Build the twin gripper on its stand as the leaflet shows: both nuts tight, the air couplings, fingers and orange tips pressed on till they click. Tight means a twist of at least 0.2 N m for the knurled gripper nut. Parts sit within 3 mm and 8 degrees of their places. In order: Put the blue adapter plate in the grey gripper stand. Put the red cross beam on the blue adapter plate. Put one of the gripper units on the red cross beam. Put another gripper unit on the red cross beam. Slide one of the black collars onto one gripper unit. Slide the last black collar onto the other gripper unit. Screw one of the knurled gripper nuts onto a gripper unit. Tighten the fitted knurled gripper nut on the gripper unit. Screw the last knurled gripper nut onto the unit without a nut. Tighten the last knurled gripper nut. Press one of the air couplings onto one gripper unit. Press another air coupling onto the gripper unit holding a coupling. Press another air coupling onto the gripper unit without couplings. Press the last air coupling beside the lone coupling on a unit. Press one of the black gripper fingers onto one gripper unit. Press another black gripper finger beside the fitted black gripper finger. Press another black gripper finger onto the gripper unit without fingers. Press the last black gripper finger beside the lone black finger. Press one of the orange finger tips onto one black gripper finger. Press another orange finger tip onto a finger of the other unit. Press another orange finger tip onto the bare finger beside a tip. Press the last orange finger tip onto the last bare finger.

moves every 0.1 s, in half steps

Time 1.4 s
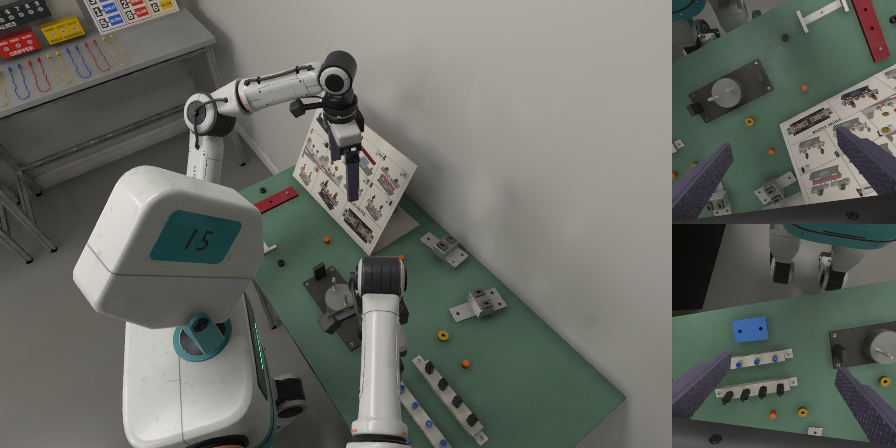C551 R506696331500600500473500596128e496642258 L493675428500600500474500597128e424636439

hold
R500496500 L500496500
R500484500e500484500 L500484500e500484500
R500468500e500468500 L500468500e499468501
R500458500e500458500 L500456500e500458500
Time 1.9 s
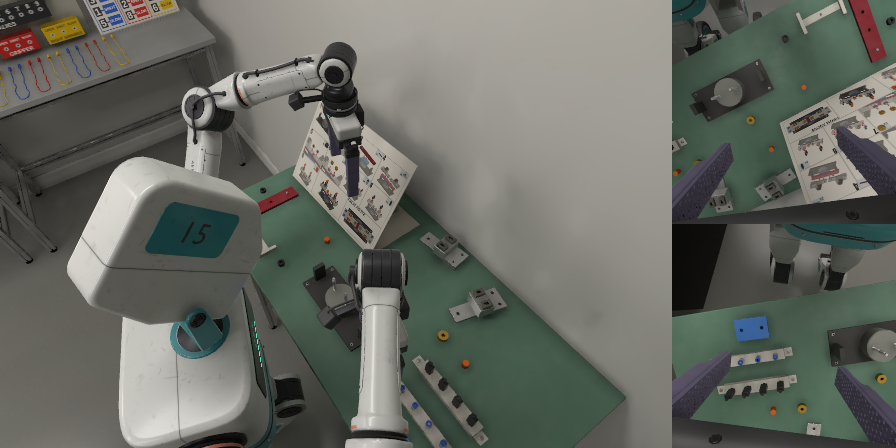C551 R506691331500600500473500596128e496638258 L493670428500600500474500597128e424632439

R500450500e499456501 L500450500e502456496
R500450500e499458501 L500452500e502456496
R500458500e500460500 L500458500e500460500
R500460500e500460500 L500460500e500460500
R500462500e500460500 L500462500e500460500
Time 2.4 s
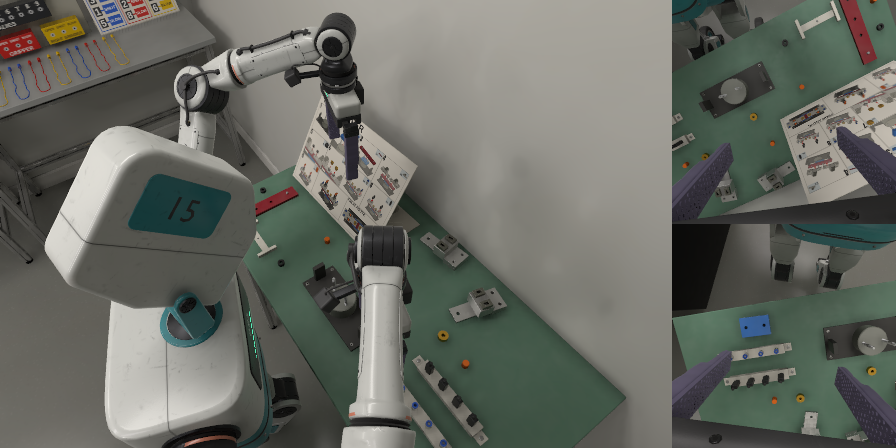C551 R506678331500600500474500596128e496626258 L492657428500600500474500597128e424620439

R500462500e500460500 L500460500e500460500
R500462500e500460500 L500462500e500460500
R500464500e501462499 L500464500e499462501
R500472500e503464497 L500472500e497464506
R500486500e503476497 L500486500e497478506
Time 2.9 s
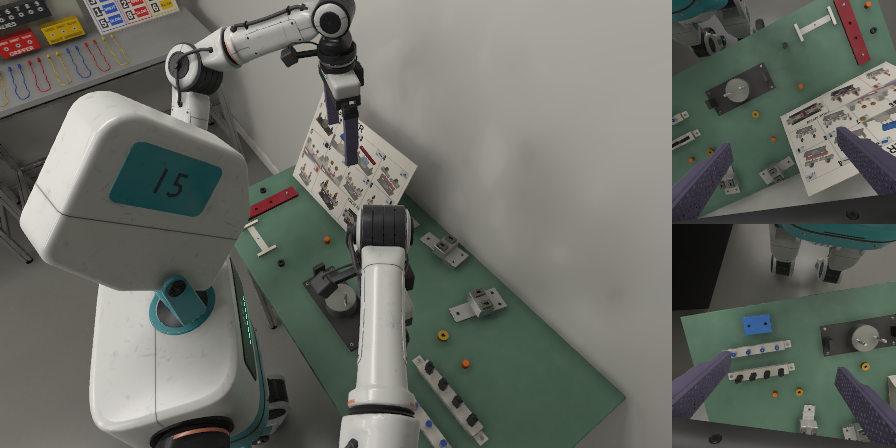C551 R506669331500600500473500596128e496615258 L492648428500600500474500596128e424609439

hold
hold
R500498500
hold
hold
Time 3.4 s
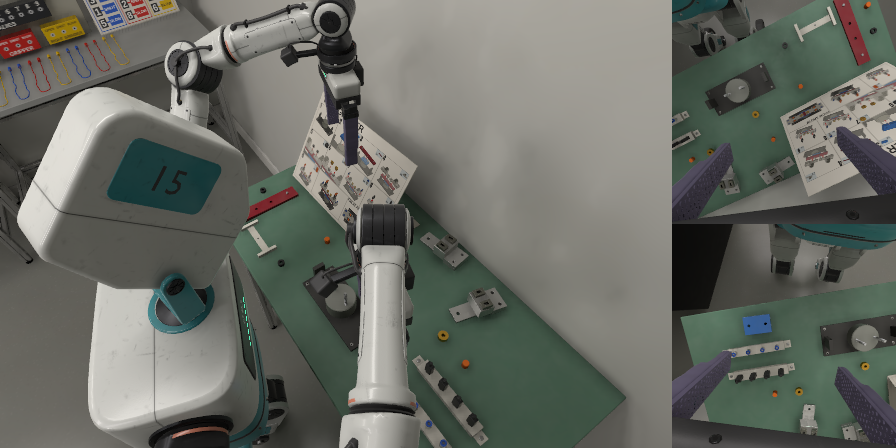C551 R506669331500600500473500596128e496614258 L492648428500600500474500597128e423608440

B501500506
B503500520
B506500536
R500500503 L498500504 B509500550
B511501560
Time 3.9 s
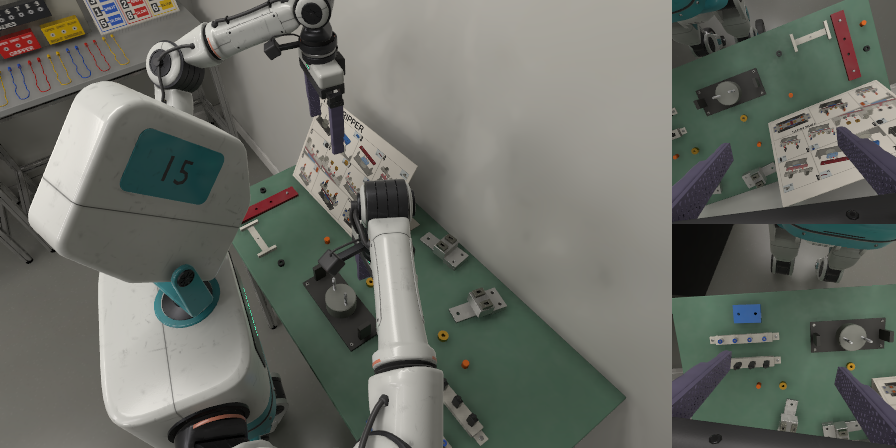C551 R507669344500600500462500592128e505614267 L482648438500600500462500592128e414608441

R500500503 B511501564
L498500501 B510501562
B509500555
B507500543
B505500528
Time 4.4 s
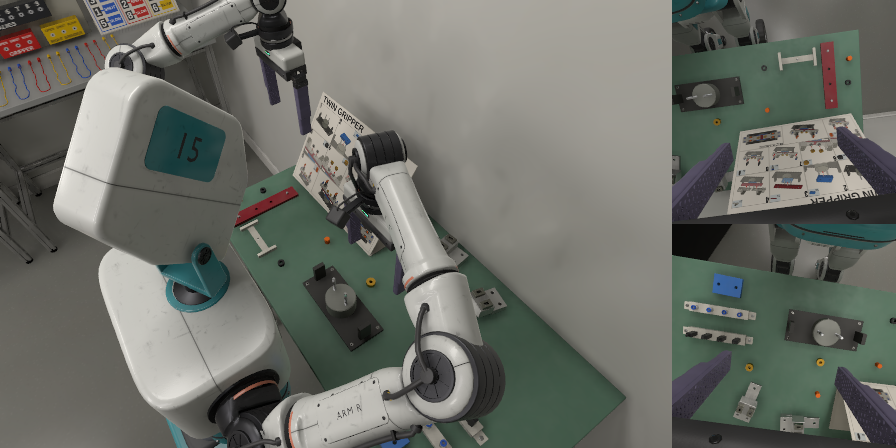C551 R507669365500600500443500582128e521614291 L462648452500600500444500583128e394608441

R501500497 L504500498
R501500497
L503498497
hold
hold
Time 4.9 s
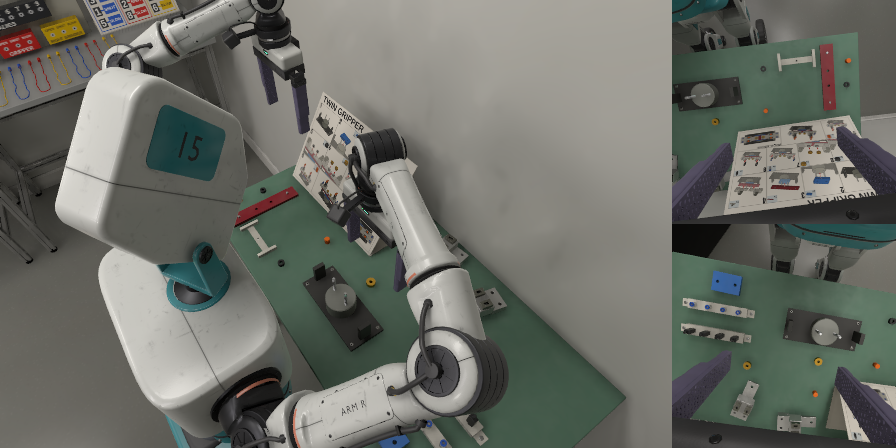C551 R507669365500600500443500582128e523614293 L462648452500600500443500582128e393608440

hold
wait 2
E491501
E468505
E438509
E417512
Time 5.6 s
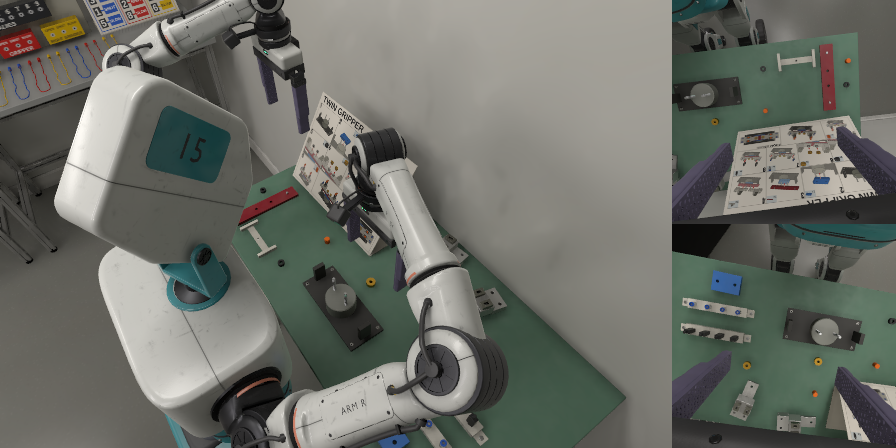C551 R507669366500600500443500582128e523614293 L462648453500600500443500582128e393608440

E417512
E439509
hold
hold
hold
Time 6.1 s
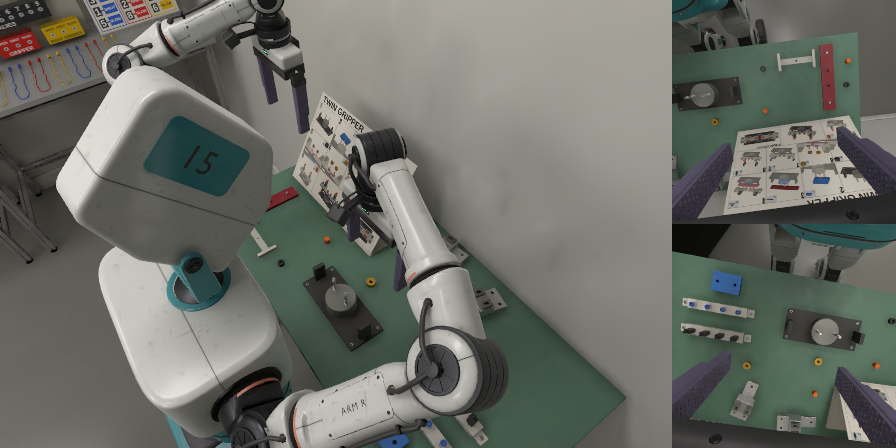C551 R507669366500600500443500582128e523614293 L462648453500600500443500582128e393608440

hold
hold
hold
R502512483499500502500 L482516500
R503528463497502503476 L462532501500500500460
R504552447495502506500 L444550504500500500460
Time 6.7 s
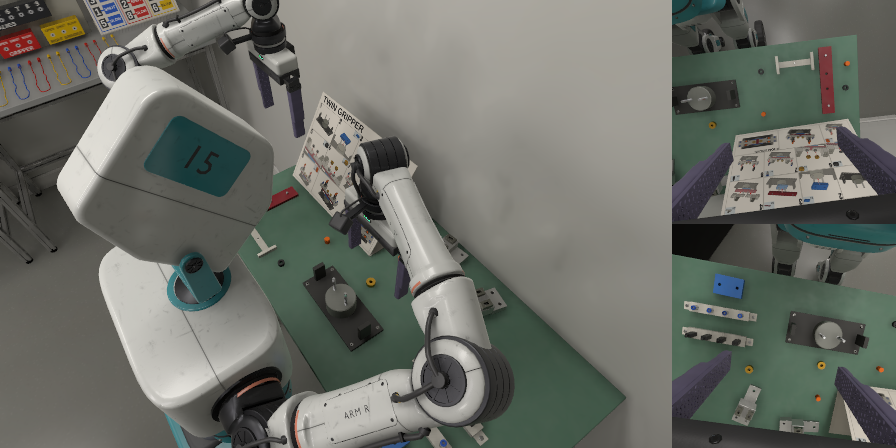C551 R507672362499600499443500582128e524616290 L458652453500600500443500582128e388610442

R506572439495502509500 L431566506500502500460
R506582436495502509500e526540443 L430574508
R504582435493502508500e519538445 L431576509
R506584436493502508500e519546448 L431580509499500502460
R506586436493502508500e516550448 L434582511499500502476
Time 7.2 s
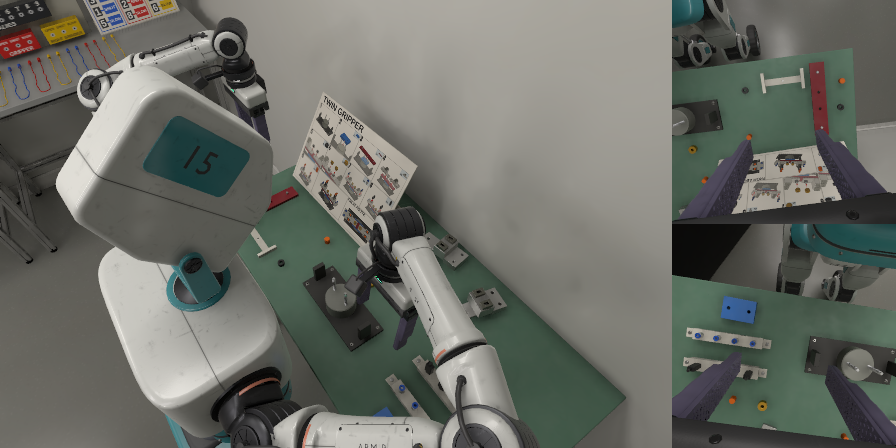C551 R508694344491599494445500583104e531628274 L439672455501600500444500583069e367628449

R507586437493502508500e514550448 L439584515
R506586439495502509500e509552450 L443586517500502503500
R504586437493502508500 L449588519
R505582440493502508500 L457588518
R505564454495502506500 L470572516500502500500
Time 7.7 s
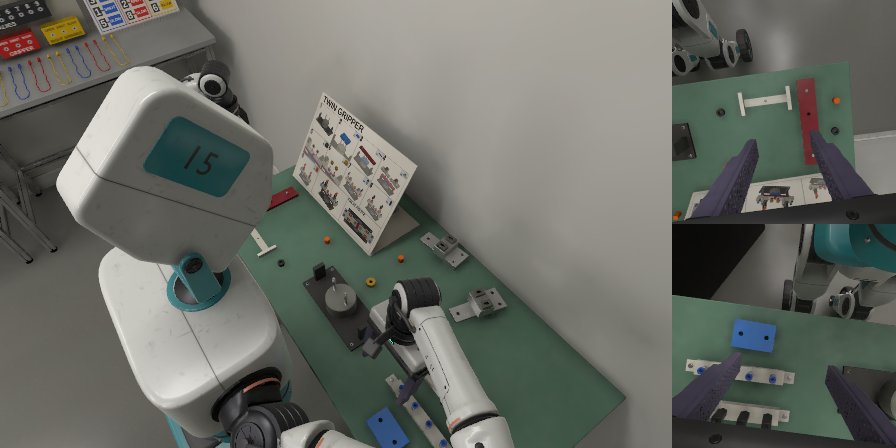C551 R509719326483598489447500584104e533643260 L424697460501600500445500583064e356660454

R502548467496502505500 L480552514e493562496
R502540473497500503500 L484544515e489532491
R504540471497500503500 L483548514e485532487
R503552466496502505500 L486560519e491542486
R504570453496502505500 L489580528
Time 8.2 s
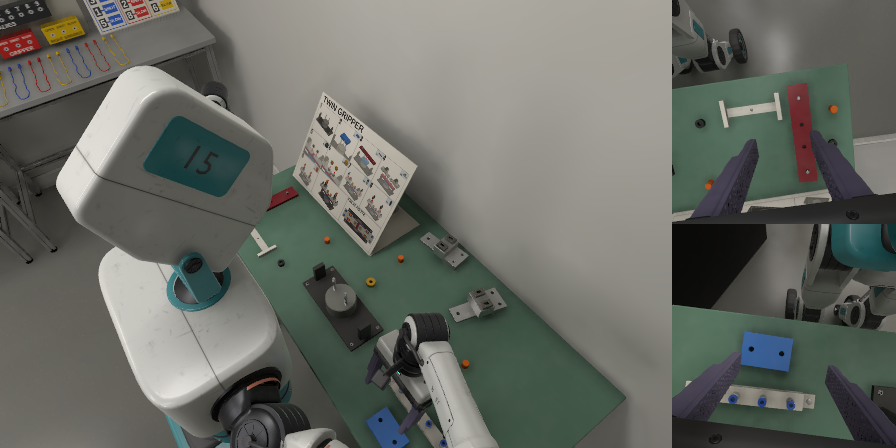C551 R510730319479597487447500585104e532651253 L420709464501600500445501584064e352675452

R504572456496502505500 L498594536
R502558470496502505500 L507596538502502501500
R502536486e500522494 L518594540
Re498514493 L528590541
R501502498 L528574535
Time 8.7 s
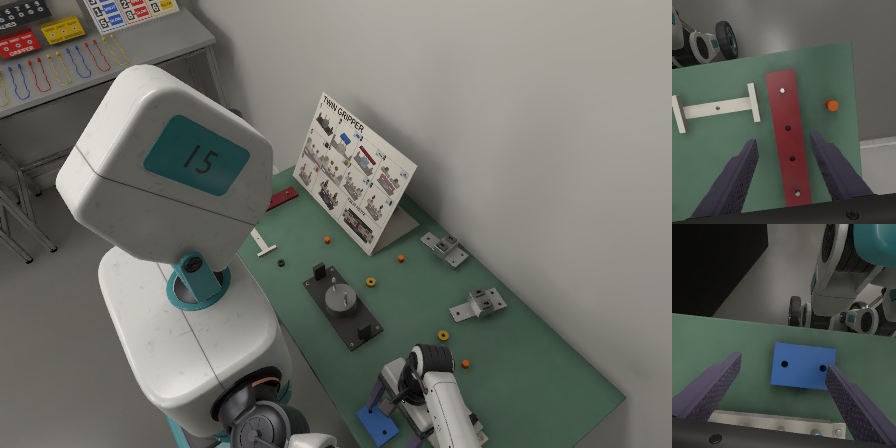C551 R510745310474595485449500586104e531659249 L423738475499600500446500584064e352676451

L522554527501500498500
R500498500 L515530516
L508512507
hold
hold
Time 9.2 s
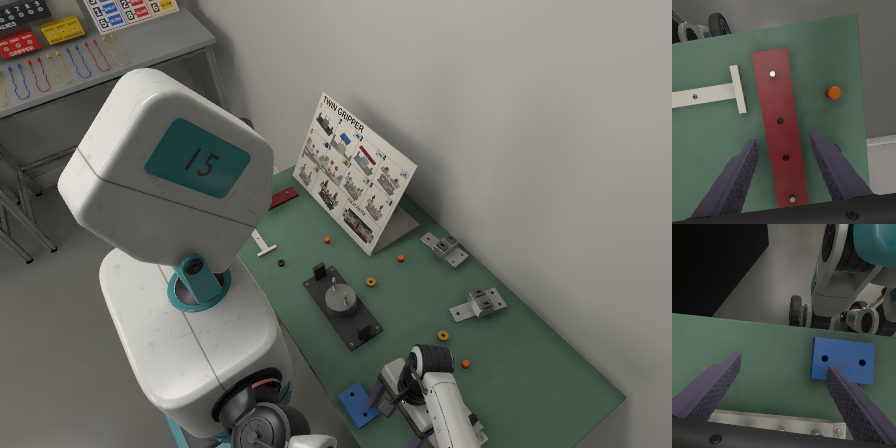C551 R510745310475596485449500586104e530659248 L426746479500600500446500584064e356668455

hold
hold
R485490514500498500500
R468480530
R449484549500498500500
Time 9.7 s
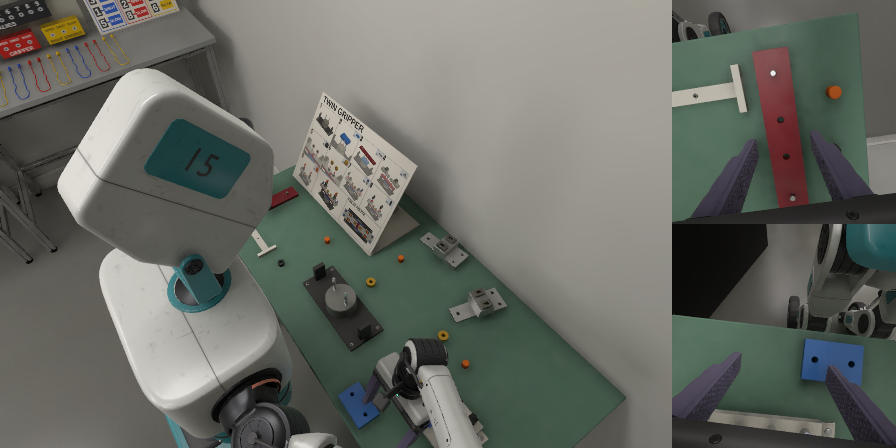C551 R507743313475596485448500585104e532657252 L426746479500600500446500584064e356668454

R436496558500496500500
R444508549
R463516534e518496558
R481512515
R495504503502500501500
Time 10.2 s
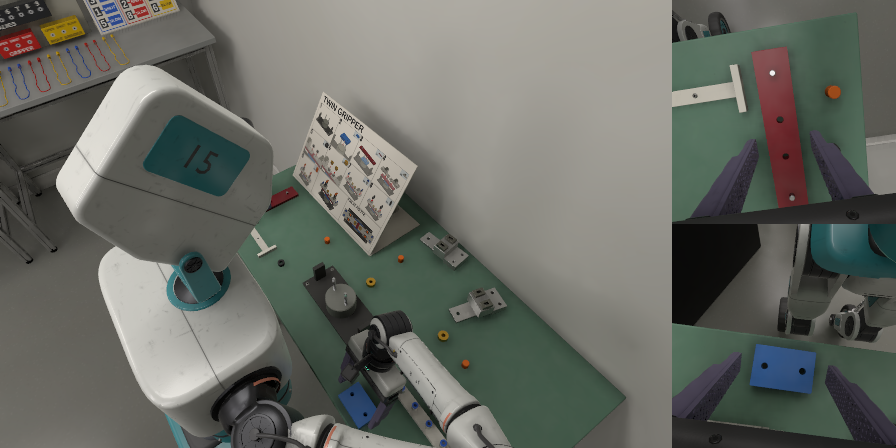C551 R495744325476596484446501584104e539655270 L426746479500600500446500584064e356667455

hold
R500500500
R502502501
R502518501
R501532498
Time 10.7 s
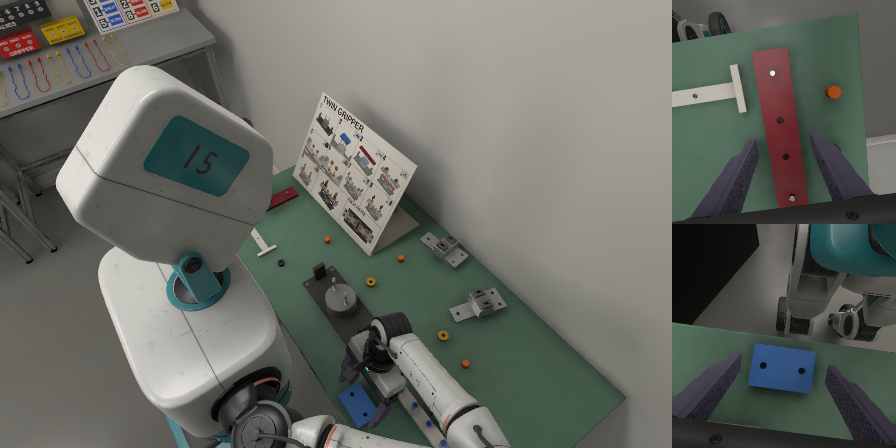C551 R495745325475596484446500584104e539656270 L426746479500600500446500584064e356667455

R501532498
R502526501500500500460
R502516501500500500460
R500506500500500500460
hold
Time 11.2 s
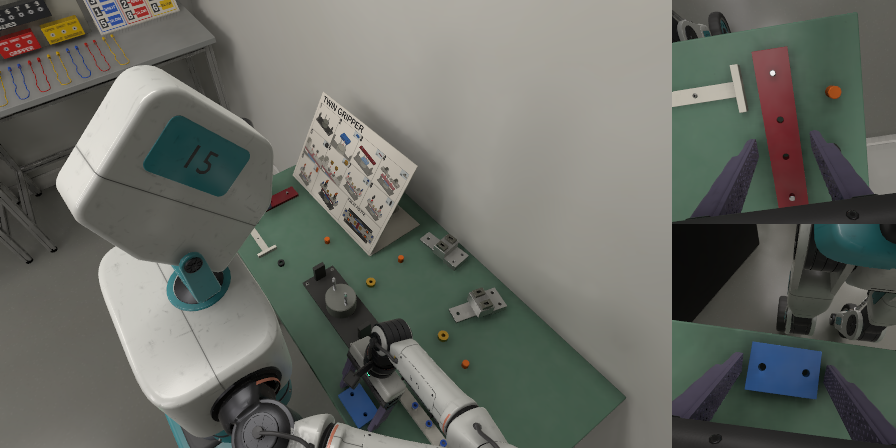C551 R496752325475595484446500584090e540659272 L426746479500600500446500584064e356667455

R500500500500500500460
R500500500500500500490
R500500500500500500490
R500500500500500500490
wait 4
R496480507
R494458519
R486448543
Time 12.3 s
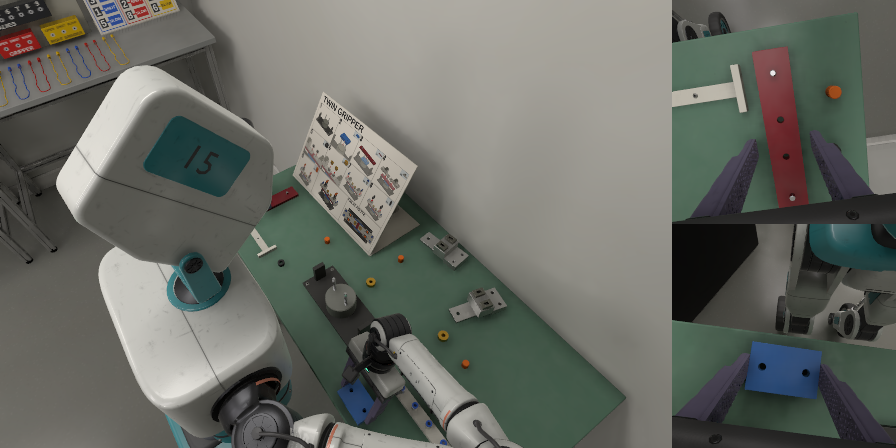C551 R495747327475596484446500584084e540657273 L426746479500600500446500584064e356667455

R480444568e505464571
R477444581e501462584
R476448585502500501500e496470584
R475452587e491476583
R473454588e486478583
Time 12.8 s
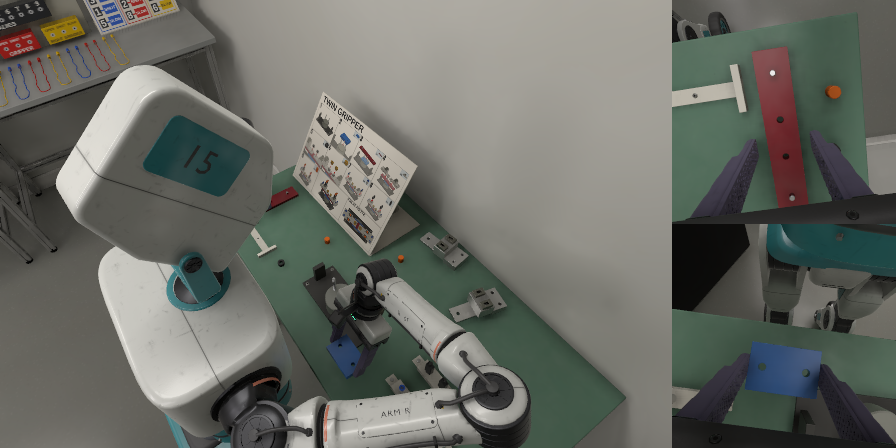C551 R489733348475595484446500584084e540648296 L426746479500600500446500584064e356667455

R475458590e480482584
R475460590502498501500e474482581
R475462590e471486578
R476468585
R482486564
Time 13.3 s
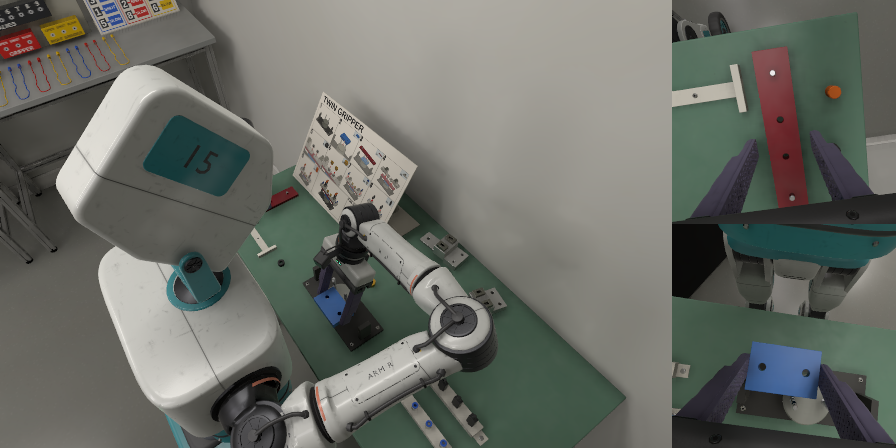C551 R482722373475595483445500584084e533644319 L426746479500600500446500584064e356667455

R488504538
R495506517
hold
hold
hold
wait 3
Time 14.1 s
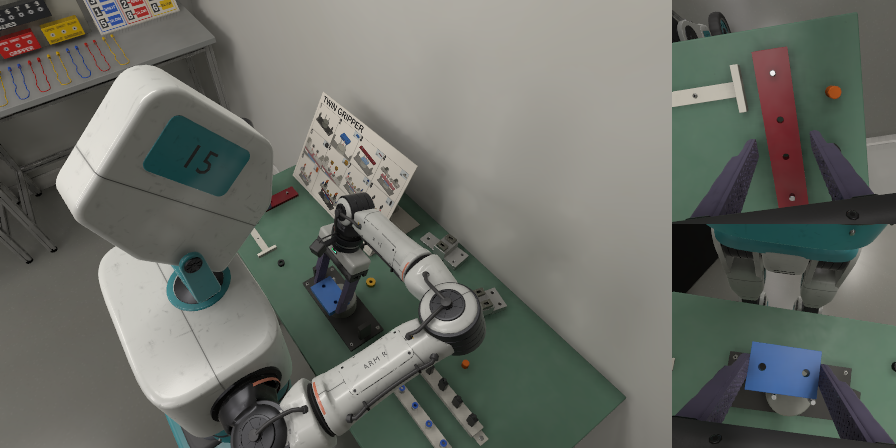C551 R481723378475595484445499584084e531645323 L426746479500600500446500584064e356667455

R506496511
R513494525
R519500536
R522508538
R517512529500500497500
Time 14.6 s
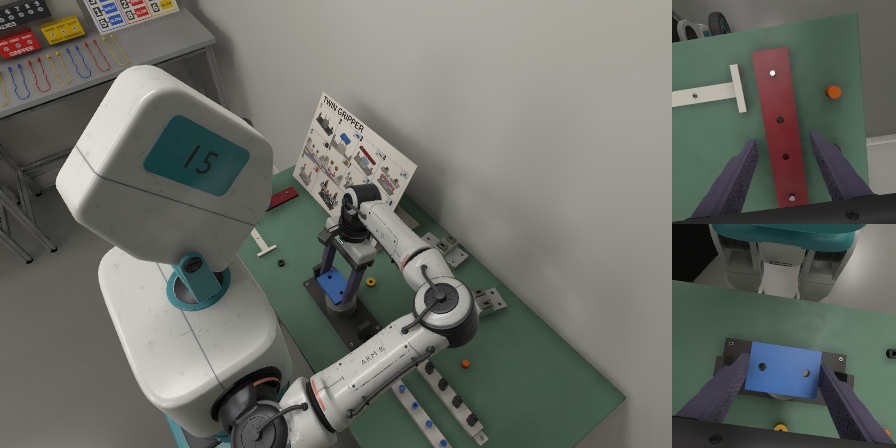C551 R485723385474595484445500584084e530647327 L426746479500600500446500584064e356667455

R511512518
R505510510
R502508504
R500508500
R498508499
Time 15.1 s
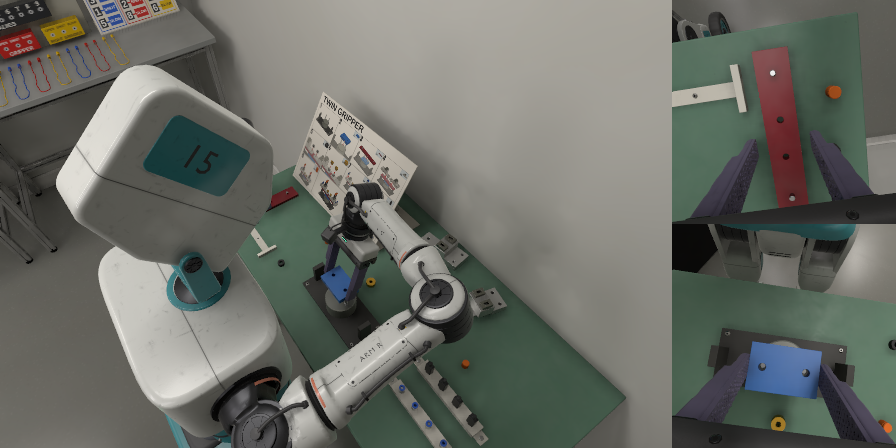C551 R486726388476596484445500584084e529649329 L426746479500600500446500584064e356667455

R500508500
R500508500
hold
hold
hold
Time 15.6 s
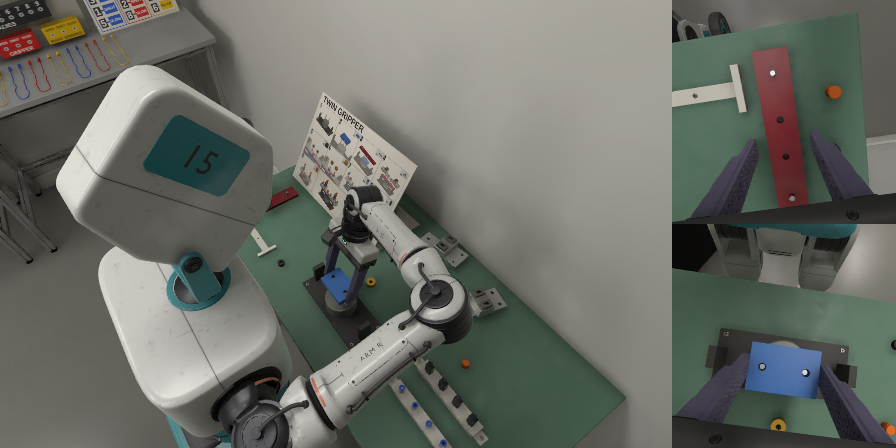C551 R486728388476596484445500584084e529650330 L426746479500600500446500584064e356667455

R500514500 L500514500
R500528500 L500528497
R500532500 L500530497
R500532500e500512503 L500522500500500500460
R500532500e499510504 L500512500500500500460
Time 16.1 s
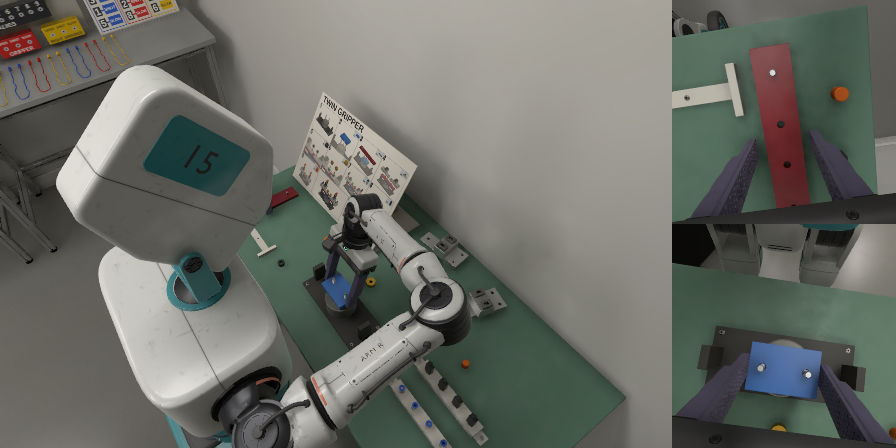C551 R486735388476596484445500584084e529653330 L426752478500600500446500584064e357664456

R502530501500500500514e500514503 L500506500500500500460
R502522501e499510504
R500512500
L500498500500502500460
L500498500500502500490
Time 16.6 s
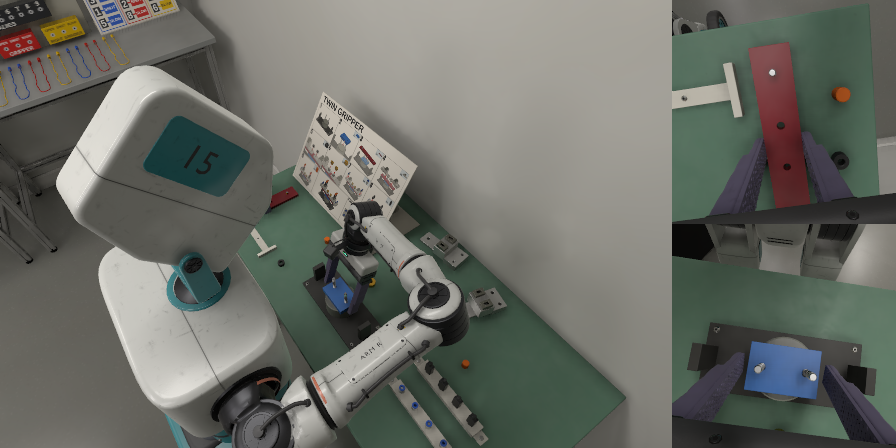C551 R486740388476596484445500584098e529655331 L426752478500600500446500584043e358663456

L500498500500500500490
L502498501500500500490
hold
L500500500
hold
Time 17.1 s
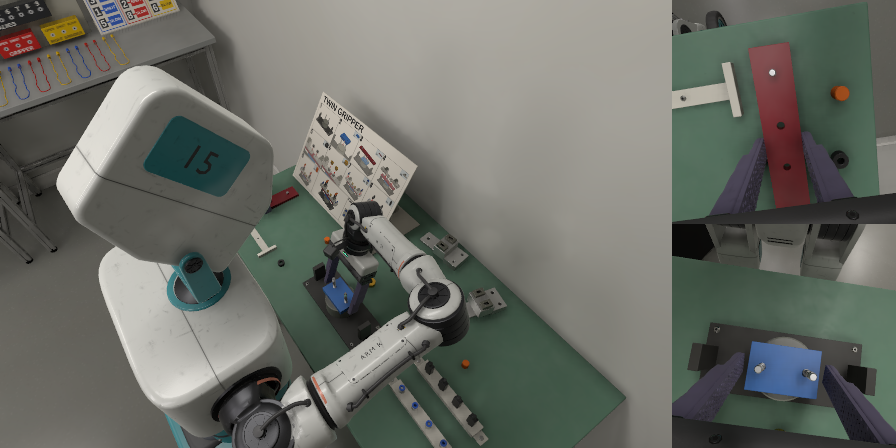C551 R487740388476596484445500584098e529655331 L426752479500600500447500585043e358663456

hold
L500490500
L500478497
L498462496
L495448493
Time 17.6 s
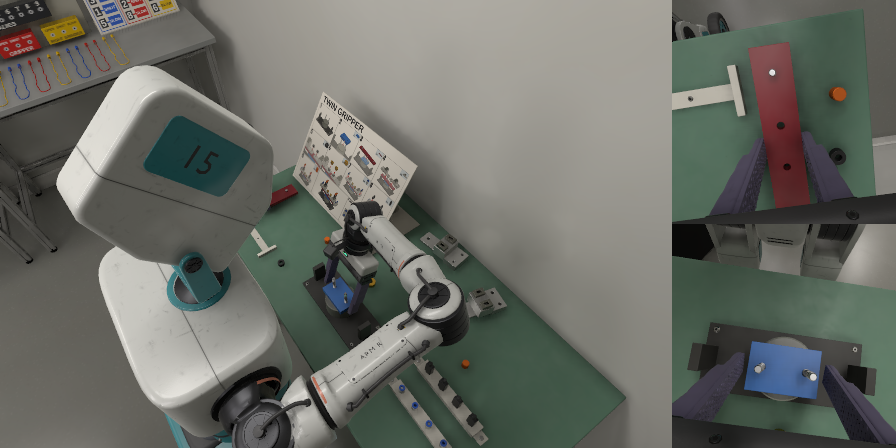C551 R487740388476596484445500584098e529655331 L426748478500600500447500585043e356667455

L494446489
L492452488
L494472492
hold
hold
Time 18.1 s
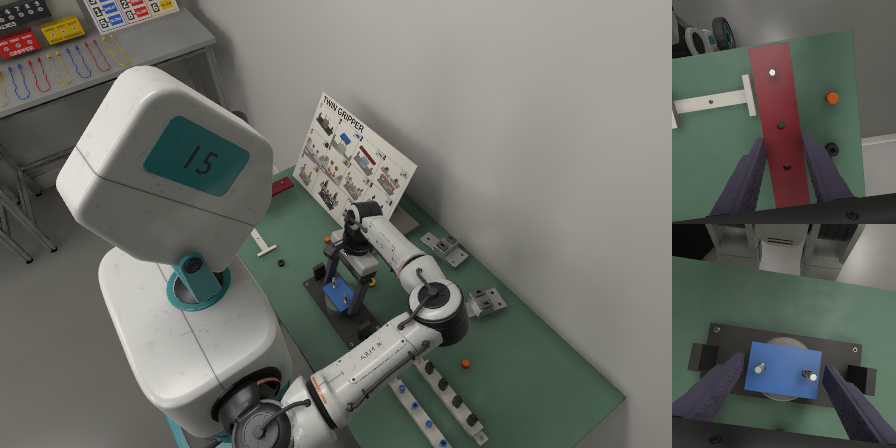C551 R487740388476596484445500584098e529655331 L424738476500600500447500585043e353675452

hold
R498478499500502500500 L505482491500506500500
R501458498500508500500 L513464476500514500500
R516458503500530503500 L534458450501526498500
R530468508499554504462 L549460426501538498500
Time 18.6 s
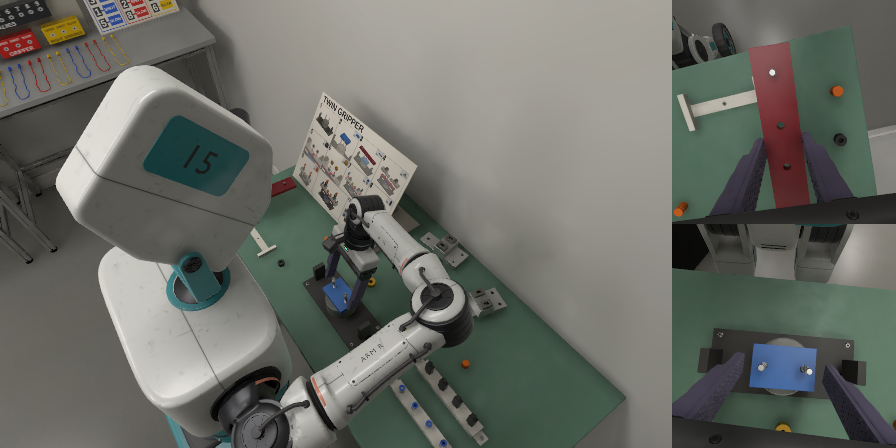C551 R488733388473595486455500589098e530652328 L428733470500600500457500590043e355670454

R545482518499566504500 L556464411500544500500
R554494529500568503500 L560468404497546500500e554386518
R558500537500568503500 L560474401497548500500e569394512
R558502540500568503500e508494478 L561476400498548499500
R559502539502568504500e508492478 L561476400498548499500
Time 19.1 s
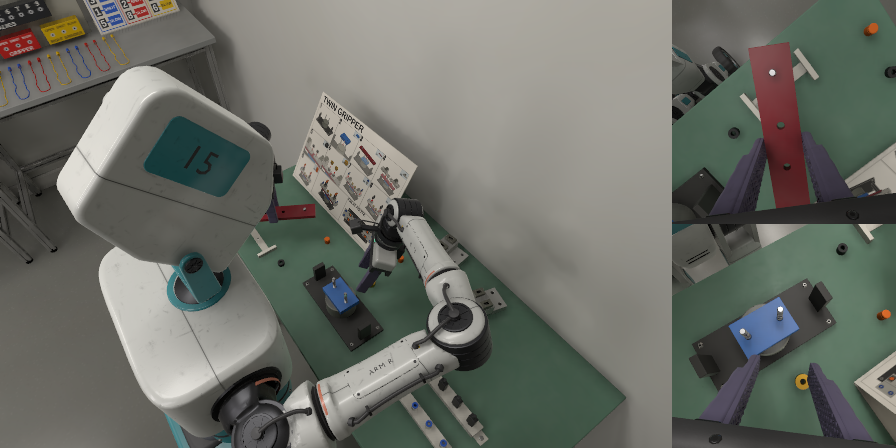C551 R502731396467594506518500598060e535651319 L443725444499600501500499600043e372640457

R559500539503568503500 L561478400498548499500
R559502539502570501500 L563480401498548499500
R559504541503570503500 L563482401497548497500
R561502543503568503500 L563484401496548499500e605470483
R559502539503566503500 L562486402497546500500e607492487
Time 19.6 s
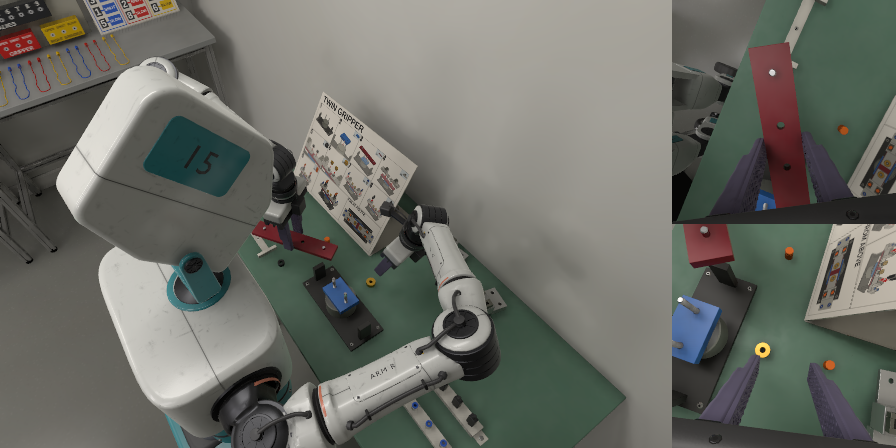C551 R519731407476593527575501566060e536649316 L460720416499600501544499590043e402623453

R546500530503552500500 L549490423498536499500e584498486
R533500521503536500500 L537494445497526497500e556502488
R527500518503530500500 L531496455497522497500e547526504
R527502518501530498500 L527496457498522499500e555572525
R534502522501538498500 L524496463498518499500e555606535
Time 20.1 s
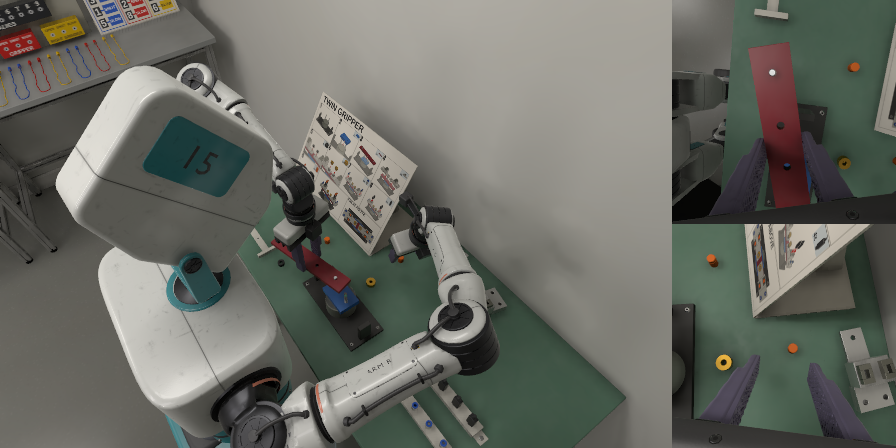C551 R530732413488592536595500532060e534646317 L469718400500600501567500574043e421630452

R549504529503552500500 L516500479498510499500e533578523
R549502527503550500500 L505500494e509528508
R524500513503528500500
hold
R500500500500500500500
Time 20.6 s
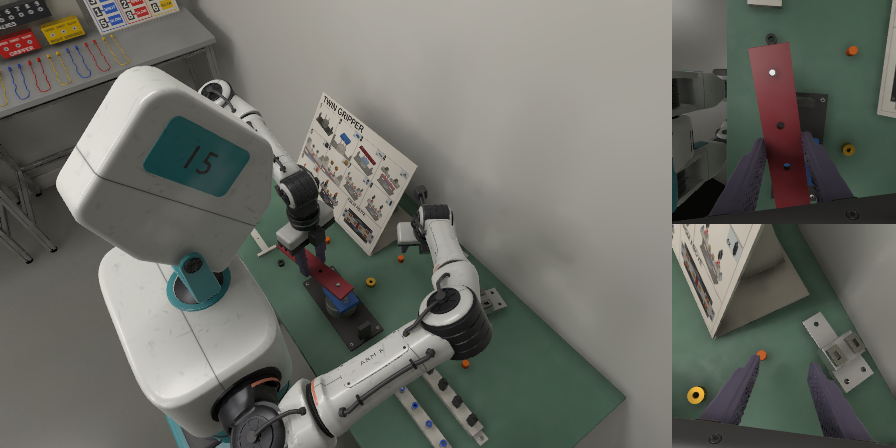C551 R538732418500592540600500500060e532643321 L471718397500600500571500571043e425640455

R502498501
hold
hold
hold
L500498503
L499498510500498500500
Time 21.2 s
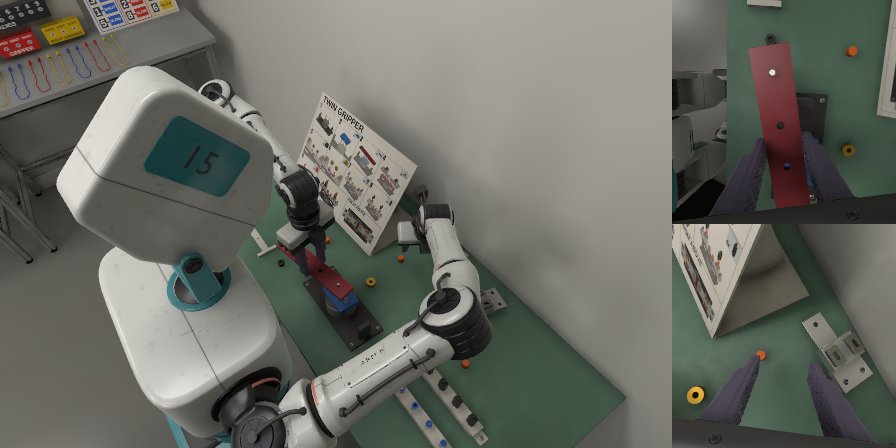C551 R538732418500592540600500501060e532644321 L471718397500600500571500571043e425640455

L498496517500496500500
L496494523500496500500e476492506
L495494530500496500500e471488506
L495492539500494500500e464488508
L492490546500490500500e457488507
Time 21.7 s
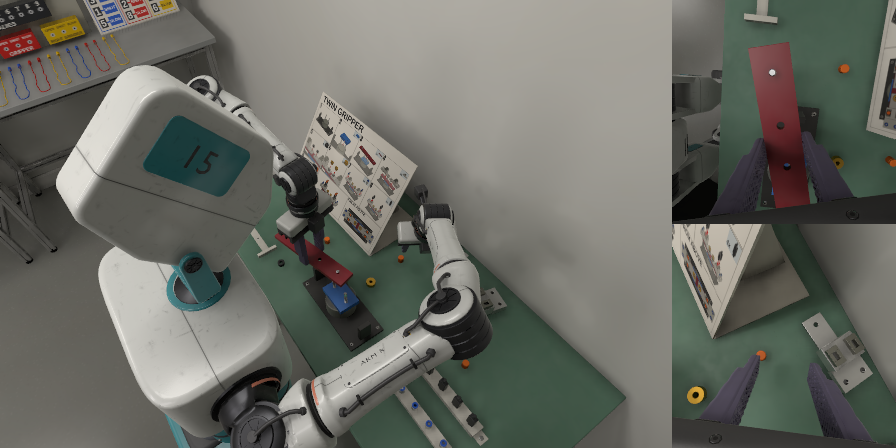C551 R538732418500592540600500501060e532643321 L470717406500600500567500575043e418638457

L488488556500488500500e445486508
L484484563503488500500e441486507
L480480568502486501500e439484503
L476478570502484501500e436484500
L473476570500484500500e433486497
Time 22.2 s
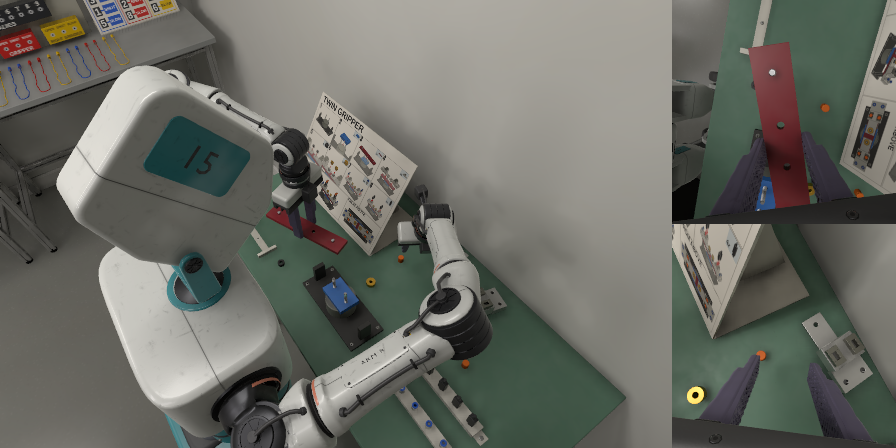C551 R538732418500592540600500501060e532644321 L465712424500600500556500583043e401635459

L469474569500484500500e433488495
L465474568503482500500e436490492
L462474565502480501500e438490489
L459474562502482501500e440494487
L454476558502482501500e442498487
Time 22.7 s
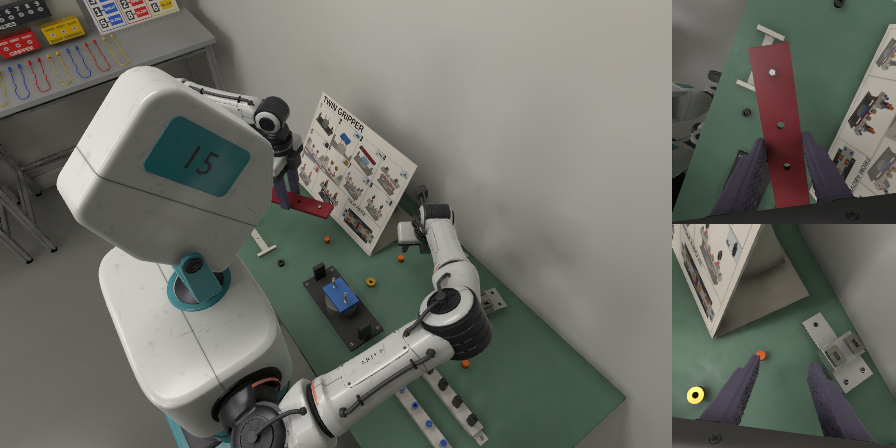C551 R538732418500592540600500501060e532644321 L455706443501600500541500591043e383633457

L451478556502480501500e444500485
L448480550502480501500e445502484
L448482545502482501500e449504482
L449486537502482501500e454508483
L448492532502482501500e455512485
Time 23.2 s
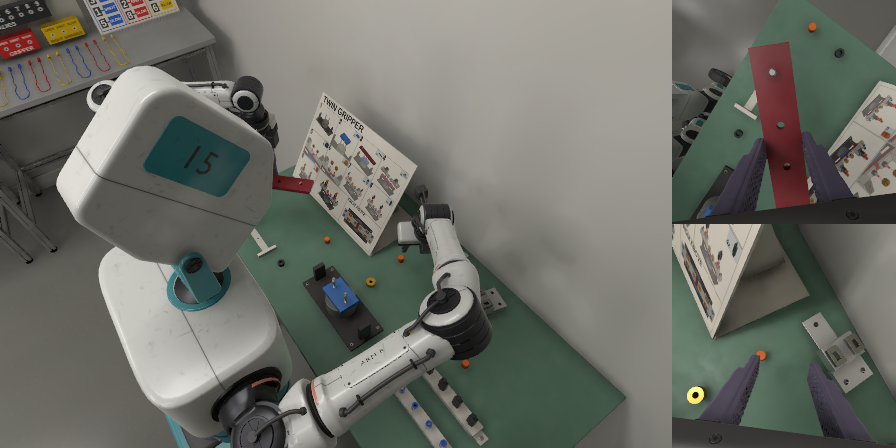C551 R538732418500592540600500501060e532644321 L442702455501600500525500597043e367635453

L451496529502484501500e458514484
L452502522502486501500e461516484
L456508517502488501500e462520486
L460514510500490503500e470520489
L465522501500492503500e474524490
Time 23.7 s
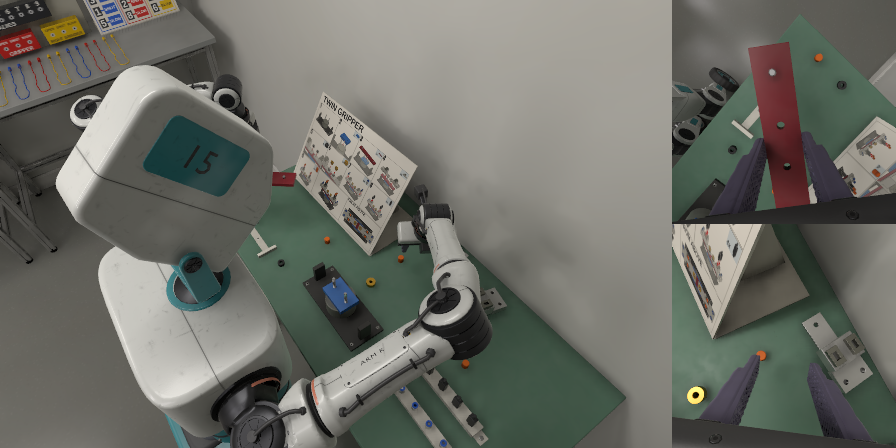C551 R538732418500592540600500501060e532644321 L429704460501600500512500599043e355642450

L474532490e477542499
L489534482502502501500e490574515
L500526482502506501500e509594526
L506520484499508502500e517584526
L512516484499510502500e518560516
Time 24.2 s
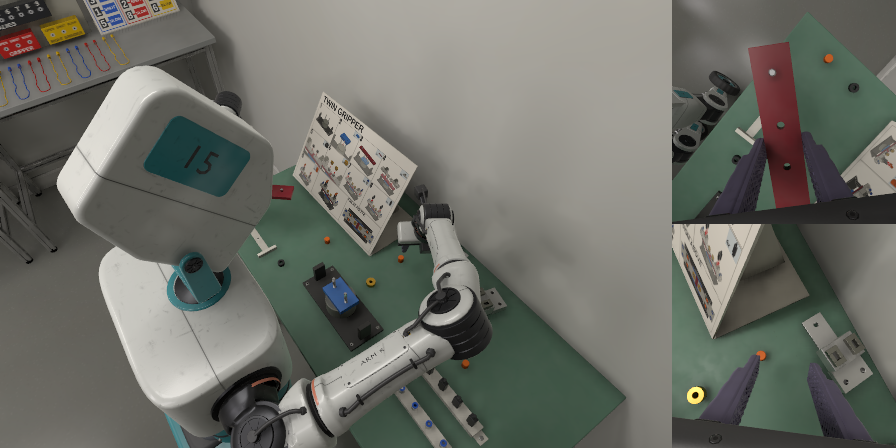C551 R538732418500592540600500501060e532644321 L428712456500600500515500599043e354661453

L514514481500510500500e518542513
Re498498499 L517514478500512500500e519528511
L521512479500514500500e524522515
Re498500499 L527510476500516500500e528520517
L525510474500518500500e527514515
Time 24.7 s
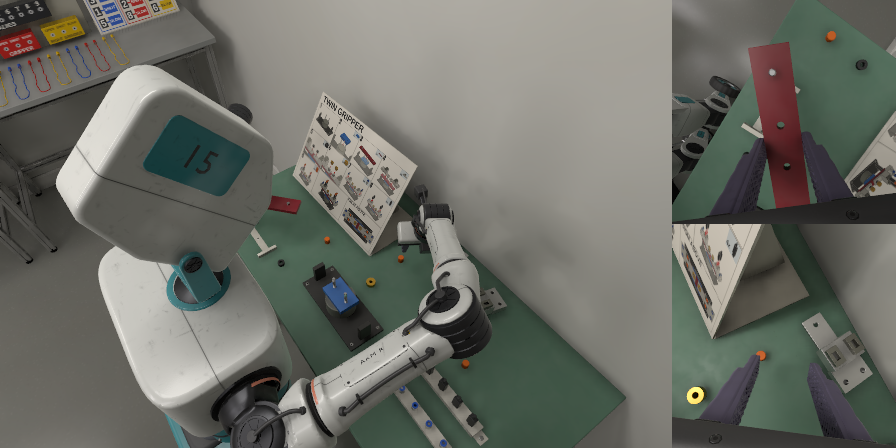C551 R538732418500592540600500501060e532643321 L433716450500600500528500596043e361669457

L525506474498518499500e528508514
L527504476498520499500e528504514
L527504476500520500500e529500515
L525502477500520500500e531496514
L524498479498520499500e528494511
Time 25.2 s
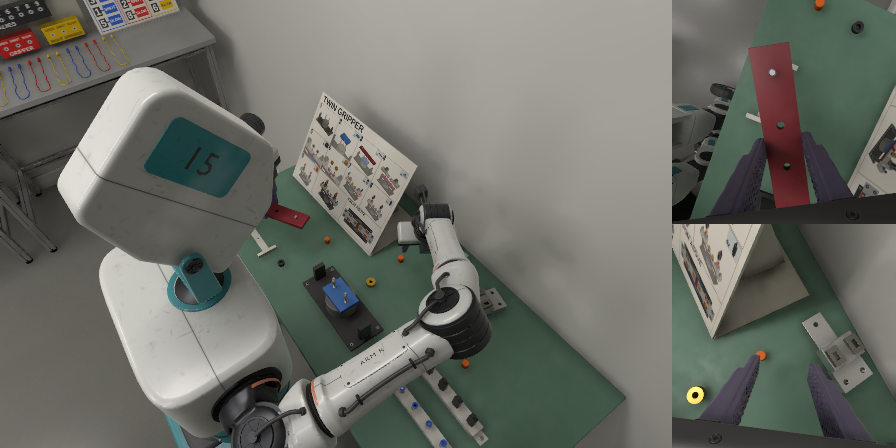C551 R538732418500592540600500501060e532643321 L440717443500600500546500589043e370670461

L520498480498520499500e522490508
L519498482501520498500e523488507
L518496486501518498500e520486507
L516496488500516500500e517486507
L512494489498514499500e514486505
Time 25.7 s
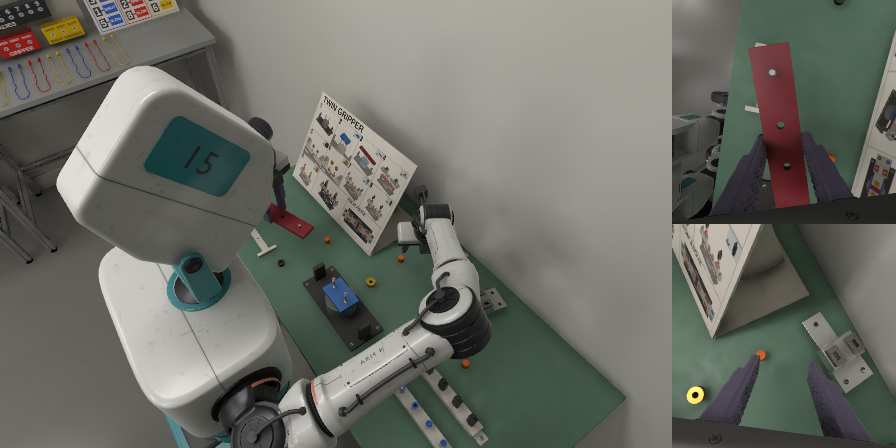C551 R538732418500592540600500501060e532643321 L445717439500600500561500579043e376667463

L511494491498514499500e512488505
Re500500500 L507494492500512500500e510488504
L505496494500510500500e507490501
L505496497500508500500e504492501
L504496498500506500500e506488500
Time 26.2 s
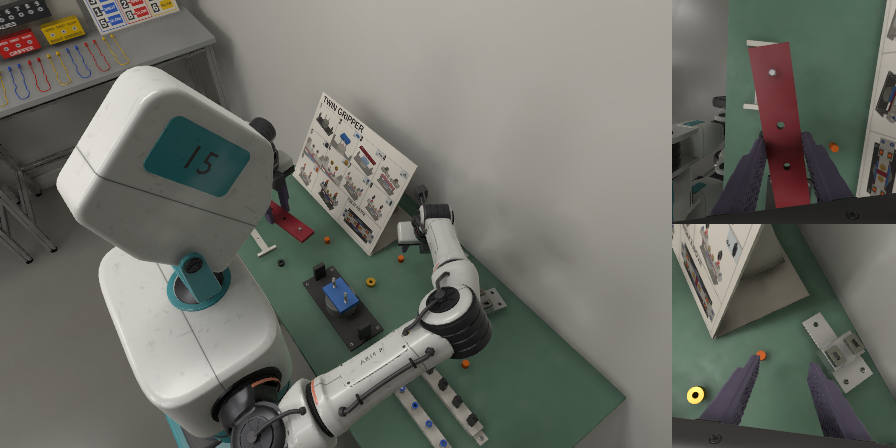C551 R538732418500592540600500501060e532643321 L447716437500600500569500573043e378664464

L503496497500504500500
L501496498500504500500
hold
hold
R507492504500512500500 L508482488500502500500
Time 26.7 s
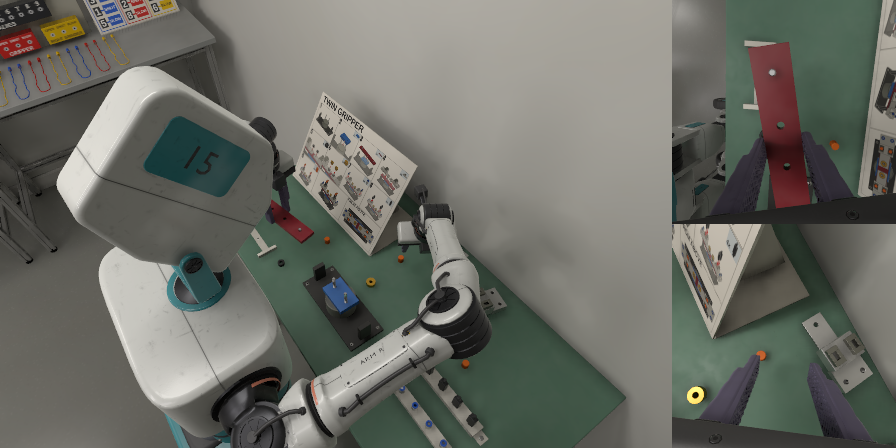C551 R538732418500592540600500499060e532643321 L447715437500600500570500571043e378663464

R518482510501526498500 L518468470500504500500
R534484519503540500500 L539478441500506500500
R550494528503552500500 L555496413500510500500
R562504533503558500500e483518541 L564508399500512500500e626484502
R562510533503562497500e486536543 L565514395500512500500e631484487
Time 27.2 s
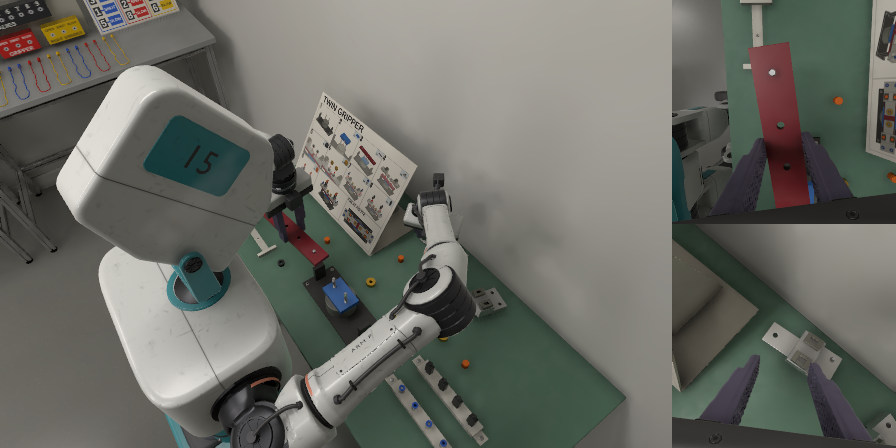C551 R551730425518591537589500455060e527642329 L460713416499600501576500565043e402660465

R557518529503560497500e479544548 L567518394498512499500e633490478
R551522526503554497500e472544553 L564522397498512499500
R538524517503542497500e479540540 L563524401498512499500
R519522509503526497500e490534523 L559528408498510499500
R509514502501512498500 L544530432498508499500
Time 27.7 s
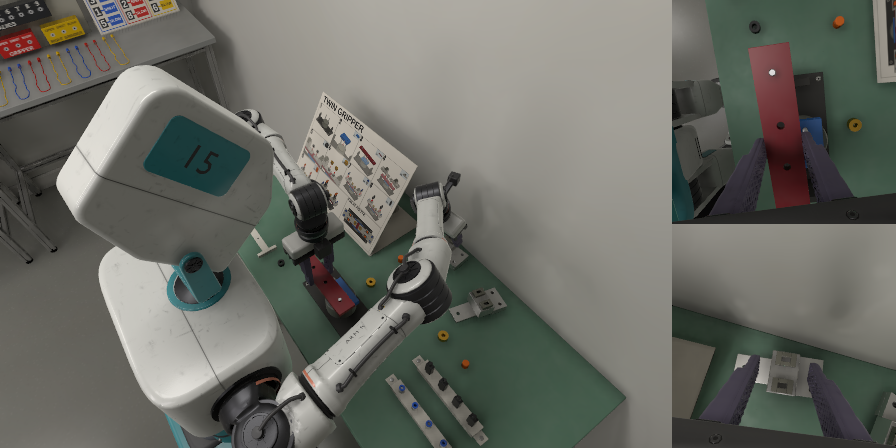C551 R561736429533590529565500424060e522653340 L476720388499600501583500556043e437659454

L524530460
L512518484498502499500
hold
hold
hold
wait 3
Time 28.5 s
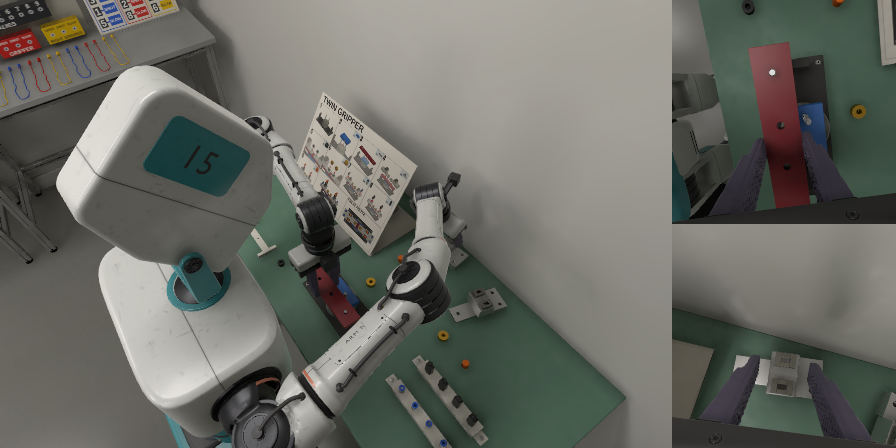C551 R561736430533590528565500424060e522654340 L479723385500600500584500555043e442661450

L510496504
L522494508
L531500514
L533506513
L526508510
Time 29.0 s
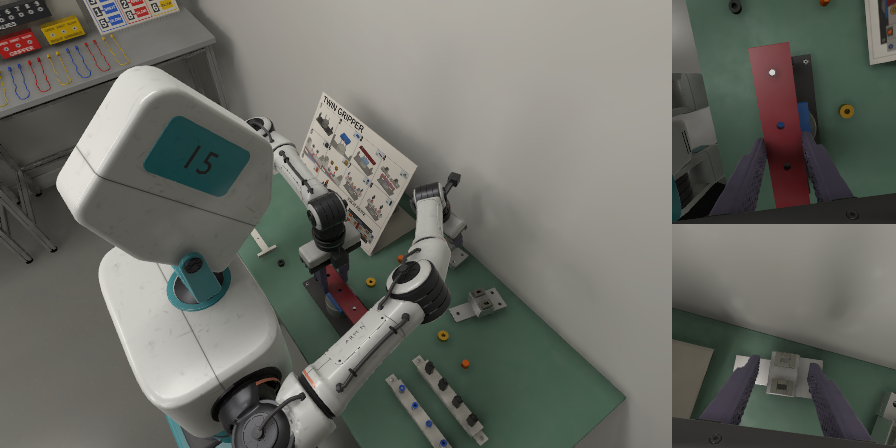C551 R561736430533590528565500424060e522654340 L485724387499600500584500555043e444662449

L516508506
L506508502
L502508501
L500508500
L500508500
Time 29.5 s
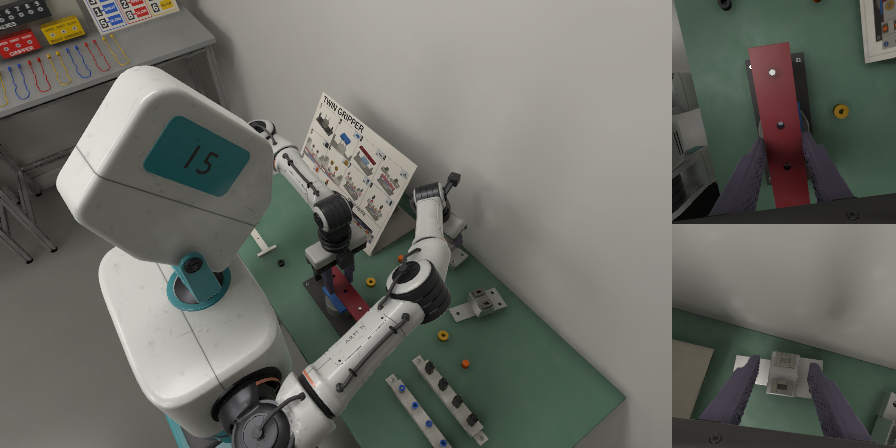C551 R561736430533590528565500424060e522654340 L487726388500600500584500555043e444663449

L500508500
L500506500
hold
hold
hold
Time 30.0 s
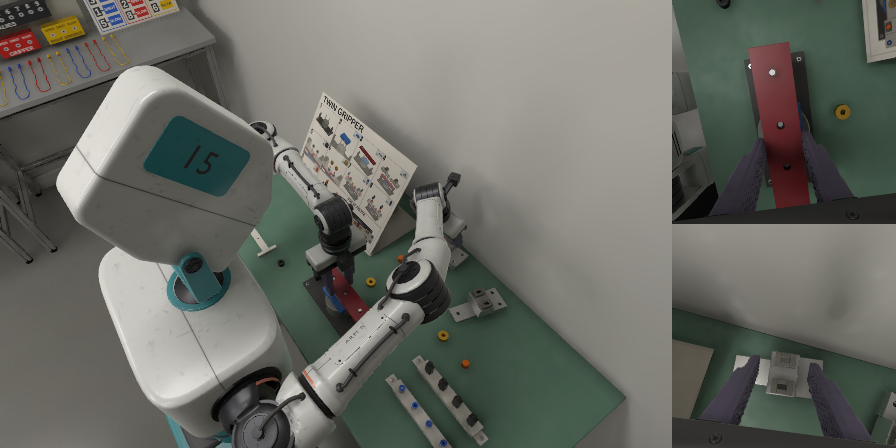C551 R561736430533590528565500424060e522654340 L487728388500600500584500555043e444664449

R498512499 L500514500
R500524497 L500530500500502500500
R500534497 L500534500
R501536498 L500532500498500499514
R500530500 L500522500
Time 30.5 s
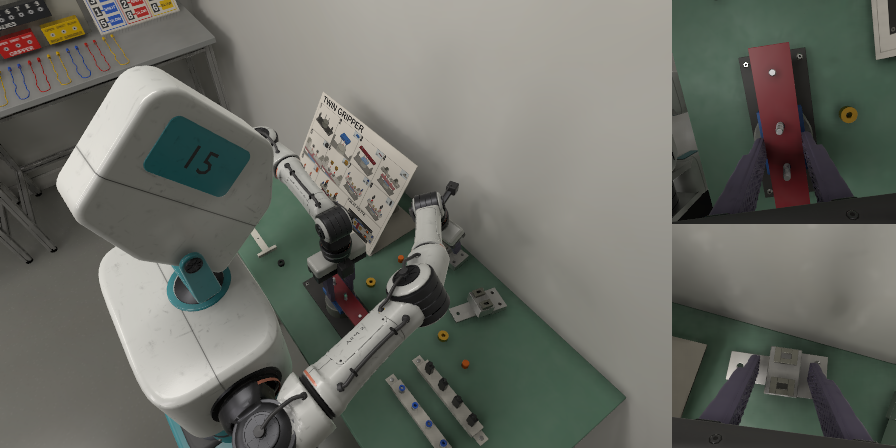C551 R561744429533590528565500424060e522658341 L487736388500600500584500554043e444668449

R500520500 L498510499
R500512500
hold
hold
R500498500498500499460
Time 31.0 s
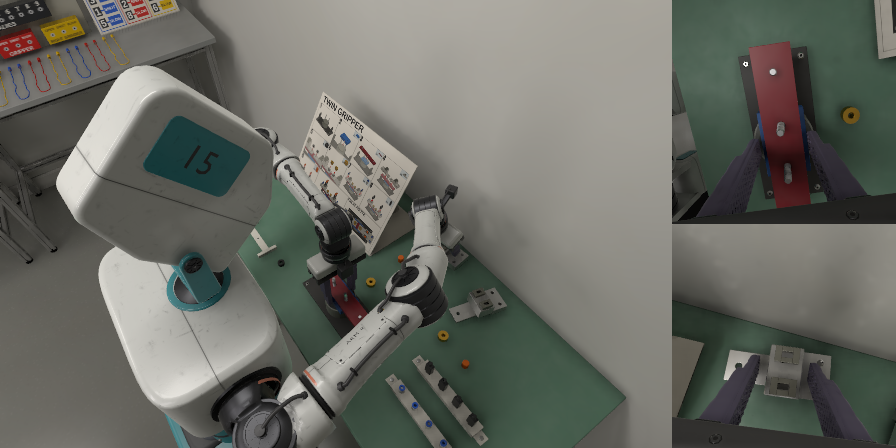C551 R561746429533590528565500424060e522660341 L487737388500600500584500554057e443669450

R501500498500500500460
R500500500500500500460
R500500500
hold
R500500500500500500461
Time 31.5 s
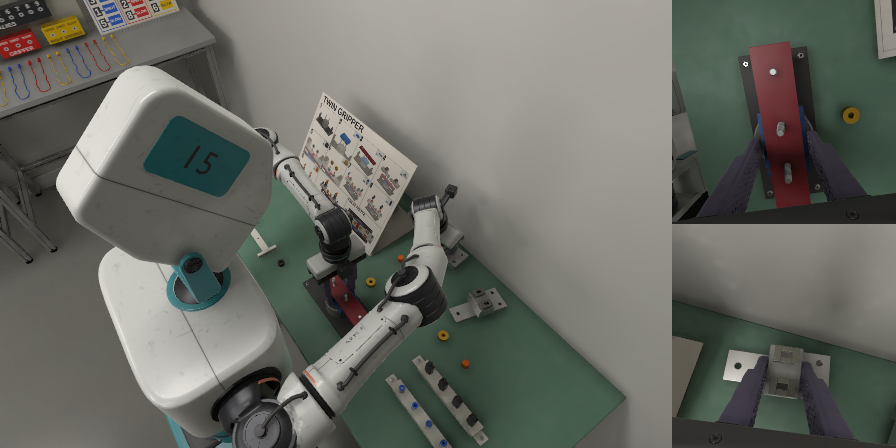C551 R561746429533590528565500424040e522660341 L487737388500600500584500554057e443669450

hold
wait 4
R499484502500492500500 L499476502
R494466500500480500500 L495454506
R486448498500460500500 L467456532
R470442495500444500500 L435472562502498501500
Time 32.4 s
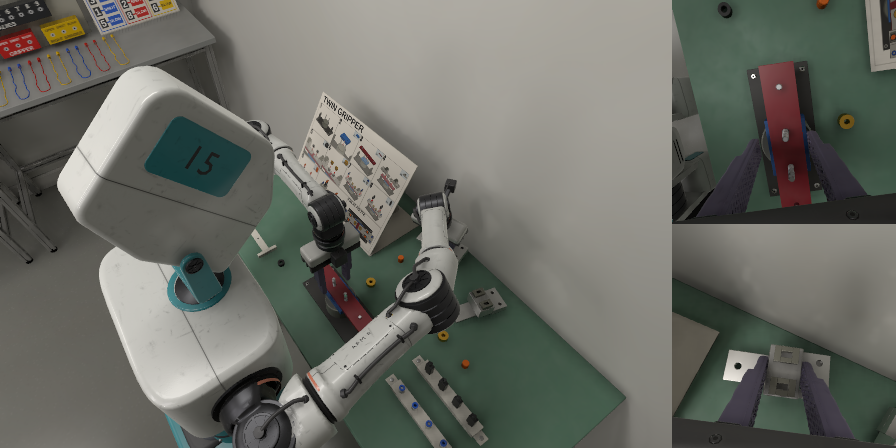C551 R559738429526590534581499441040e525656337 L482729393500600500584500555057e440665452

R457444492500436500500 L417486579
R447450488500434500500 L412496582500498500500e377492549
R439458484500432500500 L413502584
R436462482502432501500 L412506585
R433468479500432503500 L412510585500498503500
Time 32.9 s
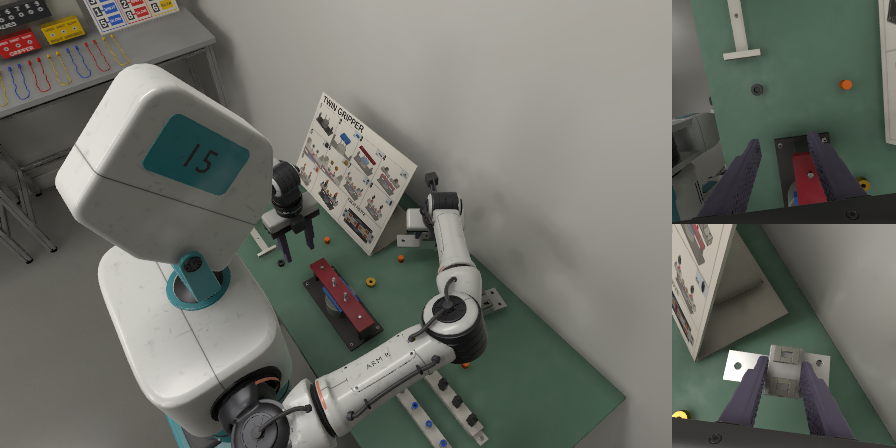C551 R543727425500590544600500501040e533652323 L458728417501600500583499556057e405665465

R432470480500432500500 L412510585
R429474478500432500500 L412510585502498501500
R428476476499432502500 L413512584502498501500
R430478476500432500500 L416516581502498501500
R430480476500432500500 L421518575502498501500
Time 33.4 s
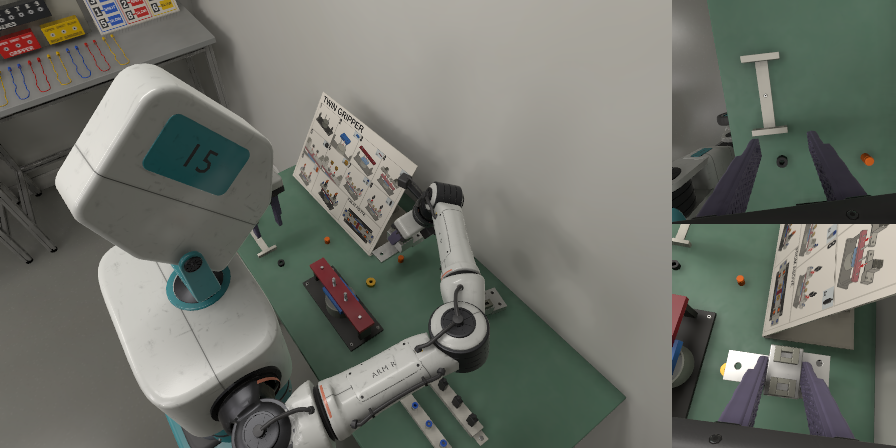C551 R524720419474590534578499562040e535655320 L435732441501600500582499558057e364666459

R429482475499432502500 L439518558
R430482476499432502500 L460516540502498501500
R432484478500432500500 L482510521
R432486478500432500500
R432486478500432500500
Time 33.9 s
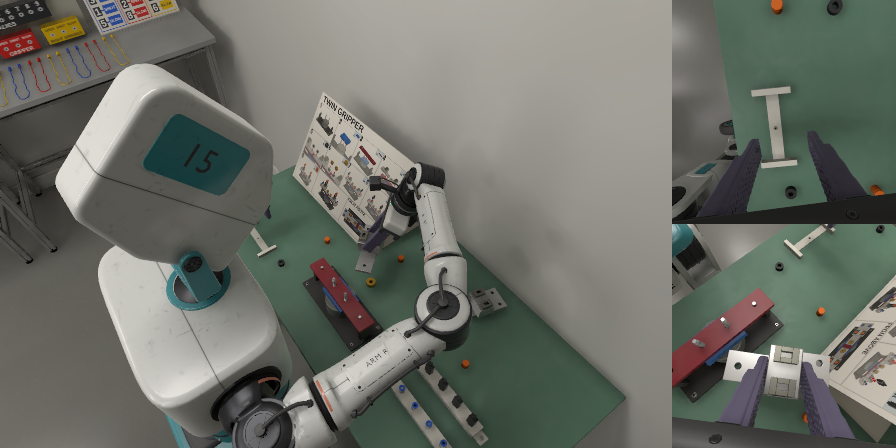C551 R504716413458590510523500597040e531657330 L428735448500600500581499558057e353665453

R433488479500434500500
R434490482500434500500e461496548
R435492483500432500500e454492550
R438494489500436500500
R443500492500442500500
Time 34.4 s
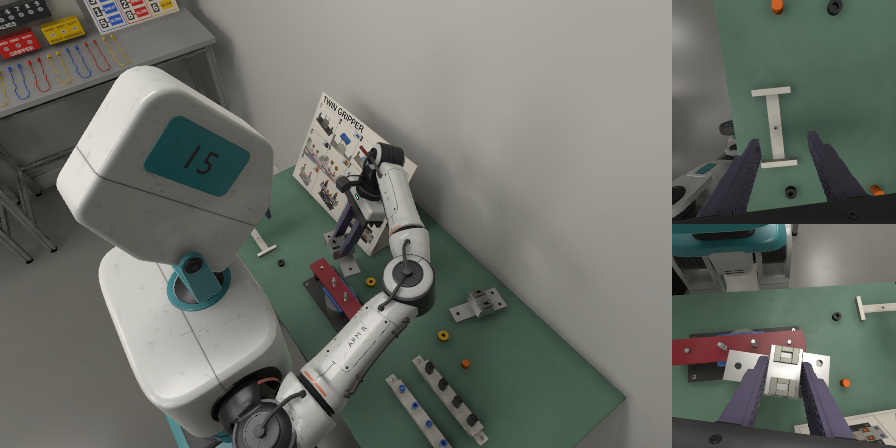C551 R486714409460590483461501592040e519656344 L428735448500600500581499558057e353666453

R460510494499456502500
R479516497500474503500
R493510499502488501500
hold
hold
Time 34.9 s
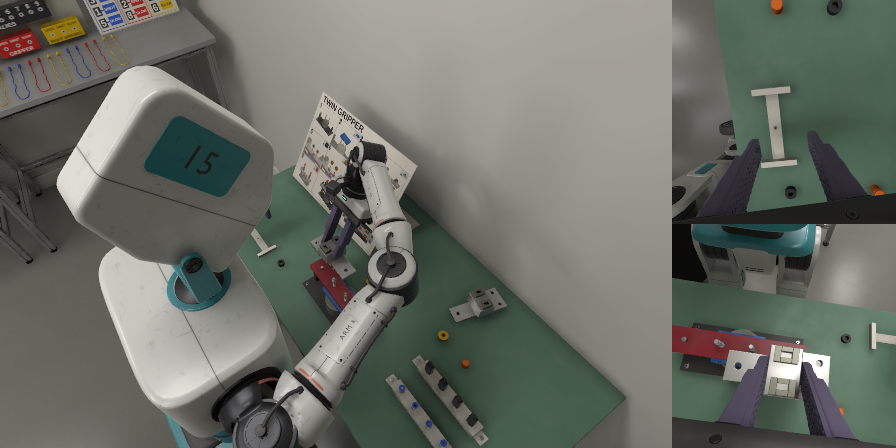C551 R482717408464590476445500583040e513658349 L428735448500600500581499558057e353666453

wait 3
R500498500
hold
hold
R490496496
R480494493
R471498491
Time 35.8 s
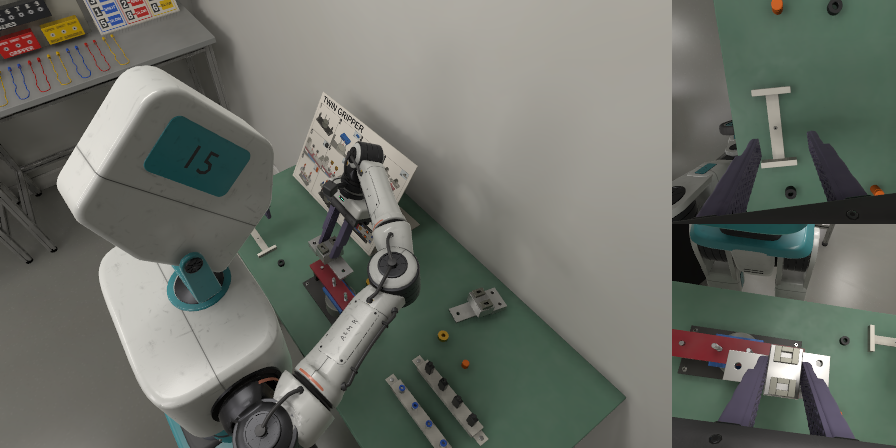C551 R480717407464590476445500584040e514657349 L428735448500600500581499559057e353666453

R468504488
R475508492
R487508494
R494508498
R500508500
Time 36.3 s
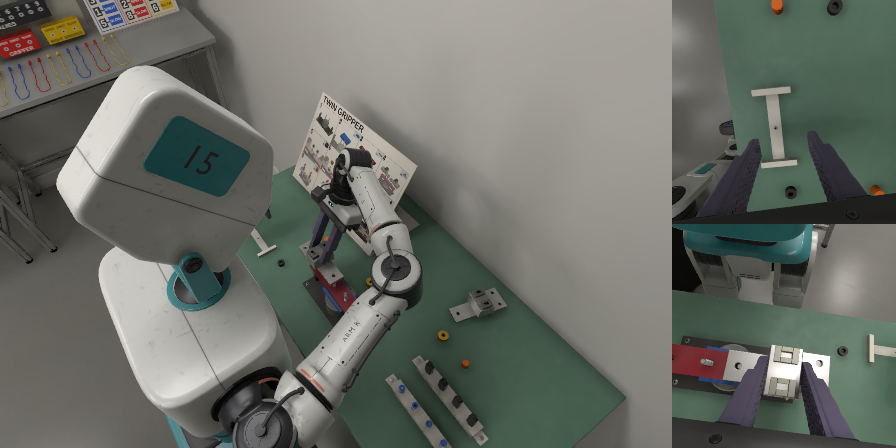C551 R474719406464590476445500584040e515658348 L428735448500600500581499559057e353666453

R500506500
R500506500
R500506500
R500506500
hold
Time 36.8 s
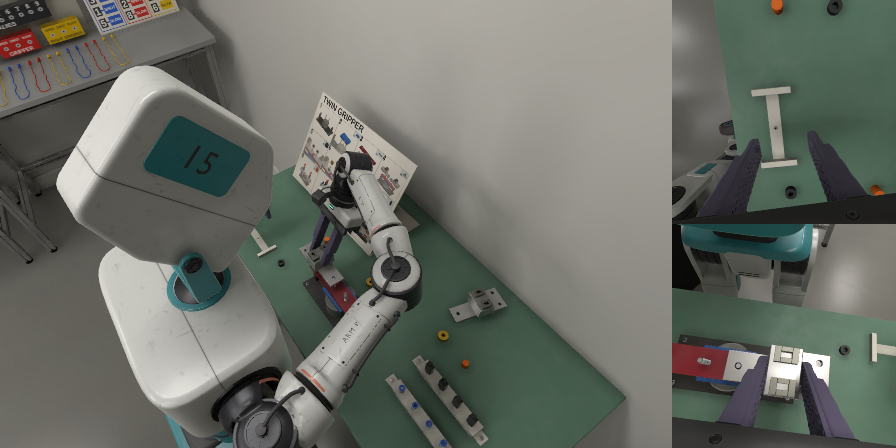C551 R474721406464590476445500584040e515660348 L428735448500600500581499559057e353666453

R500500500
hold
hold
R500506500
R500516500
R500522500
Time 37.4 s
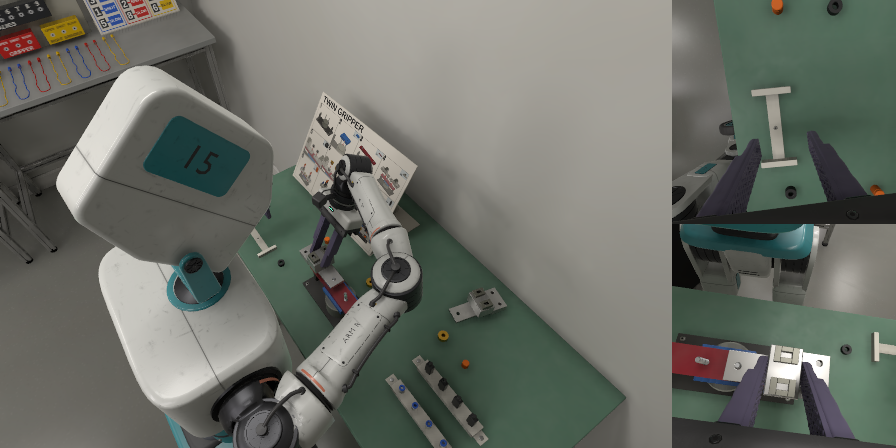C551 R474724406464590476445500584040e515661348 L428735448500600500581499558057e353666453

R500522500
R500514500
R500506500
R500502500
hold
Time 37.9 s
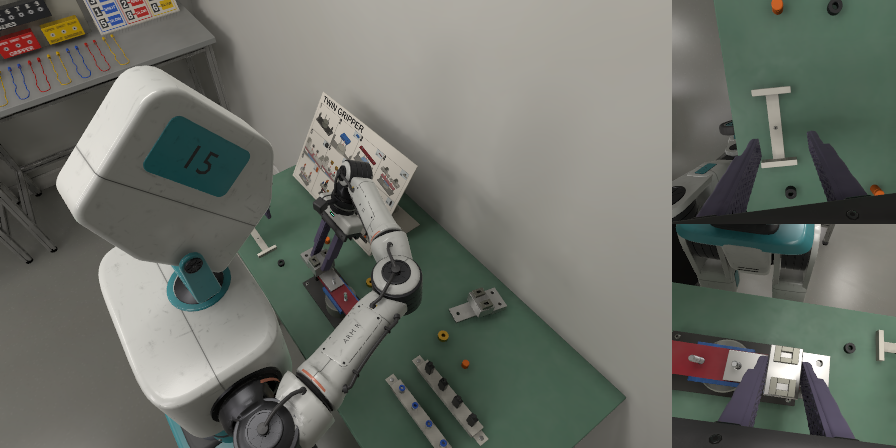C551 R474727406463590476445500584040e515663348 L428735448500600501581499558057e353666453

hold
R500504500500502500513
hold
hold
hold
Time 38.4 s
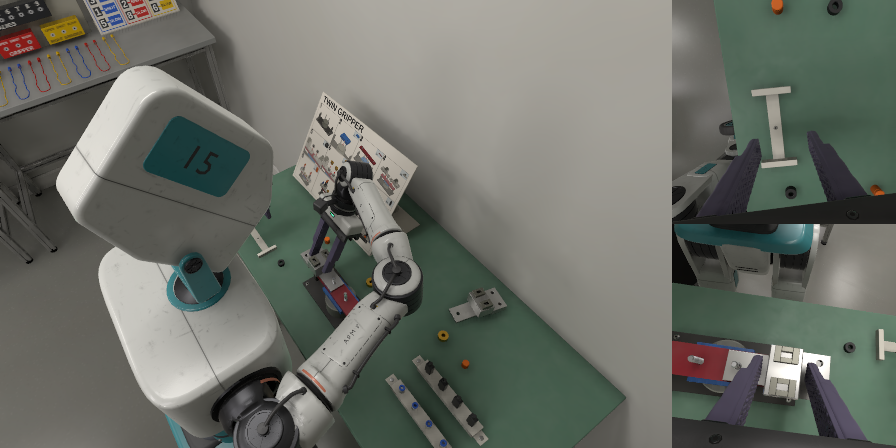C551 R474728406463590476446500584053e515663348 L428735448500600500581499558057e353666453

hold
hold
R500486500
R500462500
R515444498501500496500
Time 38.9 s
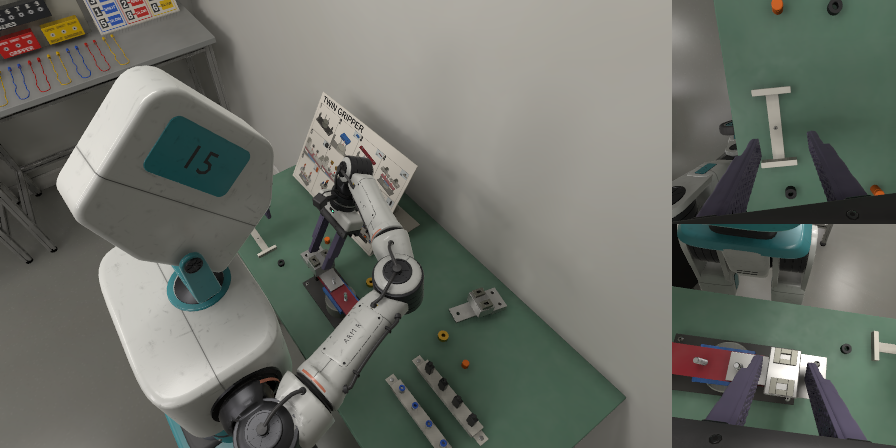C551 R475722406464590477446500584053e515661348 L428735448500600500581499559057e353666453

R545436491505502491500
R576450486508506488525e534454461
R604478482509508487500
R616502480509508484500
R620514478509508484500
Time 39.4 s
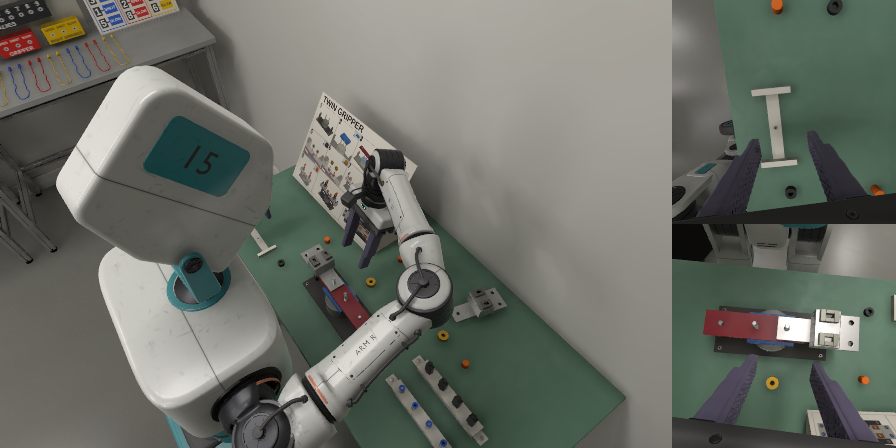C551 R500715401475596486451500587076e524652337 L428735448500600500581499558057e353666453

R619518479509508484500
R619522479507508483500
R619524479509508481500
R619526479509508481500
R619528477509508481500
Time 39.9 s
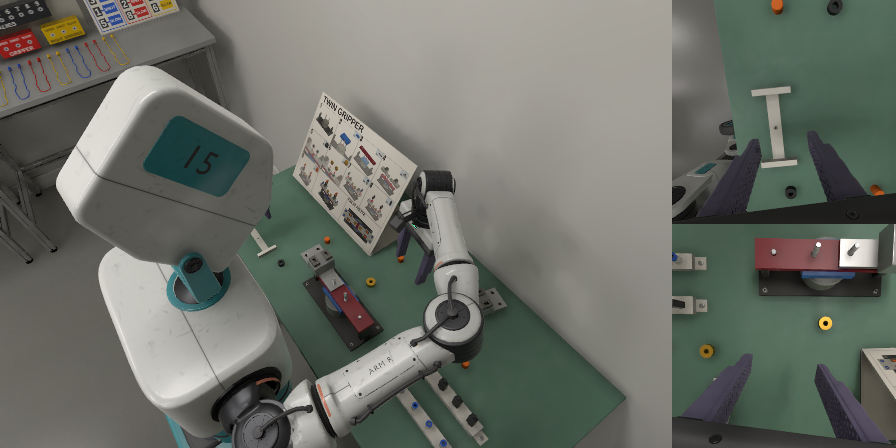C551 R530721395488599494458500591078e533653323 L428735448500600500581499559057e353666453

R618530478509508481500
R616532480507508483500e514504469
R616534480507508483500e512510474
R613534480509508481500e513514476
R609536479507508480500e510518479 L498500499
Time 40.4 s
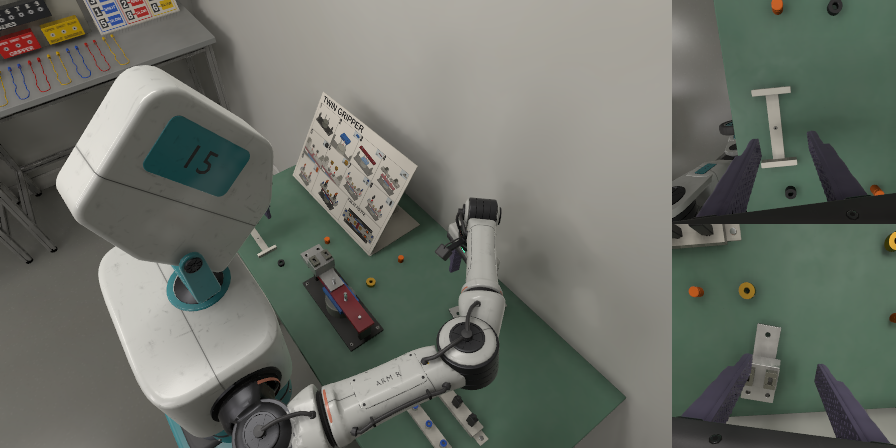C551 R565731387507600503465500594078e537656315 L428735448500600500581499559057e353665453

R590534483506506484500
R559530490504504490500
R532522496501502493500
R511510499501502496500
hold
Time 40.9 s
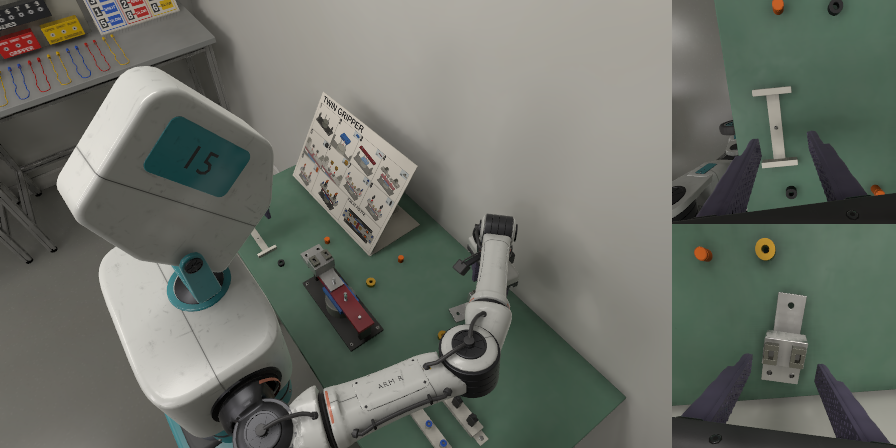C551 R577737385514599504468500595078e538660313 L428735448500600500581499559057e353666453

hold
hold
R498514499
R498528499500498500500
R498540499
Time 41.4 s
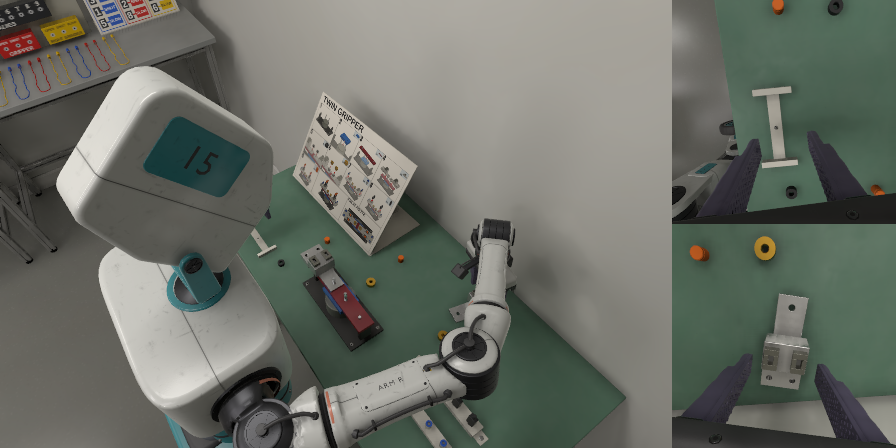C551 R577741385514599505468500595078e539662313 L428735448500600500581499559057e353666453

R500542500
R500536500
R500524500500500500460
R500514500500500500460
R500506503500500500460
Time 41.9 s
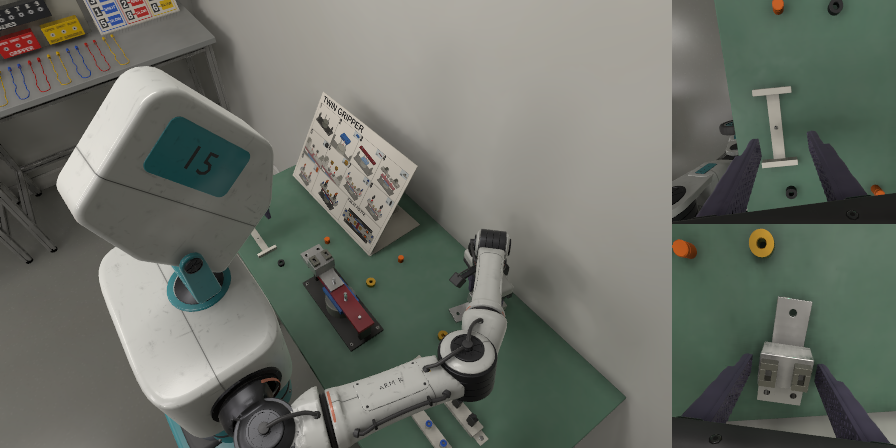C551 R577748385514599504468500595078e538666314 L428735448500600501581499558057e353666453

hold
hold
R500500500500500500460
R500500500500500500490
R500500500500500500490
R500500500500500500490
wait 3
R491480498500506500500 L512492486502486501500
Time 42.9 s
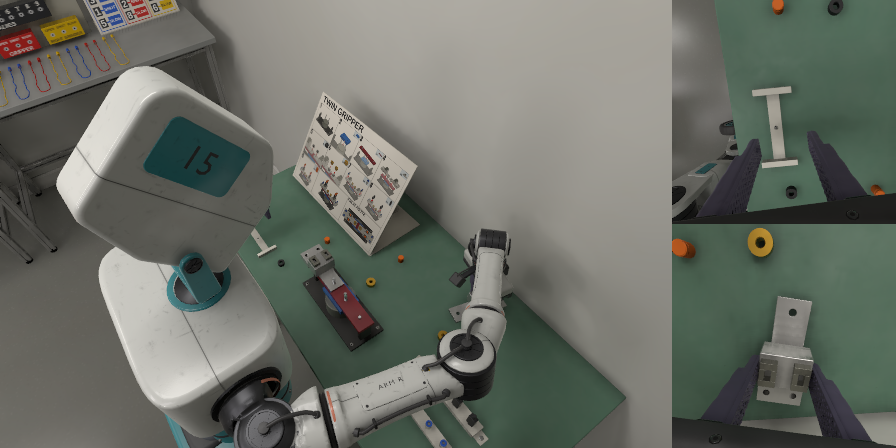C551 R576748385514599504468501595058e538666314 L428734447500600501580499560057e353666453

R479462497500516500500 L522486469505470504482
R450448496501530498500 L537498445506454508500
R419446493502542501500 L550518427506440511500e617508557
R403446492502550501500 L554534420506434511500e639512550
R396452491499554502500 L550542424505436510500e637516532
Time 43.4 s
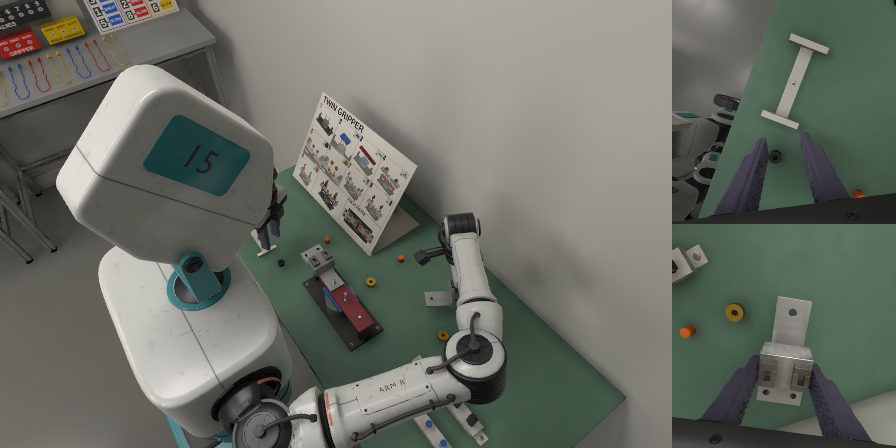C551 R557735383516599500504499600058e539656310 L440738430490599505541500591039e378668464

R392456490499554502500 L533542444502450507500e596520515
R390456492500552503500 L519534466500468506500e553522506
R389456490500552503500 L508520485499484502500e521512500
R389460490500554500500
R387462492500554500500e479464530 L500500500
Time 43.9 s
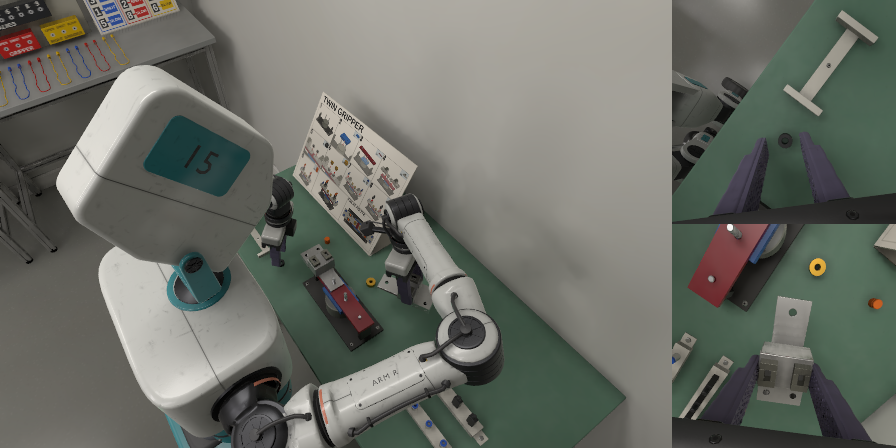C551 R527724381513599492553499585058e536647313 L444744423485599503521500598039e393672466

R387464492499552502500e475464534
R392468493500550503500e476468530 L500500500500500500500
R400474492500548503500
R427490495499534502500
R454504497500520500500
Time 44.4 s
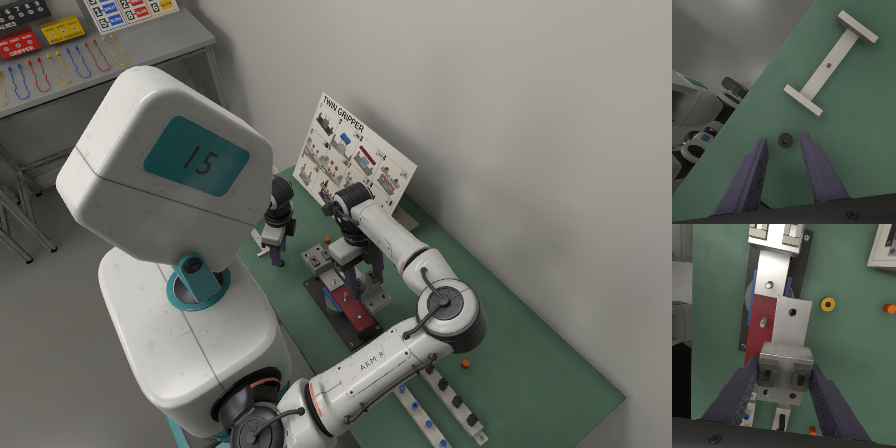C551 R502718380509599488582500557058e530640321 L444745423485599503521500598039e393672466

R480506498502510501500
hold
hold
R499498502
hold
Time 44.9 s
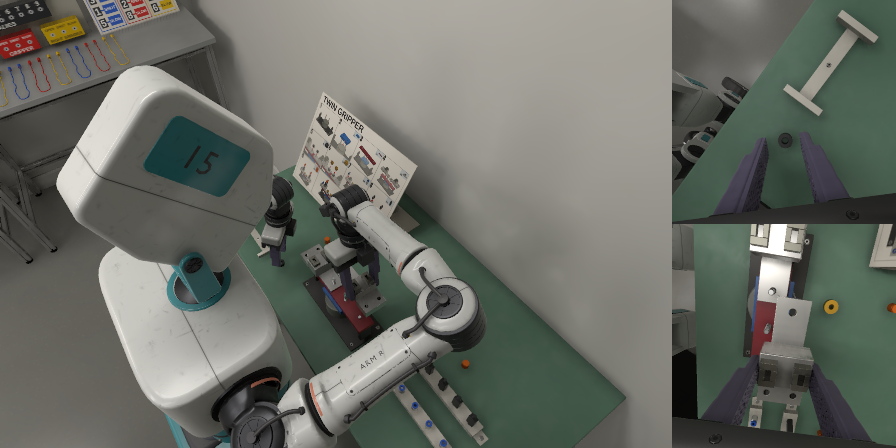C551 R501719380508599488584500555058e530640322 L444745423486599503521500598039e393672466

hold
hold
R499494486498500499500
R497492470
R496496459
R495504454
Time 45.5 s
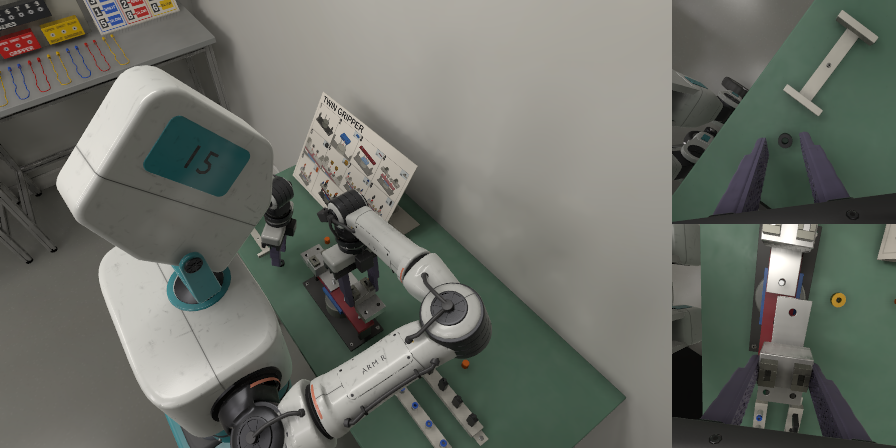C551 R500719376508599488584500555058e531639318 L444745423486599503521500598039e393672466

R496510462
R496510478
R498510490
R500508497
R502506501
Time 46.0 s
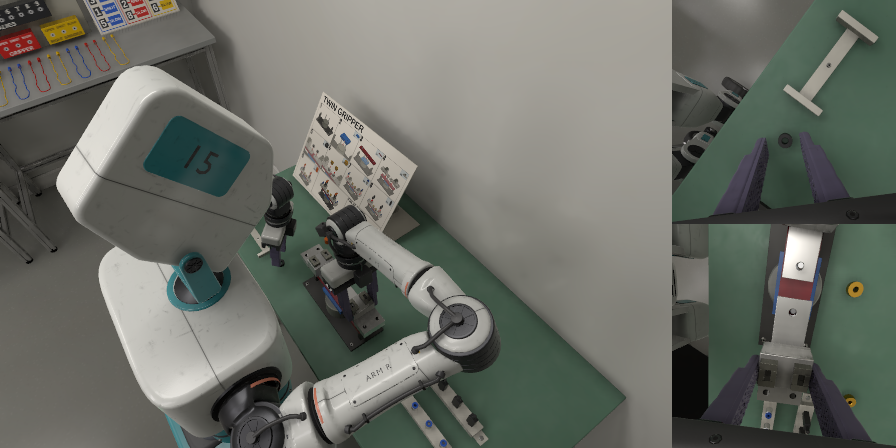C551 R499722368508599488584500555058e533640315 L444745423486599503521500598039e393672466

R502506501
R500506500
R498506499
hold
R500500500
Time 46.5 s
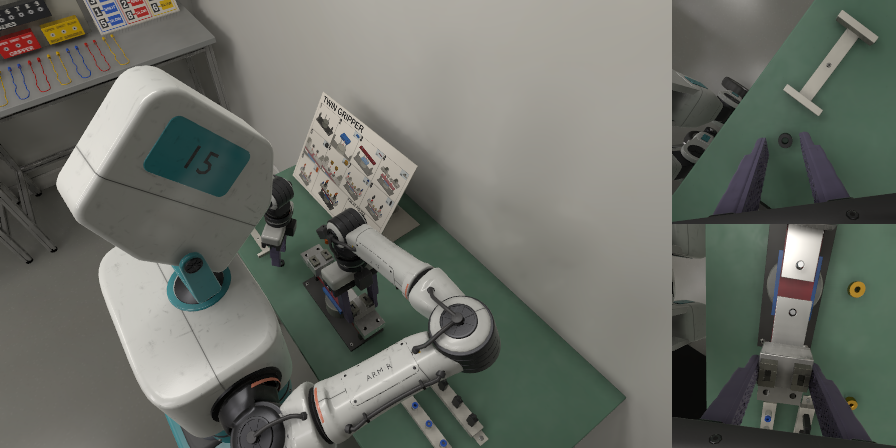C551 R499724368508599488584500555058e534641315 L444745423486599503521500598039e393672466

hold
hold
R499508502 L500516500
R500518500 L502534501
R500522500 L502534501
R500518500 L500526500500500500461
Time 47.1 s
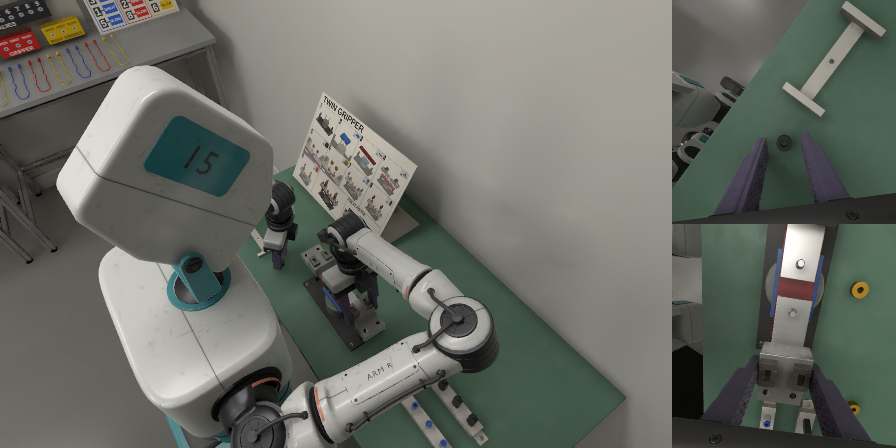C551 R499728369508599488584500555058e534643316 L444750423485599503521500598039e394674465

R498512499 L500514500
R500508500 L500506500
L500502500
R500500500500502500500
hold
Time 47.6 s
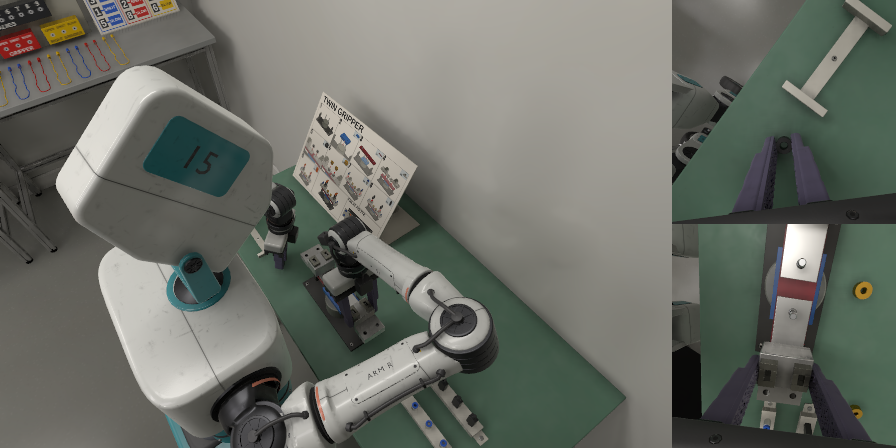C551 R499730368508599487584500554058e534644316 L444752423485599503521500598019e394675465

hold
hold
hold
R500502500500500500513
hold
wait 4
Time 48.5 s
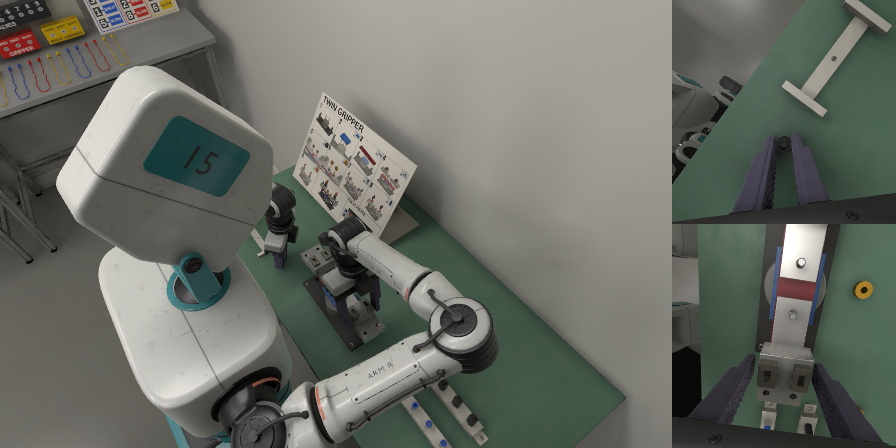C551 R499730368508599487584500554071e534644316 L444752423485599503521500598019e394675465

R500486500
R500462500
R508442499500494500500 L500488497
R523430499502486501500e498468472 L501466496
R548454497503472503475e510484455 L506444481
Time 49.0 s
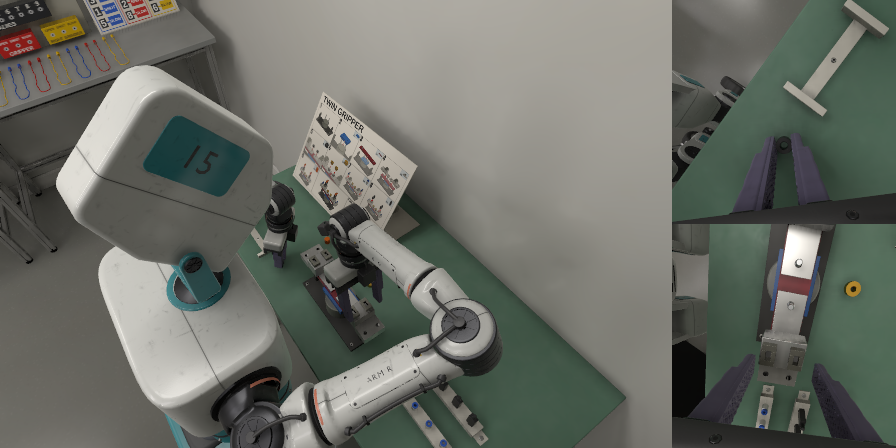C551 R502718368508599488581500558071e534639312 L444749423486599503521500598019e394674465

R581504496505456504500e524518442 L513426458
R602544493505446507500 L524420439
R604558493505442507500 L535422427
R602558493503440505500 L544428422
R599560493503440505500 L557434422e616458471
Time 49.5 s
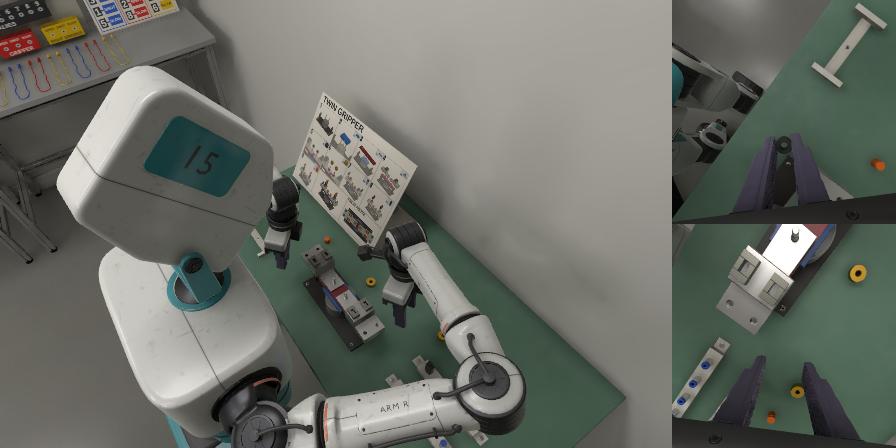C551 R527728366506600496543501590046e540650296 L451728406486599504521499598019e416666463

R594562492503442505500e510542464 L569442427e612456460
R589562493503444505500e508534478 L581450432e604468451
R571556495502452504500 L590460440e593460446
R545548497500468503500 L599472448e578452441
R524530500502482501500 L601492458
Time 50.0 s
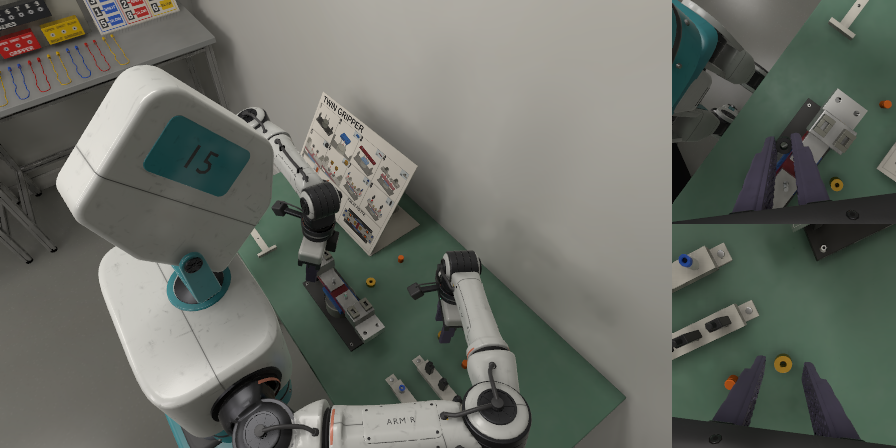C551 R548743364500600499498501600046e542660291 L474715388484599503521500598019e444654448

R508514499 L597516468
L575534481
L539546495
L513538501
L503520503
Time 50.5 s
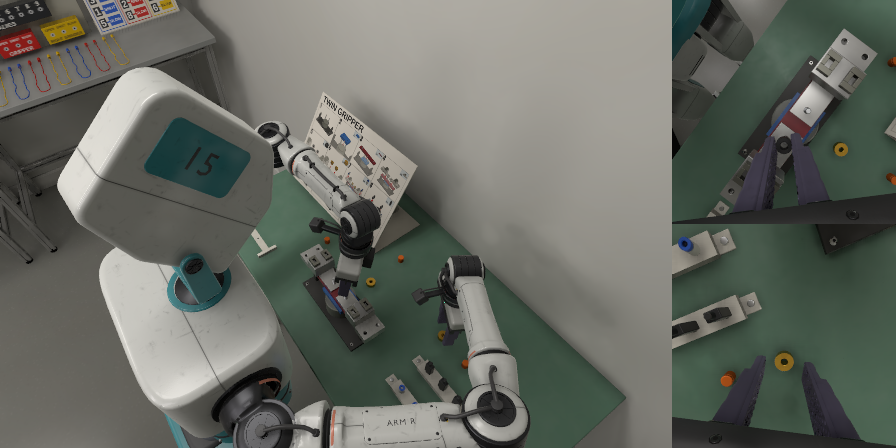C551 R549745364500600500495500600046e542661291 L490722383485599503521500598019e454658439

hold
L500500500
hold
hold
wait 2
L500510500
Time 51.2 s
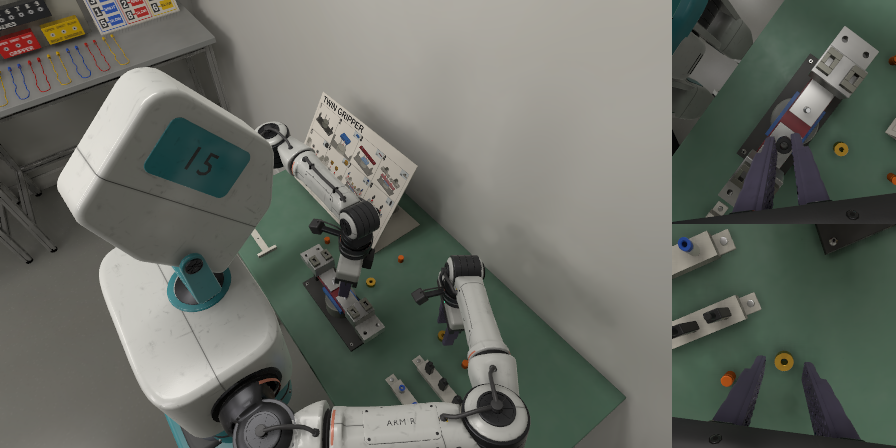C551 R549745364500600500495500600046e542661291 L490723383485599503521500598019e453658440

L500518500
L500518500
L500514500
L500512500
L500510500
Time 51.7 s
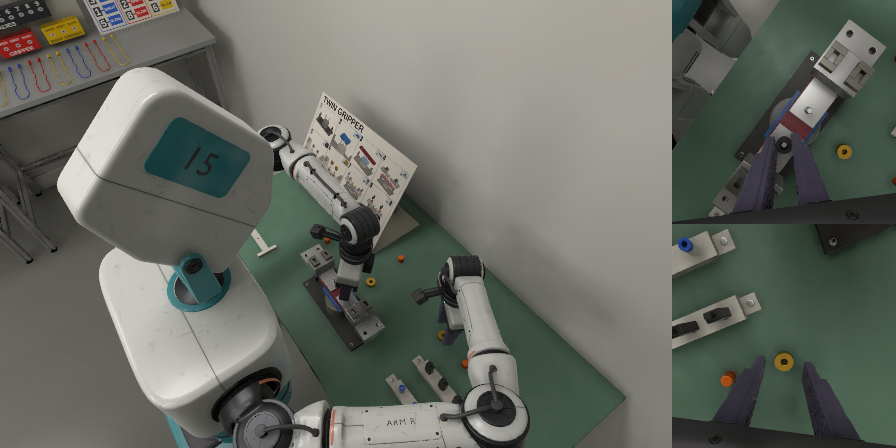C551 R549745364500600500495500600046e542661291 L490727383485599503521500598019e454660440

hold
hold
hold
L500512500500498500500
L500524500500498500514
L500520500
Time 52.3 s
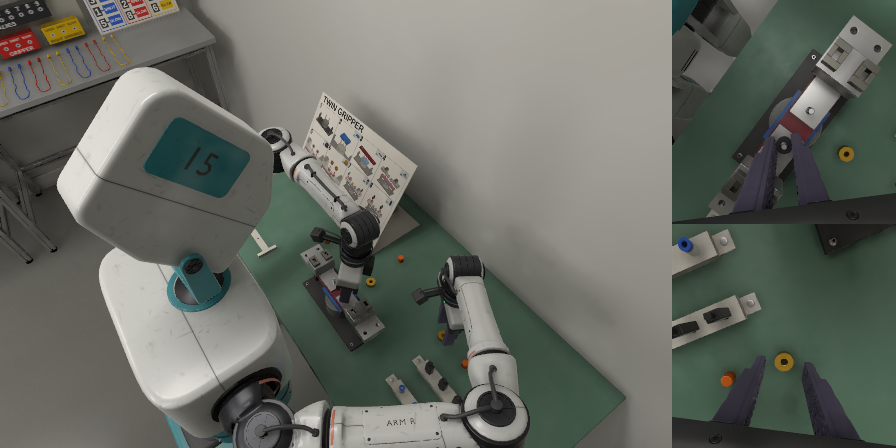C551 R549745364500600500495500600046e542661291 L490731383485599503520500598019e454662440

L500510500
hold
hold
hold
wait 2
L499476502
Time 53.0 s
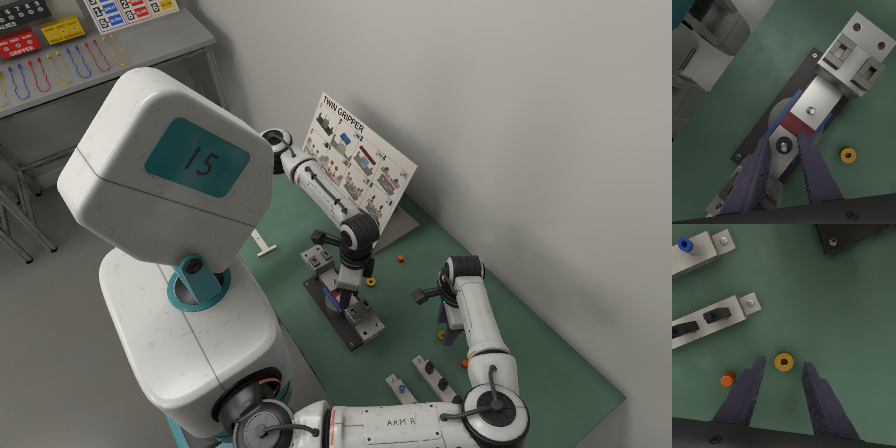C551 R549745364500600500495500600046e542661291 L490731383485599503520500598033e454663440

L496450507e492468506
L479436533500500497500
L462436562500500497507
R499500502 L448454587500500497500
L440476599500500497500
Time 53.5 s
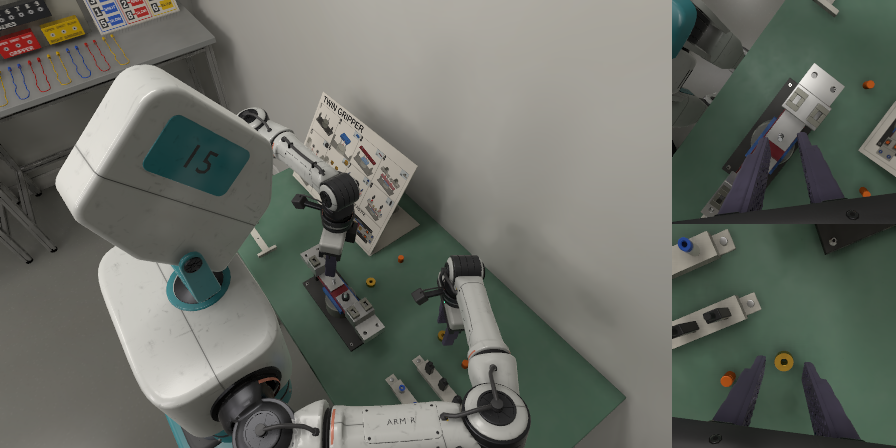C551 R549745364500600500495500600046e542661291 L481716398489599503520500598040e442655450

L435492605500500497500
L435502605e380506555
L435510605498500499500
L436514603500502497500
L436516603
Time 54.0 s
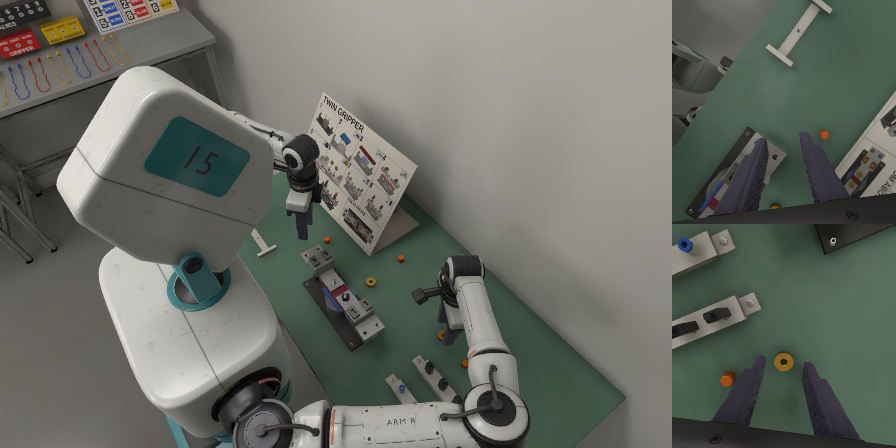C551 R549745364500600500495500600046e542661291 L464718428492600501521500598040e408659464

L436520603501500498500
L438522605500500497500
L436526603500500497500
L437528602
L439530603503500497500
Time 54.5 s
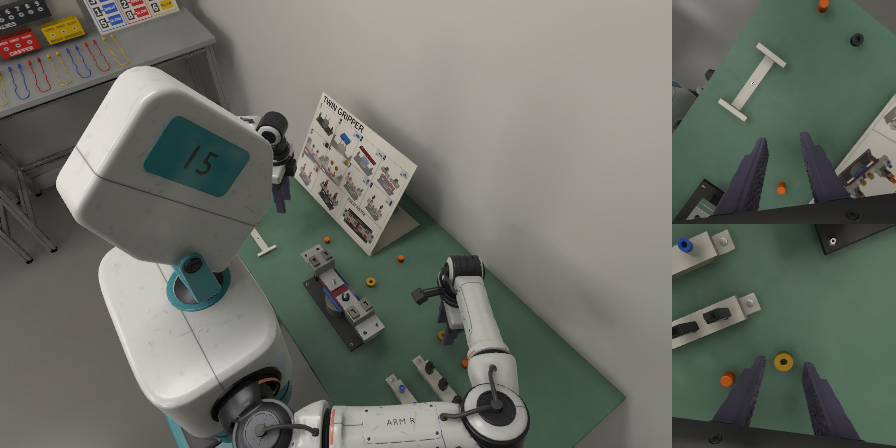C551 R549745364500600500495500600046e542661291 L447725457495600500521501598040e378664464

L440532602501500496500
L439534600
L439536600501500498500
L440540599501500496500
L445544593501500496500
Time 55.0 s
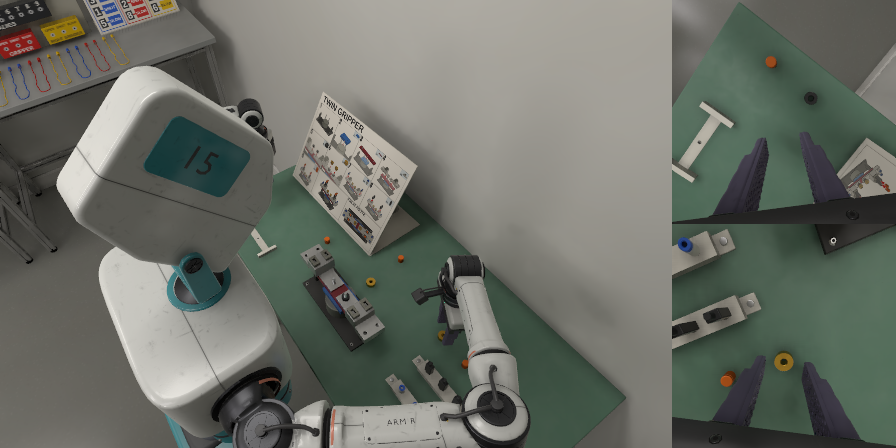C551 R549745364500600500495500600046e542661291 L430735485499600499520501598040e362667458

L450548584503500497500
L463546561
L481540534501500498500
L494524513
L500508503
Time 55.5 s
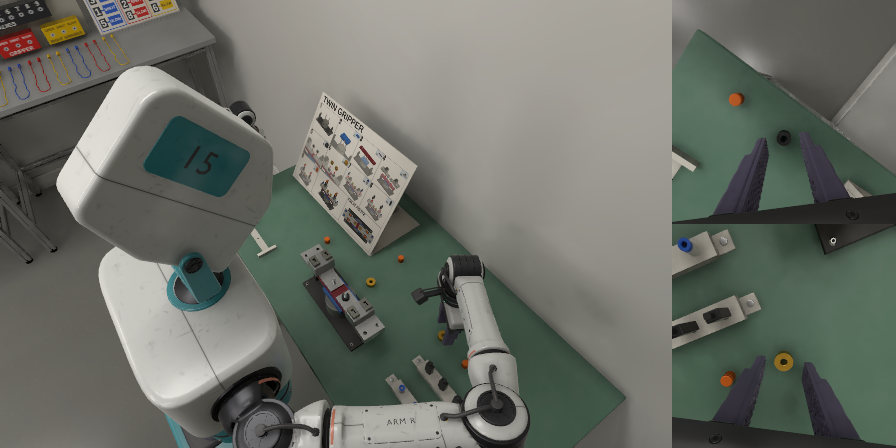C551 R549745364500600500495500600046e542661291 L423745496500600500521500598040e360667457

hold
hold
hold
hold
L501516498
L503532500
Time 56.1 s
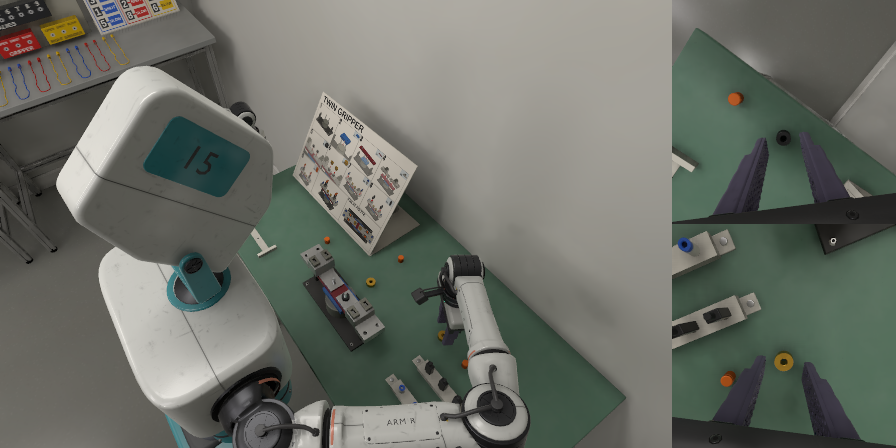C551 R549745364500600500495500600046e542661291 L423746496500600500521500598040e360668457

L503534500
L501526498500500500460
L500516500
L500506500
hold
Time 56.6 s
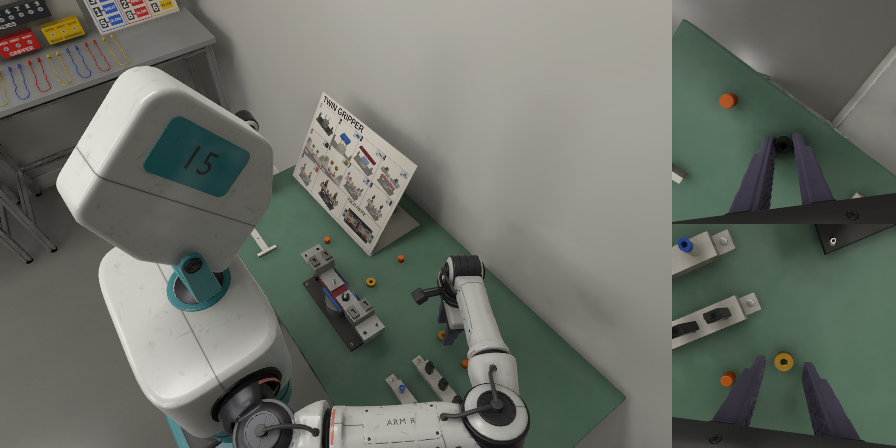C551 R549745364500600500495500600046e542661291 L424753496500600500521500598019e361669458

hold
hold
hold
L506480490
L515460476
L532450451
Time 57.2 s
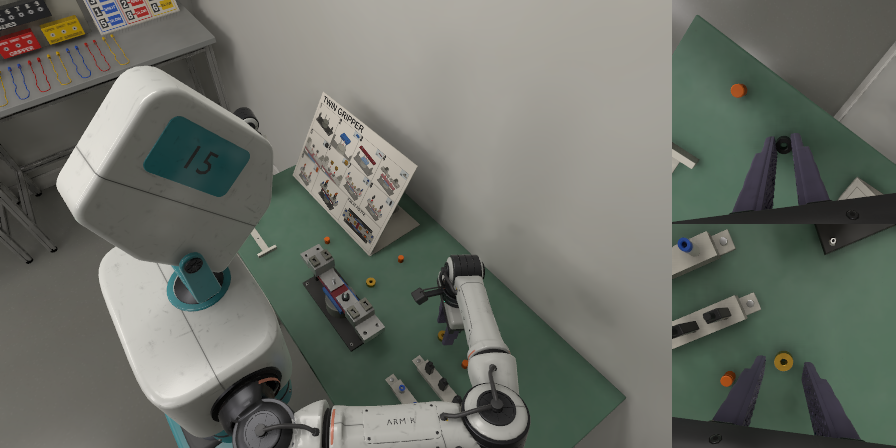C551 R549745364500600500495500600046e542661291 L426747492500600500520500598018e361668457

L549450426
L561450412
L563452407
L563456404
L563458404
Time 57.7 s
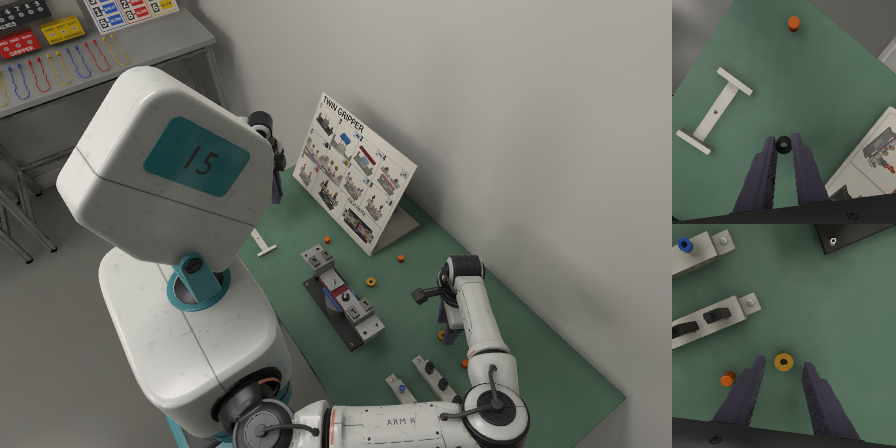C551 R549745364500600500495500600046e542661291 L442733467500600501520499598018e366668460

Re500502500 L566460403e560494523
L566462403
L564464402
L564466402
Re500502500 L566466403e601486512
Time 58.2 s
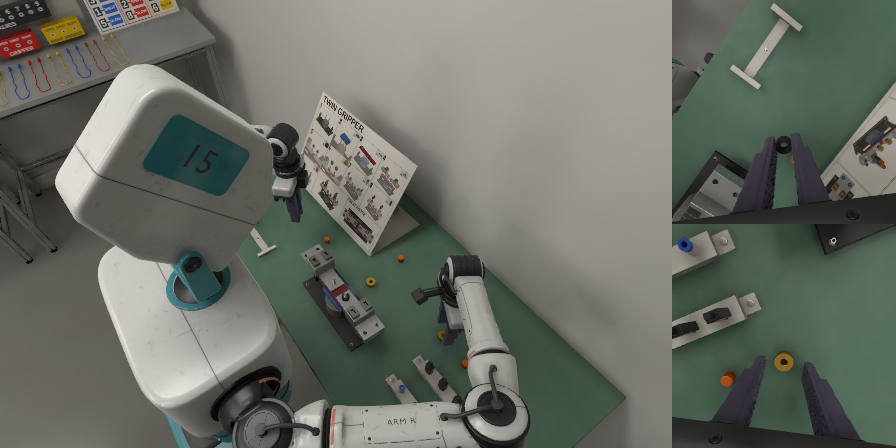C551 R549745364500600500495500600046e542661291 L460723440500600501521499598018e388667465

L567468402e608482504
L566472401e614482494
L567476399
L567480399
L567488399
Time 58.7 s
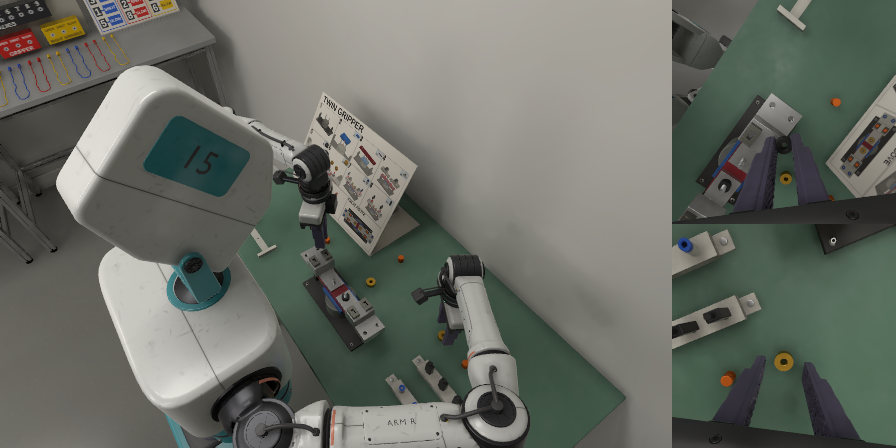C551 R549745364500600500495500600046e542662291 L478716411499600501521500598018e420662462

L565504405
L558518415
L539534444e552508471
L518542473
L505526494
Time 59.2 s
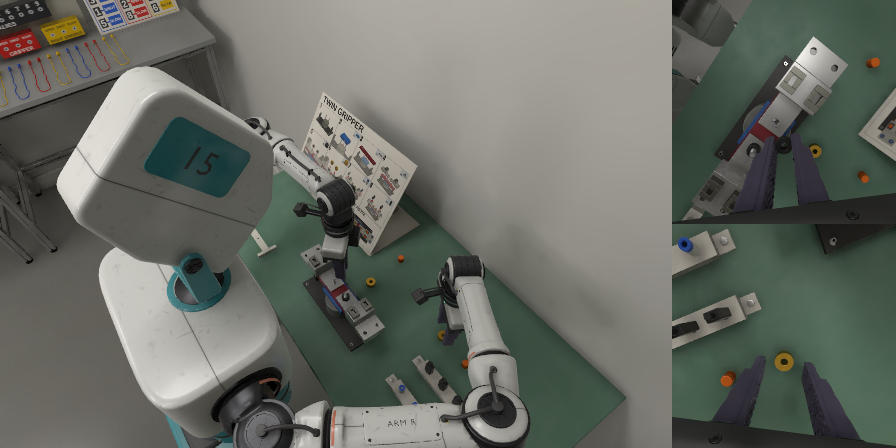C551 R549745364500600500495500600046e542662291 L489723395500600500520500598018e440663452

L500508500
hold
hold
hold
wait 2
L487502497
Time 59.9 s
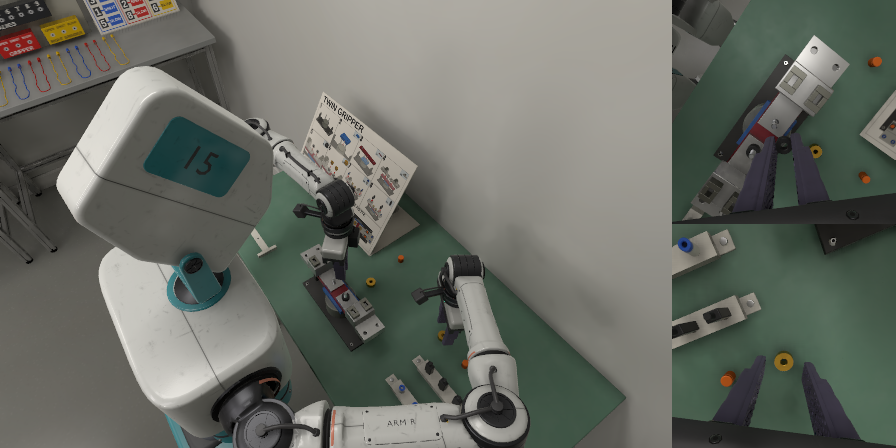C551 R549745364500600500495500600046e542662291 L488723395500600500521500598018e440664452

L474504493
L474508493
L481510494
L490512496
L497510500
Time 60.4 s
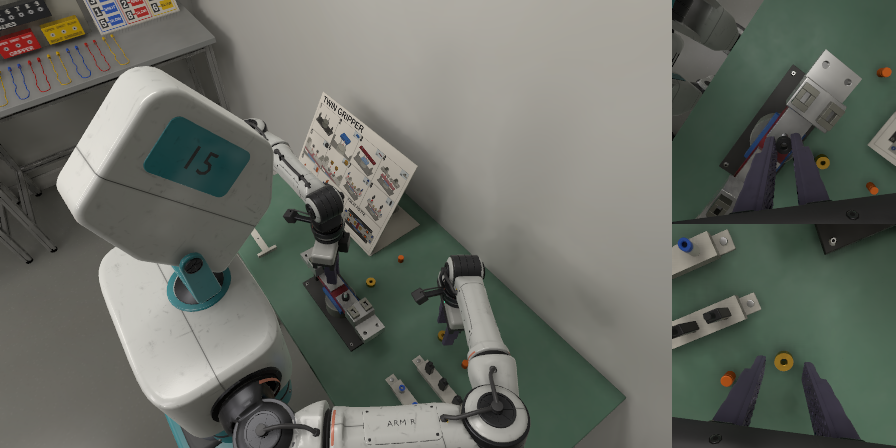C551 R549745364500600500495500600046e542662291 L483726394500600500521500598018e438665453

L499510502
L500510500
L500508500
L500506500
L500504500
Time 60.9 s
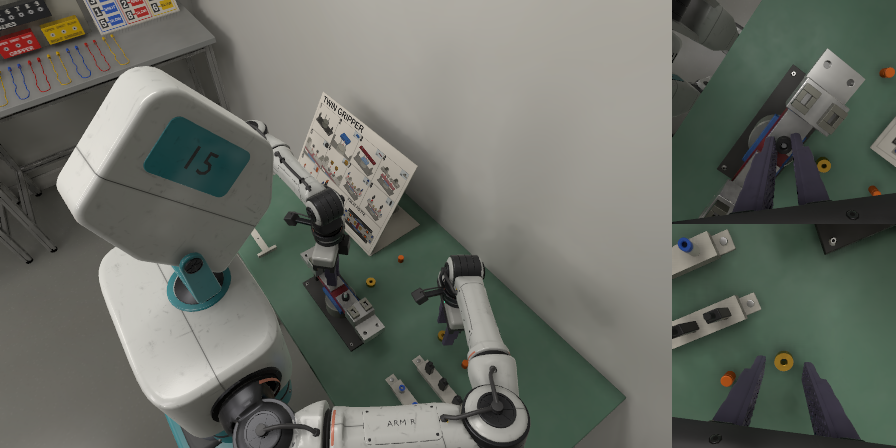C551 R549745364500600500495500600046e542662291 L483728394500600500521500598018e438666453

hold
hold
R498516499 L500512500500502500500
R498532499 L500524500500502500515
R500536500 L500520500
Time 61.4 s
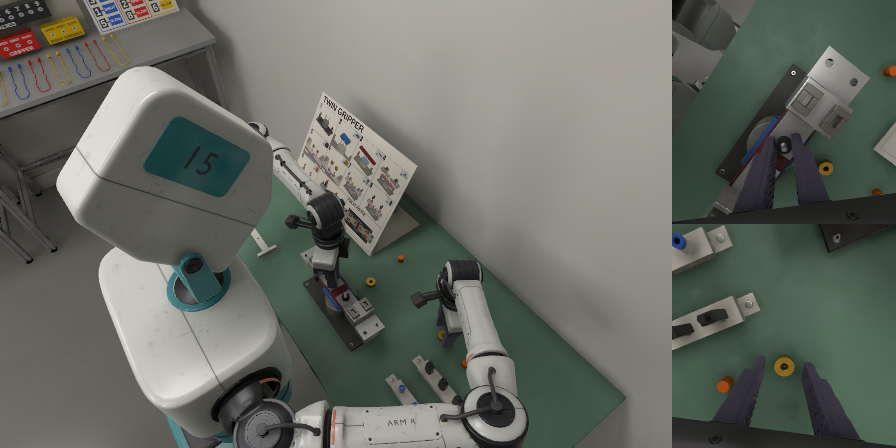C551 R549749364500600500495500600046e542663291 L483732394500600500521500598018e438668453

R500528500e500508506 L500510500
R500514500e500500503 L500504500
R500504500
hold
R500500500500498500460
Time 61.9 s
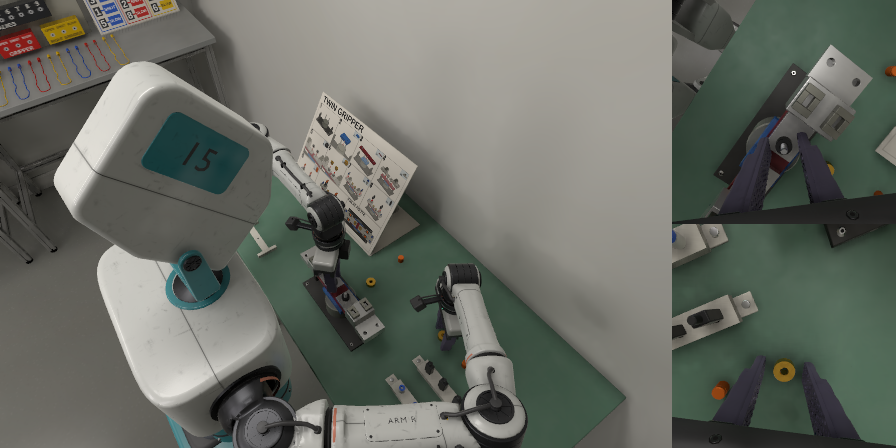C551 R549752364500600500495500600046e542664292 L483732394500600500521500598033e438668453

R500500500500500500460
R500500500500500500460
R500502500500500500465
hold
hold
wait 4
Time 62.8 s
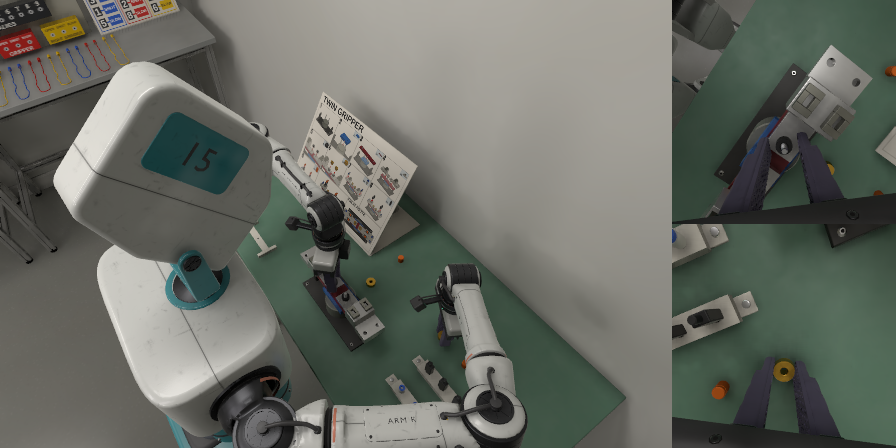C551 R549752364500600500495500600024e542664292 L483732394500600500521500598033e438668453

L500480500
R499498502500498500500 L500456503500498500500
R493480502500492500500 L500434516500494500500
R482456508500482500500 L498424533500488500500
R457434518500464500500 L496438563500486500500
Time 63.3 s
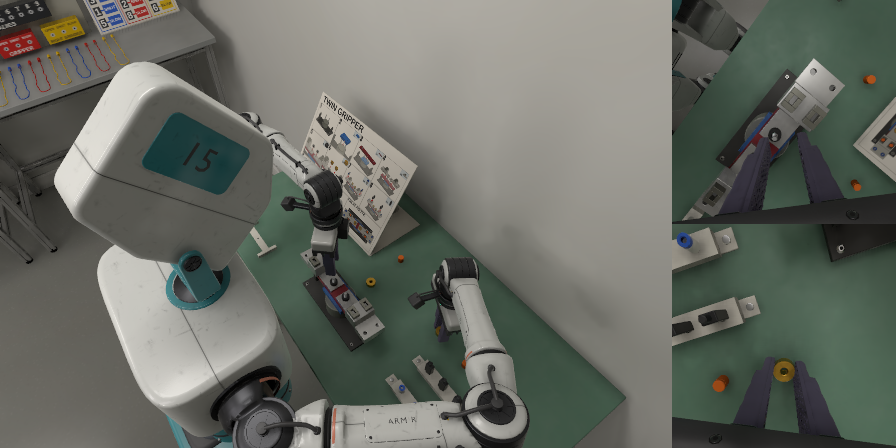C551 R546746365500600500484500599024e542662292 L483717399501600500515500599033e435661455

R432424526500448500500 L495466591500486500500
R417424531497442500500 L494498604500486500500
R410426533497440500500 L494522604500486500500
R407430536499440502500 L497538601502486501500
R405434536500440503500 L495550594502486501500e451518516
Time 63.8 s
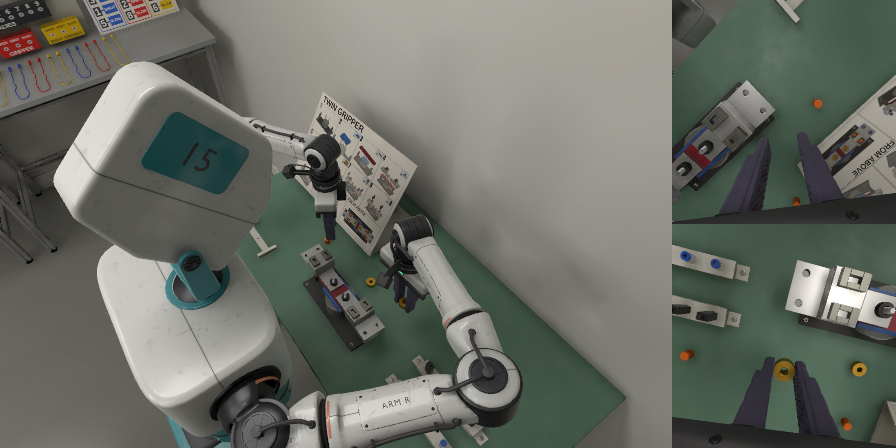C551 R522725375500600500433500574024e541653301 L482721427500600499502501600033e418664463

R400442538499438502500 L496558584503486500500e460518510
R398452538500440500500e475470565 L498560570501488498500e466522505
R399476539500442500500e473480567 L497554546501492498500
R409502534500446503500e473498567 L499540523501494498500
R442528521500460503500 L499522510
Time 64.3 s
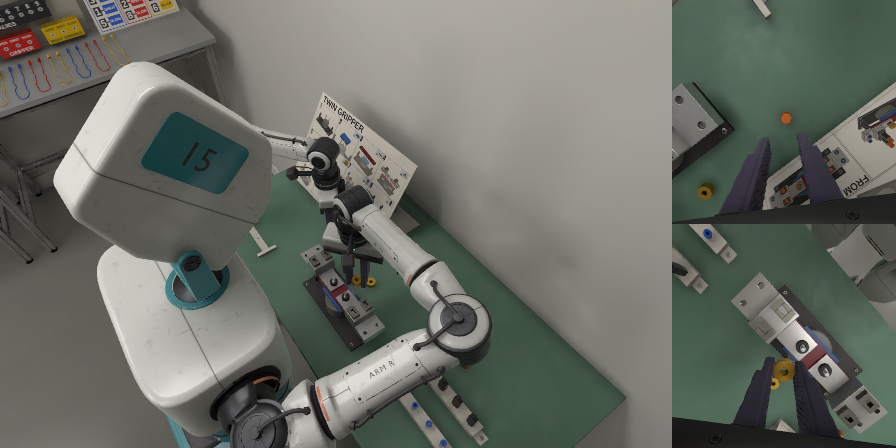C551 R496719385500600499404501528024e534647319 L481735441500600500493500600033e410669464

R476540509502476501500
R496528502502490501500 L501500498
hold
R500500500500500500500
hold
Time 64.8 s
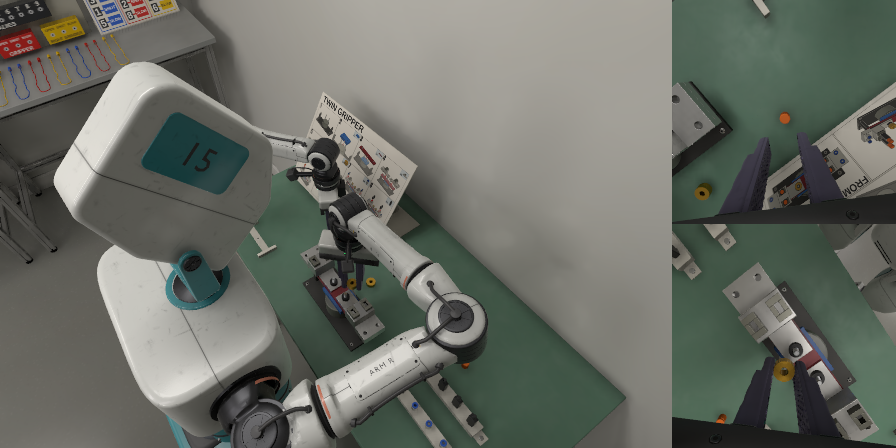C551 R495723386500600500402500521024e534650322 L482735441501600500493500600033e410669464

hold
hold
L500500500
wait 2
R490500494 L487484499
R479502484 L472468499
R479506484 L448460499
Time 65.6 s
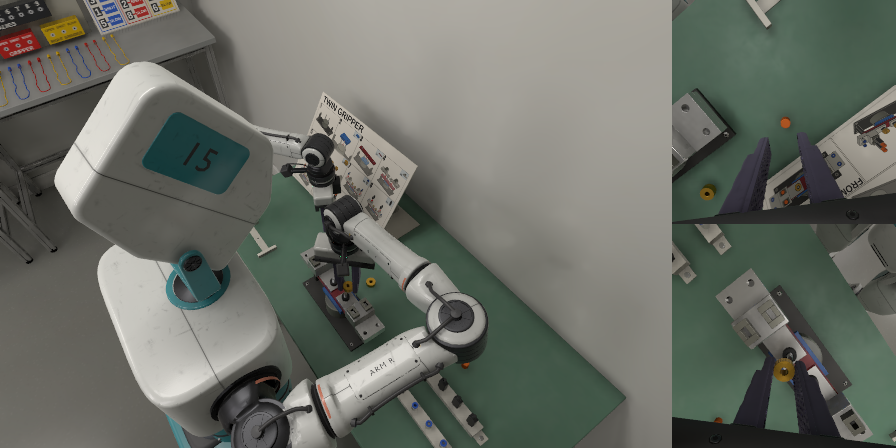C551 R492724384500600500402500521024e534650322 L477730441501600500493500600033e407668465

R485510490 L426460499
R491512495 L415464500
R497510497 L408470499
R498508499 L408476499
R500508500 L413482499
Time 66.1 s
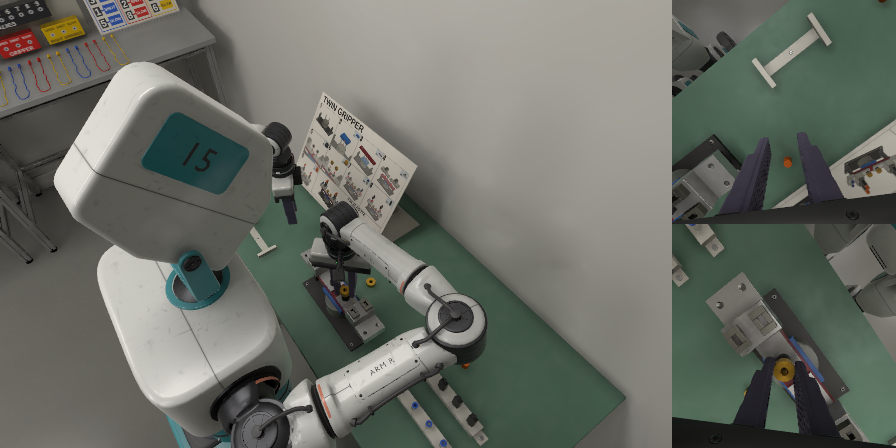C551 R490727383500600500402500521024e534651322 L453722441501600500493500600033e384665465

R500510500 L430492498
R500508500 L453502499
R500506500 L477504499
R500506500500506500500 L493502499
R500504500500544500500
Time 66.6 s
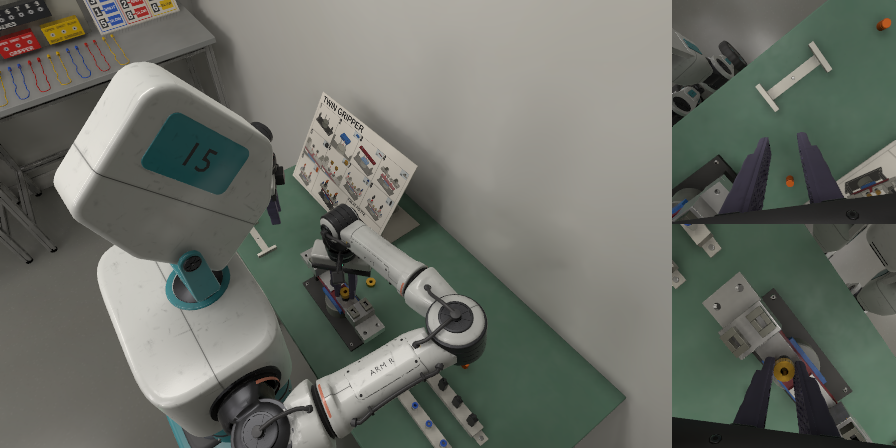C551 R490728383500600500404500527024e534652322 L444721441501600500493500600033e373664462

R500504500500584500500
R500504500500602500500e497488500
R500504500500606500500
R500504500500606500500
R499504502500604500500
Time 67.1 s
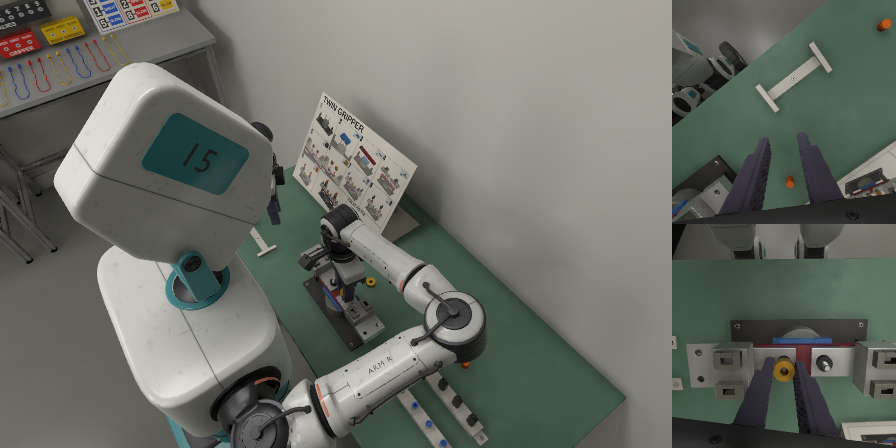C551 R490728383500600500468500595024e533650322 L444721441501600500493500600033e373665462

R499504502500604500500
R499504502500606500500e495484503
R499504502500606500500
R499504502500606500500
R499504502500604500500
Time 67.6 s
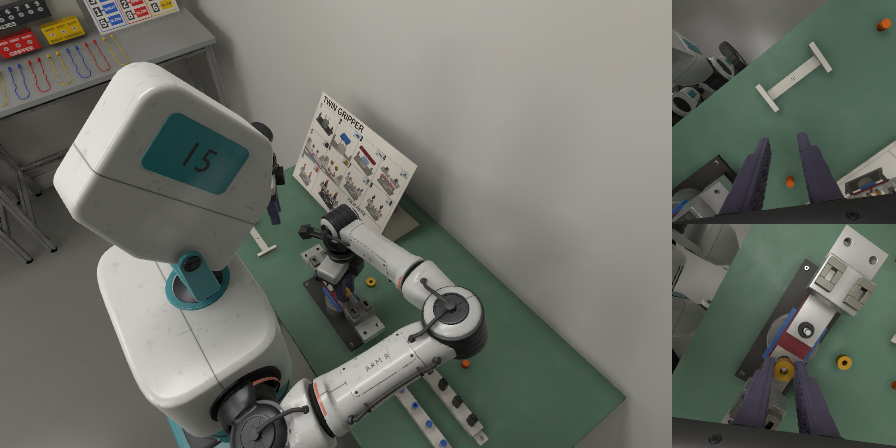C551 R490728382500600500563500578024e532646322 L444721441501600500493500600033e373664462

R499504502500604500500e493480502
R499504502500606500500
R500504503500606500500
R500504503500606500500
R500504503500606500500
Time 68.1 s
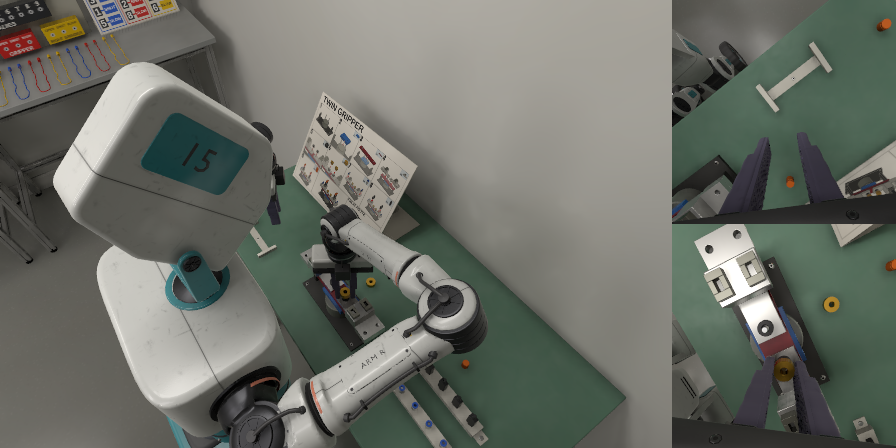C551 R490728382500600500599500489024e531641322 L444721441501600500493500600033e373664462

R500502503500606500500
R500502503500604500500e488476505
R500502503500604500500
R500502503500606500500
R500502503500606500500
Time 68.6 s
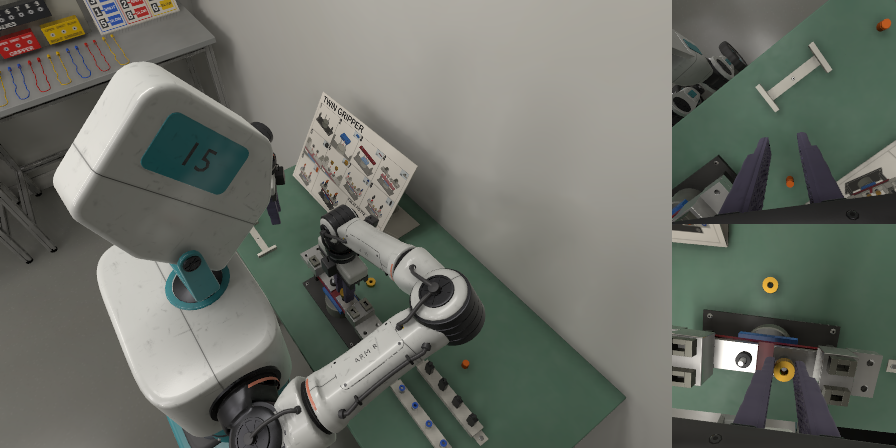C551 R490728382500600500544500410024e528635323 L444721441501600500493500600033e373664462

R500502503500606500500
R502502501500606500500
R502502501500604500500
R502502501500604500500e478470507
R502502501500598500500
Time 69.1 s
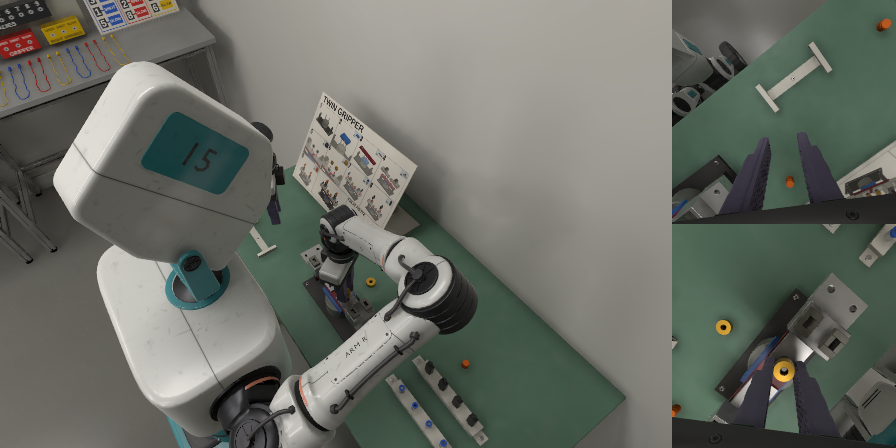C551 R490728383500600500448500415024e524628324 L444721441501600500493500600033e373664462

R502502501500560500500
R502502501500520500500
hold
hold
R502502501500498500511
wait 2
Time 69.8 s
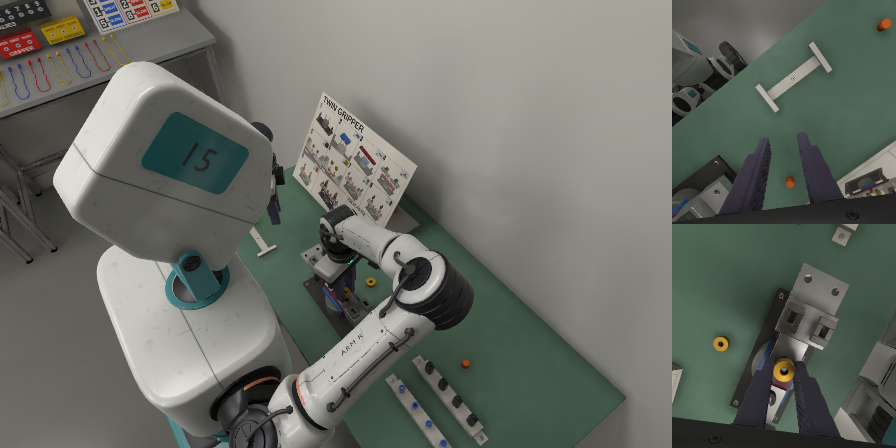C551 R490728383500600500434500425024e522626324 L444721441501600500493500600033e373664462

hold
R500502500
hold
R500500500500476500500
R500500500500432500500
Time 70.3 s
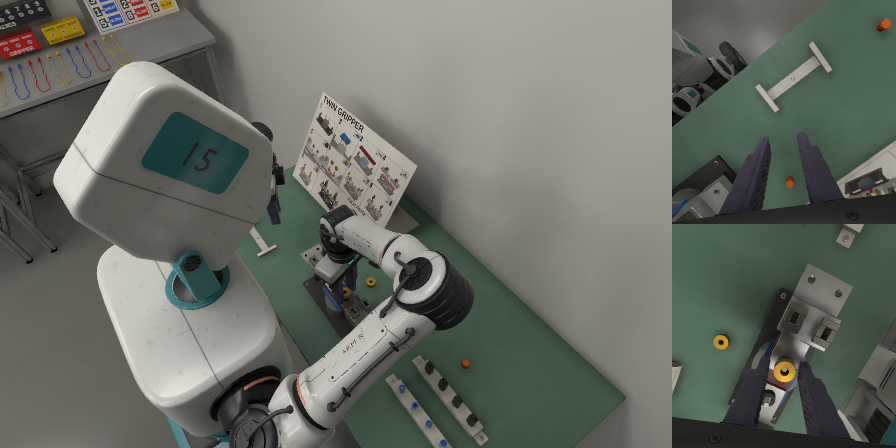C551 R490729383500600500440500420035e523627324 L444721441501600500493500600033e373664462

R500500500500402500500
R500500500500392500500
R500500500500392500500
R500500500500394500500
R500500500500392500500
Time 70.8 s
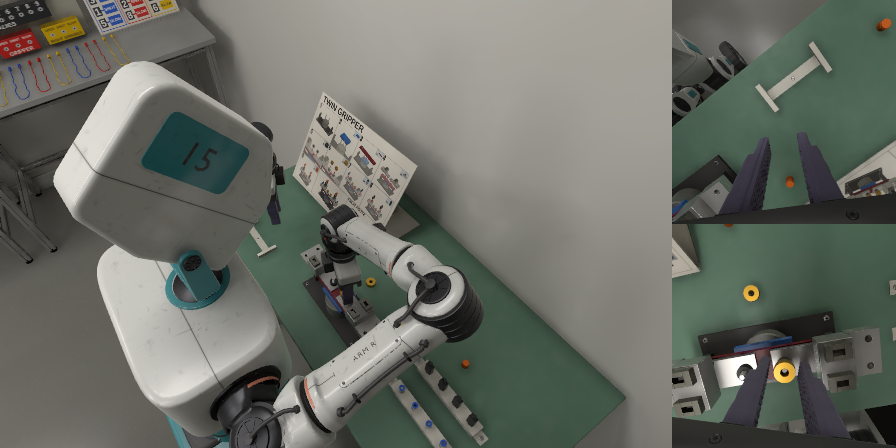C551 R490729383500600500534500406035e528635323 L444721441501600500493500600033e373664462

R500500500500392500500
R500500500500394500500
R500500500500394500500e507516498
R500500500500392500500
R500502500500392500500
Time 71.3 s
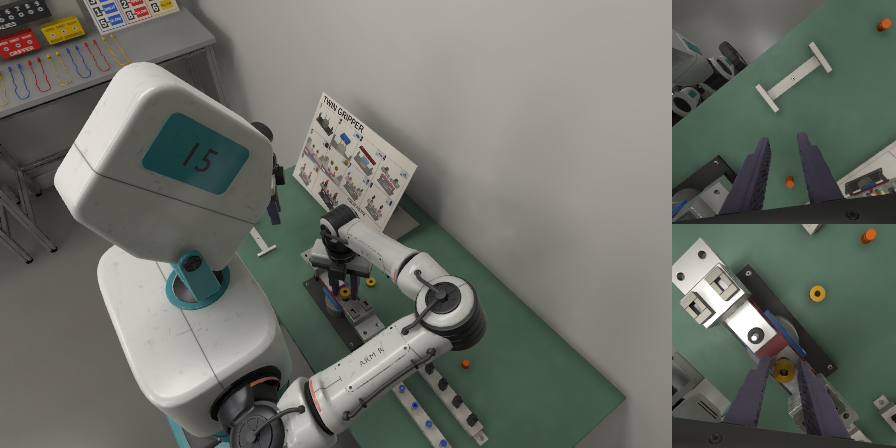C551 R490729383500600500598500482035e530641323 L444721441501600500493500600033e373664462

R500502500500392500500
R500500500500392500500
R500500500500392500500e505510497
R500500500500394500500
R500500500500394500500
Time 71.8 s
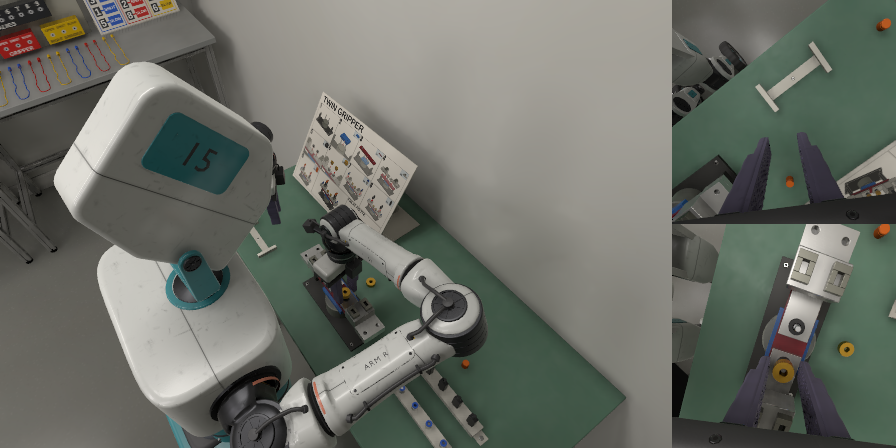C551 R490729383500600500566500576035e532645322 L444721441501600500493500600033e373664462

R500500500500392500500
R500500500500392500500
R500500500500392500500
R500500500498392499500e500508503
R500500500498394499500
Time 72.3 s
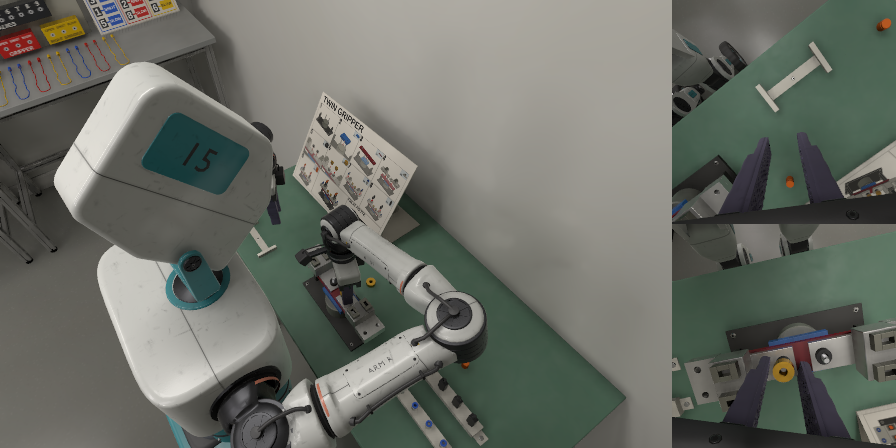C551 R490729383500600500468500595035e533650322 L444721441501600500493500600033e373665462

R500500500500394500500
R500500500500392500500
R500502500500392500500
R500500500500392500500e499506504
R500500500498418499500
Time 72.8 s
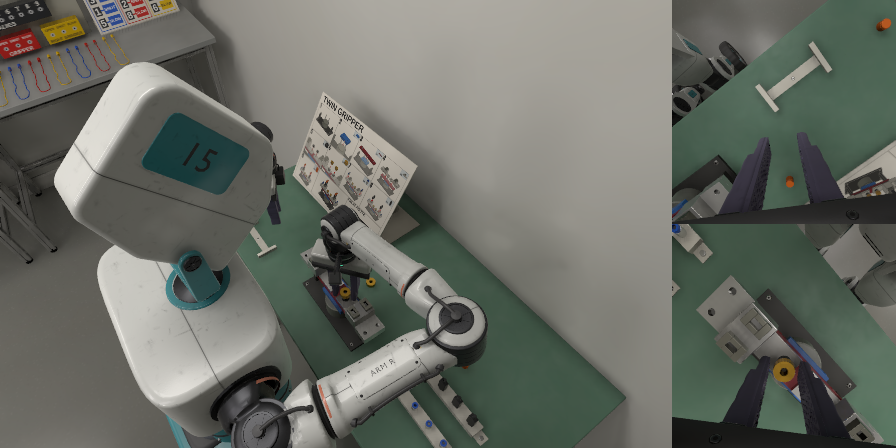C551 R490729383500600500402500521035e534653322 L445721441501600500493500600033e373664462

R500500500500462500500
hold
R500500500500500500500
R500500500500500500465
R500500500
hold
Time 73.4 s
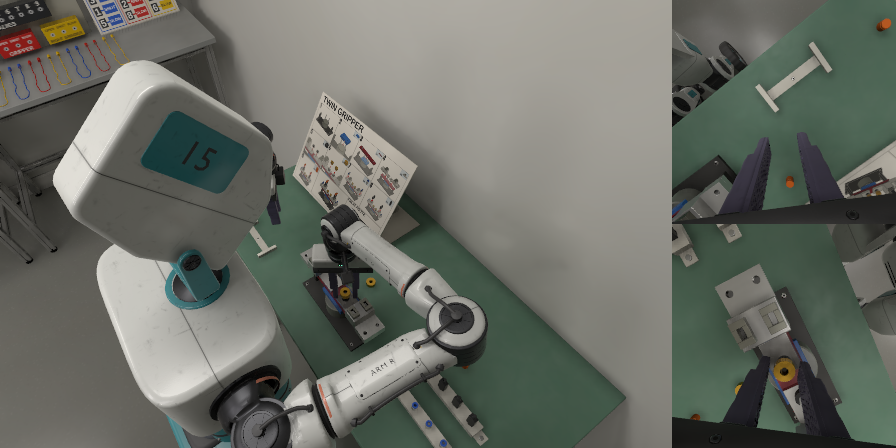C551 R490729383500600500400500504035e534653322 L444721441501600500493500600033e373664462

hold
hold
hold
R500500500500526500500
R500500500500570500500
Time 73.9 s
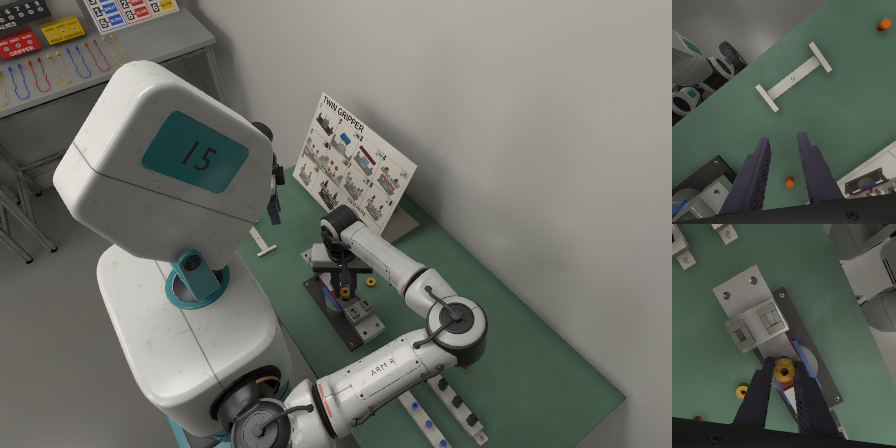C551 R490729383500600500401500512025e534653322 L444721441501600500493500600033e373664462

R500500500500598500500
R500500500500608500500e496486502
R500500500500608500500
R500500500500608500500
R499500502500608500500
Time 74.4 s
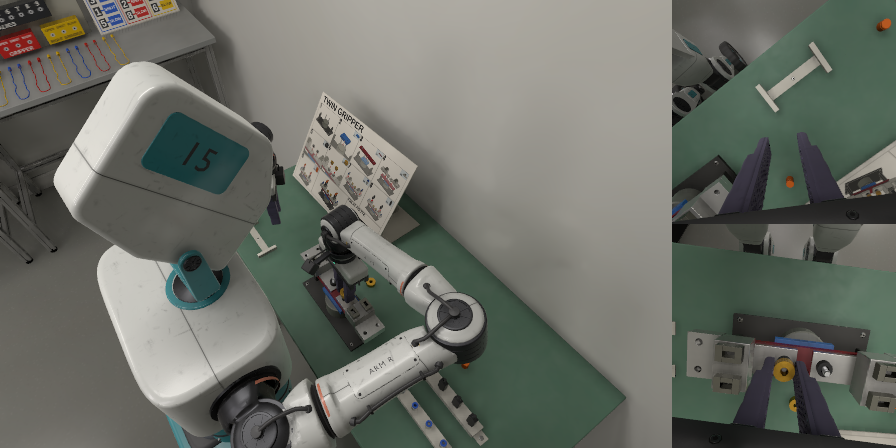C551 R490729383500600500456500590025e534650322 L444721441501600500493500600033e373664462

R499500502500608500500e495482503
R499500502500608500500
R499500502500608500500
R499500502500610500500
R499500502500610500500
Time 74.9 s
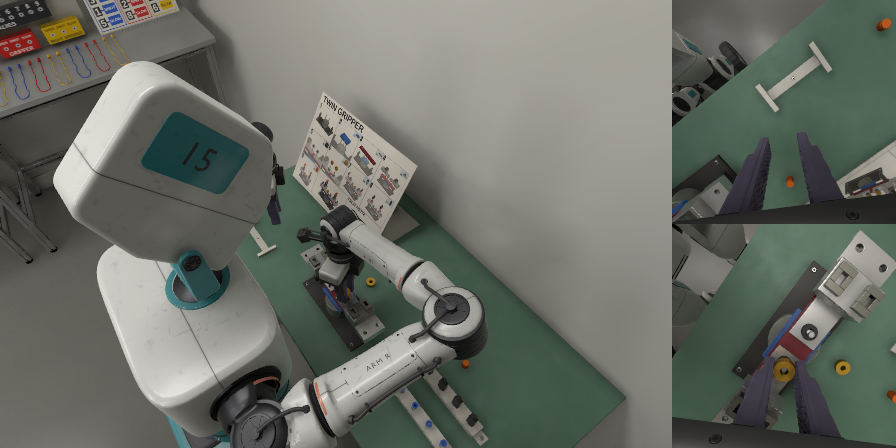C551 R490729382500600500556500583025e533646322 L445721441501600500493500600033e373664462

R499500502500608500500e493480502
R499500502500608500500
R500500503500608500500
R500500503500608500500
R500500503500608500500e490478502
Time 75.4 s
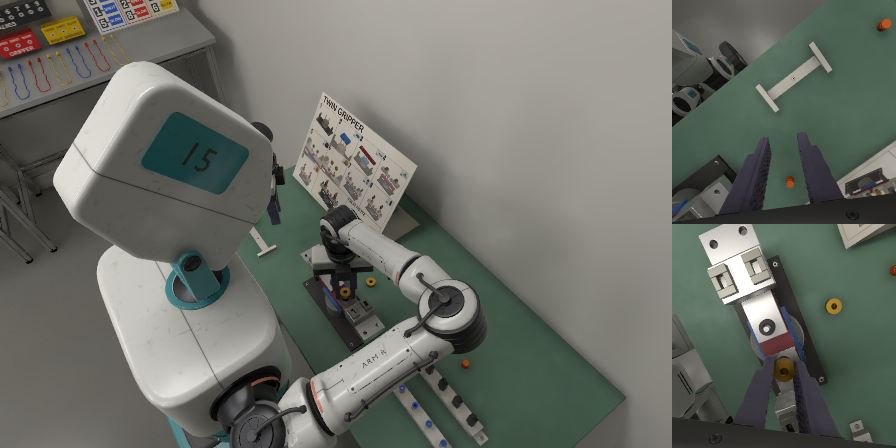C551 R490729382500600499600500493025e531642323 L444721441501600500493500600033e373664462

R500498503500610500500
R500498503501610498500
R500498503501608498500
R500498503501608498500
R500498503501608498500
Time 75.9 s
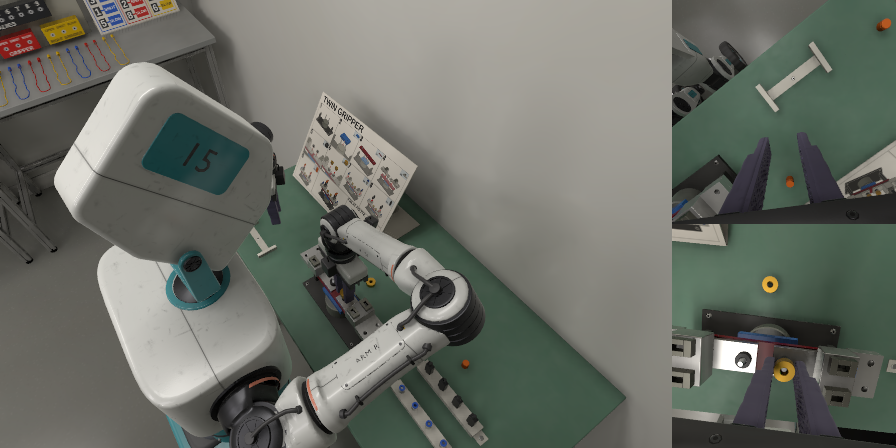C551 R490729382500600500544500410025e528636323 L444721441501600500493500600033e373664462

R502498501500608500500e485470502
R502498501500608500500
R502498501501608498500
R502498501501608498500
R502498501498584499510
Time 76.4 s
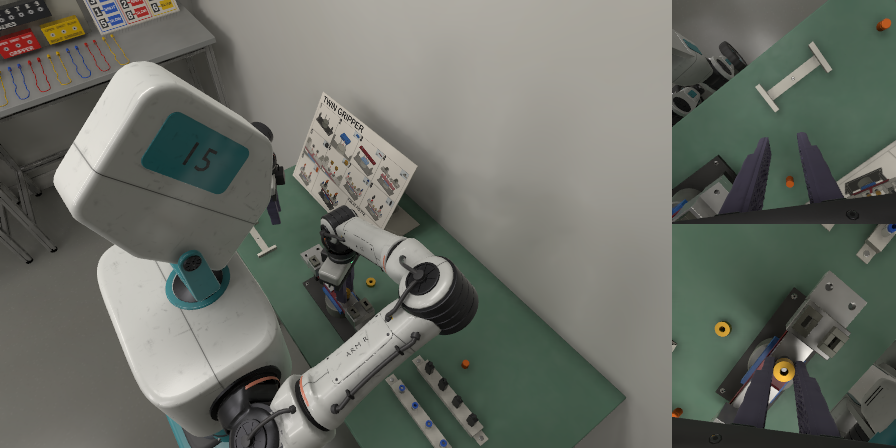C551 R490729383500600500444500417025e524628324 L444721441501600500493500600033e373664462

R502498501500540500500
hold
hold
hold
hold
hold
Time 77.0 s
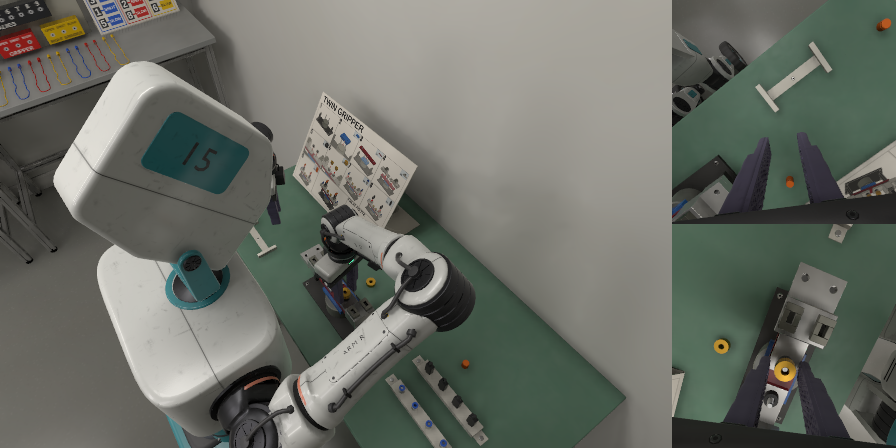C551 R490729383500600500431500428035e523627324 L444721441501600500493500600033e373664462

R498500499498454499500
R500500500498408499500
R502500501500392500500
R500502500502392501500
R500500500500392500500
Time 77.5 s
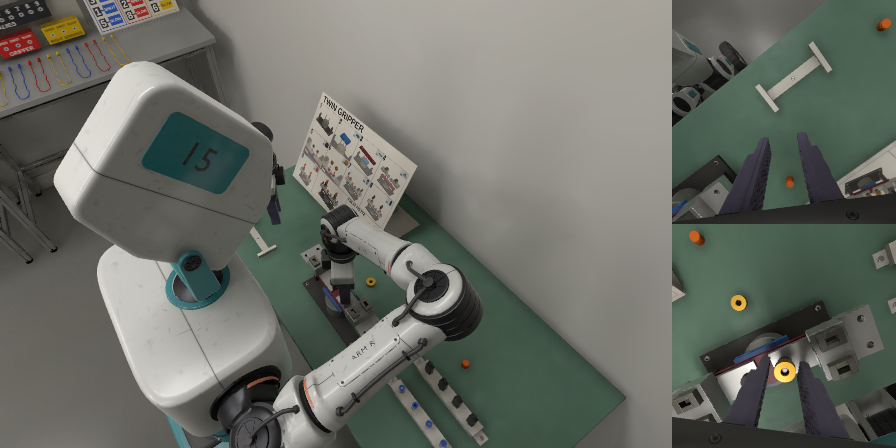C551 R490729383500600500511500401035e527633323 L444721441501600500493500600033e373664462

R500500500500392500500
R500500500500392500500
R500500500500392500500e507516498
R500500500500392500500
R500500500500392500500
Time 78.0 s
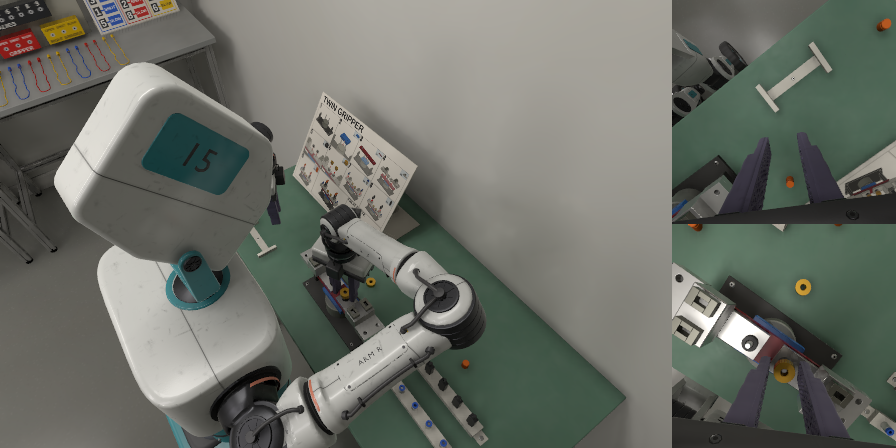C551 R490729383500600500591500459035e530639323 L444721441501600500493500600033e373665462

R500500500500392500500
R500502500500392500500
R500500500500392500500
R500500500500392500500e504514501
R500500500500392500500
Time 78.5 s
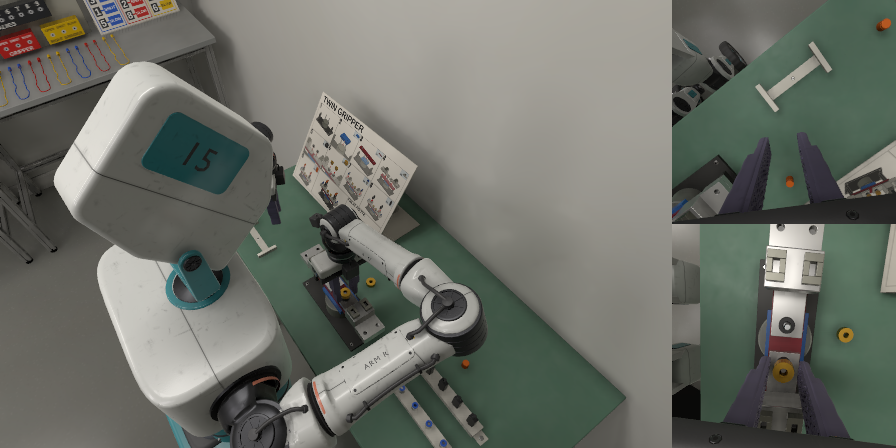C551 R490729383500600500581500558035e532645323 L445721441501600500493500600033e373664462

R500500500500392500500
R500500500500392500500
R500500500499392502500
R500500500500392500500e500510503
R500500500500392500500
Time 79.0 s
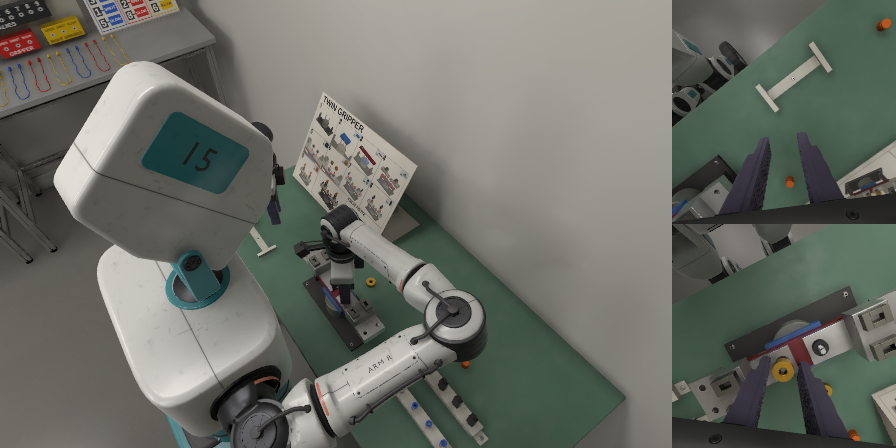C551 R490729383500600500490500600035e533649322 L444721441501600500493500600033e373664462

R500500500500390500500
R500500500500392500500
R500500500500392500500
R500502500498392499500e500506503
R500500500498392499500
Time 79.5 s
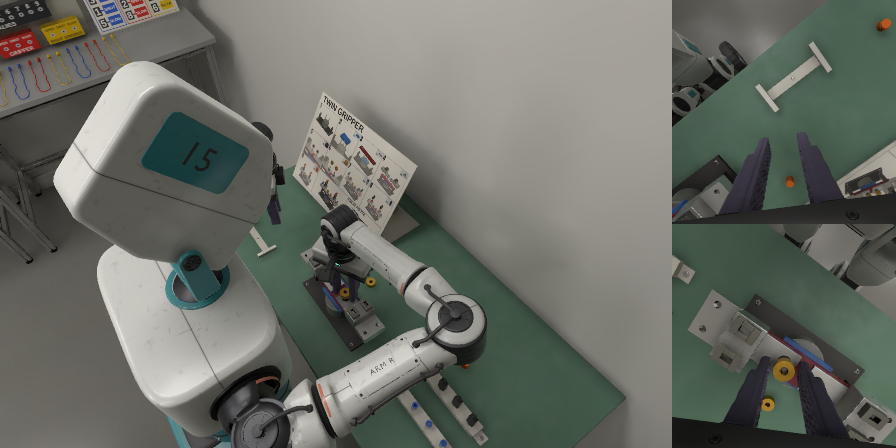C551 R490729383500600500409500541035e534652322 L444721441501600500493500600033e373664462

R500500500500400500500
R500500500500438500500
R500500500500478500500
R500500500
R500500500500502500466
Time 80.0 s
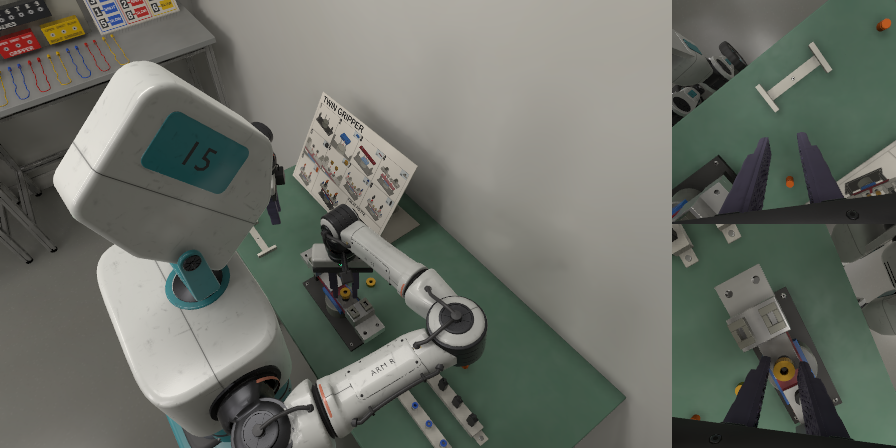C551 R490729383500600500400500504035e534654322 L444721441501600500493500600033e373664462

hold
hold
hold
hold
hold
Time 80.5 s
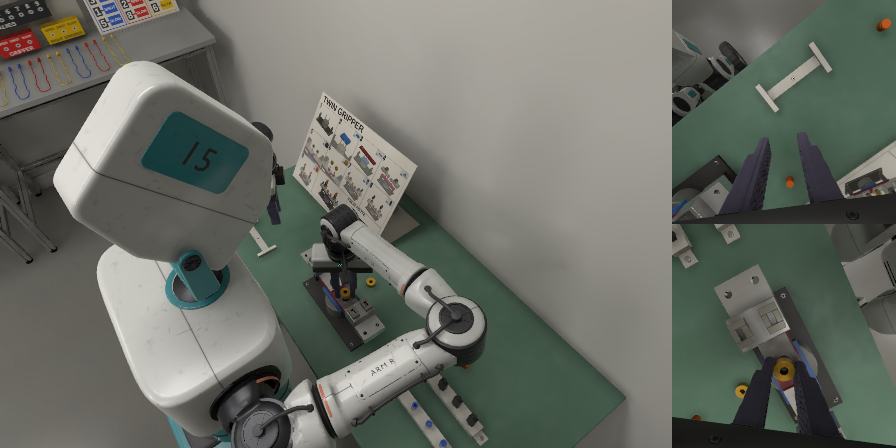C551 R490729383500600500400500505025e534654322 L444721441501600500493500600033e373664462

R500500500500506500500
R500500500500546500500
R500500500500588500500e498486499
R500500500500604500500
R500500500500608500500
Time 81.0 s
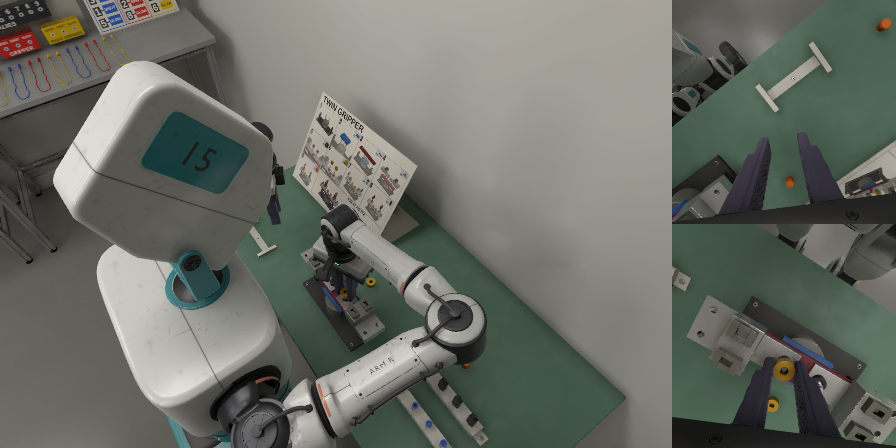C551 R490729383500600500424500565025e534652322 L444721441501600500493500600033e373664462

R500500500500608500500
R498500499500608500500
R499500502500608500500e495486503
R499500502500608500500
R499500502500610500500
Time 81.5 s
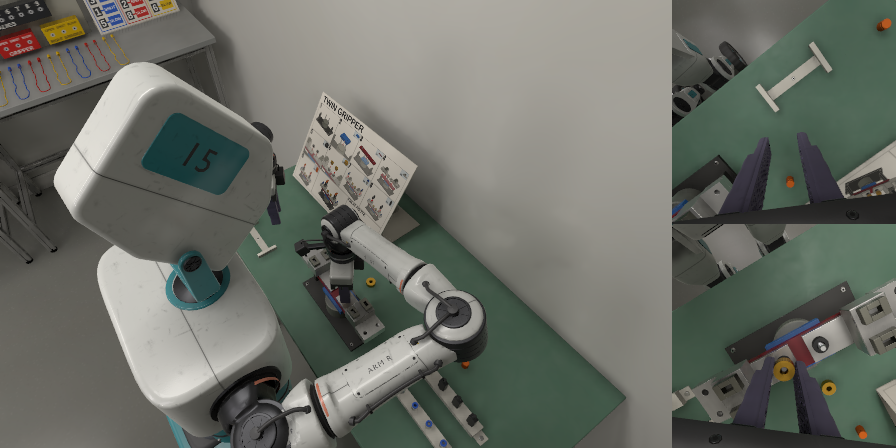C551 R491729382500600500518500598025e533649322 L444721441501600500493500600033e373664462

R499500502500610500500
R499500502500608500500e493478502
R499500502500608500500
R497500503500608500500
R499500504500608500500
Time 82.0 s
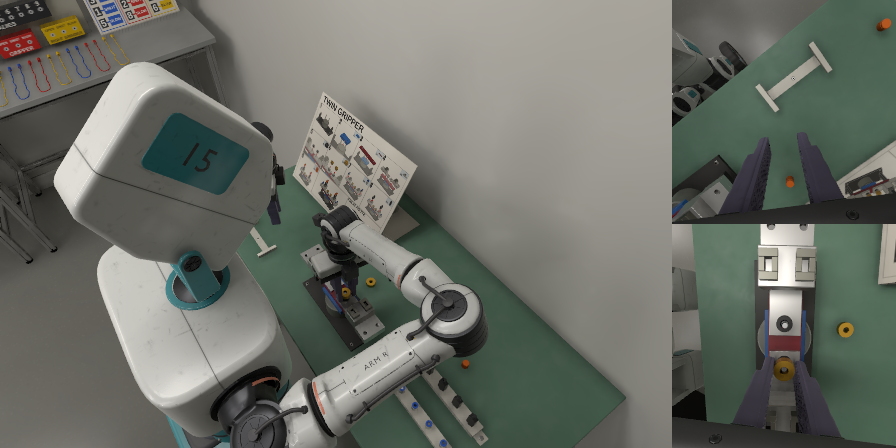C551 R490729382500600500594500534025e532644322 L445721441501600500493500600033e373664462

R499500504500608500500
R500500503500608500500
R500500503500610500500
R500500503500610500500e489474504
R500498503500608500500
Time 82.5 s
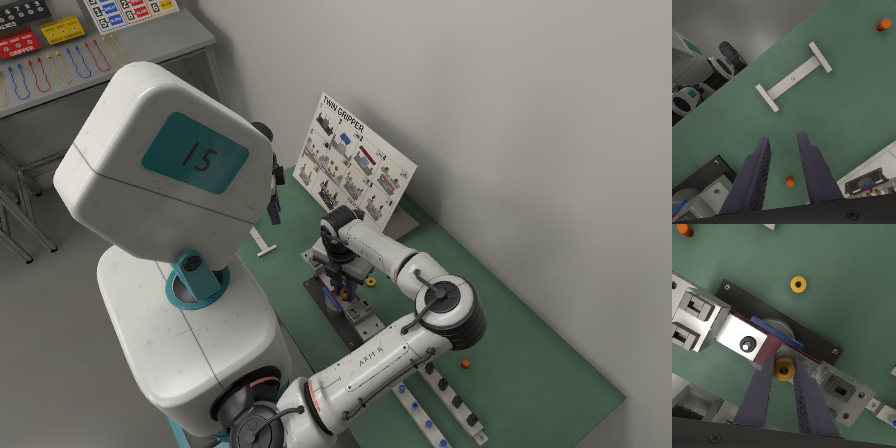C551 R490729382500600500576500435025e530639323 L444721441501600500493500600033e373664462

R502498504500608500500
R502498504500608500500
R502498504500608500500
R502498501498610499500
R502498501498610499500
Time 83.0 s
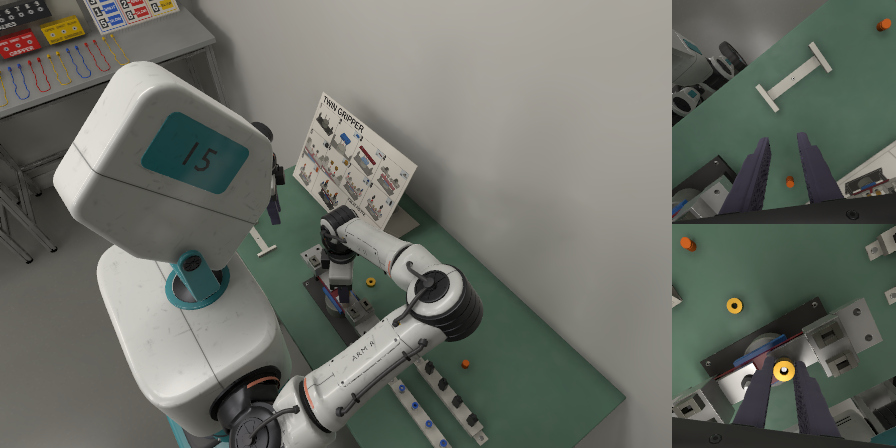C551 R490729383500600500493500400025e527633323 L444721441501600500493500600033e373664462

R502498501498608499500e479470506
R502498501498600499510
R502498501498562499500
R502498501500522500500
hold
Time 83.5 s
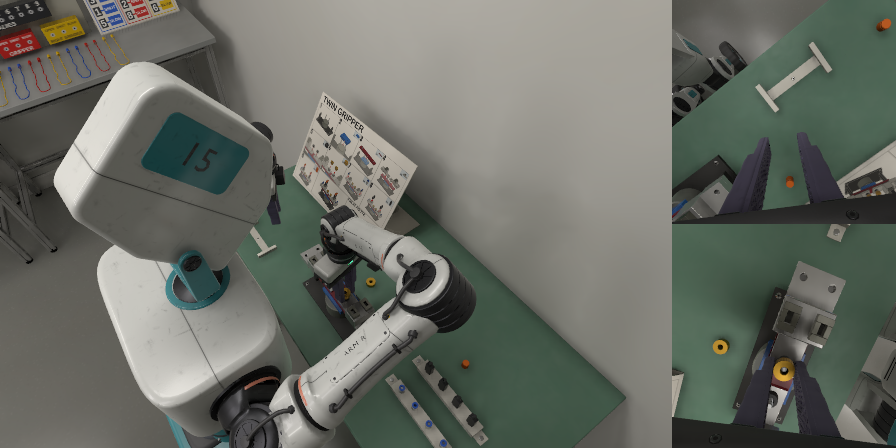C551 R490729383500600500430500429034e523628324 L444721441501600500493500600033e373664462

hold
hold
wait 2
R498500499498456499500
R498500499498412499500
R501502498500400500500
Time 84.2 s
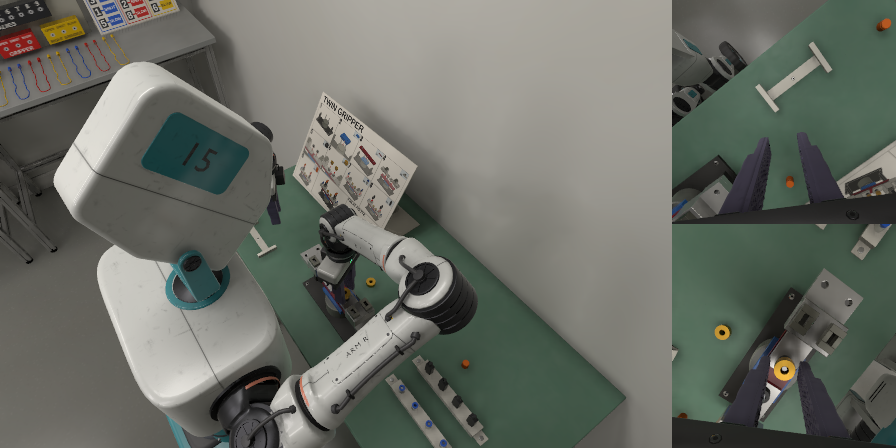C551 R490729383500600500457500410035e525630324 L444721441501600500493500600033e373664462

R503502500500400500500
R500500500500400500500
R500500500500400500500
R500500500500398500500
R500500500500400500500e507514498
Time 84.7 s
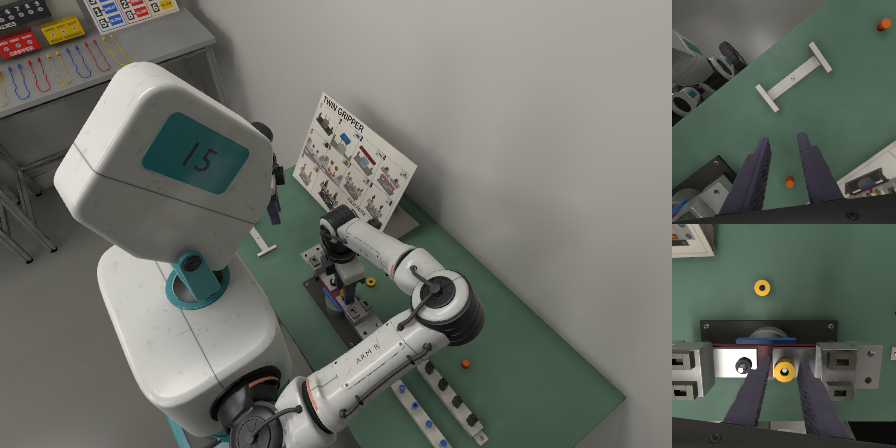C551 R490729383500600500542500409035e529637323 L444721441501600500493500600033e373664462

R500500500500400500500
R500500500500398500500
R500500500500400500500
R500500500500400500500
R500500500500400500500
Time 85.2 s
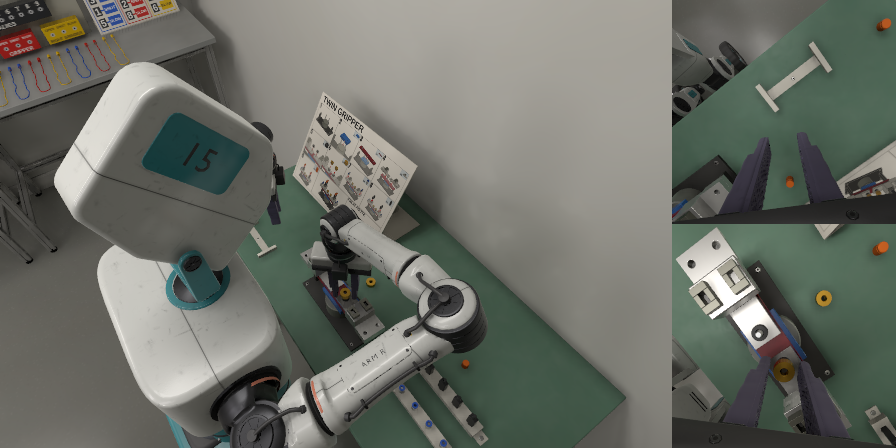C551 R490729383500600500600500493035e531642323 L444721441501600500493500600033e373664462

R500502500500400500500
R500500500500398500500e503510500
R500500500500398500500
R500500500500400500500
R500500500500400500500
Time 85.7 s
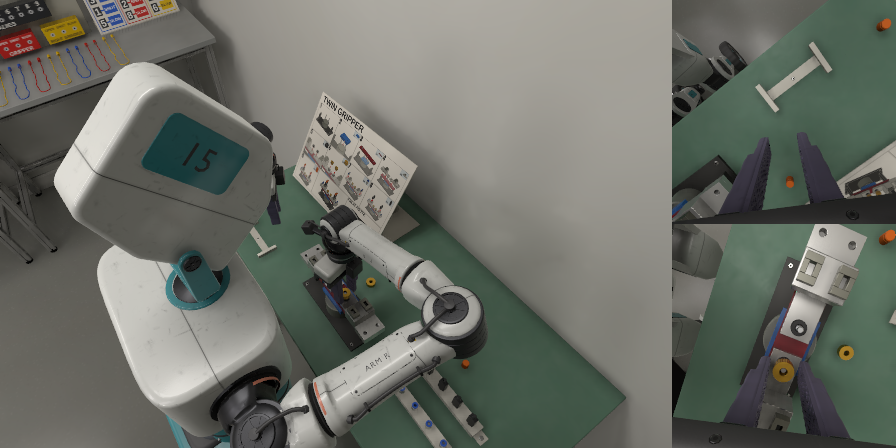C551 R490729383500600500562500579035e533646322 L444721441501600500493500600033e373665462

R500500500498400499500
R500500500498400499500
R500500500500400500500e502508501
R500500500499400502500
R500500500500398500500
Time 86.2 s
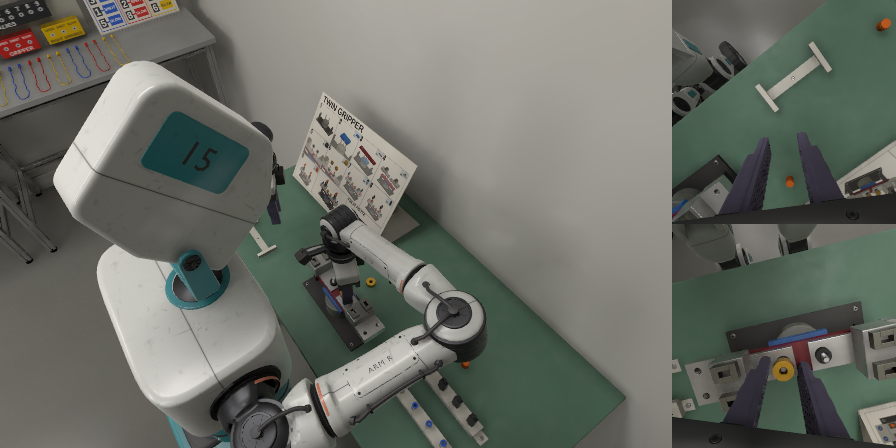C551 R490729383500600500470500595035e533650322 L445721441501600500493500600033e373664462

R500500500500398500500
R500500500500400500500
R500500500500400500500
R500500500498400499500e500506503
R500500500500406500500
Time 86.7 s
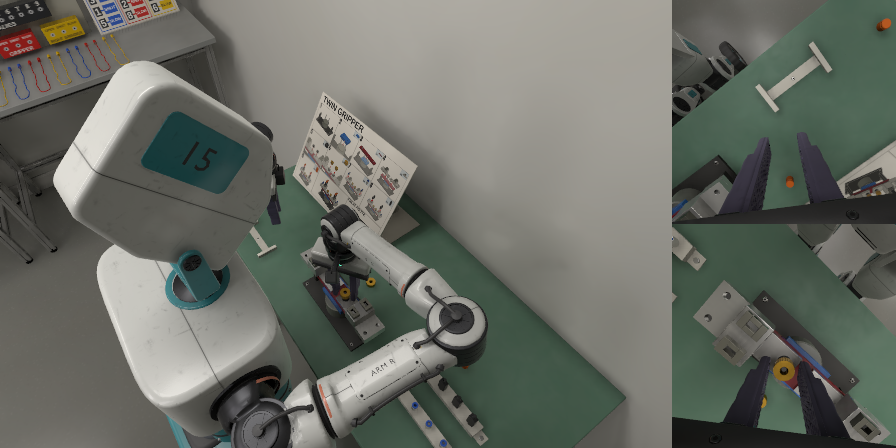C551 R490729383500600500404500529035e534653322 L445721441501600500493500600033e373664462

R500502500500442500500
hold
R500500500500498500500
R500500500500500500466
hold
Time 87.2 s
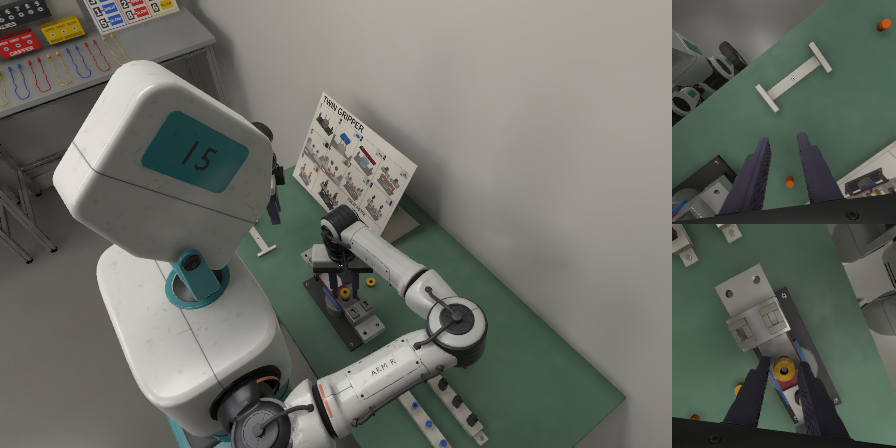C551 R490729383500600500400500503035e534654322 L444721441501600500493500600033e373664462

R500500500
hold
hold
hold
R500500500500508500500
R500500500500546500500
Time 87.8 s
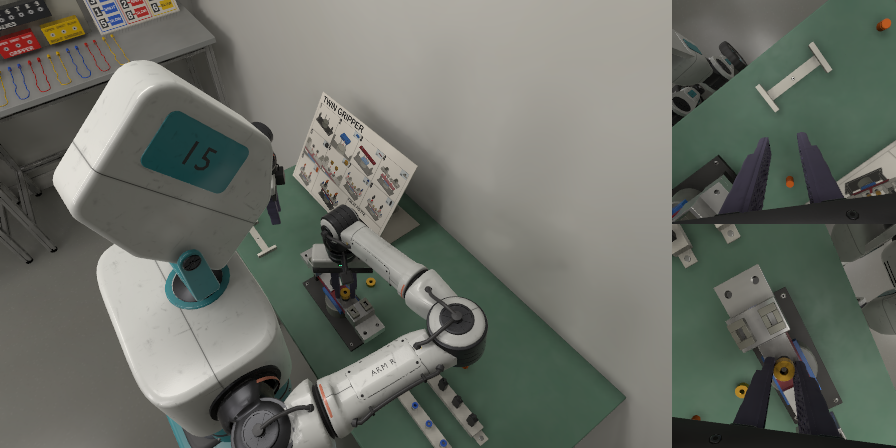C551 R490729383500600500400500506024e534654322 L444721441501600500493500600033e373664462

R500500500500586500500e497486500
R500500500500604500500
R500498500500608500500
R500498500500610500500
R500498500500610500500
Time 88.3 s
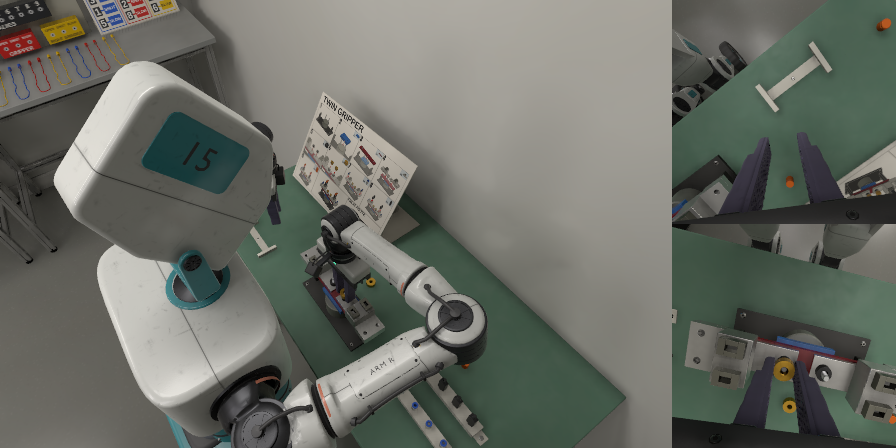C551 R490729383500600500447500585024e534651322 L445721441501600500493500600033e373664462

R499498502500608500500e495484503
R499498502500608500500
R499498502500608500500
R499498502500608500500
R499498502500608500500e493478502
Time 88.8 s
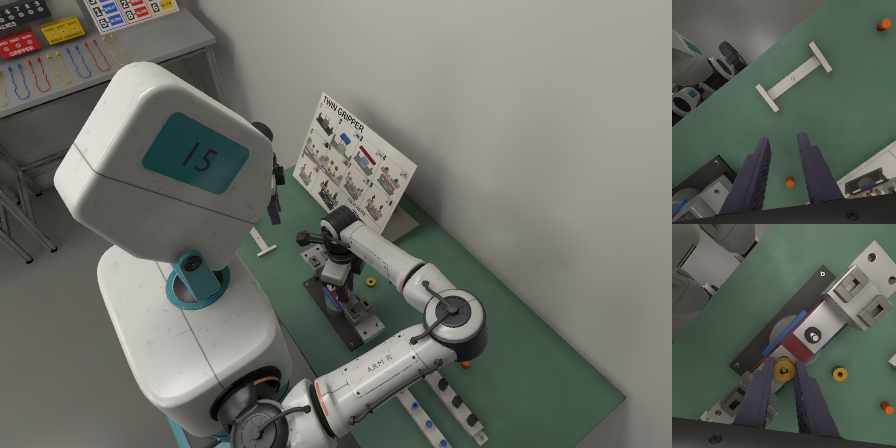C551 R490729382500600500547500588024e533648322 L445721441501600500493500600033e373664462

R499498502500608500500
R499498502500608500500
R500498503500610500500
R500498503500610500500
R500498503500608500500
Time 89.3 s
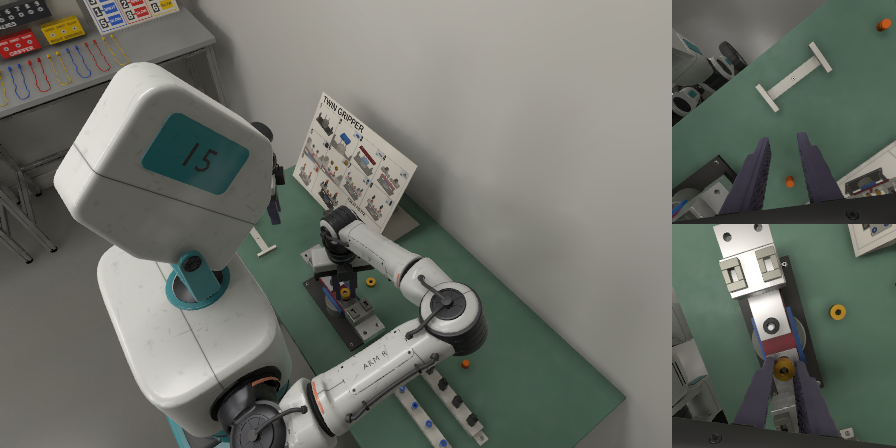C551 R490729382500600500600500504024e531643322 L444721441501600500493500600033e373664462

R500498503500608500500
R500498503500608500500e489474504
R500498503500608500500
R500498503500610500500
R500498503500610500500
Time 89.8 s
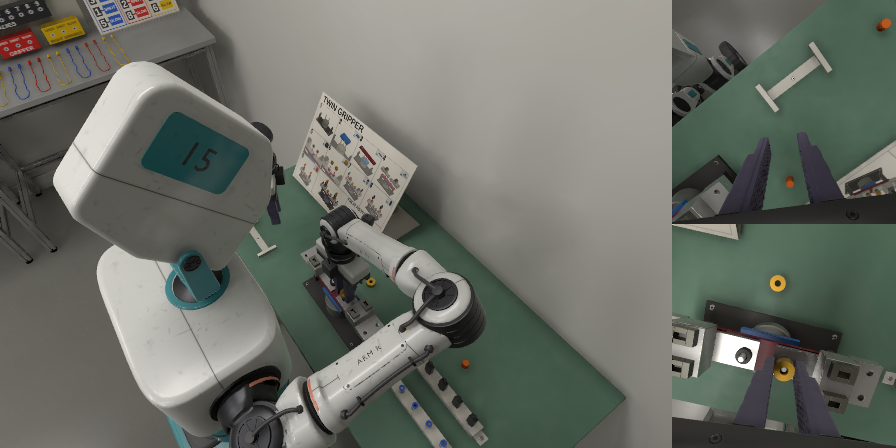C551 R490729382500600500553500415024e529637323 L444721441501600500493500600033e373664462

R500498503500608500500
R502498501500608500500
R502498501500608500500e482470503
R502498501500608500500
R502498501500602500511
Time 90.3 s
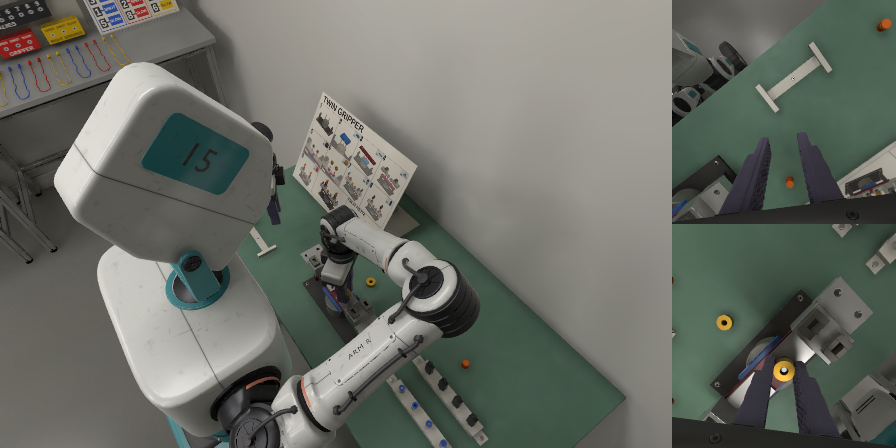C551 R490729383500600500454500411024e525630324 L444721441501600500493500600033e373665462

R502496501500562500500
R502496501500520500500
hold
R502496501500500500500
hold
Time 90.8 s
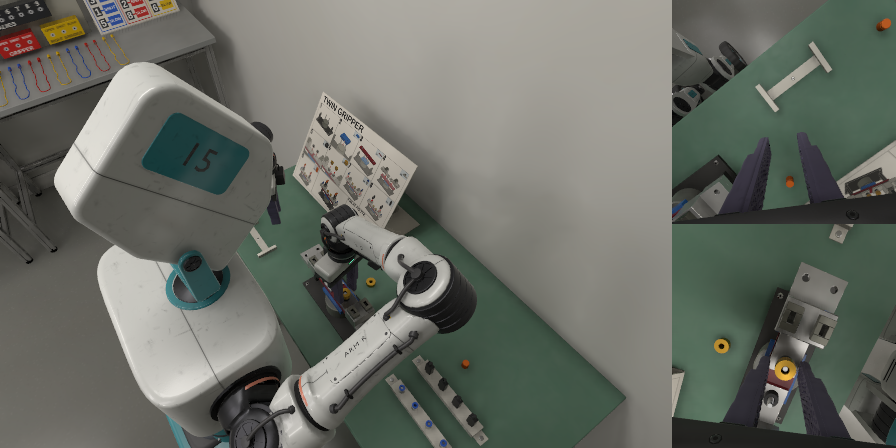C551 R490729383500600500431500428035e524628324 L444721441501600500493500600033e373664462

hold
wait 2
R498502499500454500500
R498502499500408500500
R500500500500396500500
R502500501500396500500
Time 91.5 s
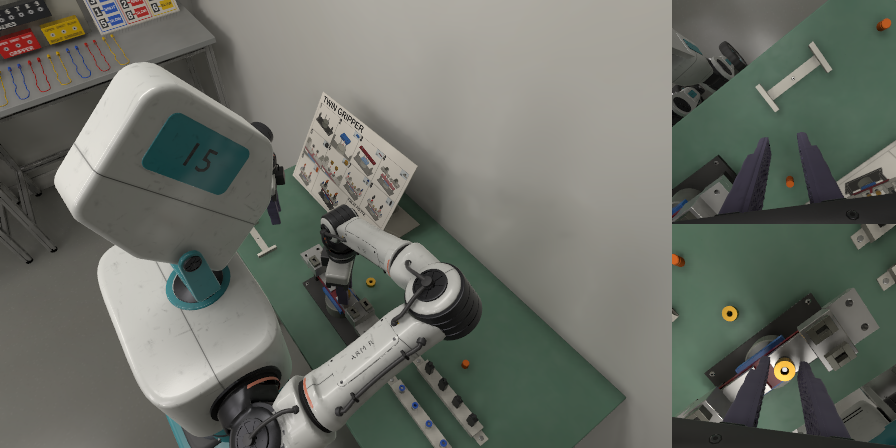C551 R490729383500600500489500401035e526633323 L444721441501600500493500600033e373664462

R500500500500394500500
R500500500500394500500
R500500500500394500500
R500500500500394500500
R500500500500394500500e507514498
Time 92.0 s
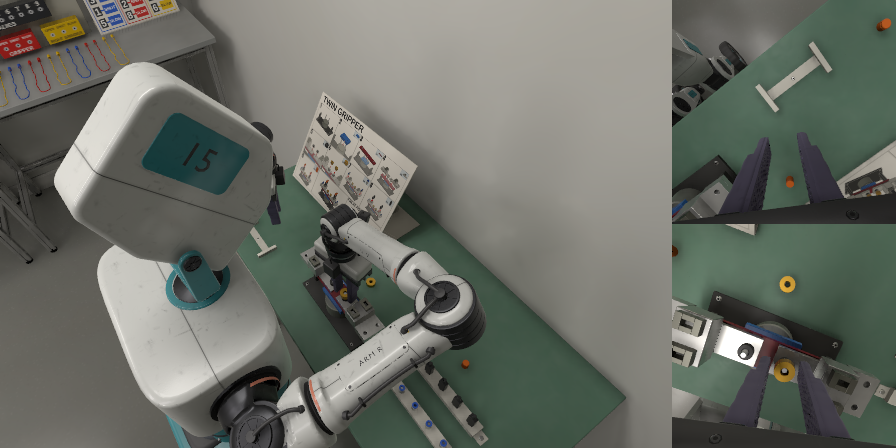C551 R490729383500600499579500439035e530640323 L444721441501600500493500600033e373664462

R500500500500394500500
R500500500500394500500
R500500500500394500500
R500502500500394500500
R500500500500394500500e505510497
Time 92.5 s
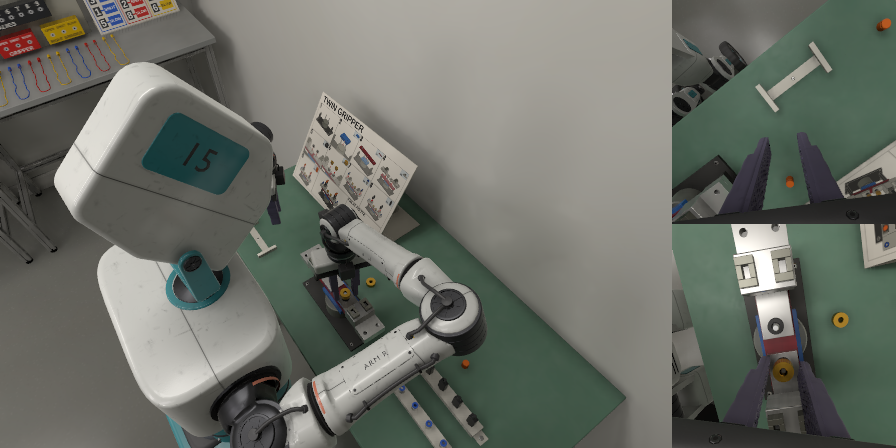C551 R490729383500600500593500536035e532645323 L444721441501600500493500600033e373664462

R498500499499394502500
R500500500500394500500
R502500501500394500500
R500500500500394500500
R500500500500394500500
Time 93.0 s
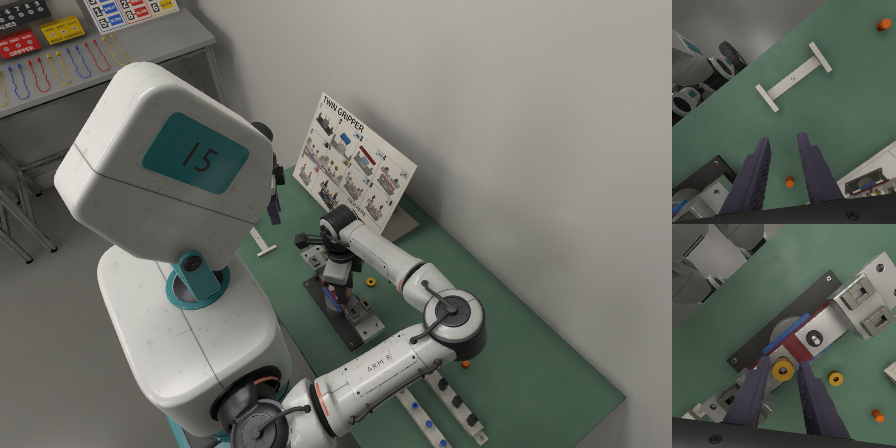C551 R490729383500600500518500598035e533649322 L444721441501600500493500600033e373664462

R500500500500394500500e502510501
R500500500500394500500
R500500500500394500500
R500500500498394499500
R500500500498394499500
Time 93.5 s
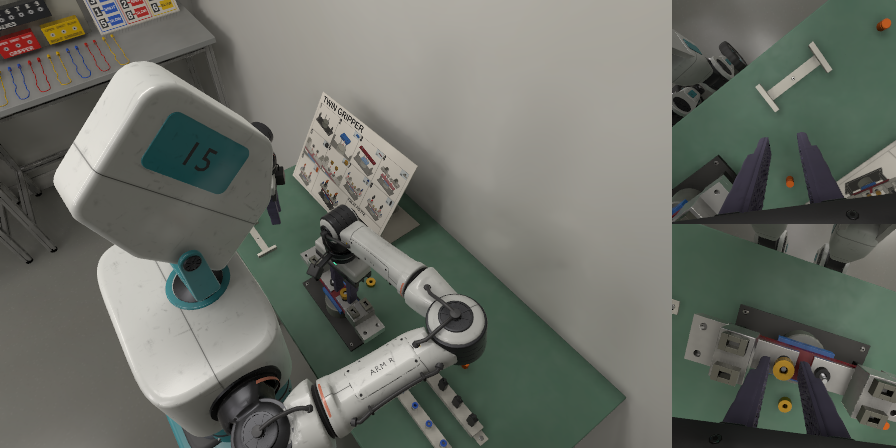C551 R490729383501600500425500566035e534652322 L444721441501600500493500600033e373664462

R500500500500394500500e501504498
R500500500500402500500
R500500500500440500500
R500500500500480500500
hold
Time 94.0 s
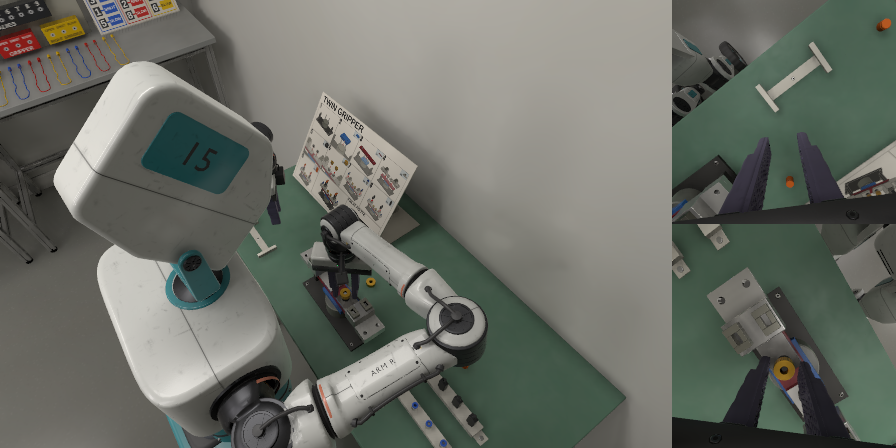C551 R490729383500600500401500514035e534653322 L444721441501600500493500600033e373664462

R500500500500500500465
hold
hold
hold
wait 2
R500500500500508500500
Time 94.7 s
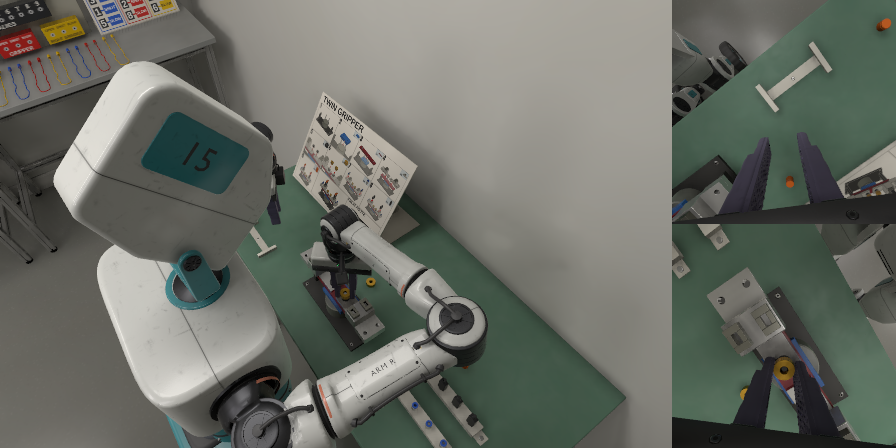C551 R490729383500600500401500515024e534653322 L444721441501600500493500600033e373664462

R500500500500544500500
R500500500500580500500
R500500500500596500500
R500500500500600500500
R498500499500602500500e496484502
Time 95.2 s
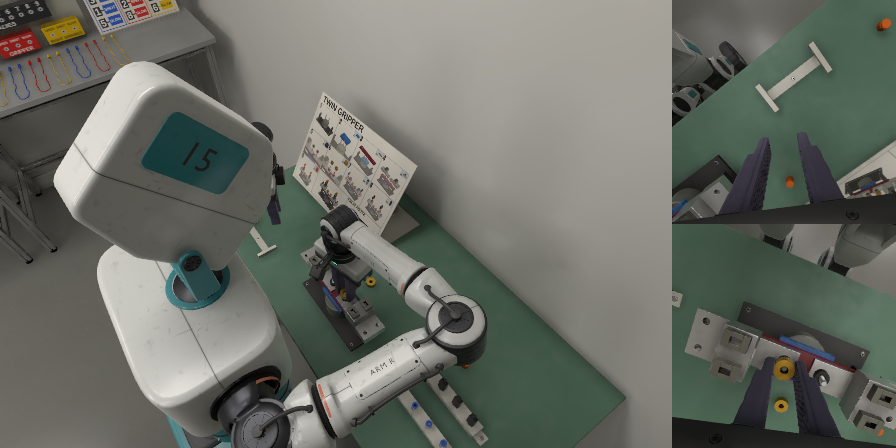C551 R491729383500600500435500576024e534652322 L444721441501600500493500600033e373664462

R498500499500602500500
R497500500500600500500
R499500502500600500500
R499500502500600500500
R499500502500602500500e496486502
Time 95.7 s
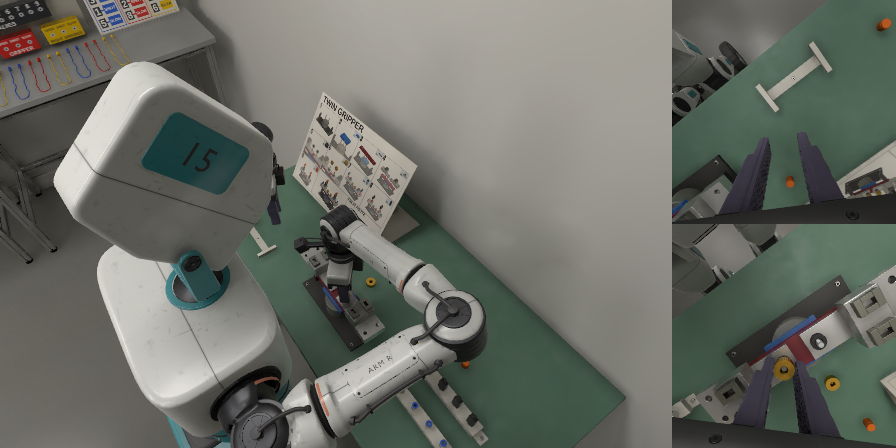C551 R491729382501600500526500597024e533649322 L444721441501600500493500600033e373664462

R499500502502602501500
R497500503502600501500
R497500503500600500500e496480499
R497500503500602500500
R499500504500602500500
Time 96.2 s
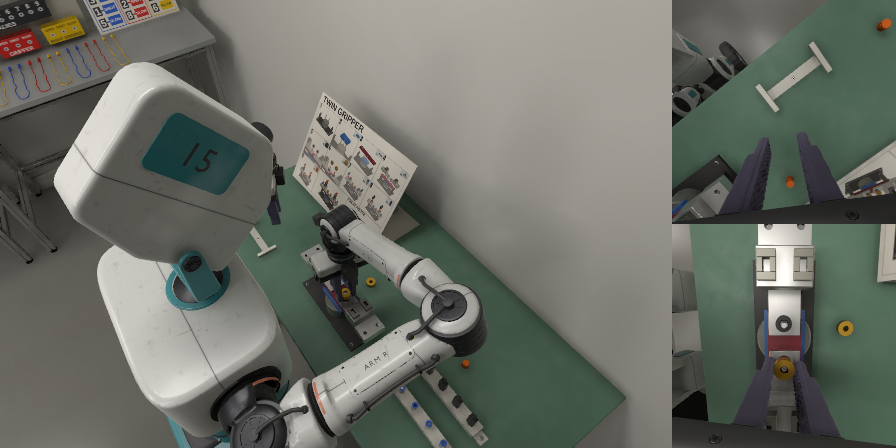C551 R490729382500600499595500533024e532644323 L444721441501600500493500600033e373664462

R499500504503600500500
R500500503503600500500
R500500503503600500500
R500500503500602500500e490478502
R500500503500602500500
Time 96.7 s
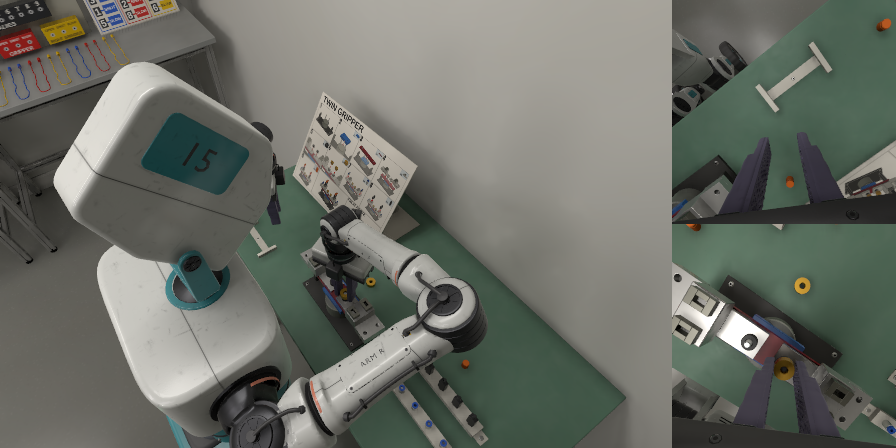C551 R490729382500600500580500441024e530640323 L444721441501600500493500600033e373664462

R500500503501602498500
R500500503501602498500
R500500503500602500500
R500500503500604500500
R499498502500604500500
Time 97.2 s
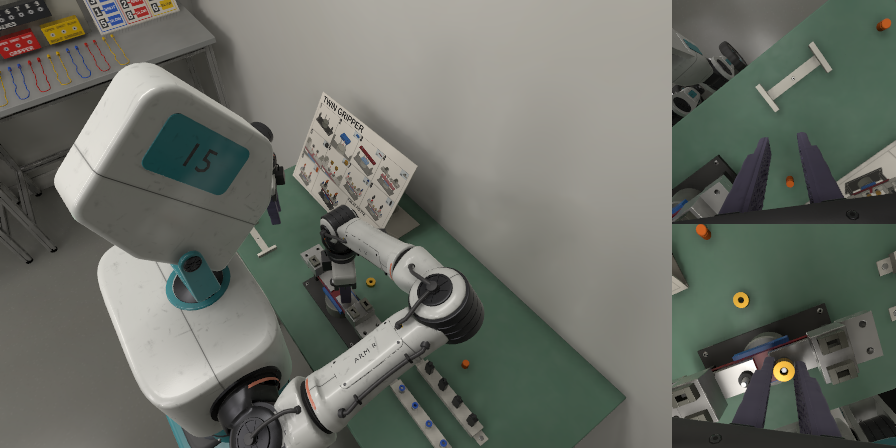C551 R490729383500600500497500400025e527634323 L444721441501600500493500600033e373665462

R499498502500596500500e485472502
R500498503500560500500
R502498501500522500500
hold
hold
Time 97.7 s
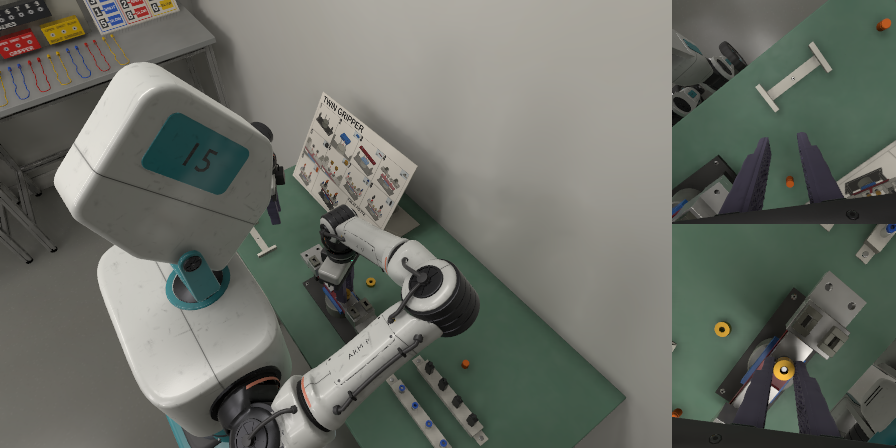C551 R490729383500600500453500412025e525631324 L444721441501600500493500600033e373664462

R502500501500502500514
hold
hold
hold
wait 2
R500488497500498500500 L508492497500496500500
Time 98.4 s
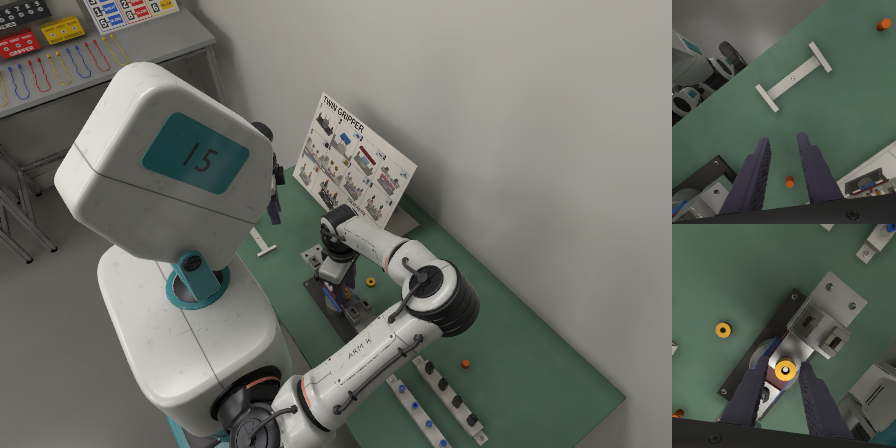C551 R490729383500600500452500412039e525631324 L444721441501600500493500600033e373664462

R500468497500496500500 L523480486500490500500
R505448491500484500495e498490490 L549474471500484500500e568486517
R515430476500466500500e511478454 L577474458500478500500
R531436450502452501500 L594478447500474500512
R547464425500446500500 L602486441500472500500
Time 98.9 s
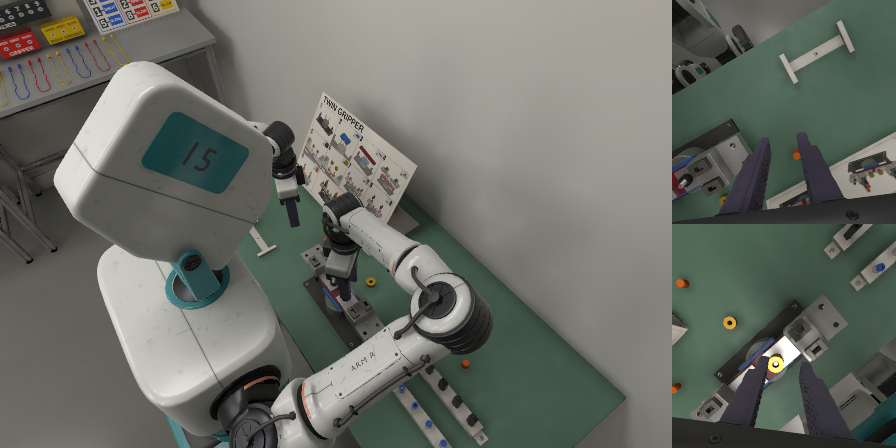C551 R494714377500600501475501403034e528626313 L460715432500600500476500597033e395661466

R556496411498446499500 L605496441500470500500
R555518410497446500500 L604506442500470500500e622490479
R554532411497444500500 L602516441498470499500e616494468
R554542414498444499500 L601528442500472497500e604504463
R553550416500444500500 L597544447500472497500
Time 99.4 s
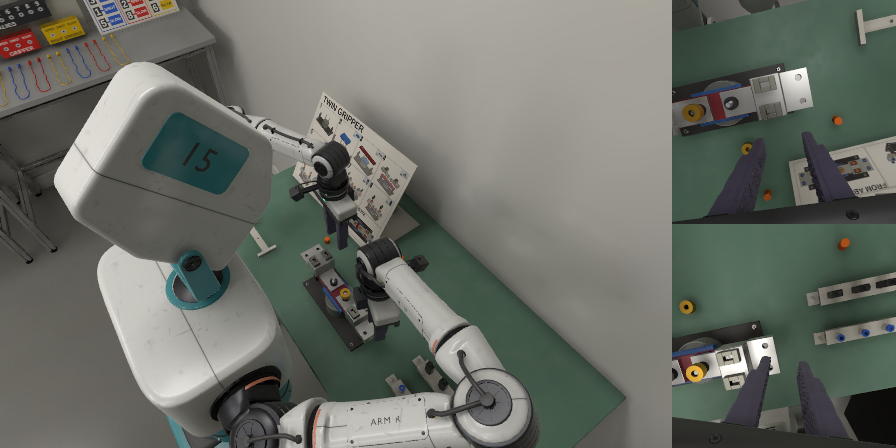C551 R509719352500600500528500404034e537635284 L489718414499600500449499586045e429660458

R550558419499444502500 L592560450500470497500
R546562426498446499500 L575578460500470497500
R540564436498450499500e494542431 L555592471500472497500
R528560453498458499500e493532457 L533588484500478497500
R515550473498470499500 L515572495500484497500
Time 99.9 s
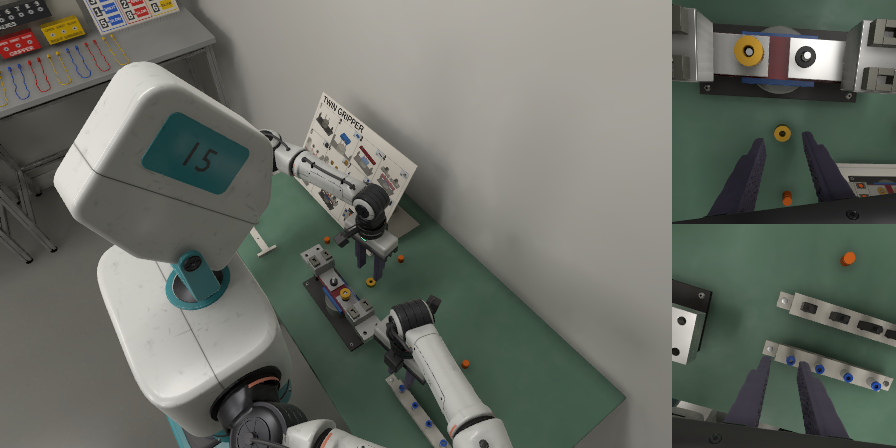C551 R520736333500600500570500428034e536649263 L507739404499600501429499570045e446670447

R506532490500484500500 L503546500500490497500
R503512497 L500520500
R501502498
hold
hold
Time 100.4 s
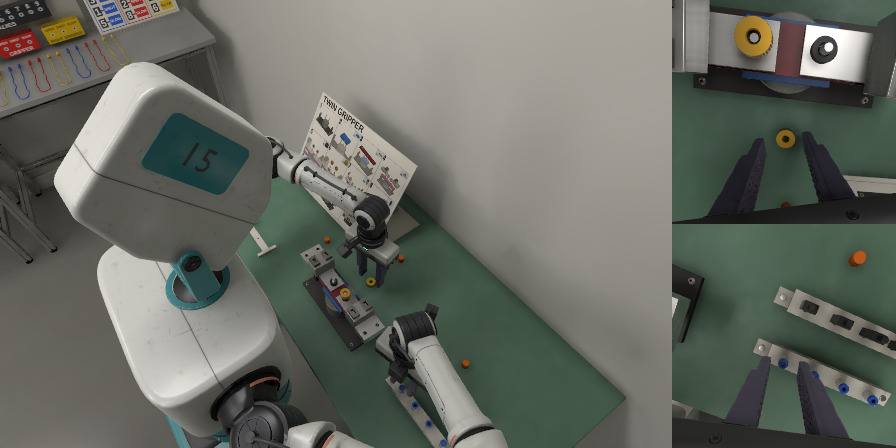C551 R521741332500600500574500433034e536651261 L507745404500600500425500567045e446673447

L499516502
L497532503
L497534503e497510500
L502526501500500500460
L502516501500500500460
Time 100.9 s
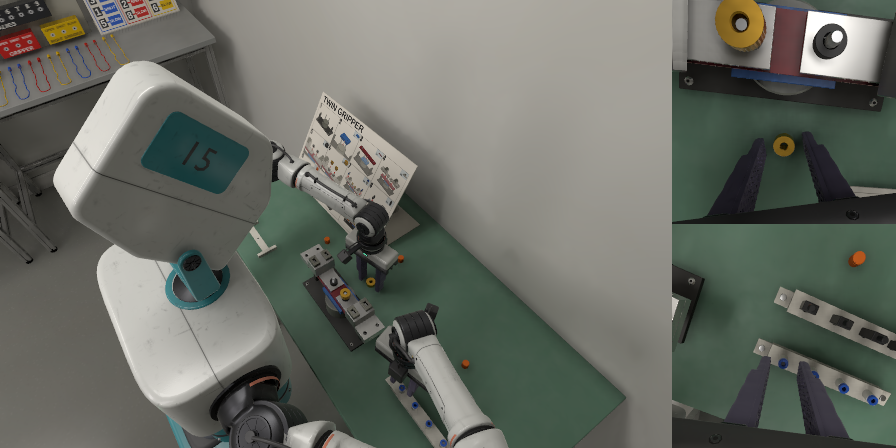C551 R521741332500600500574500433034e536651261 L507752404500600500426500567045e446676447

L500508500500500500460
hold
L500500500500500500463
hold
hold
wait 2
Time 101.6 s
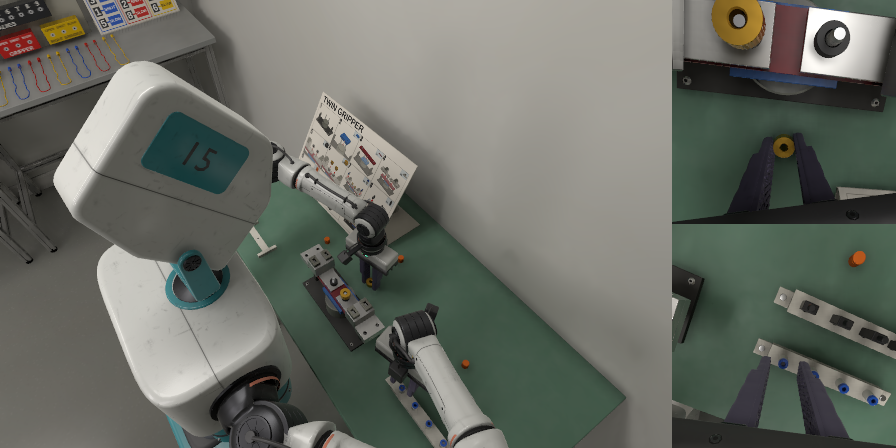C551 R521741332500600500574500433034e536651261 L507752404500600500425500567024e446676446

L497482497500494500500
L493462496500484500500
L484442491500468500500
L472430486500452500500
L462424480499442502500e489464512
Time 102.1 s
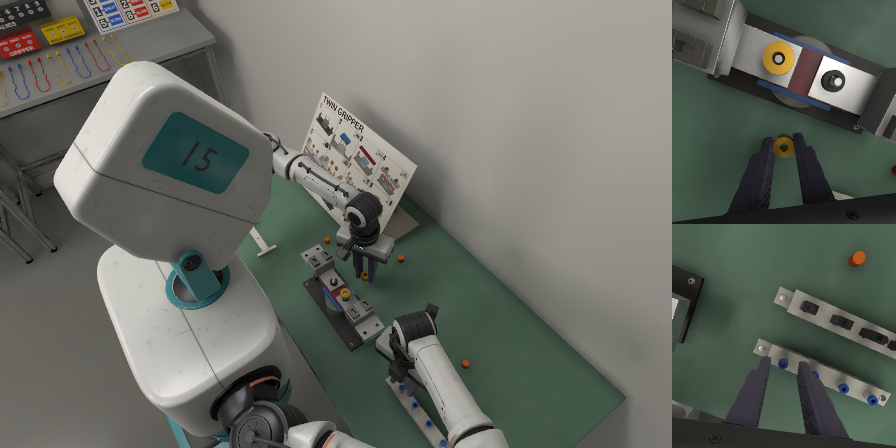C551 R521741332500600500574500433034e536651261 L502738402501600501409500542024e444672449

L459424477499440502500e491460511
L459428477499442502500
L459438477499448502500
L468462485499464502500
L481488491499478502500
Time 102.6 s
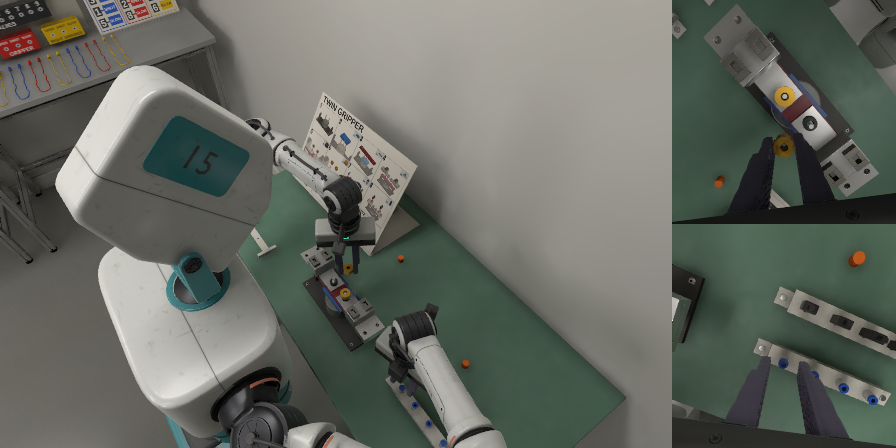C551 R521741332500600500574500433034e536652261 L492723397501600500400501498024e441663451

L491500495
hold
L500500500500500500500
hold
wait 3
L490498496
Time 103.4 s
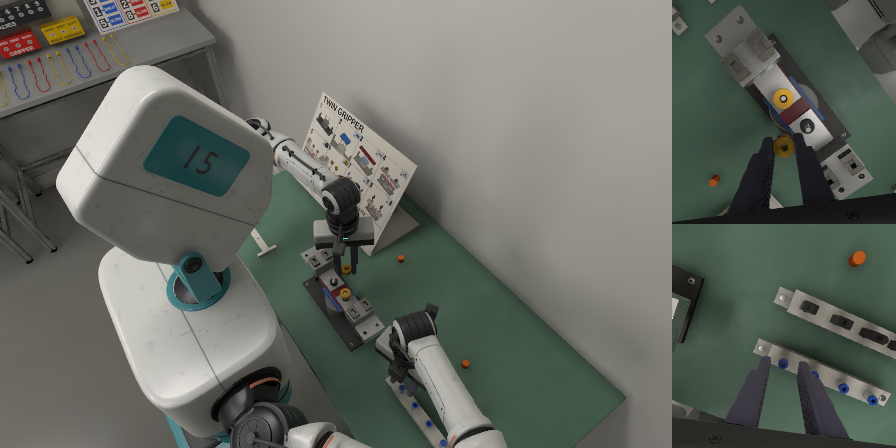C551 R521741332500600500574500433034e536652261 L492723396500600500400500495024e441663451

L478496492
L470500489
L465506491
L474510493
L486512495
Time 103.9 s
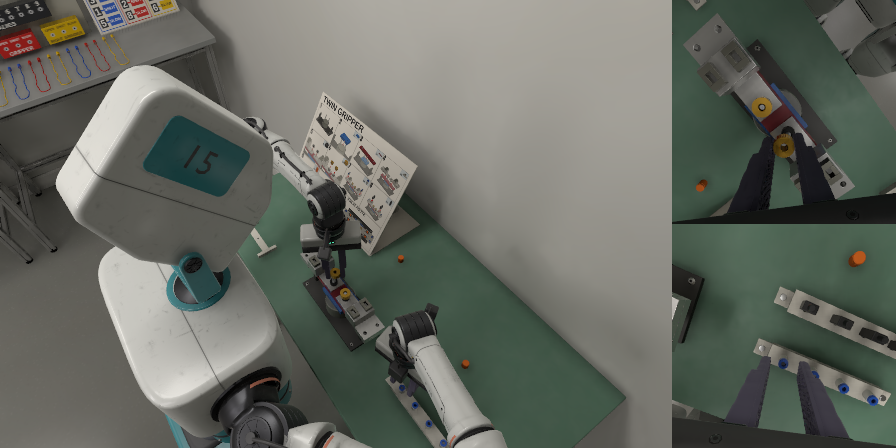C551 R521741332500600500574500433034e536652261 L484724394501600500400501495024e438664453

L494510498
L497510500
L497510500
L500508500
L500508500
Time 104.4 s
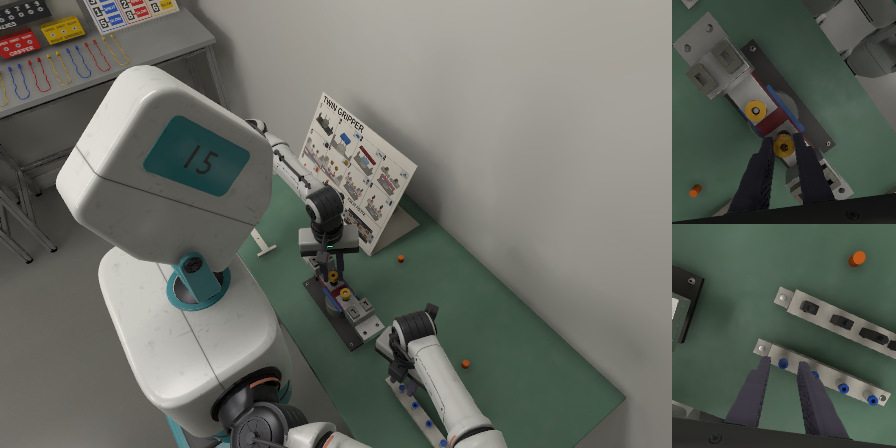C551 R521741332500600500574500433034e536652261 L483727394500600500400500495024e438665454

L500508500
L500506500
L500504500500506500500
L500504500500546500500
L500504500500588500500
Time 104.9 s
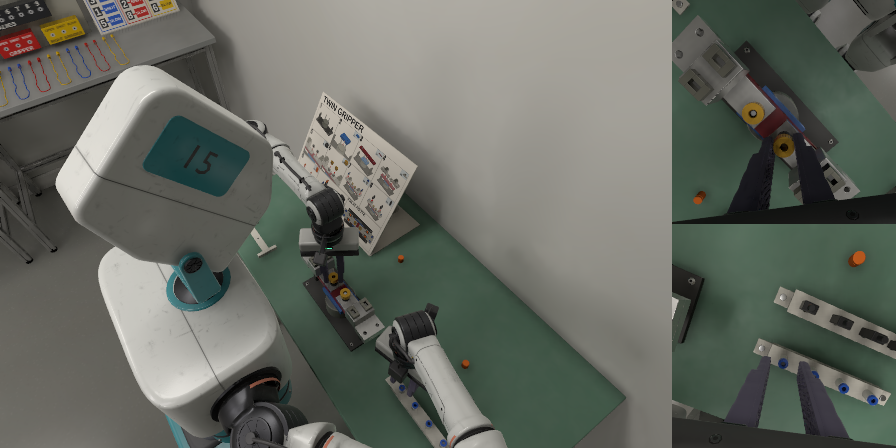C551 R521741332500600500574500433034e536652261 L483728394500600500401500510024e438666454

L500504500500606500500
L500504500500608500500e500500500
L500504500500608500500
L500504500501610498500
L500504500501610498500
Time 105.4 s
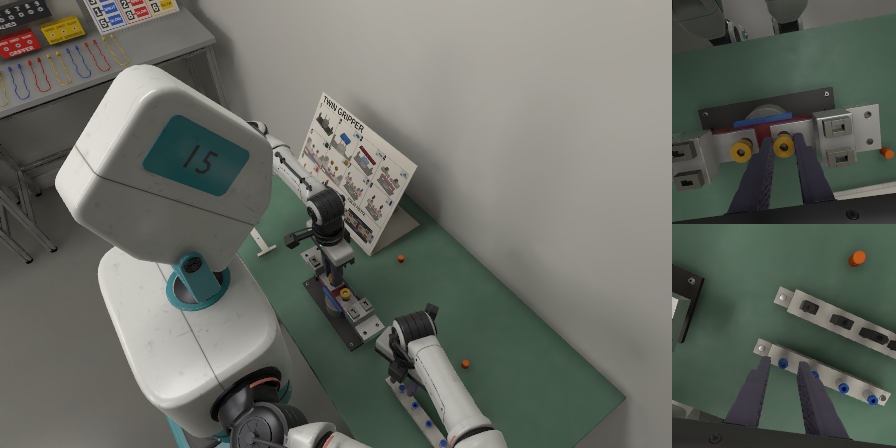C551 R521741332500600500574500433034e536652261 L483728394500600500457500590024e438667453

L499504502500610500500
L499504502500610500500e501496498
L499504502500610500500
L499504502500608500500
L499504502500608500500
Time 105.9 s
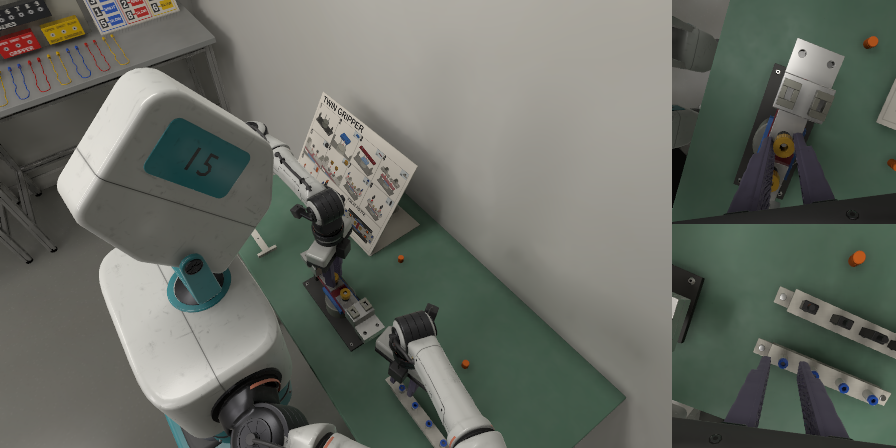C551 R521741332500600500574500433034e536652261 L483728394500600500556500583024e438667453

L499504502500610500500
L499504502501610498500e500496500
L499502502501610498500
L500502503500610500500
L500502503500608500500
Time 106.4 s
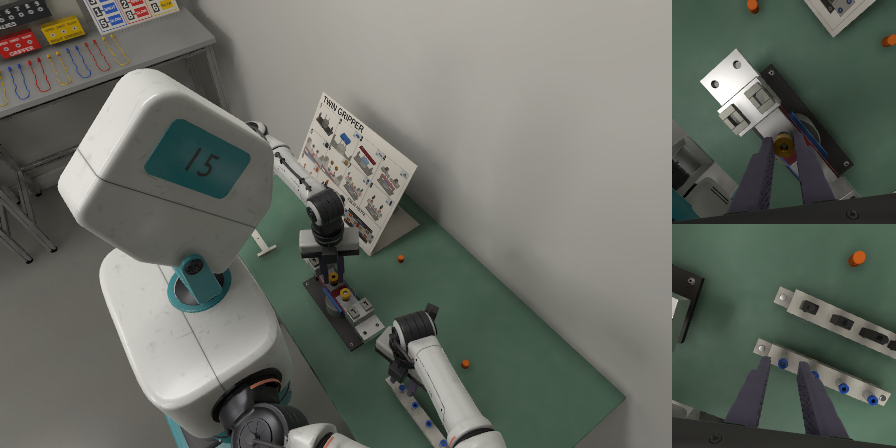C551 R521741332500600500574500433034e536652261 L483728393500600499600500492024e438667453

L500502503501608498500
L500502503501608498500e501496498
L500502503501608498500
L502502501501608498500
L502502501501608498500
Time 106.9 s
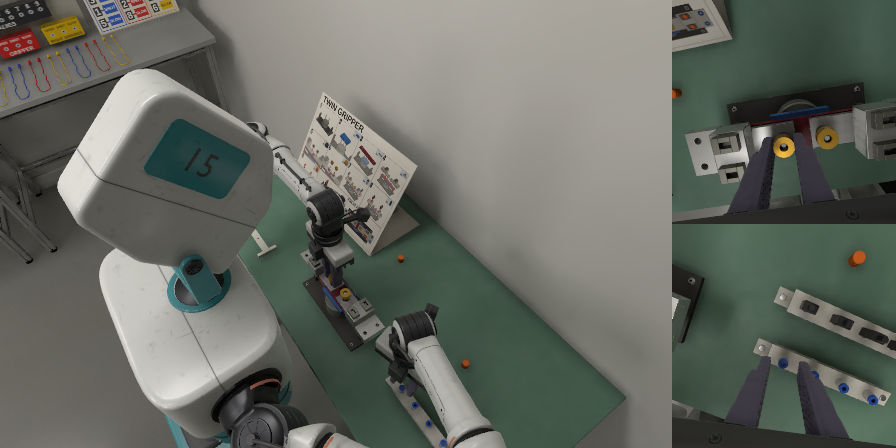C551 R521741332500600500574500433034e536652261 L483728394500600500544500410024e438668453

L502502501500608500500
L502502501500608500500e500496500
L502502501500608500500
L502502501500600500500
L502502501500562500500
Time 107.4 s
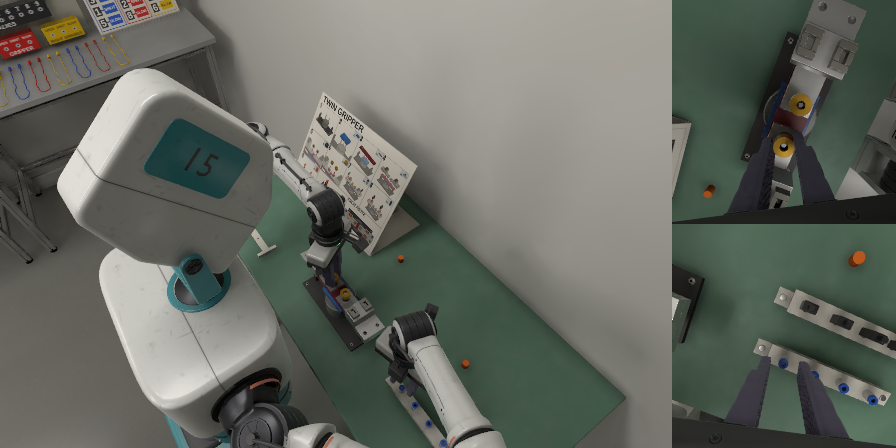C551 R521741332500600500574500433034e536652261 L483728394500600500447500415024e438668453

hold
hold
L502502501500500500500
hold
hold
L500502500500500500511
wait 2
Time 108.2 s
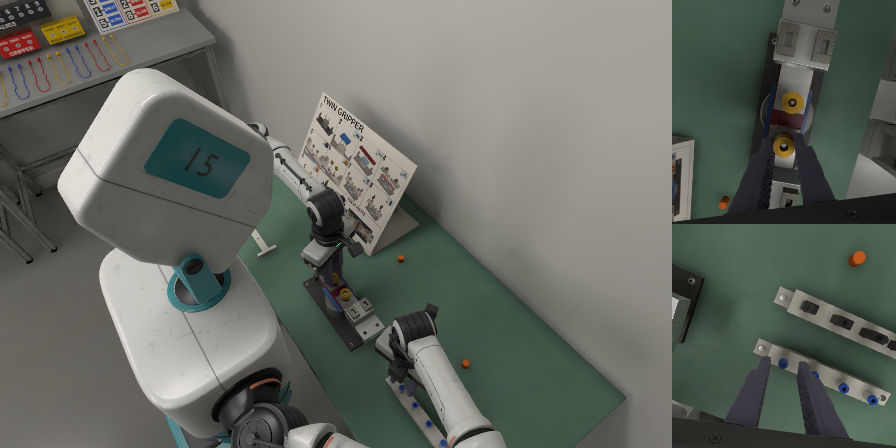C551 R521741332500600500574500433034e536652261 L483728394500600500439500421032e438668453

hold
L501500498500492500500
L501500498500454500500
L500500500501414498500
L500500500501396498500e499494502
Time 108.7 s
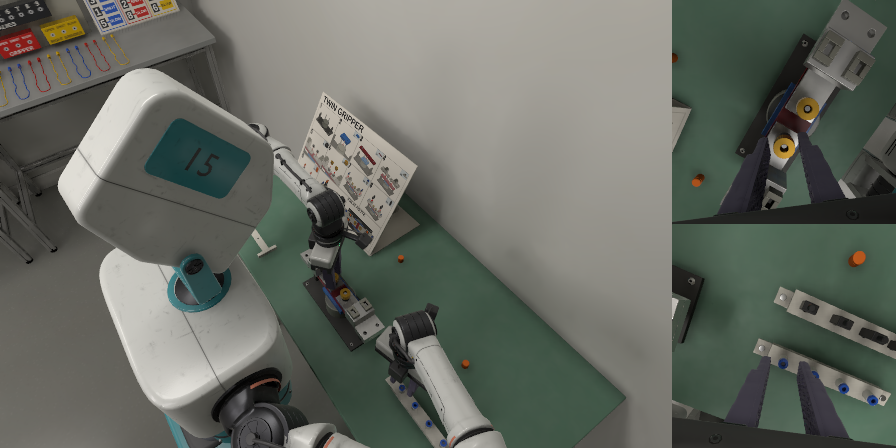C551 R521741332500600500574500433034e536652261 L483729394500600501479501402035e438668453

L500500500498394499500
L500500500498394499500
L500500500500394500500
L500500500500394500500
L500500500500394500500e499494502
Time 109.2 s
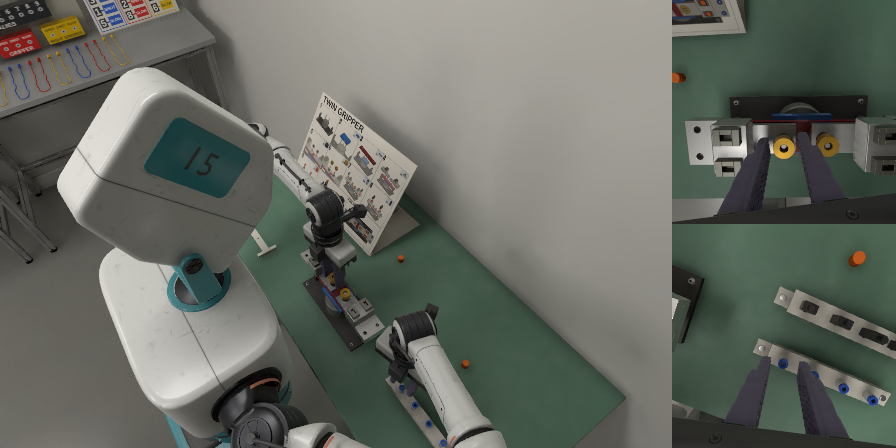C551 R521741332500600500574500433034e536652261 L483729394501600500573500431035e438668453

L500500500499394502500
L500500500499394502500
L500500500500394500500
L499500502500394500500
L500500500500394500500e500494500
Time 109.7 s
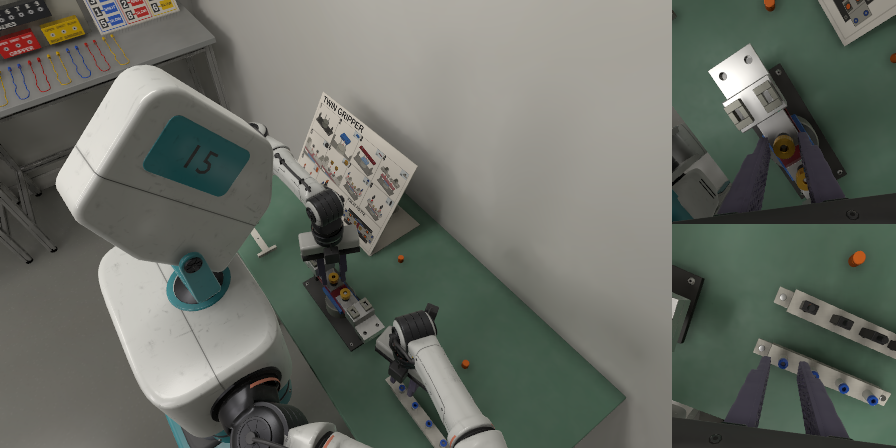C551 R521741332500600500574500433034e536652261 L483729394500600500596500526035e438668454

L500500500500394500500
L500500500500394500500
L500500500499394502500
L500500500499394502500e503494500
L500500500500394500500
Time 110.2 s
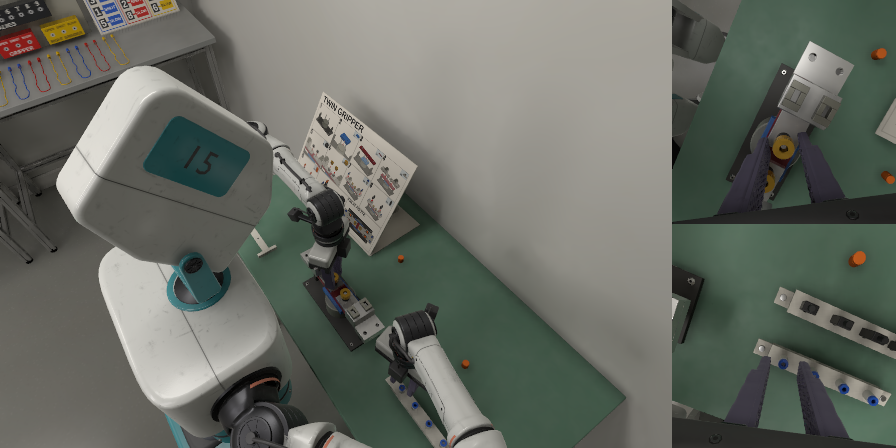C551 R521741332500600500574500433034e536652261 L483729394500600500528500596035e438667453

L500498500500394500500
L500498500500394500500
L500502500500394500500
L500502500500394500500
L500500500500394500500
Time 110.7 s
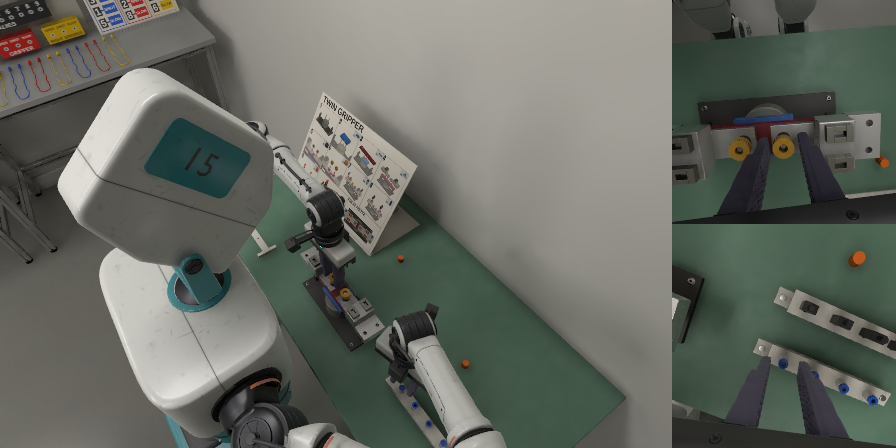C551 R521741332500600500574500433034e536652261 L483729394500600501432500573035e438667453

L500500500498402499500
L500500500498438499500e499492502
hold
hold
L500500500500500500465
L500500500
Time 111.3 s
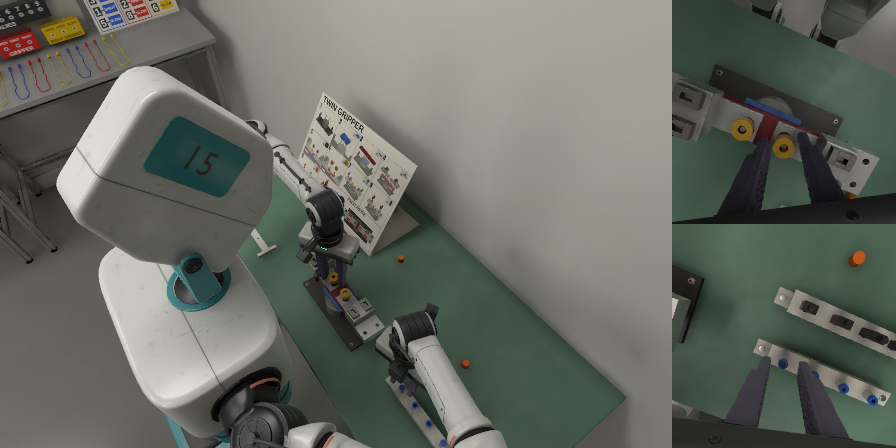C551 R521741332500600500574500433034e536652261 L483729394500600500410500543035e438666454

hold
hold
hold
hold
L500500500499508502500
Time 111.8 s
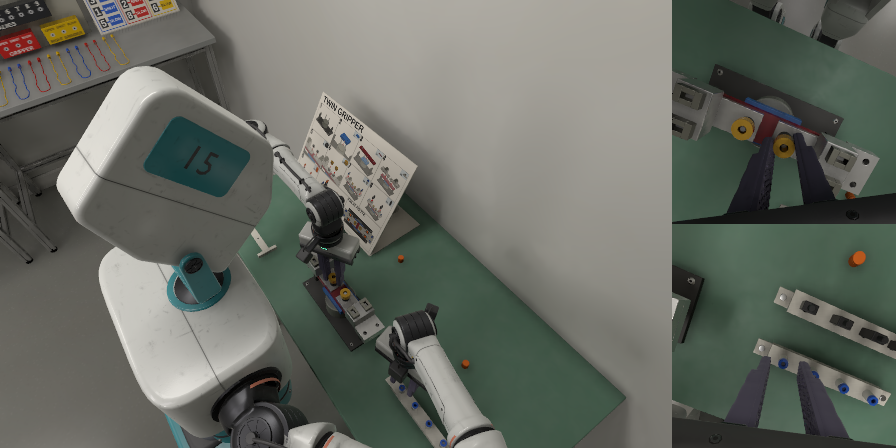C551 R521741332500600500574500433034e536652261 L483729394500600500410500544024e438666453

L500500500500548500500
L500500500500588500500
L500500500500604500500
L500500500500608500500
L500500500500608500500
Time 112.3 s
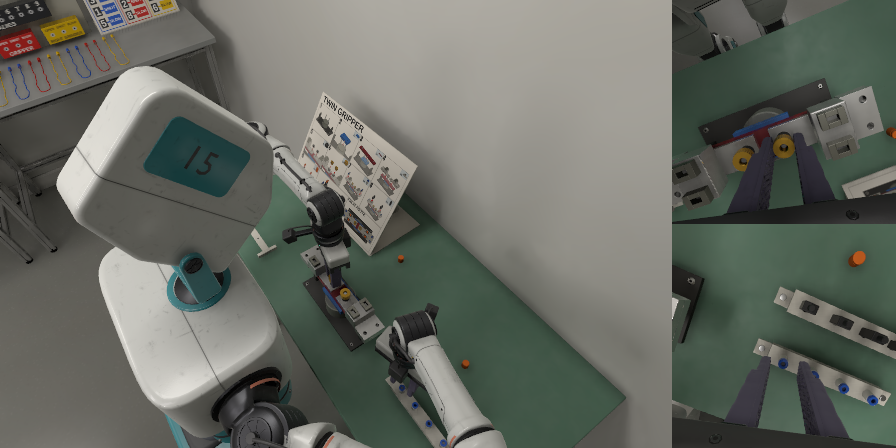C551 R521741332500600500574500433034e536652261 L483729394500600500475500597024e438667453

L499500502500608500500e501494498
L499500502500610500500
L499500502500608500500
L499500502501608498500
L499500502501608498500
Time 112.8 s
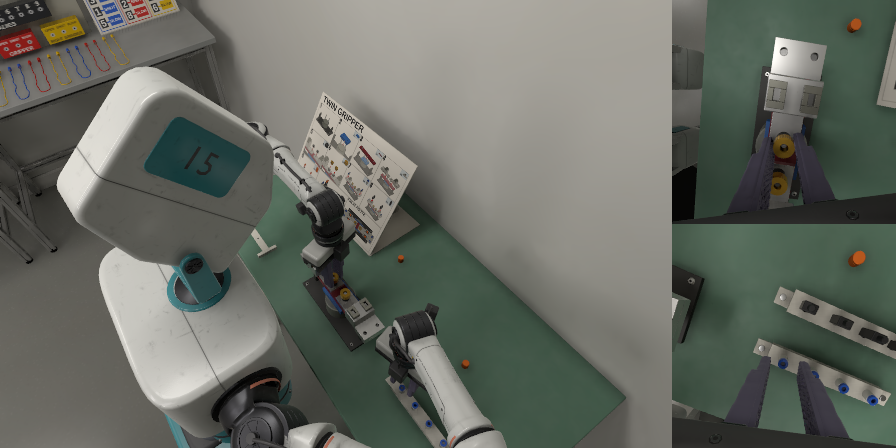C551 R521741332500600500574500433034e536652261 L483729394500600500572500570024e438667453

L499500502500608500500
L499500502503610500500e502494501
L500500503501610498500
L500500503500608500500
L500498503501608498500
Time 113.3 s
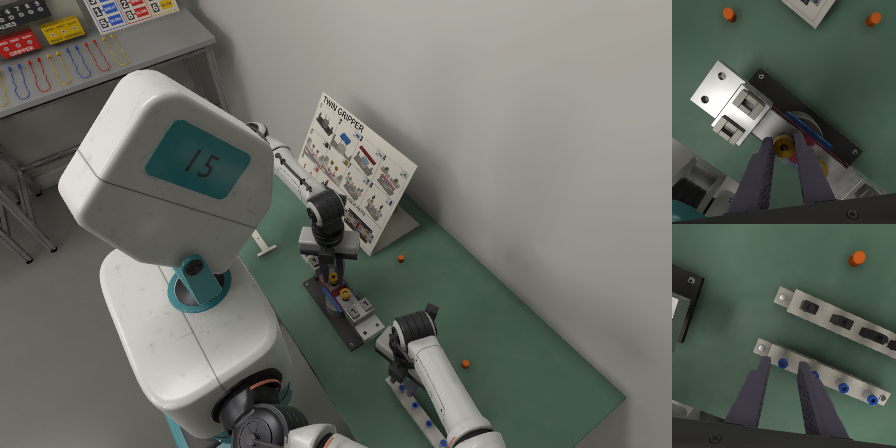C551 R521741332500600500574500433034e536652261 L483729394500600500596500473024e438668453

L500498503501608498500
L500498503501608498500e500492500
L502498501501608498500
L502498501500608500500
L502498501500608500500
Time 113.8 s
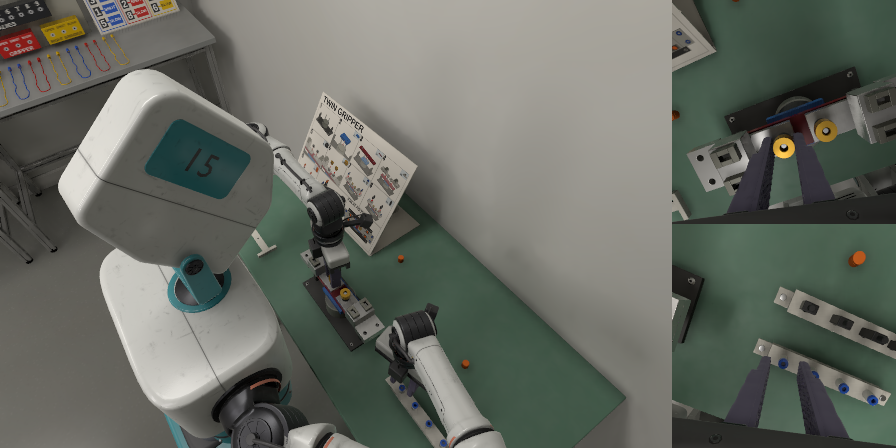C551 R521741332500600500574500433034e536652261 L483729394500600500535500406024e438668453

L502498501501608498500
L502498501501608498500e500496500
L502498501500610500500
L502498501500602500510
L502498501498562499500
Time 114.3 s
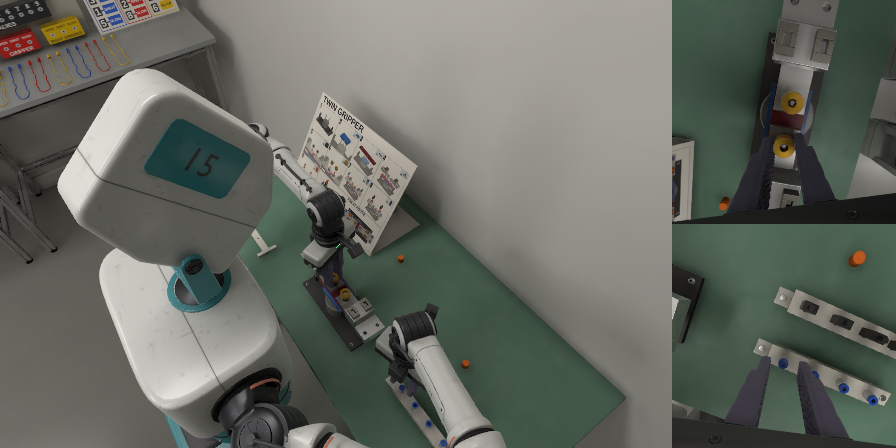C551 R521741332500600500574500433034e536652261 L483729394500600500434500425024e438668453

hold
L500498500500502500500
hold
L500500500500500500500
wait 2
L500500500500454500500
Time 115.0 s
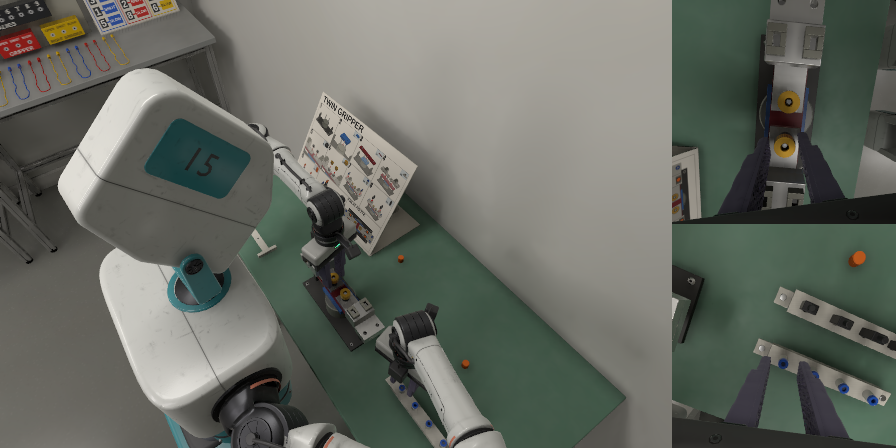C551 R521741332500600500574500433034e536652261 L483729394500600500431500428034e438668453

L500500500500406500500e501492498
L500500500500392500500
L498500499500392500500
L498502499500392500500
L500500500500392500500
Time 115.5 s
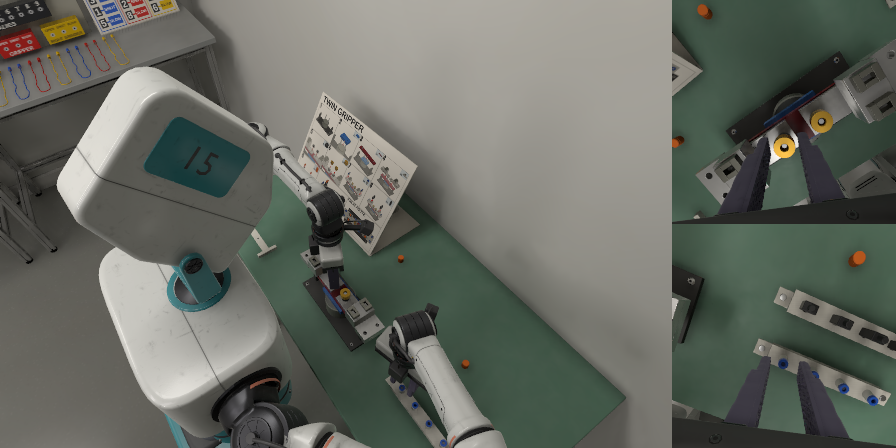C551 R521741332500600500574500433034e536652261 L483729394500600500522500402034e438668453

L500500500500392500500
L500500500500392500500e500494500
L500500500500392500500
L500500500500390500500
L500500500500390500500
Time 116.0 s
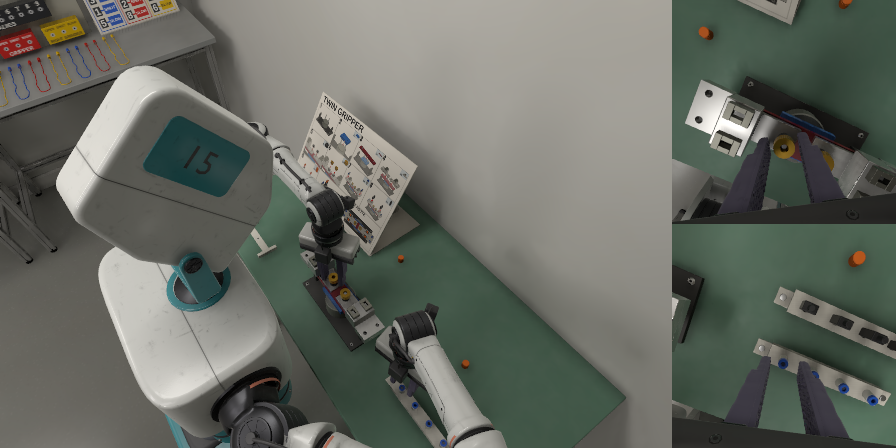C551 R521741332500600500574500433034e536652261 L483729394500600500595500470034e438668453

L500500500500392500500
L500500500500392500500e499496502
L500500500500392500500
L500500500500392500500
L500500500499392502500e499498502
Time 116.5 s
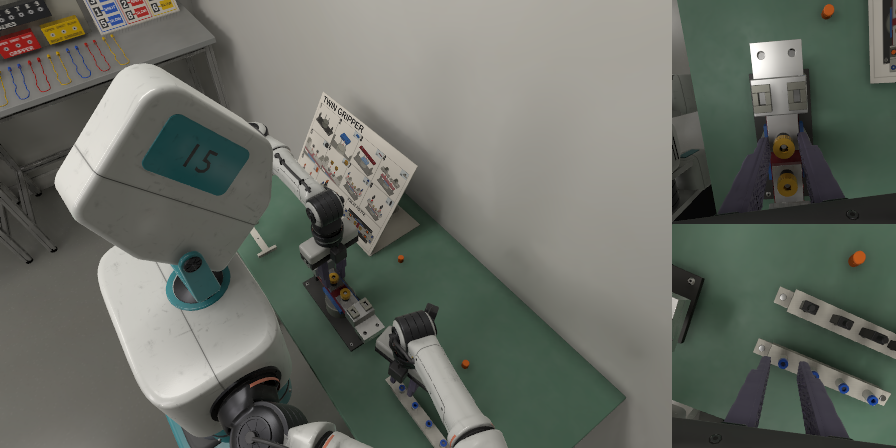C551 R521741332500600500574500433034e536651261 L483729394501600500574499568034e438668453

L500500500499392502500
L500500500500392500500
L500500500500392500500
L500500500500392500500e500492503
L500500500500392500500
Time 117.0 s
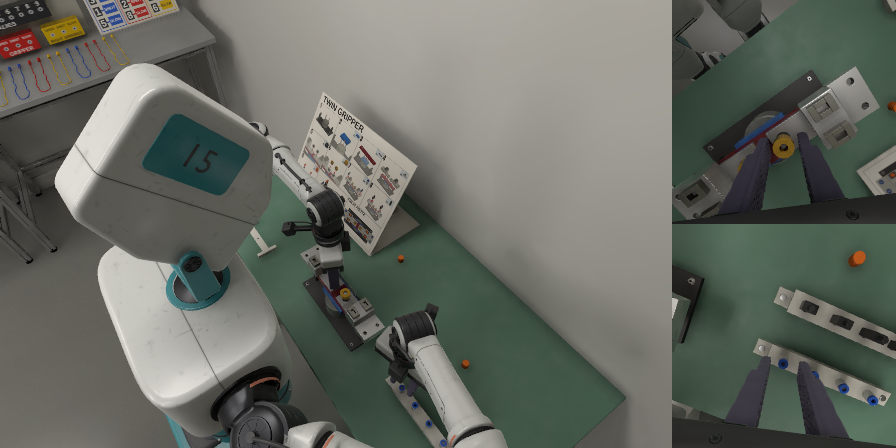C551 R521741332500600500574500433034e536652261 L483729394500600500479500598034e438667453

L500498500500392500500
L500498500498392499500
L500500500498392499500
L500500500499390502500
L500500500499398502500
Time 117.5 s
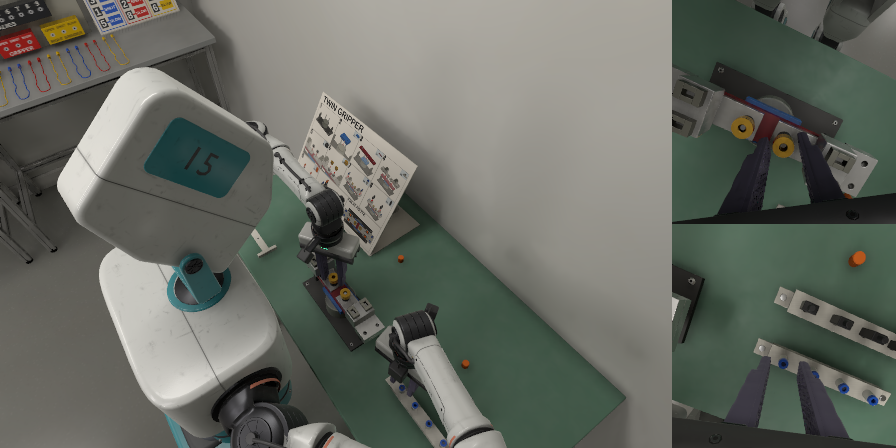C551 R521741332500600500574500433034e536652261 L483729394500600500405500530034e438667453

L500500500500438500500
hold
L500500500500498500500
L500500500500500500466
hold
hold
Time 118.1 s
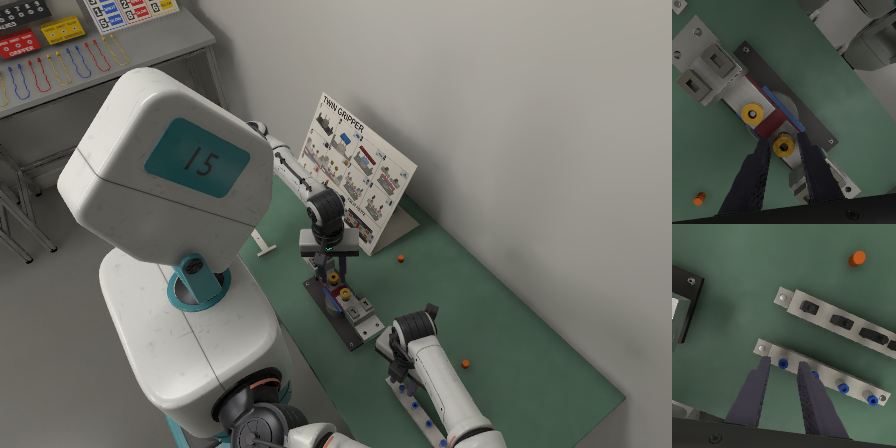C551 R521741332500600500574500433034e536652261 L483729394500600500400500503034e438667453

hold
hold
hold
L500500500500508500500e500492500
L500500500500546500500
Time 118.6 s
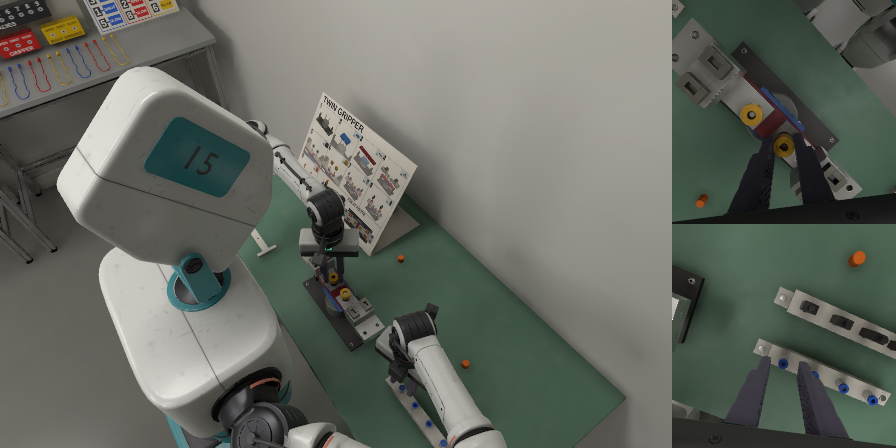C551 R521741332500600500574500433034e536652261 L483729394500600500401500511024e438666453

L500500500500588500500
L500500500500606500500
L500500500500608500500
L500500500500608500500e500498500
L500500500500608500500
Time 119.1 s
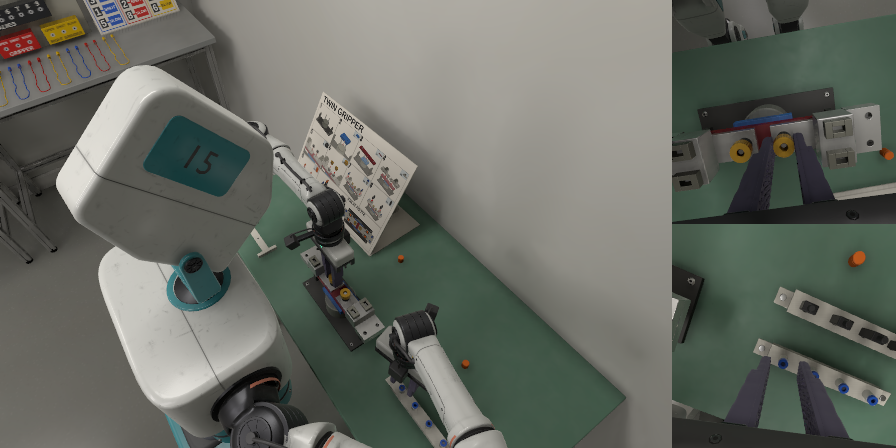C551 R521741332500600500574500433034e536652261 L483729394500600500456500590024e438667453

L500500500500608500500
L499500502500608500500
L499500502500608500500
L499500502500608500500e500494500
L499500502500610500500
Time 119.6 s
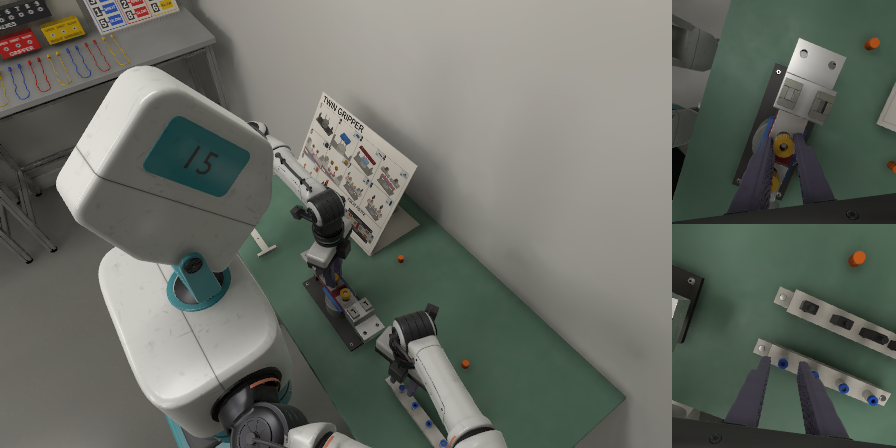C551 R521741332500600500574500433034e536652261 L483729394500600500555500583024e438667453

L499500502500610500500
L499500502500608500500
L499500502500608500500
L500500503500608500500
L500500503500608500500e500494500
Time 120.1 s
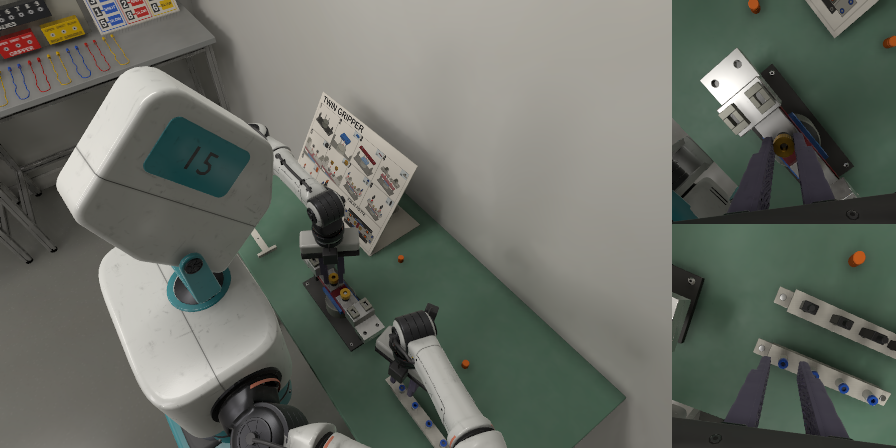C551 R521741332500600500574500433034e536652261 L483729393500600500600500504024e438668453

L500500503500608500500
L500500503500608500500
L500500503500608500500
L500500503500608500500
L502500501500608500500e499496502
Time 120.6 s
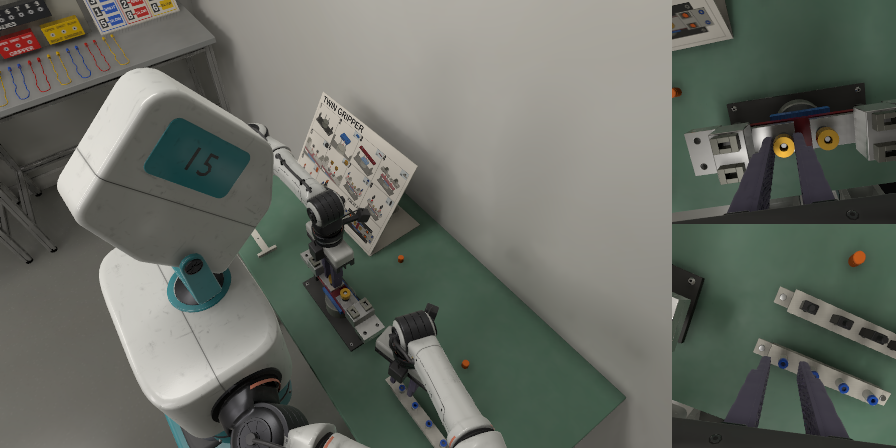C551 R521741332500600500574500433034e536652261 L483729394500600500545500411024e438668453

L502500501500608500500
L502500501500608500500
L502498501500610500500
L502498501500610500500
L502498501500600500511e500494500
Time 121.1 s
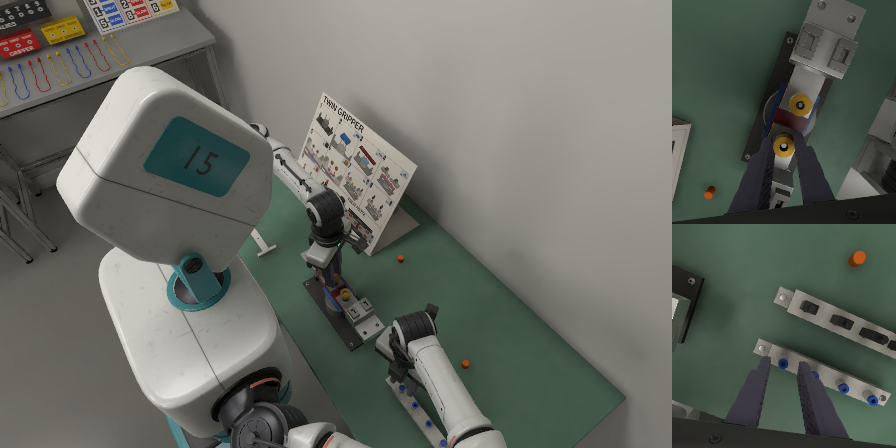C551 R521741332500600500574500433034e536652261 L483729394500600500445500416024e438668453

L502498501500562500500
hold
hold
L498500499500500500500
hold
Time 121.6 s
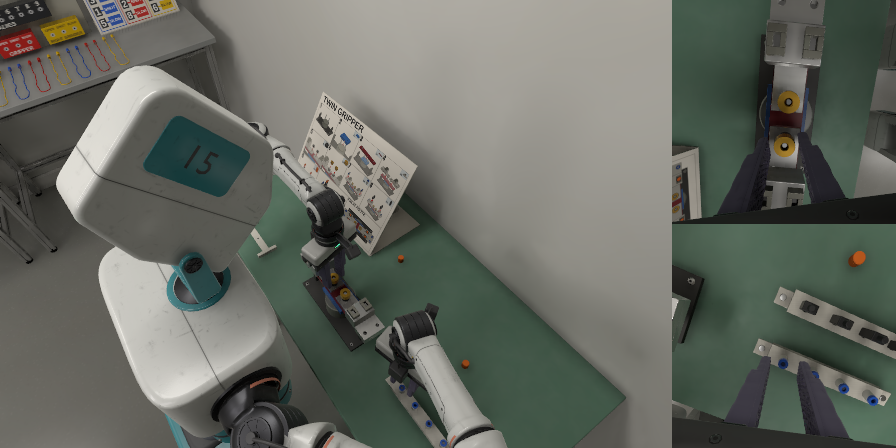C551 R521741332500600500574500433034e536652261 L483729394500600500431500427035e438667453

hold
hold
L500502500500454500500
L500502500500406500500
L500500500500392500500
L500500500498392499500
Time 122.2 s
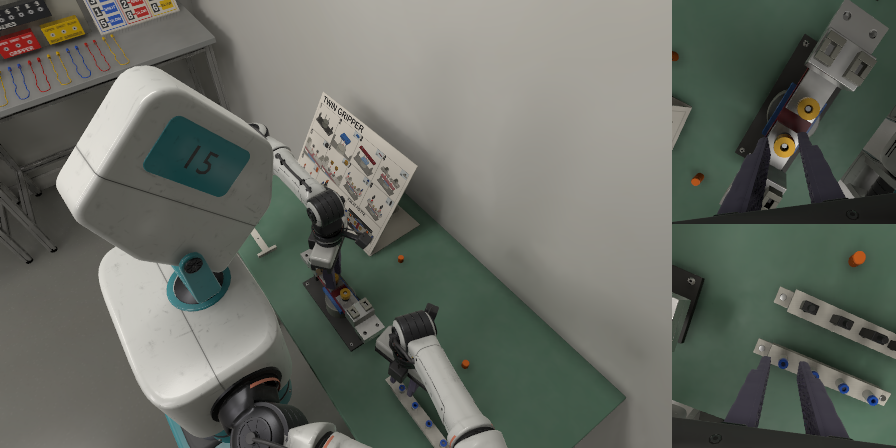C551 R521741332500600500574500433034e536652261 L483729394500600500480500402035e438668453

L500500500498392499500e499494502
Re500498503 L500500500500392500500
L500498500500392500500
L501500498500392500500
L500502500499392502500
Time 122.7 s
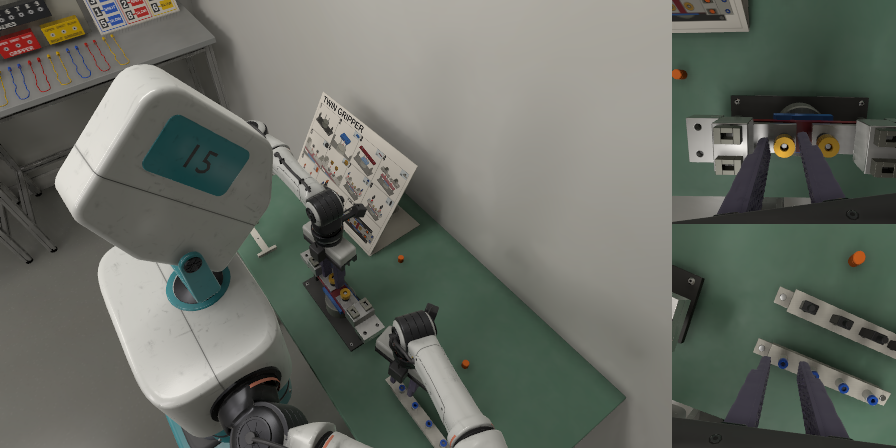C551 R521741332500600500574500433034e536651261 L483729394500600500575500434035e438667453

L500500500500392500500
L500500500500392500500
L500500500500392500500
L500500500500390500500
L500500500500392500500
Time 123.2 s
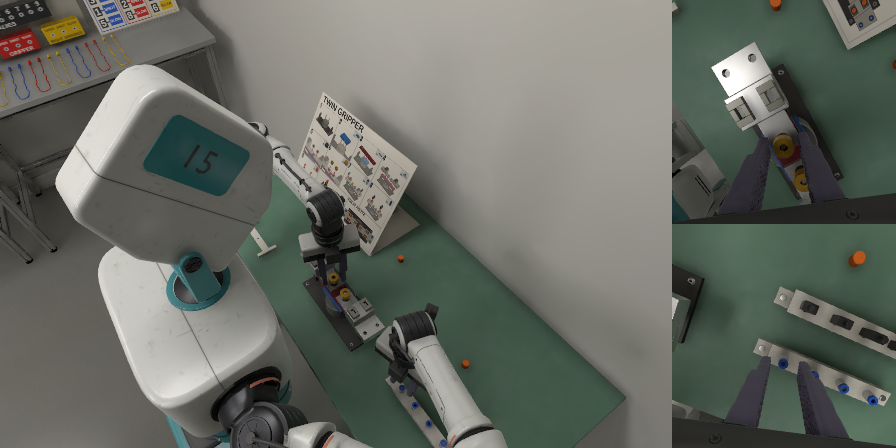C551 R521741332500600500574500433034e536651261 L483729394500600500595499532035e438668453

L500500500500392500500e502492501
L500500500500392500500
L500498500499392502500
L500498500499392502500
L500500500500392500500
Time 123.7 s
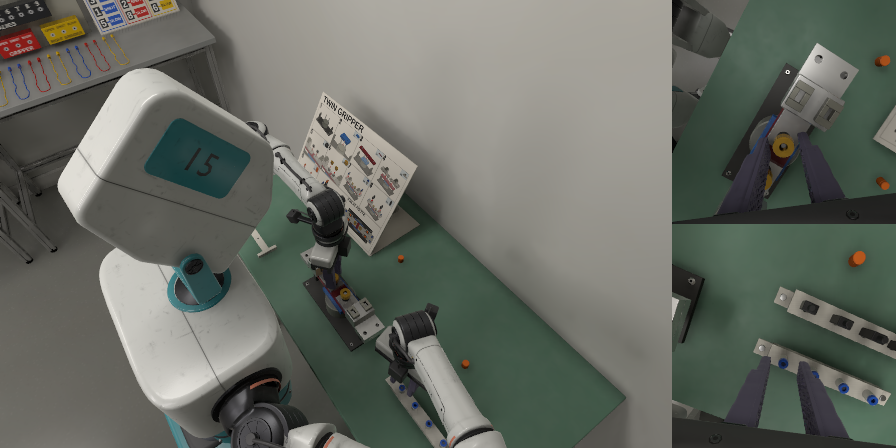C551 R521741332500600500574500433034e536652261 L483729394500600500520500598035e438667453

L500500500500392500500
L500500500500392500500
L500500500500392500500
L500500500500392500500e499492502
L500500500500392500500
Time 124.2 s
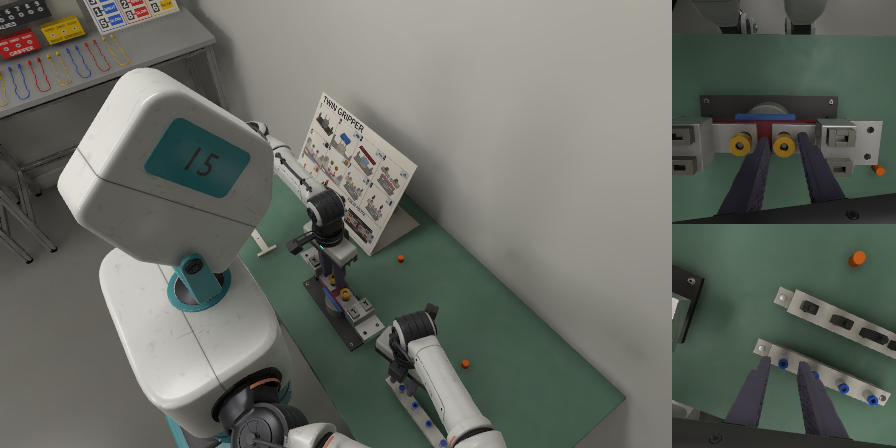C551 R521741332500600500574500433034e536652261 L483729394500600500426500567035e438666453

L500500500498392499500
L500502500498398499500
L500500500500438500500
L500500500500480500500
hold
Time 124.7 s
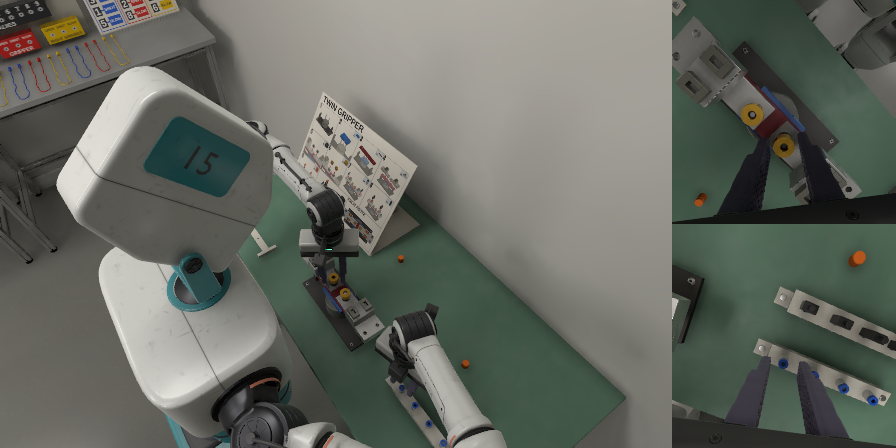C551 R521741332500600500574500433034e536652261 L483729394500600500400500504035e438667453

L500500500500500500465
hold
hold
hold
L500500500500508500500
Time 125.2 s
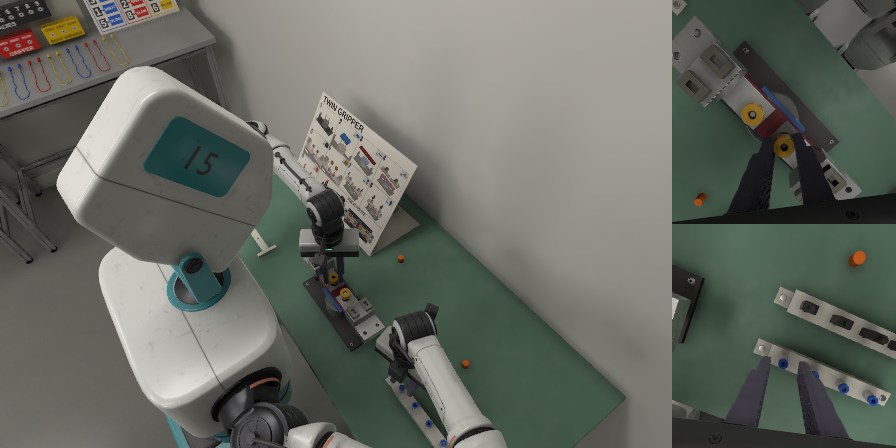C551 R521741332500600500574500433034e536652261 L483729394500600500400500503024e438667453

L500500500500546500500
L500500500500588500500
L500500500500606500500e500496500
L500500500500608500500
L500500500500608500500
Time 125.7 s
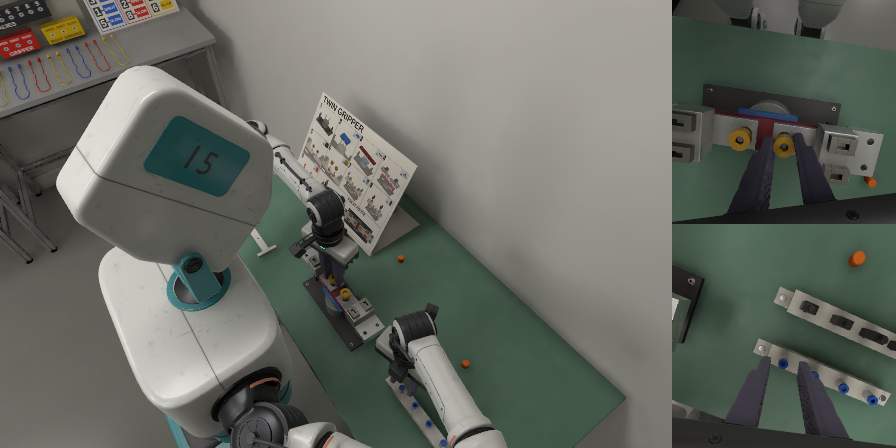C551 R521741332500600500574500433034e536652261 L483729394500600500431500572024e438667453

L500500500500608500500
L500500500500608500500
L500500500500608500500
L499498502500608500500e500492500
L499498502500610500500
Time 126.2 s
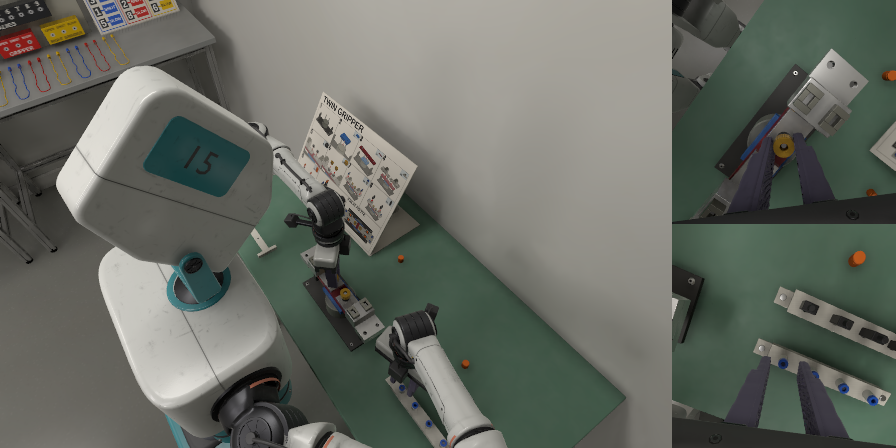C551 R521741332500600500574500433034e536652261 L483729394500600500527500596024e438667453

L499498502500610500500
L499498502500608500500
L499498502500608500500
L499498502500608500500
L499498502500608500500e500494500
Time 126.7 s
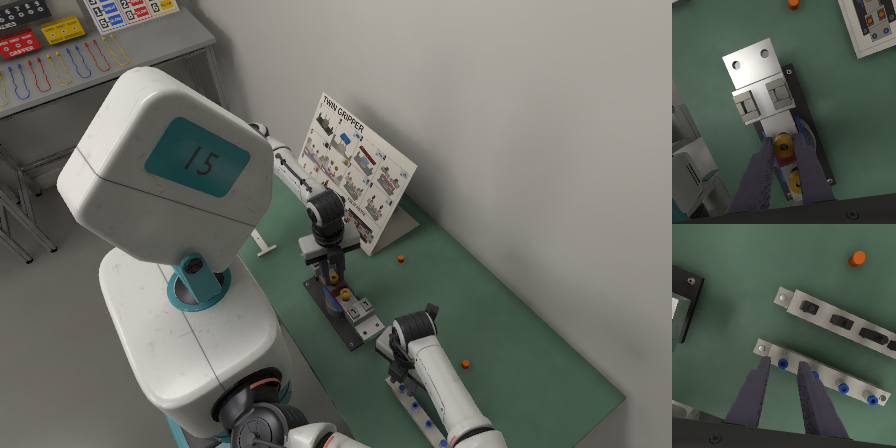C551 R521741332500600500574500433034e536652261 L483729394500600500597500524024e438668453

L500498503500608500500
L500498503500608500500
L500498503500608500500
L500498503500608500500
L502498501501608498500e500494500
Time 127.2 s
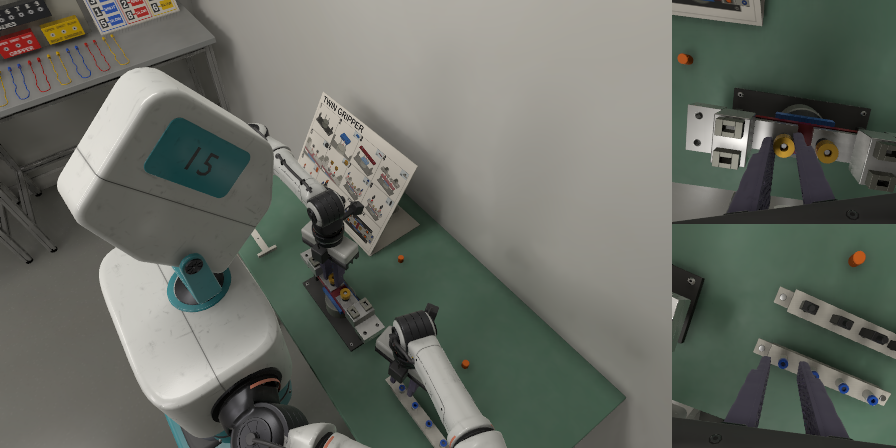C551 R521741332500600500574500433034e536652261 L483729394500600500570500428024e438668453

L502498501501610498500
L502498501500610500500
L502498501500608500500
L502498501500608500500
L502498501500608500500e500494500
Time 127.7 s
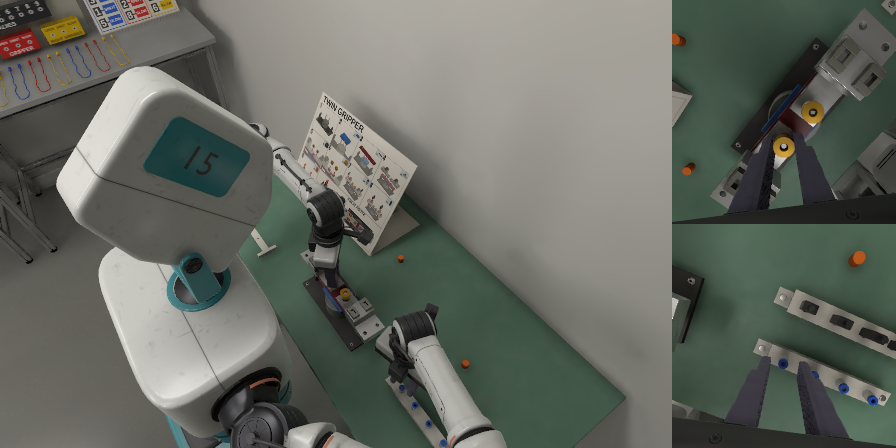C551 R521741332500600500574500433034e536652261 L483729394500600500473500404024e438668453

L502498501500600500510
L500498500500562500500
L500498500500522500500
hold
L500500500
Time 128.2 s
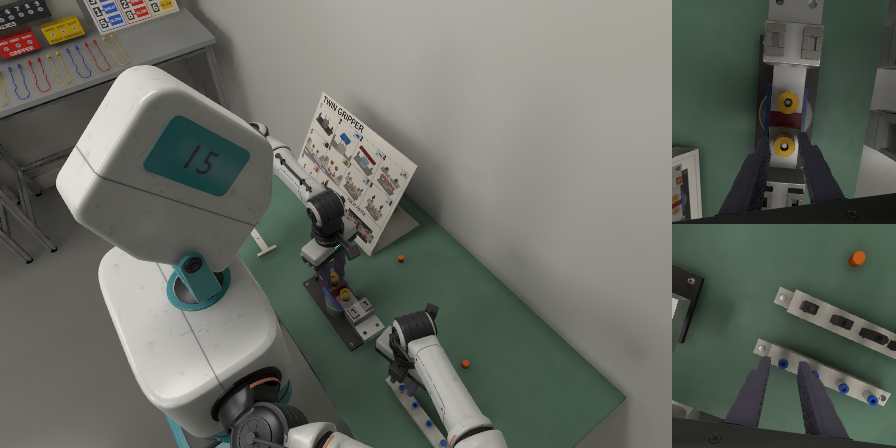C551 R521741332500600500574500433034e536652261 L483729394500600500431500428034e438668453

hold
hold
L500500500500456500500
L500500500500412500500
L500500500500398500500
L500500500500396500500
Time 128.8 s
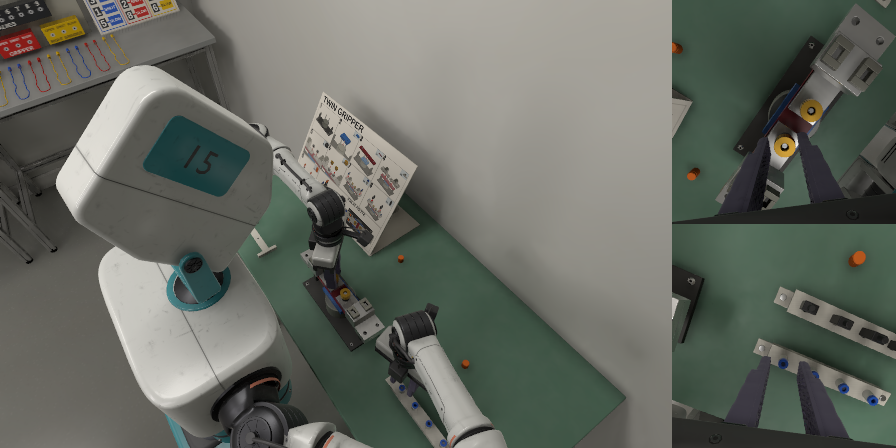C551 R521741332500600500574500433034e536652261 L483729394500600500487500401034e438668453

L500500500498396499500e499492502
L500500500500398500500
L500498500500398500500
L500498500500398500500
L498502499500398500500
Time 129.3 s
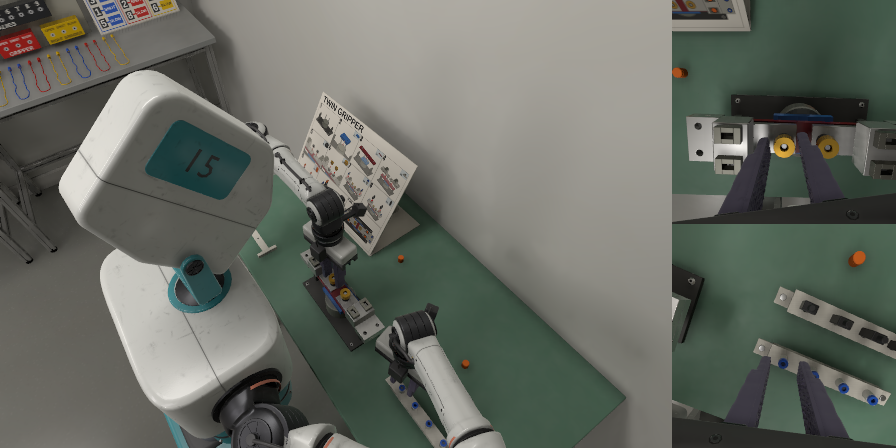C551 R521741332500600500574500433034e536652261 L483729394500600500576500434034e438667453

L500502500500396500500
L500500500500396500500
L500500500500398500500
L500500500500398500500
L500500500500398500500e501494498
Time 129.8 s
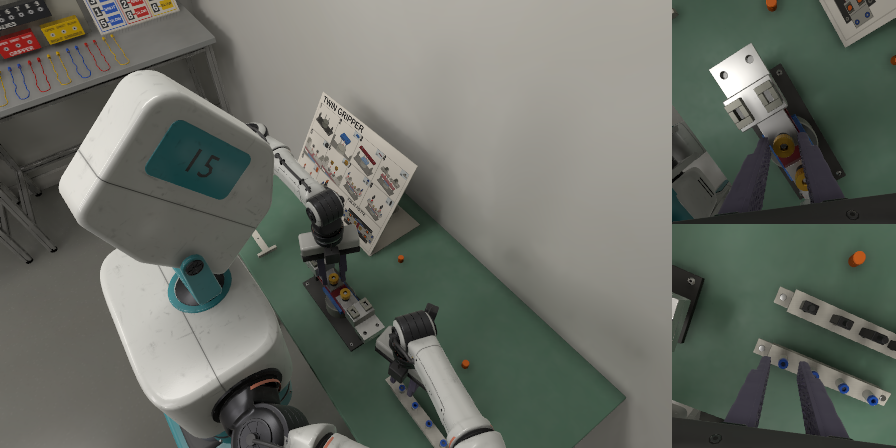C551 R521741332500600500574500433034e536653261 L483729394501600500596499528034e438668453

L500500500499398502500
L500500500499396502500
L500500500500396500500
L500500500500398500500
L500500500500398500500
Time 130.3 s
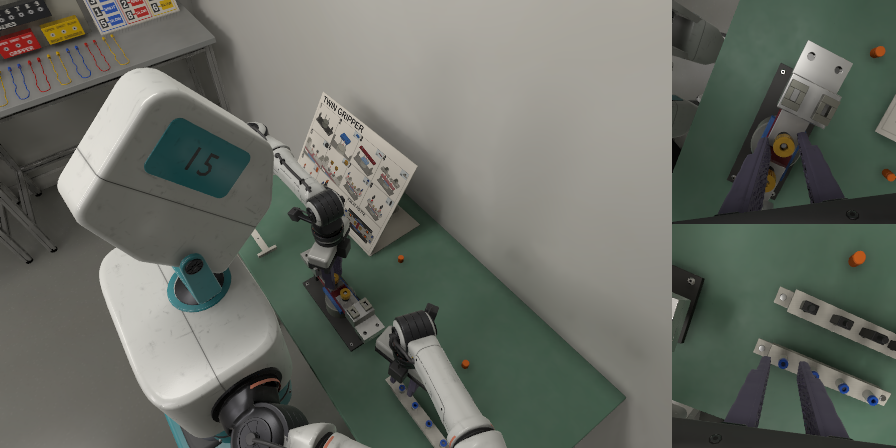C551 R521741332500600500574500433034e536652261 L483729394500600500529500596034e438668453

L500500500500396500500e500492500
L500500500500398500500
L500500500500398500500
L500500500499398502500
L500500500498398499500
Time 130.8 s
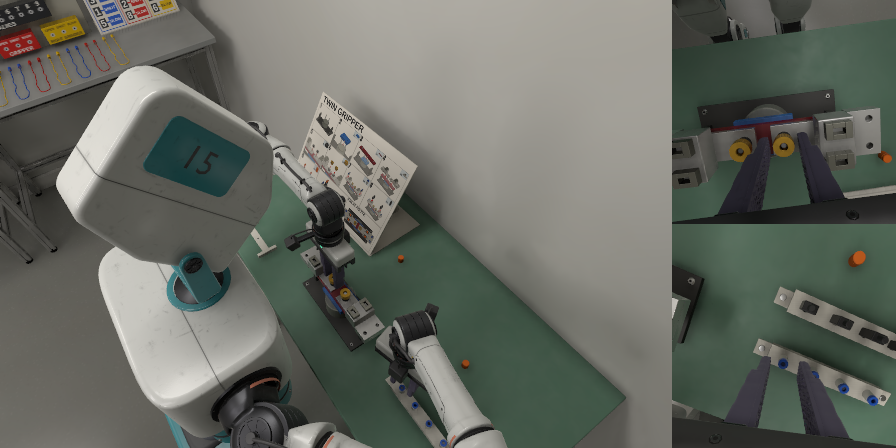C551 R521741332500600500574500433034e536652261 L483729394500600500436500577034e438667453

L500500500500396500500
L500500500500396500500e502492501
L500500500500398500500
L500500500500406500500
L500500500498442499500
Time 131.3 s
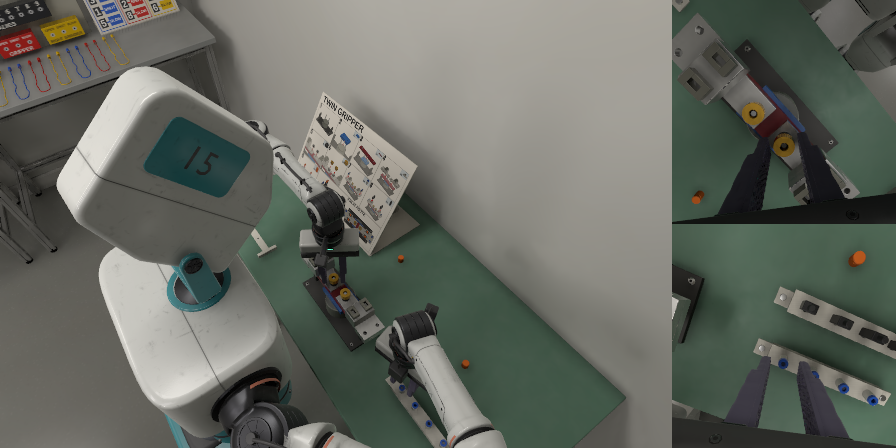C551 R521741332500600500574500433034e536652261 L483729394500600500400500496034e438666453

L500500500498480499500
hold
L500500500500500500466
hold
hold
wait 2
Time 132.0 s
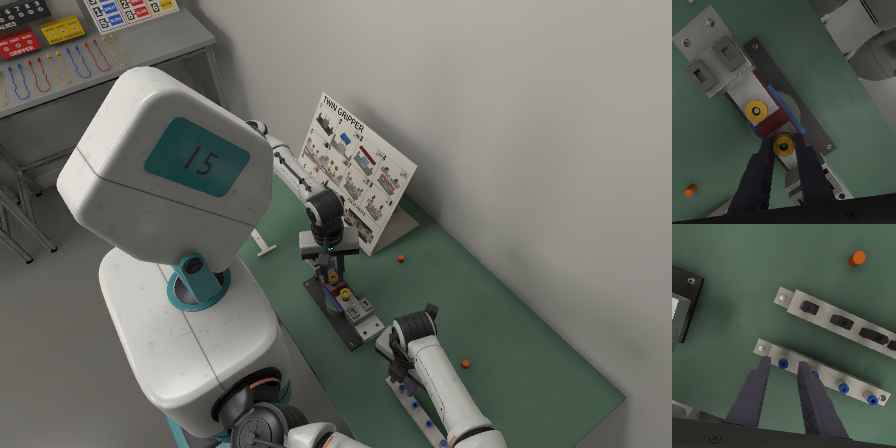C551 R521741332500600500574500433034e536652261 L483729394500600500400500492024e438666454

hold
R500502500 L500500500500508500500
R500516500 L500500500500546500500
R498532499 L500500500500584500500
R497534500 L500500500500602500500
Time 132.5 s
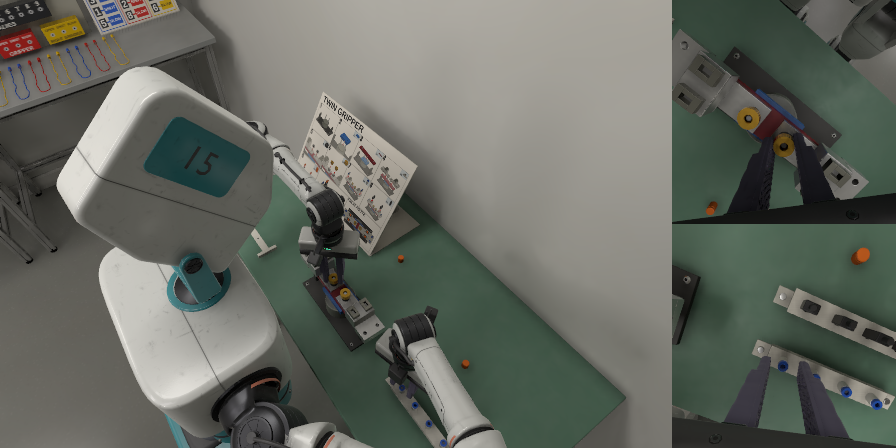C551 R521744331500600500574500433034e536653262 L483729394500600500403500526024e438667454

R499526502501498498467 L500500500500606500500e501494498
R500514500 L500500500500606500500
R498506499500500500500 L500498500500604500500
R500502500 L500498500500604500500
L500498500501606498500
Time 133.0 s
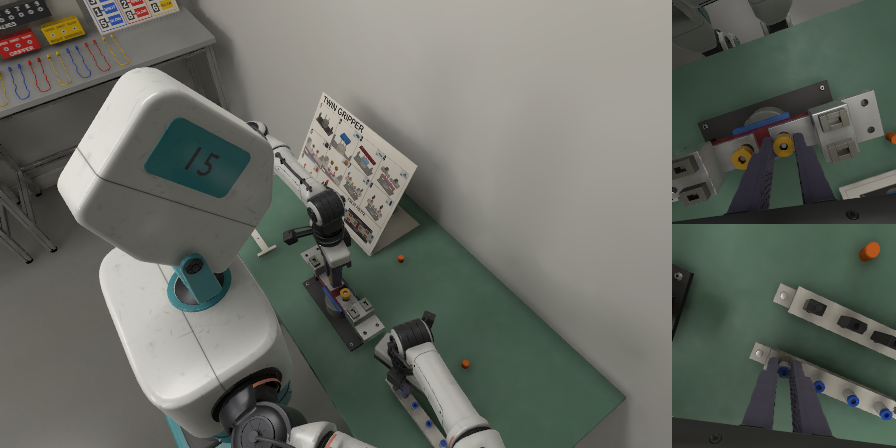C551 R521748332500600500575500434013e537655263 L483729394500600500471500596024e438667453

L499498502501606498500
L499498502500606500500e501492498
L499498502502606501500
L499498502500604500500
L499498502501604498500
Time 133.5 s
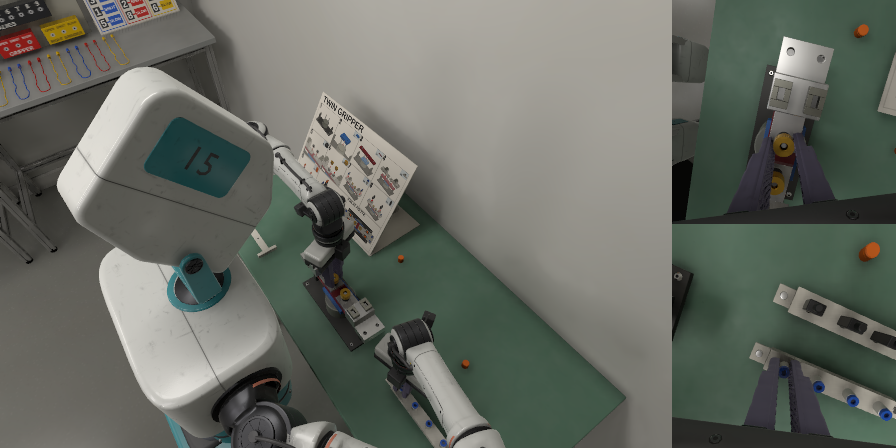C551 R521748332500600500575500434013e537655263 L483729394500600499566500575024e438667454

L499498502501606498500
L499498502503606500500
L500498503501604498500e501492498
L500498503500604500500
L500498503501606498500
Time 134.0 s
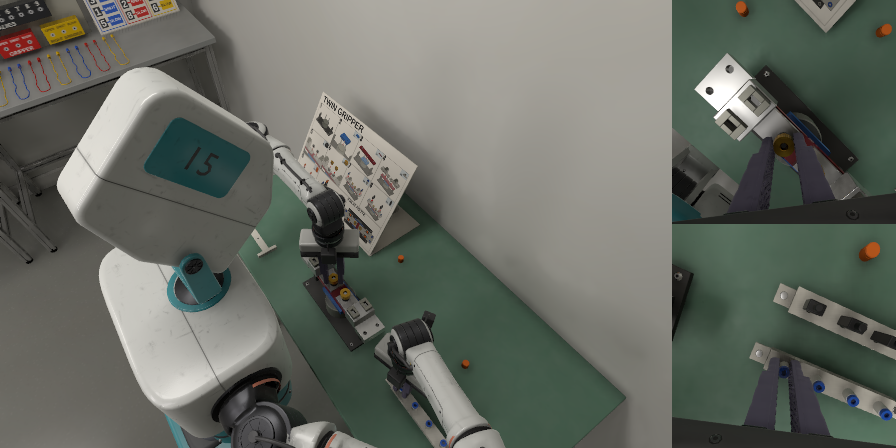C551 R520748332500600500575500434013e537655263 L483729393500600500599500484024e438667453

L500498503501606498500
L500498503501606498500
L500498503501606498500
L502498501501606498500e500494500
L502498501500606500500
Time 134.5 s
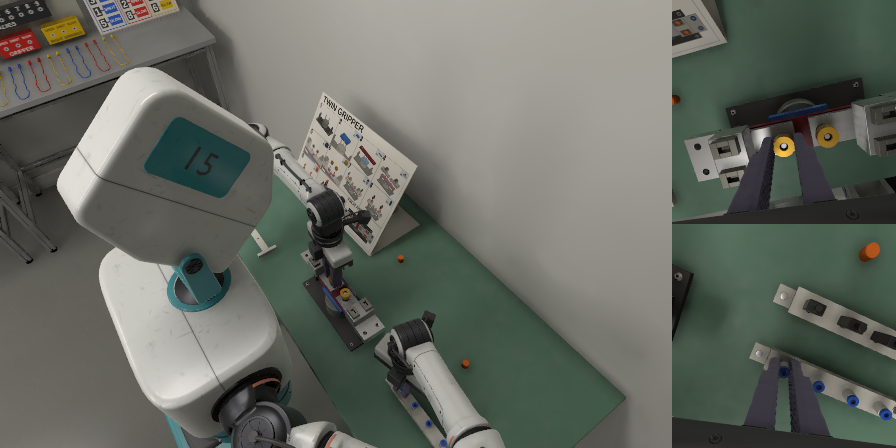C551 R521748332500600500575500434013e537655263 L483729394500600500539500408025e438668453

L500498500500608500500
L499498502500608500500
L499498502500600500500
L499498502500564500500
hold
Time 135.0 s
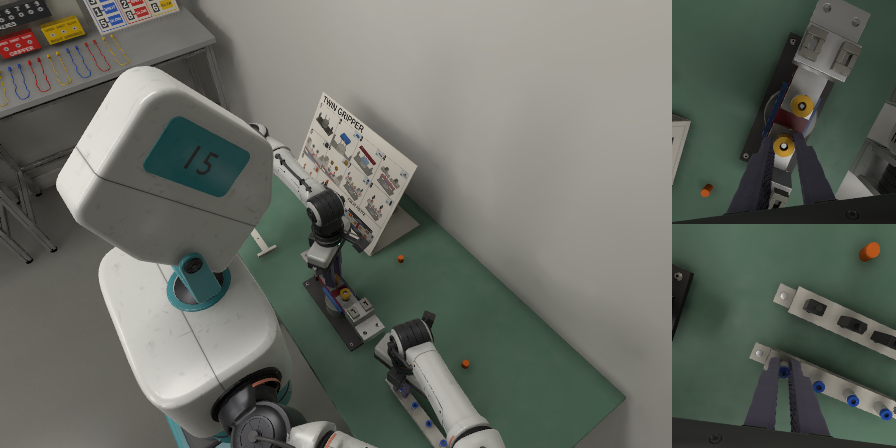C551 R521748332500600500575500434013e537655263 L483729394500600500454500411024e438668453

hold
hold
L502500501500514500500
L502500501500524500500
L500500500500518500500
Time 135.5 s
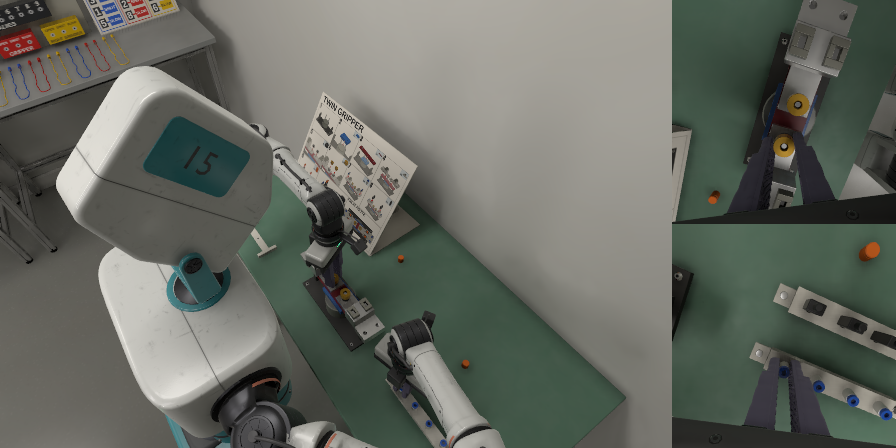C551 R520748332500600500575500434013e537655263 L483729394500600500447500415024e438669453

hold
hold
L500500500500504500515
hold
hold
hold
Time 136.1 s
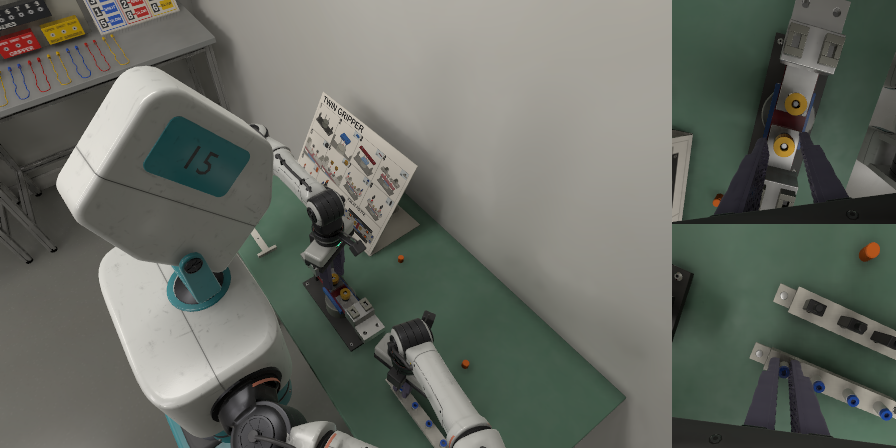C551 R521748332500600500575500434013e537655263 L483729394500600500444500417039e438669453

hold
hold
R500496500 L500496500
R500476500 L500474500
R499452502500498500500e495492493 L498452506500496500500e499466502
R492428512500490500500e494466500 L488440529500480500500
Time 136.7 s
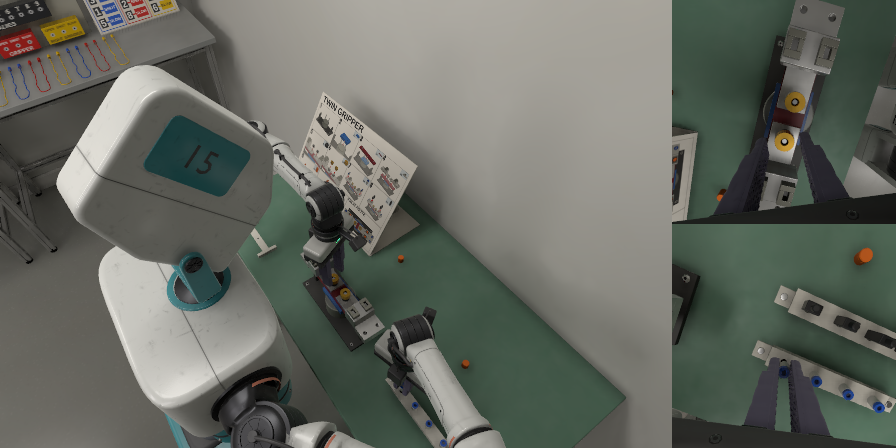C551 R520743332500600500575500434013e536654261 L483723394500600500444500417039e438665454

R485414527500480500500e495448524 L477442560500460500500
R471414552497474500500 L463466587500446500500
R459424571497472500500 L459492605500440500500
R452438583500470500500 L456510611502440501500
R448450590502470501500 L455516612502440501500e398504522
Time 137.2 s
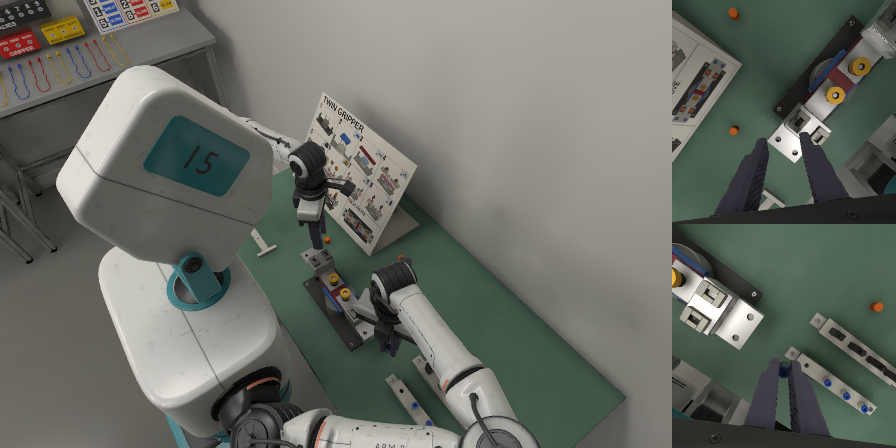C551 R512721347501600499589499454013e537640278 L474716418501600500491500400039e415663463

R447458591502470501500 L455522609502440501500
R447464594502470501500e483472607 L458526609500440500500
R444472597502470501500e476476606 L458528609500440500500
R443478599502470501500 L456530608502440501500
R444482597502470501500 L457532606502440501500
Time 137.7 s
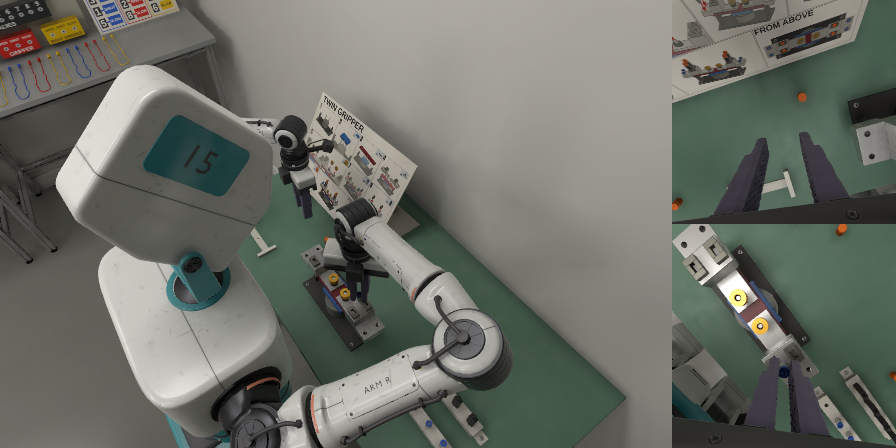C551 R497712374500600499598499482013e532633309 L462723449500600499548499412039e390666466

R444486597502472501500 L459534605502440501500
R443494599503472500500 L459536602502442501500
R444500600503470500500 L462536595501446498500
R444508600503470500500 L471532573501458498500
R446518599503472500500 L482524548503472500500
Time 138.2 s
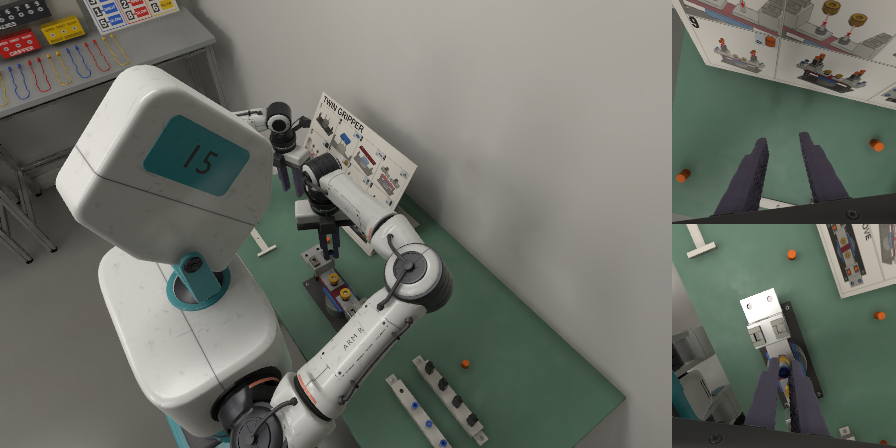C551 R481711402500600499599500510013e518636337 L452733475500600499585499448039e378668464

R452534588503472500500 L492514522503486500500
R461546575503474500500
R478550547503480500500
R494546519503488500500e495542517
R503528505e507528504
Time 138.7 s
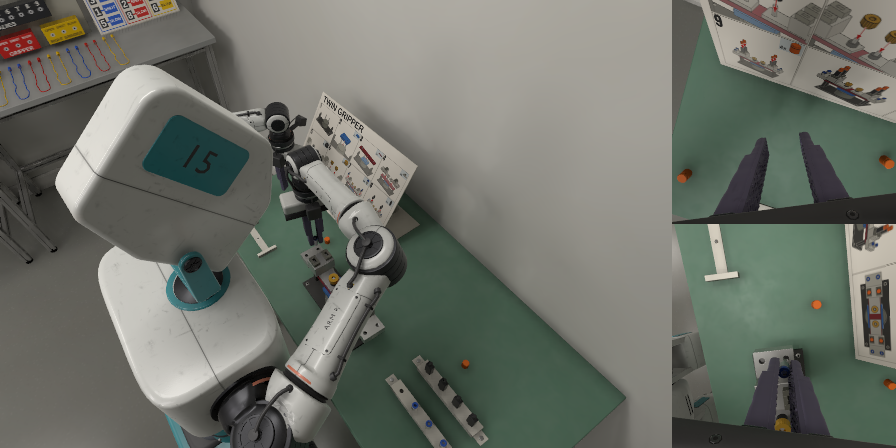C551 R472722418500600499595500531013e506648352 L451735478501600500588500453039e377669463

Re505506497
hold
hold
hold
L502500501
hold
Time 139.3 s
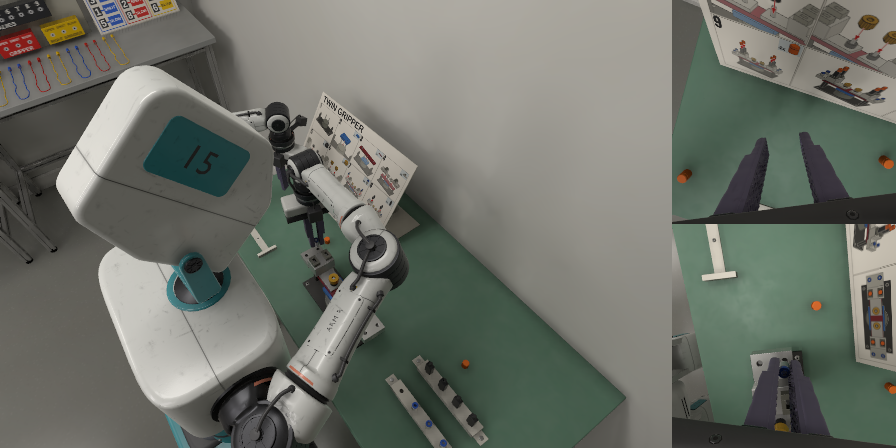C551 R472723418500600500595500531013e507648352 L451735478501600500588500453039e377669463

hold
hold
R500504500
R503508500
R503512500
R500512500
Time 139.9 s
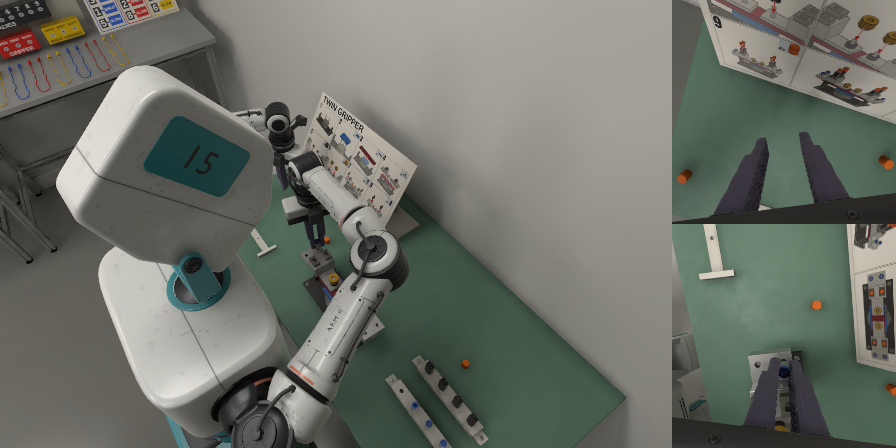C551 R473725418500600500595500531013e507649352 L451735478501600500588500453039e377669463

R500510500
R500510500
R500512500
R500514500
R500518500
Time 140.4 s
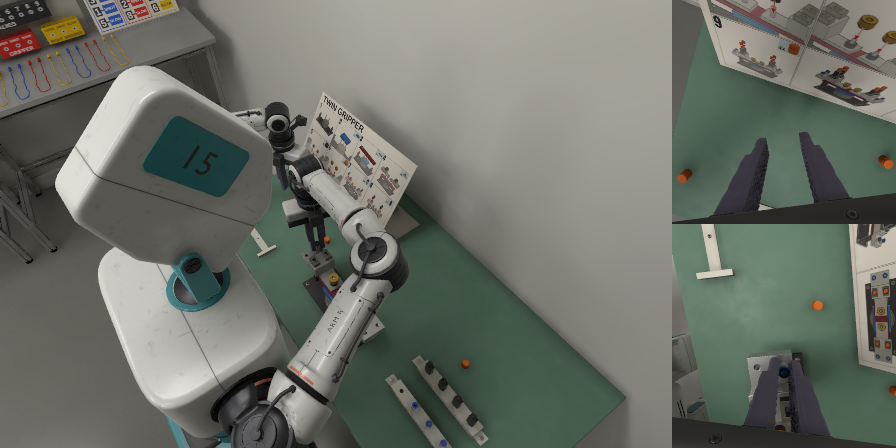C551 R473727418500600500595500531013e507650352 L451735478501600500588500453039e377669463

R500522500
R500526500
R500528500
hold
hold
R500512500
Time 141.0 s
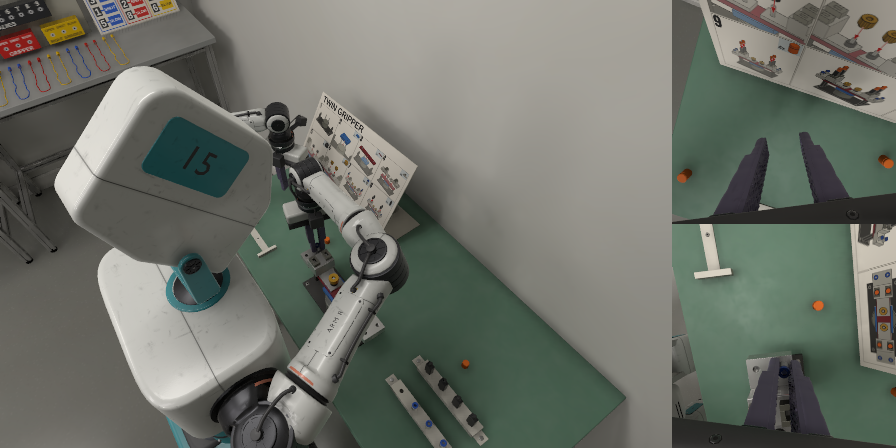C551 R473728418500600500595500531013e507651352 L451735478501600500588500453039e377669463

R500504500
R500500500
R500498500 L500498500
hold
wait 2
R500502500
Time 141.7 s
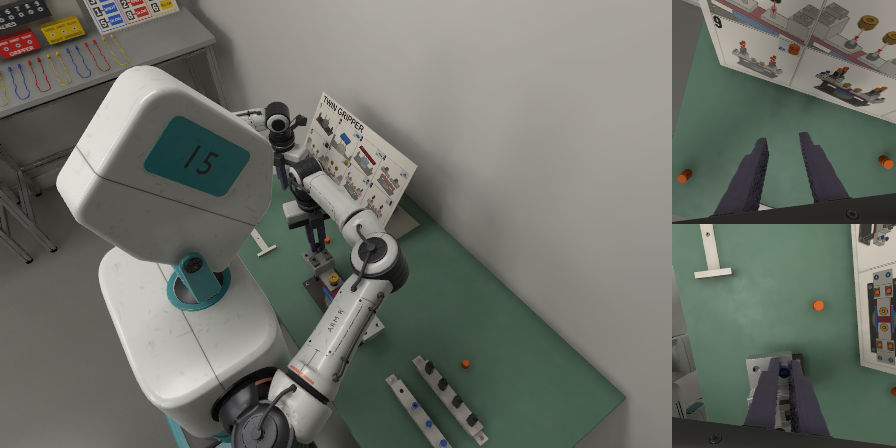C551 R473728418500600500595500531013e507651352 L451735478501600500588500453039e377669463

R500506500500500500514
hold
hold
hold
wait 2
R500496500
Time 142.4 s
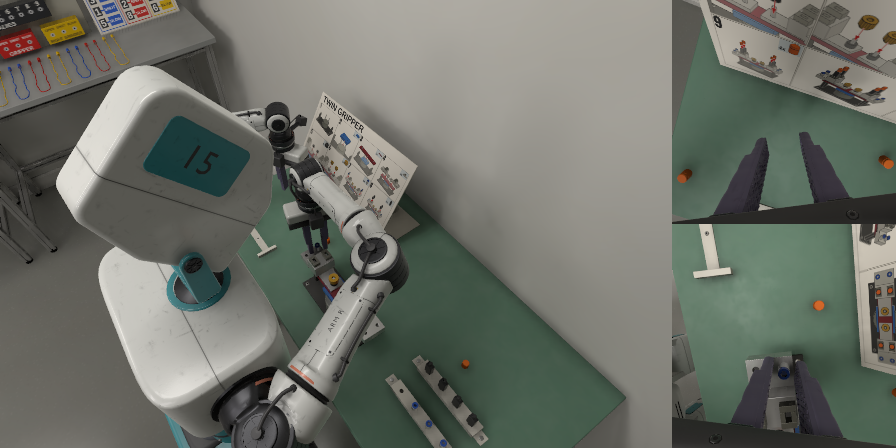C551 R473729418500600500595500531027e507652352 L451735478501600500588500453039e377669463

R500476500
R503452497
R514432478
R527424454
R543444426
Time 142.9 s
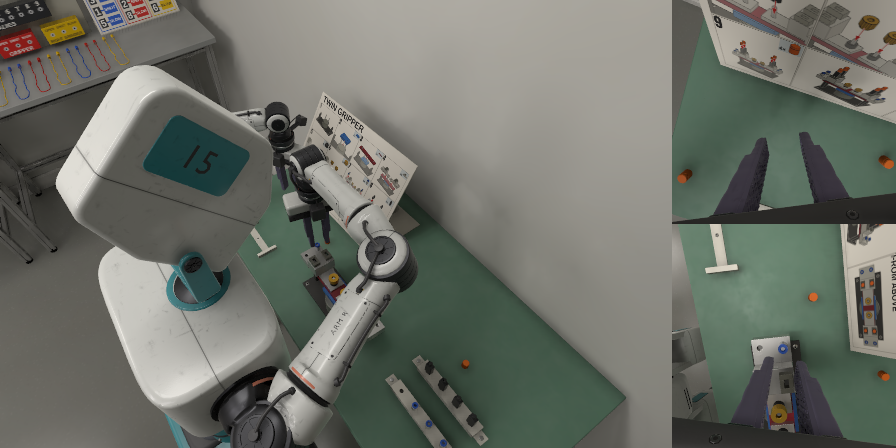C551 R476715413500600500595500531027e512644347 L451735478501600500588500453039e377669463

R553470406500500500507
R560490398
R561504397
R561514397
R560520395
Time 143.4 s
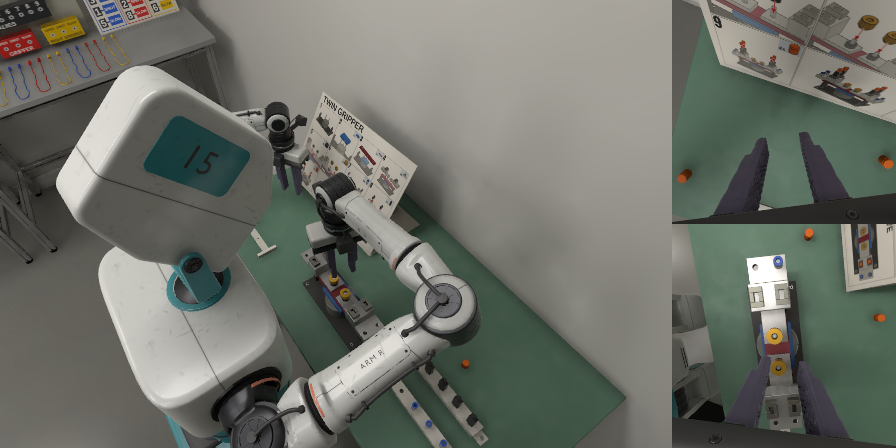C551 R491712386500600502595499531034e531640321 L451735478501600500588499453039e377669463

R560524395
R560528398
R559532400
R559534400
R559536400e507526386
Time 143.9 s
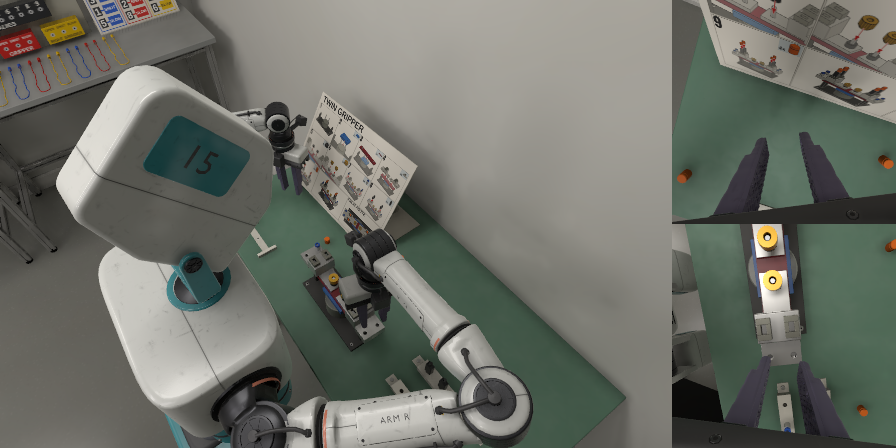C551 R507720357500600501595500531034e540647289 L451735478501600500588499453039e377669463

R557540401e496526383
R556542403
R555546404
R552550410
R546552420
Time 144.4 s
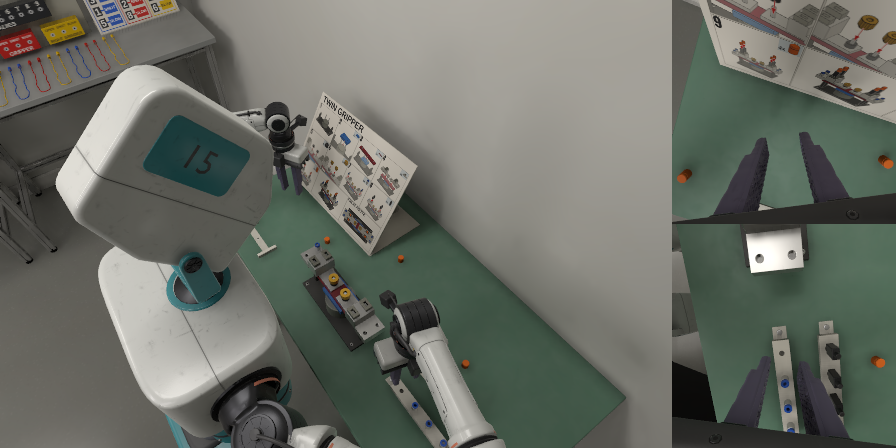C551 R522732330500600501595500531034e534657256 L451735478501600500588500453039e377669463

R532548445
R518540470
R509524487
R503508497498500499500
hold
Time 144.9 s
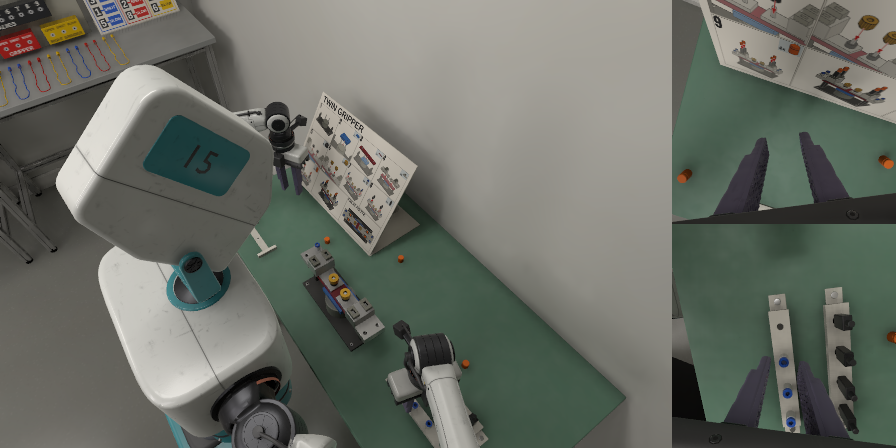C551 R527741322500600500595500531034e530662248 L451735478501600500588500453039e377669463

hold
R500516503
R499532502
R500534500
R500526500500500500466
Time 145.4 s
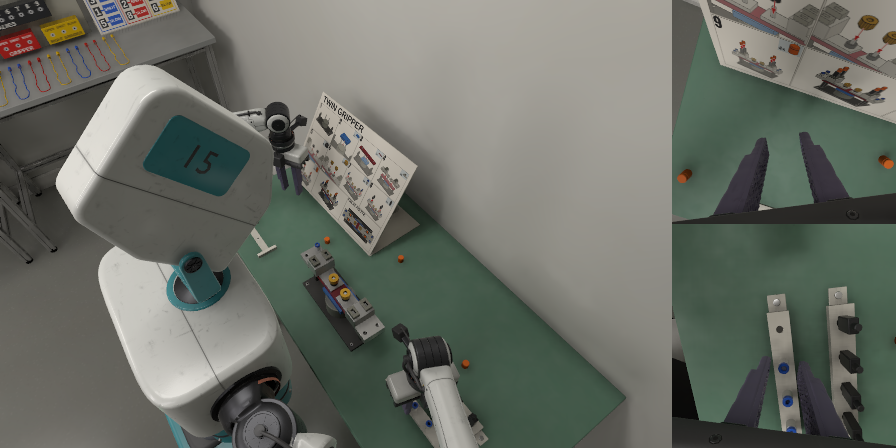C551 R527746322500600500595500531034e531664249 L451735478501600500588500453039e377669463

R500516500
hold
hold
hold
hold
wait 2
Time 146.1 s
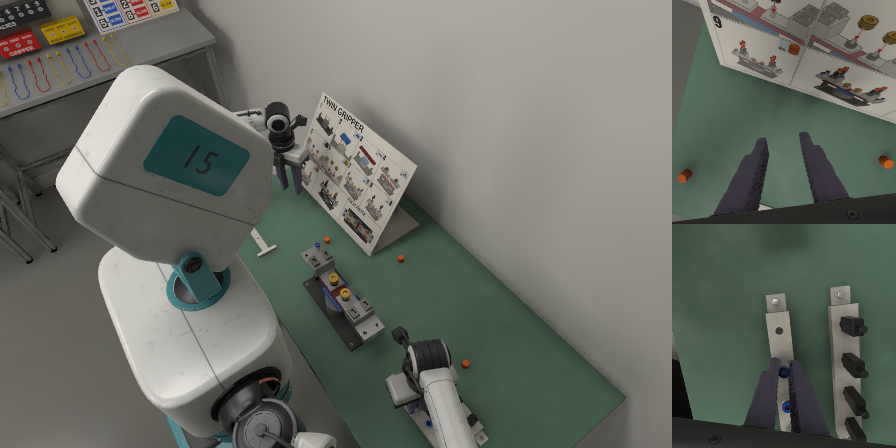C551 R527748322500600500595500531013e531664249 L451735478501600500588500453039e377669463

R500474500
R497446503e497478497
R488422516500496500500e504464511
R475408534500494500500e515462534 Le502494504
R460412558499494502500e527456566
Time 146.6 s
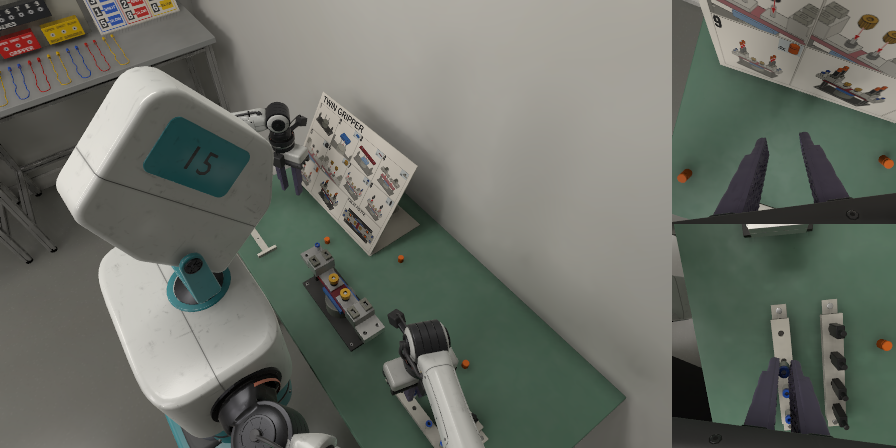C551 R525735325501600501594499533013e532658251 L451735478500600500588500453039e377668463

R447428576499492502500
R439442588500492500500
R434452594500492500500
R431460597502492501500
R430468598502494501500e495458624
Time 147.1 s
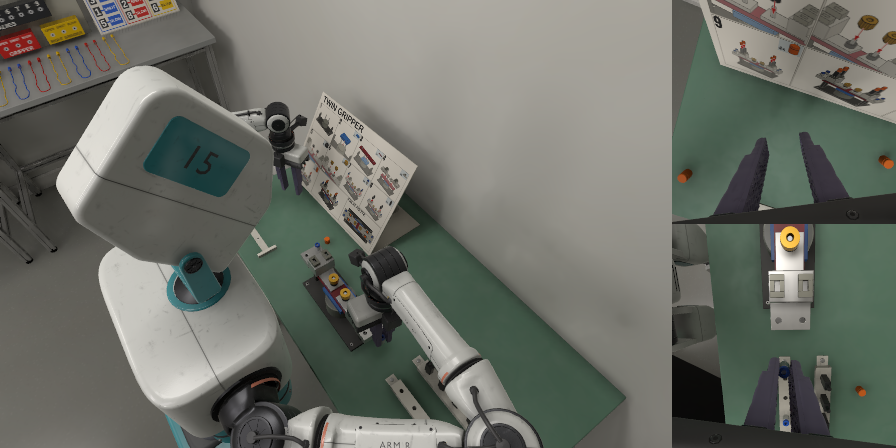C551 R508716350501600499591499540013e539645283 L451735478500600500588500453039e377668463

R431474600502494501500
R431478600502492501500
R430484601502492501500
R430488601502492501500
R430494601503494500500
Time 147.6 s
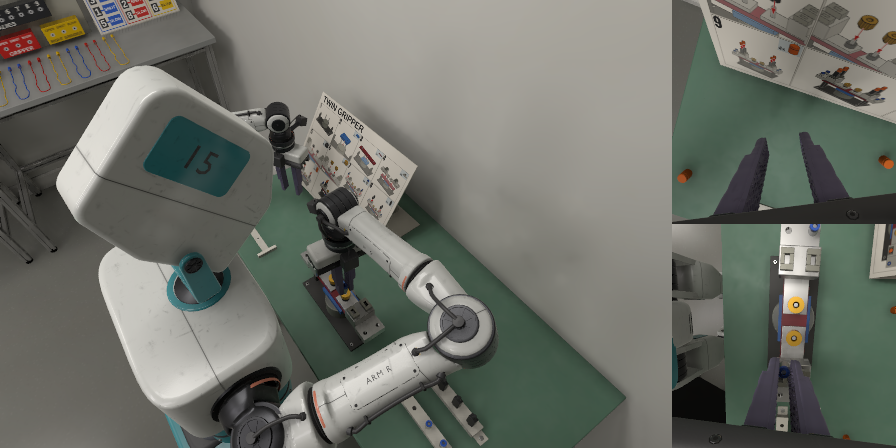C551 R489710378500600498588500547013e531639318 L451735478500600500588500453039e377668463

R432498602504494501500e440496599
R432506602504492501500
R433516601503492500500
R438532595503492500500
R446546583503494500500
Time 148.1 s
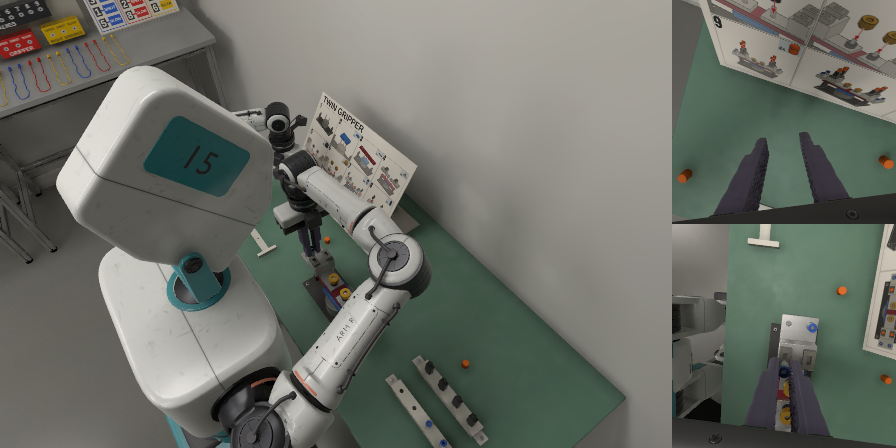C551 R470713406500600499585501553013e512641345 L451735478500600500588500453039e377668463

R467550553503496500500
R489548525503496500500
R501530508
hold
hold
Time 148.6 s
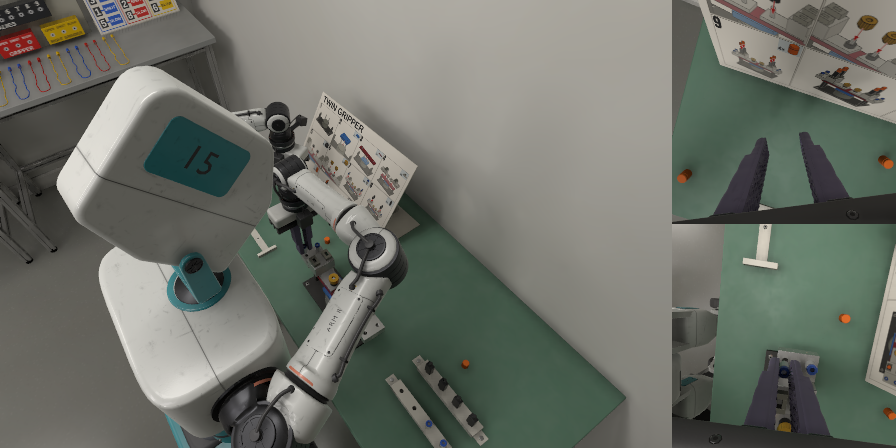C551 R465723413500600500584500555013e507647352 L451735478501600500588500453039e377668463

hold
hold
hold
R502500501
hold
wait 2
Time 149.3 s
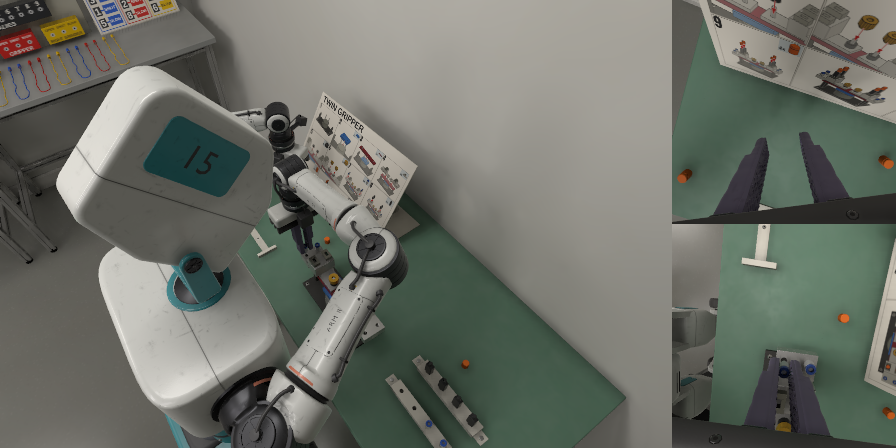C551 R465723414500600500584500555013e507647352 L451735478501600500588500453039e377668463

R500508500
R498516499
R498518499
R500516500
R500514500
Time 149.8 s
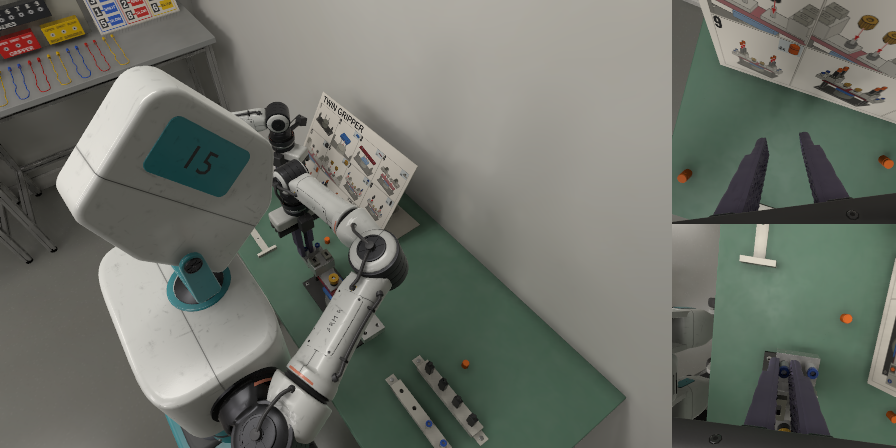C551 R465726414500600500584500555013e507649352 L451735478501600500588500453039e377668463

R498516499
R500518500
R500522500
R500524500
R500526500
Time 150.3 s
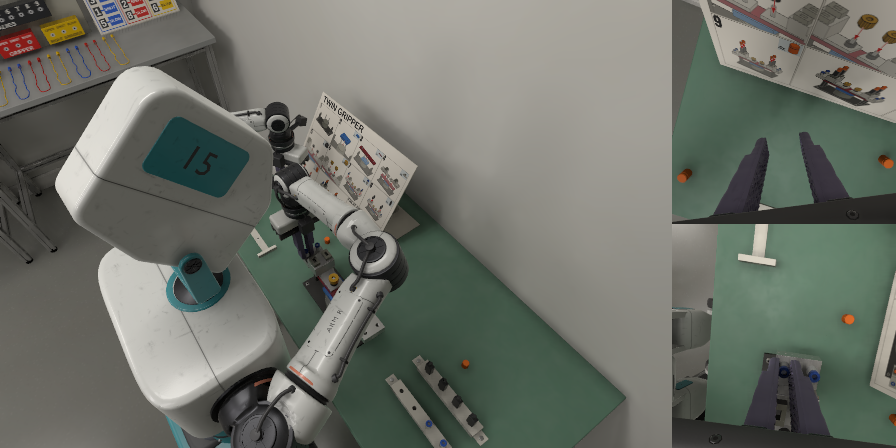C551 R465728414500600500584500555013e507650352 L451734478501600500588500453039e377668463

hold
R500520500
hold
hold
R500512500
R500504500
R500500500
R500498500
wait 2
R500502500
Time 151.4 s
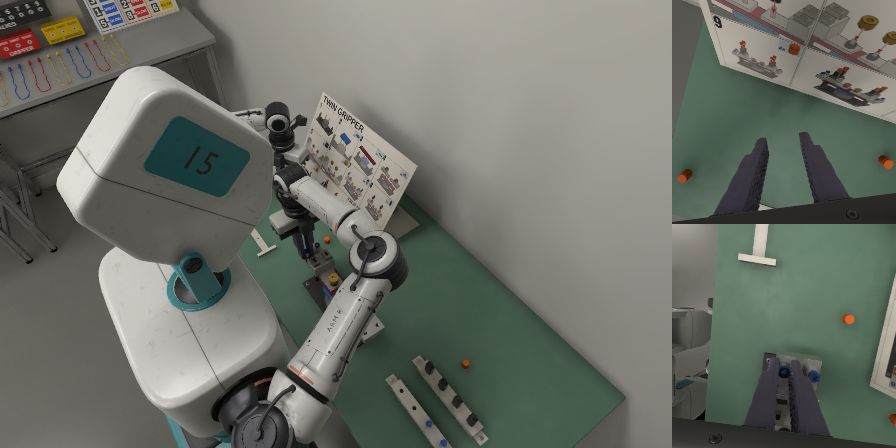C551 R465728414500600500584500555013e507650352 L451734478501600500588500453039e377668463

R500506500500500500514
hold
hold
hold
R500498500
R500478500
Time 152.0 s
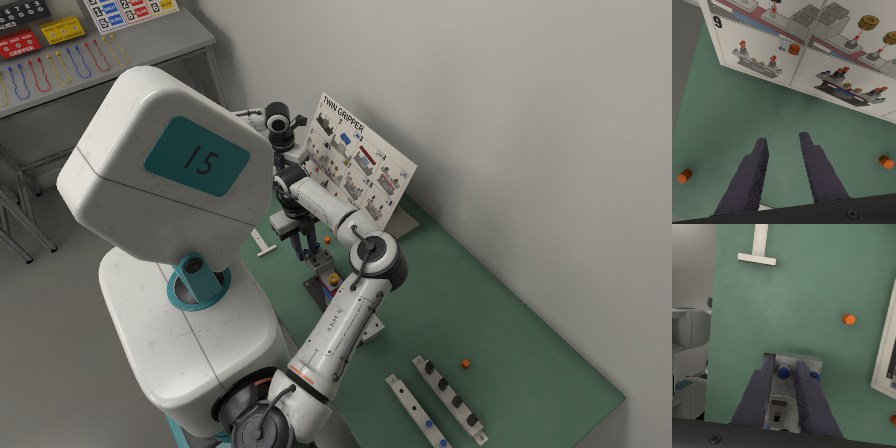C551 R465729414500600500584500555027e507650352 L451735478501600500588500453039e377668463

R504456495
R519444472
R539444444500500500507
R554460423
R562478411
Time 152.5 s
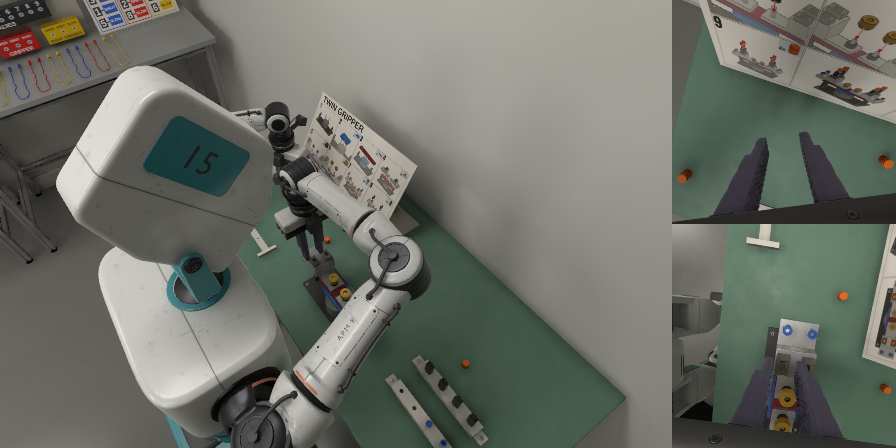C551 R473716402501600501584499555033e517642342 L451735478501600500588500453039e377668463

R566490406
R567496405e565488405
R567502402
R567506402
R566510403
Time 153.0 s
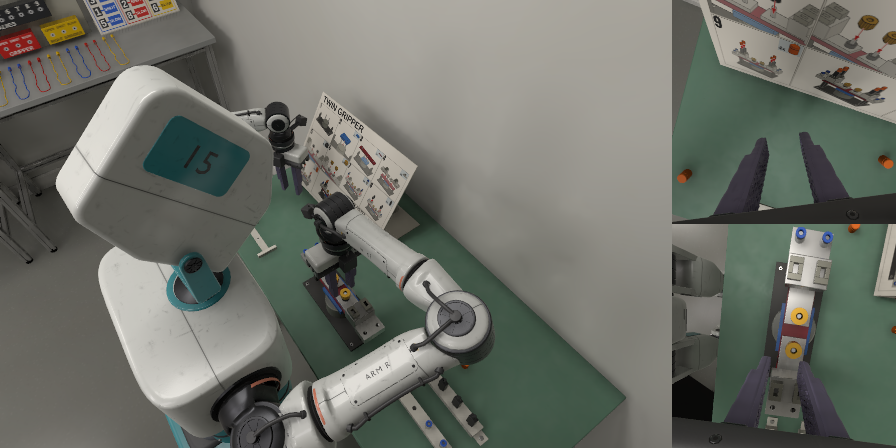C551 R491715376500600501584499555034e534640314 L451735478501600500588500453039e377668463

R566512403
R566516403
R566518403e516520378
R567520405e506524375
R566522406e496530374
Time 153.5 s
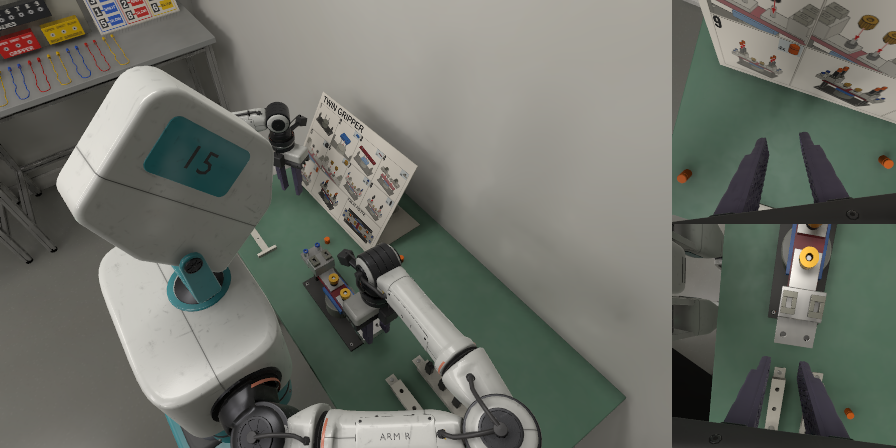C551 R509719349500600501584499555034e539647280 L451735478501600500588500453039e377668463

R565528405e484536382
R566530406e472538383
R563536409
R561542412
R557552420
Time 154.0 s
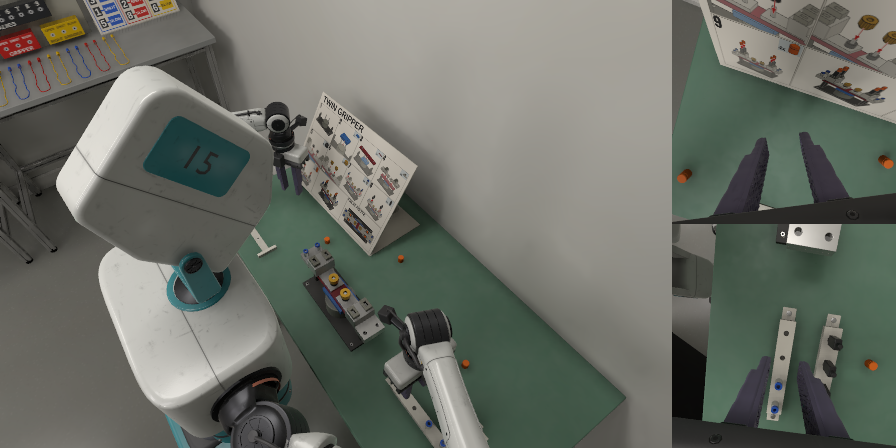C551 R526728323500600501583500555034e530658248 L451735478501600500588500453039e377668463

R549558432
R531554458
R514544481
R505526494
hold
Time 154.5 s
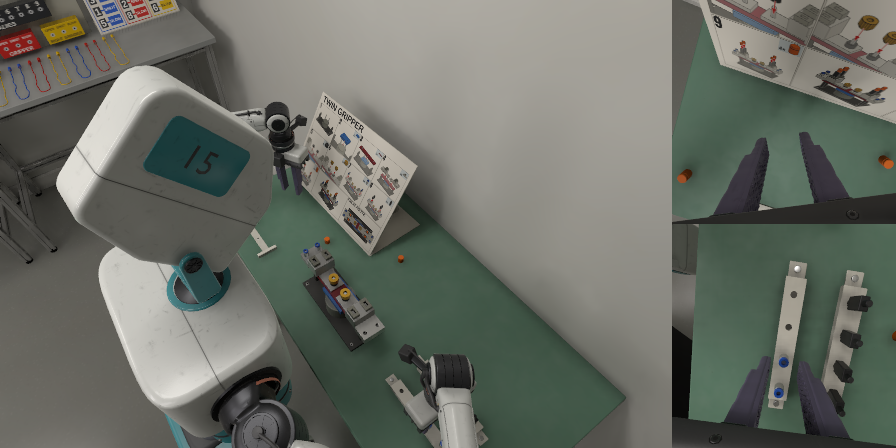C551 R533741313500600500583500555034e524664239 L451735478501600500588500453039e377668463

hold
hold
hold
R500518500
R500534500
R498534499
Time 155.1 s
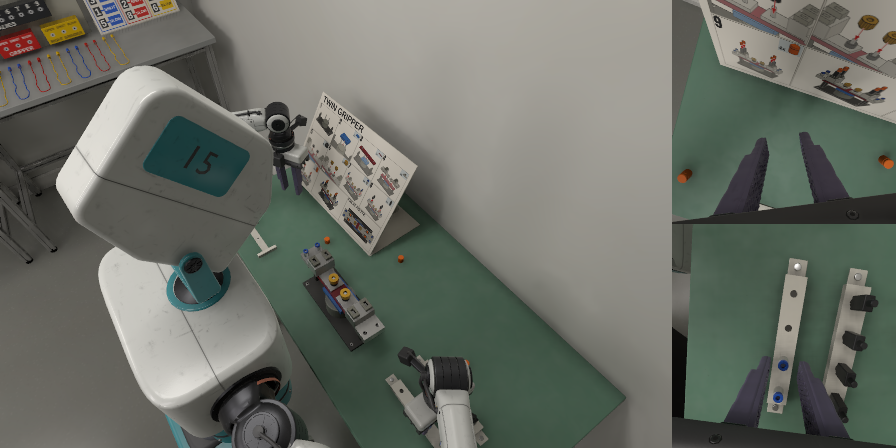C551 R533744313500600500584500555034e524665239 L451735478501600500588500453039e377668463

R498526499500500500466
R500516500
hold
R500502500
hold
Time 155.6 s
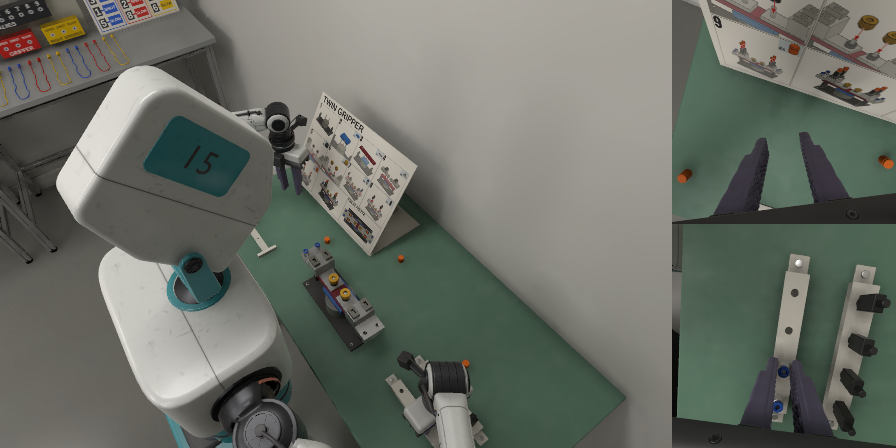C551 R533748313500600500584500555014e525665240 L451735478501600500588500453039e377668463

hold
hold
hold
R500476500
R499450504
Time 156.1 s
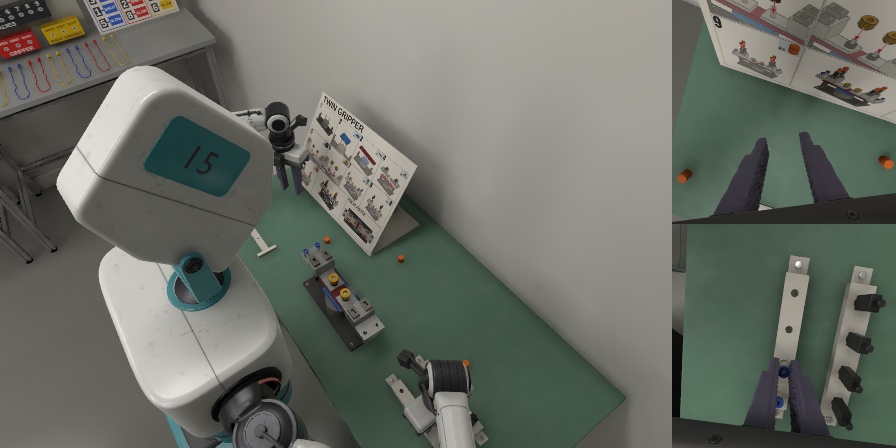C551 R533744313500600500584500555013e524665239 L451735478501600500588500453039e377668463

R486438528e514476520
R472438553
R462446573
R459456584
R458462588e542466595
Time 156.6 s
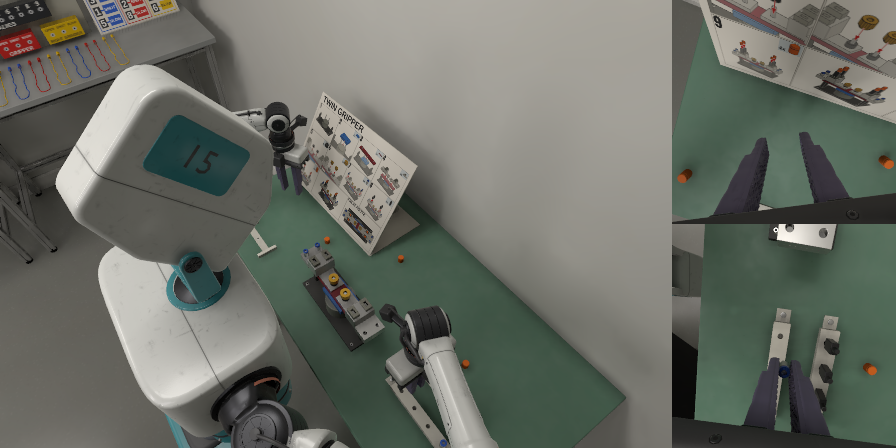C551 R524730331501600499583500555013e534658254 L451735478500600500588500453039e377668463

R455466588e533466598
R454470590e525466602
R454472590e517470602
R454476590e508474603
R457482585e501480596
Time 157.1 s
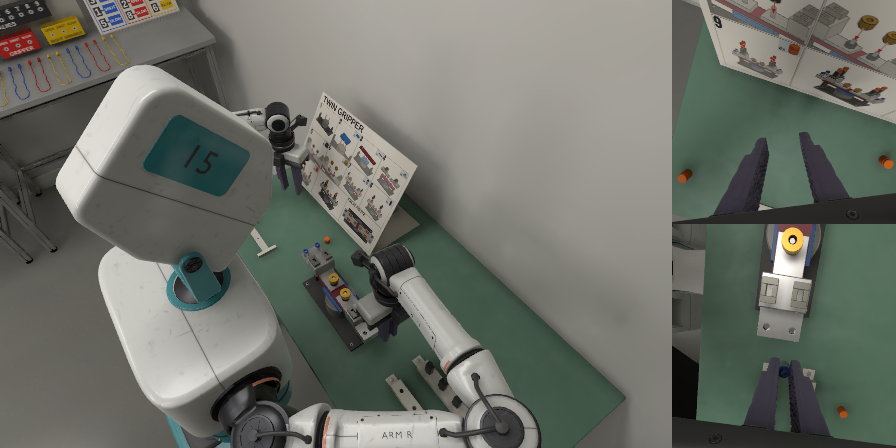C551 R513722353501600499584500555013e540648284 L451735478500600500588500453039e377668463

R469496563
R480508538
R493508517
R499504504
hold
hold
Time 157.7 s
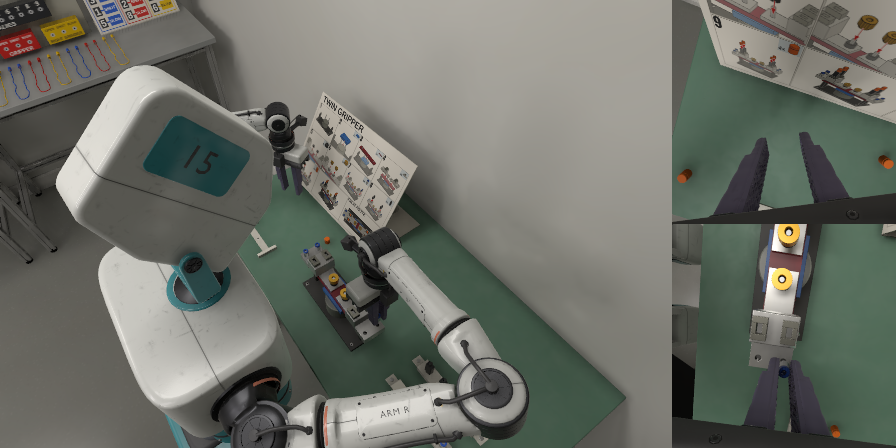C551 R508723363500600500584500555013e540648296 L451735478501600500588500453039e377668463

hold
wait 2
R500504497
R501510496
R500512497
R500510500
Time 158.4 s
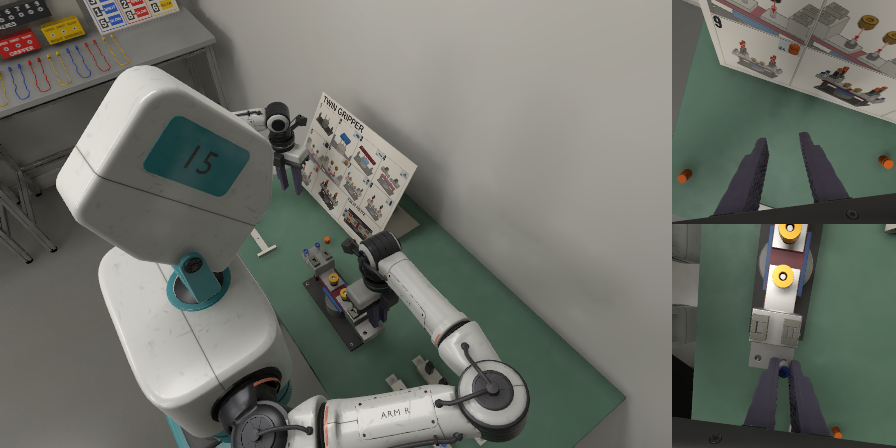C551 R508725363500600500584500555013e540649295 L451735478501600500588500453039e377668463

R500510500
R500512500
R500512500
R500514500
R500518500
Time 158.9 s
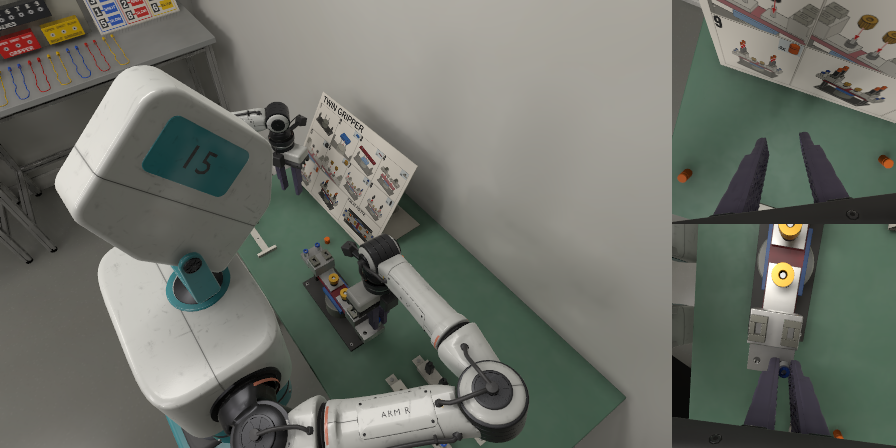C551 R509727363501600500584500555013e541650296 L451734478501600500588500453039e377668463

R500522500
R500524500
R500526500
hold
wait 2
R500510500
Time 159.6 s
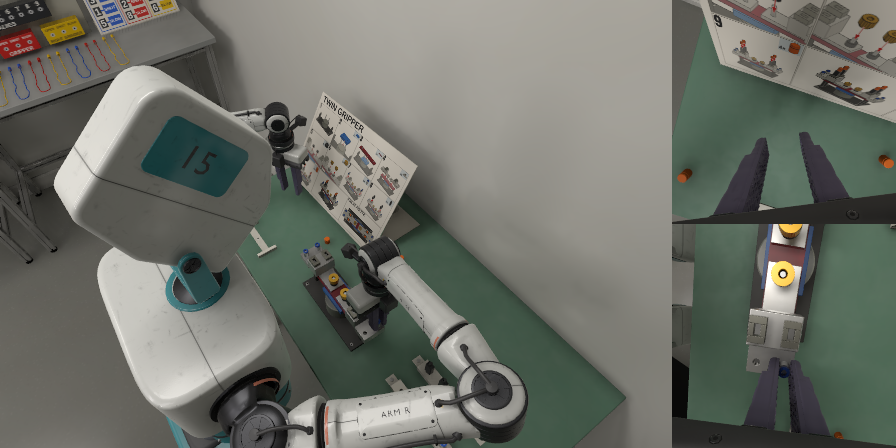C551 R508728363501600500584499555013e541651296 L451735478501600500588500453039e377668463

R500504500
R500500500
R500498500
R500496500
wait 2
R500500500
R500504500500500500514
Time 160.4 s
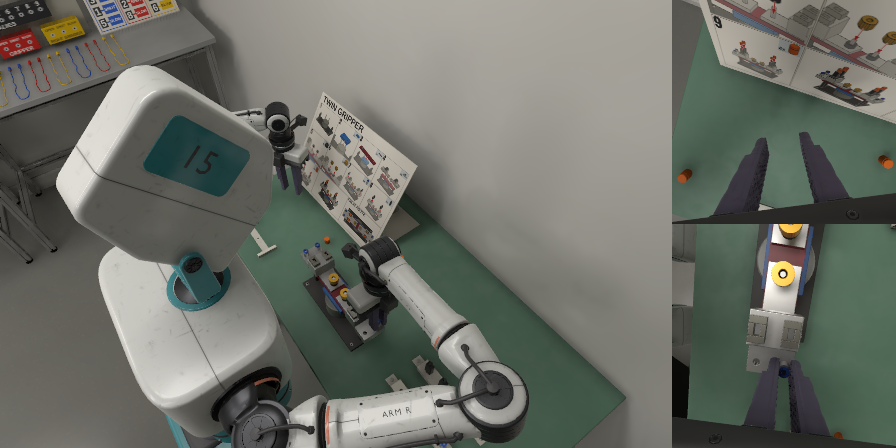C551 R508728363500600500584500555013e541651296 L451734478501600500588500453039e377668463

R500506500
hold
hold
R500496500
R500476500
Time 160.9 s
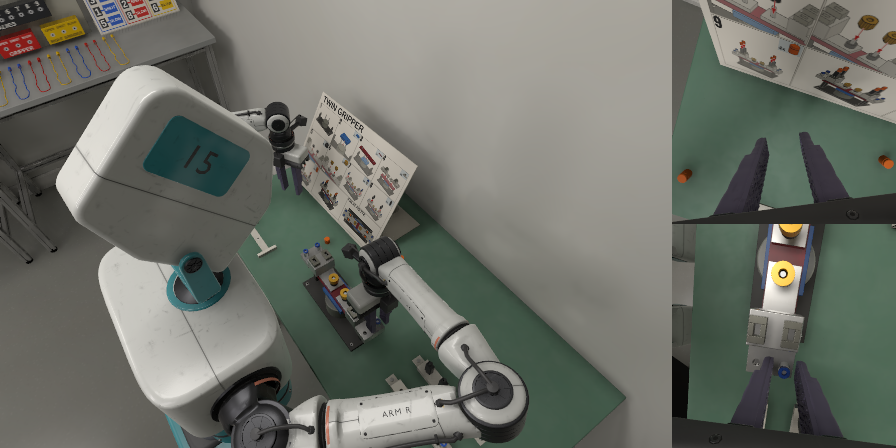C551 R508728362500600500583500555027e541651296 L451735478501600500588500453039e377668463

R504456493
R523466459e499482446
R543488421500500500507
R553508400
R556522397
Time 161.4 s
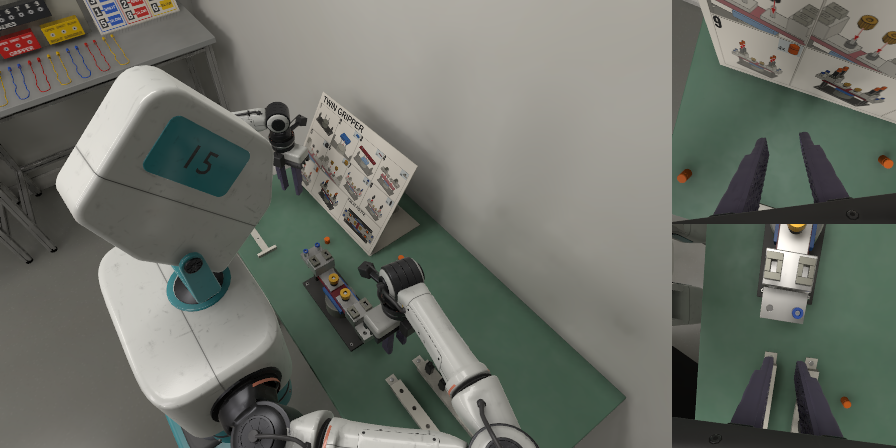C551 R516723348500600501584499555027e540650276 L451735478501600500588500453039e377668463

R556528397
R556532397
R556536397
R554536399
R550538403
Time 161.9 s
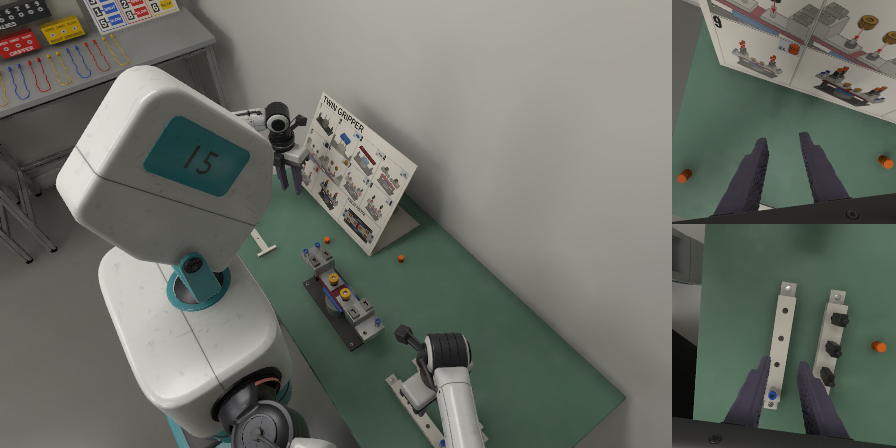C551 R532733316500600501583500555034e527661243 L451735478501600500588500453039e377668463

R548540412
R537536437
R521530460
R510518482
hold
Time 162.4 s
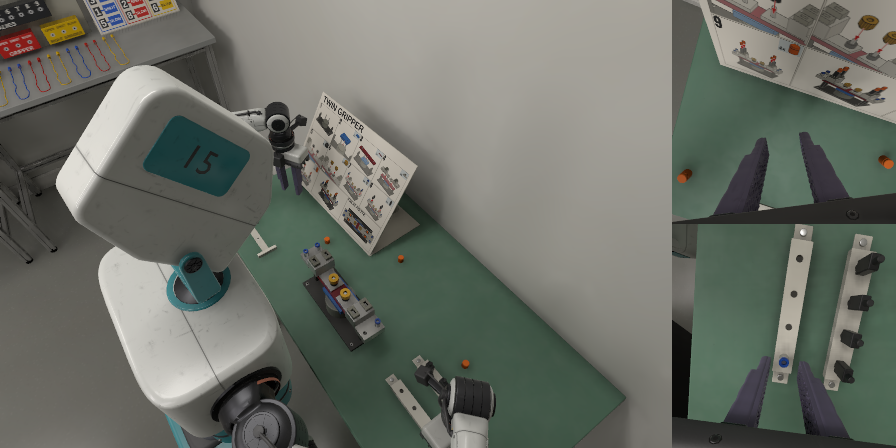C551 R539741303500600500583500555034e517666232 L451735478501600500588500453039e377668463

hold
hold
hold
R500516500
R500532500
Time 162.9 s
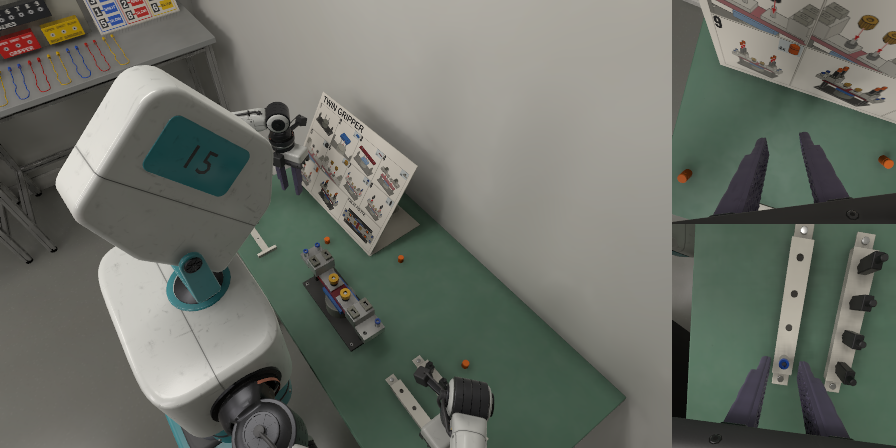C551 R539743303500600500583500555034e517666232 L451735478501600500588500453039e377668463

R500534500
R500528500
hold
R500504500
hold
R500500500500500500466
hold
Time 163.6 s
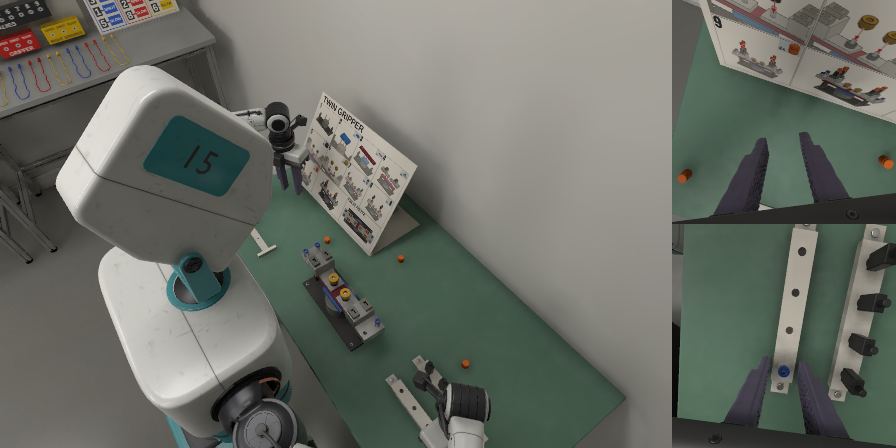C551 R539748303500600500583500555034e518666232 L451735478501600500588500453039e377668463

R502502501
hold
R500500500
hold
hold
hold
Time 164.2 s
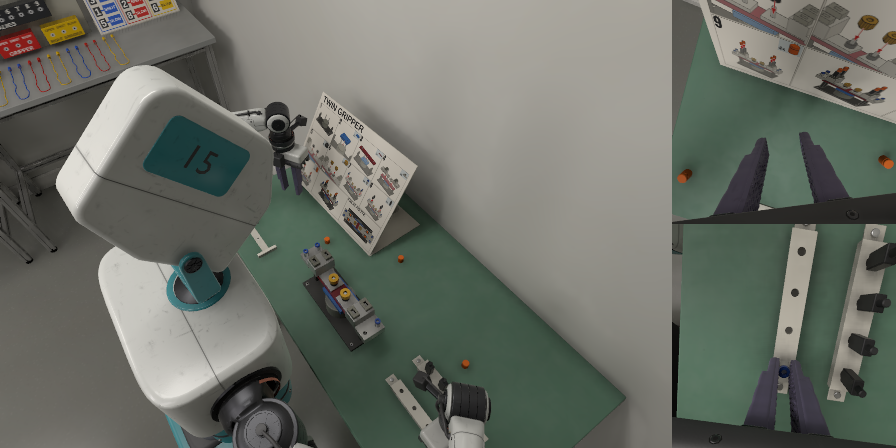C551 R539748303500600500583500555013e518666233 L451735478501600500588500453039e377668463

R500474500
R496448505
R475438531
R454438561e538476541
R442446582e555464564
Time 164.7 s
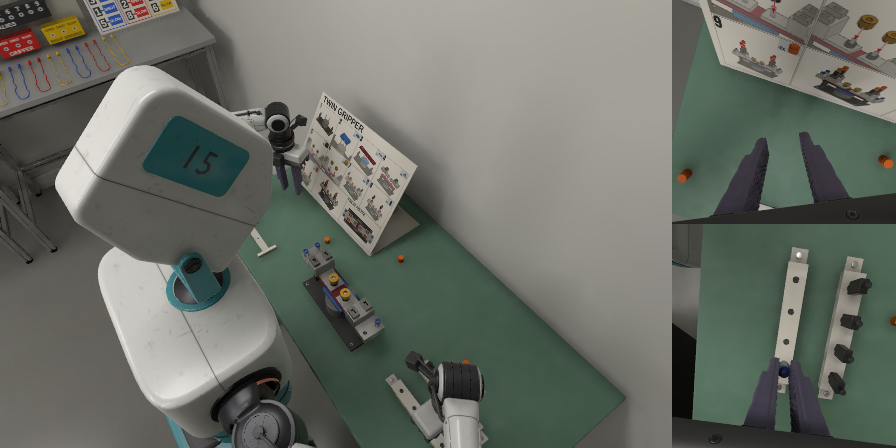C551 R534735310501600500584499555013e522663236 L451734478501600500588500453039e377668463

R434458591e561458585
R431464594e559462600
R430466598e553460613
R429470600
R430472598
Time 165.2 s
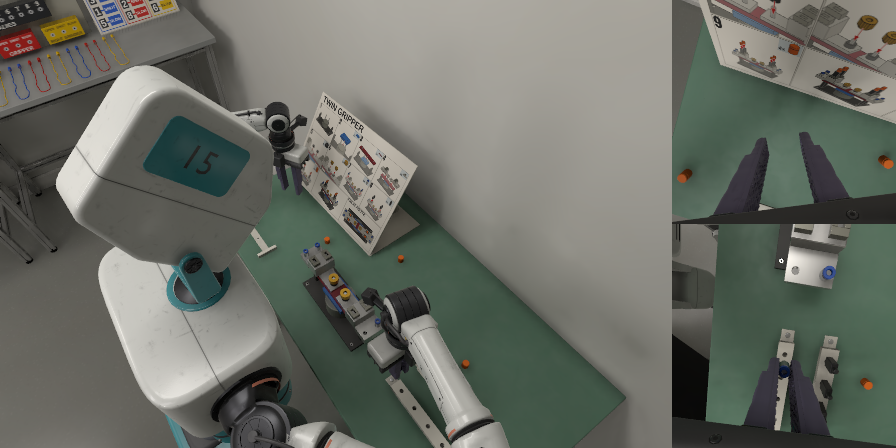C551 R516725337501600499583500555013e538652266 L451735478500600500588500453039e377668463

R430476595503502503500
R435482589e504474617
R452498567e496482590
R470510543
R487510521
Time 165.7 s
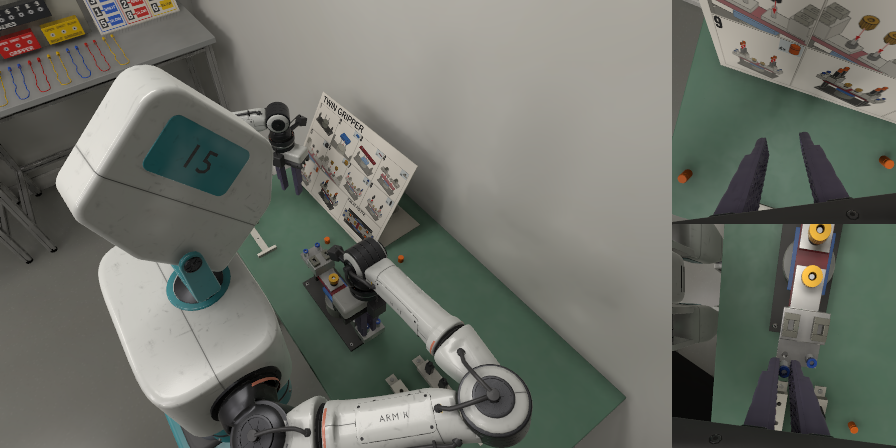C551 R501722357501600499584500554013e540646294 L451735478500600500588500453039e377668463

hold
hold
hold
hold
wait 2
R501508498
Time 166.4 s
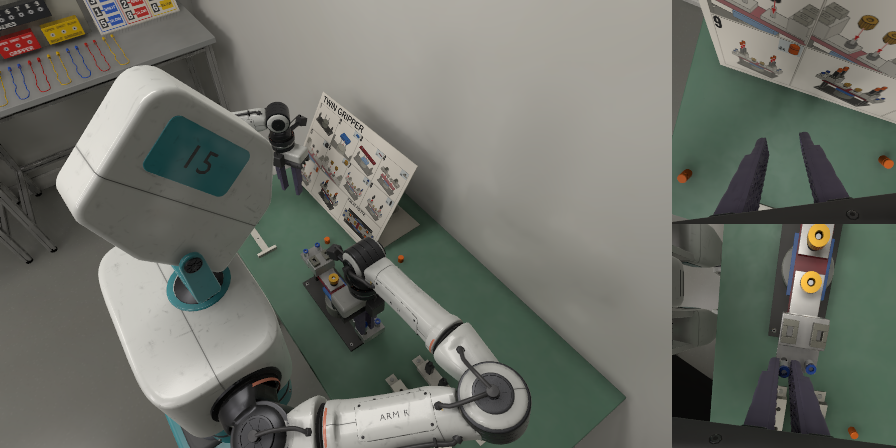C551 R501723358500600500584500554013e540646294 L451735478501600500588500453039e377668463

R501516498
R501518498
R500516500
R500514500
R500514500
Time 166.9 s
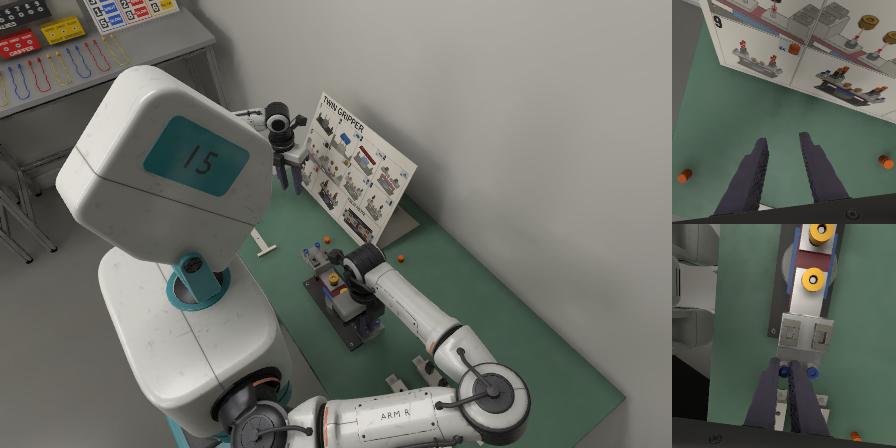C551 R501727358500600500584500554013e540649294 L451735478501600500588500453039e377668463

R500518500
R500522500
R500524500
R500524500
hold
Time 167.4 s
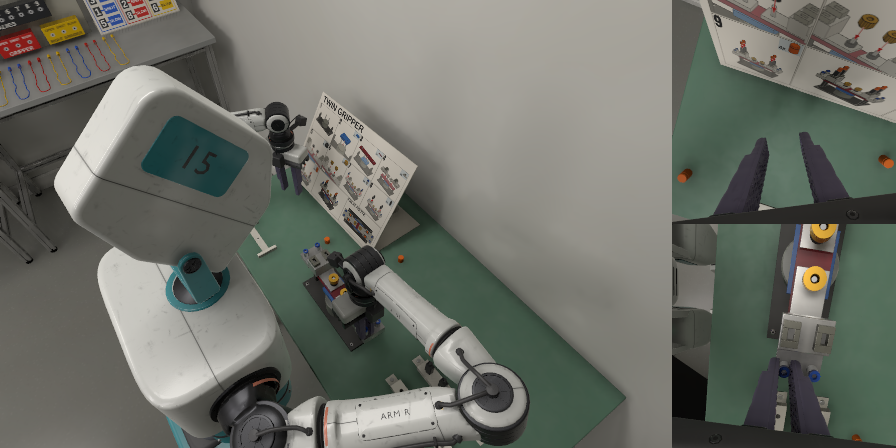C551 R501728358500600500584499554013e541650295 L451734478501600500588500453039e377668463

hold
R500510500
R500504500
R500500500
R500498500
R500496500
hold
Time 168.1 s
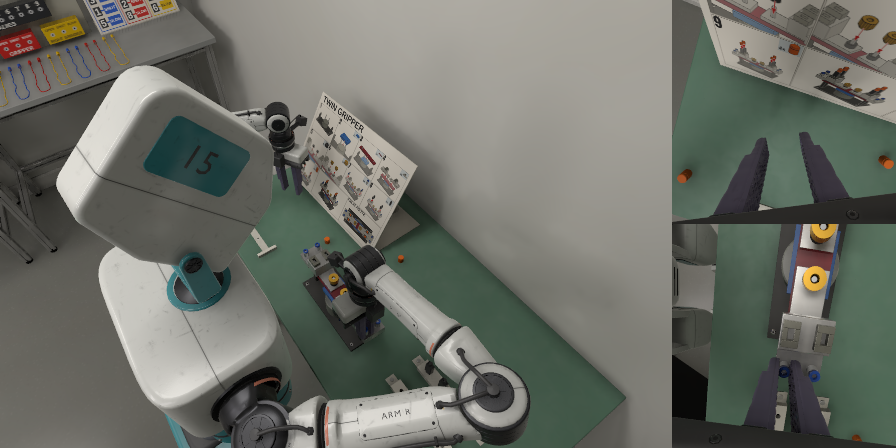C551 R501728358500600500584500554013e541650295 L451735478501600500588500453039e377668463

hold
R500502500
R500504500500500500514
R500506500
hold
hold
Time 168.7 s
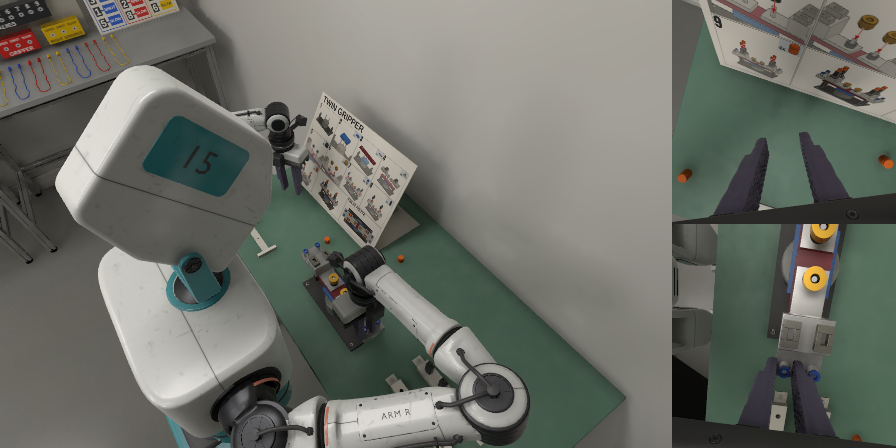C551 R501729358500600500584500554027e541650295 L451735478501600500588500453039e377668463

hold
hold
R500496500
R500478500
R504458498500504500500
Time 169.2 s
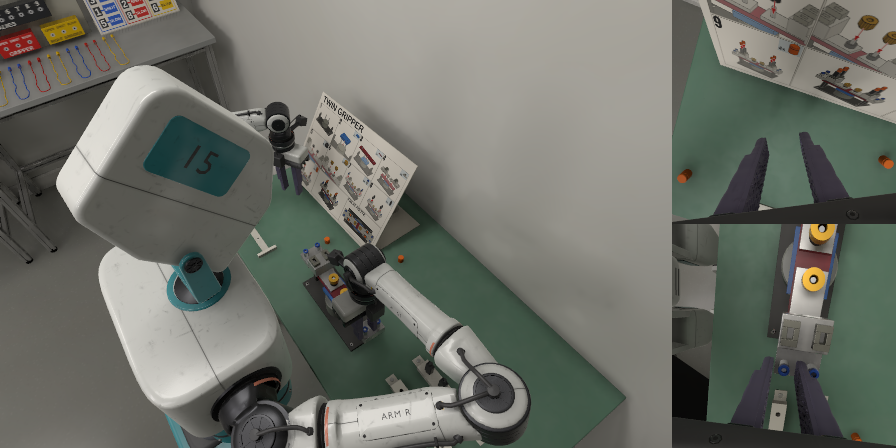C551 R501726358500600500584500554027e540649294 L451735478501600500588500453039e377668463

R519456493500524500500
R537468485500548500511
R551484478500560500500e497488452
R558498476500564500500
R561506476500566500500
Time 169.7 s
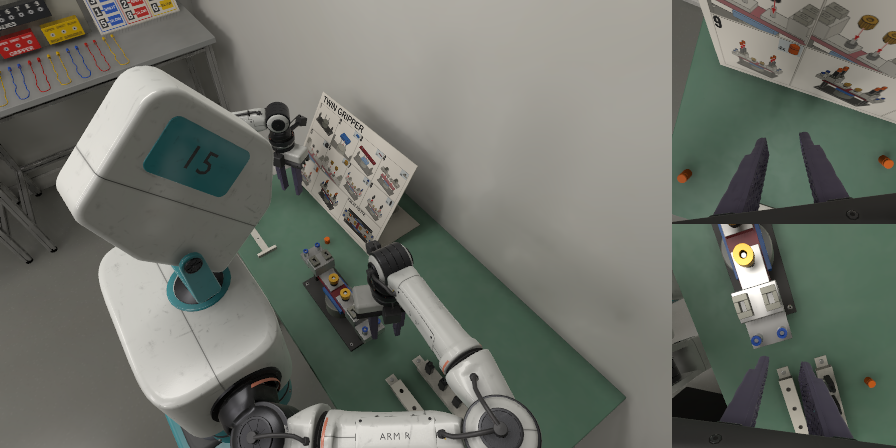C551 R513720352500600501600500507038e540646283 L451735478501600500588500453039e377668463

R561510476498566499500
R561516476498566499500
R559520478500566500500
R558524476500564500500
R554528478498564499500e497508473
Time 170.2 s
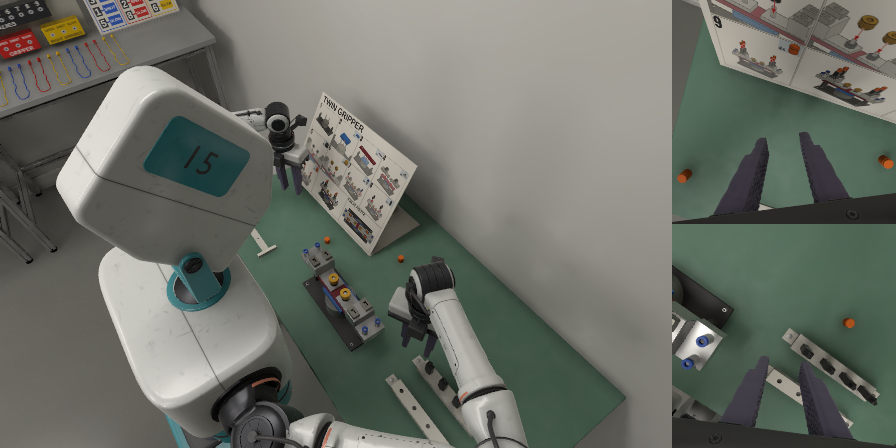C551 R530726345500600500584500446038e539650272 L451735478501600500588500453039e377668463

R548534481498562499500e497506479
R540536485501558498500
R524536491500542500500
R511530496498526499500
R503516500500512497500
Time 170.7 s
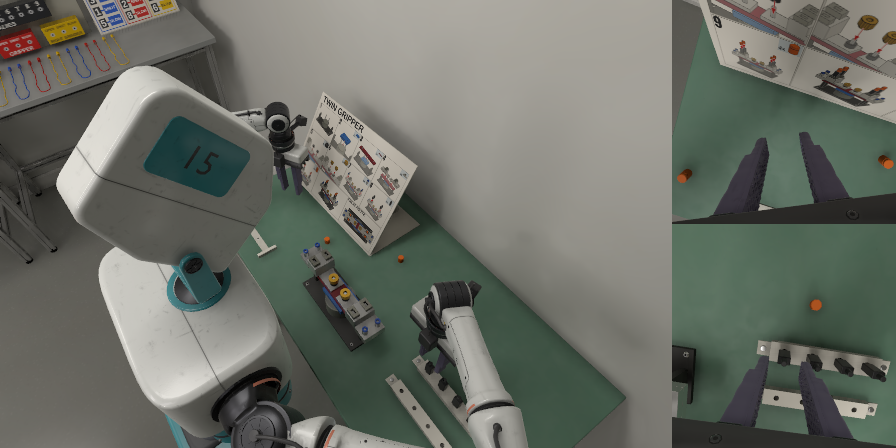C551 R537735343500600500555500417038e539653269 L451735478501600500588500453039e377668463

hold
R498500499500500500500
hold
R500504500
R500516500
R500530497
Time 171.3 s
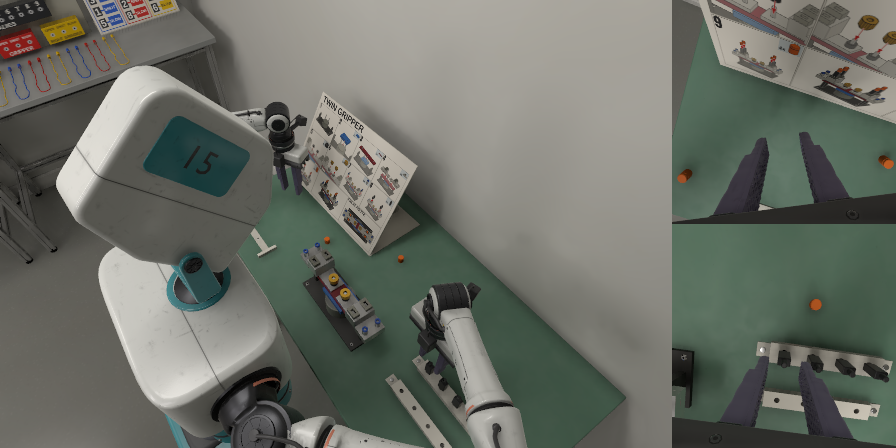C551 R537736343500600500555500416038e539654269 L451735478501600500588500453039e377668463

R500542497
R500548500
R500540500
R500528500
R500516500
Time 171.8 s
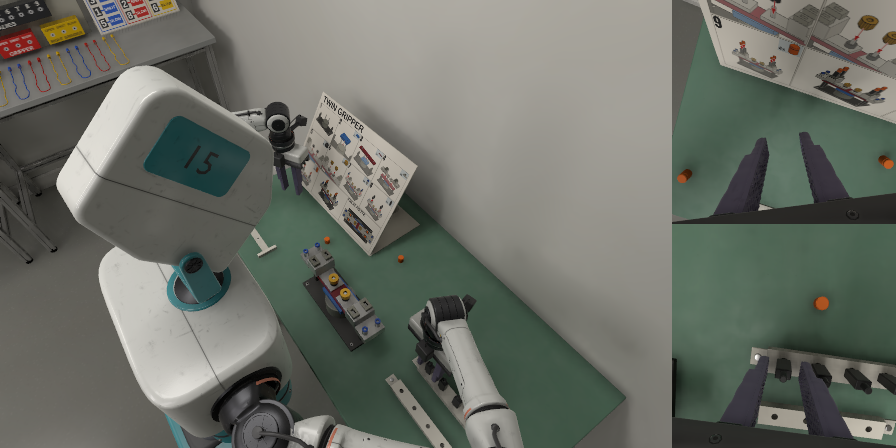C551 R537747342500600499555499416038e540659270 L451735478501600500588500453039e377668463

hold
hold
R500498500500500500462
R502500501
hold
hold
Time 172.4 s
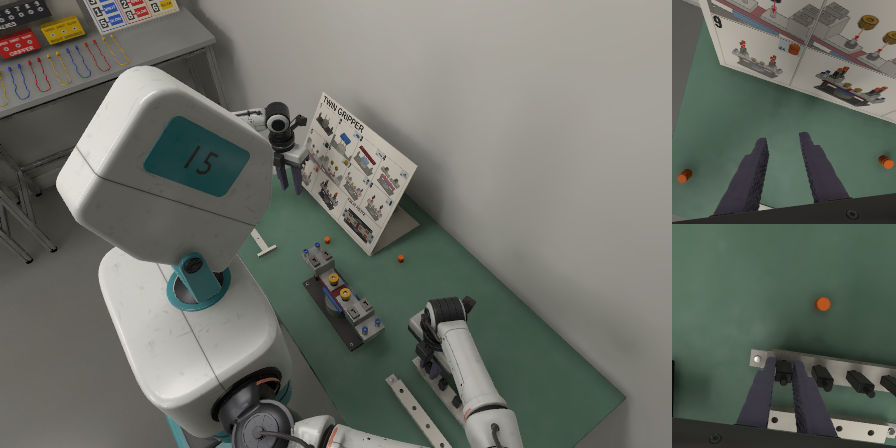C551 R537748342500600500555500416017e540659270 L451735478501600500588500453039e377668463

hold
hold
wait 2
R500474500
R497446503
R485420514e496462505
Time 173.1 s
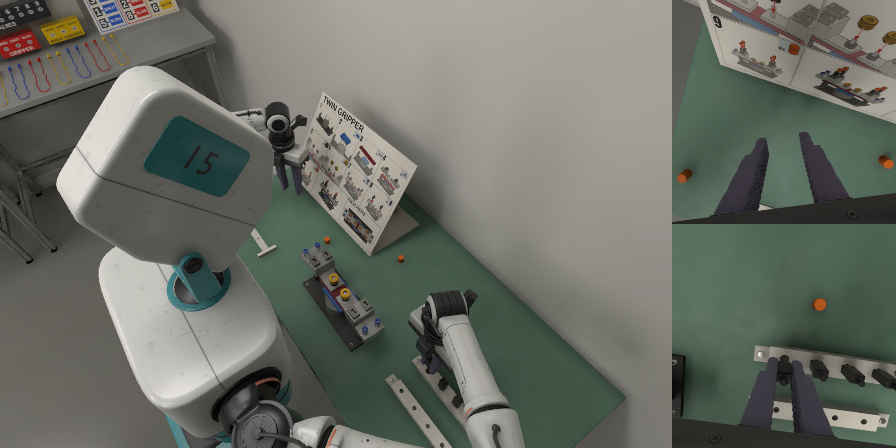C551 R537740343500600500555500416017e539657270 L451735478501600500588500453039e377668463

R471406530e498454520
R452410551e502456549
R437428569e502456574
R426444581e499458589
R422456586e492464600
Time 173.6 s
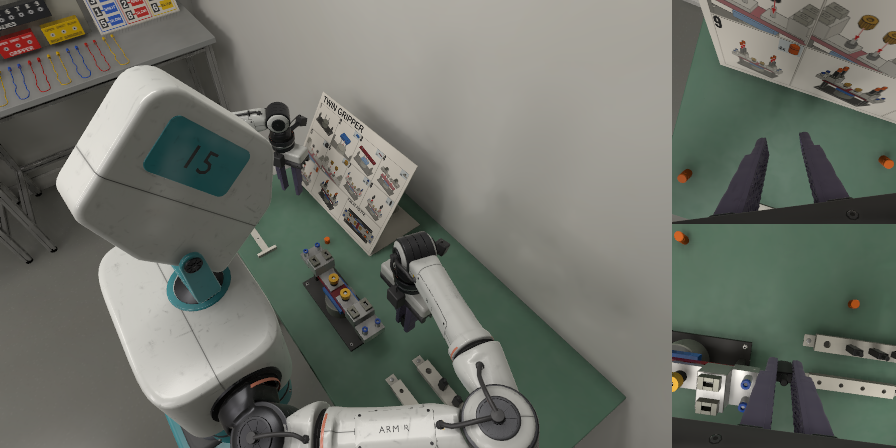C551 R521719361501600499555499416017e539644286 L451735478500600500588500453039e377668463

R421466587e484470603
R419472589e476474604
R418478590
R417482592
R417488592
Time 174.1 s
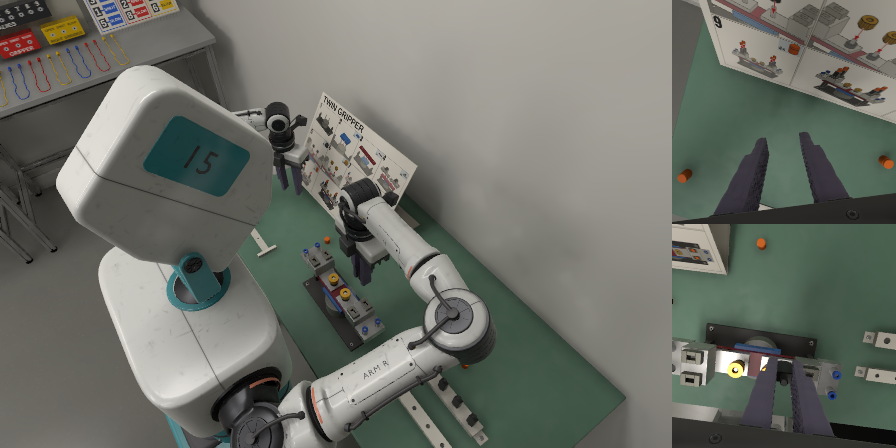C551 R498712386500600499555499416017e532638316 L451735478500600500588500453039e377668463

R418492590
R419496589
R425502583
R444512560
R468518536
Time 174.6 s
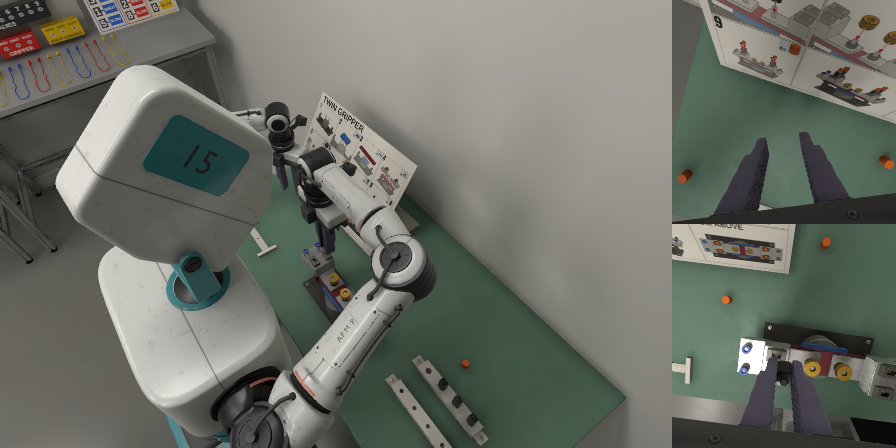C551 R479713407500600499555499417017e516639341 L451735478501600500588500453039e377668463

R491514516
hold
hold
R500500500
hold
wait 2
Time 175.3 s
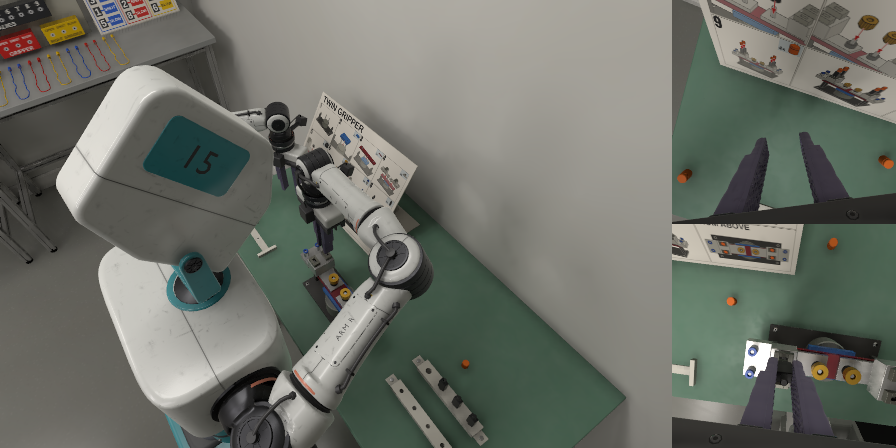C551 R479714408500600500555500416017e515640343 L451735478501600500588500453039e377668463

R502508501500502500500
R502516501
R500518500
R500516500
R500514500
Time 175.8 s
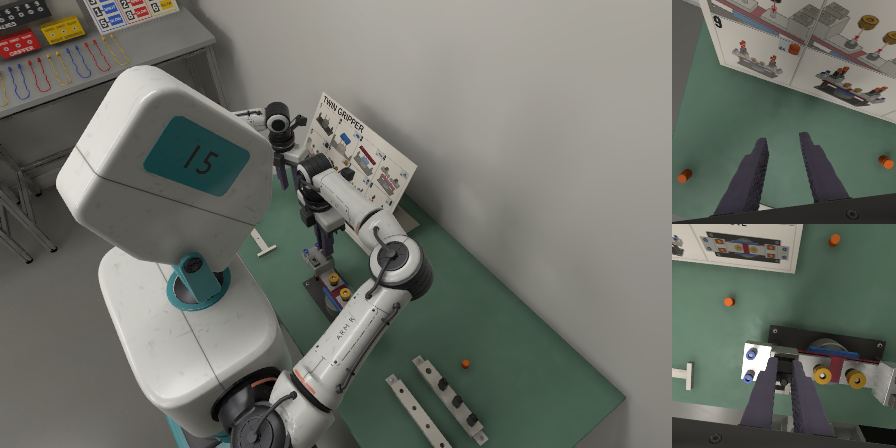C551 R479718408500600500554500416017e515642343 L451735478501600500588500453039e377668463

R502514501
R502514501
R502514501
R502518501
R502522501
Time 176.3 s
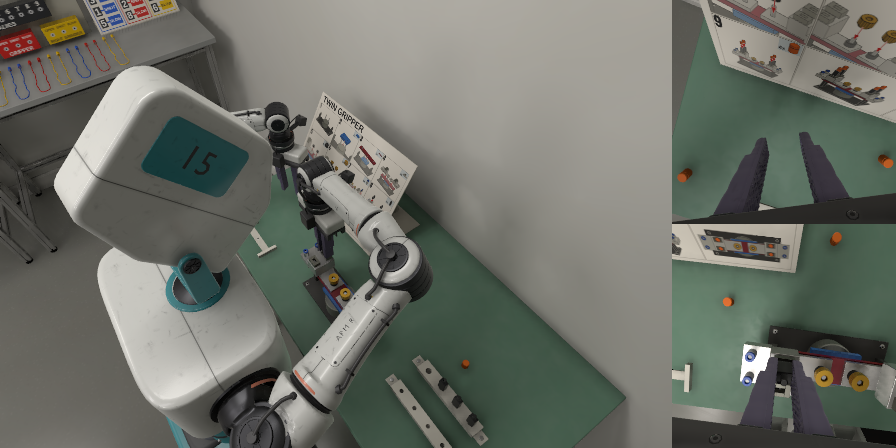C551 R479720408500600500554500416017e515643344 L451734478501600500588500453039e377668463

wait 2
R502512501
R500504500
R500500500
R500498500
hold
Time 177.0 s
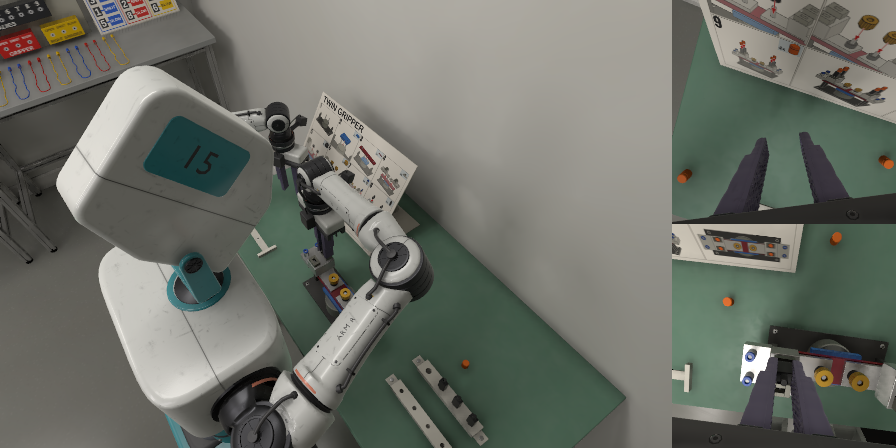C551 R479720408500600500554500416017e515643343 L451735478501600500588500453039e377668463

R500496500
hold
hold
R500502500
R500506500500500500514
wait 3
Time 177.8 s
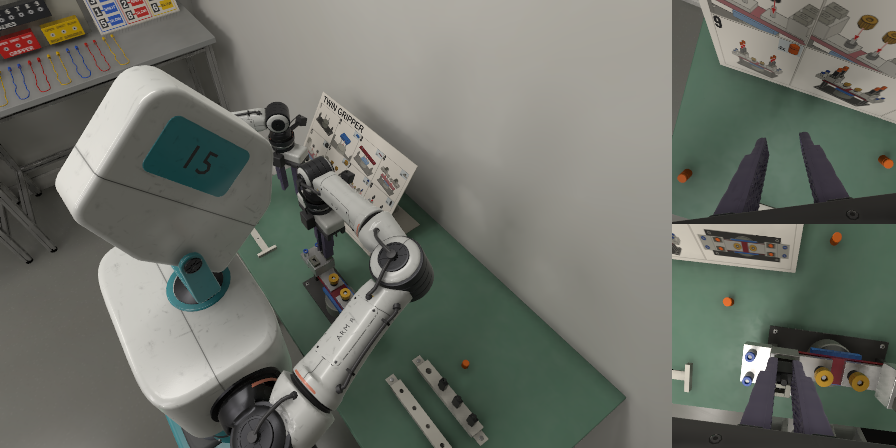C551 R479720408500600500554500416023e515643344 L451735478501600500588500453039e377668463

hold
hold
R500496500
R500474500
R503448497
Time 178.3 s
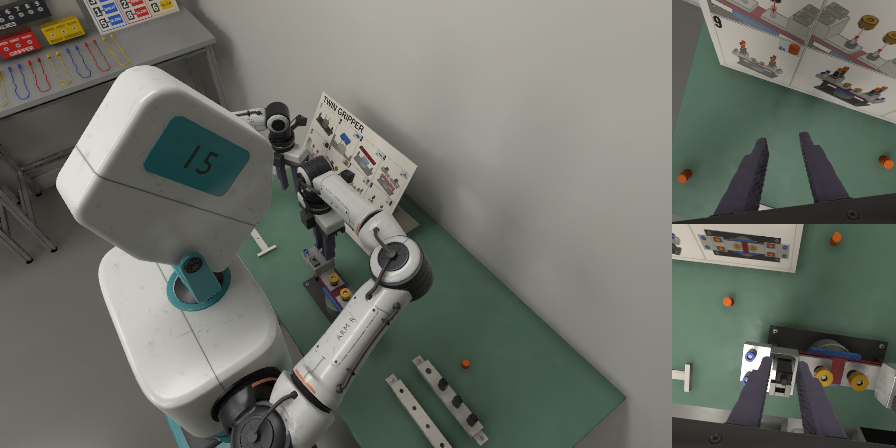C551 R479718409500600500554500416031e515642343 L451735478501600500588500453039e377668463

R513428485
R529424467
R553454440
R572492417500500500507
R581516411
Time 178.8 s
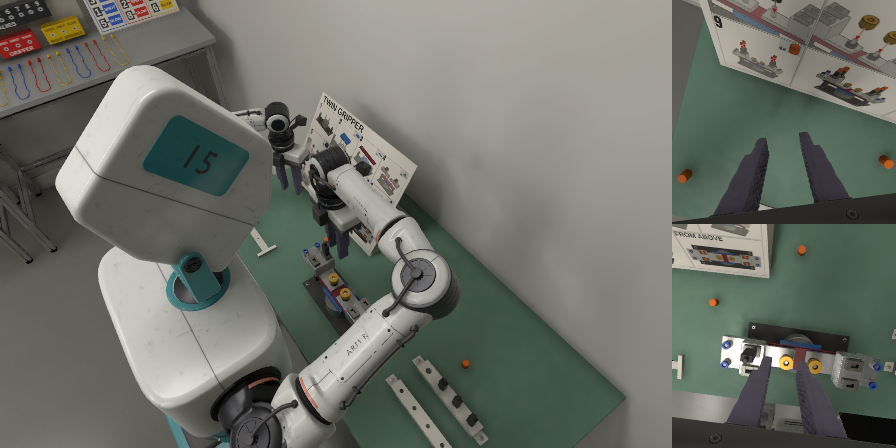C551 R490705396500600501554500416031e524635328 L451735478501600500588500453039e377668463

R579526410
R579532410e549512402
R579536410
R578536411
R576540413
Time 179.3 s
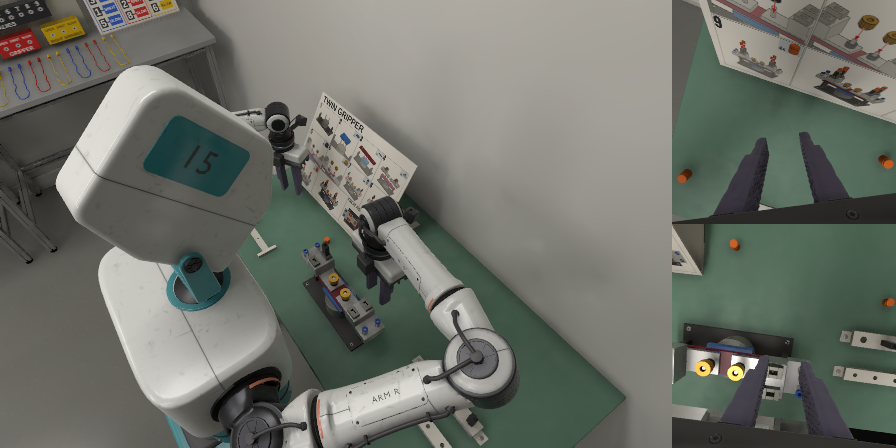C551 R511713370500600501554501416038e537640299 L451735478501600500588500453039e377668463

R578542414
R576542413
R575544414
R574546416
R573546420498498499500e487528417
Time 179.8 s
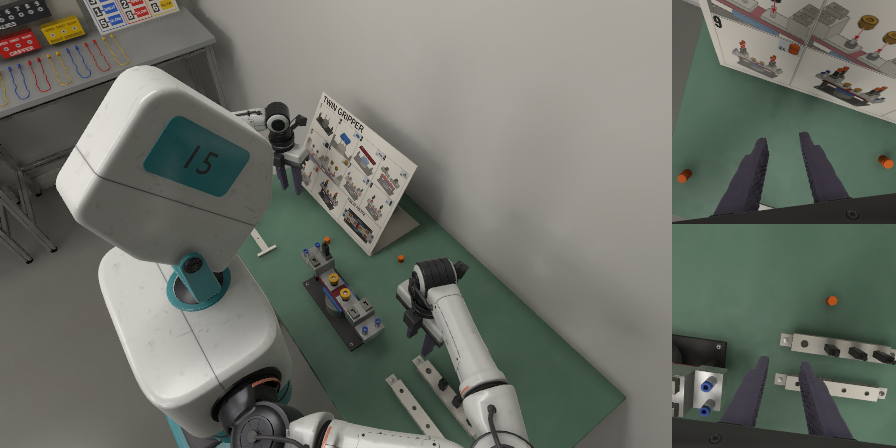C551 R532725346500600501554501416038e539651271 L451735478501600500588500453039e377668463

R566546425
R549540444
R529532467
R515518486
hold
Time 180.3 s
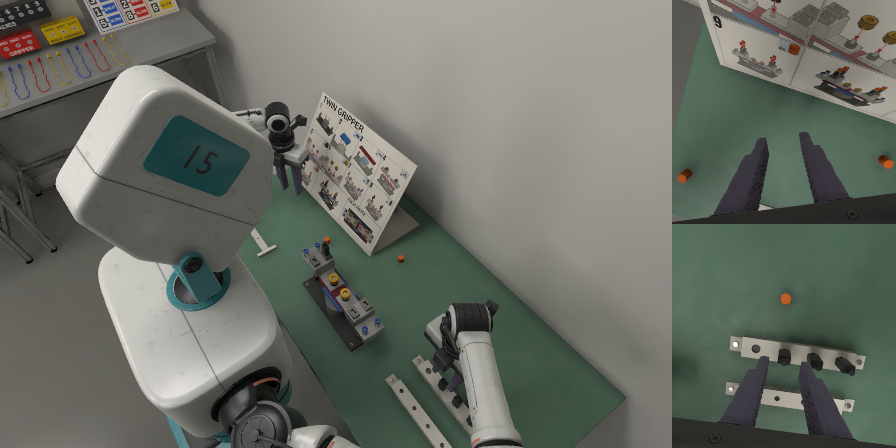C551 R543735333500600500555500416038e536656259 L451735478501600500588500453039e377668463

hold
hold
hold
R499514502
R499532502
R500544500
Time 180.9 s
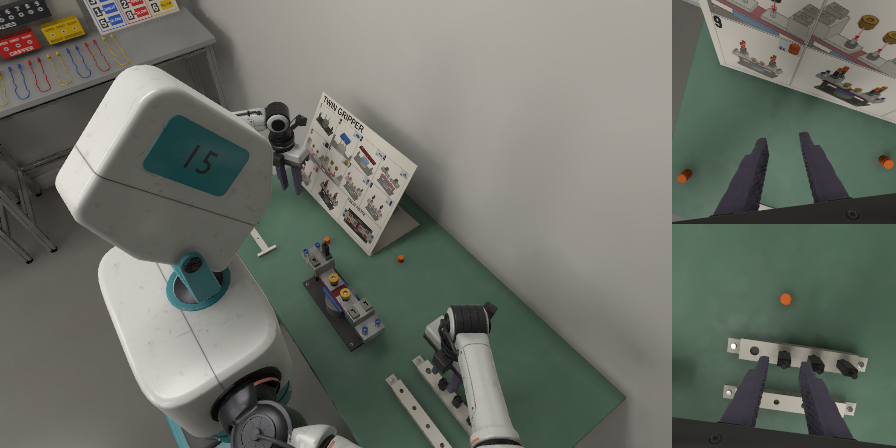C551 R543738333500600500555500417038e536657259 L451735478501600500588500453039e377668463

R500548500
R498540499
R500528500
R502516501
hold
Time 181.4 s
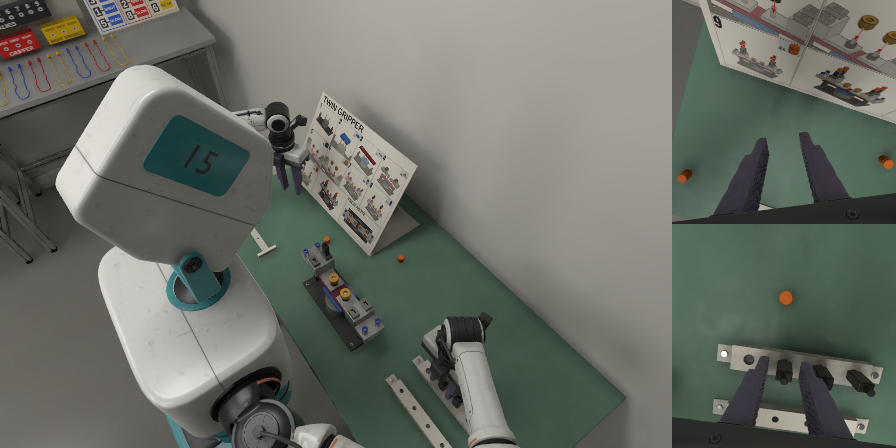C551 R543748333500600500555500416038e537661261 L451735478501600500588500453039e377668463

hold
R498500499500500500462
R500500500
hold
hold
hold
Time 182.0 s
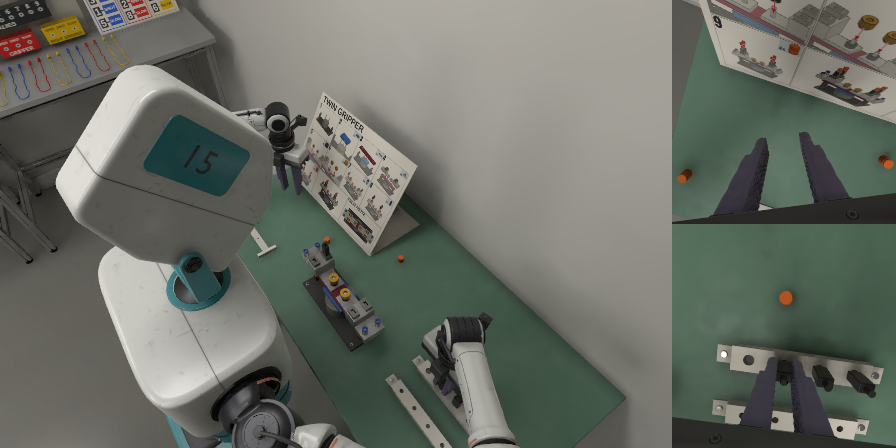C551 R543748333500600500555500416017e537661261 L451735478501600500588500453039e377668463

hold
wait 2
R497476500
R493448502e495476493
R473426513e497464503
R445416526
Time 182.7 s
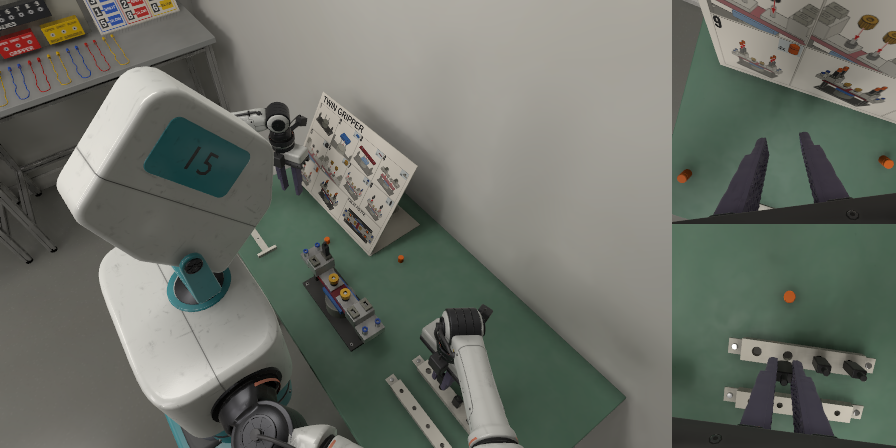C551 R540738334500600501555500416017e536656260 L451735478500600500588500453039e377668463

R423420539
R411432547
R404444555
R403454562
R405460566e499454598
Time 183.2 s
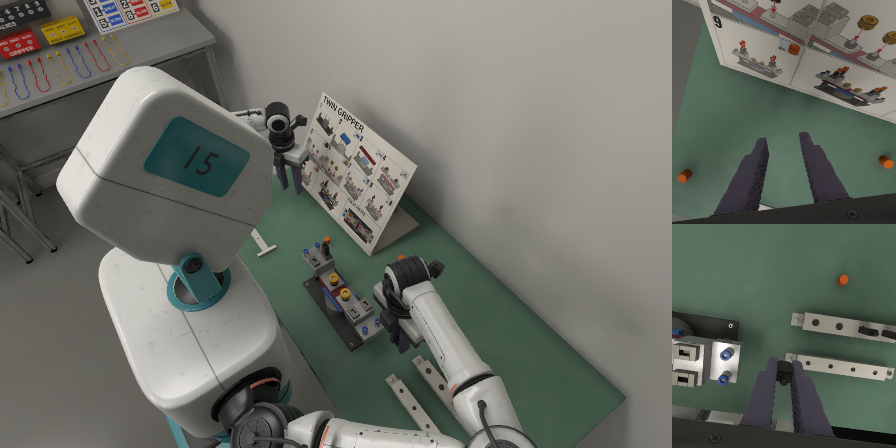C551 R516720348501600500555499416017e539646277 L451735478500600500588500453039e377668463

R406464571
R407468578
R411472584
R417476589
R421482593
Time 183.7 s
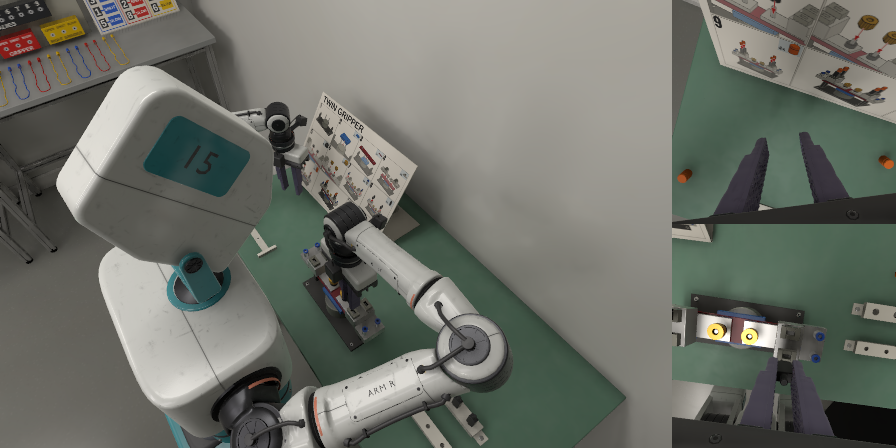C551 R492711371501600499555499416017e533635309 L451735478500600500588500453039e377668463

R424486599
R430490604e439490600
R439500603
R448510598
R466524572
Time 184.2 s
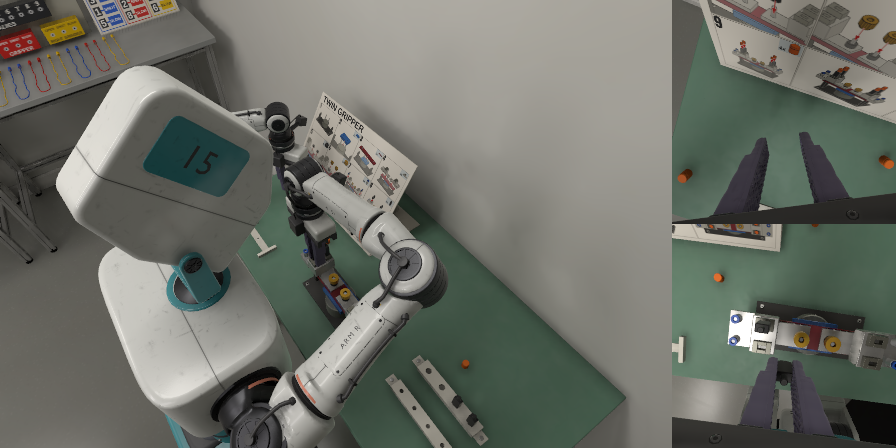C551 R473710398500600499555499416017e516635338 L451735478500600500588500453039e377668463

R486532541
R498522517
hold
hold
R502500501
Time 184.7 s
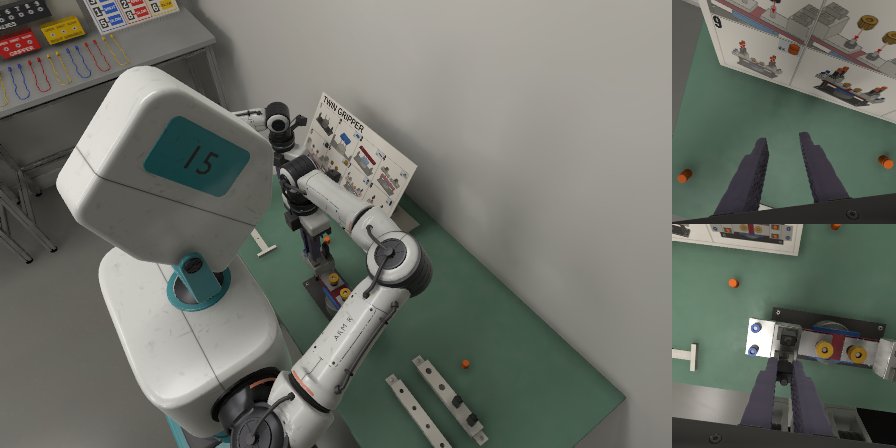C551 R472714404500600500555500416017e514638342 L451735478501600500588500453039e377668463

hold
hold
hold
R500508500500502500500
R500516500
R500518500
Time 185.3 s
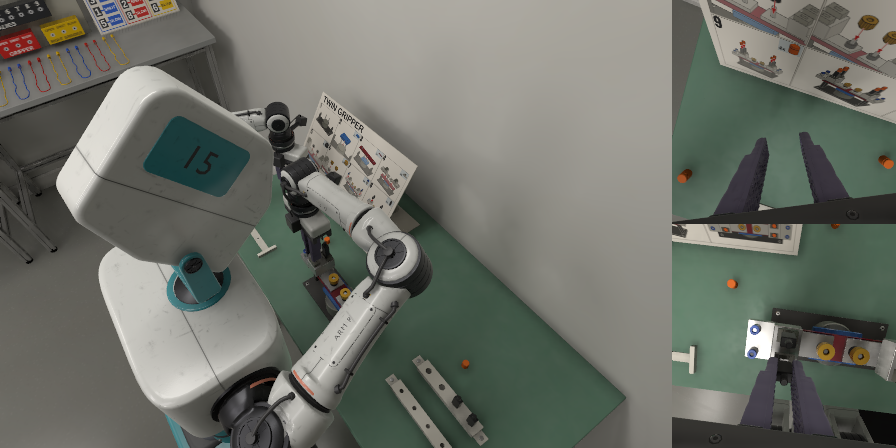C551 R472716404500600500554500416017e514638343 L451735478501600500588500453039e377668463

R500516500
R498514499
R500514500
R500514500
R500514500
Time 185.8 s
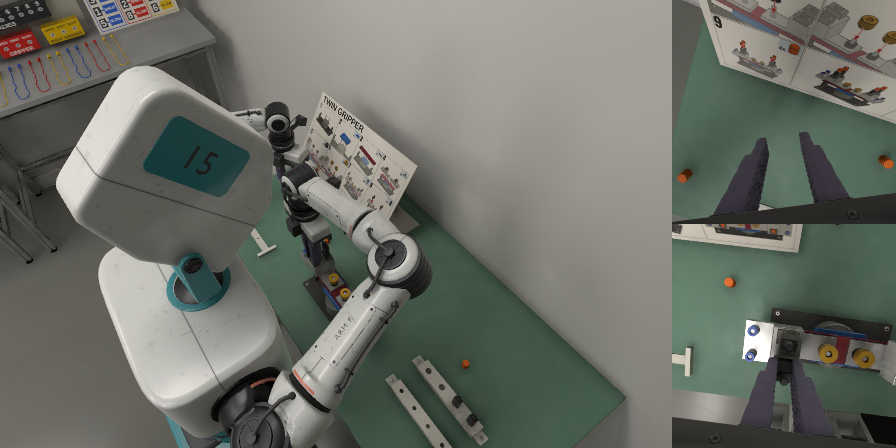C551 R471720404500600500554500416017e514640343 L451735478501600500588500453039e377668463

R500518500
R500522500
hold
hold
R500512500
R500504500
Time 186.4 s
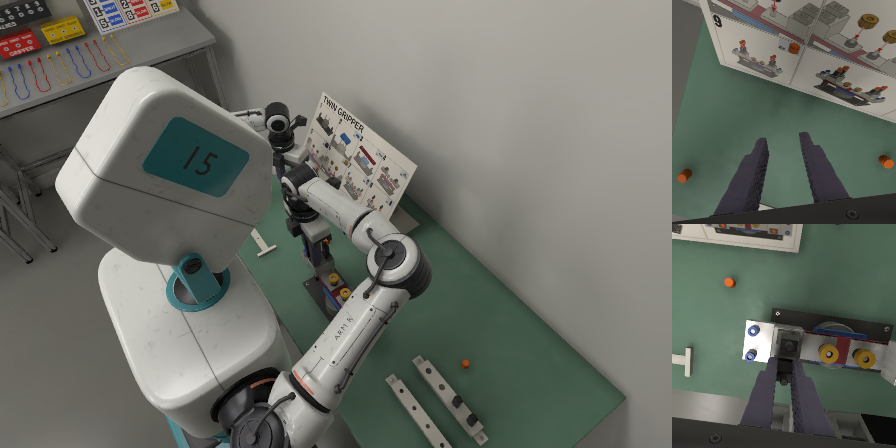C551 R471720404500600500554500416017e514640343 L451735478501600500588500453039e377668463

R500500500
R500498500
hold
hold
R500502500
R500506500500500500514
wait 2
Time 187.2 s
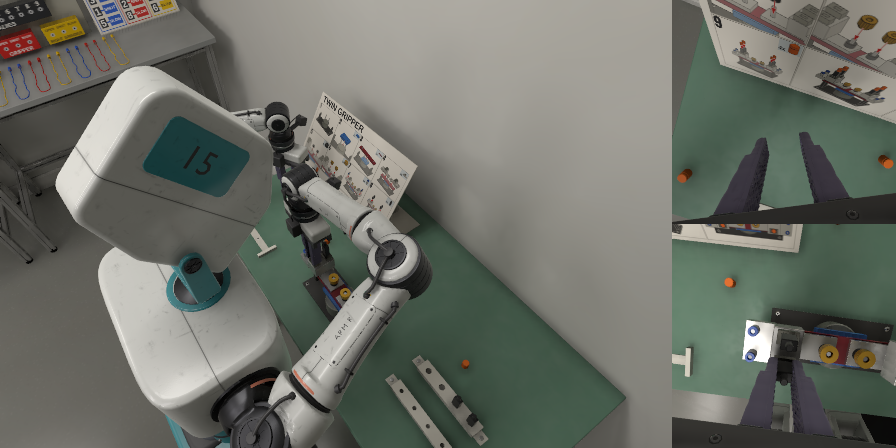C551 R471720404500600500554500416025e514640343 L451734478501600500588500453039e377668463

hold
R500498500
R500474500
R503448497
R515428486
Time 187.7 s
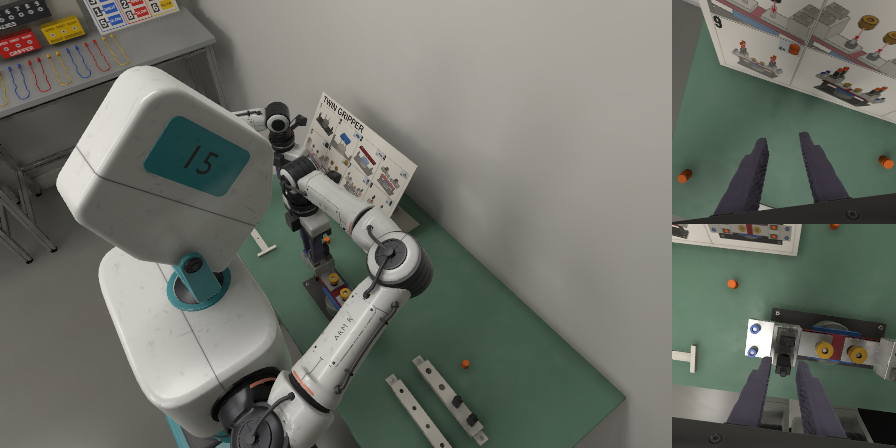C551 R472713403500600500554500416031e514638342 L451735478501600500588500453039e377668463

R531424471
R554452444
R576488423499500502507
R585512415499500502500
R587522416
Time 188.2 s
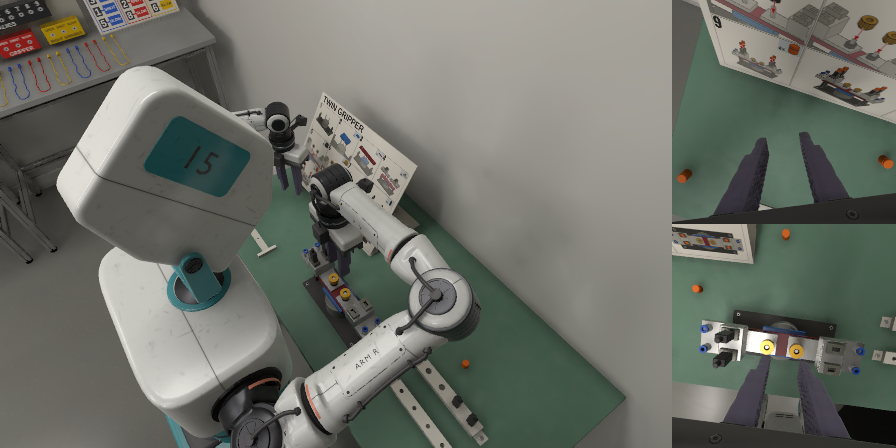C551 R490706385500600501554501416038e527634323 L451735478501600500588500453039e377668463

R584528416
R584530416
R584532416
R584534416e526526398
R582534418e516524397
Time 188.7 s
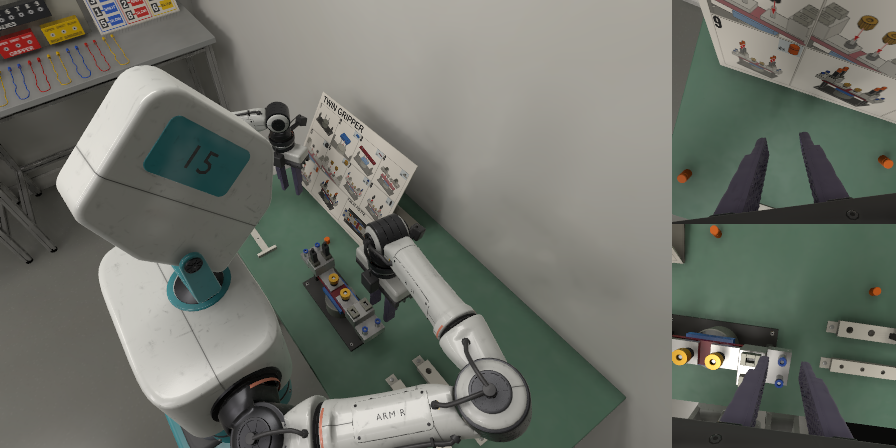C551 R513714361500600501554501416038e538641293 L451735478501600500588500453039e377668463

R581534419
R581536419498498499500
R582538418
R581540419
R580542421
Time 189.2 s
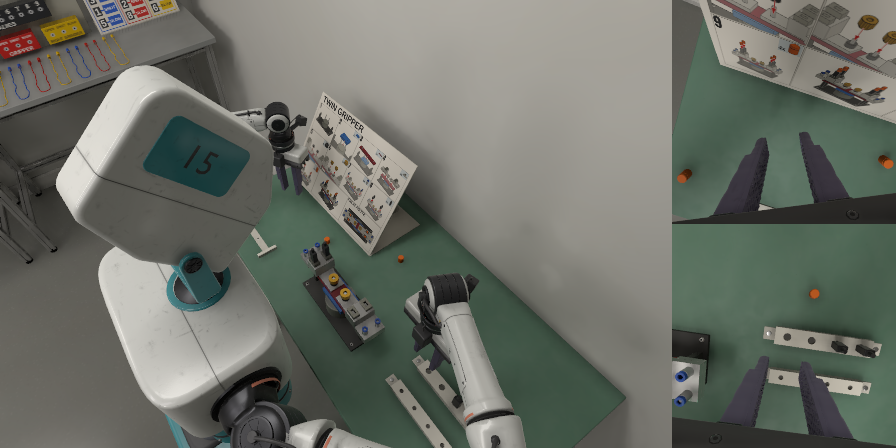C551 R535725338499600501555501416038e537651265 L451735478501600500588500453039e377668463

R577542424
R570542429e478522443
R550536448
R532528470
R515518486
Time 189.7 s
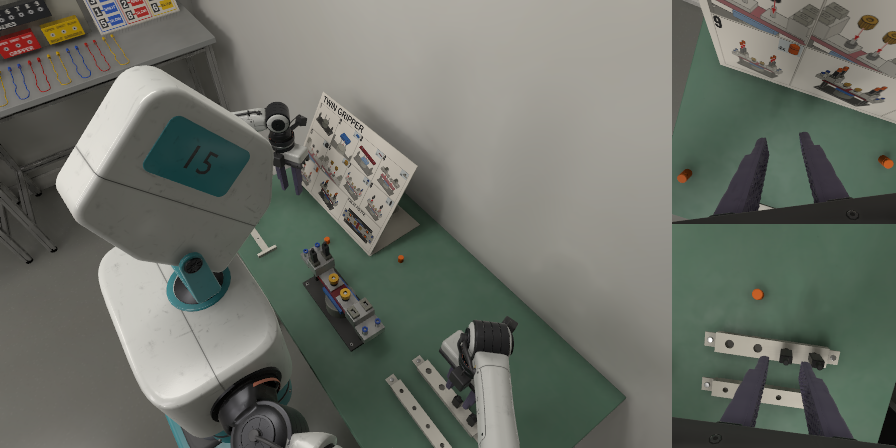C551 R549735324500600500555501416038e532658251 L451735478501600500588500453039e377668463

hold
R500500500
hold
R500502500
R499514502
R499530502
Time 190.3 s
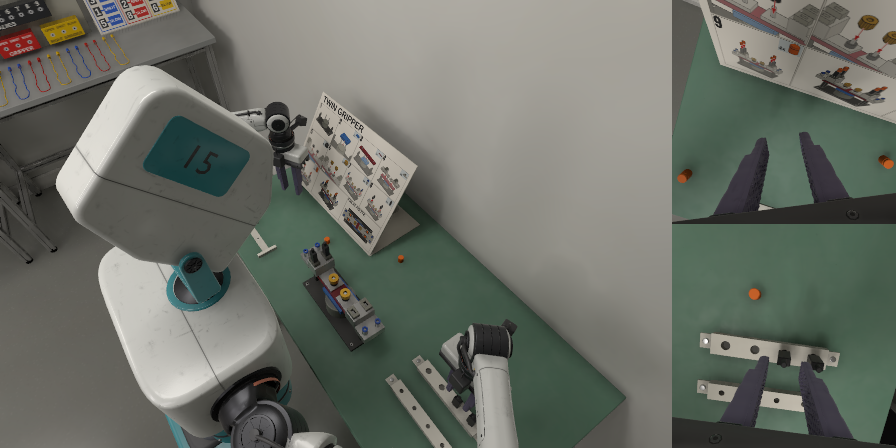C551 R549737323500600500555500416038e532659251 L451735478501600500588500453039e377668463

R502542501
R500546500
R500540500
R500528500
R500516500
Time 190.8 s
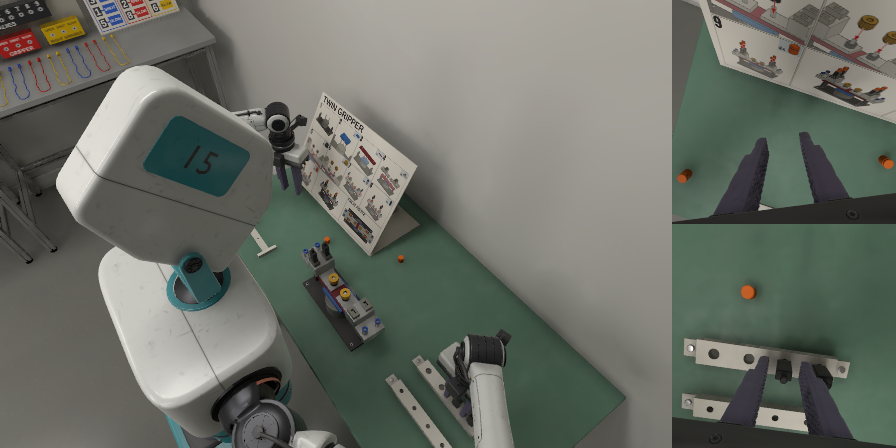C551 R549747323500600500555500416038e533662252 L451735478501600500588500453039e377668463

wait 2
R500498500500500500462
R500500500
hold
R500502500
hold
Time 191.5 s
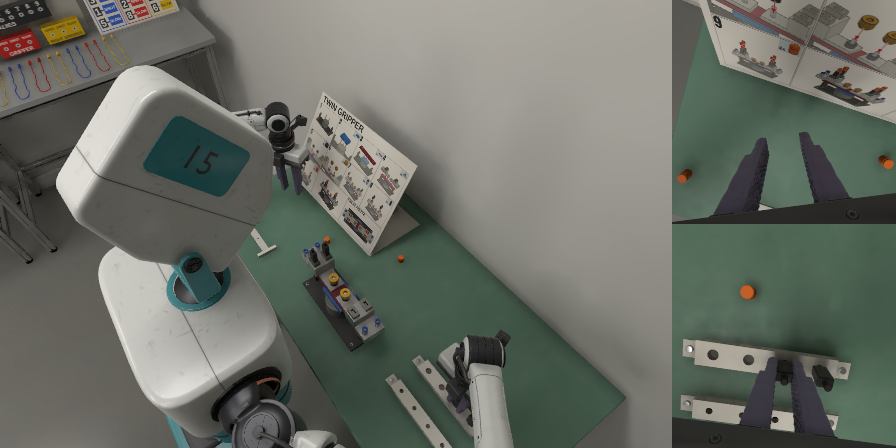C551 R549748323500600500555500416017e533662252 L451735478501600500588500453039e377668463

hold
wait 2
R500476500
R496450505
R477436523
R456434544e512468532
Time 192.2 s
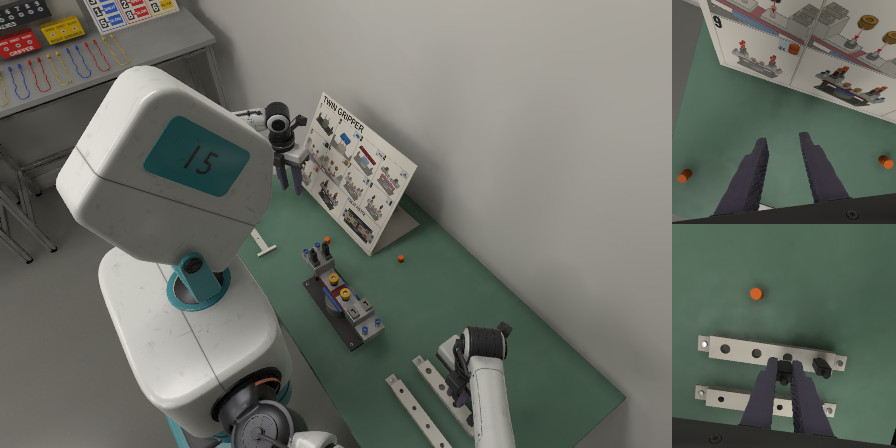C551 R547739326500600500555500416017e533660252 L451735478501600500588500453039e377668463

R443440559
R435450565
R429456568
R431458570
R431462570e511464581
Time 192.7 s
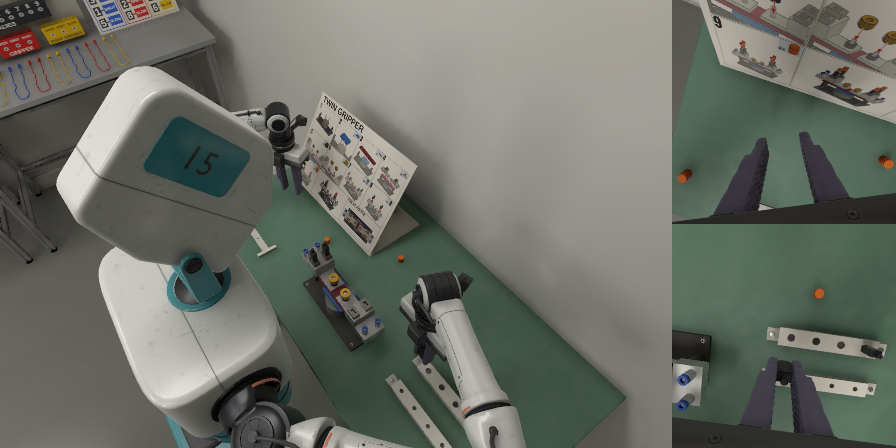C551 R530724344501600500555499416017e538651270 L451735478500600500588500453039e377668463

R430464571
R428464573
R428466573
R430468571
R434474567
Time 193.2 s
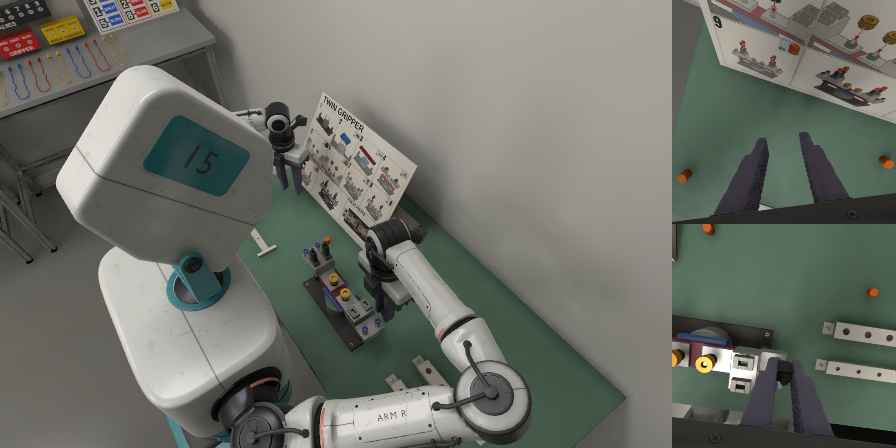C551 R510715364500600499555499416017e538642295 L451735478500600500588500453039e377668463

R450490552
R468504533e489490540
R485508514
hold
hold
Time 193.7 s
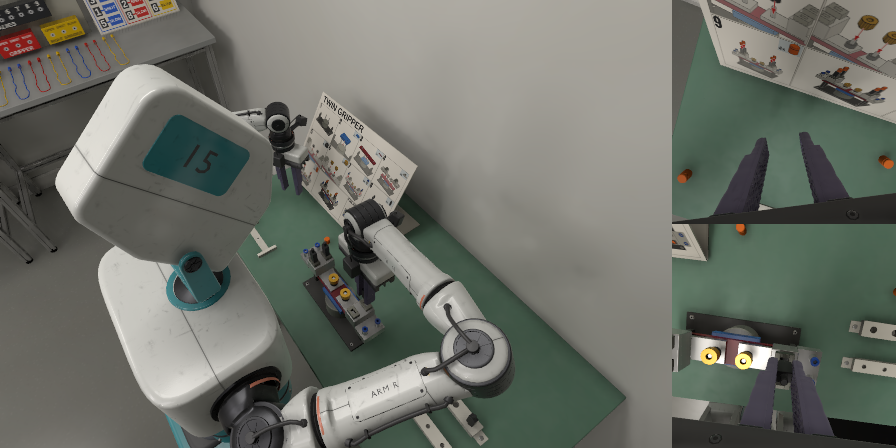C551 R502714372500600500555500416017e536639306 L451735478501600500588500453039e377668463

hold
hold
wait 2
R500504500500502500500
R498510499
R498512499500502500500
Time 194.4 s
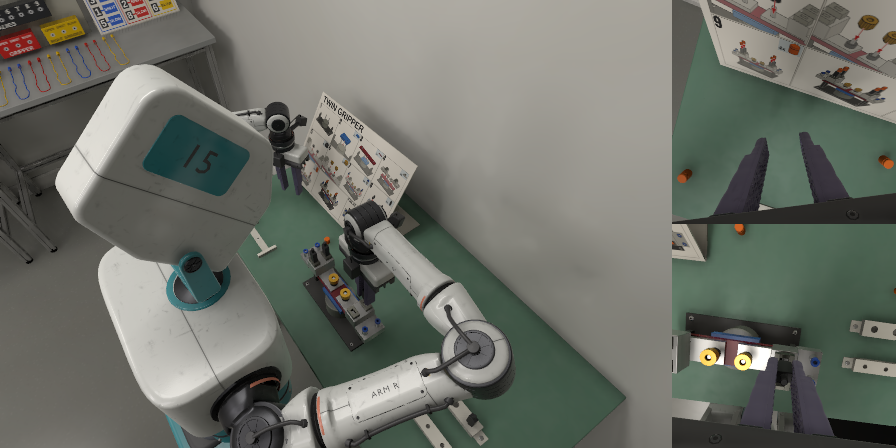C551 R502715372500600500554500416017e536640306 L451735478501600500588500453039e377668463

R500510500
R500510500
R500512500
R500512500
R500514500
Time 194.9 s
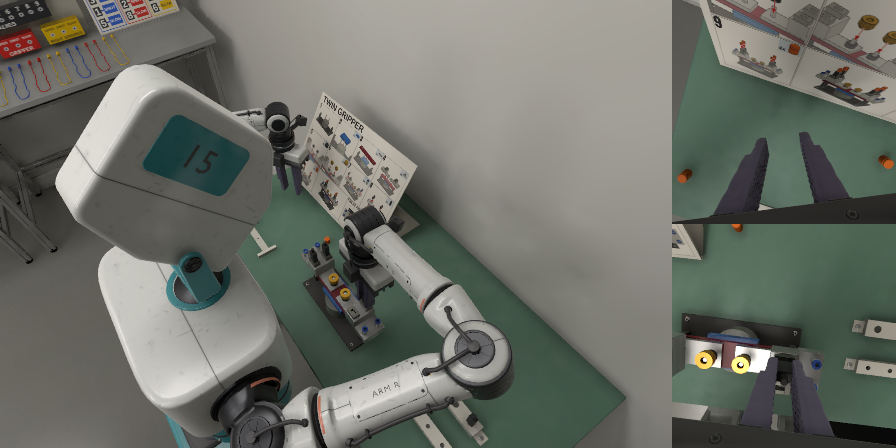C551 R502718372500600500554500416017e537641306 L451735478501600500588500453039e377668463

R500514500
R500514500
R500518500
R500522500
hold
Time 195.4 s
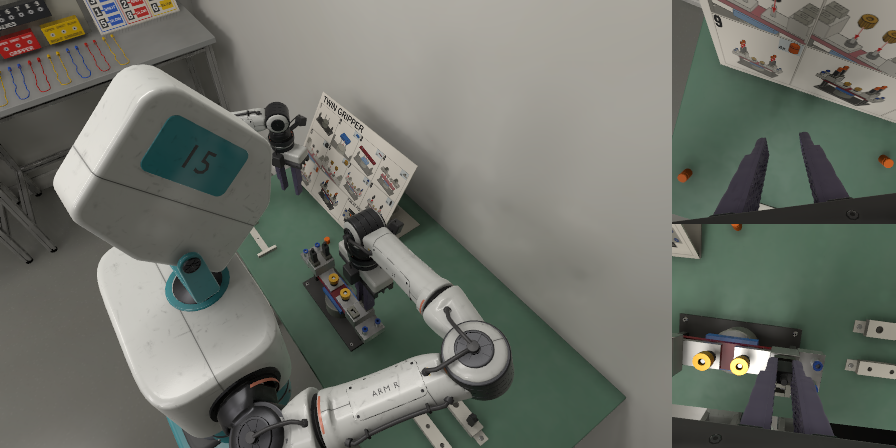C551 R502720372500600500554500416017e537642306 L451734478501600500588500453039e377668463

hold
R500512500
R500504500
R500500500
R500498500
R500496500
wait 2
R500500500
R500504500500500500514
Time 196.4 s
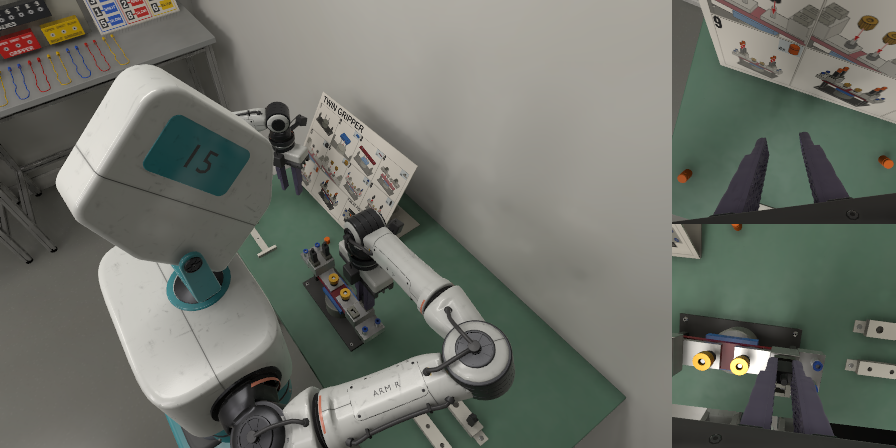C551 R502720372500600500554500416017e537642306 L451735478501600500588500453039e377668463

R500506500
hold
hold
R500498500
R500474500
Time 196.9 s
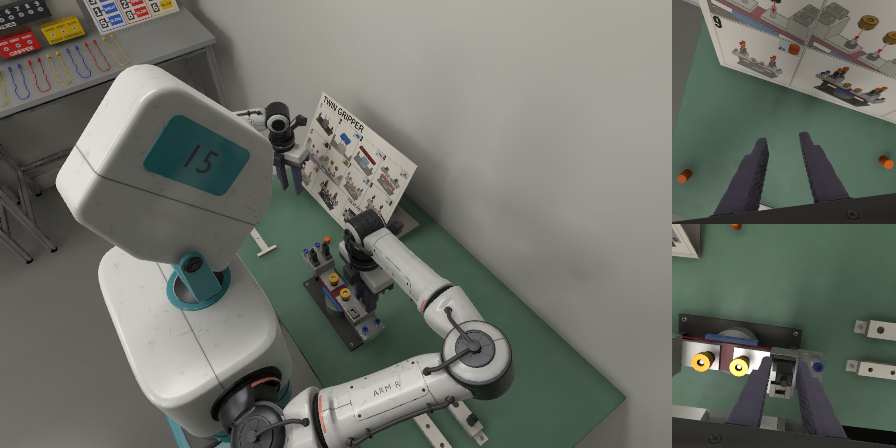C551 R502720372500600500554500416031e537642306 L451735478501600500588500453039e377668463

R501450498
R511430488
R525422474
R549454450
R569496427499498502507
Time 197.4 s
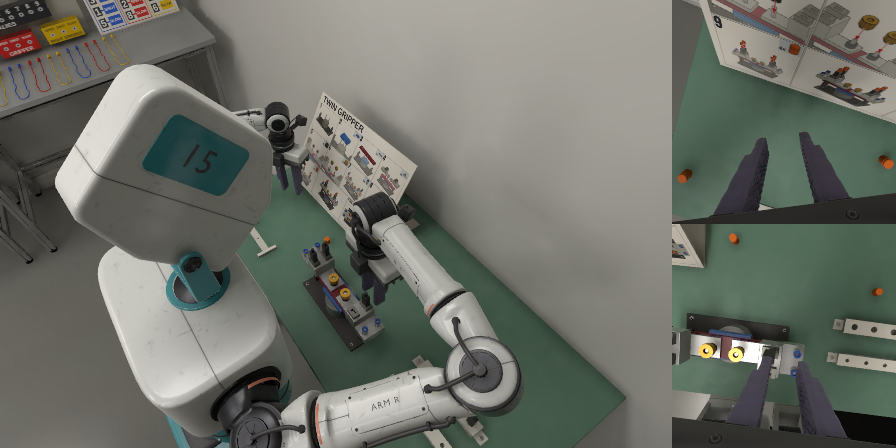C551 R508704366500600500554500416031e537637296 L451735478501600500588499453039e377668463

R578522417
R578534417e505532398
R575540420498500499500
R574542421
R574544421
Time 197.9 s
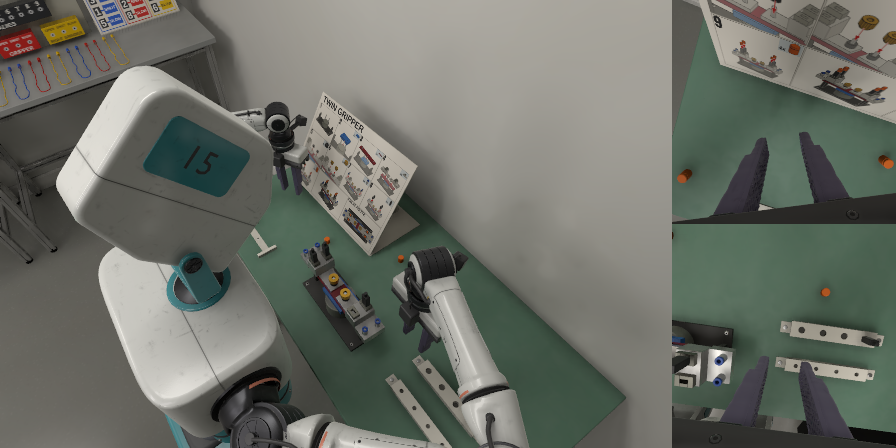C551 R529713343500600500554501416038e537647268 L451735478501600500588499453039e377668463

R574546421
R573550423
R573552426
R570552429e475526446
R562550435e476516455
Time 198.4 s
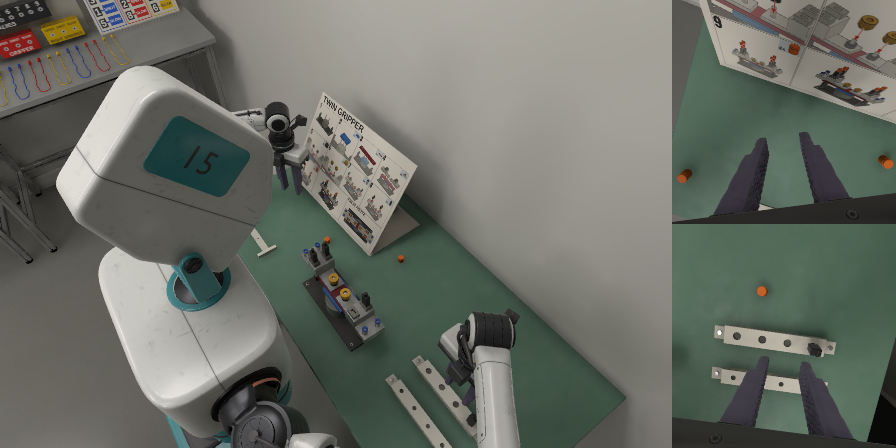C551 R549727321499600500554501416038e530658248 L451735478501600500588500453039e377668463

R544544453500498497500e484514473
R527534473
R512518489
R503506497
hold
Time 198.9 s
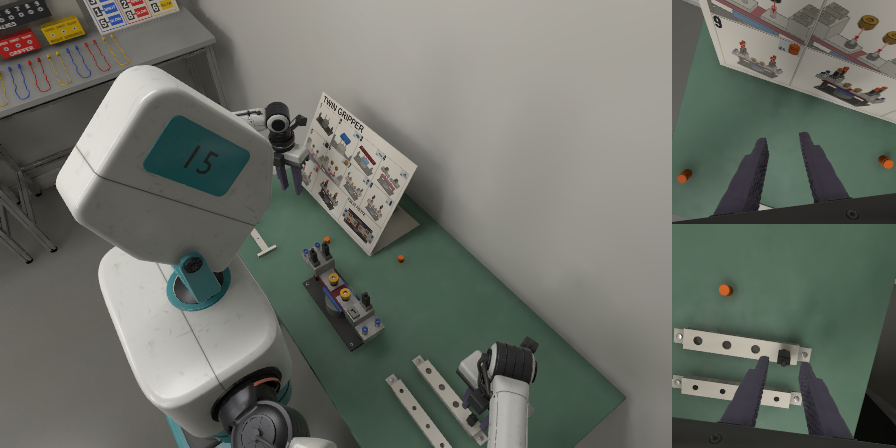C551 R555735314500600500555500417038e528660244 L451735478501600500588500453039e377668463

hold
R500514500
R500532500
R500544500
R500546500
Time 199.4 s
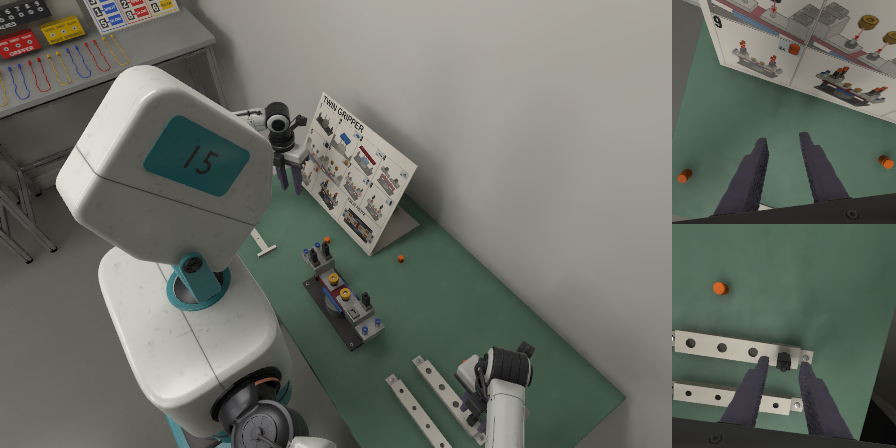C551 R555741314500600500555500417038e528662245 L451735478501600500588500453039e377668463

R500540500
R500530500500500500462
R500516500
R502506501
hold
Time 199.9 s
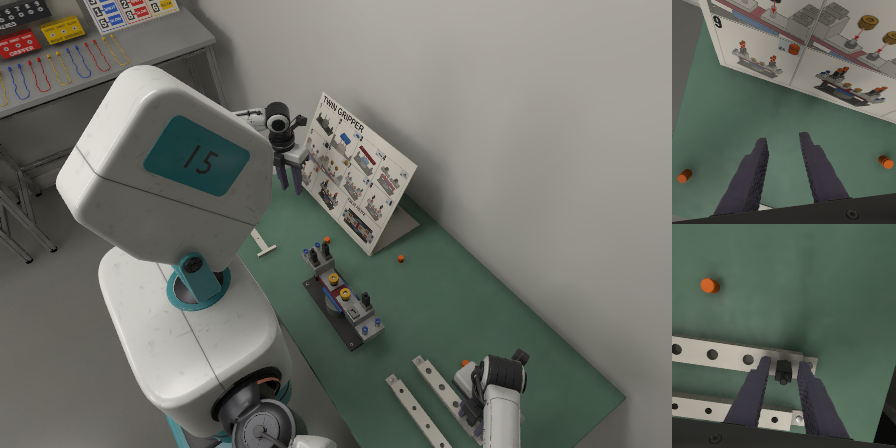C551 R556748314500600500555500416023e529663246 L451735478501600500588500453039e377668463

hold
hold
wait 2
R496474502 L506492490500492500500
R488450505 L517484478500482500497
R461438511 L529488461500474500500
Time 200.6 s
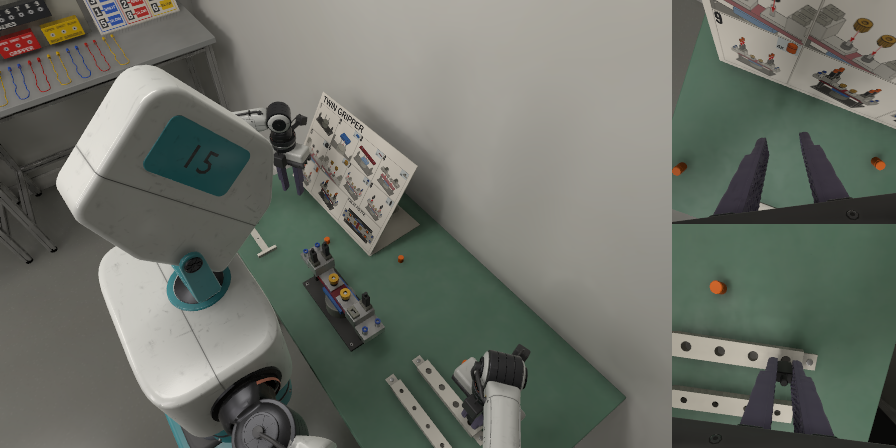C551 R554742315500600500555500417017e529662245 L453733476501600500591500459039e378668464

R435436523 L538500448499470502500
R419442532 L541508441499466502500
R410452539e513474525 L541512441500464500500
R408458544 L543516442500464500500
R410460551 L543518442498464499500
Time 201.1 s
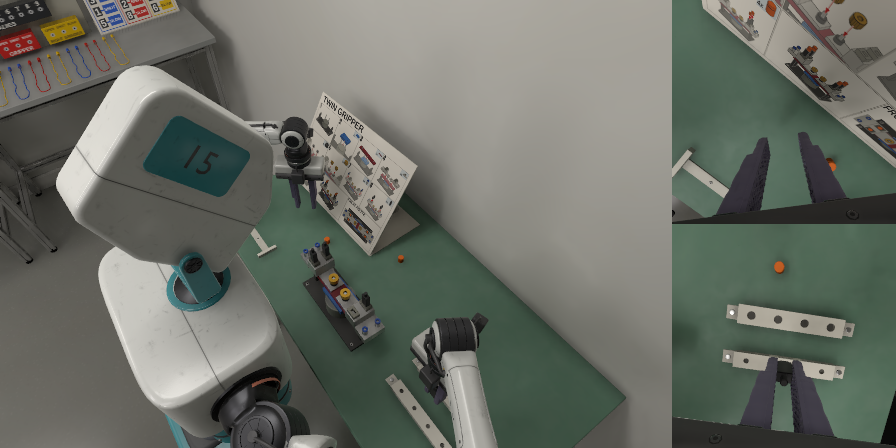C551 R533727324501600500555499417017e531657249 L464735460500600501600500491036e389670465

R413464557500502503500 L543520442498464499500
R415466561 L542522443500464500500e552506501
R418470569 L540524445500466500500e551506499
R424472574 L536524449498468499500
R429472581e509458611 L527528463498474499500
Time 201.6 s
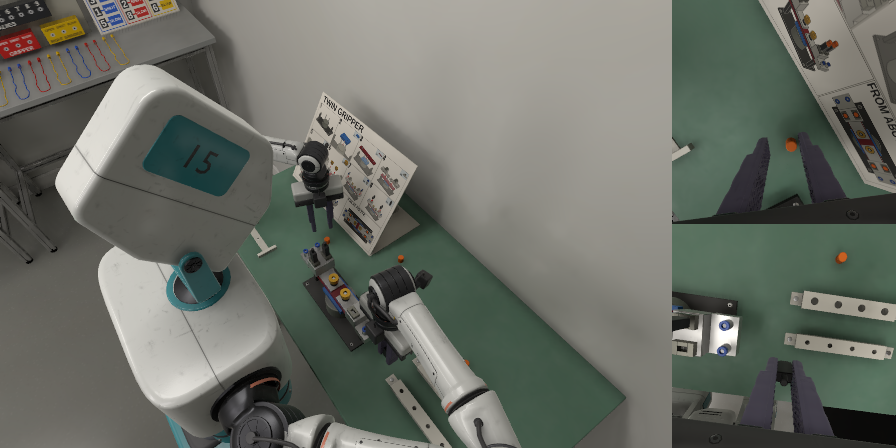C551 R510718342501600499554499416017e538647273 L475741444500600500597500524036e403672465

R433474585e499460613 L516524479500484500500
R441478589e492470613 L506514490500492500500
R449484588e486478604
R466498569
R480510544
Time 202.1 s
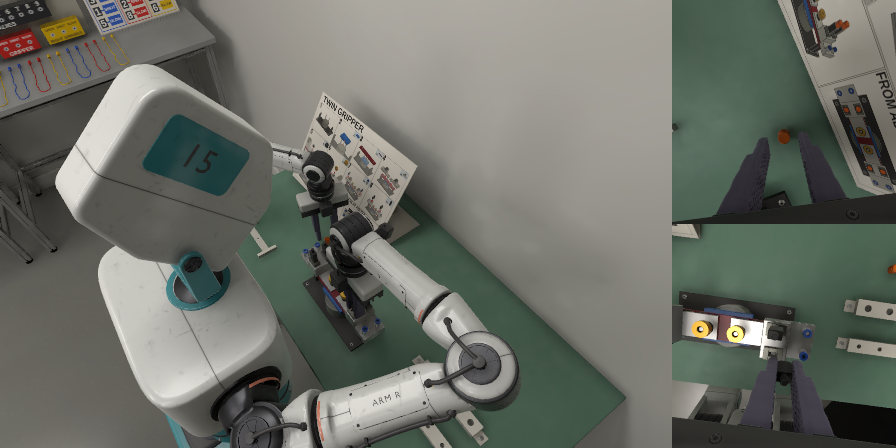C551 R496713365500600499554499416017e536639303 L477745441500600500595500532036e406674465

R493510520 L500500500
hold
hold
hold
hold
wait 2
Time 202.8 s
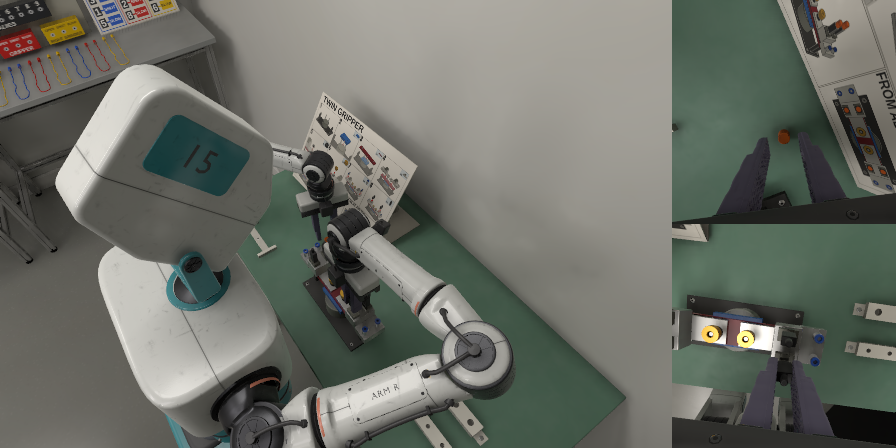C551 R495714368500600500554500416017e536639305 L477745441500600500595500531036e406674465

R500508500 L500518500
R500516500 L502534501
R500518500 L500534500
R502514501 L500526500500500500464
R500514500 L500516500
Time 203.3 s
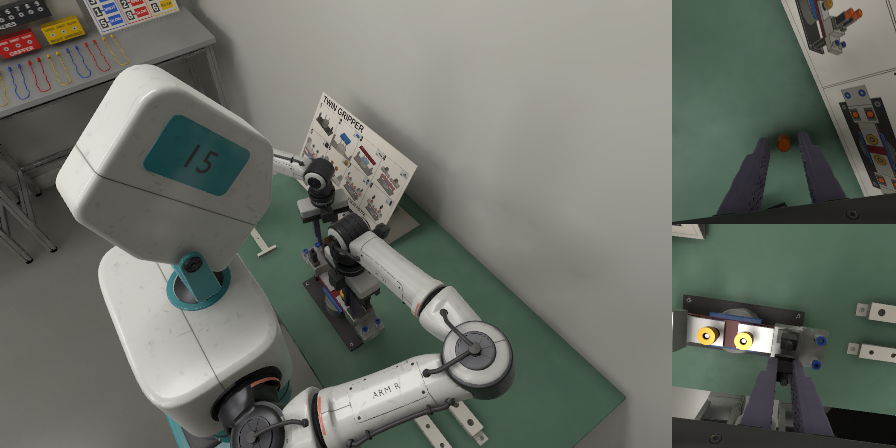C551 R495718368500600500554500416017e537641306 L477751441500600500595500531036e406677464

R500514500
R502516501
R502514501
R502518501
R502522501
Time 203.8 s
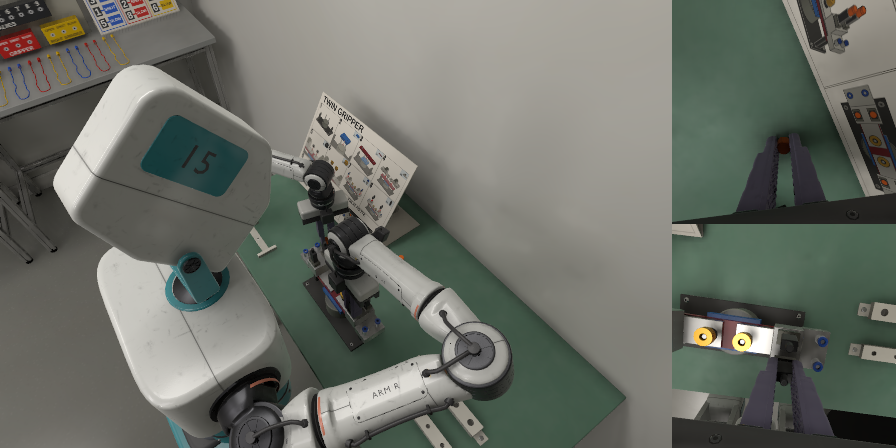C551 R495720367500600500554500416017e537642306 L477752441500600500595500531015e406677464

R502520501 L502502501
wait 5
L503500503
hold
hold
hold
R502512501
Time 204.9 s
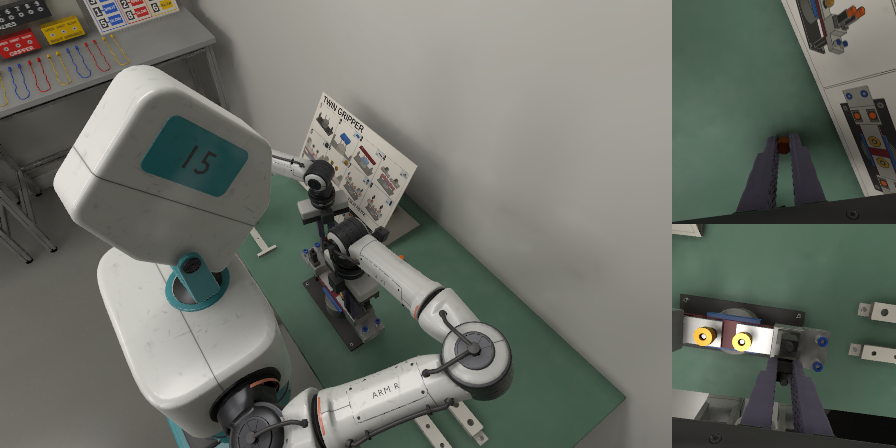C551 R495720367500600500554500416017e537642306 L477752441500600500595500531015e406677464

R500504500
R500500500
R500498500
R500496500
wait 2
R500500500
R500504500500500500514
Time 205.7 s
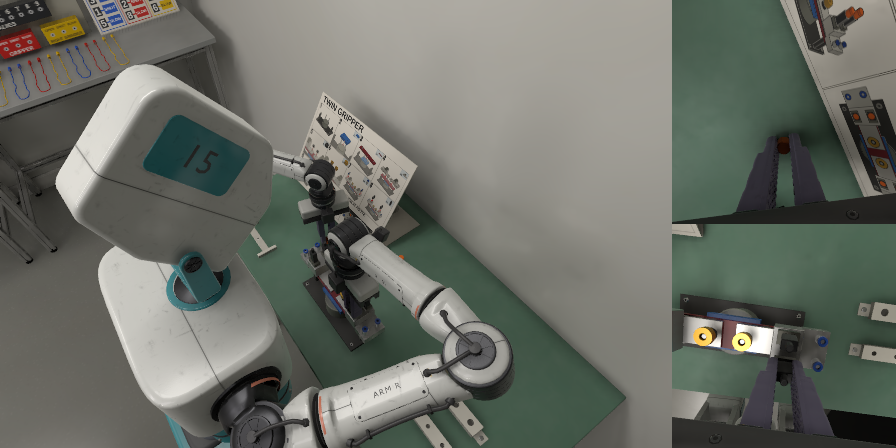C551 R495720367500600500554500416017e537642306 L477752442500600500595500531015e406677464

R500506500
hold
hold
R500496500
R500476500
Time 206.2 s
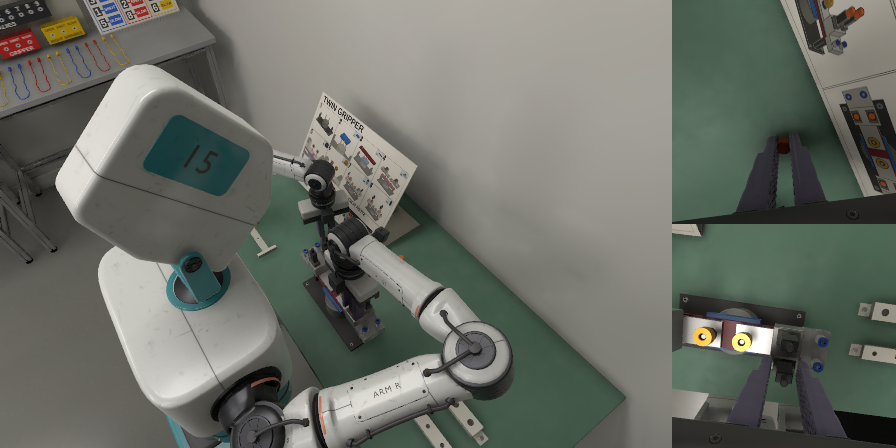C551 R495720367500600500554500416031e537642306 L477752442500600500595500531015e406677464

R502454501
R505430507500498500500
R515422516500496500500 L500496500
R541456541500492500500 L500476500
R564500567499490502500 L501452496
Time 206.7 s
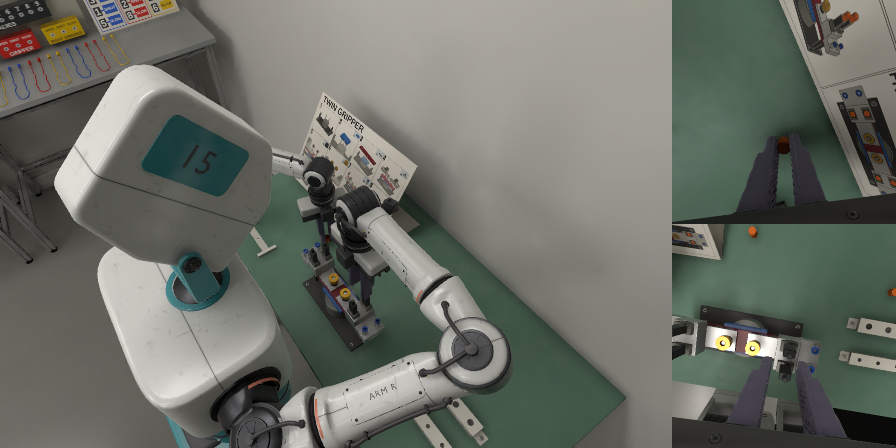C551 R501705374500600500558500419031e535637306 L477748441500600500595500532015e406676464

R573532575497488500500e496522541 L503426479
R571546573501488498500e496528544 L502408459e517462505
R567550572501488498500 L503400442e530454499
R568556571501488498500 L505400433
R567562569501488498500 L505404430
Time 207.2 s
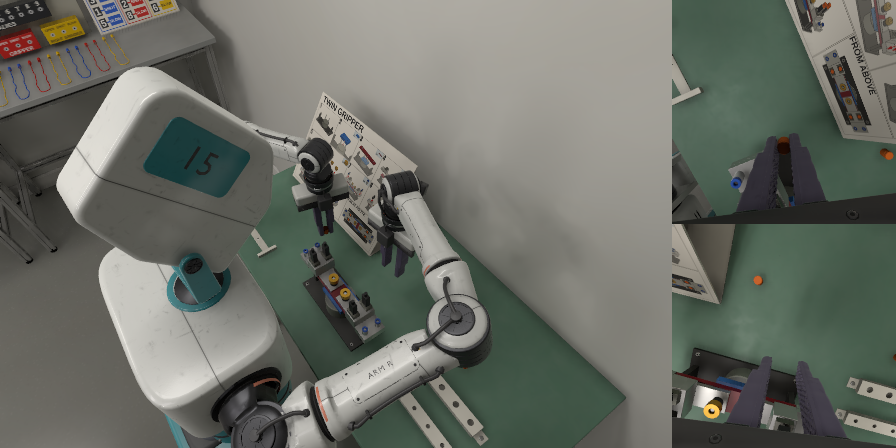C551 R521718394499600499567500426031e534646319 L478722427500600501595499532015e412666464

R565564568503488497500 L504406429
R561562564503488497500 L504412426
R555560556503488497500 L505426427e545434479
R541550544503492497500 L505464446e530452484
R526536528503494497500 L503498466e518486492
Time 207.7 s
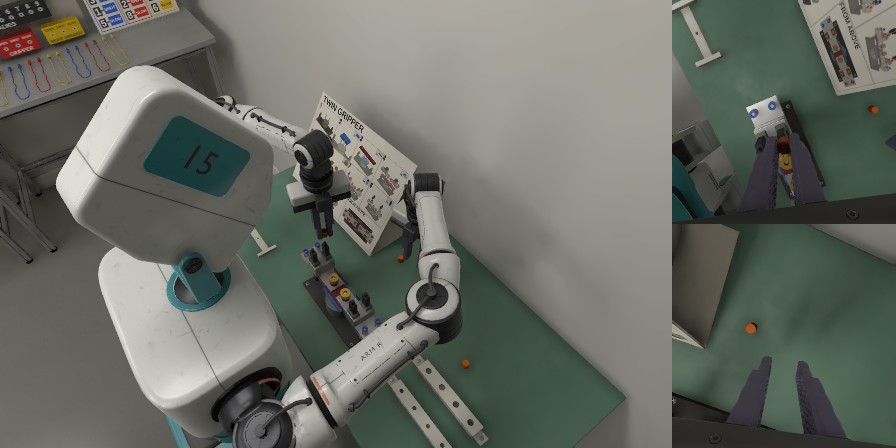C551 R535733408500600499574500433031e528658333 L479705410500600501595500531015e424653459

R512522516 L500510484497502500500
hold
hold
hold
hold
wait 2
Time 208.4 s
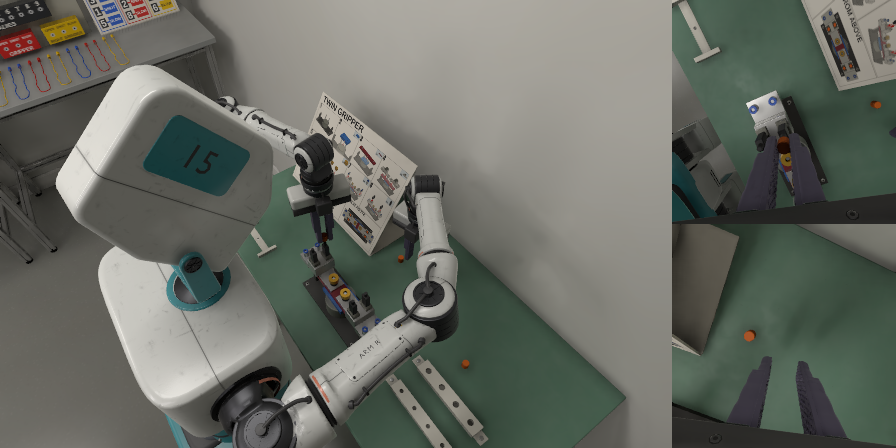C551 R536735409501600500575500433031e527660335 L479706409500600500595500531015e425653459

hold
hold
L498500499
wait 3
L500508500
L500516500
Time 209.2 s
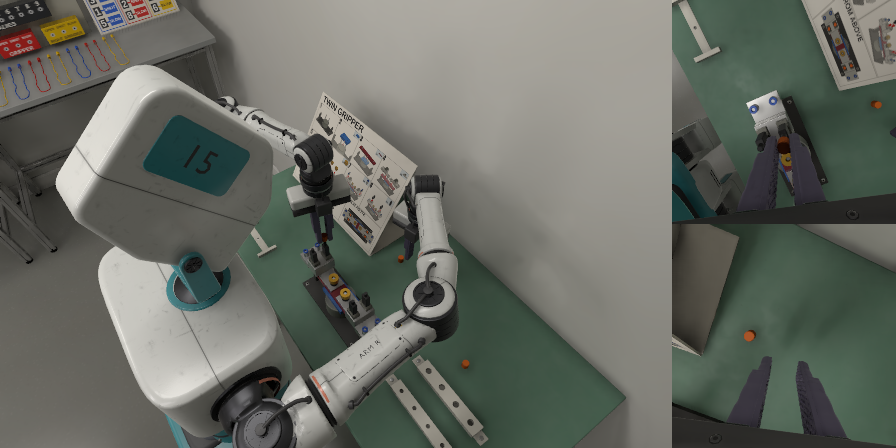C551 R536735409501600500575500433031e527660335 L479706409500600500595500531015e425653459

L502518501
L502516501
L500516500
L500518500
L500520500
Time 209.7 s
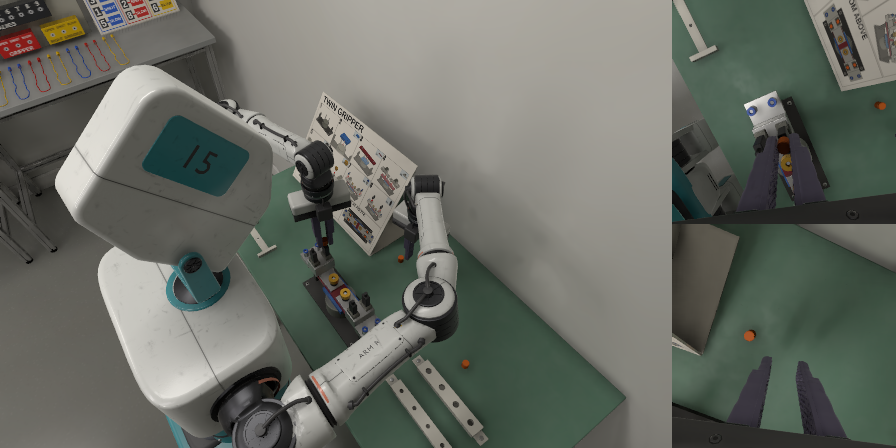C551 R536735409501600500575500433031e527660335 L479710409500600500595500531015e425656459

L500520500
L500522500500500500500
L500520500
L500518500
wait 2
L500510500
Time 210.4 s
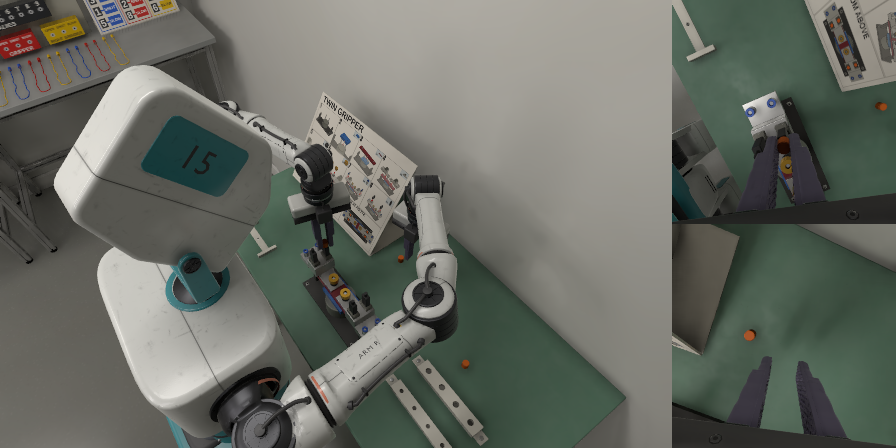C551 R536735409501600500575500433031e527660335 L479712409501600500595499531015e425656460

L500504500
L500500500
L500498500
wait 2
L500502500
L500506500500500500515
hold
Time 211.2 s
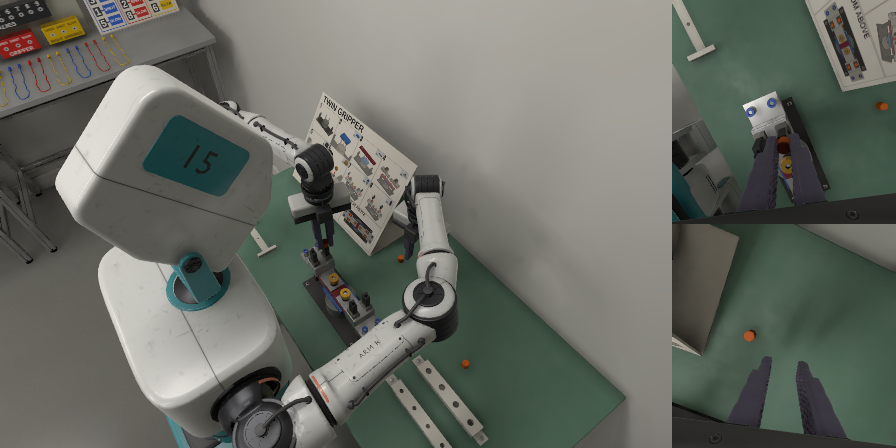C551 R536735409501600500575500433031e527660335 L479712409500600500595500531015e425656460

hold
hold
hold
hold
L500496500
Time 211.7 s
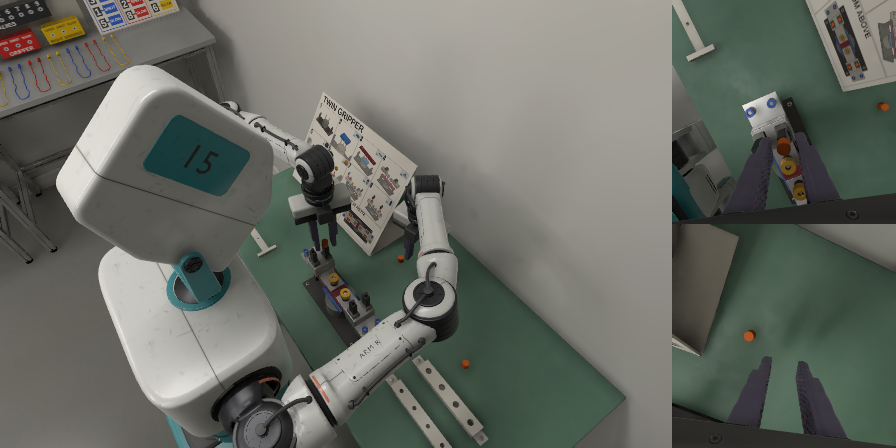C551 R536735409501600500575500433031e527660335 L479713409500600500595500531030e425657460

L500476500
R500500503 L496458505500498500500
R492502515507492495500 L473456527500488500500
R482506532515482489500 L448466553500478500506e426486520
R475522550524474481500 L431492570500472500500e401504525
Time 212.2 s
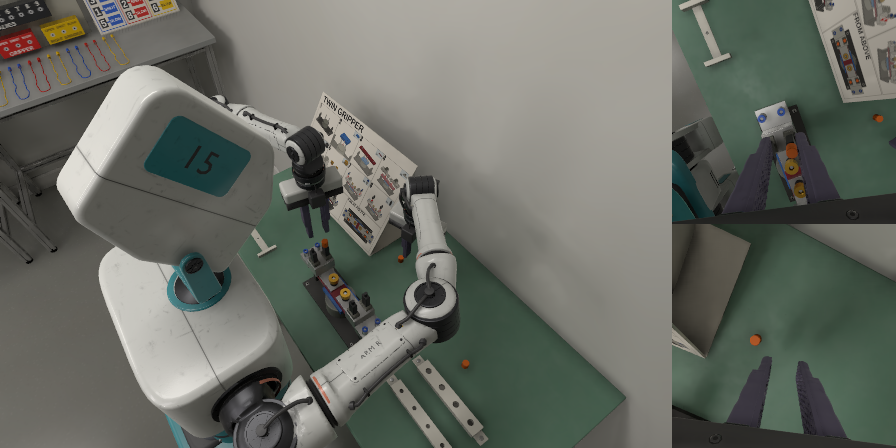C551 R535735413504600505579500438031e527660335 L473704415500600500592500539030e417653462

R471540560530470481505 L423516576500470500500e389520520
R475542547526476486500 L422530577500470500500e380526512
R485534529518484492500 L423536579500470503500e380530504
R491520513508492497500 L423538579500472503500e385530492
L424540577502472501500e390522480
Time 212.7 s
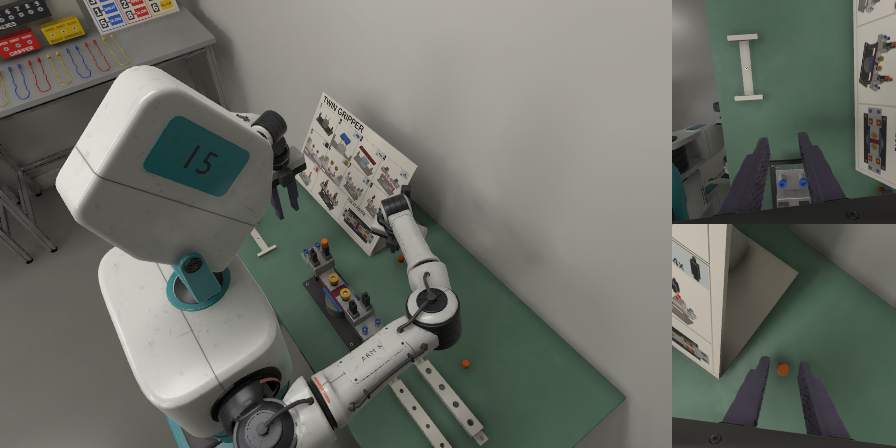C551 R529744423514596526589500454036e529663333 L452711437501600499577500564036e384660465

L424542577502470501500
L426542576502470501500
L426544576502470501500
L426546576502470501500
L426548576502472501500
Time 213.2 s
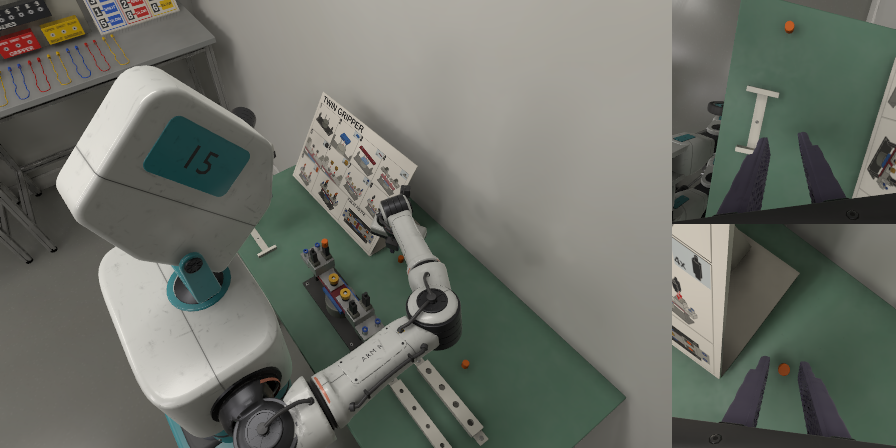C551 R529744423513596526589500454036e529663333 L431724459500600500556500583036e357665455

L427548574500472500500
L427550574500470500500
L430550574502470501500
L432550571502472501500
L438548565503474500500
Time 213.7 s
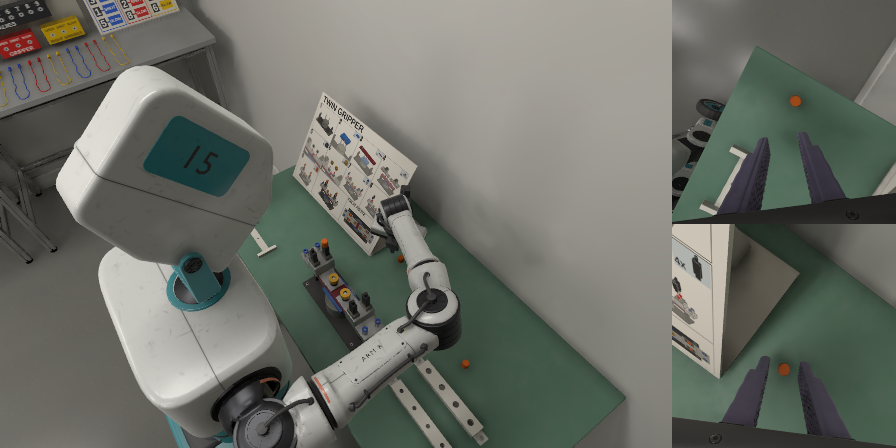C551 R529744423513596526589500454036e529663333 L412738479500600499531501595036e345665447

L455542546503480500500
L473532527502488501500
Re502500501 L488516514502494501500e498508499
L497504503
hold
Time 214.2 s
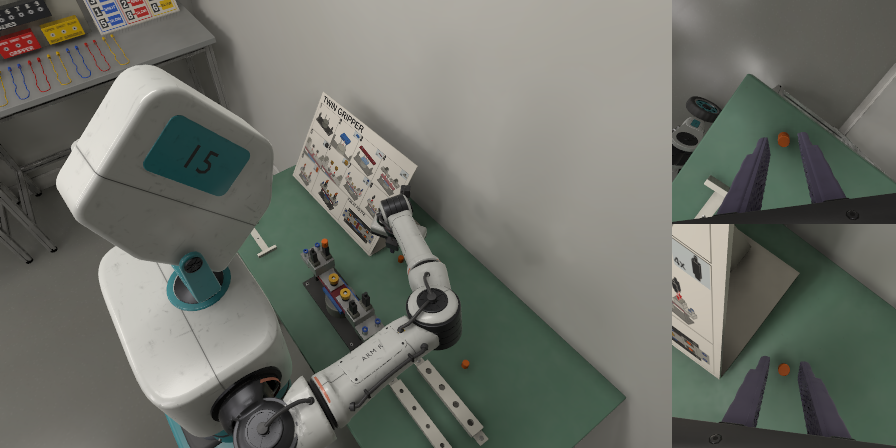C551 R529744424513596526589500454036e529663333 L405745487500600500520500598036e343665445

hold
R501516498
R503530497
R501532498
R500526500501498498464
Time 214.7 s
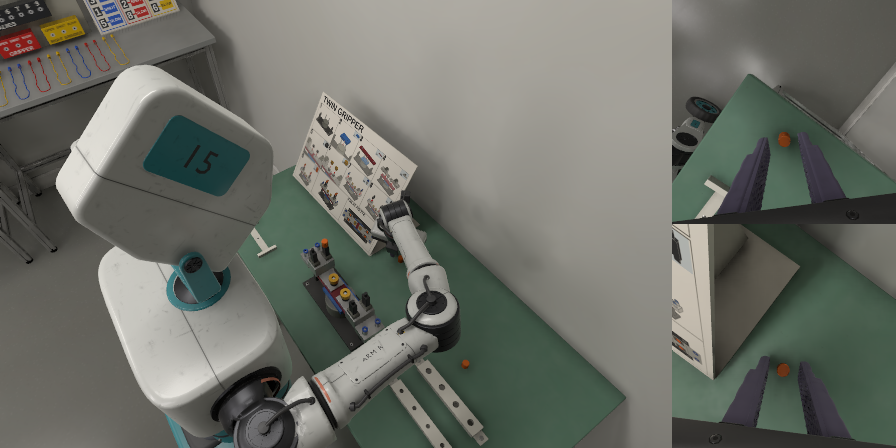C551 R530749423513596526589500454036e529666333 L405745487500600500520500598036e343665445

R498516499
hold
hold
hold
hold
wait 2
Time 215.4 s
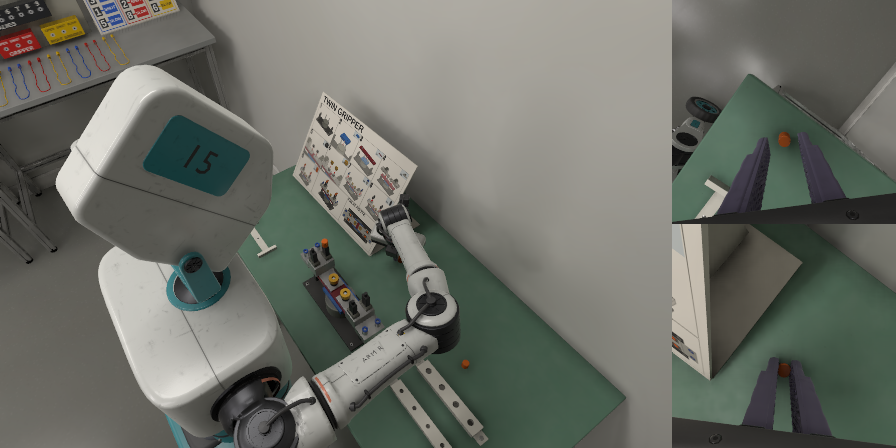C551 R529751423514595526589500455015e529667333 L405745487500600500520500598036e343665445

R497478495
R490452484
R480430462
R470418440
R464414426
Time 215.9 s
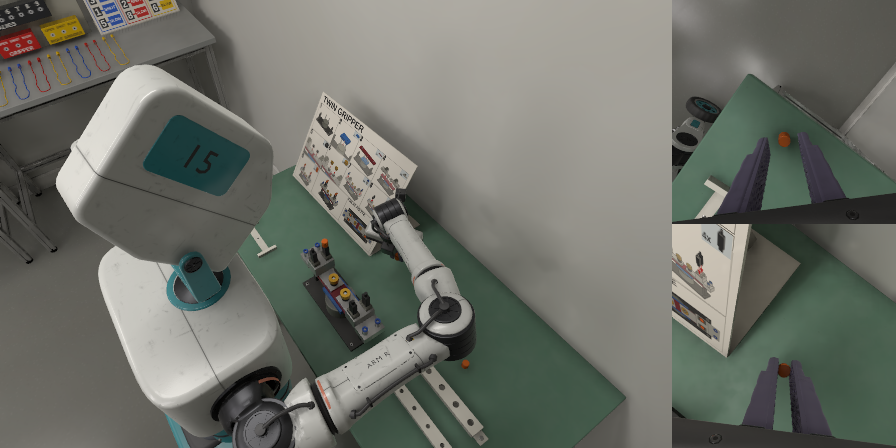C551 R525737415514595527589499455015e533657325 L405745487500600500520500598036e343665445

R459414419e519438439
R455416418497502503500e513436437
R455420415
R456422414
R456424411
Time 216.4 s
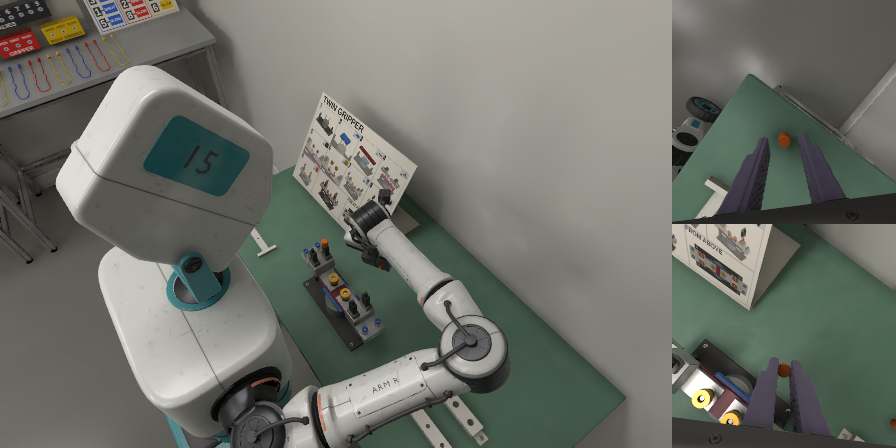C551 R513714392514595527589500454015e536642307 L405745487500600500520500598036e343665445

R453432411
R455446415
R467480437
R482510463
R492514485
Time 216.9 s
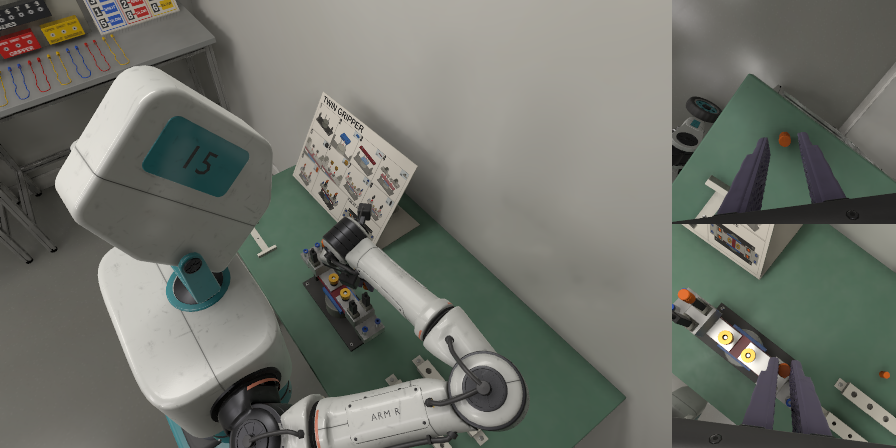C551 R503704373514595527589500454015e536636294 L405745487500600500520500598036e343665445

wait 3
R500500500
hold
hold
R500508500 L503518500
R501516498 L506534500
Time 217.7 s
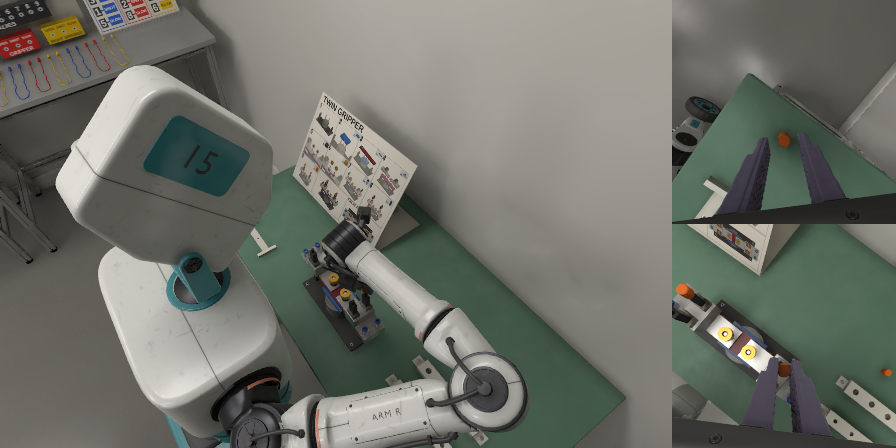C551 R502705373513596526589500454015e536636294 L405746487500600500520500598036e344665446

R501518498 L503534500
R500516500e500500500 L500526500500500500465
R500516500 L500514500
R500516500 L500506500
R500520500
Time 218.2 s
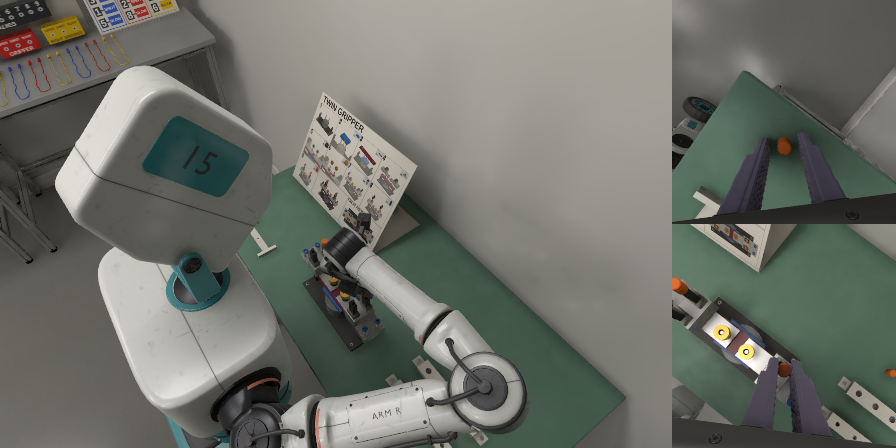C551 R503709373514595526589500454015e537637294 L405752487500600500520500598036e345666447

R500520500
R500522500
R500520500
R500518500
hold
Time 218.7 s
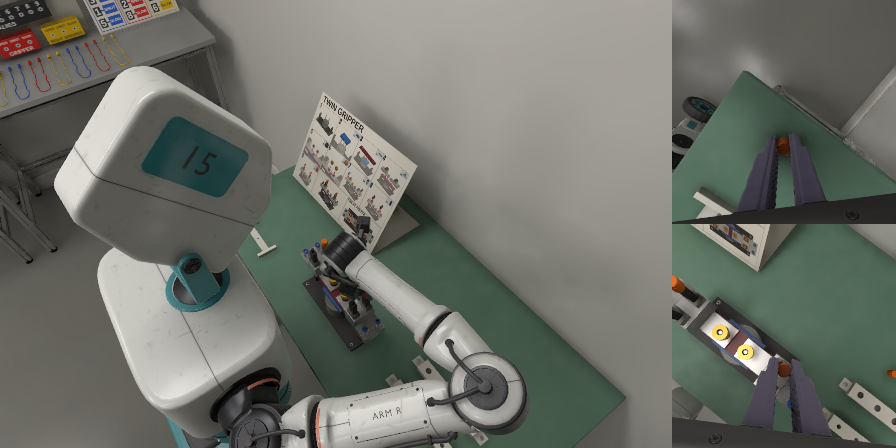C551 R503711373514595527589500454015e537638294 L405752486500600500520500598015e345666447

hold
hold
hold
L503500503
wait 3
R500510500
R500504500
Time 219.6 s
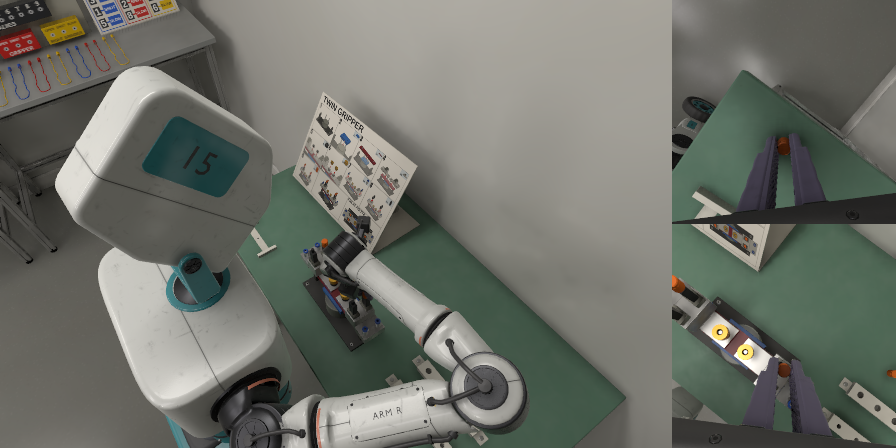C551 R503711373514595527589500454015e537638294 L406752487500600500520500598015e345666447

R500500500
R500498500
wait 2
R500502500
R500504500500500500514
R500506500
hold
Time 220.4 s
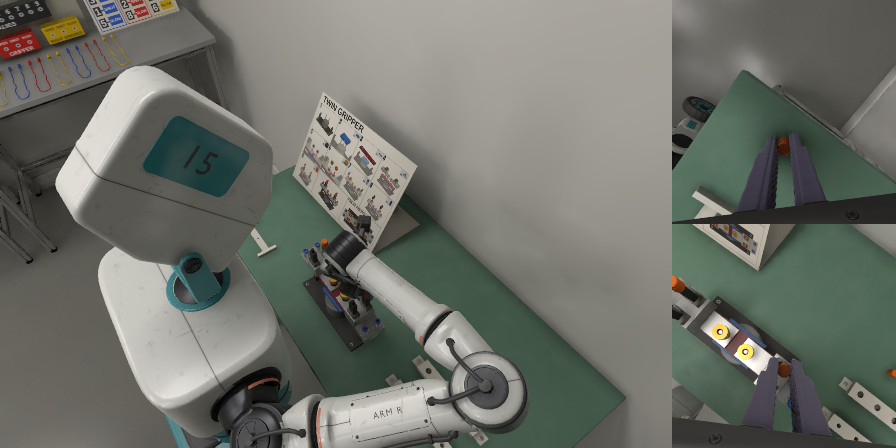C551 R503711373514596526589500454015e537638294 L406752487500600500520500598015e345666447

hold
hold
hold
R500496500 L501496498
R500476500 L508480491
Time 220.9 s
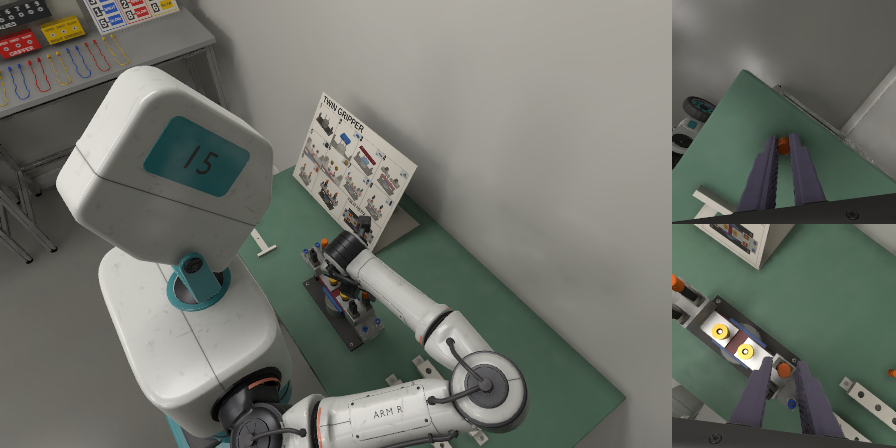C551 R502711373513596526589500454029e537638295 L406751486500600500520500598015e345666447

R505458497 L517462480
R532462485496500502500 L535450457
R562478472492500503507 L555444434
R584512465490500505500 L567444420
R592544461489500506500e511538445 L569448415
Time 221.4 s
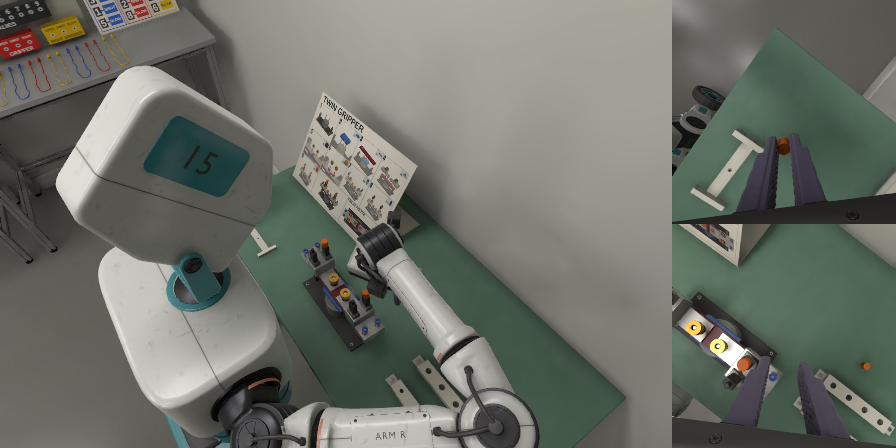C551 R517707366510597520589500454036e538640284 L419737470500600501520499598015e346665448

R591560460488500505500 L571450413
R587564462489500504500 L572450414
R587566462489500504500 L574452413
R585568463489500504500 L574452413
R583572463488500505500 L574454413e591488542
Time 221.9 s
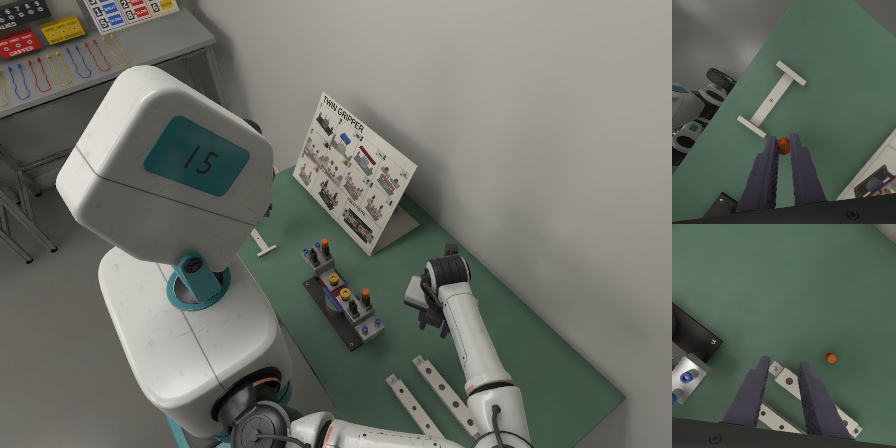C551 R541725355504599509589500455036e540652274 L439723446500600501520499598015e363665458

R581572465489500504500 L572454412e603480540
R577570467489500504500 L572456412e616472532
R567568469490500502500 L574456413
R548556478493500502500 L575456411
R529540488 L573458410
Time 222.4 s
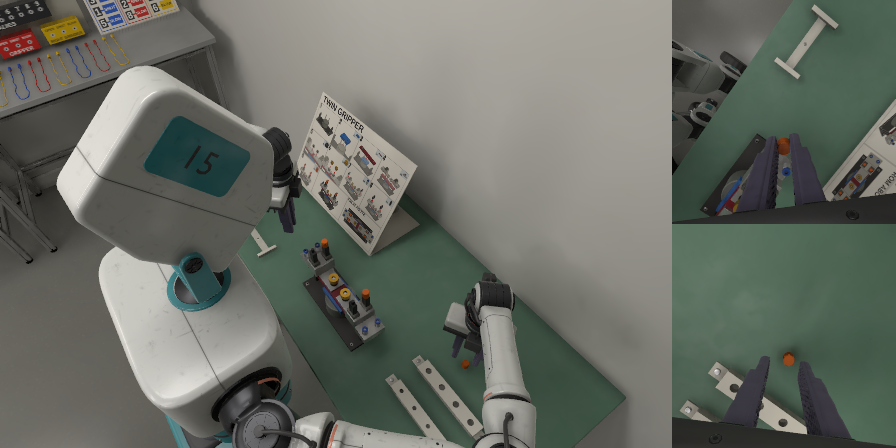C551 R558743347500600500589500455036e541660275 L458711421499600501520499598015e396657465

R514520496498500499500 L571462413498502499500
L567468420
L551484441
L532500464
L513506485
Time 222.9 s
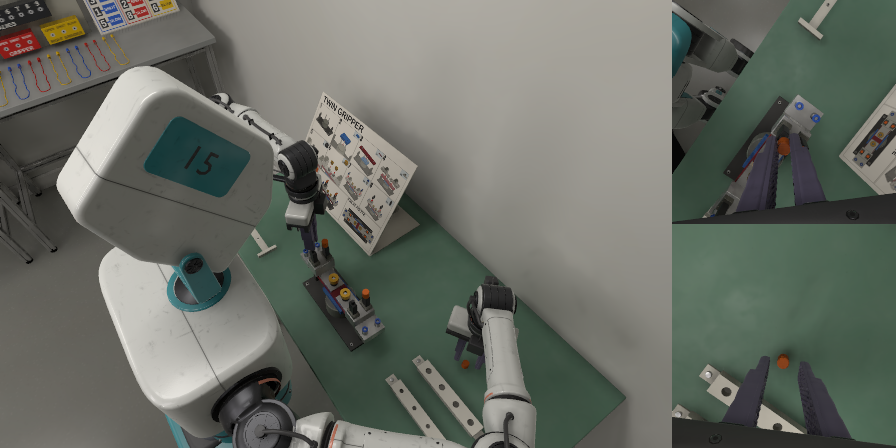C551 R559745346500600500589500455036e541661275 L472706404500600501521500598015e423651460

hold
hold
L500500500
hold
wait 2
R498518499 L500508500
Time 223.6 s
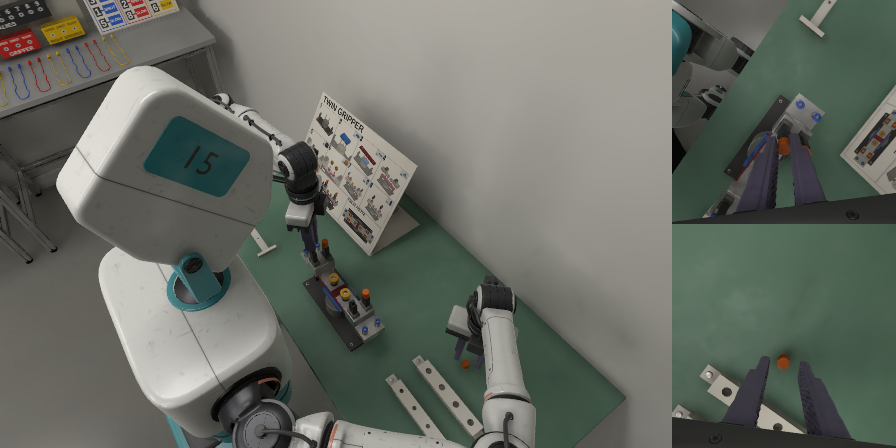C551 R559745347501600500589500455036e541661275 L472706404500600500521500598015e423651460

R498534499e502506507 L499518502
R500536500 L500518503
R500528500500500500464 L500516500
R500518500 L500516500
L502518501
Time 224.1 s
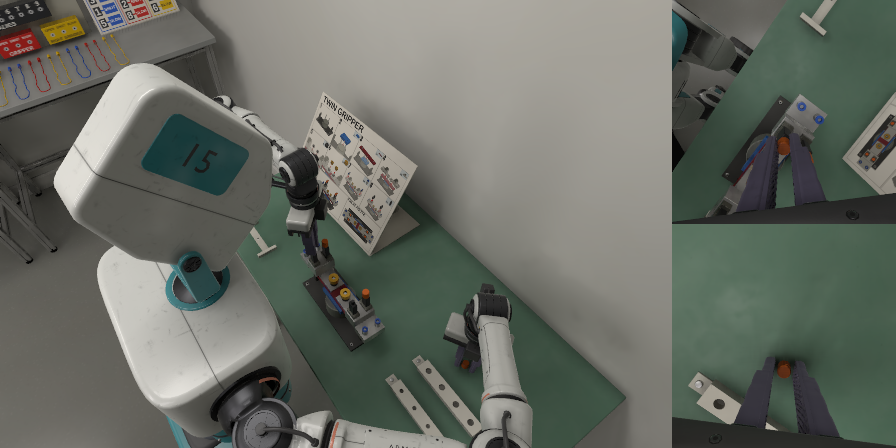C551 R559752346500600500589500455015e541663277 L471710404500600500521500598015e423653460

R500502500 L502520501
L502520501
L502522501
L502518501
L502520501
hold
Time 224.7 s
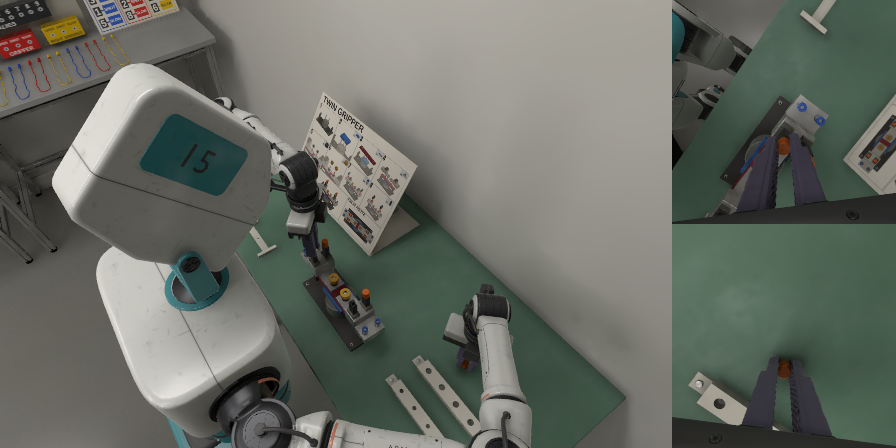C551 R559752346500600500589500455015e541663277 L471712404500600500521500598015e423654460

hold
hold
hold
R504502501
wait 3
L502512501
L500504500
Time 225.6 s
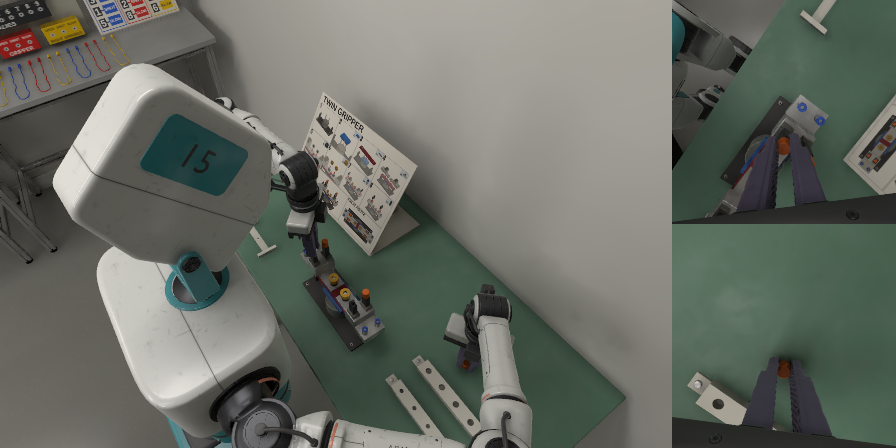C551 R559752346500600500589500455015e541663277 L471712404500600500521500598015e423654460

L500500500
L500498500
hold
hold
L502502501
L502506501500500500514
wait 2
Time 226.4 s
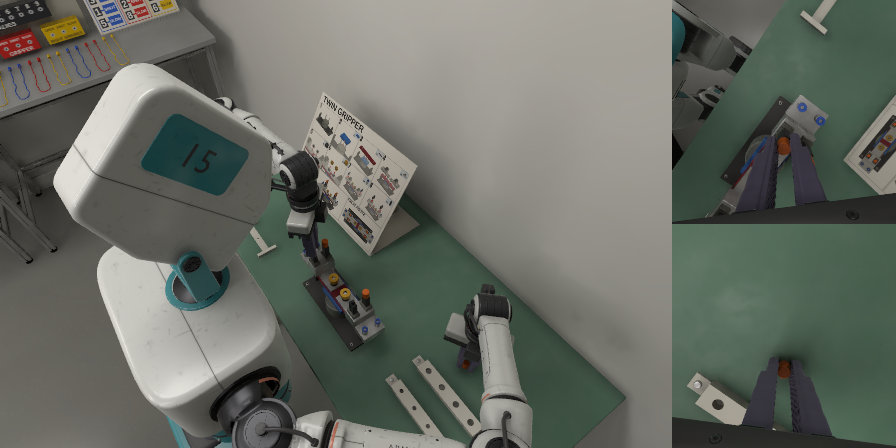C551 R559752346500600500589500455015e541663277 L472712404500600500521500598025e423654460

hold
R499498502 L500498500
R492482501 L498476499
R476460500 L496454505e491472498
R448444499 L480448525
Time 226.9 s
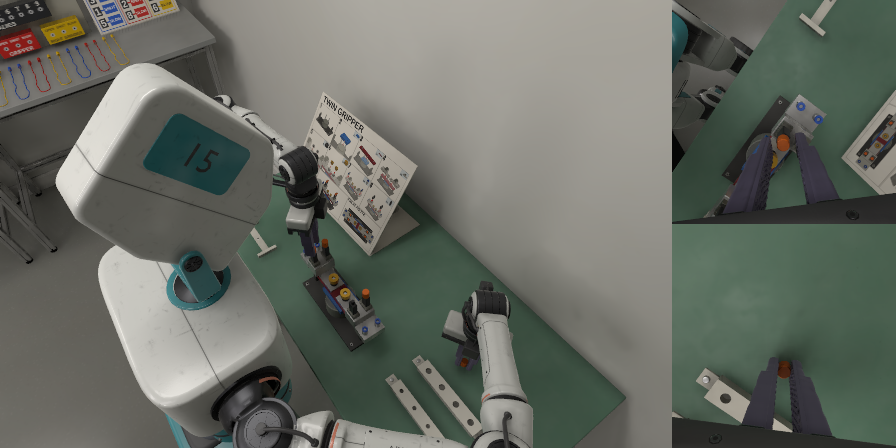C551 R557748346500600500589500455015e541662275 L471707405500600500521500598029e422652460

R422436501 L461454551
R405432505 L445488572
R400432508e496462502 L438524584
R400434511 L433544585
R402434515 L436552582
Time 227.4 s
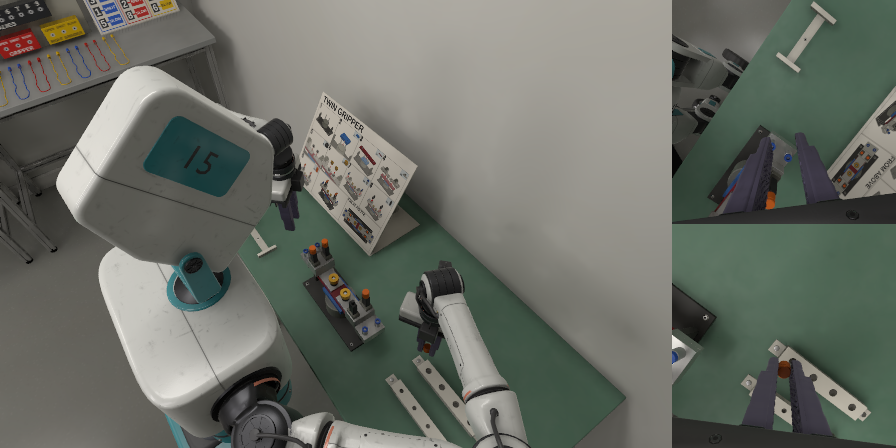C551 R532730348501600500589499455015e540653274 L457707424500600500521500598029e396657465

R401432522 L441556576
R404432528 L448556569
R407432536 L461548551
R411432544e485446575 L475536531
R419436554e478444579 L490520515
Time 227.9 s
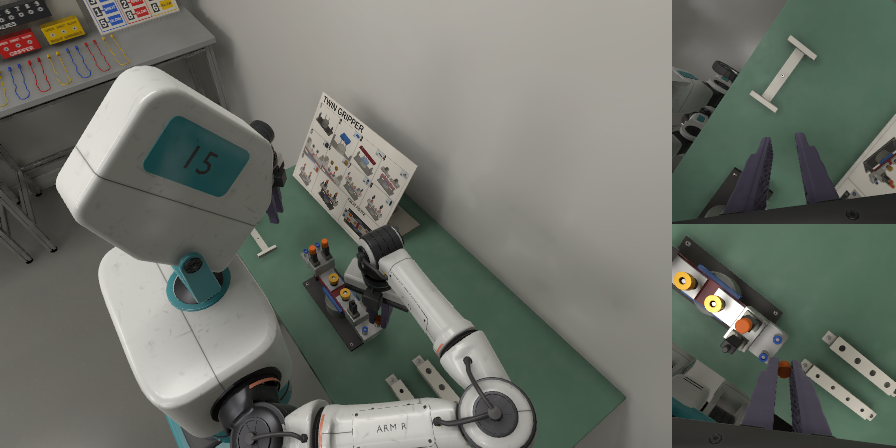C551 R506710357501600500589499455015e538640290 L445721440500600500521500598029e374664463

R429448557
R451482544
R473510527
R489514512
R499506504
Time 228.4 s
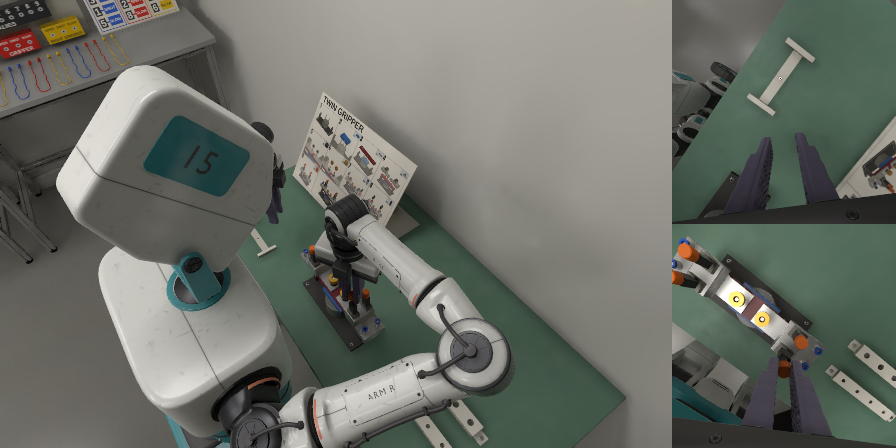C551 R495706368500600500589499455015e534634304 L444721441500600500521500598029e373664462

hold
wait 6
R498500499
hold
hold
hold
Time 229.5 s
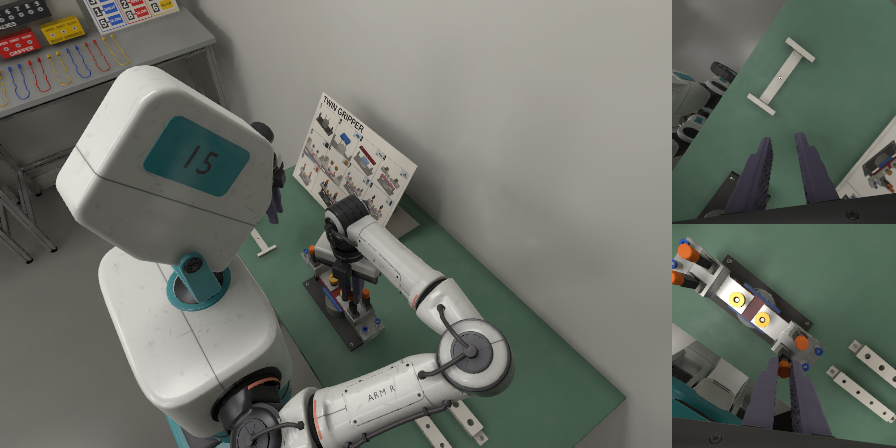C551 R495706368500600500589500455015e534635304 L444721441500600500521500598029e373664462

R501504498
R501508498
R501512498
R500512500
R500510500
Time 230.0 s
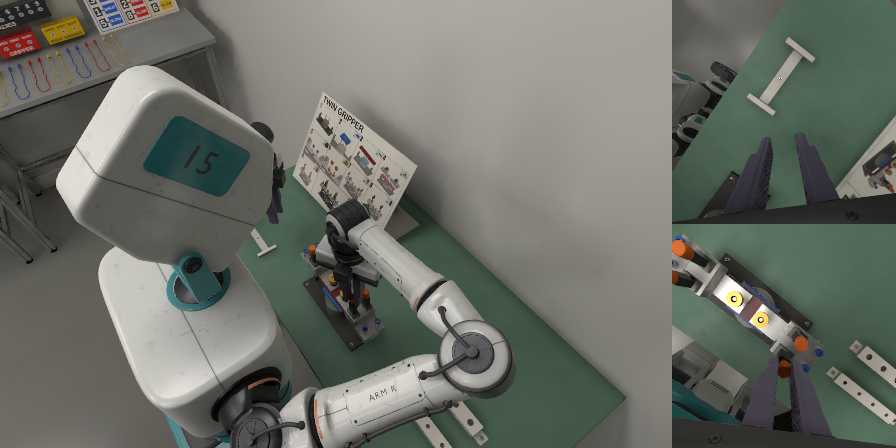C551 R495708367500600500589500455015e535636304 L444721441500600500521500598029e373664462

R500510500
R500514500
R501518498
R501520498
R501520498
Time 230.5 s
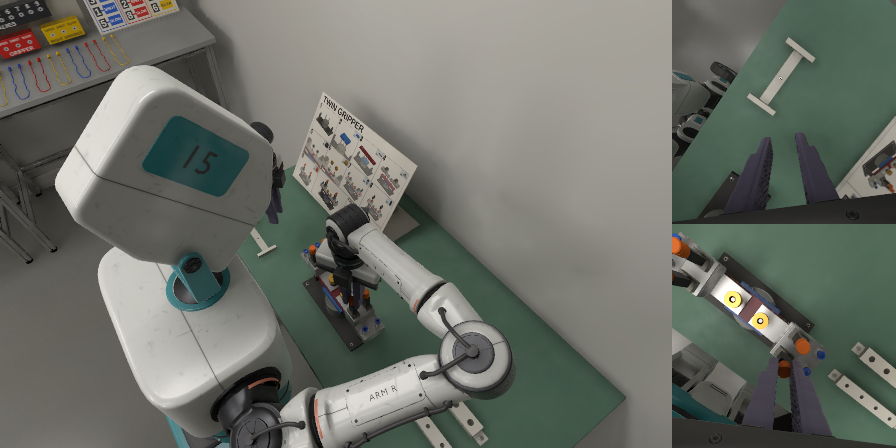C551 R495711367500600500589500455015e535637304 L444721441500600500521500598029e373664462

R501522498
R501520498
hold
hold
R500510500
R500504500
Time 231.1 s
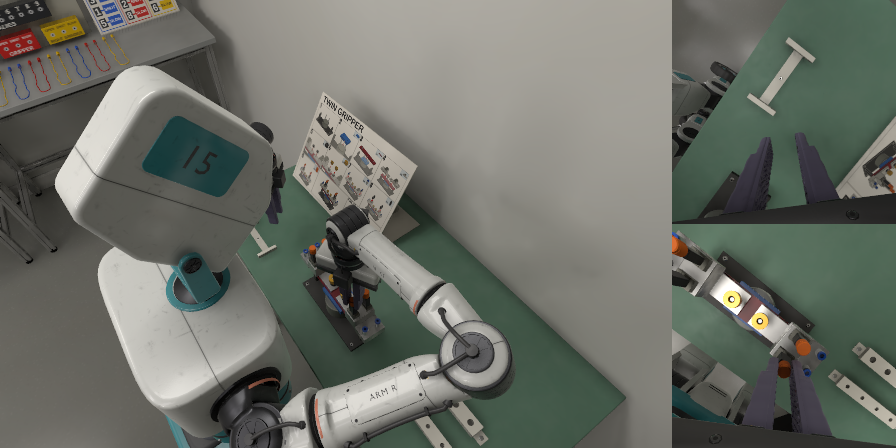C551 R495712367500600500589500455015e535638305 L444722441500600500521500598029e373664462

R500500500
R500498500
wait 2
R500502500
R500504500500500500514
R500506500
hold
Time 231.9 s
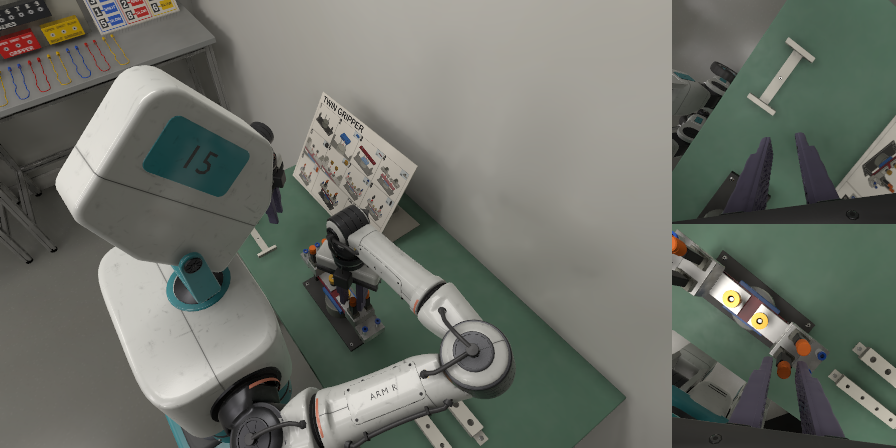C551 R495713367500600500589500455029e535638305 L444721441500600500521500598029e373664462

hold
R500496500
R500480500
R503460497
R514450478
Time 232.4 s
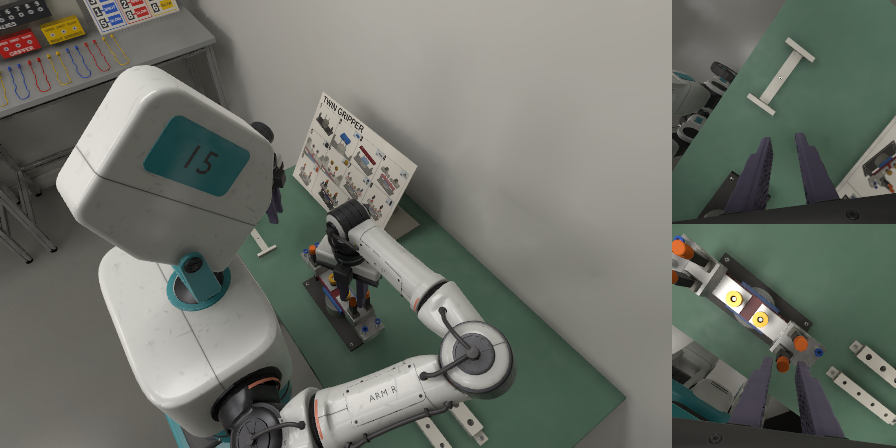C551 R495707367500600500589500455029e535636304 L444721441500600500521500598029e373664462

R525446456
R536456438
R542468428500500500531e504500410 L500500500
R543476426e501506408
R542482431
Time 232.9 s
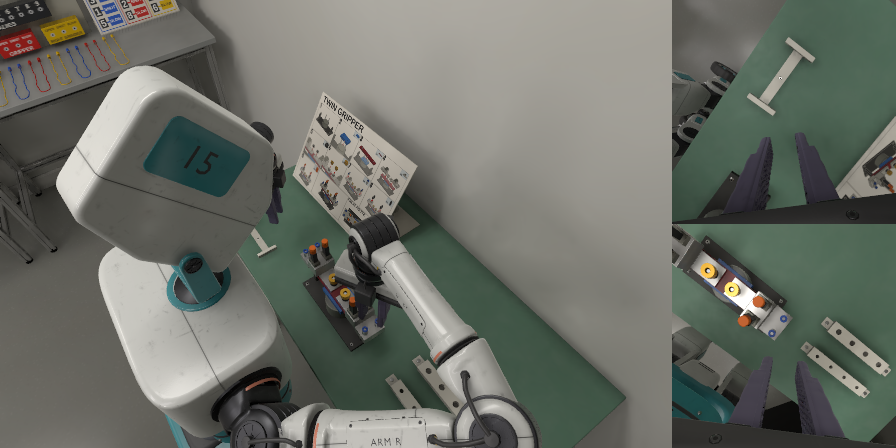C551 R506696348500600501589500455030e536635282 L444721441500600500521500598029e373664462

R533494444
R523504462
R511504481
hold
hold
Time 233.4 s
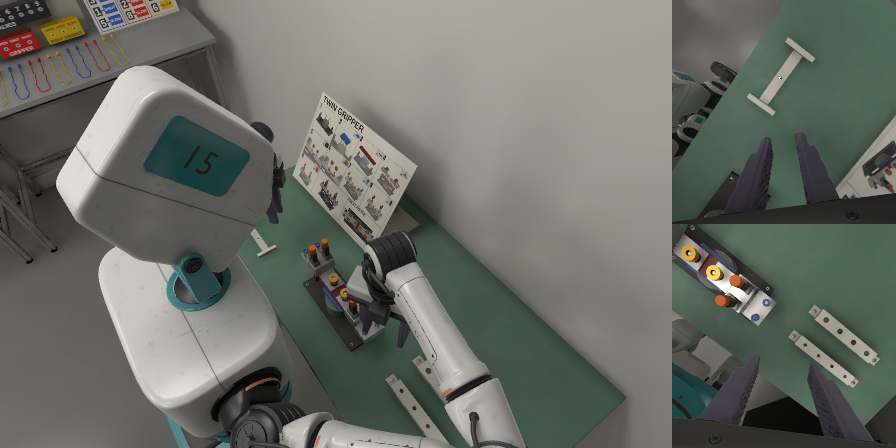C551 R510697341500600501589500455060e535639271 L444721441500600500521500598029e373664462

hold
hold
hold
hold
hold
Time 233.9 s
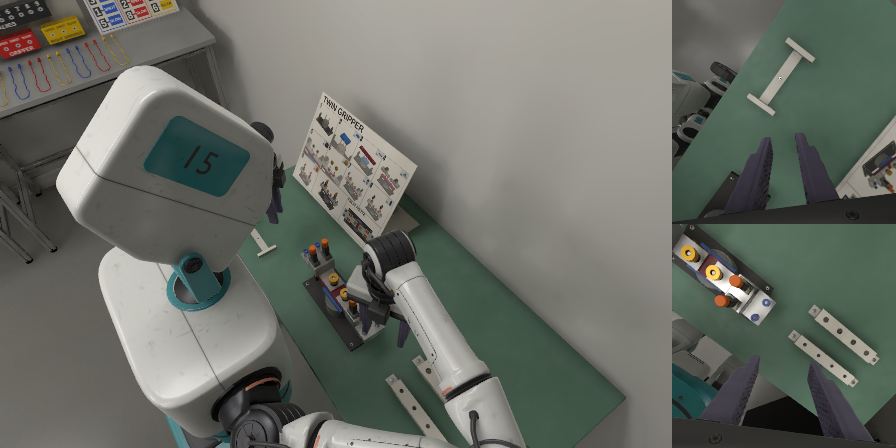C551 R510697341500600500589500455060e535639271 L444721441500600500521500598029e373664462

hold
hold
hold
hold
hold
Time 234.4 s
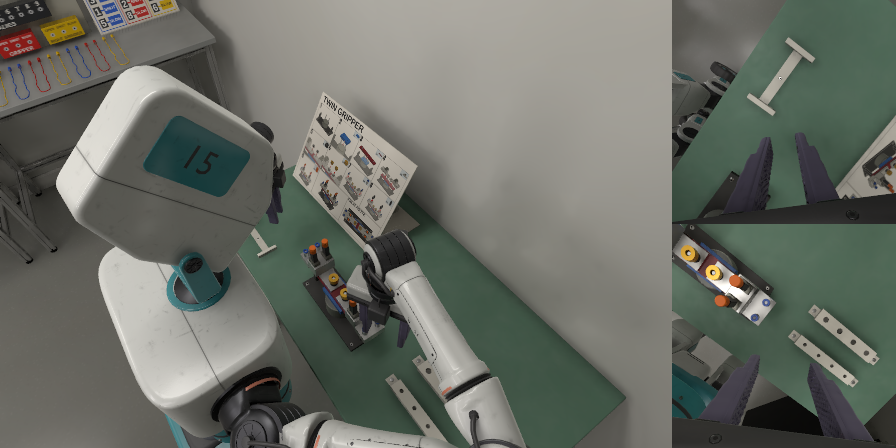C551 R510697341500600500589500455060e535639271 L444721441500600500521500598029e373664462

done
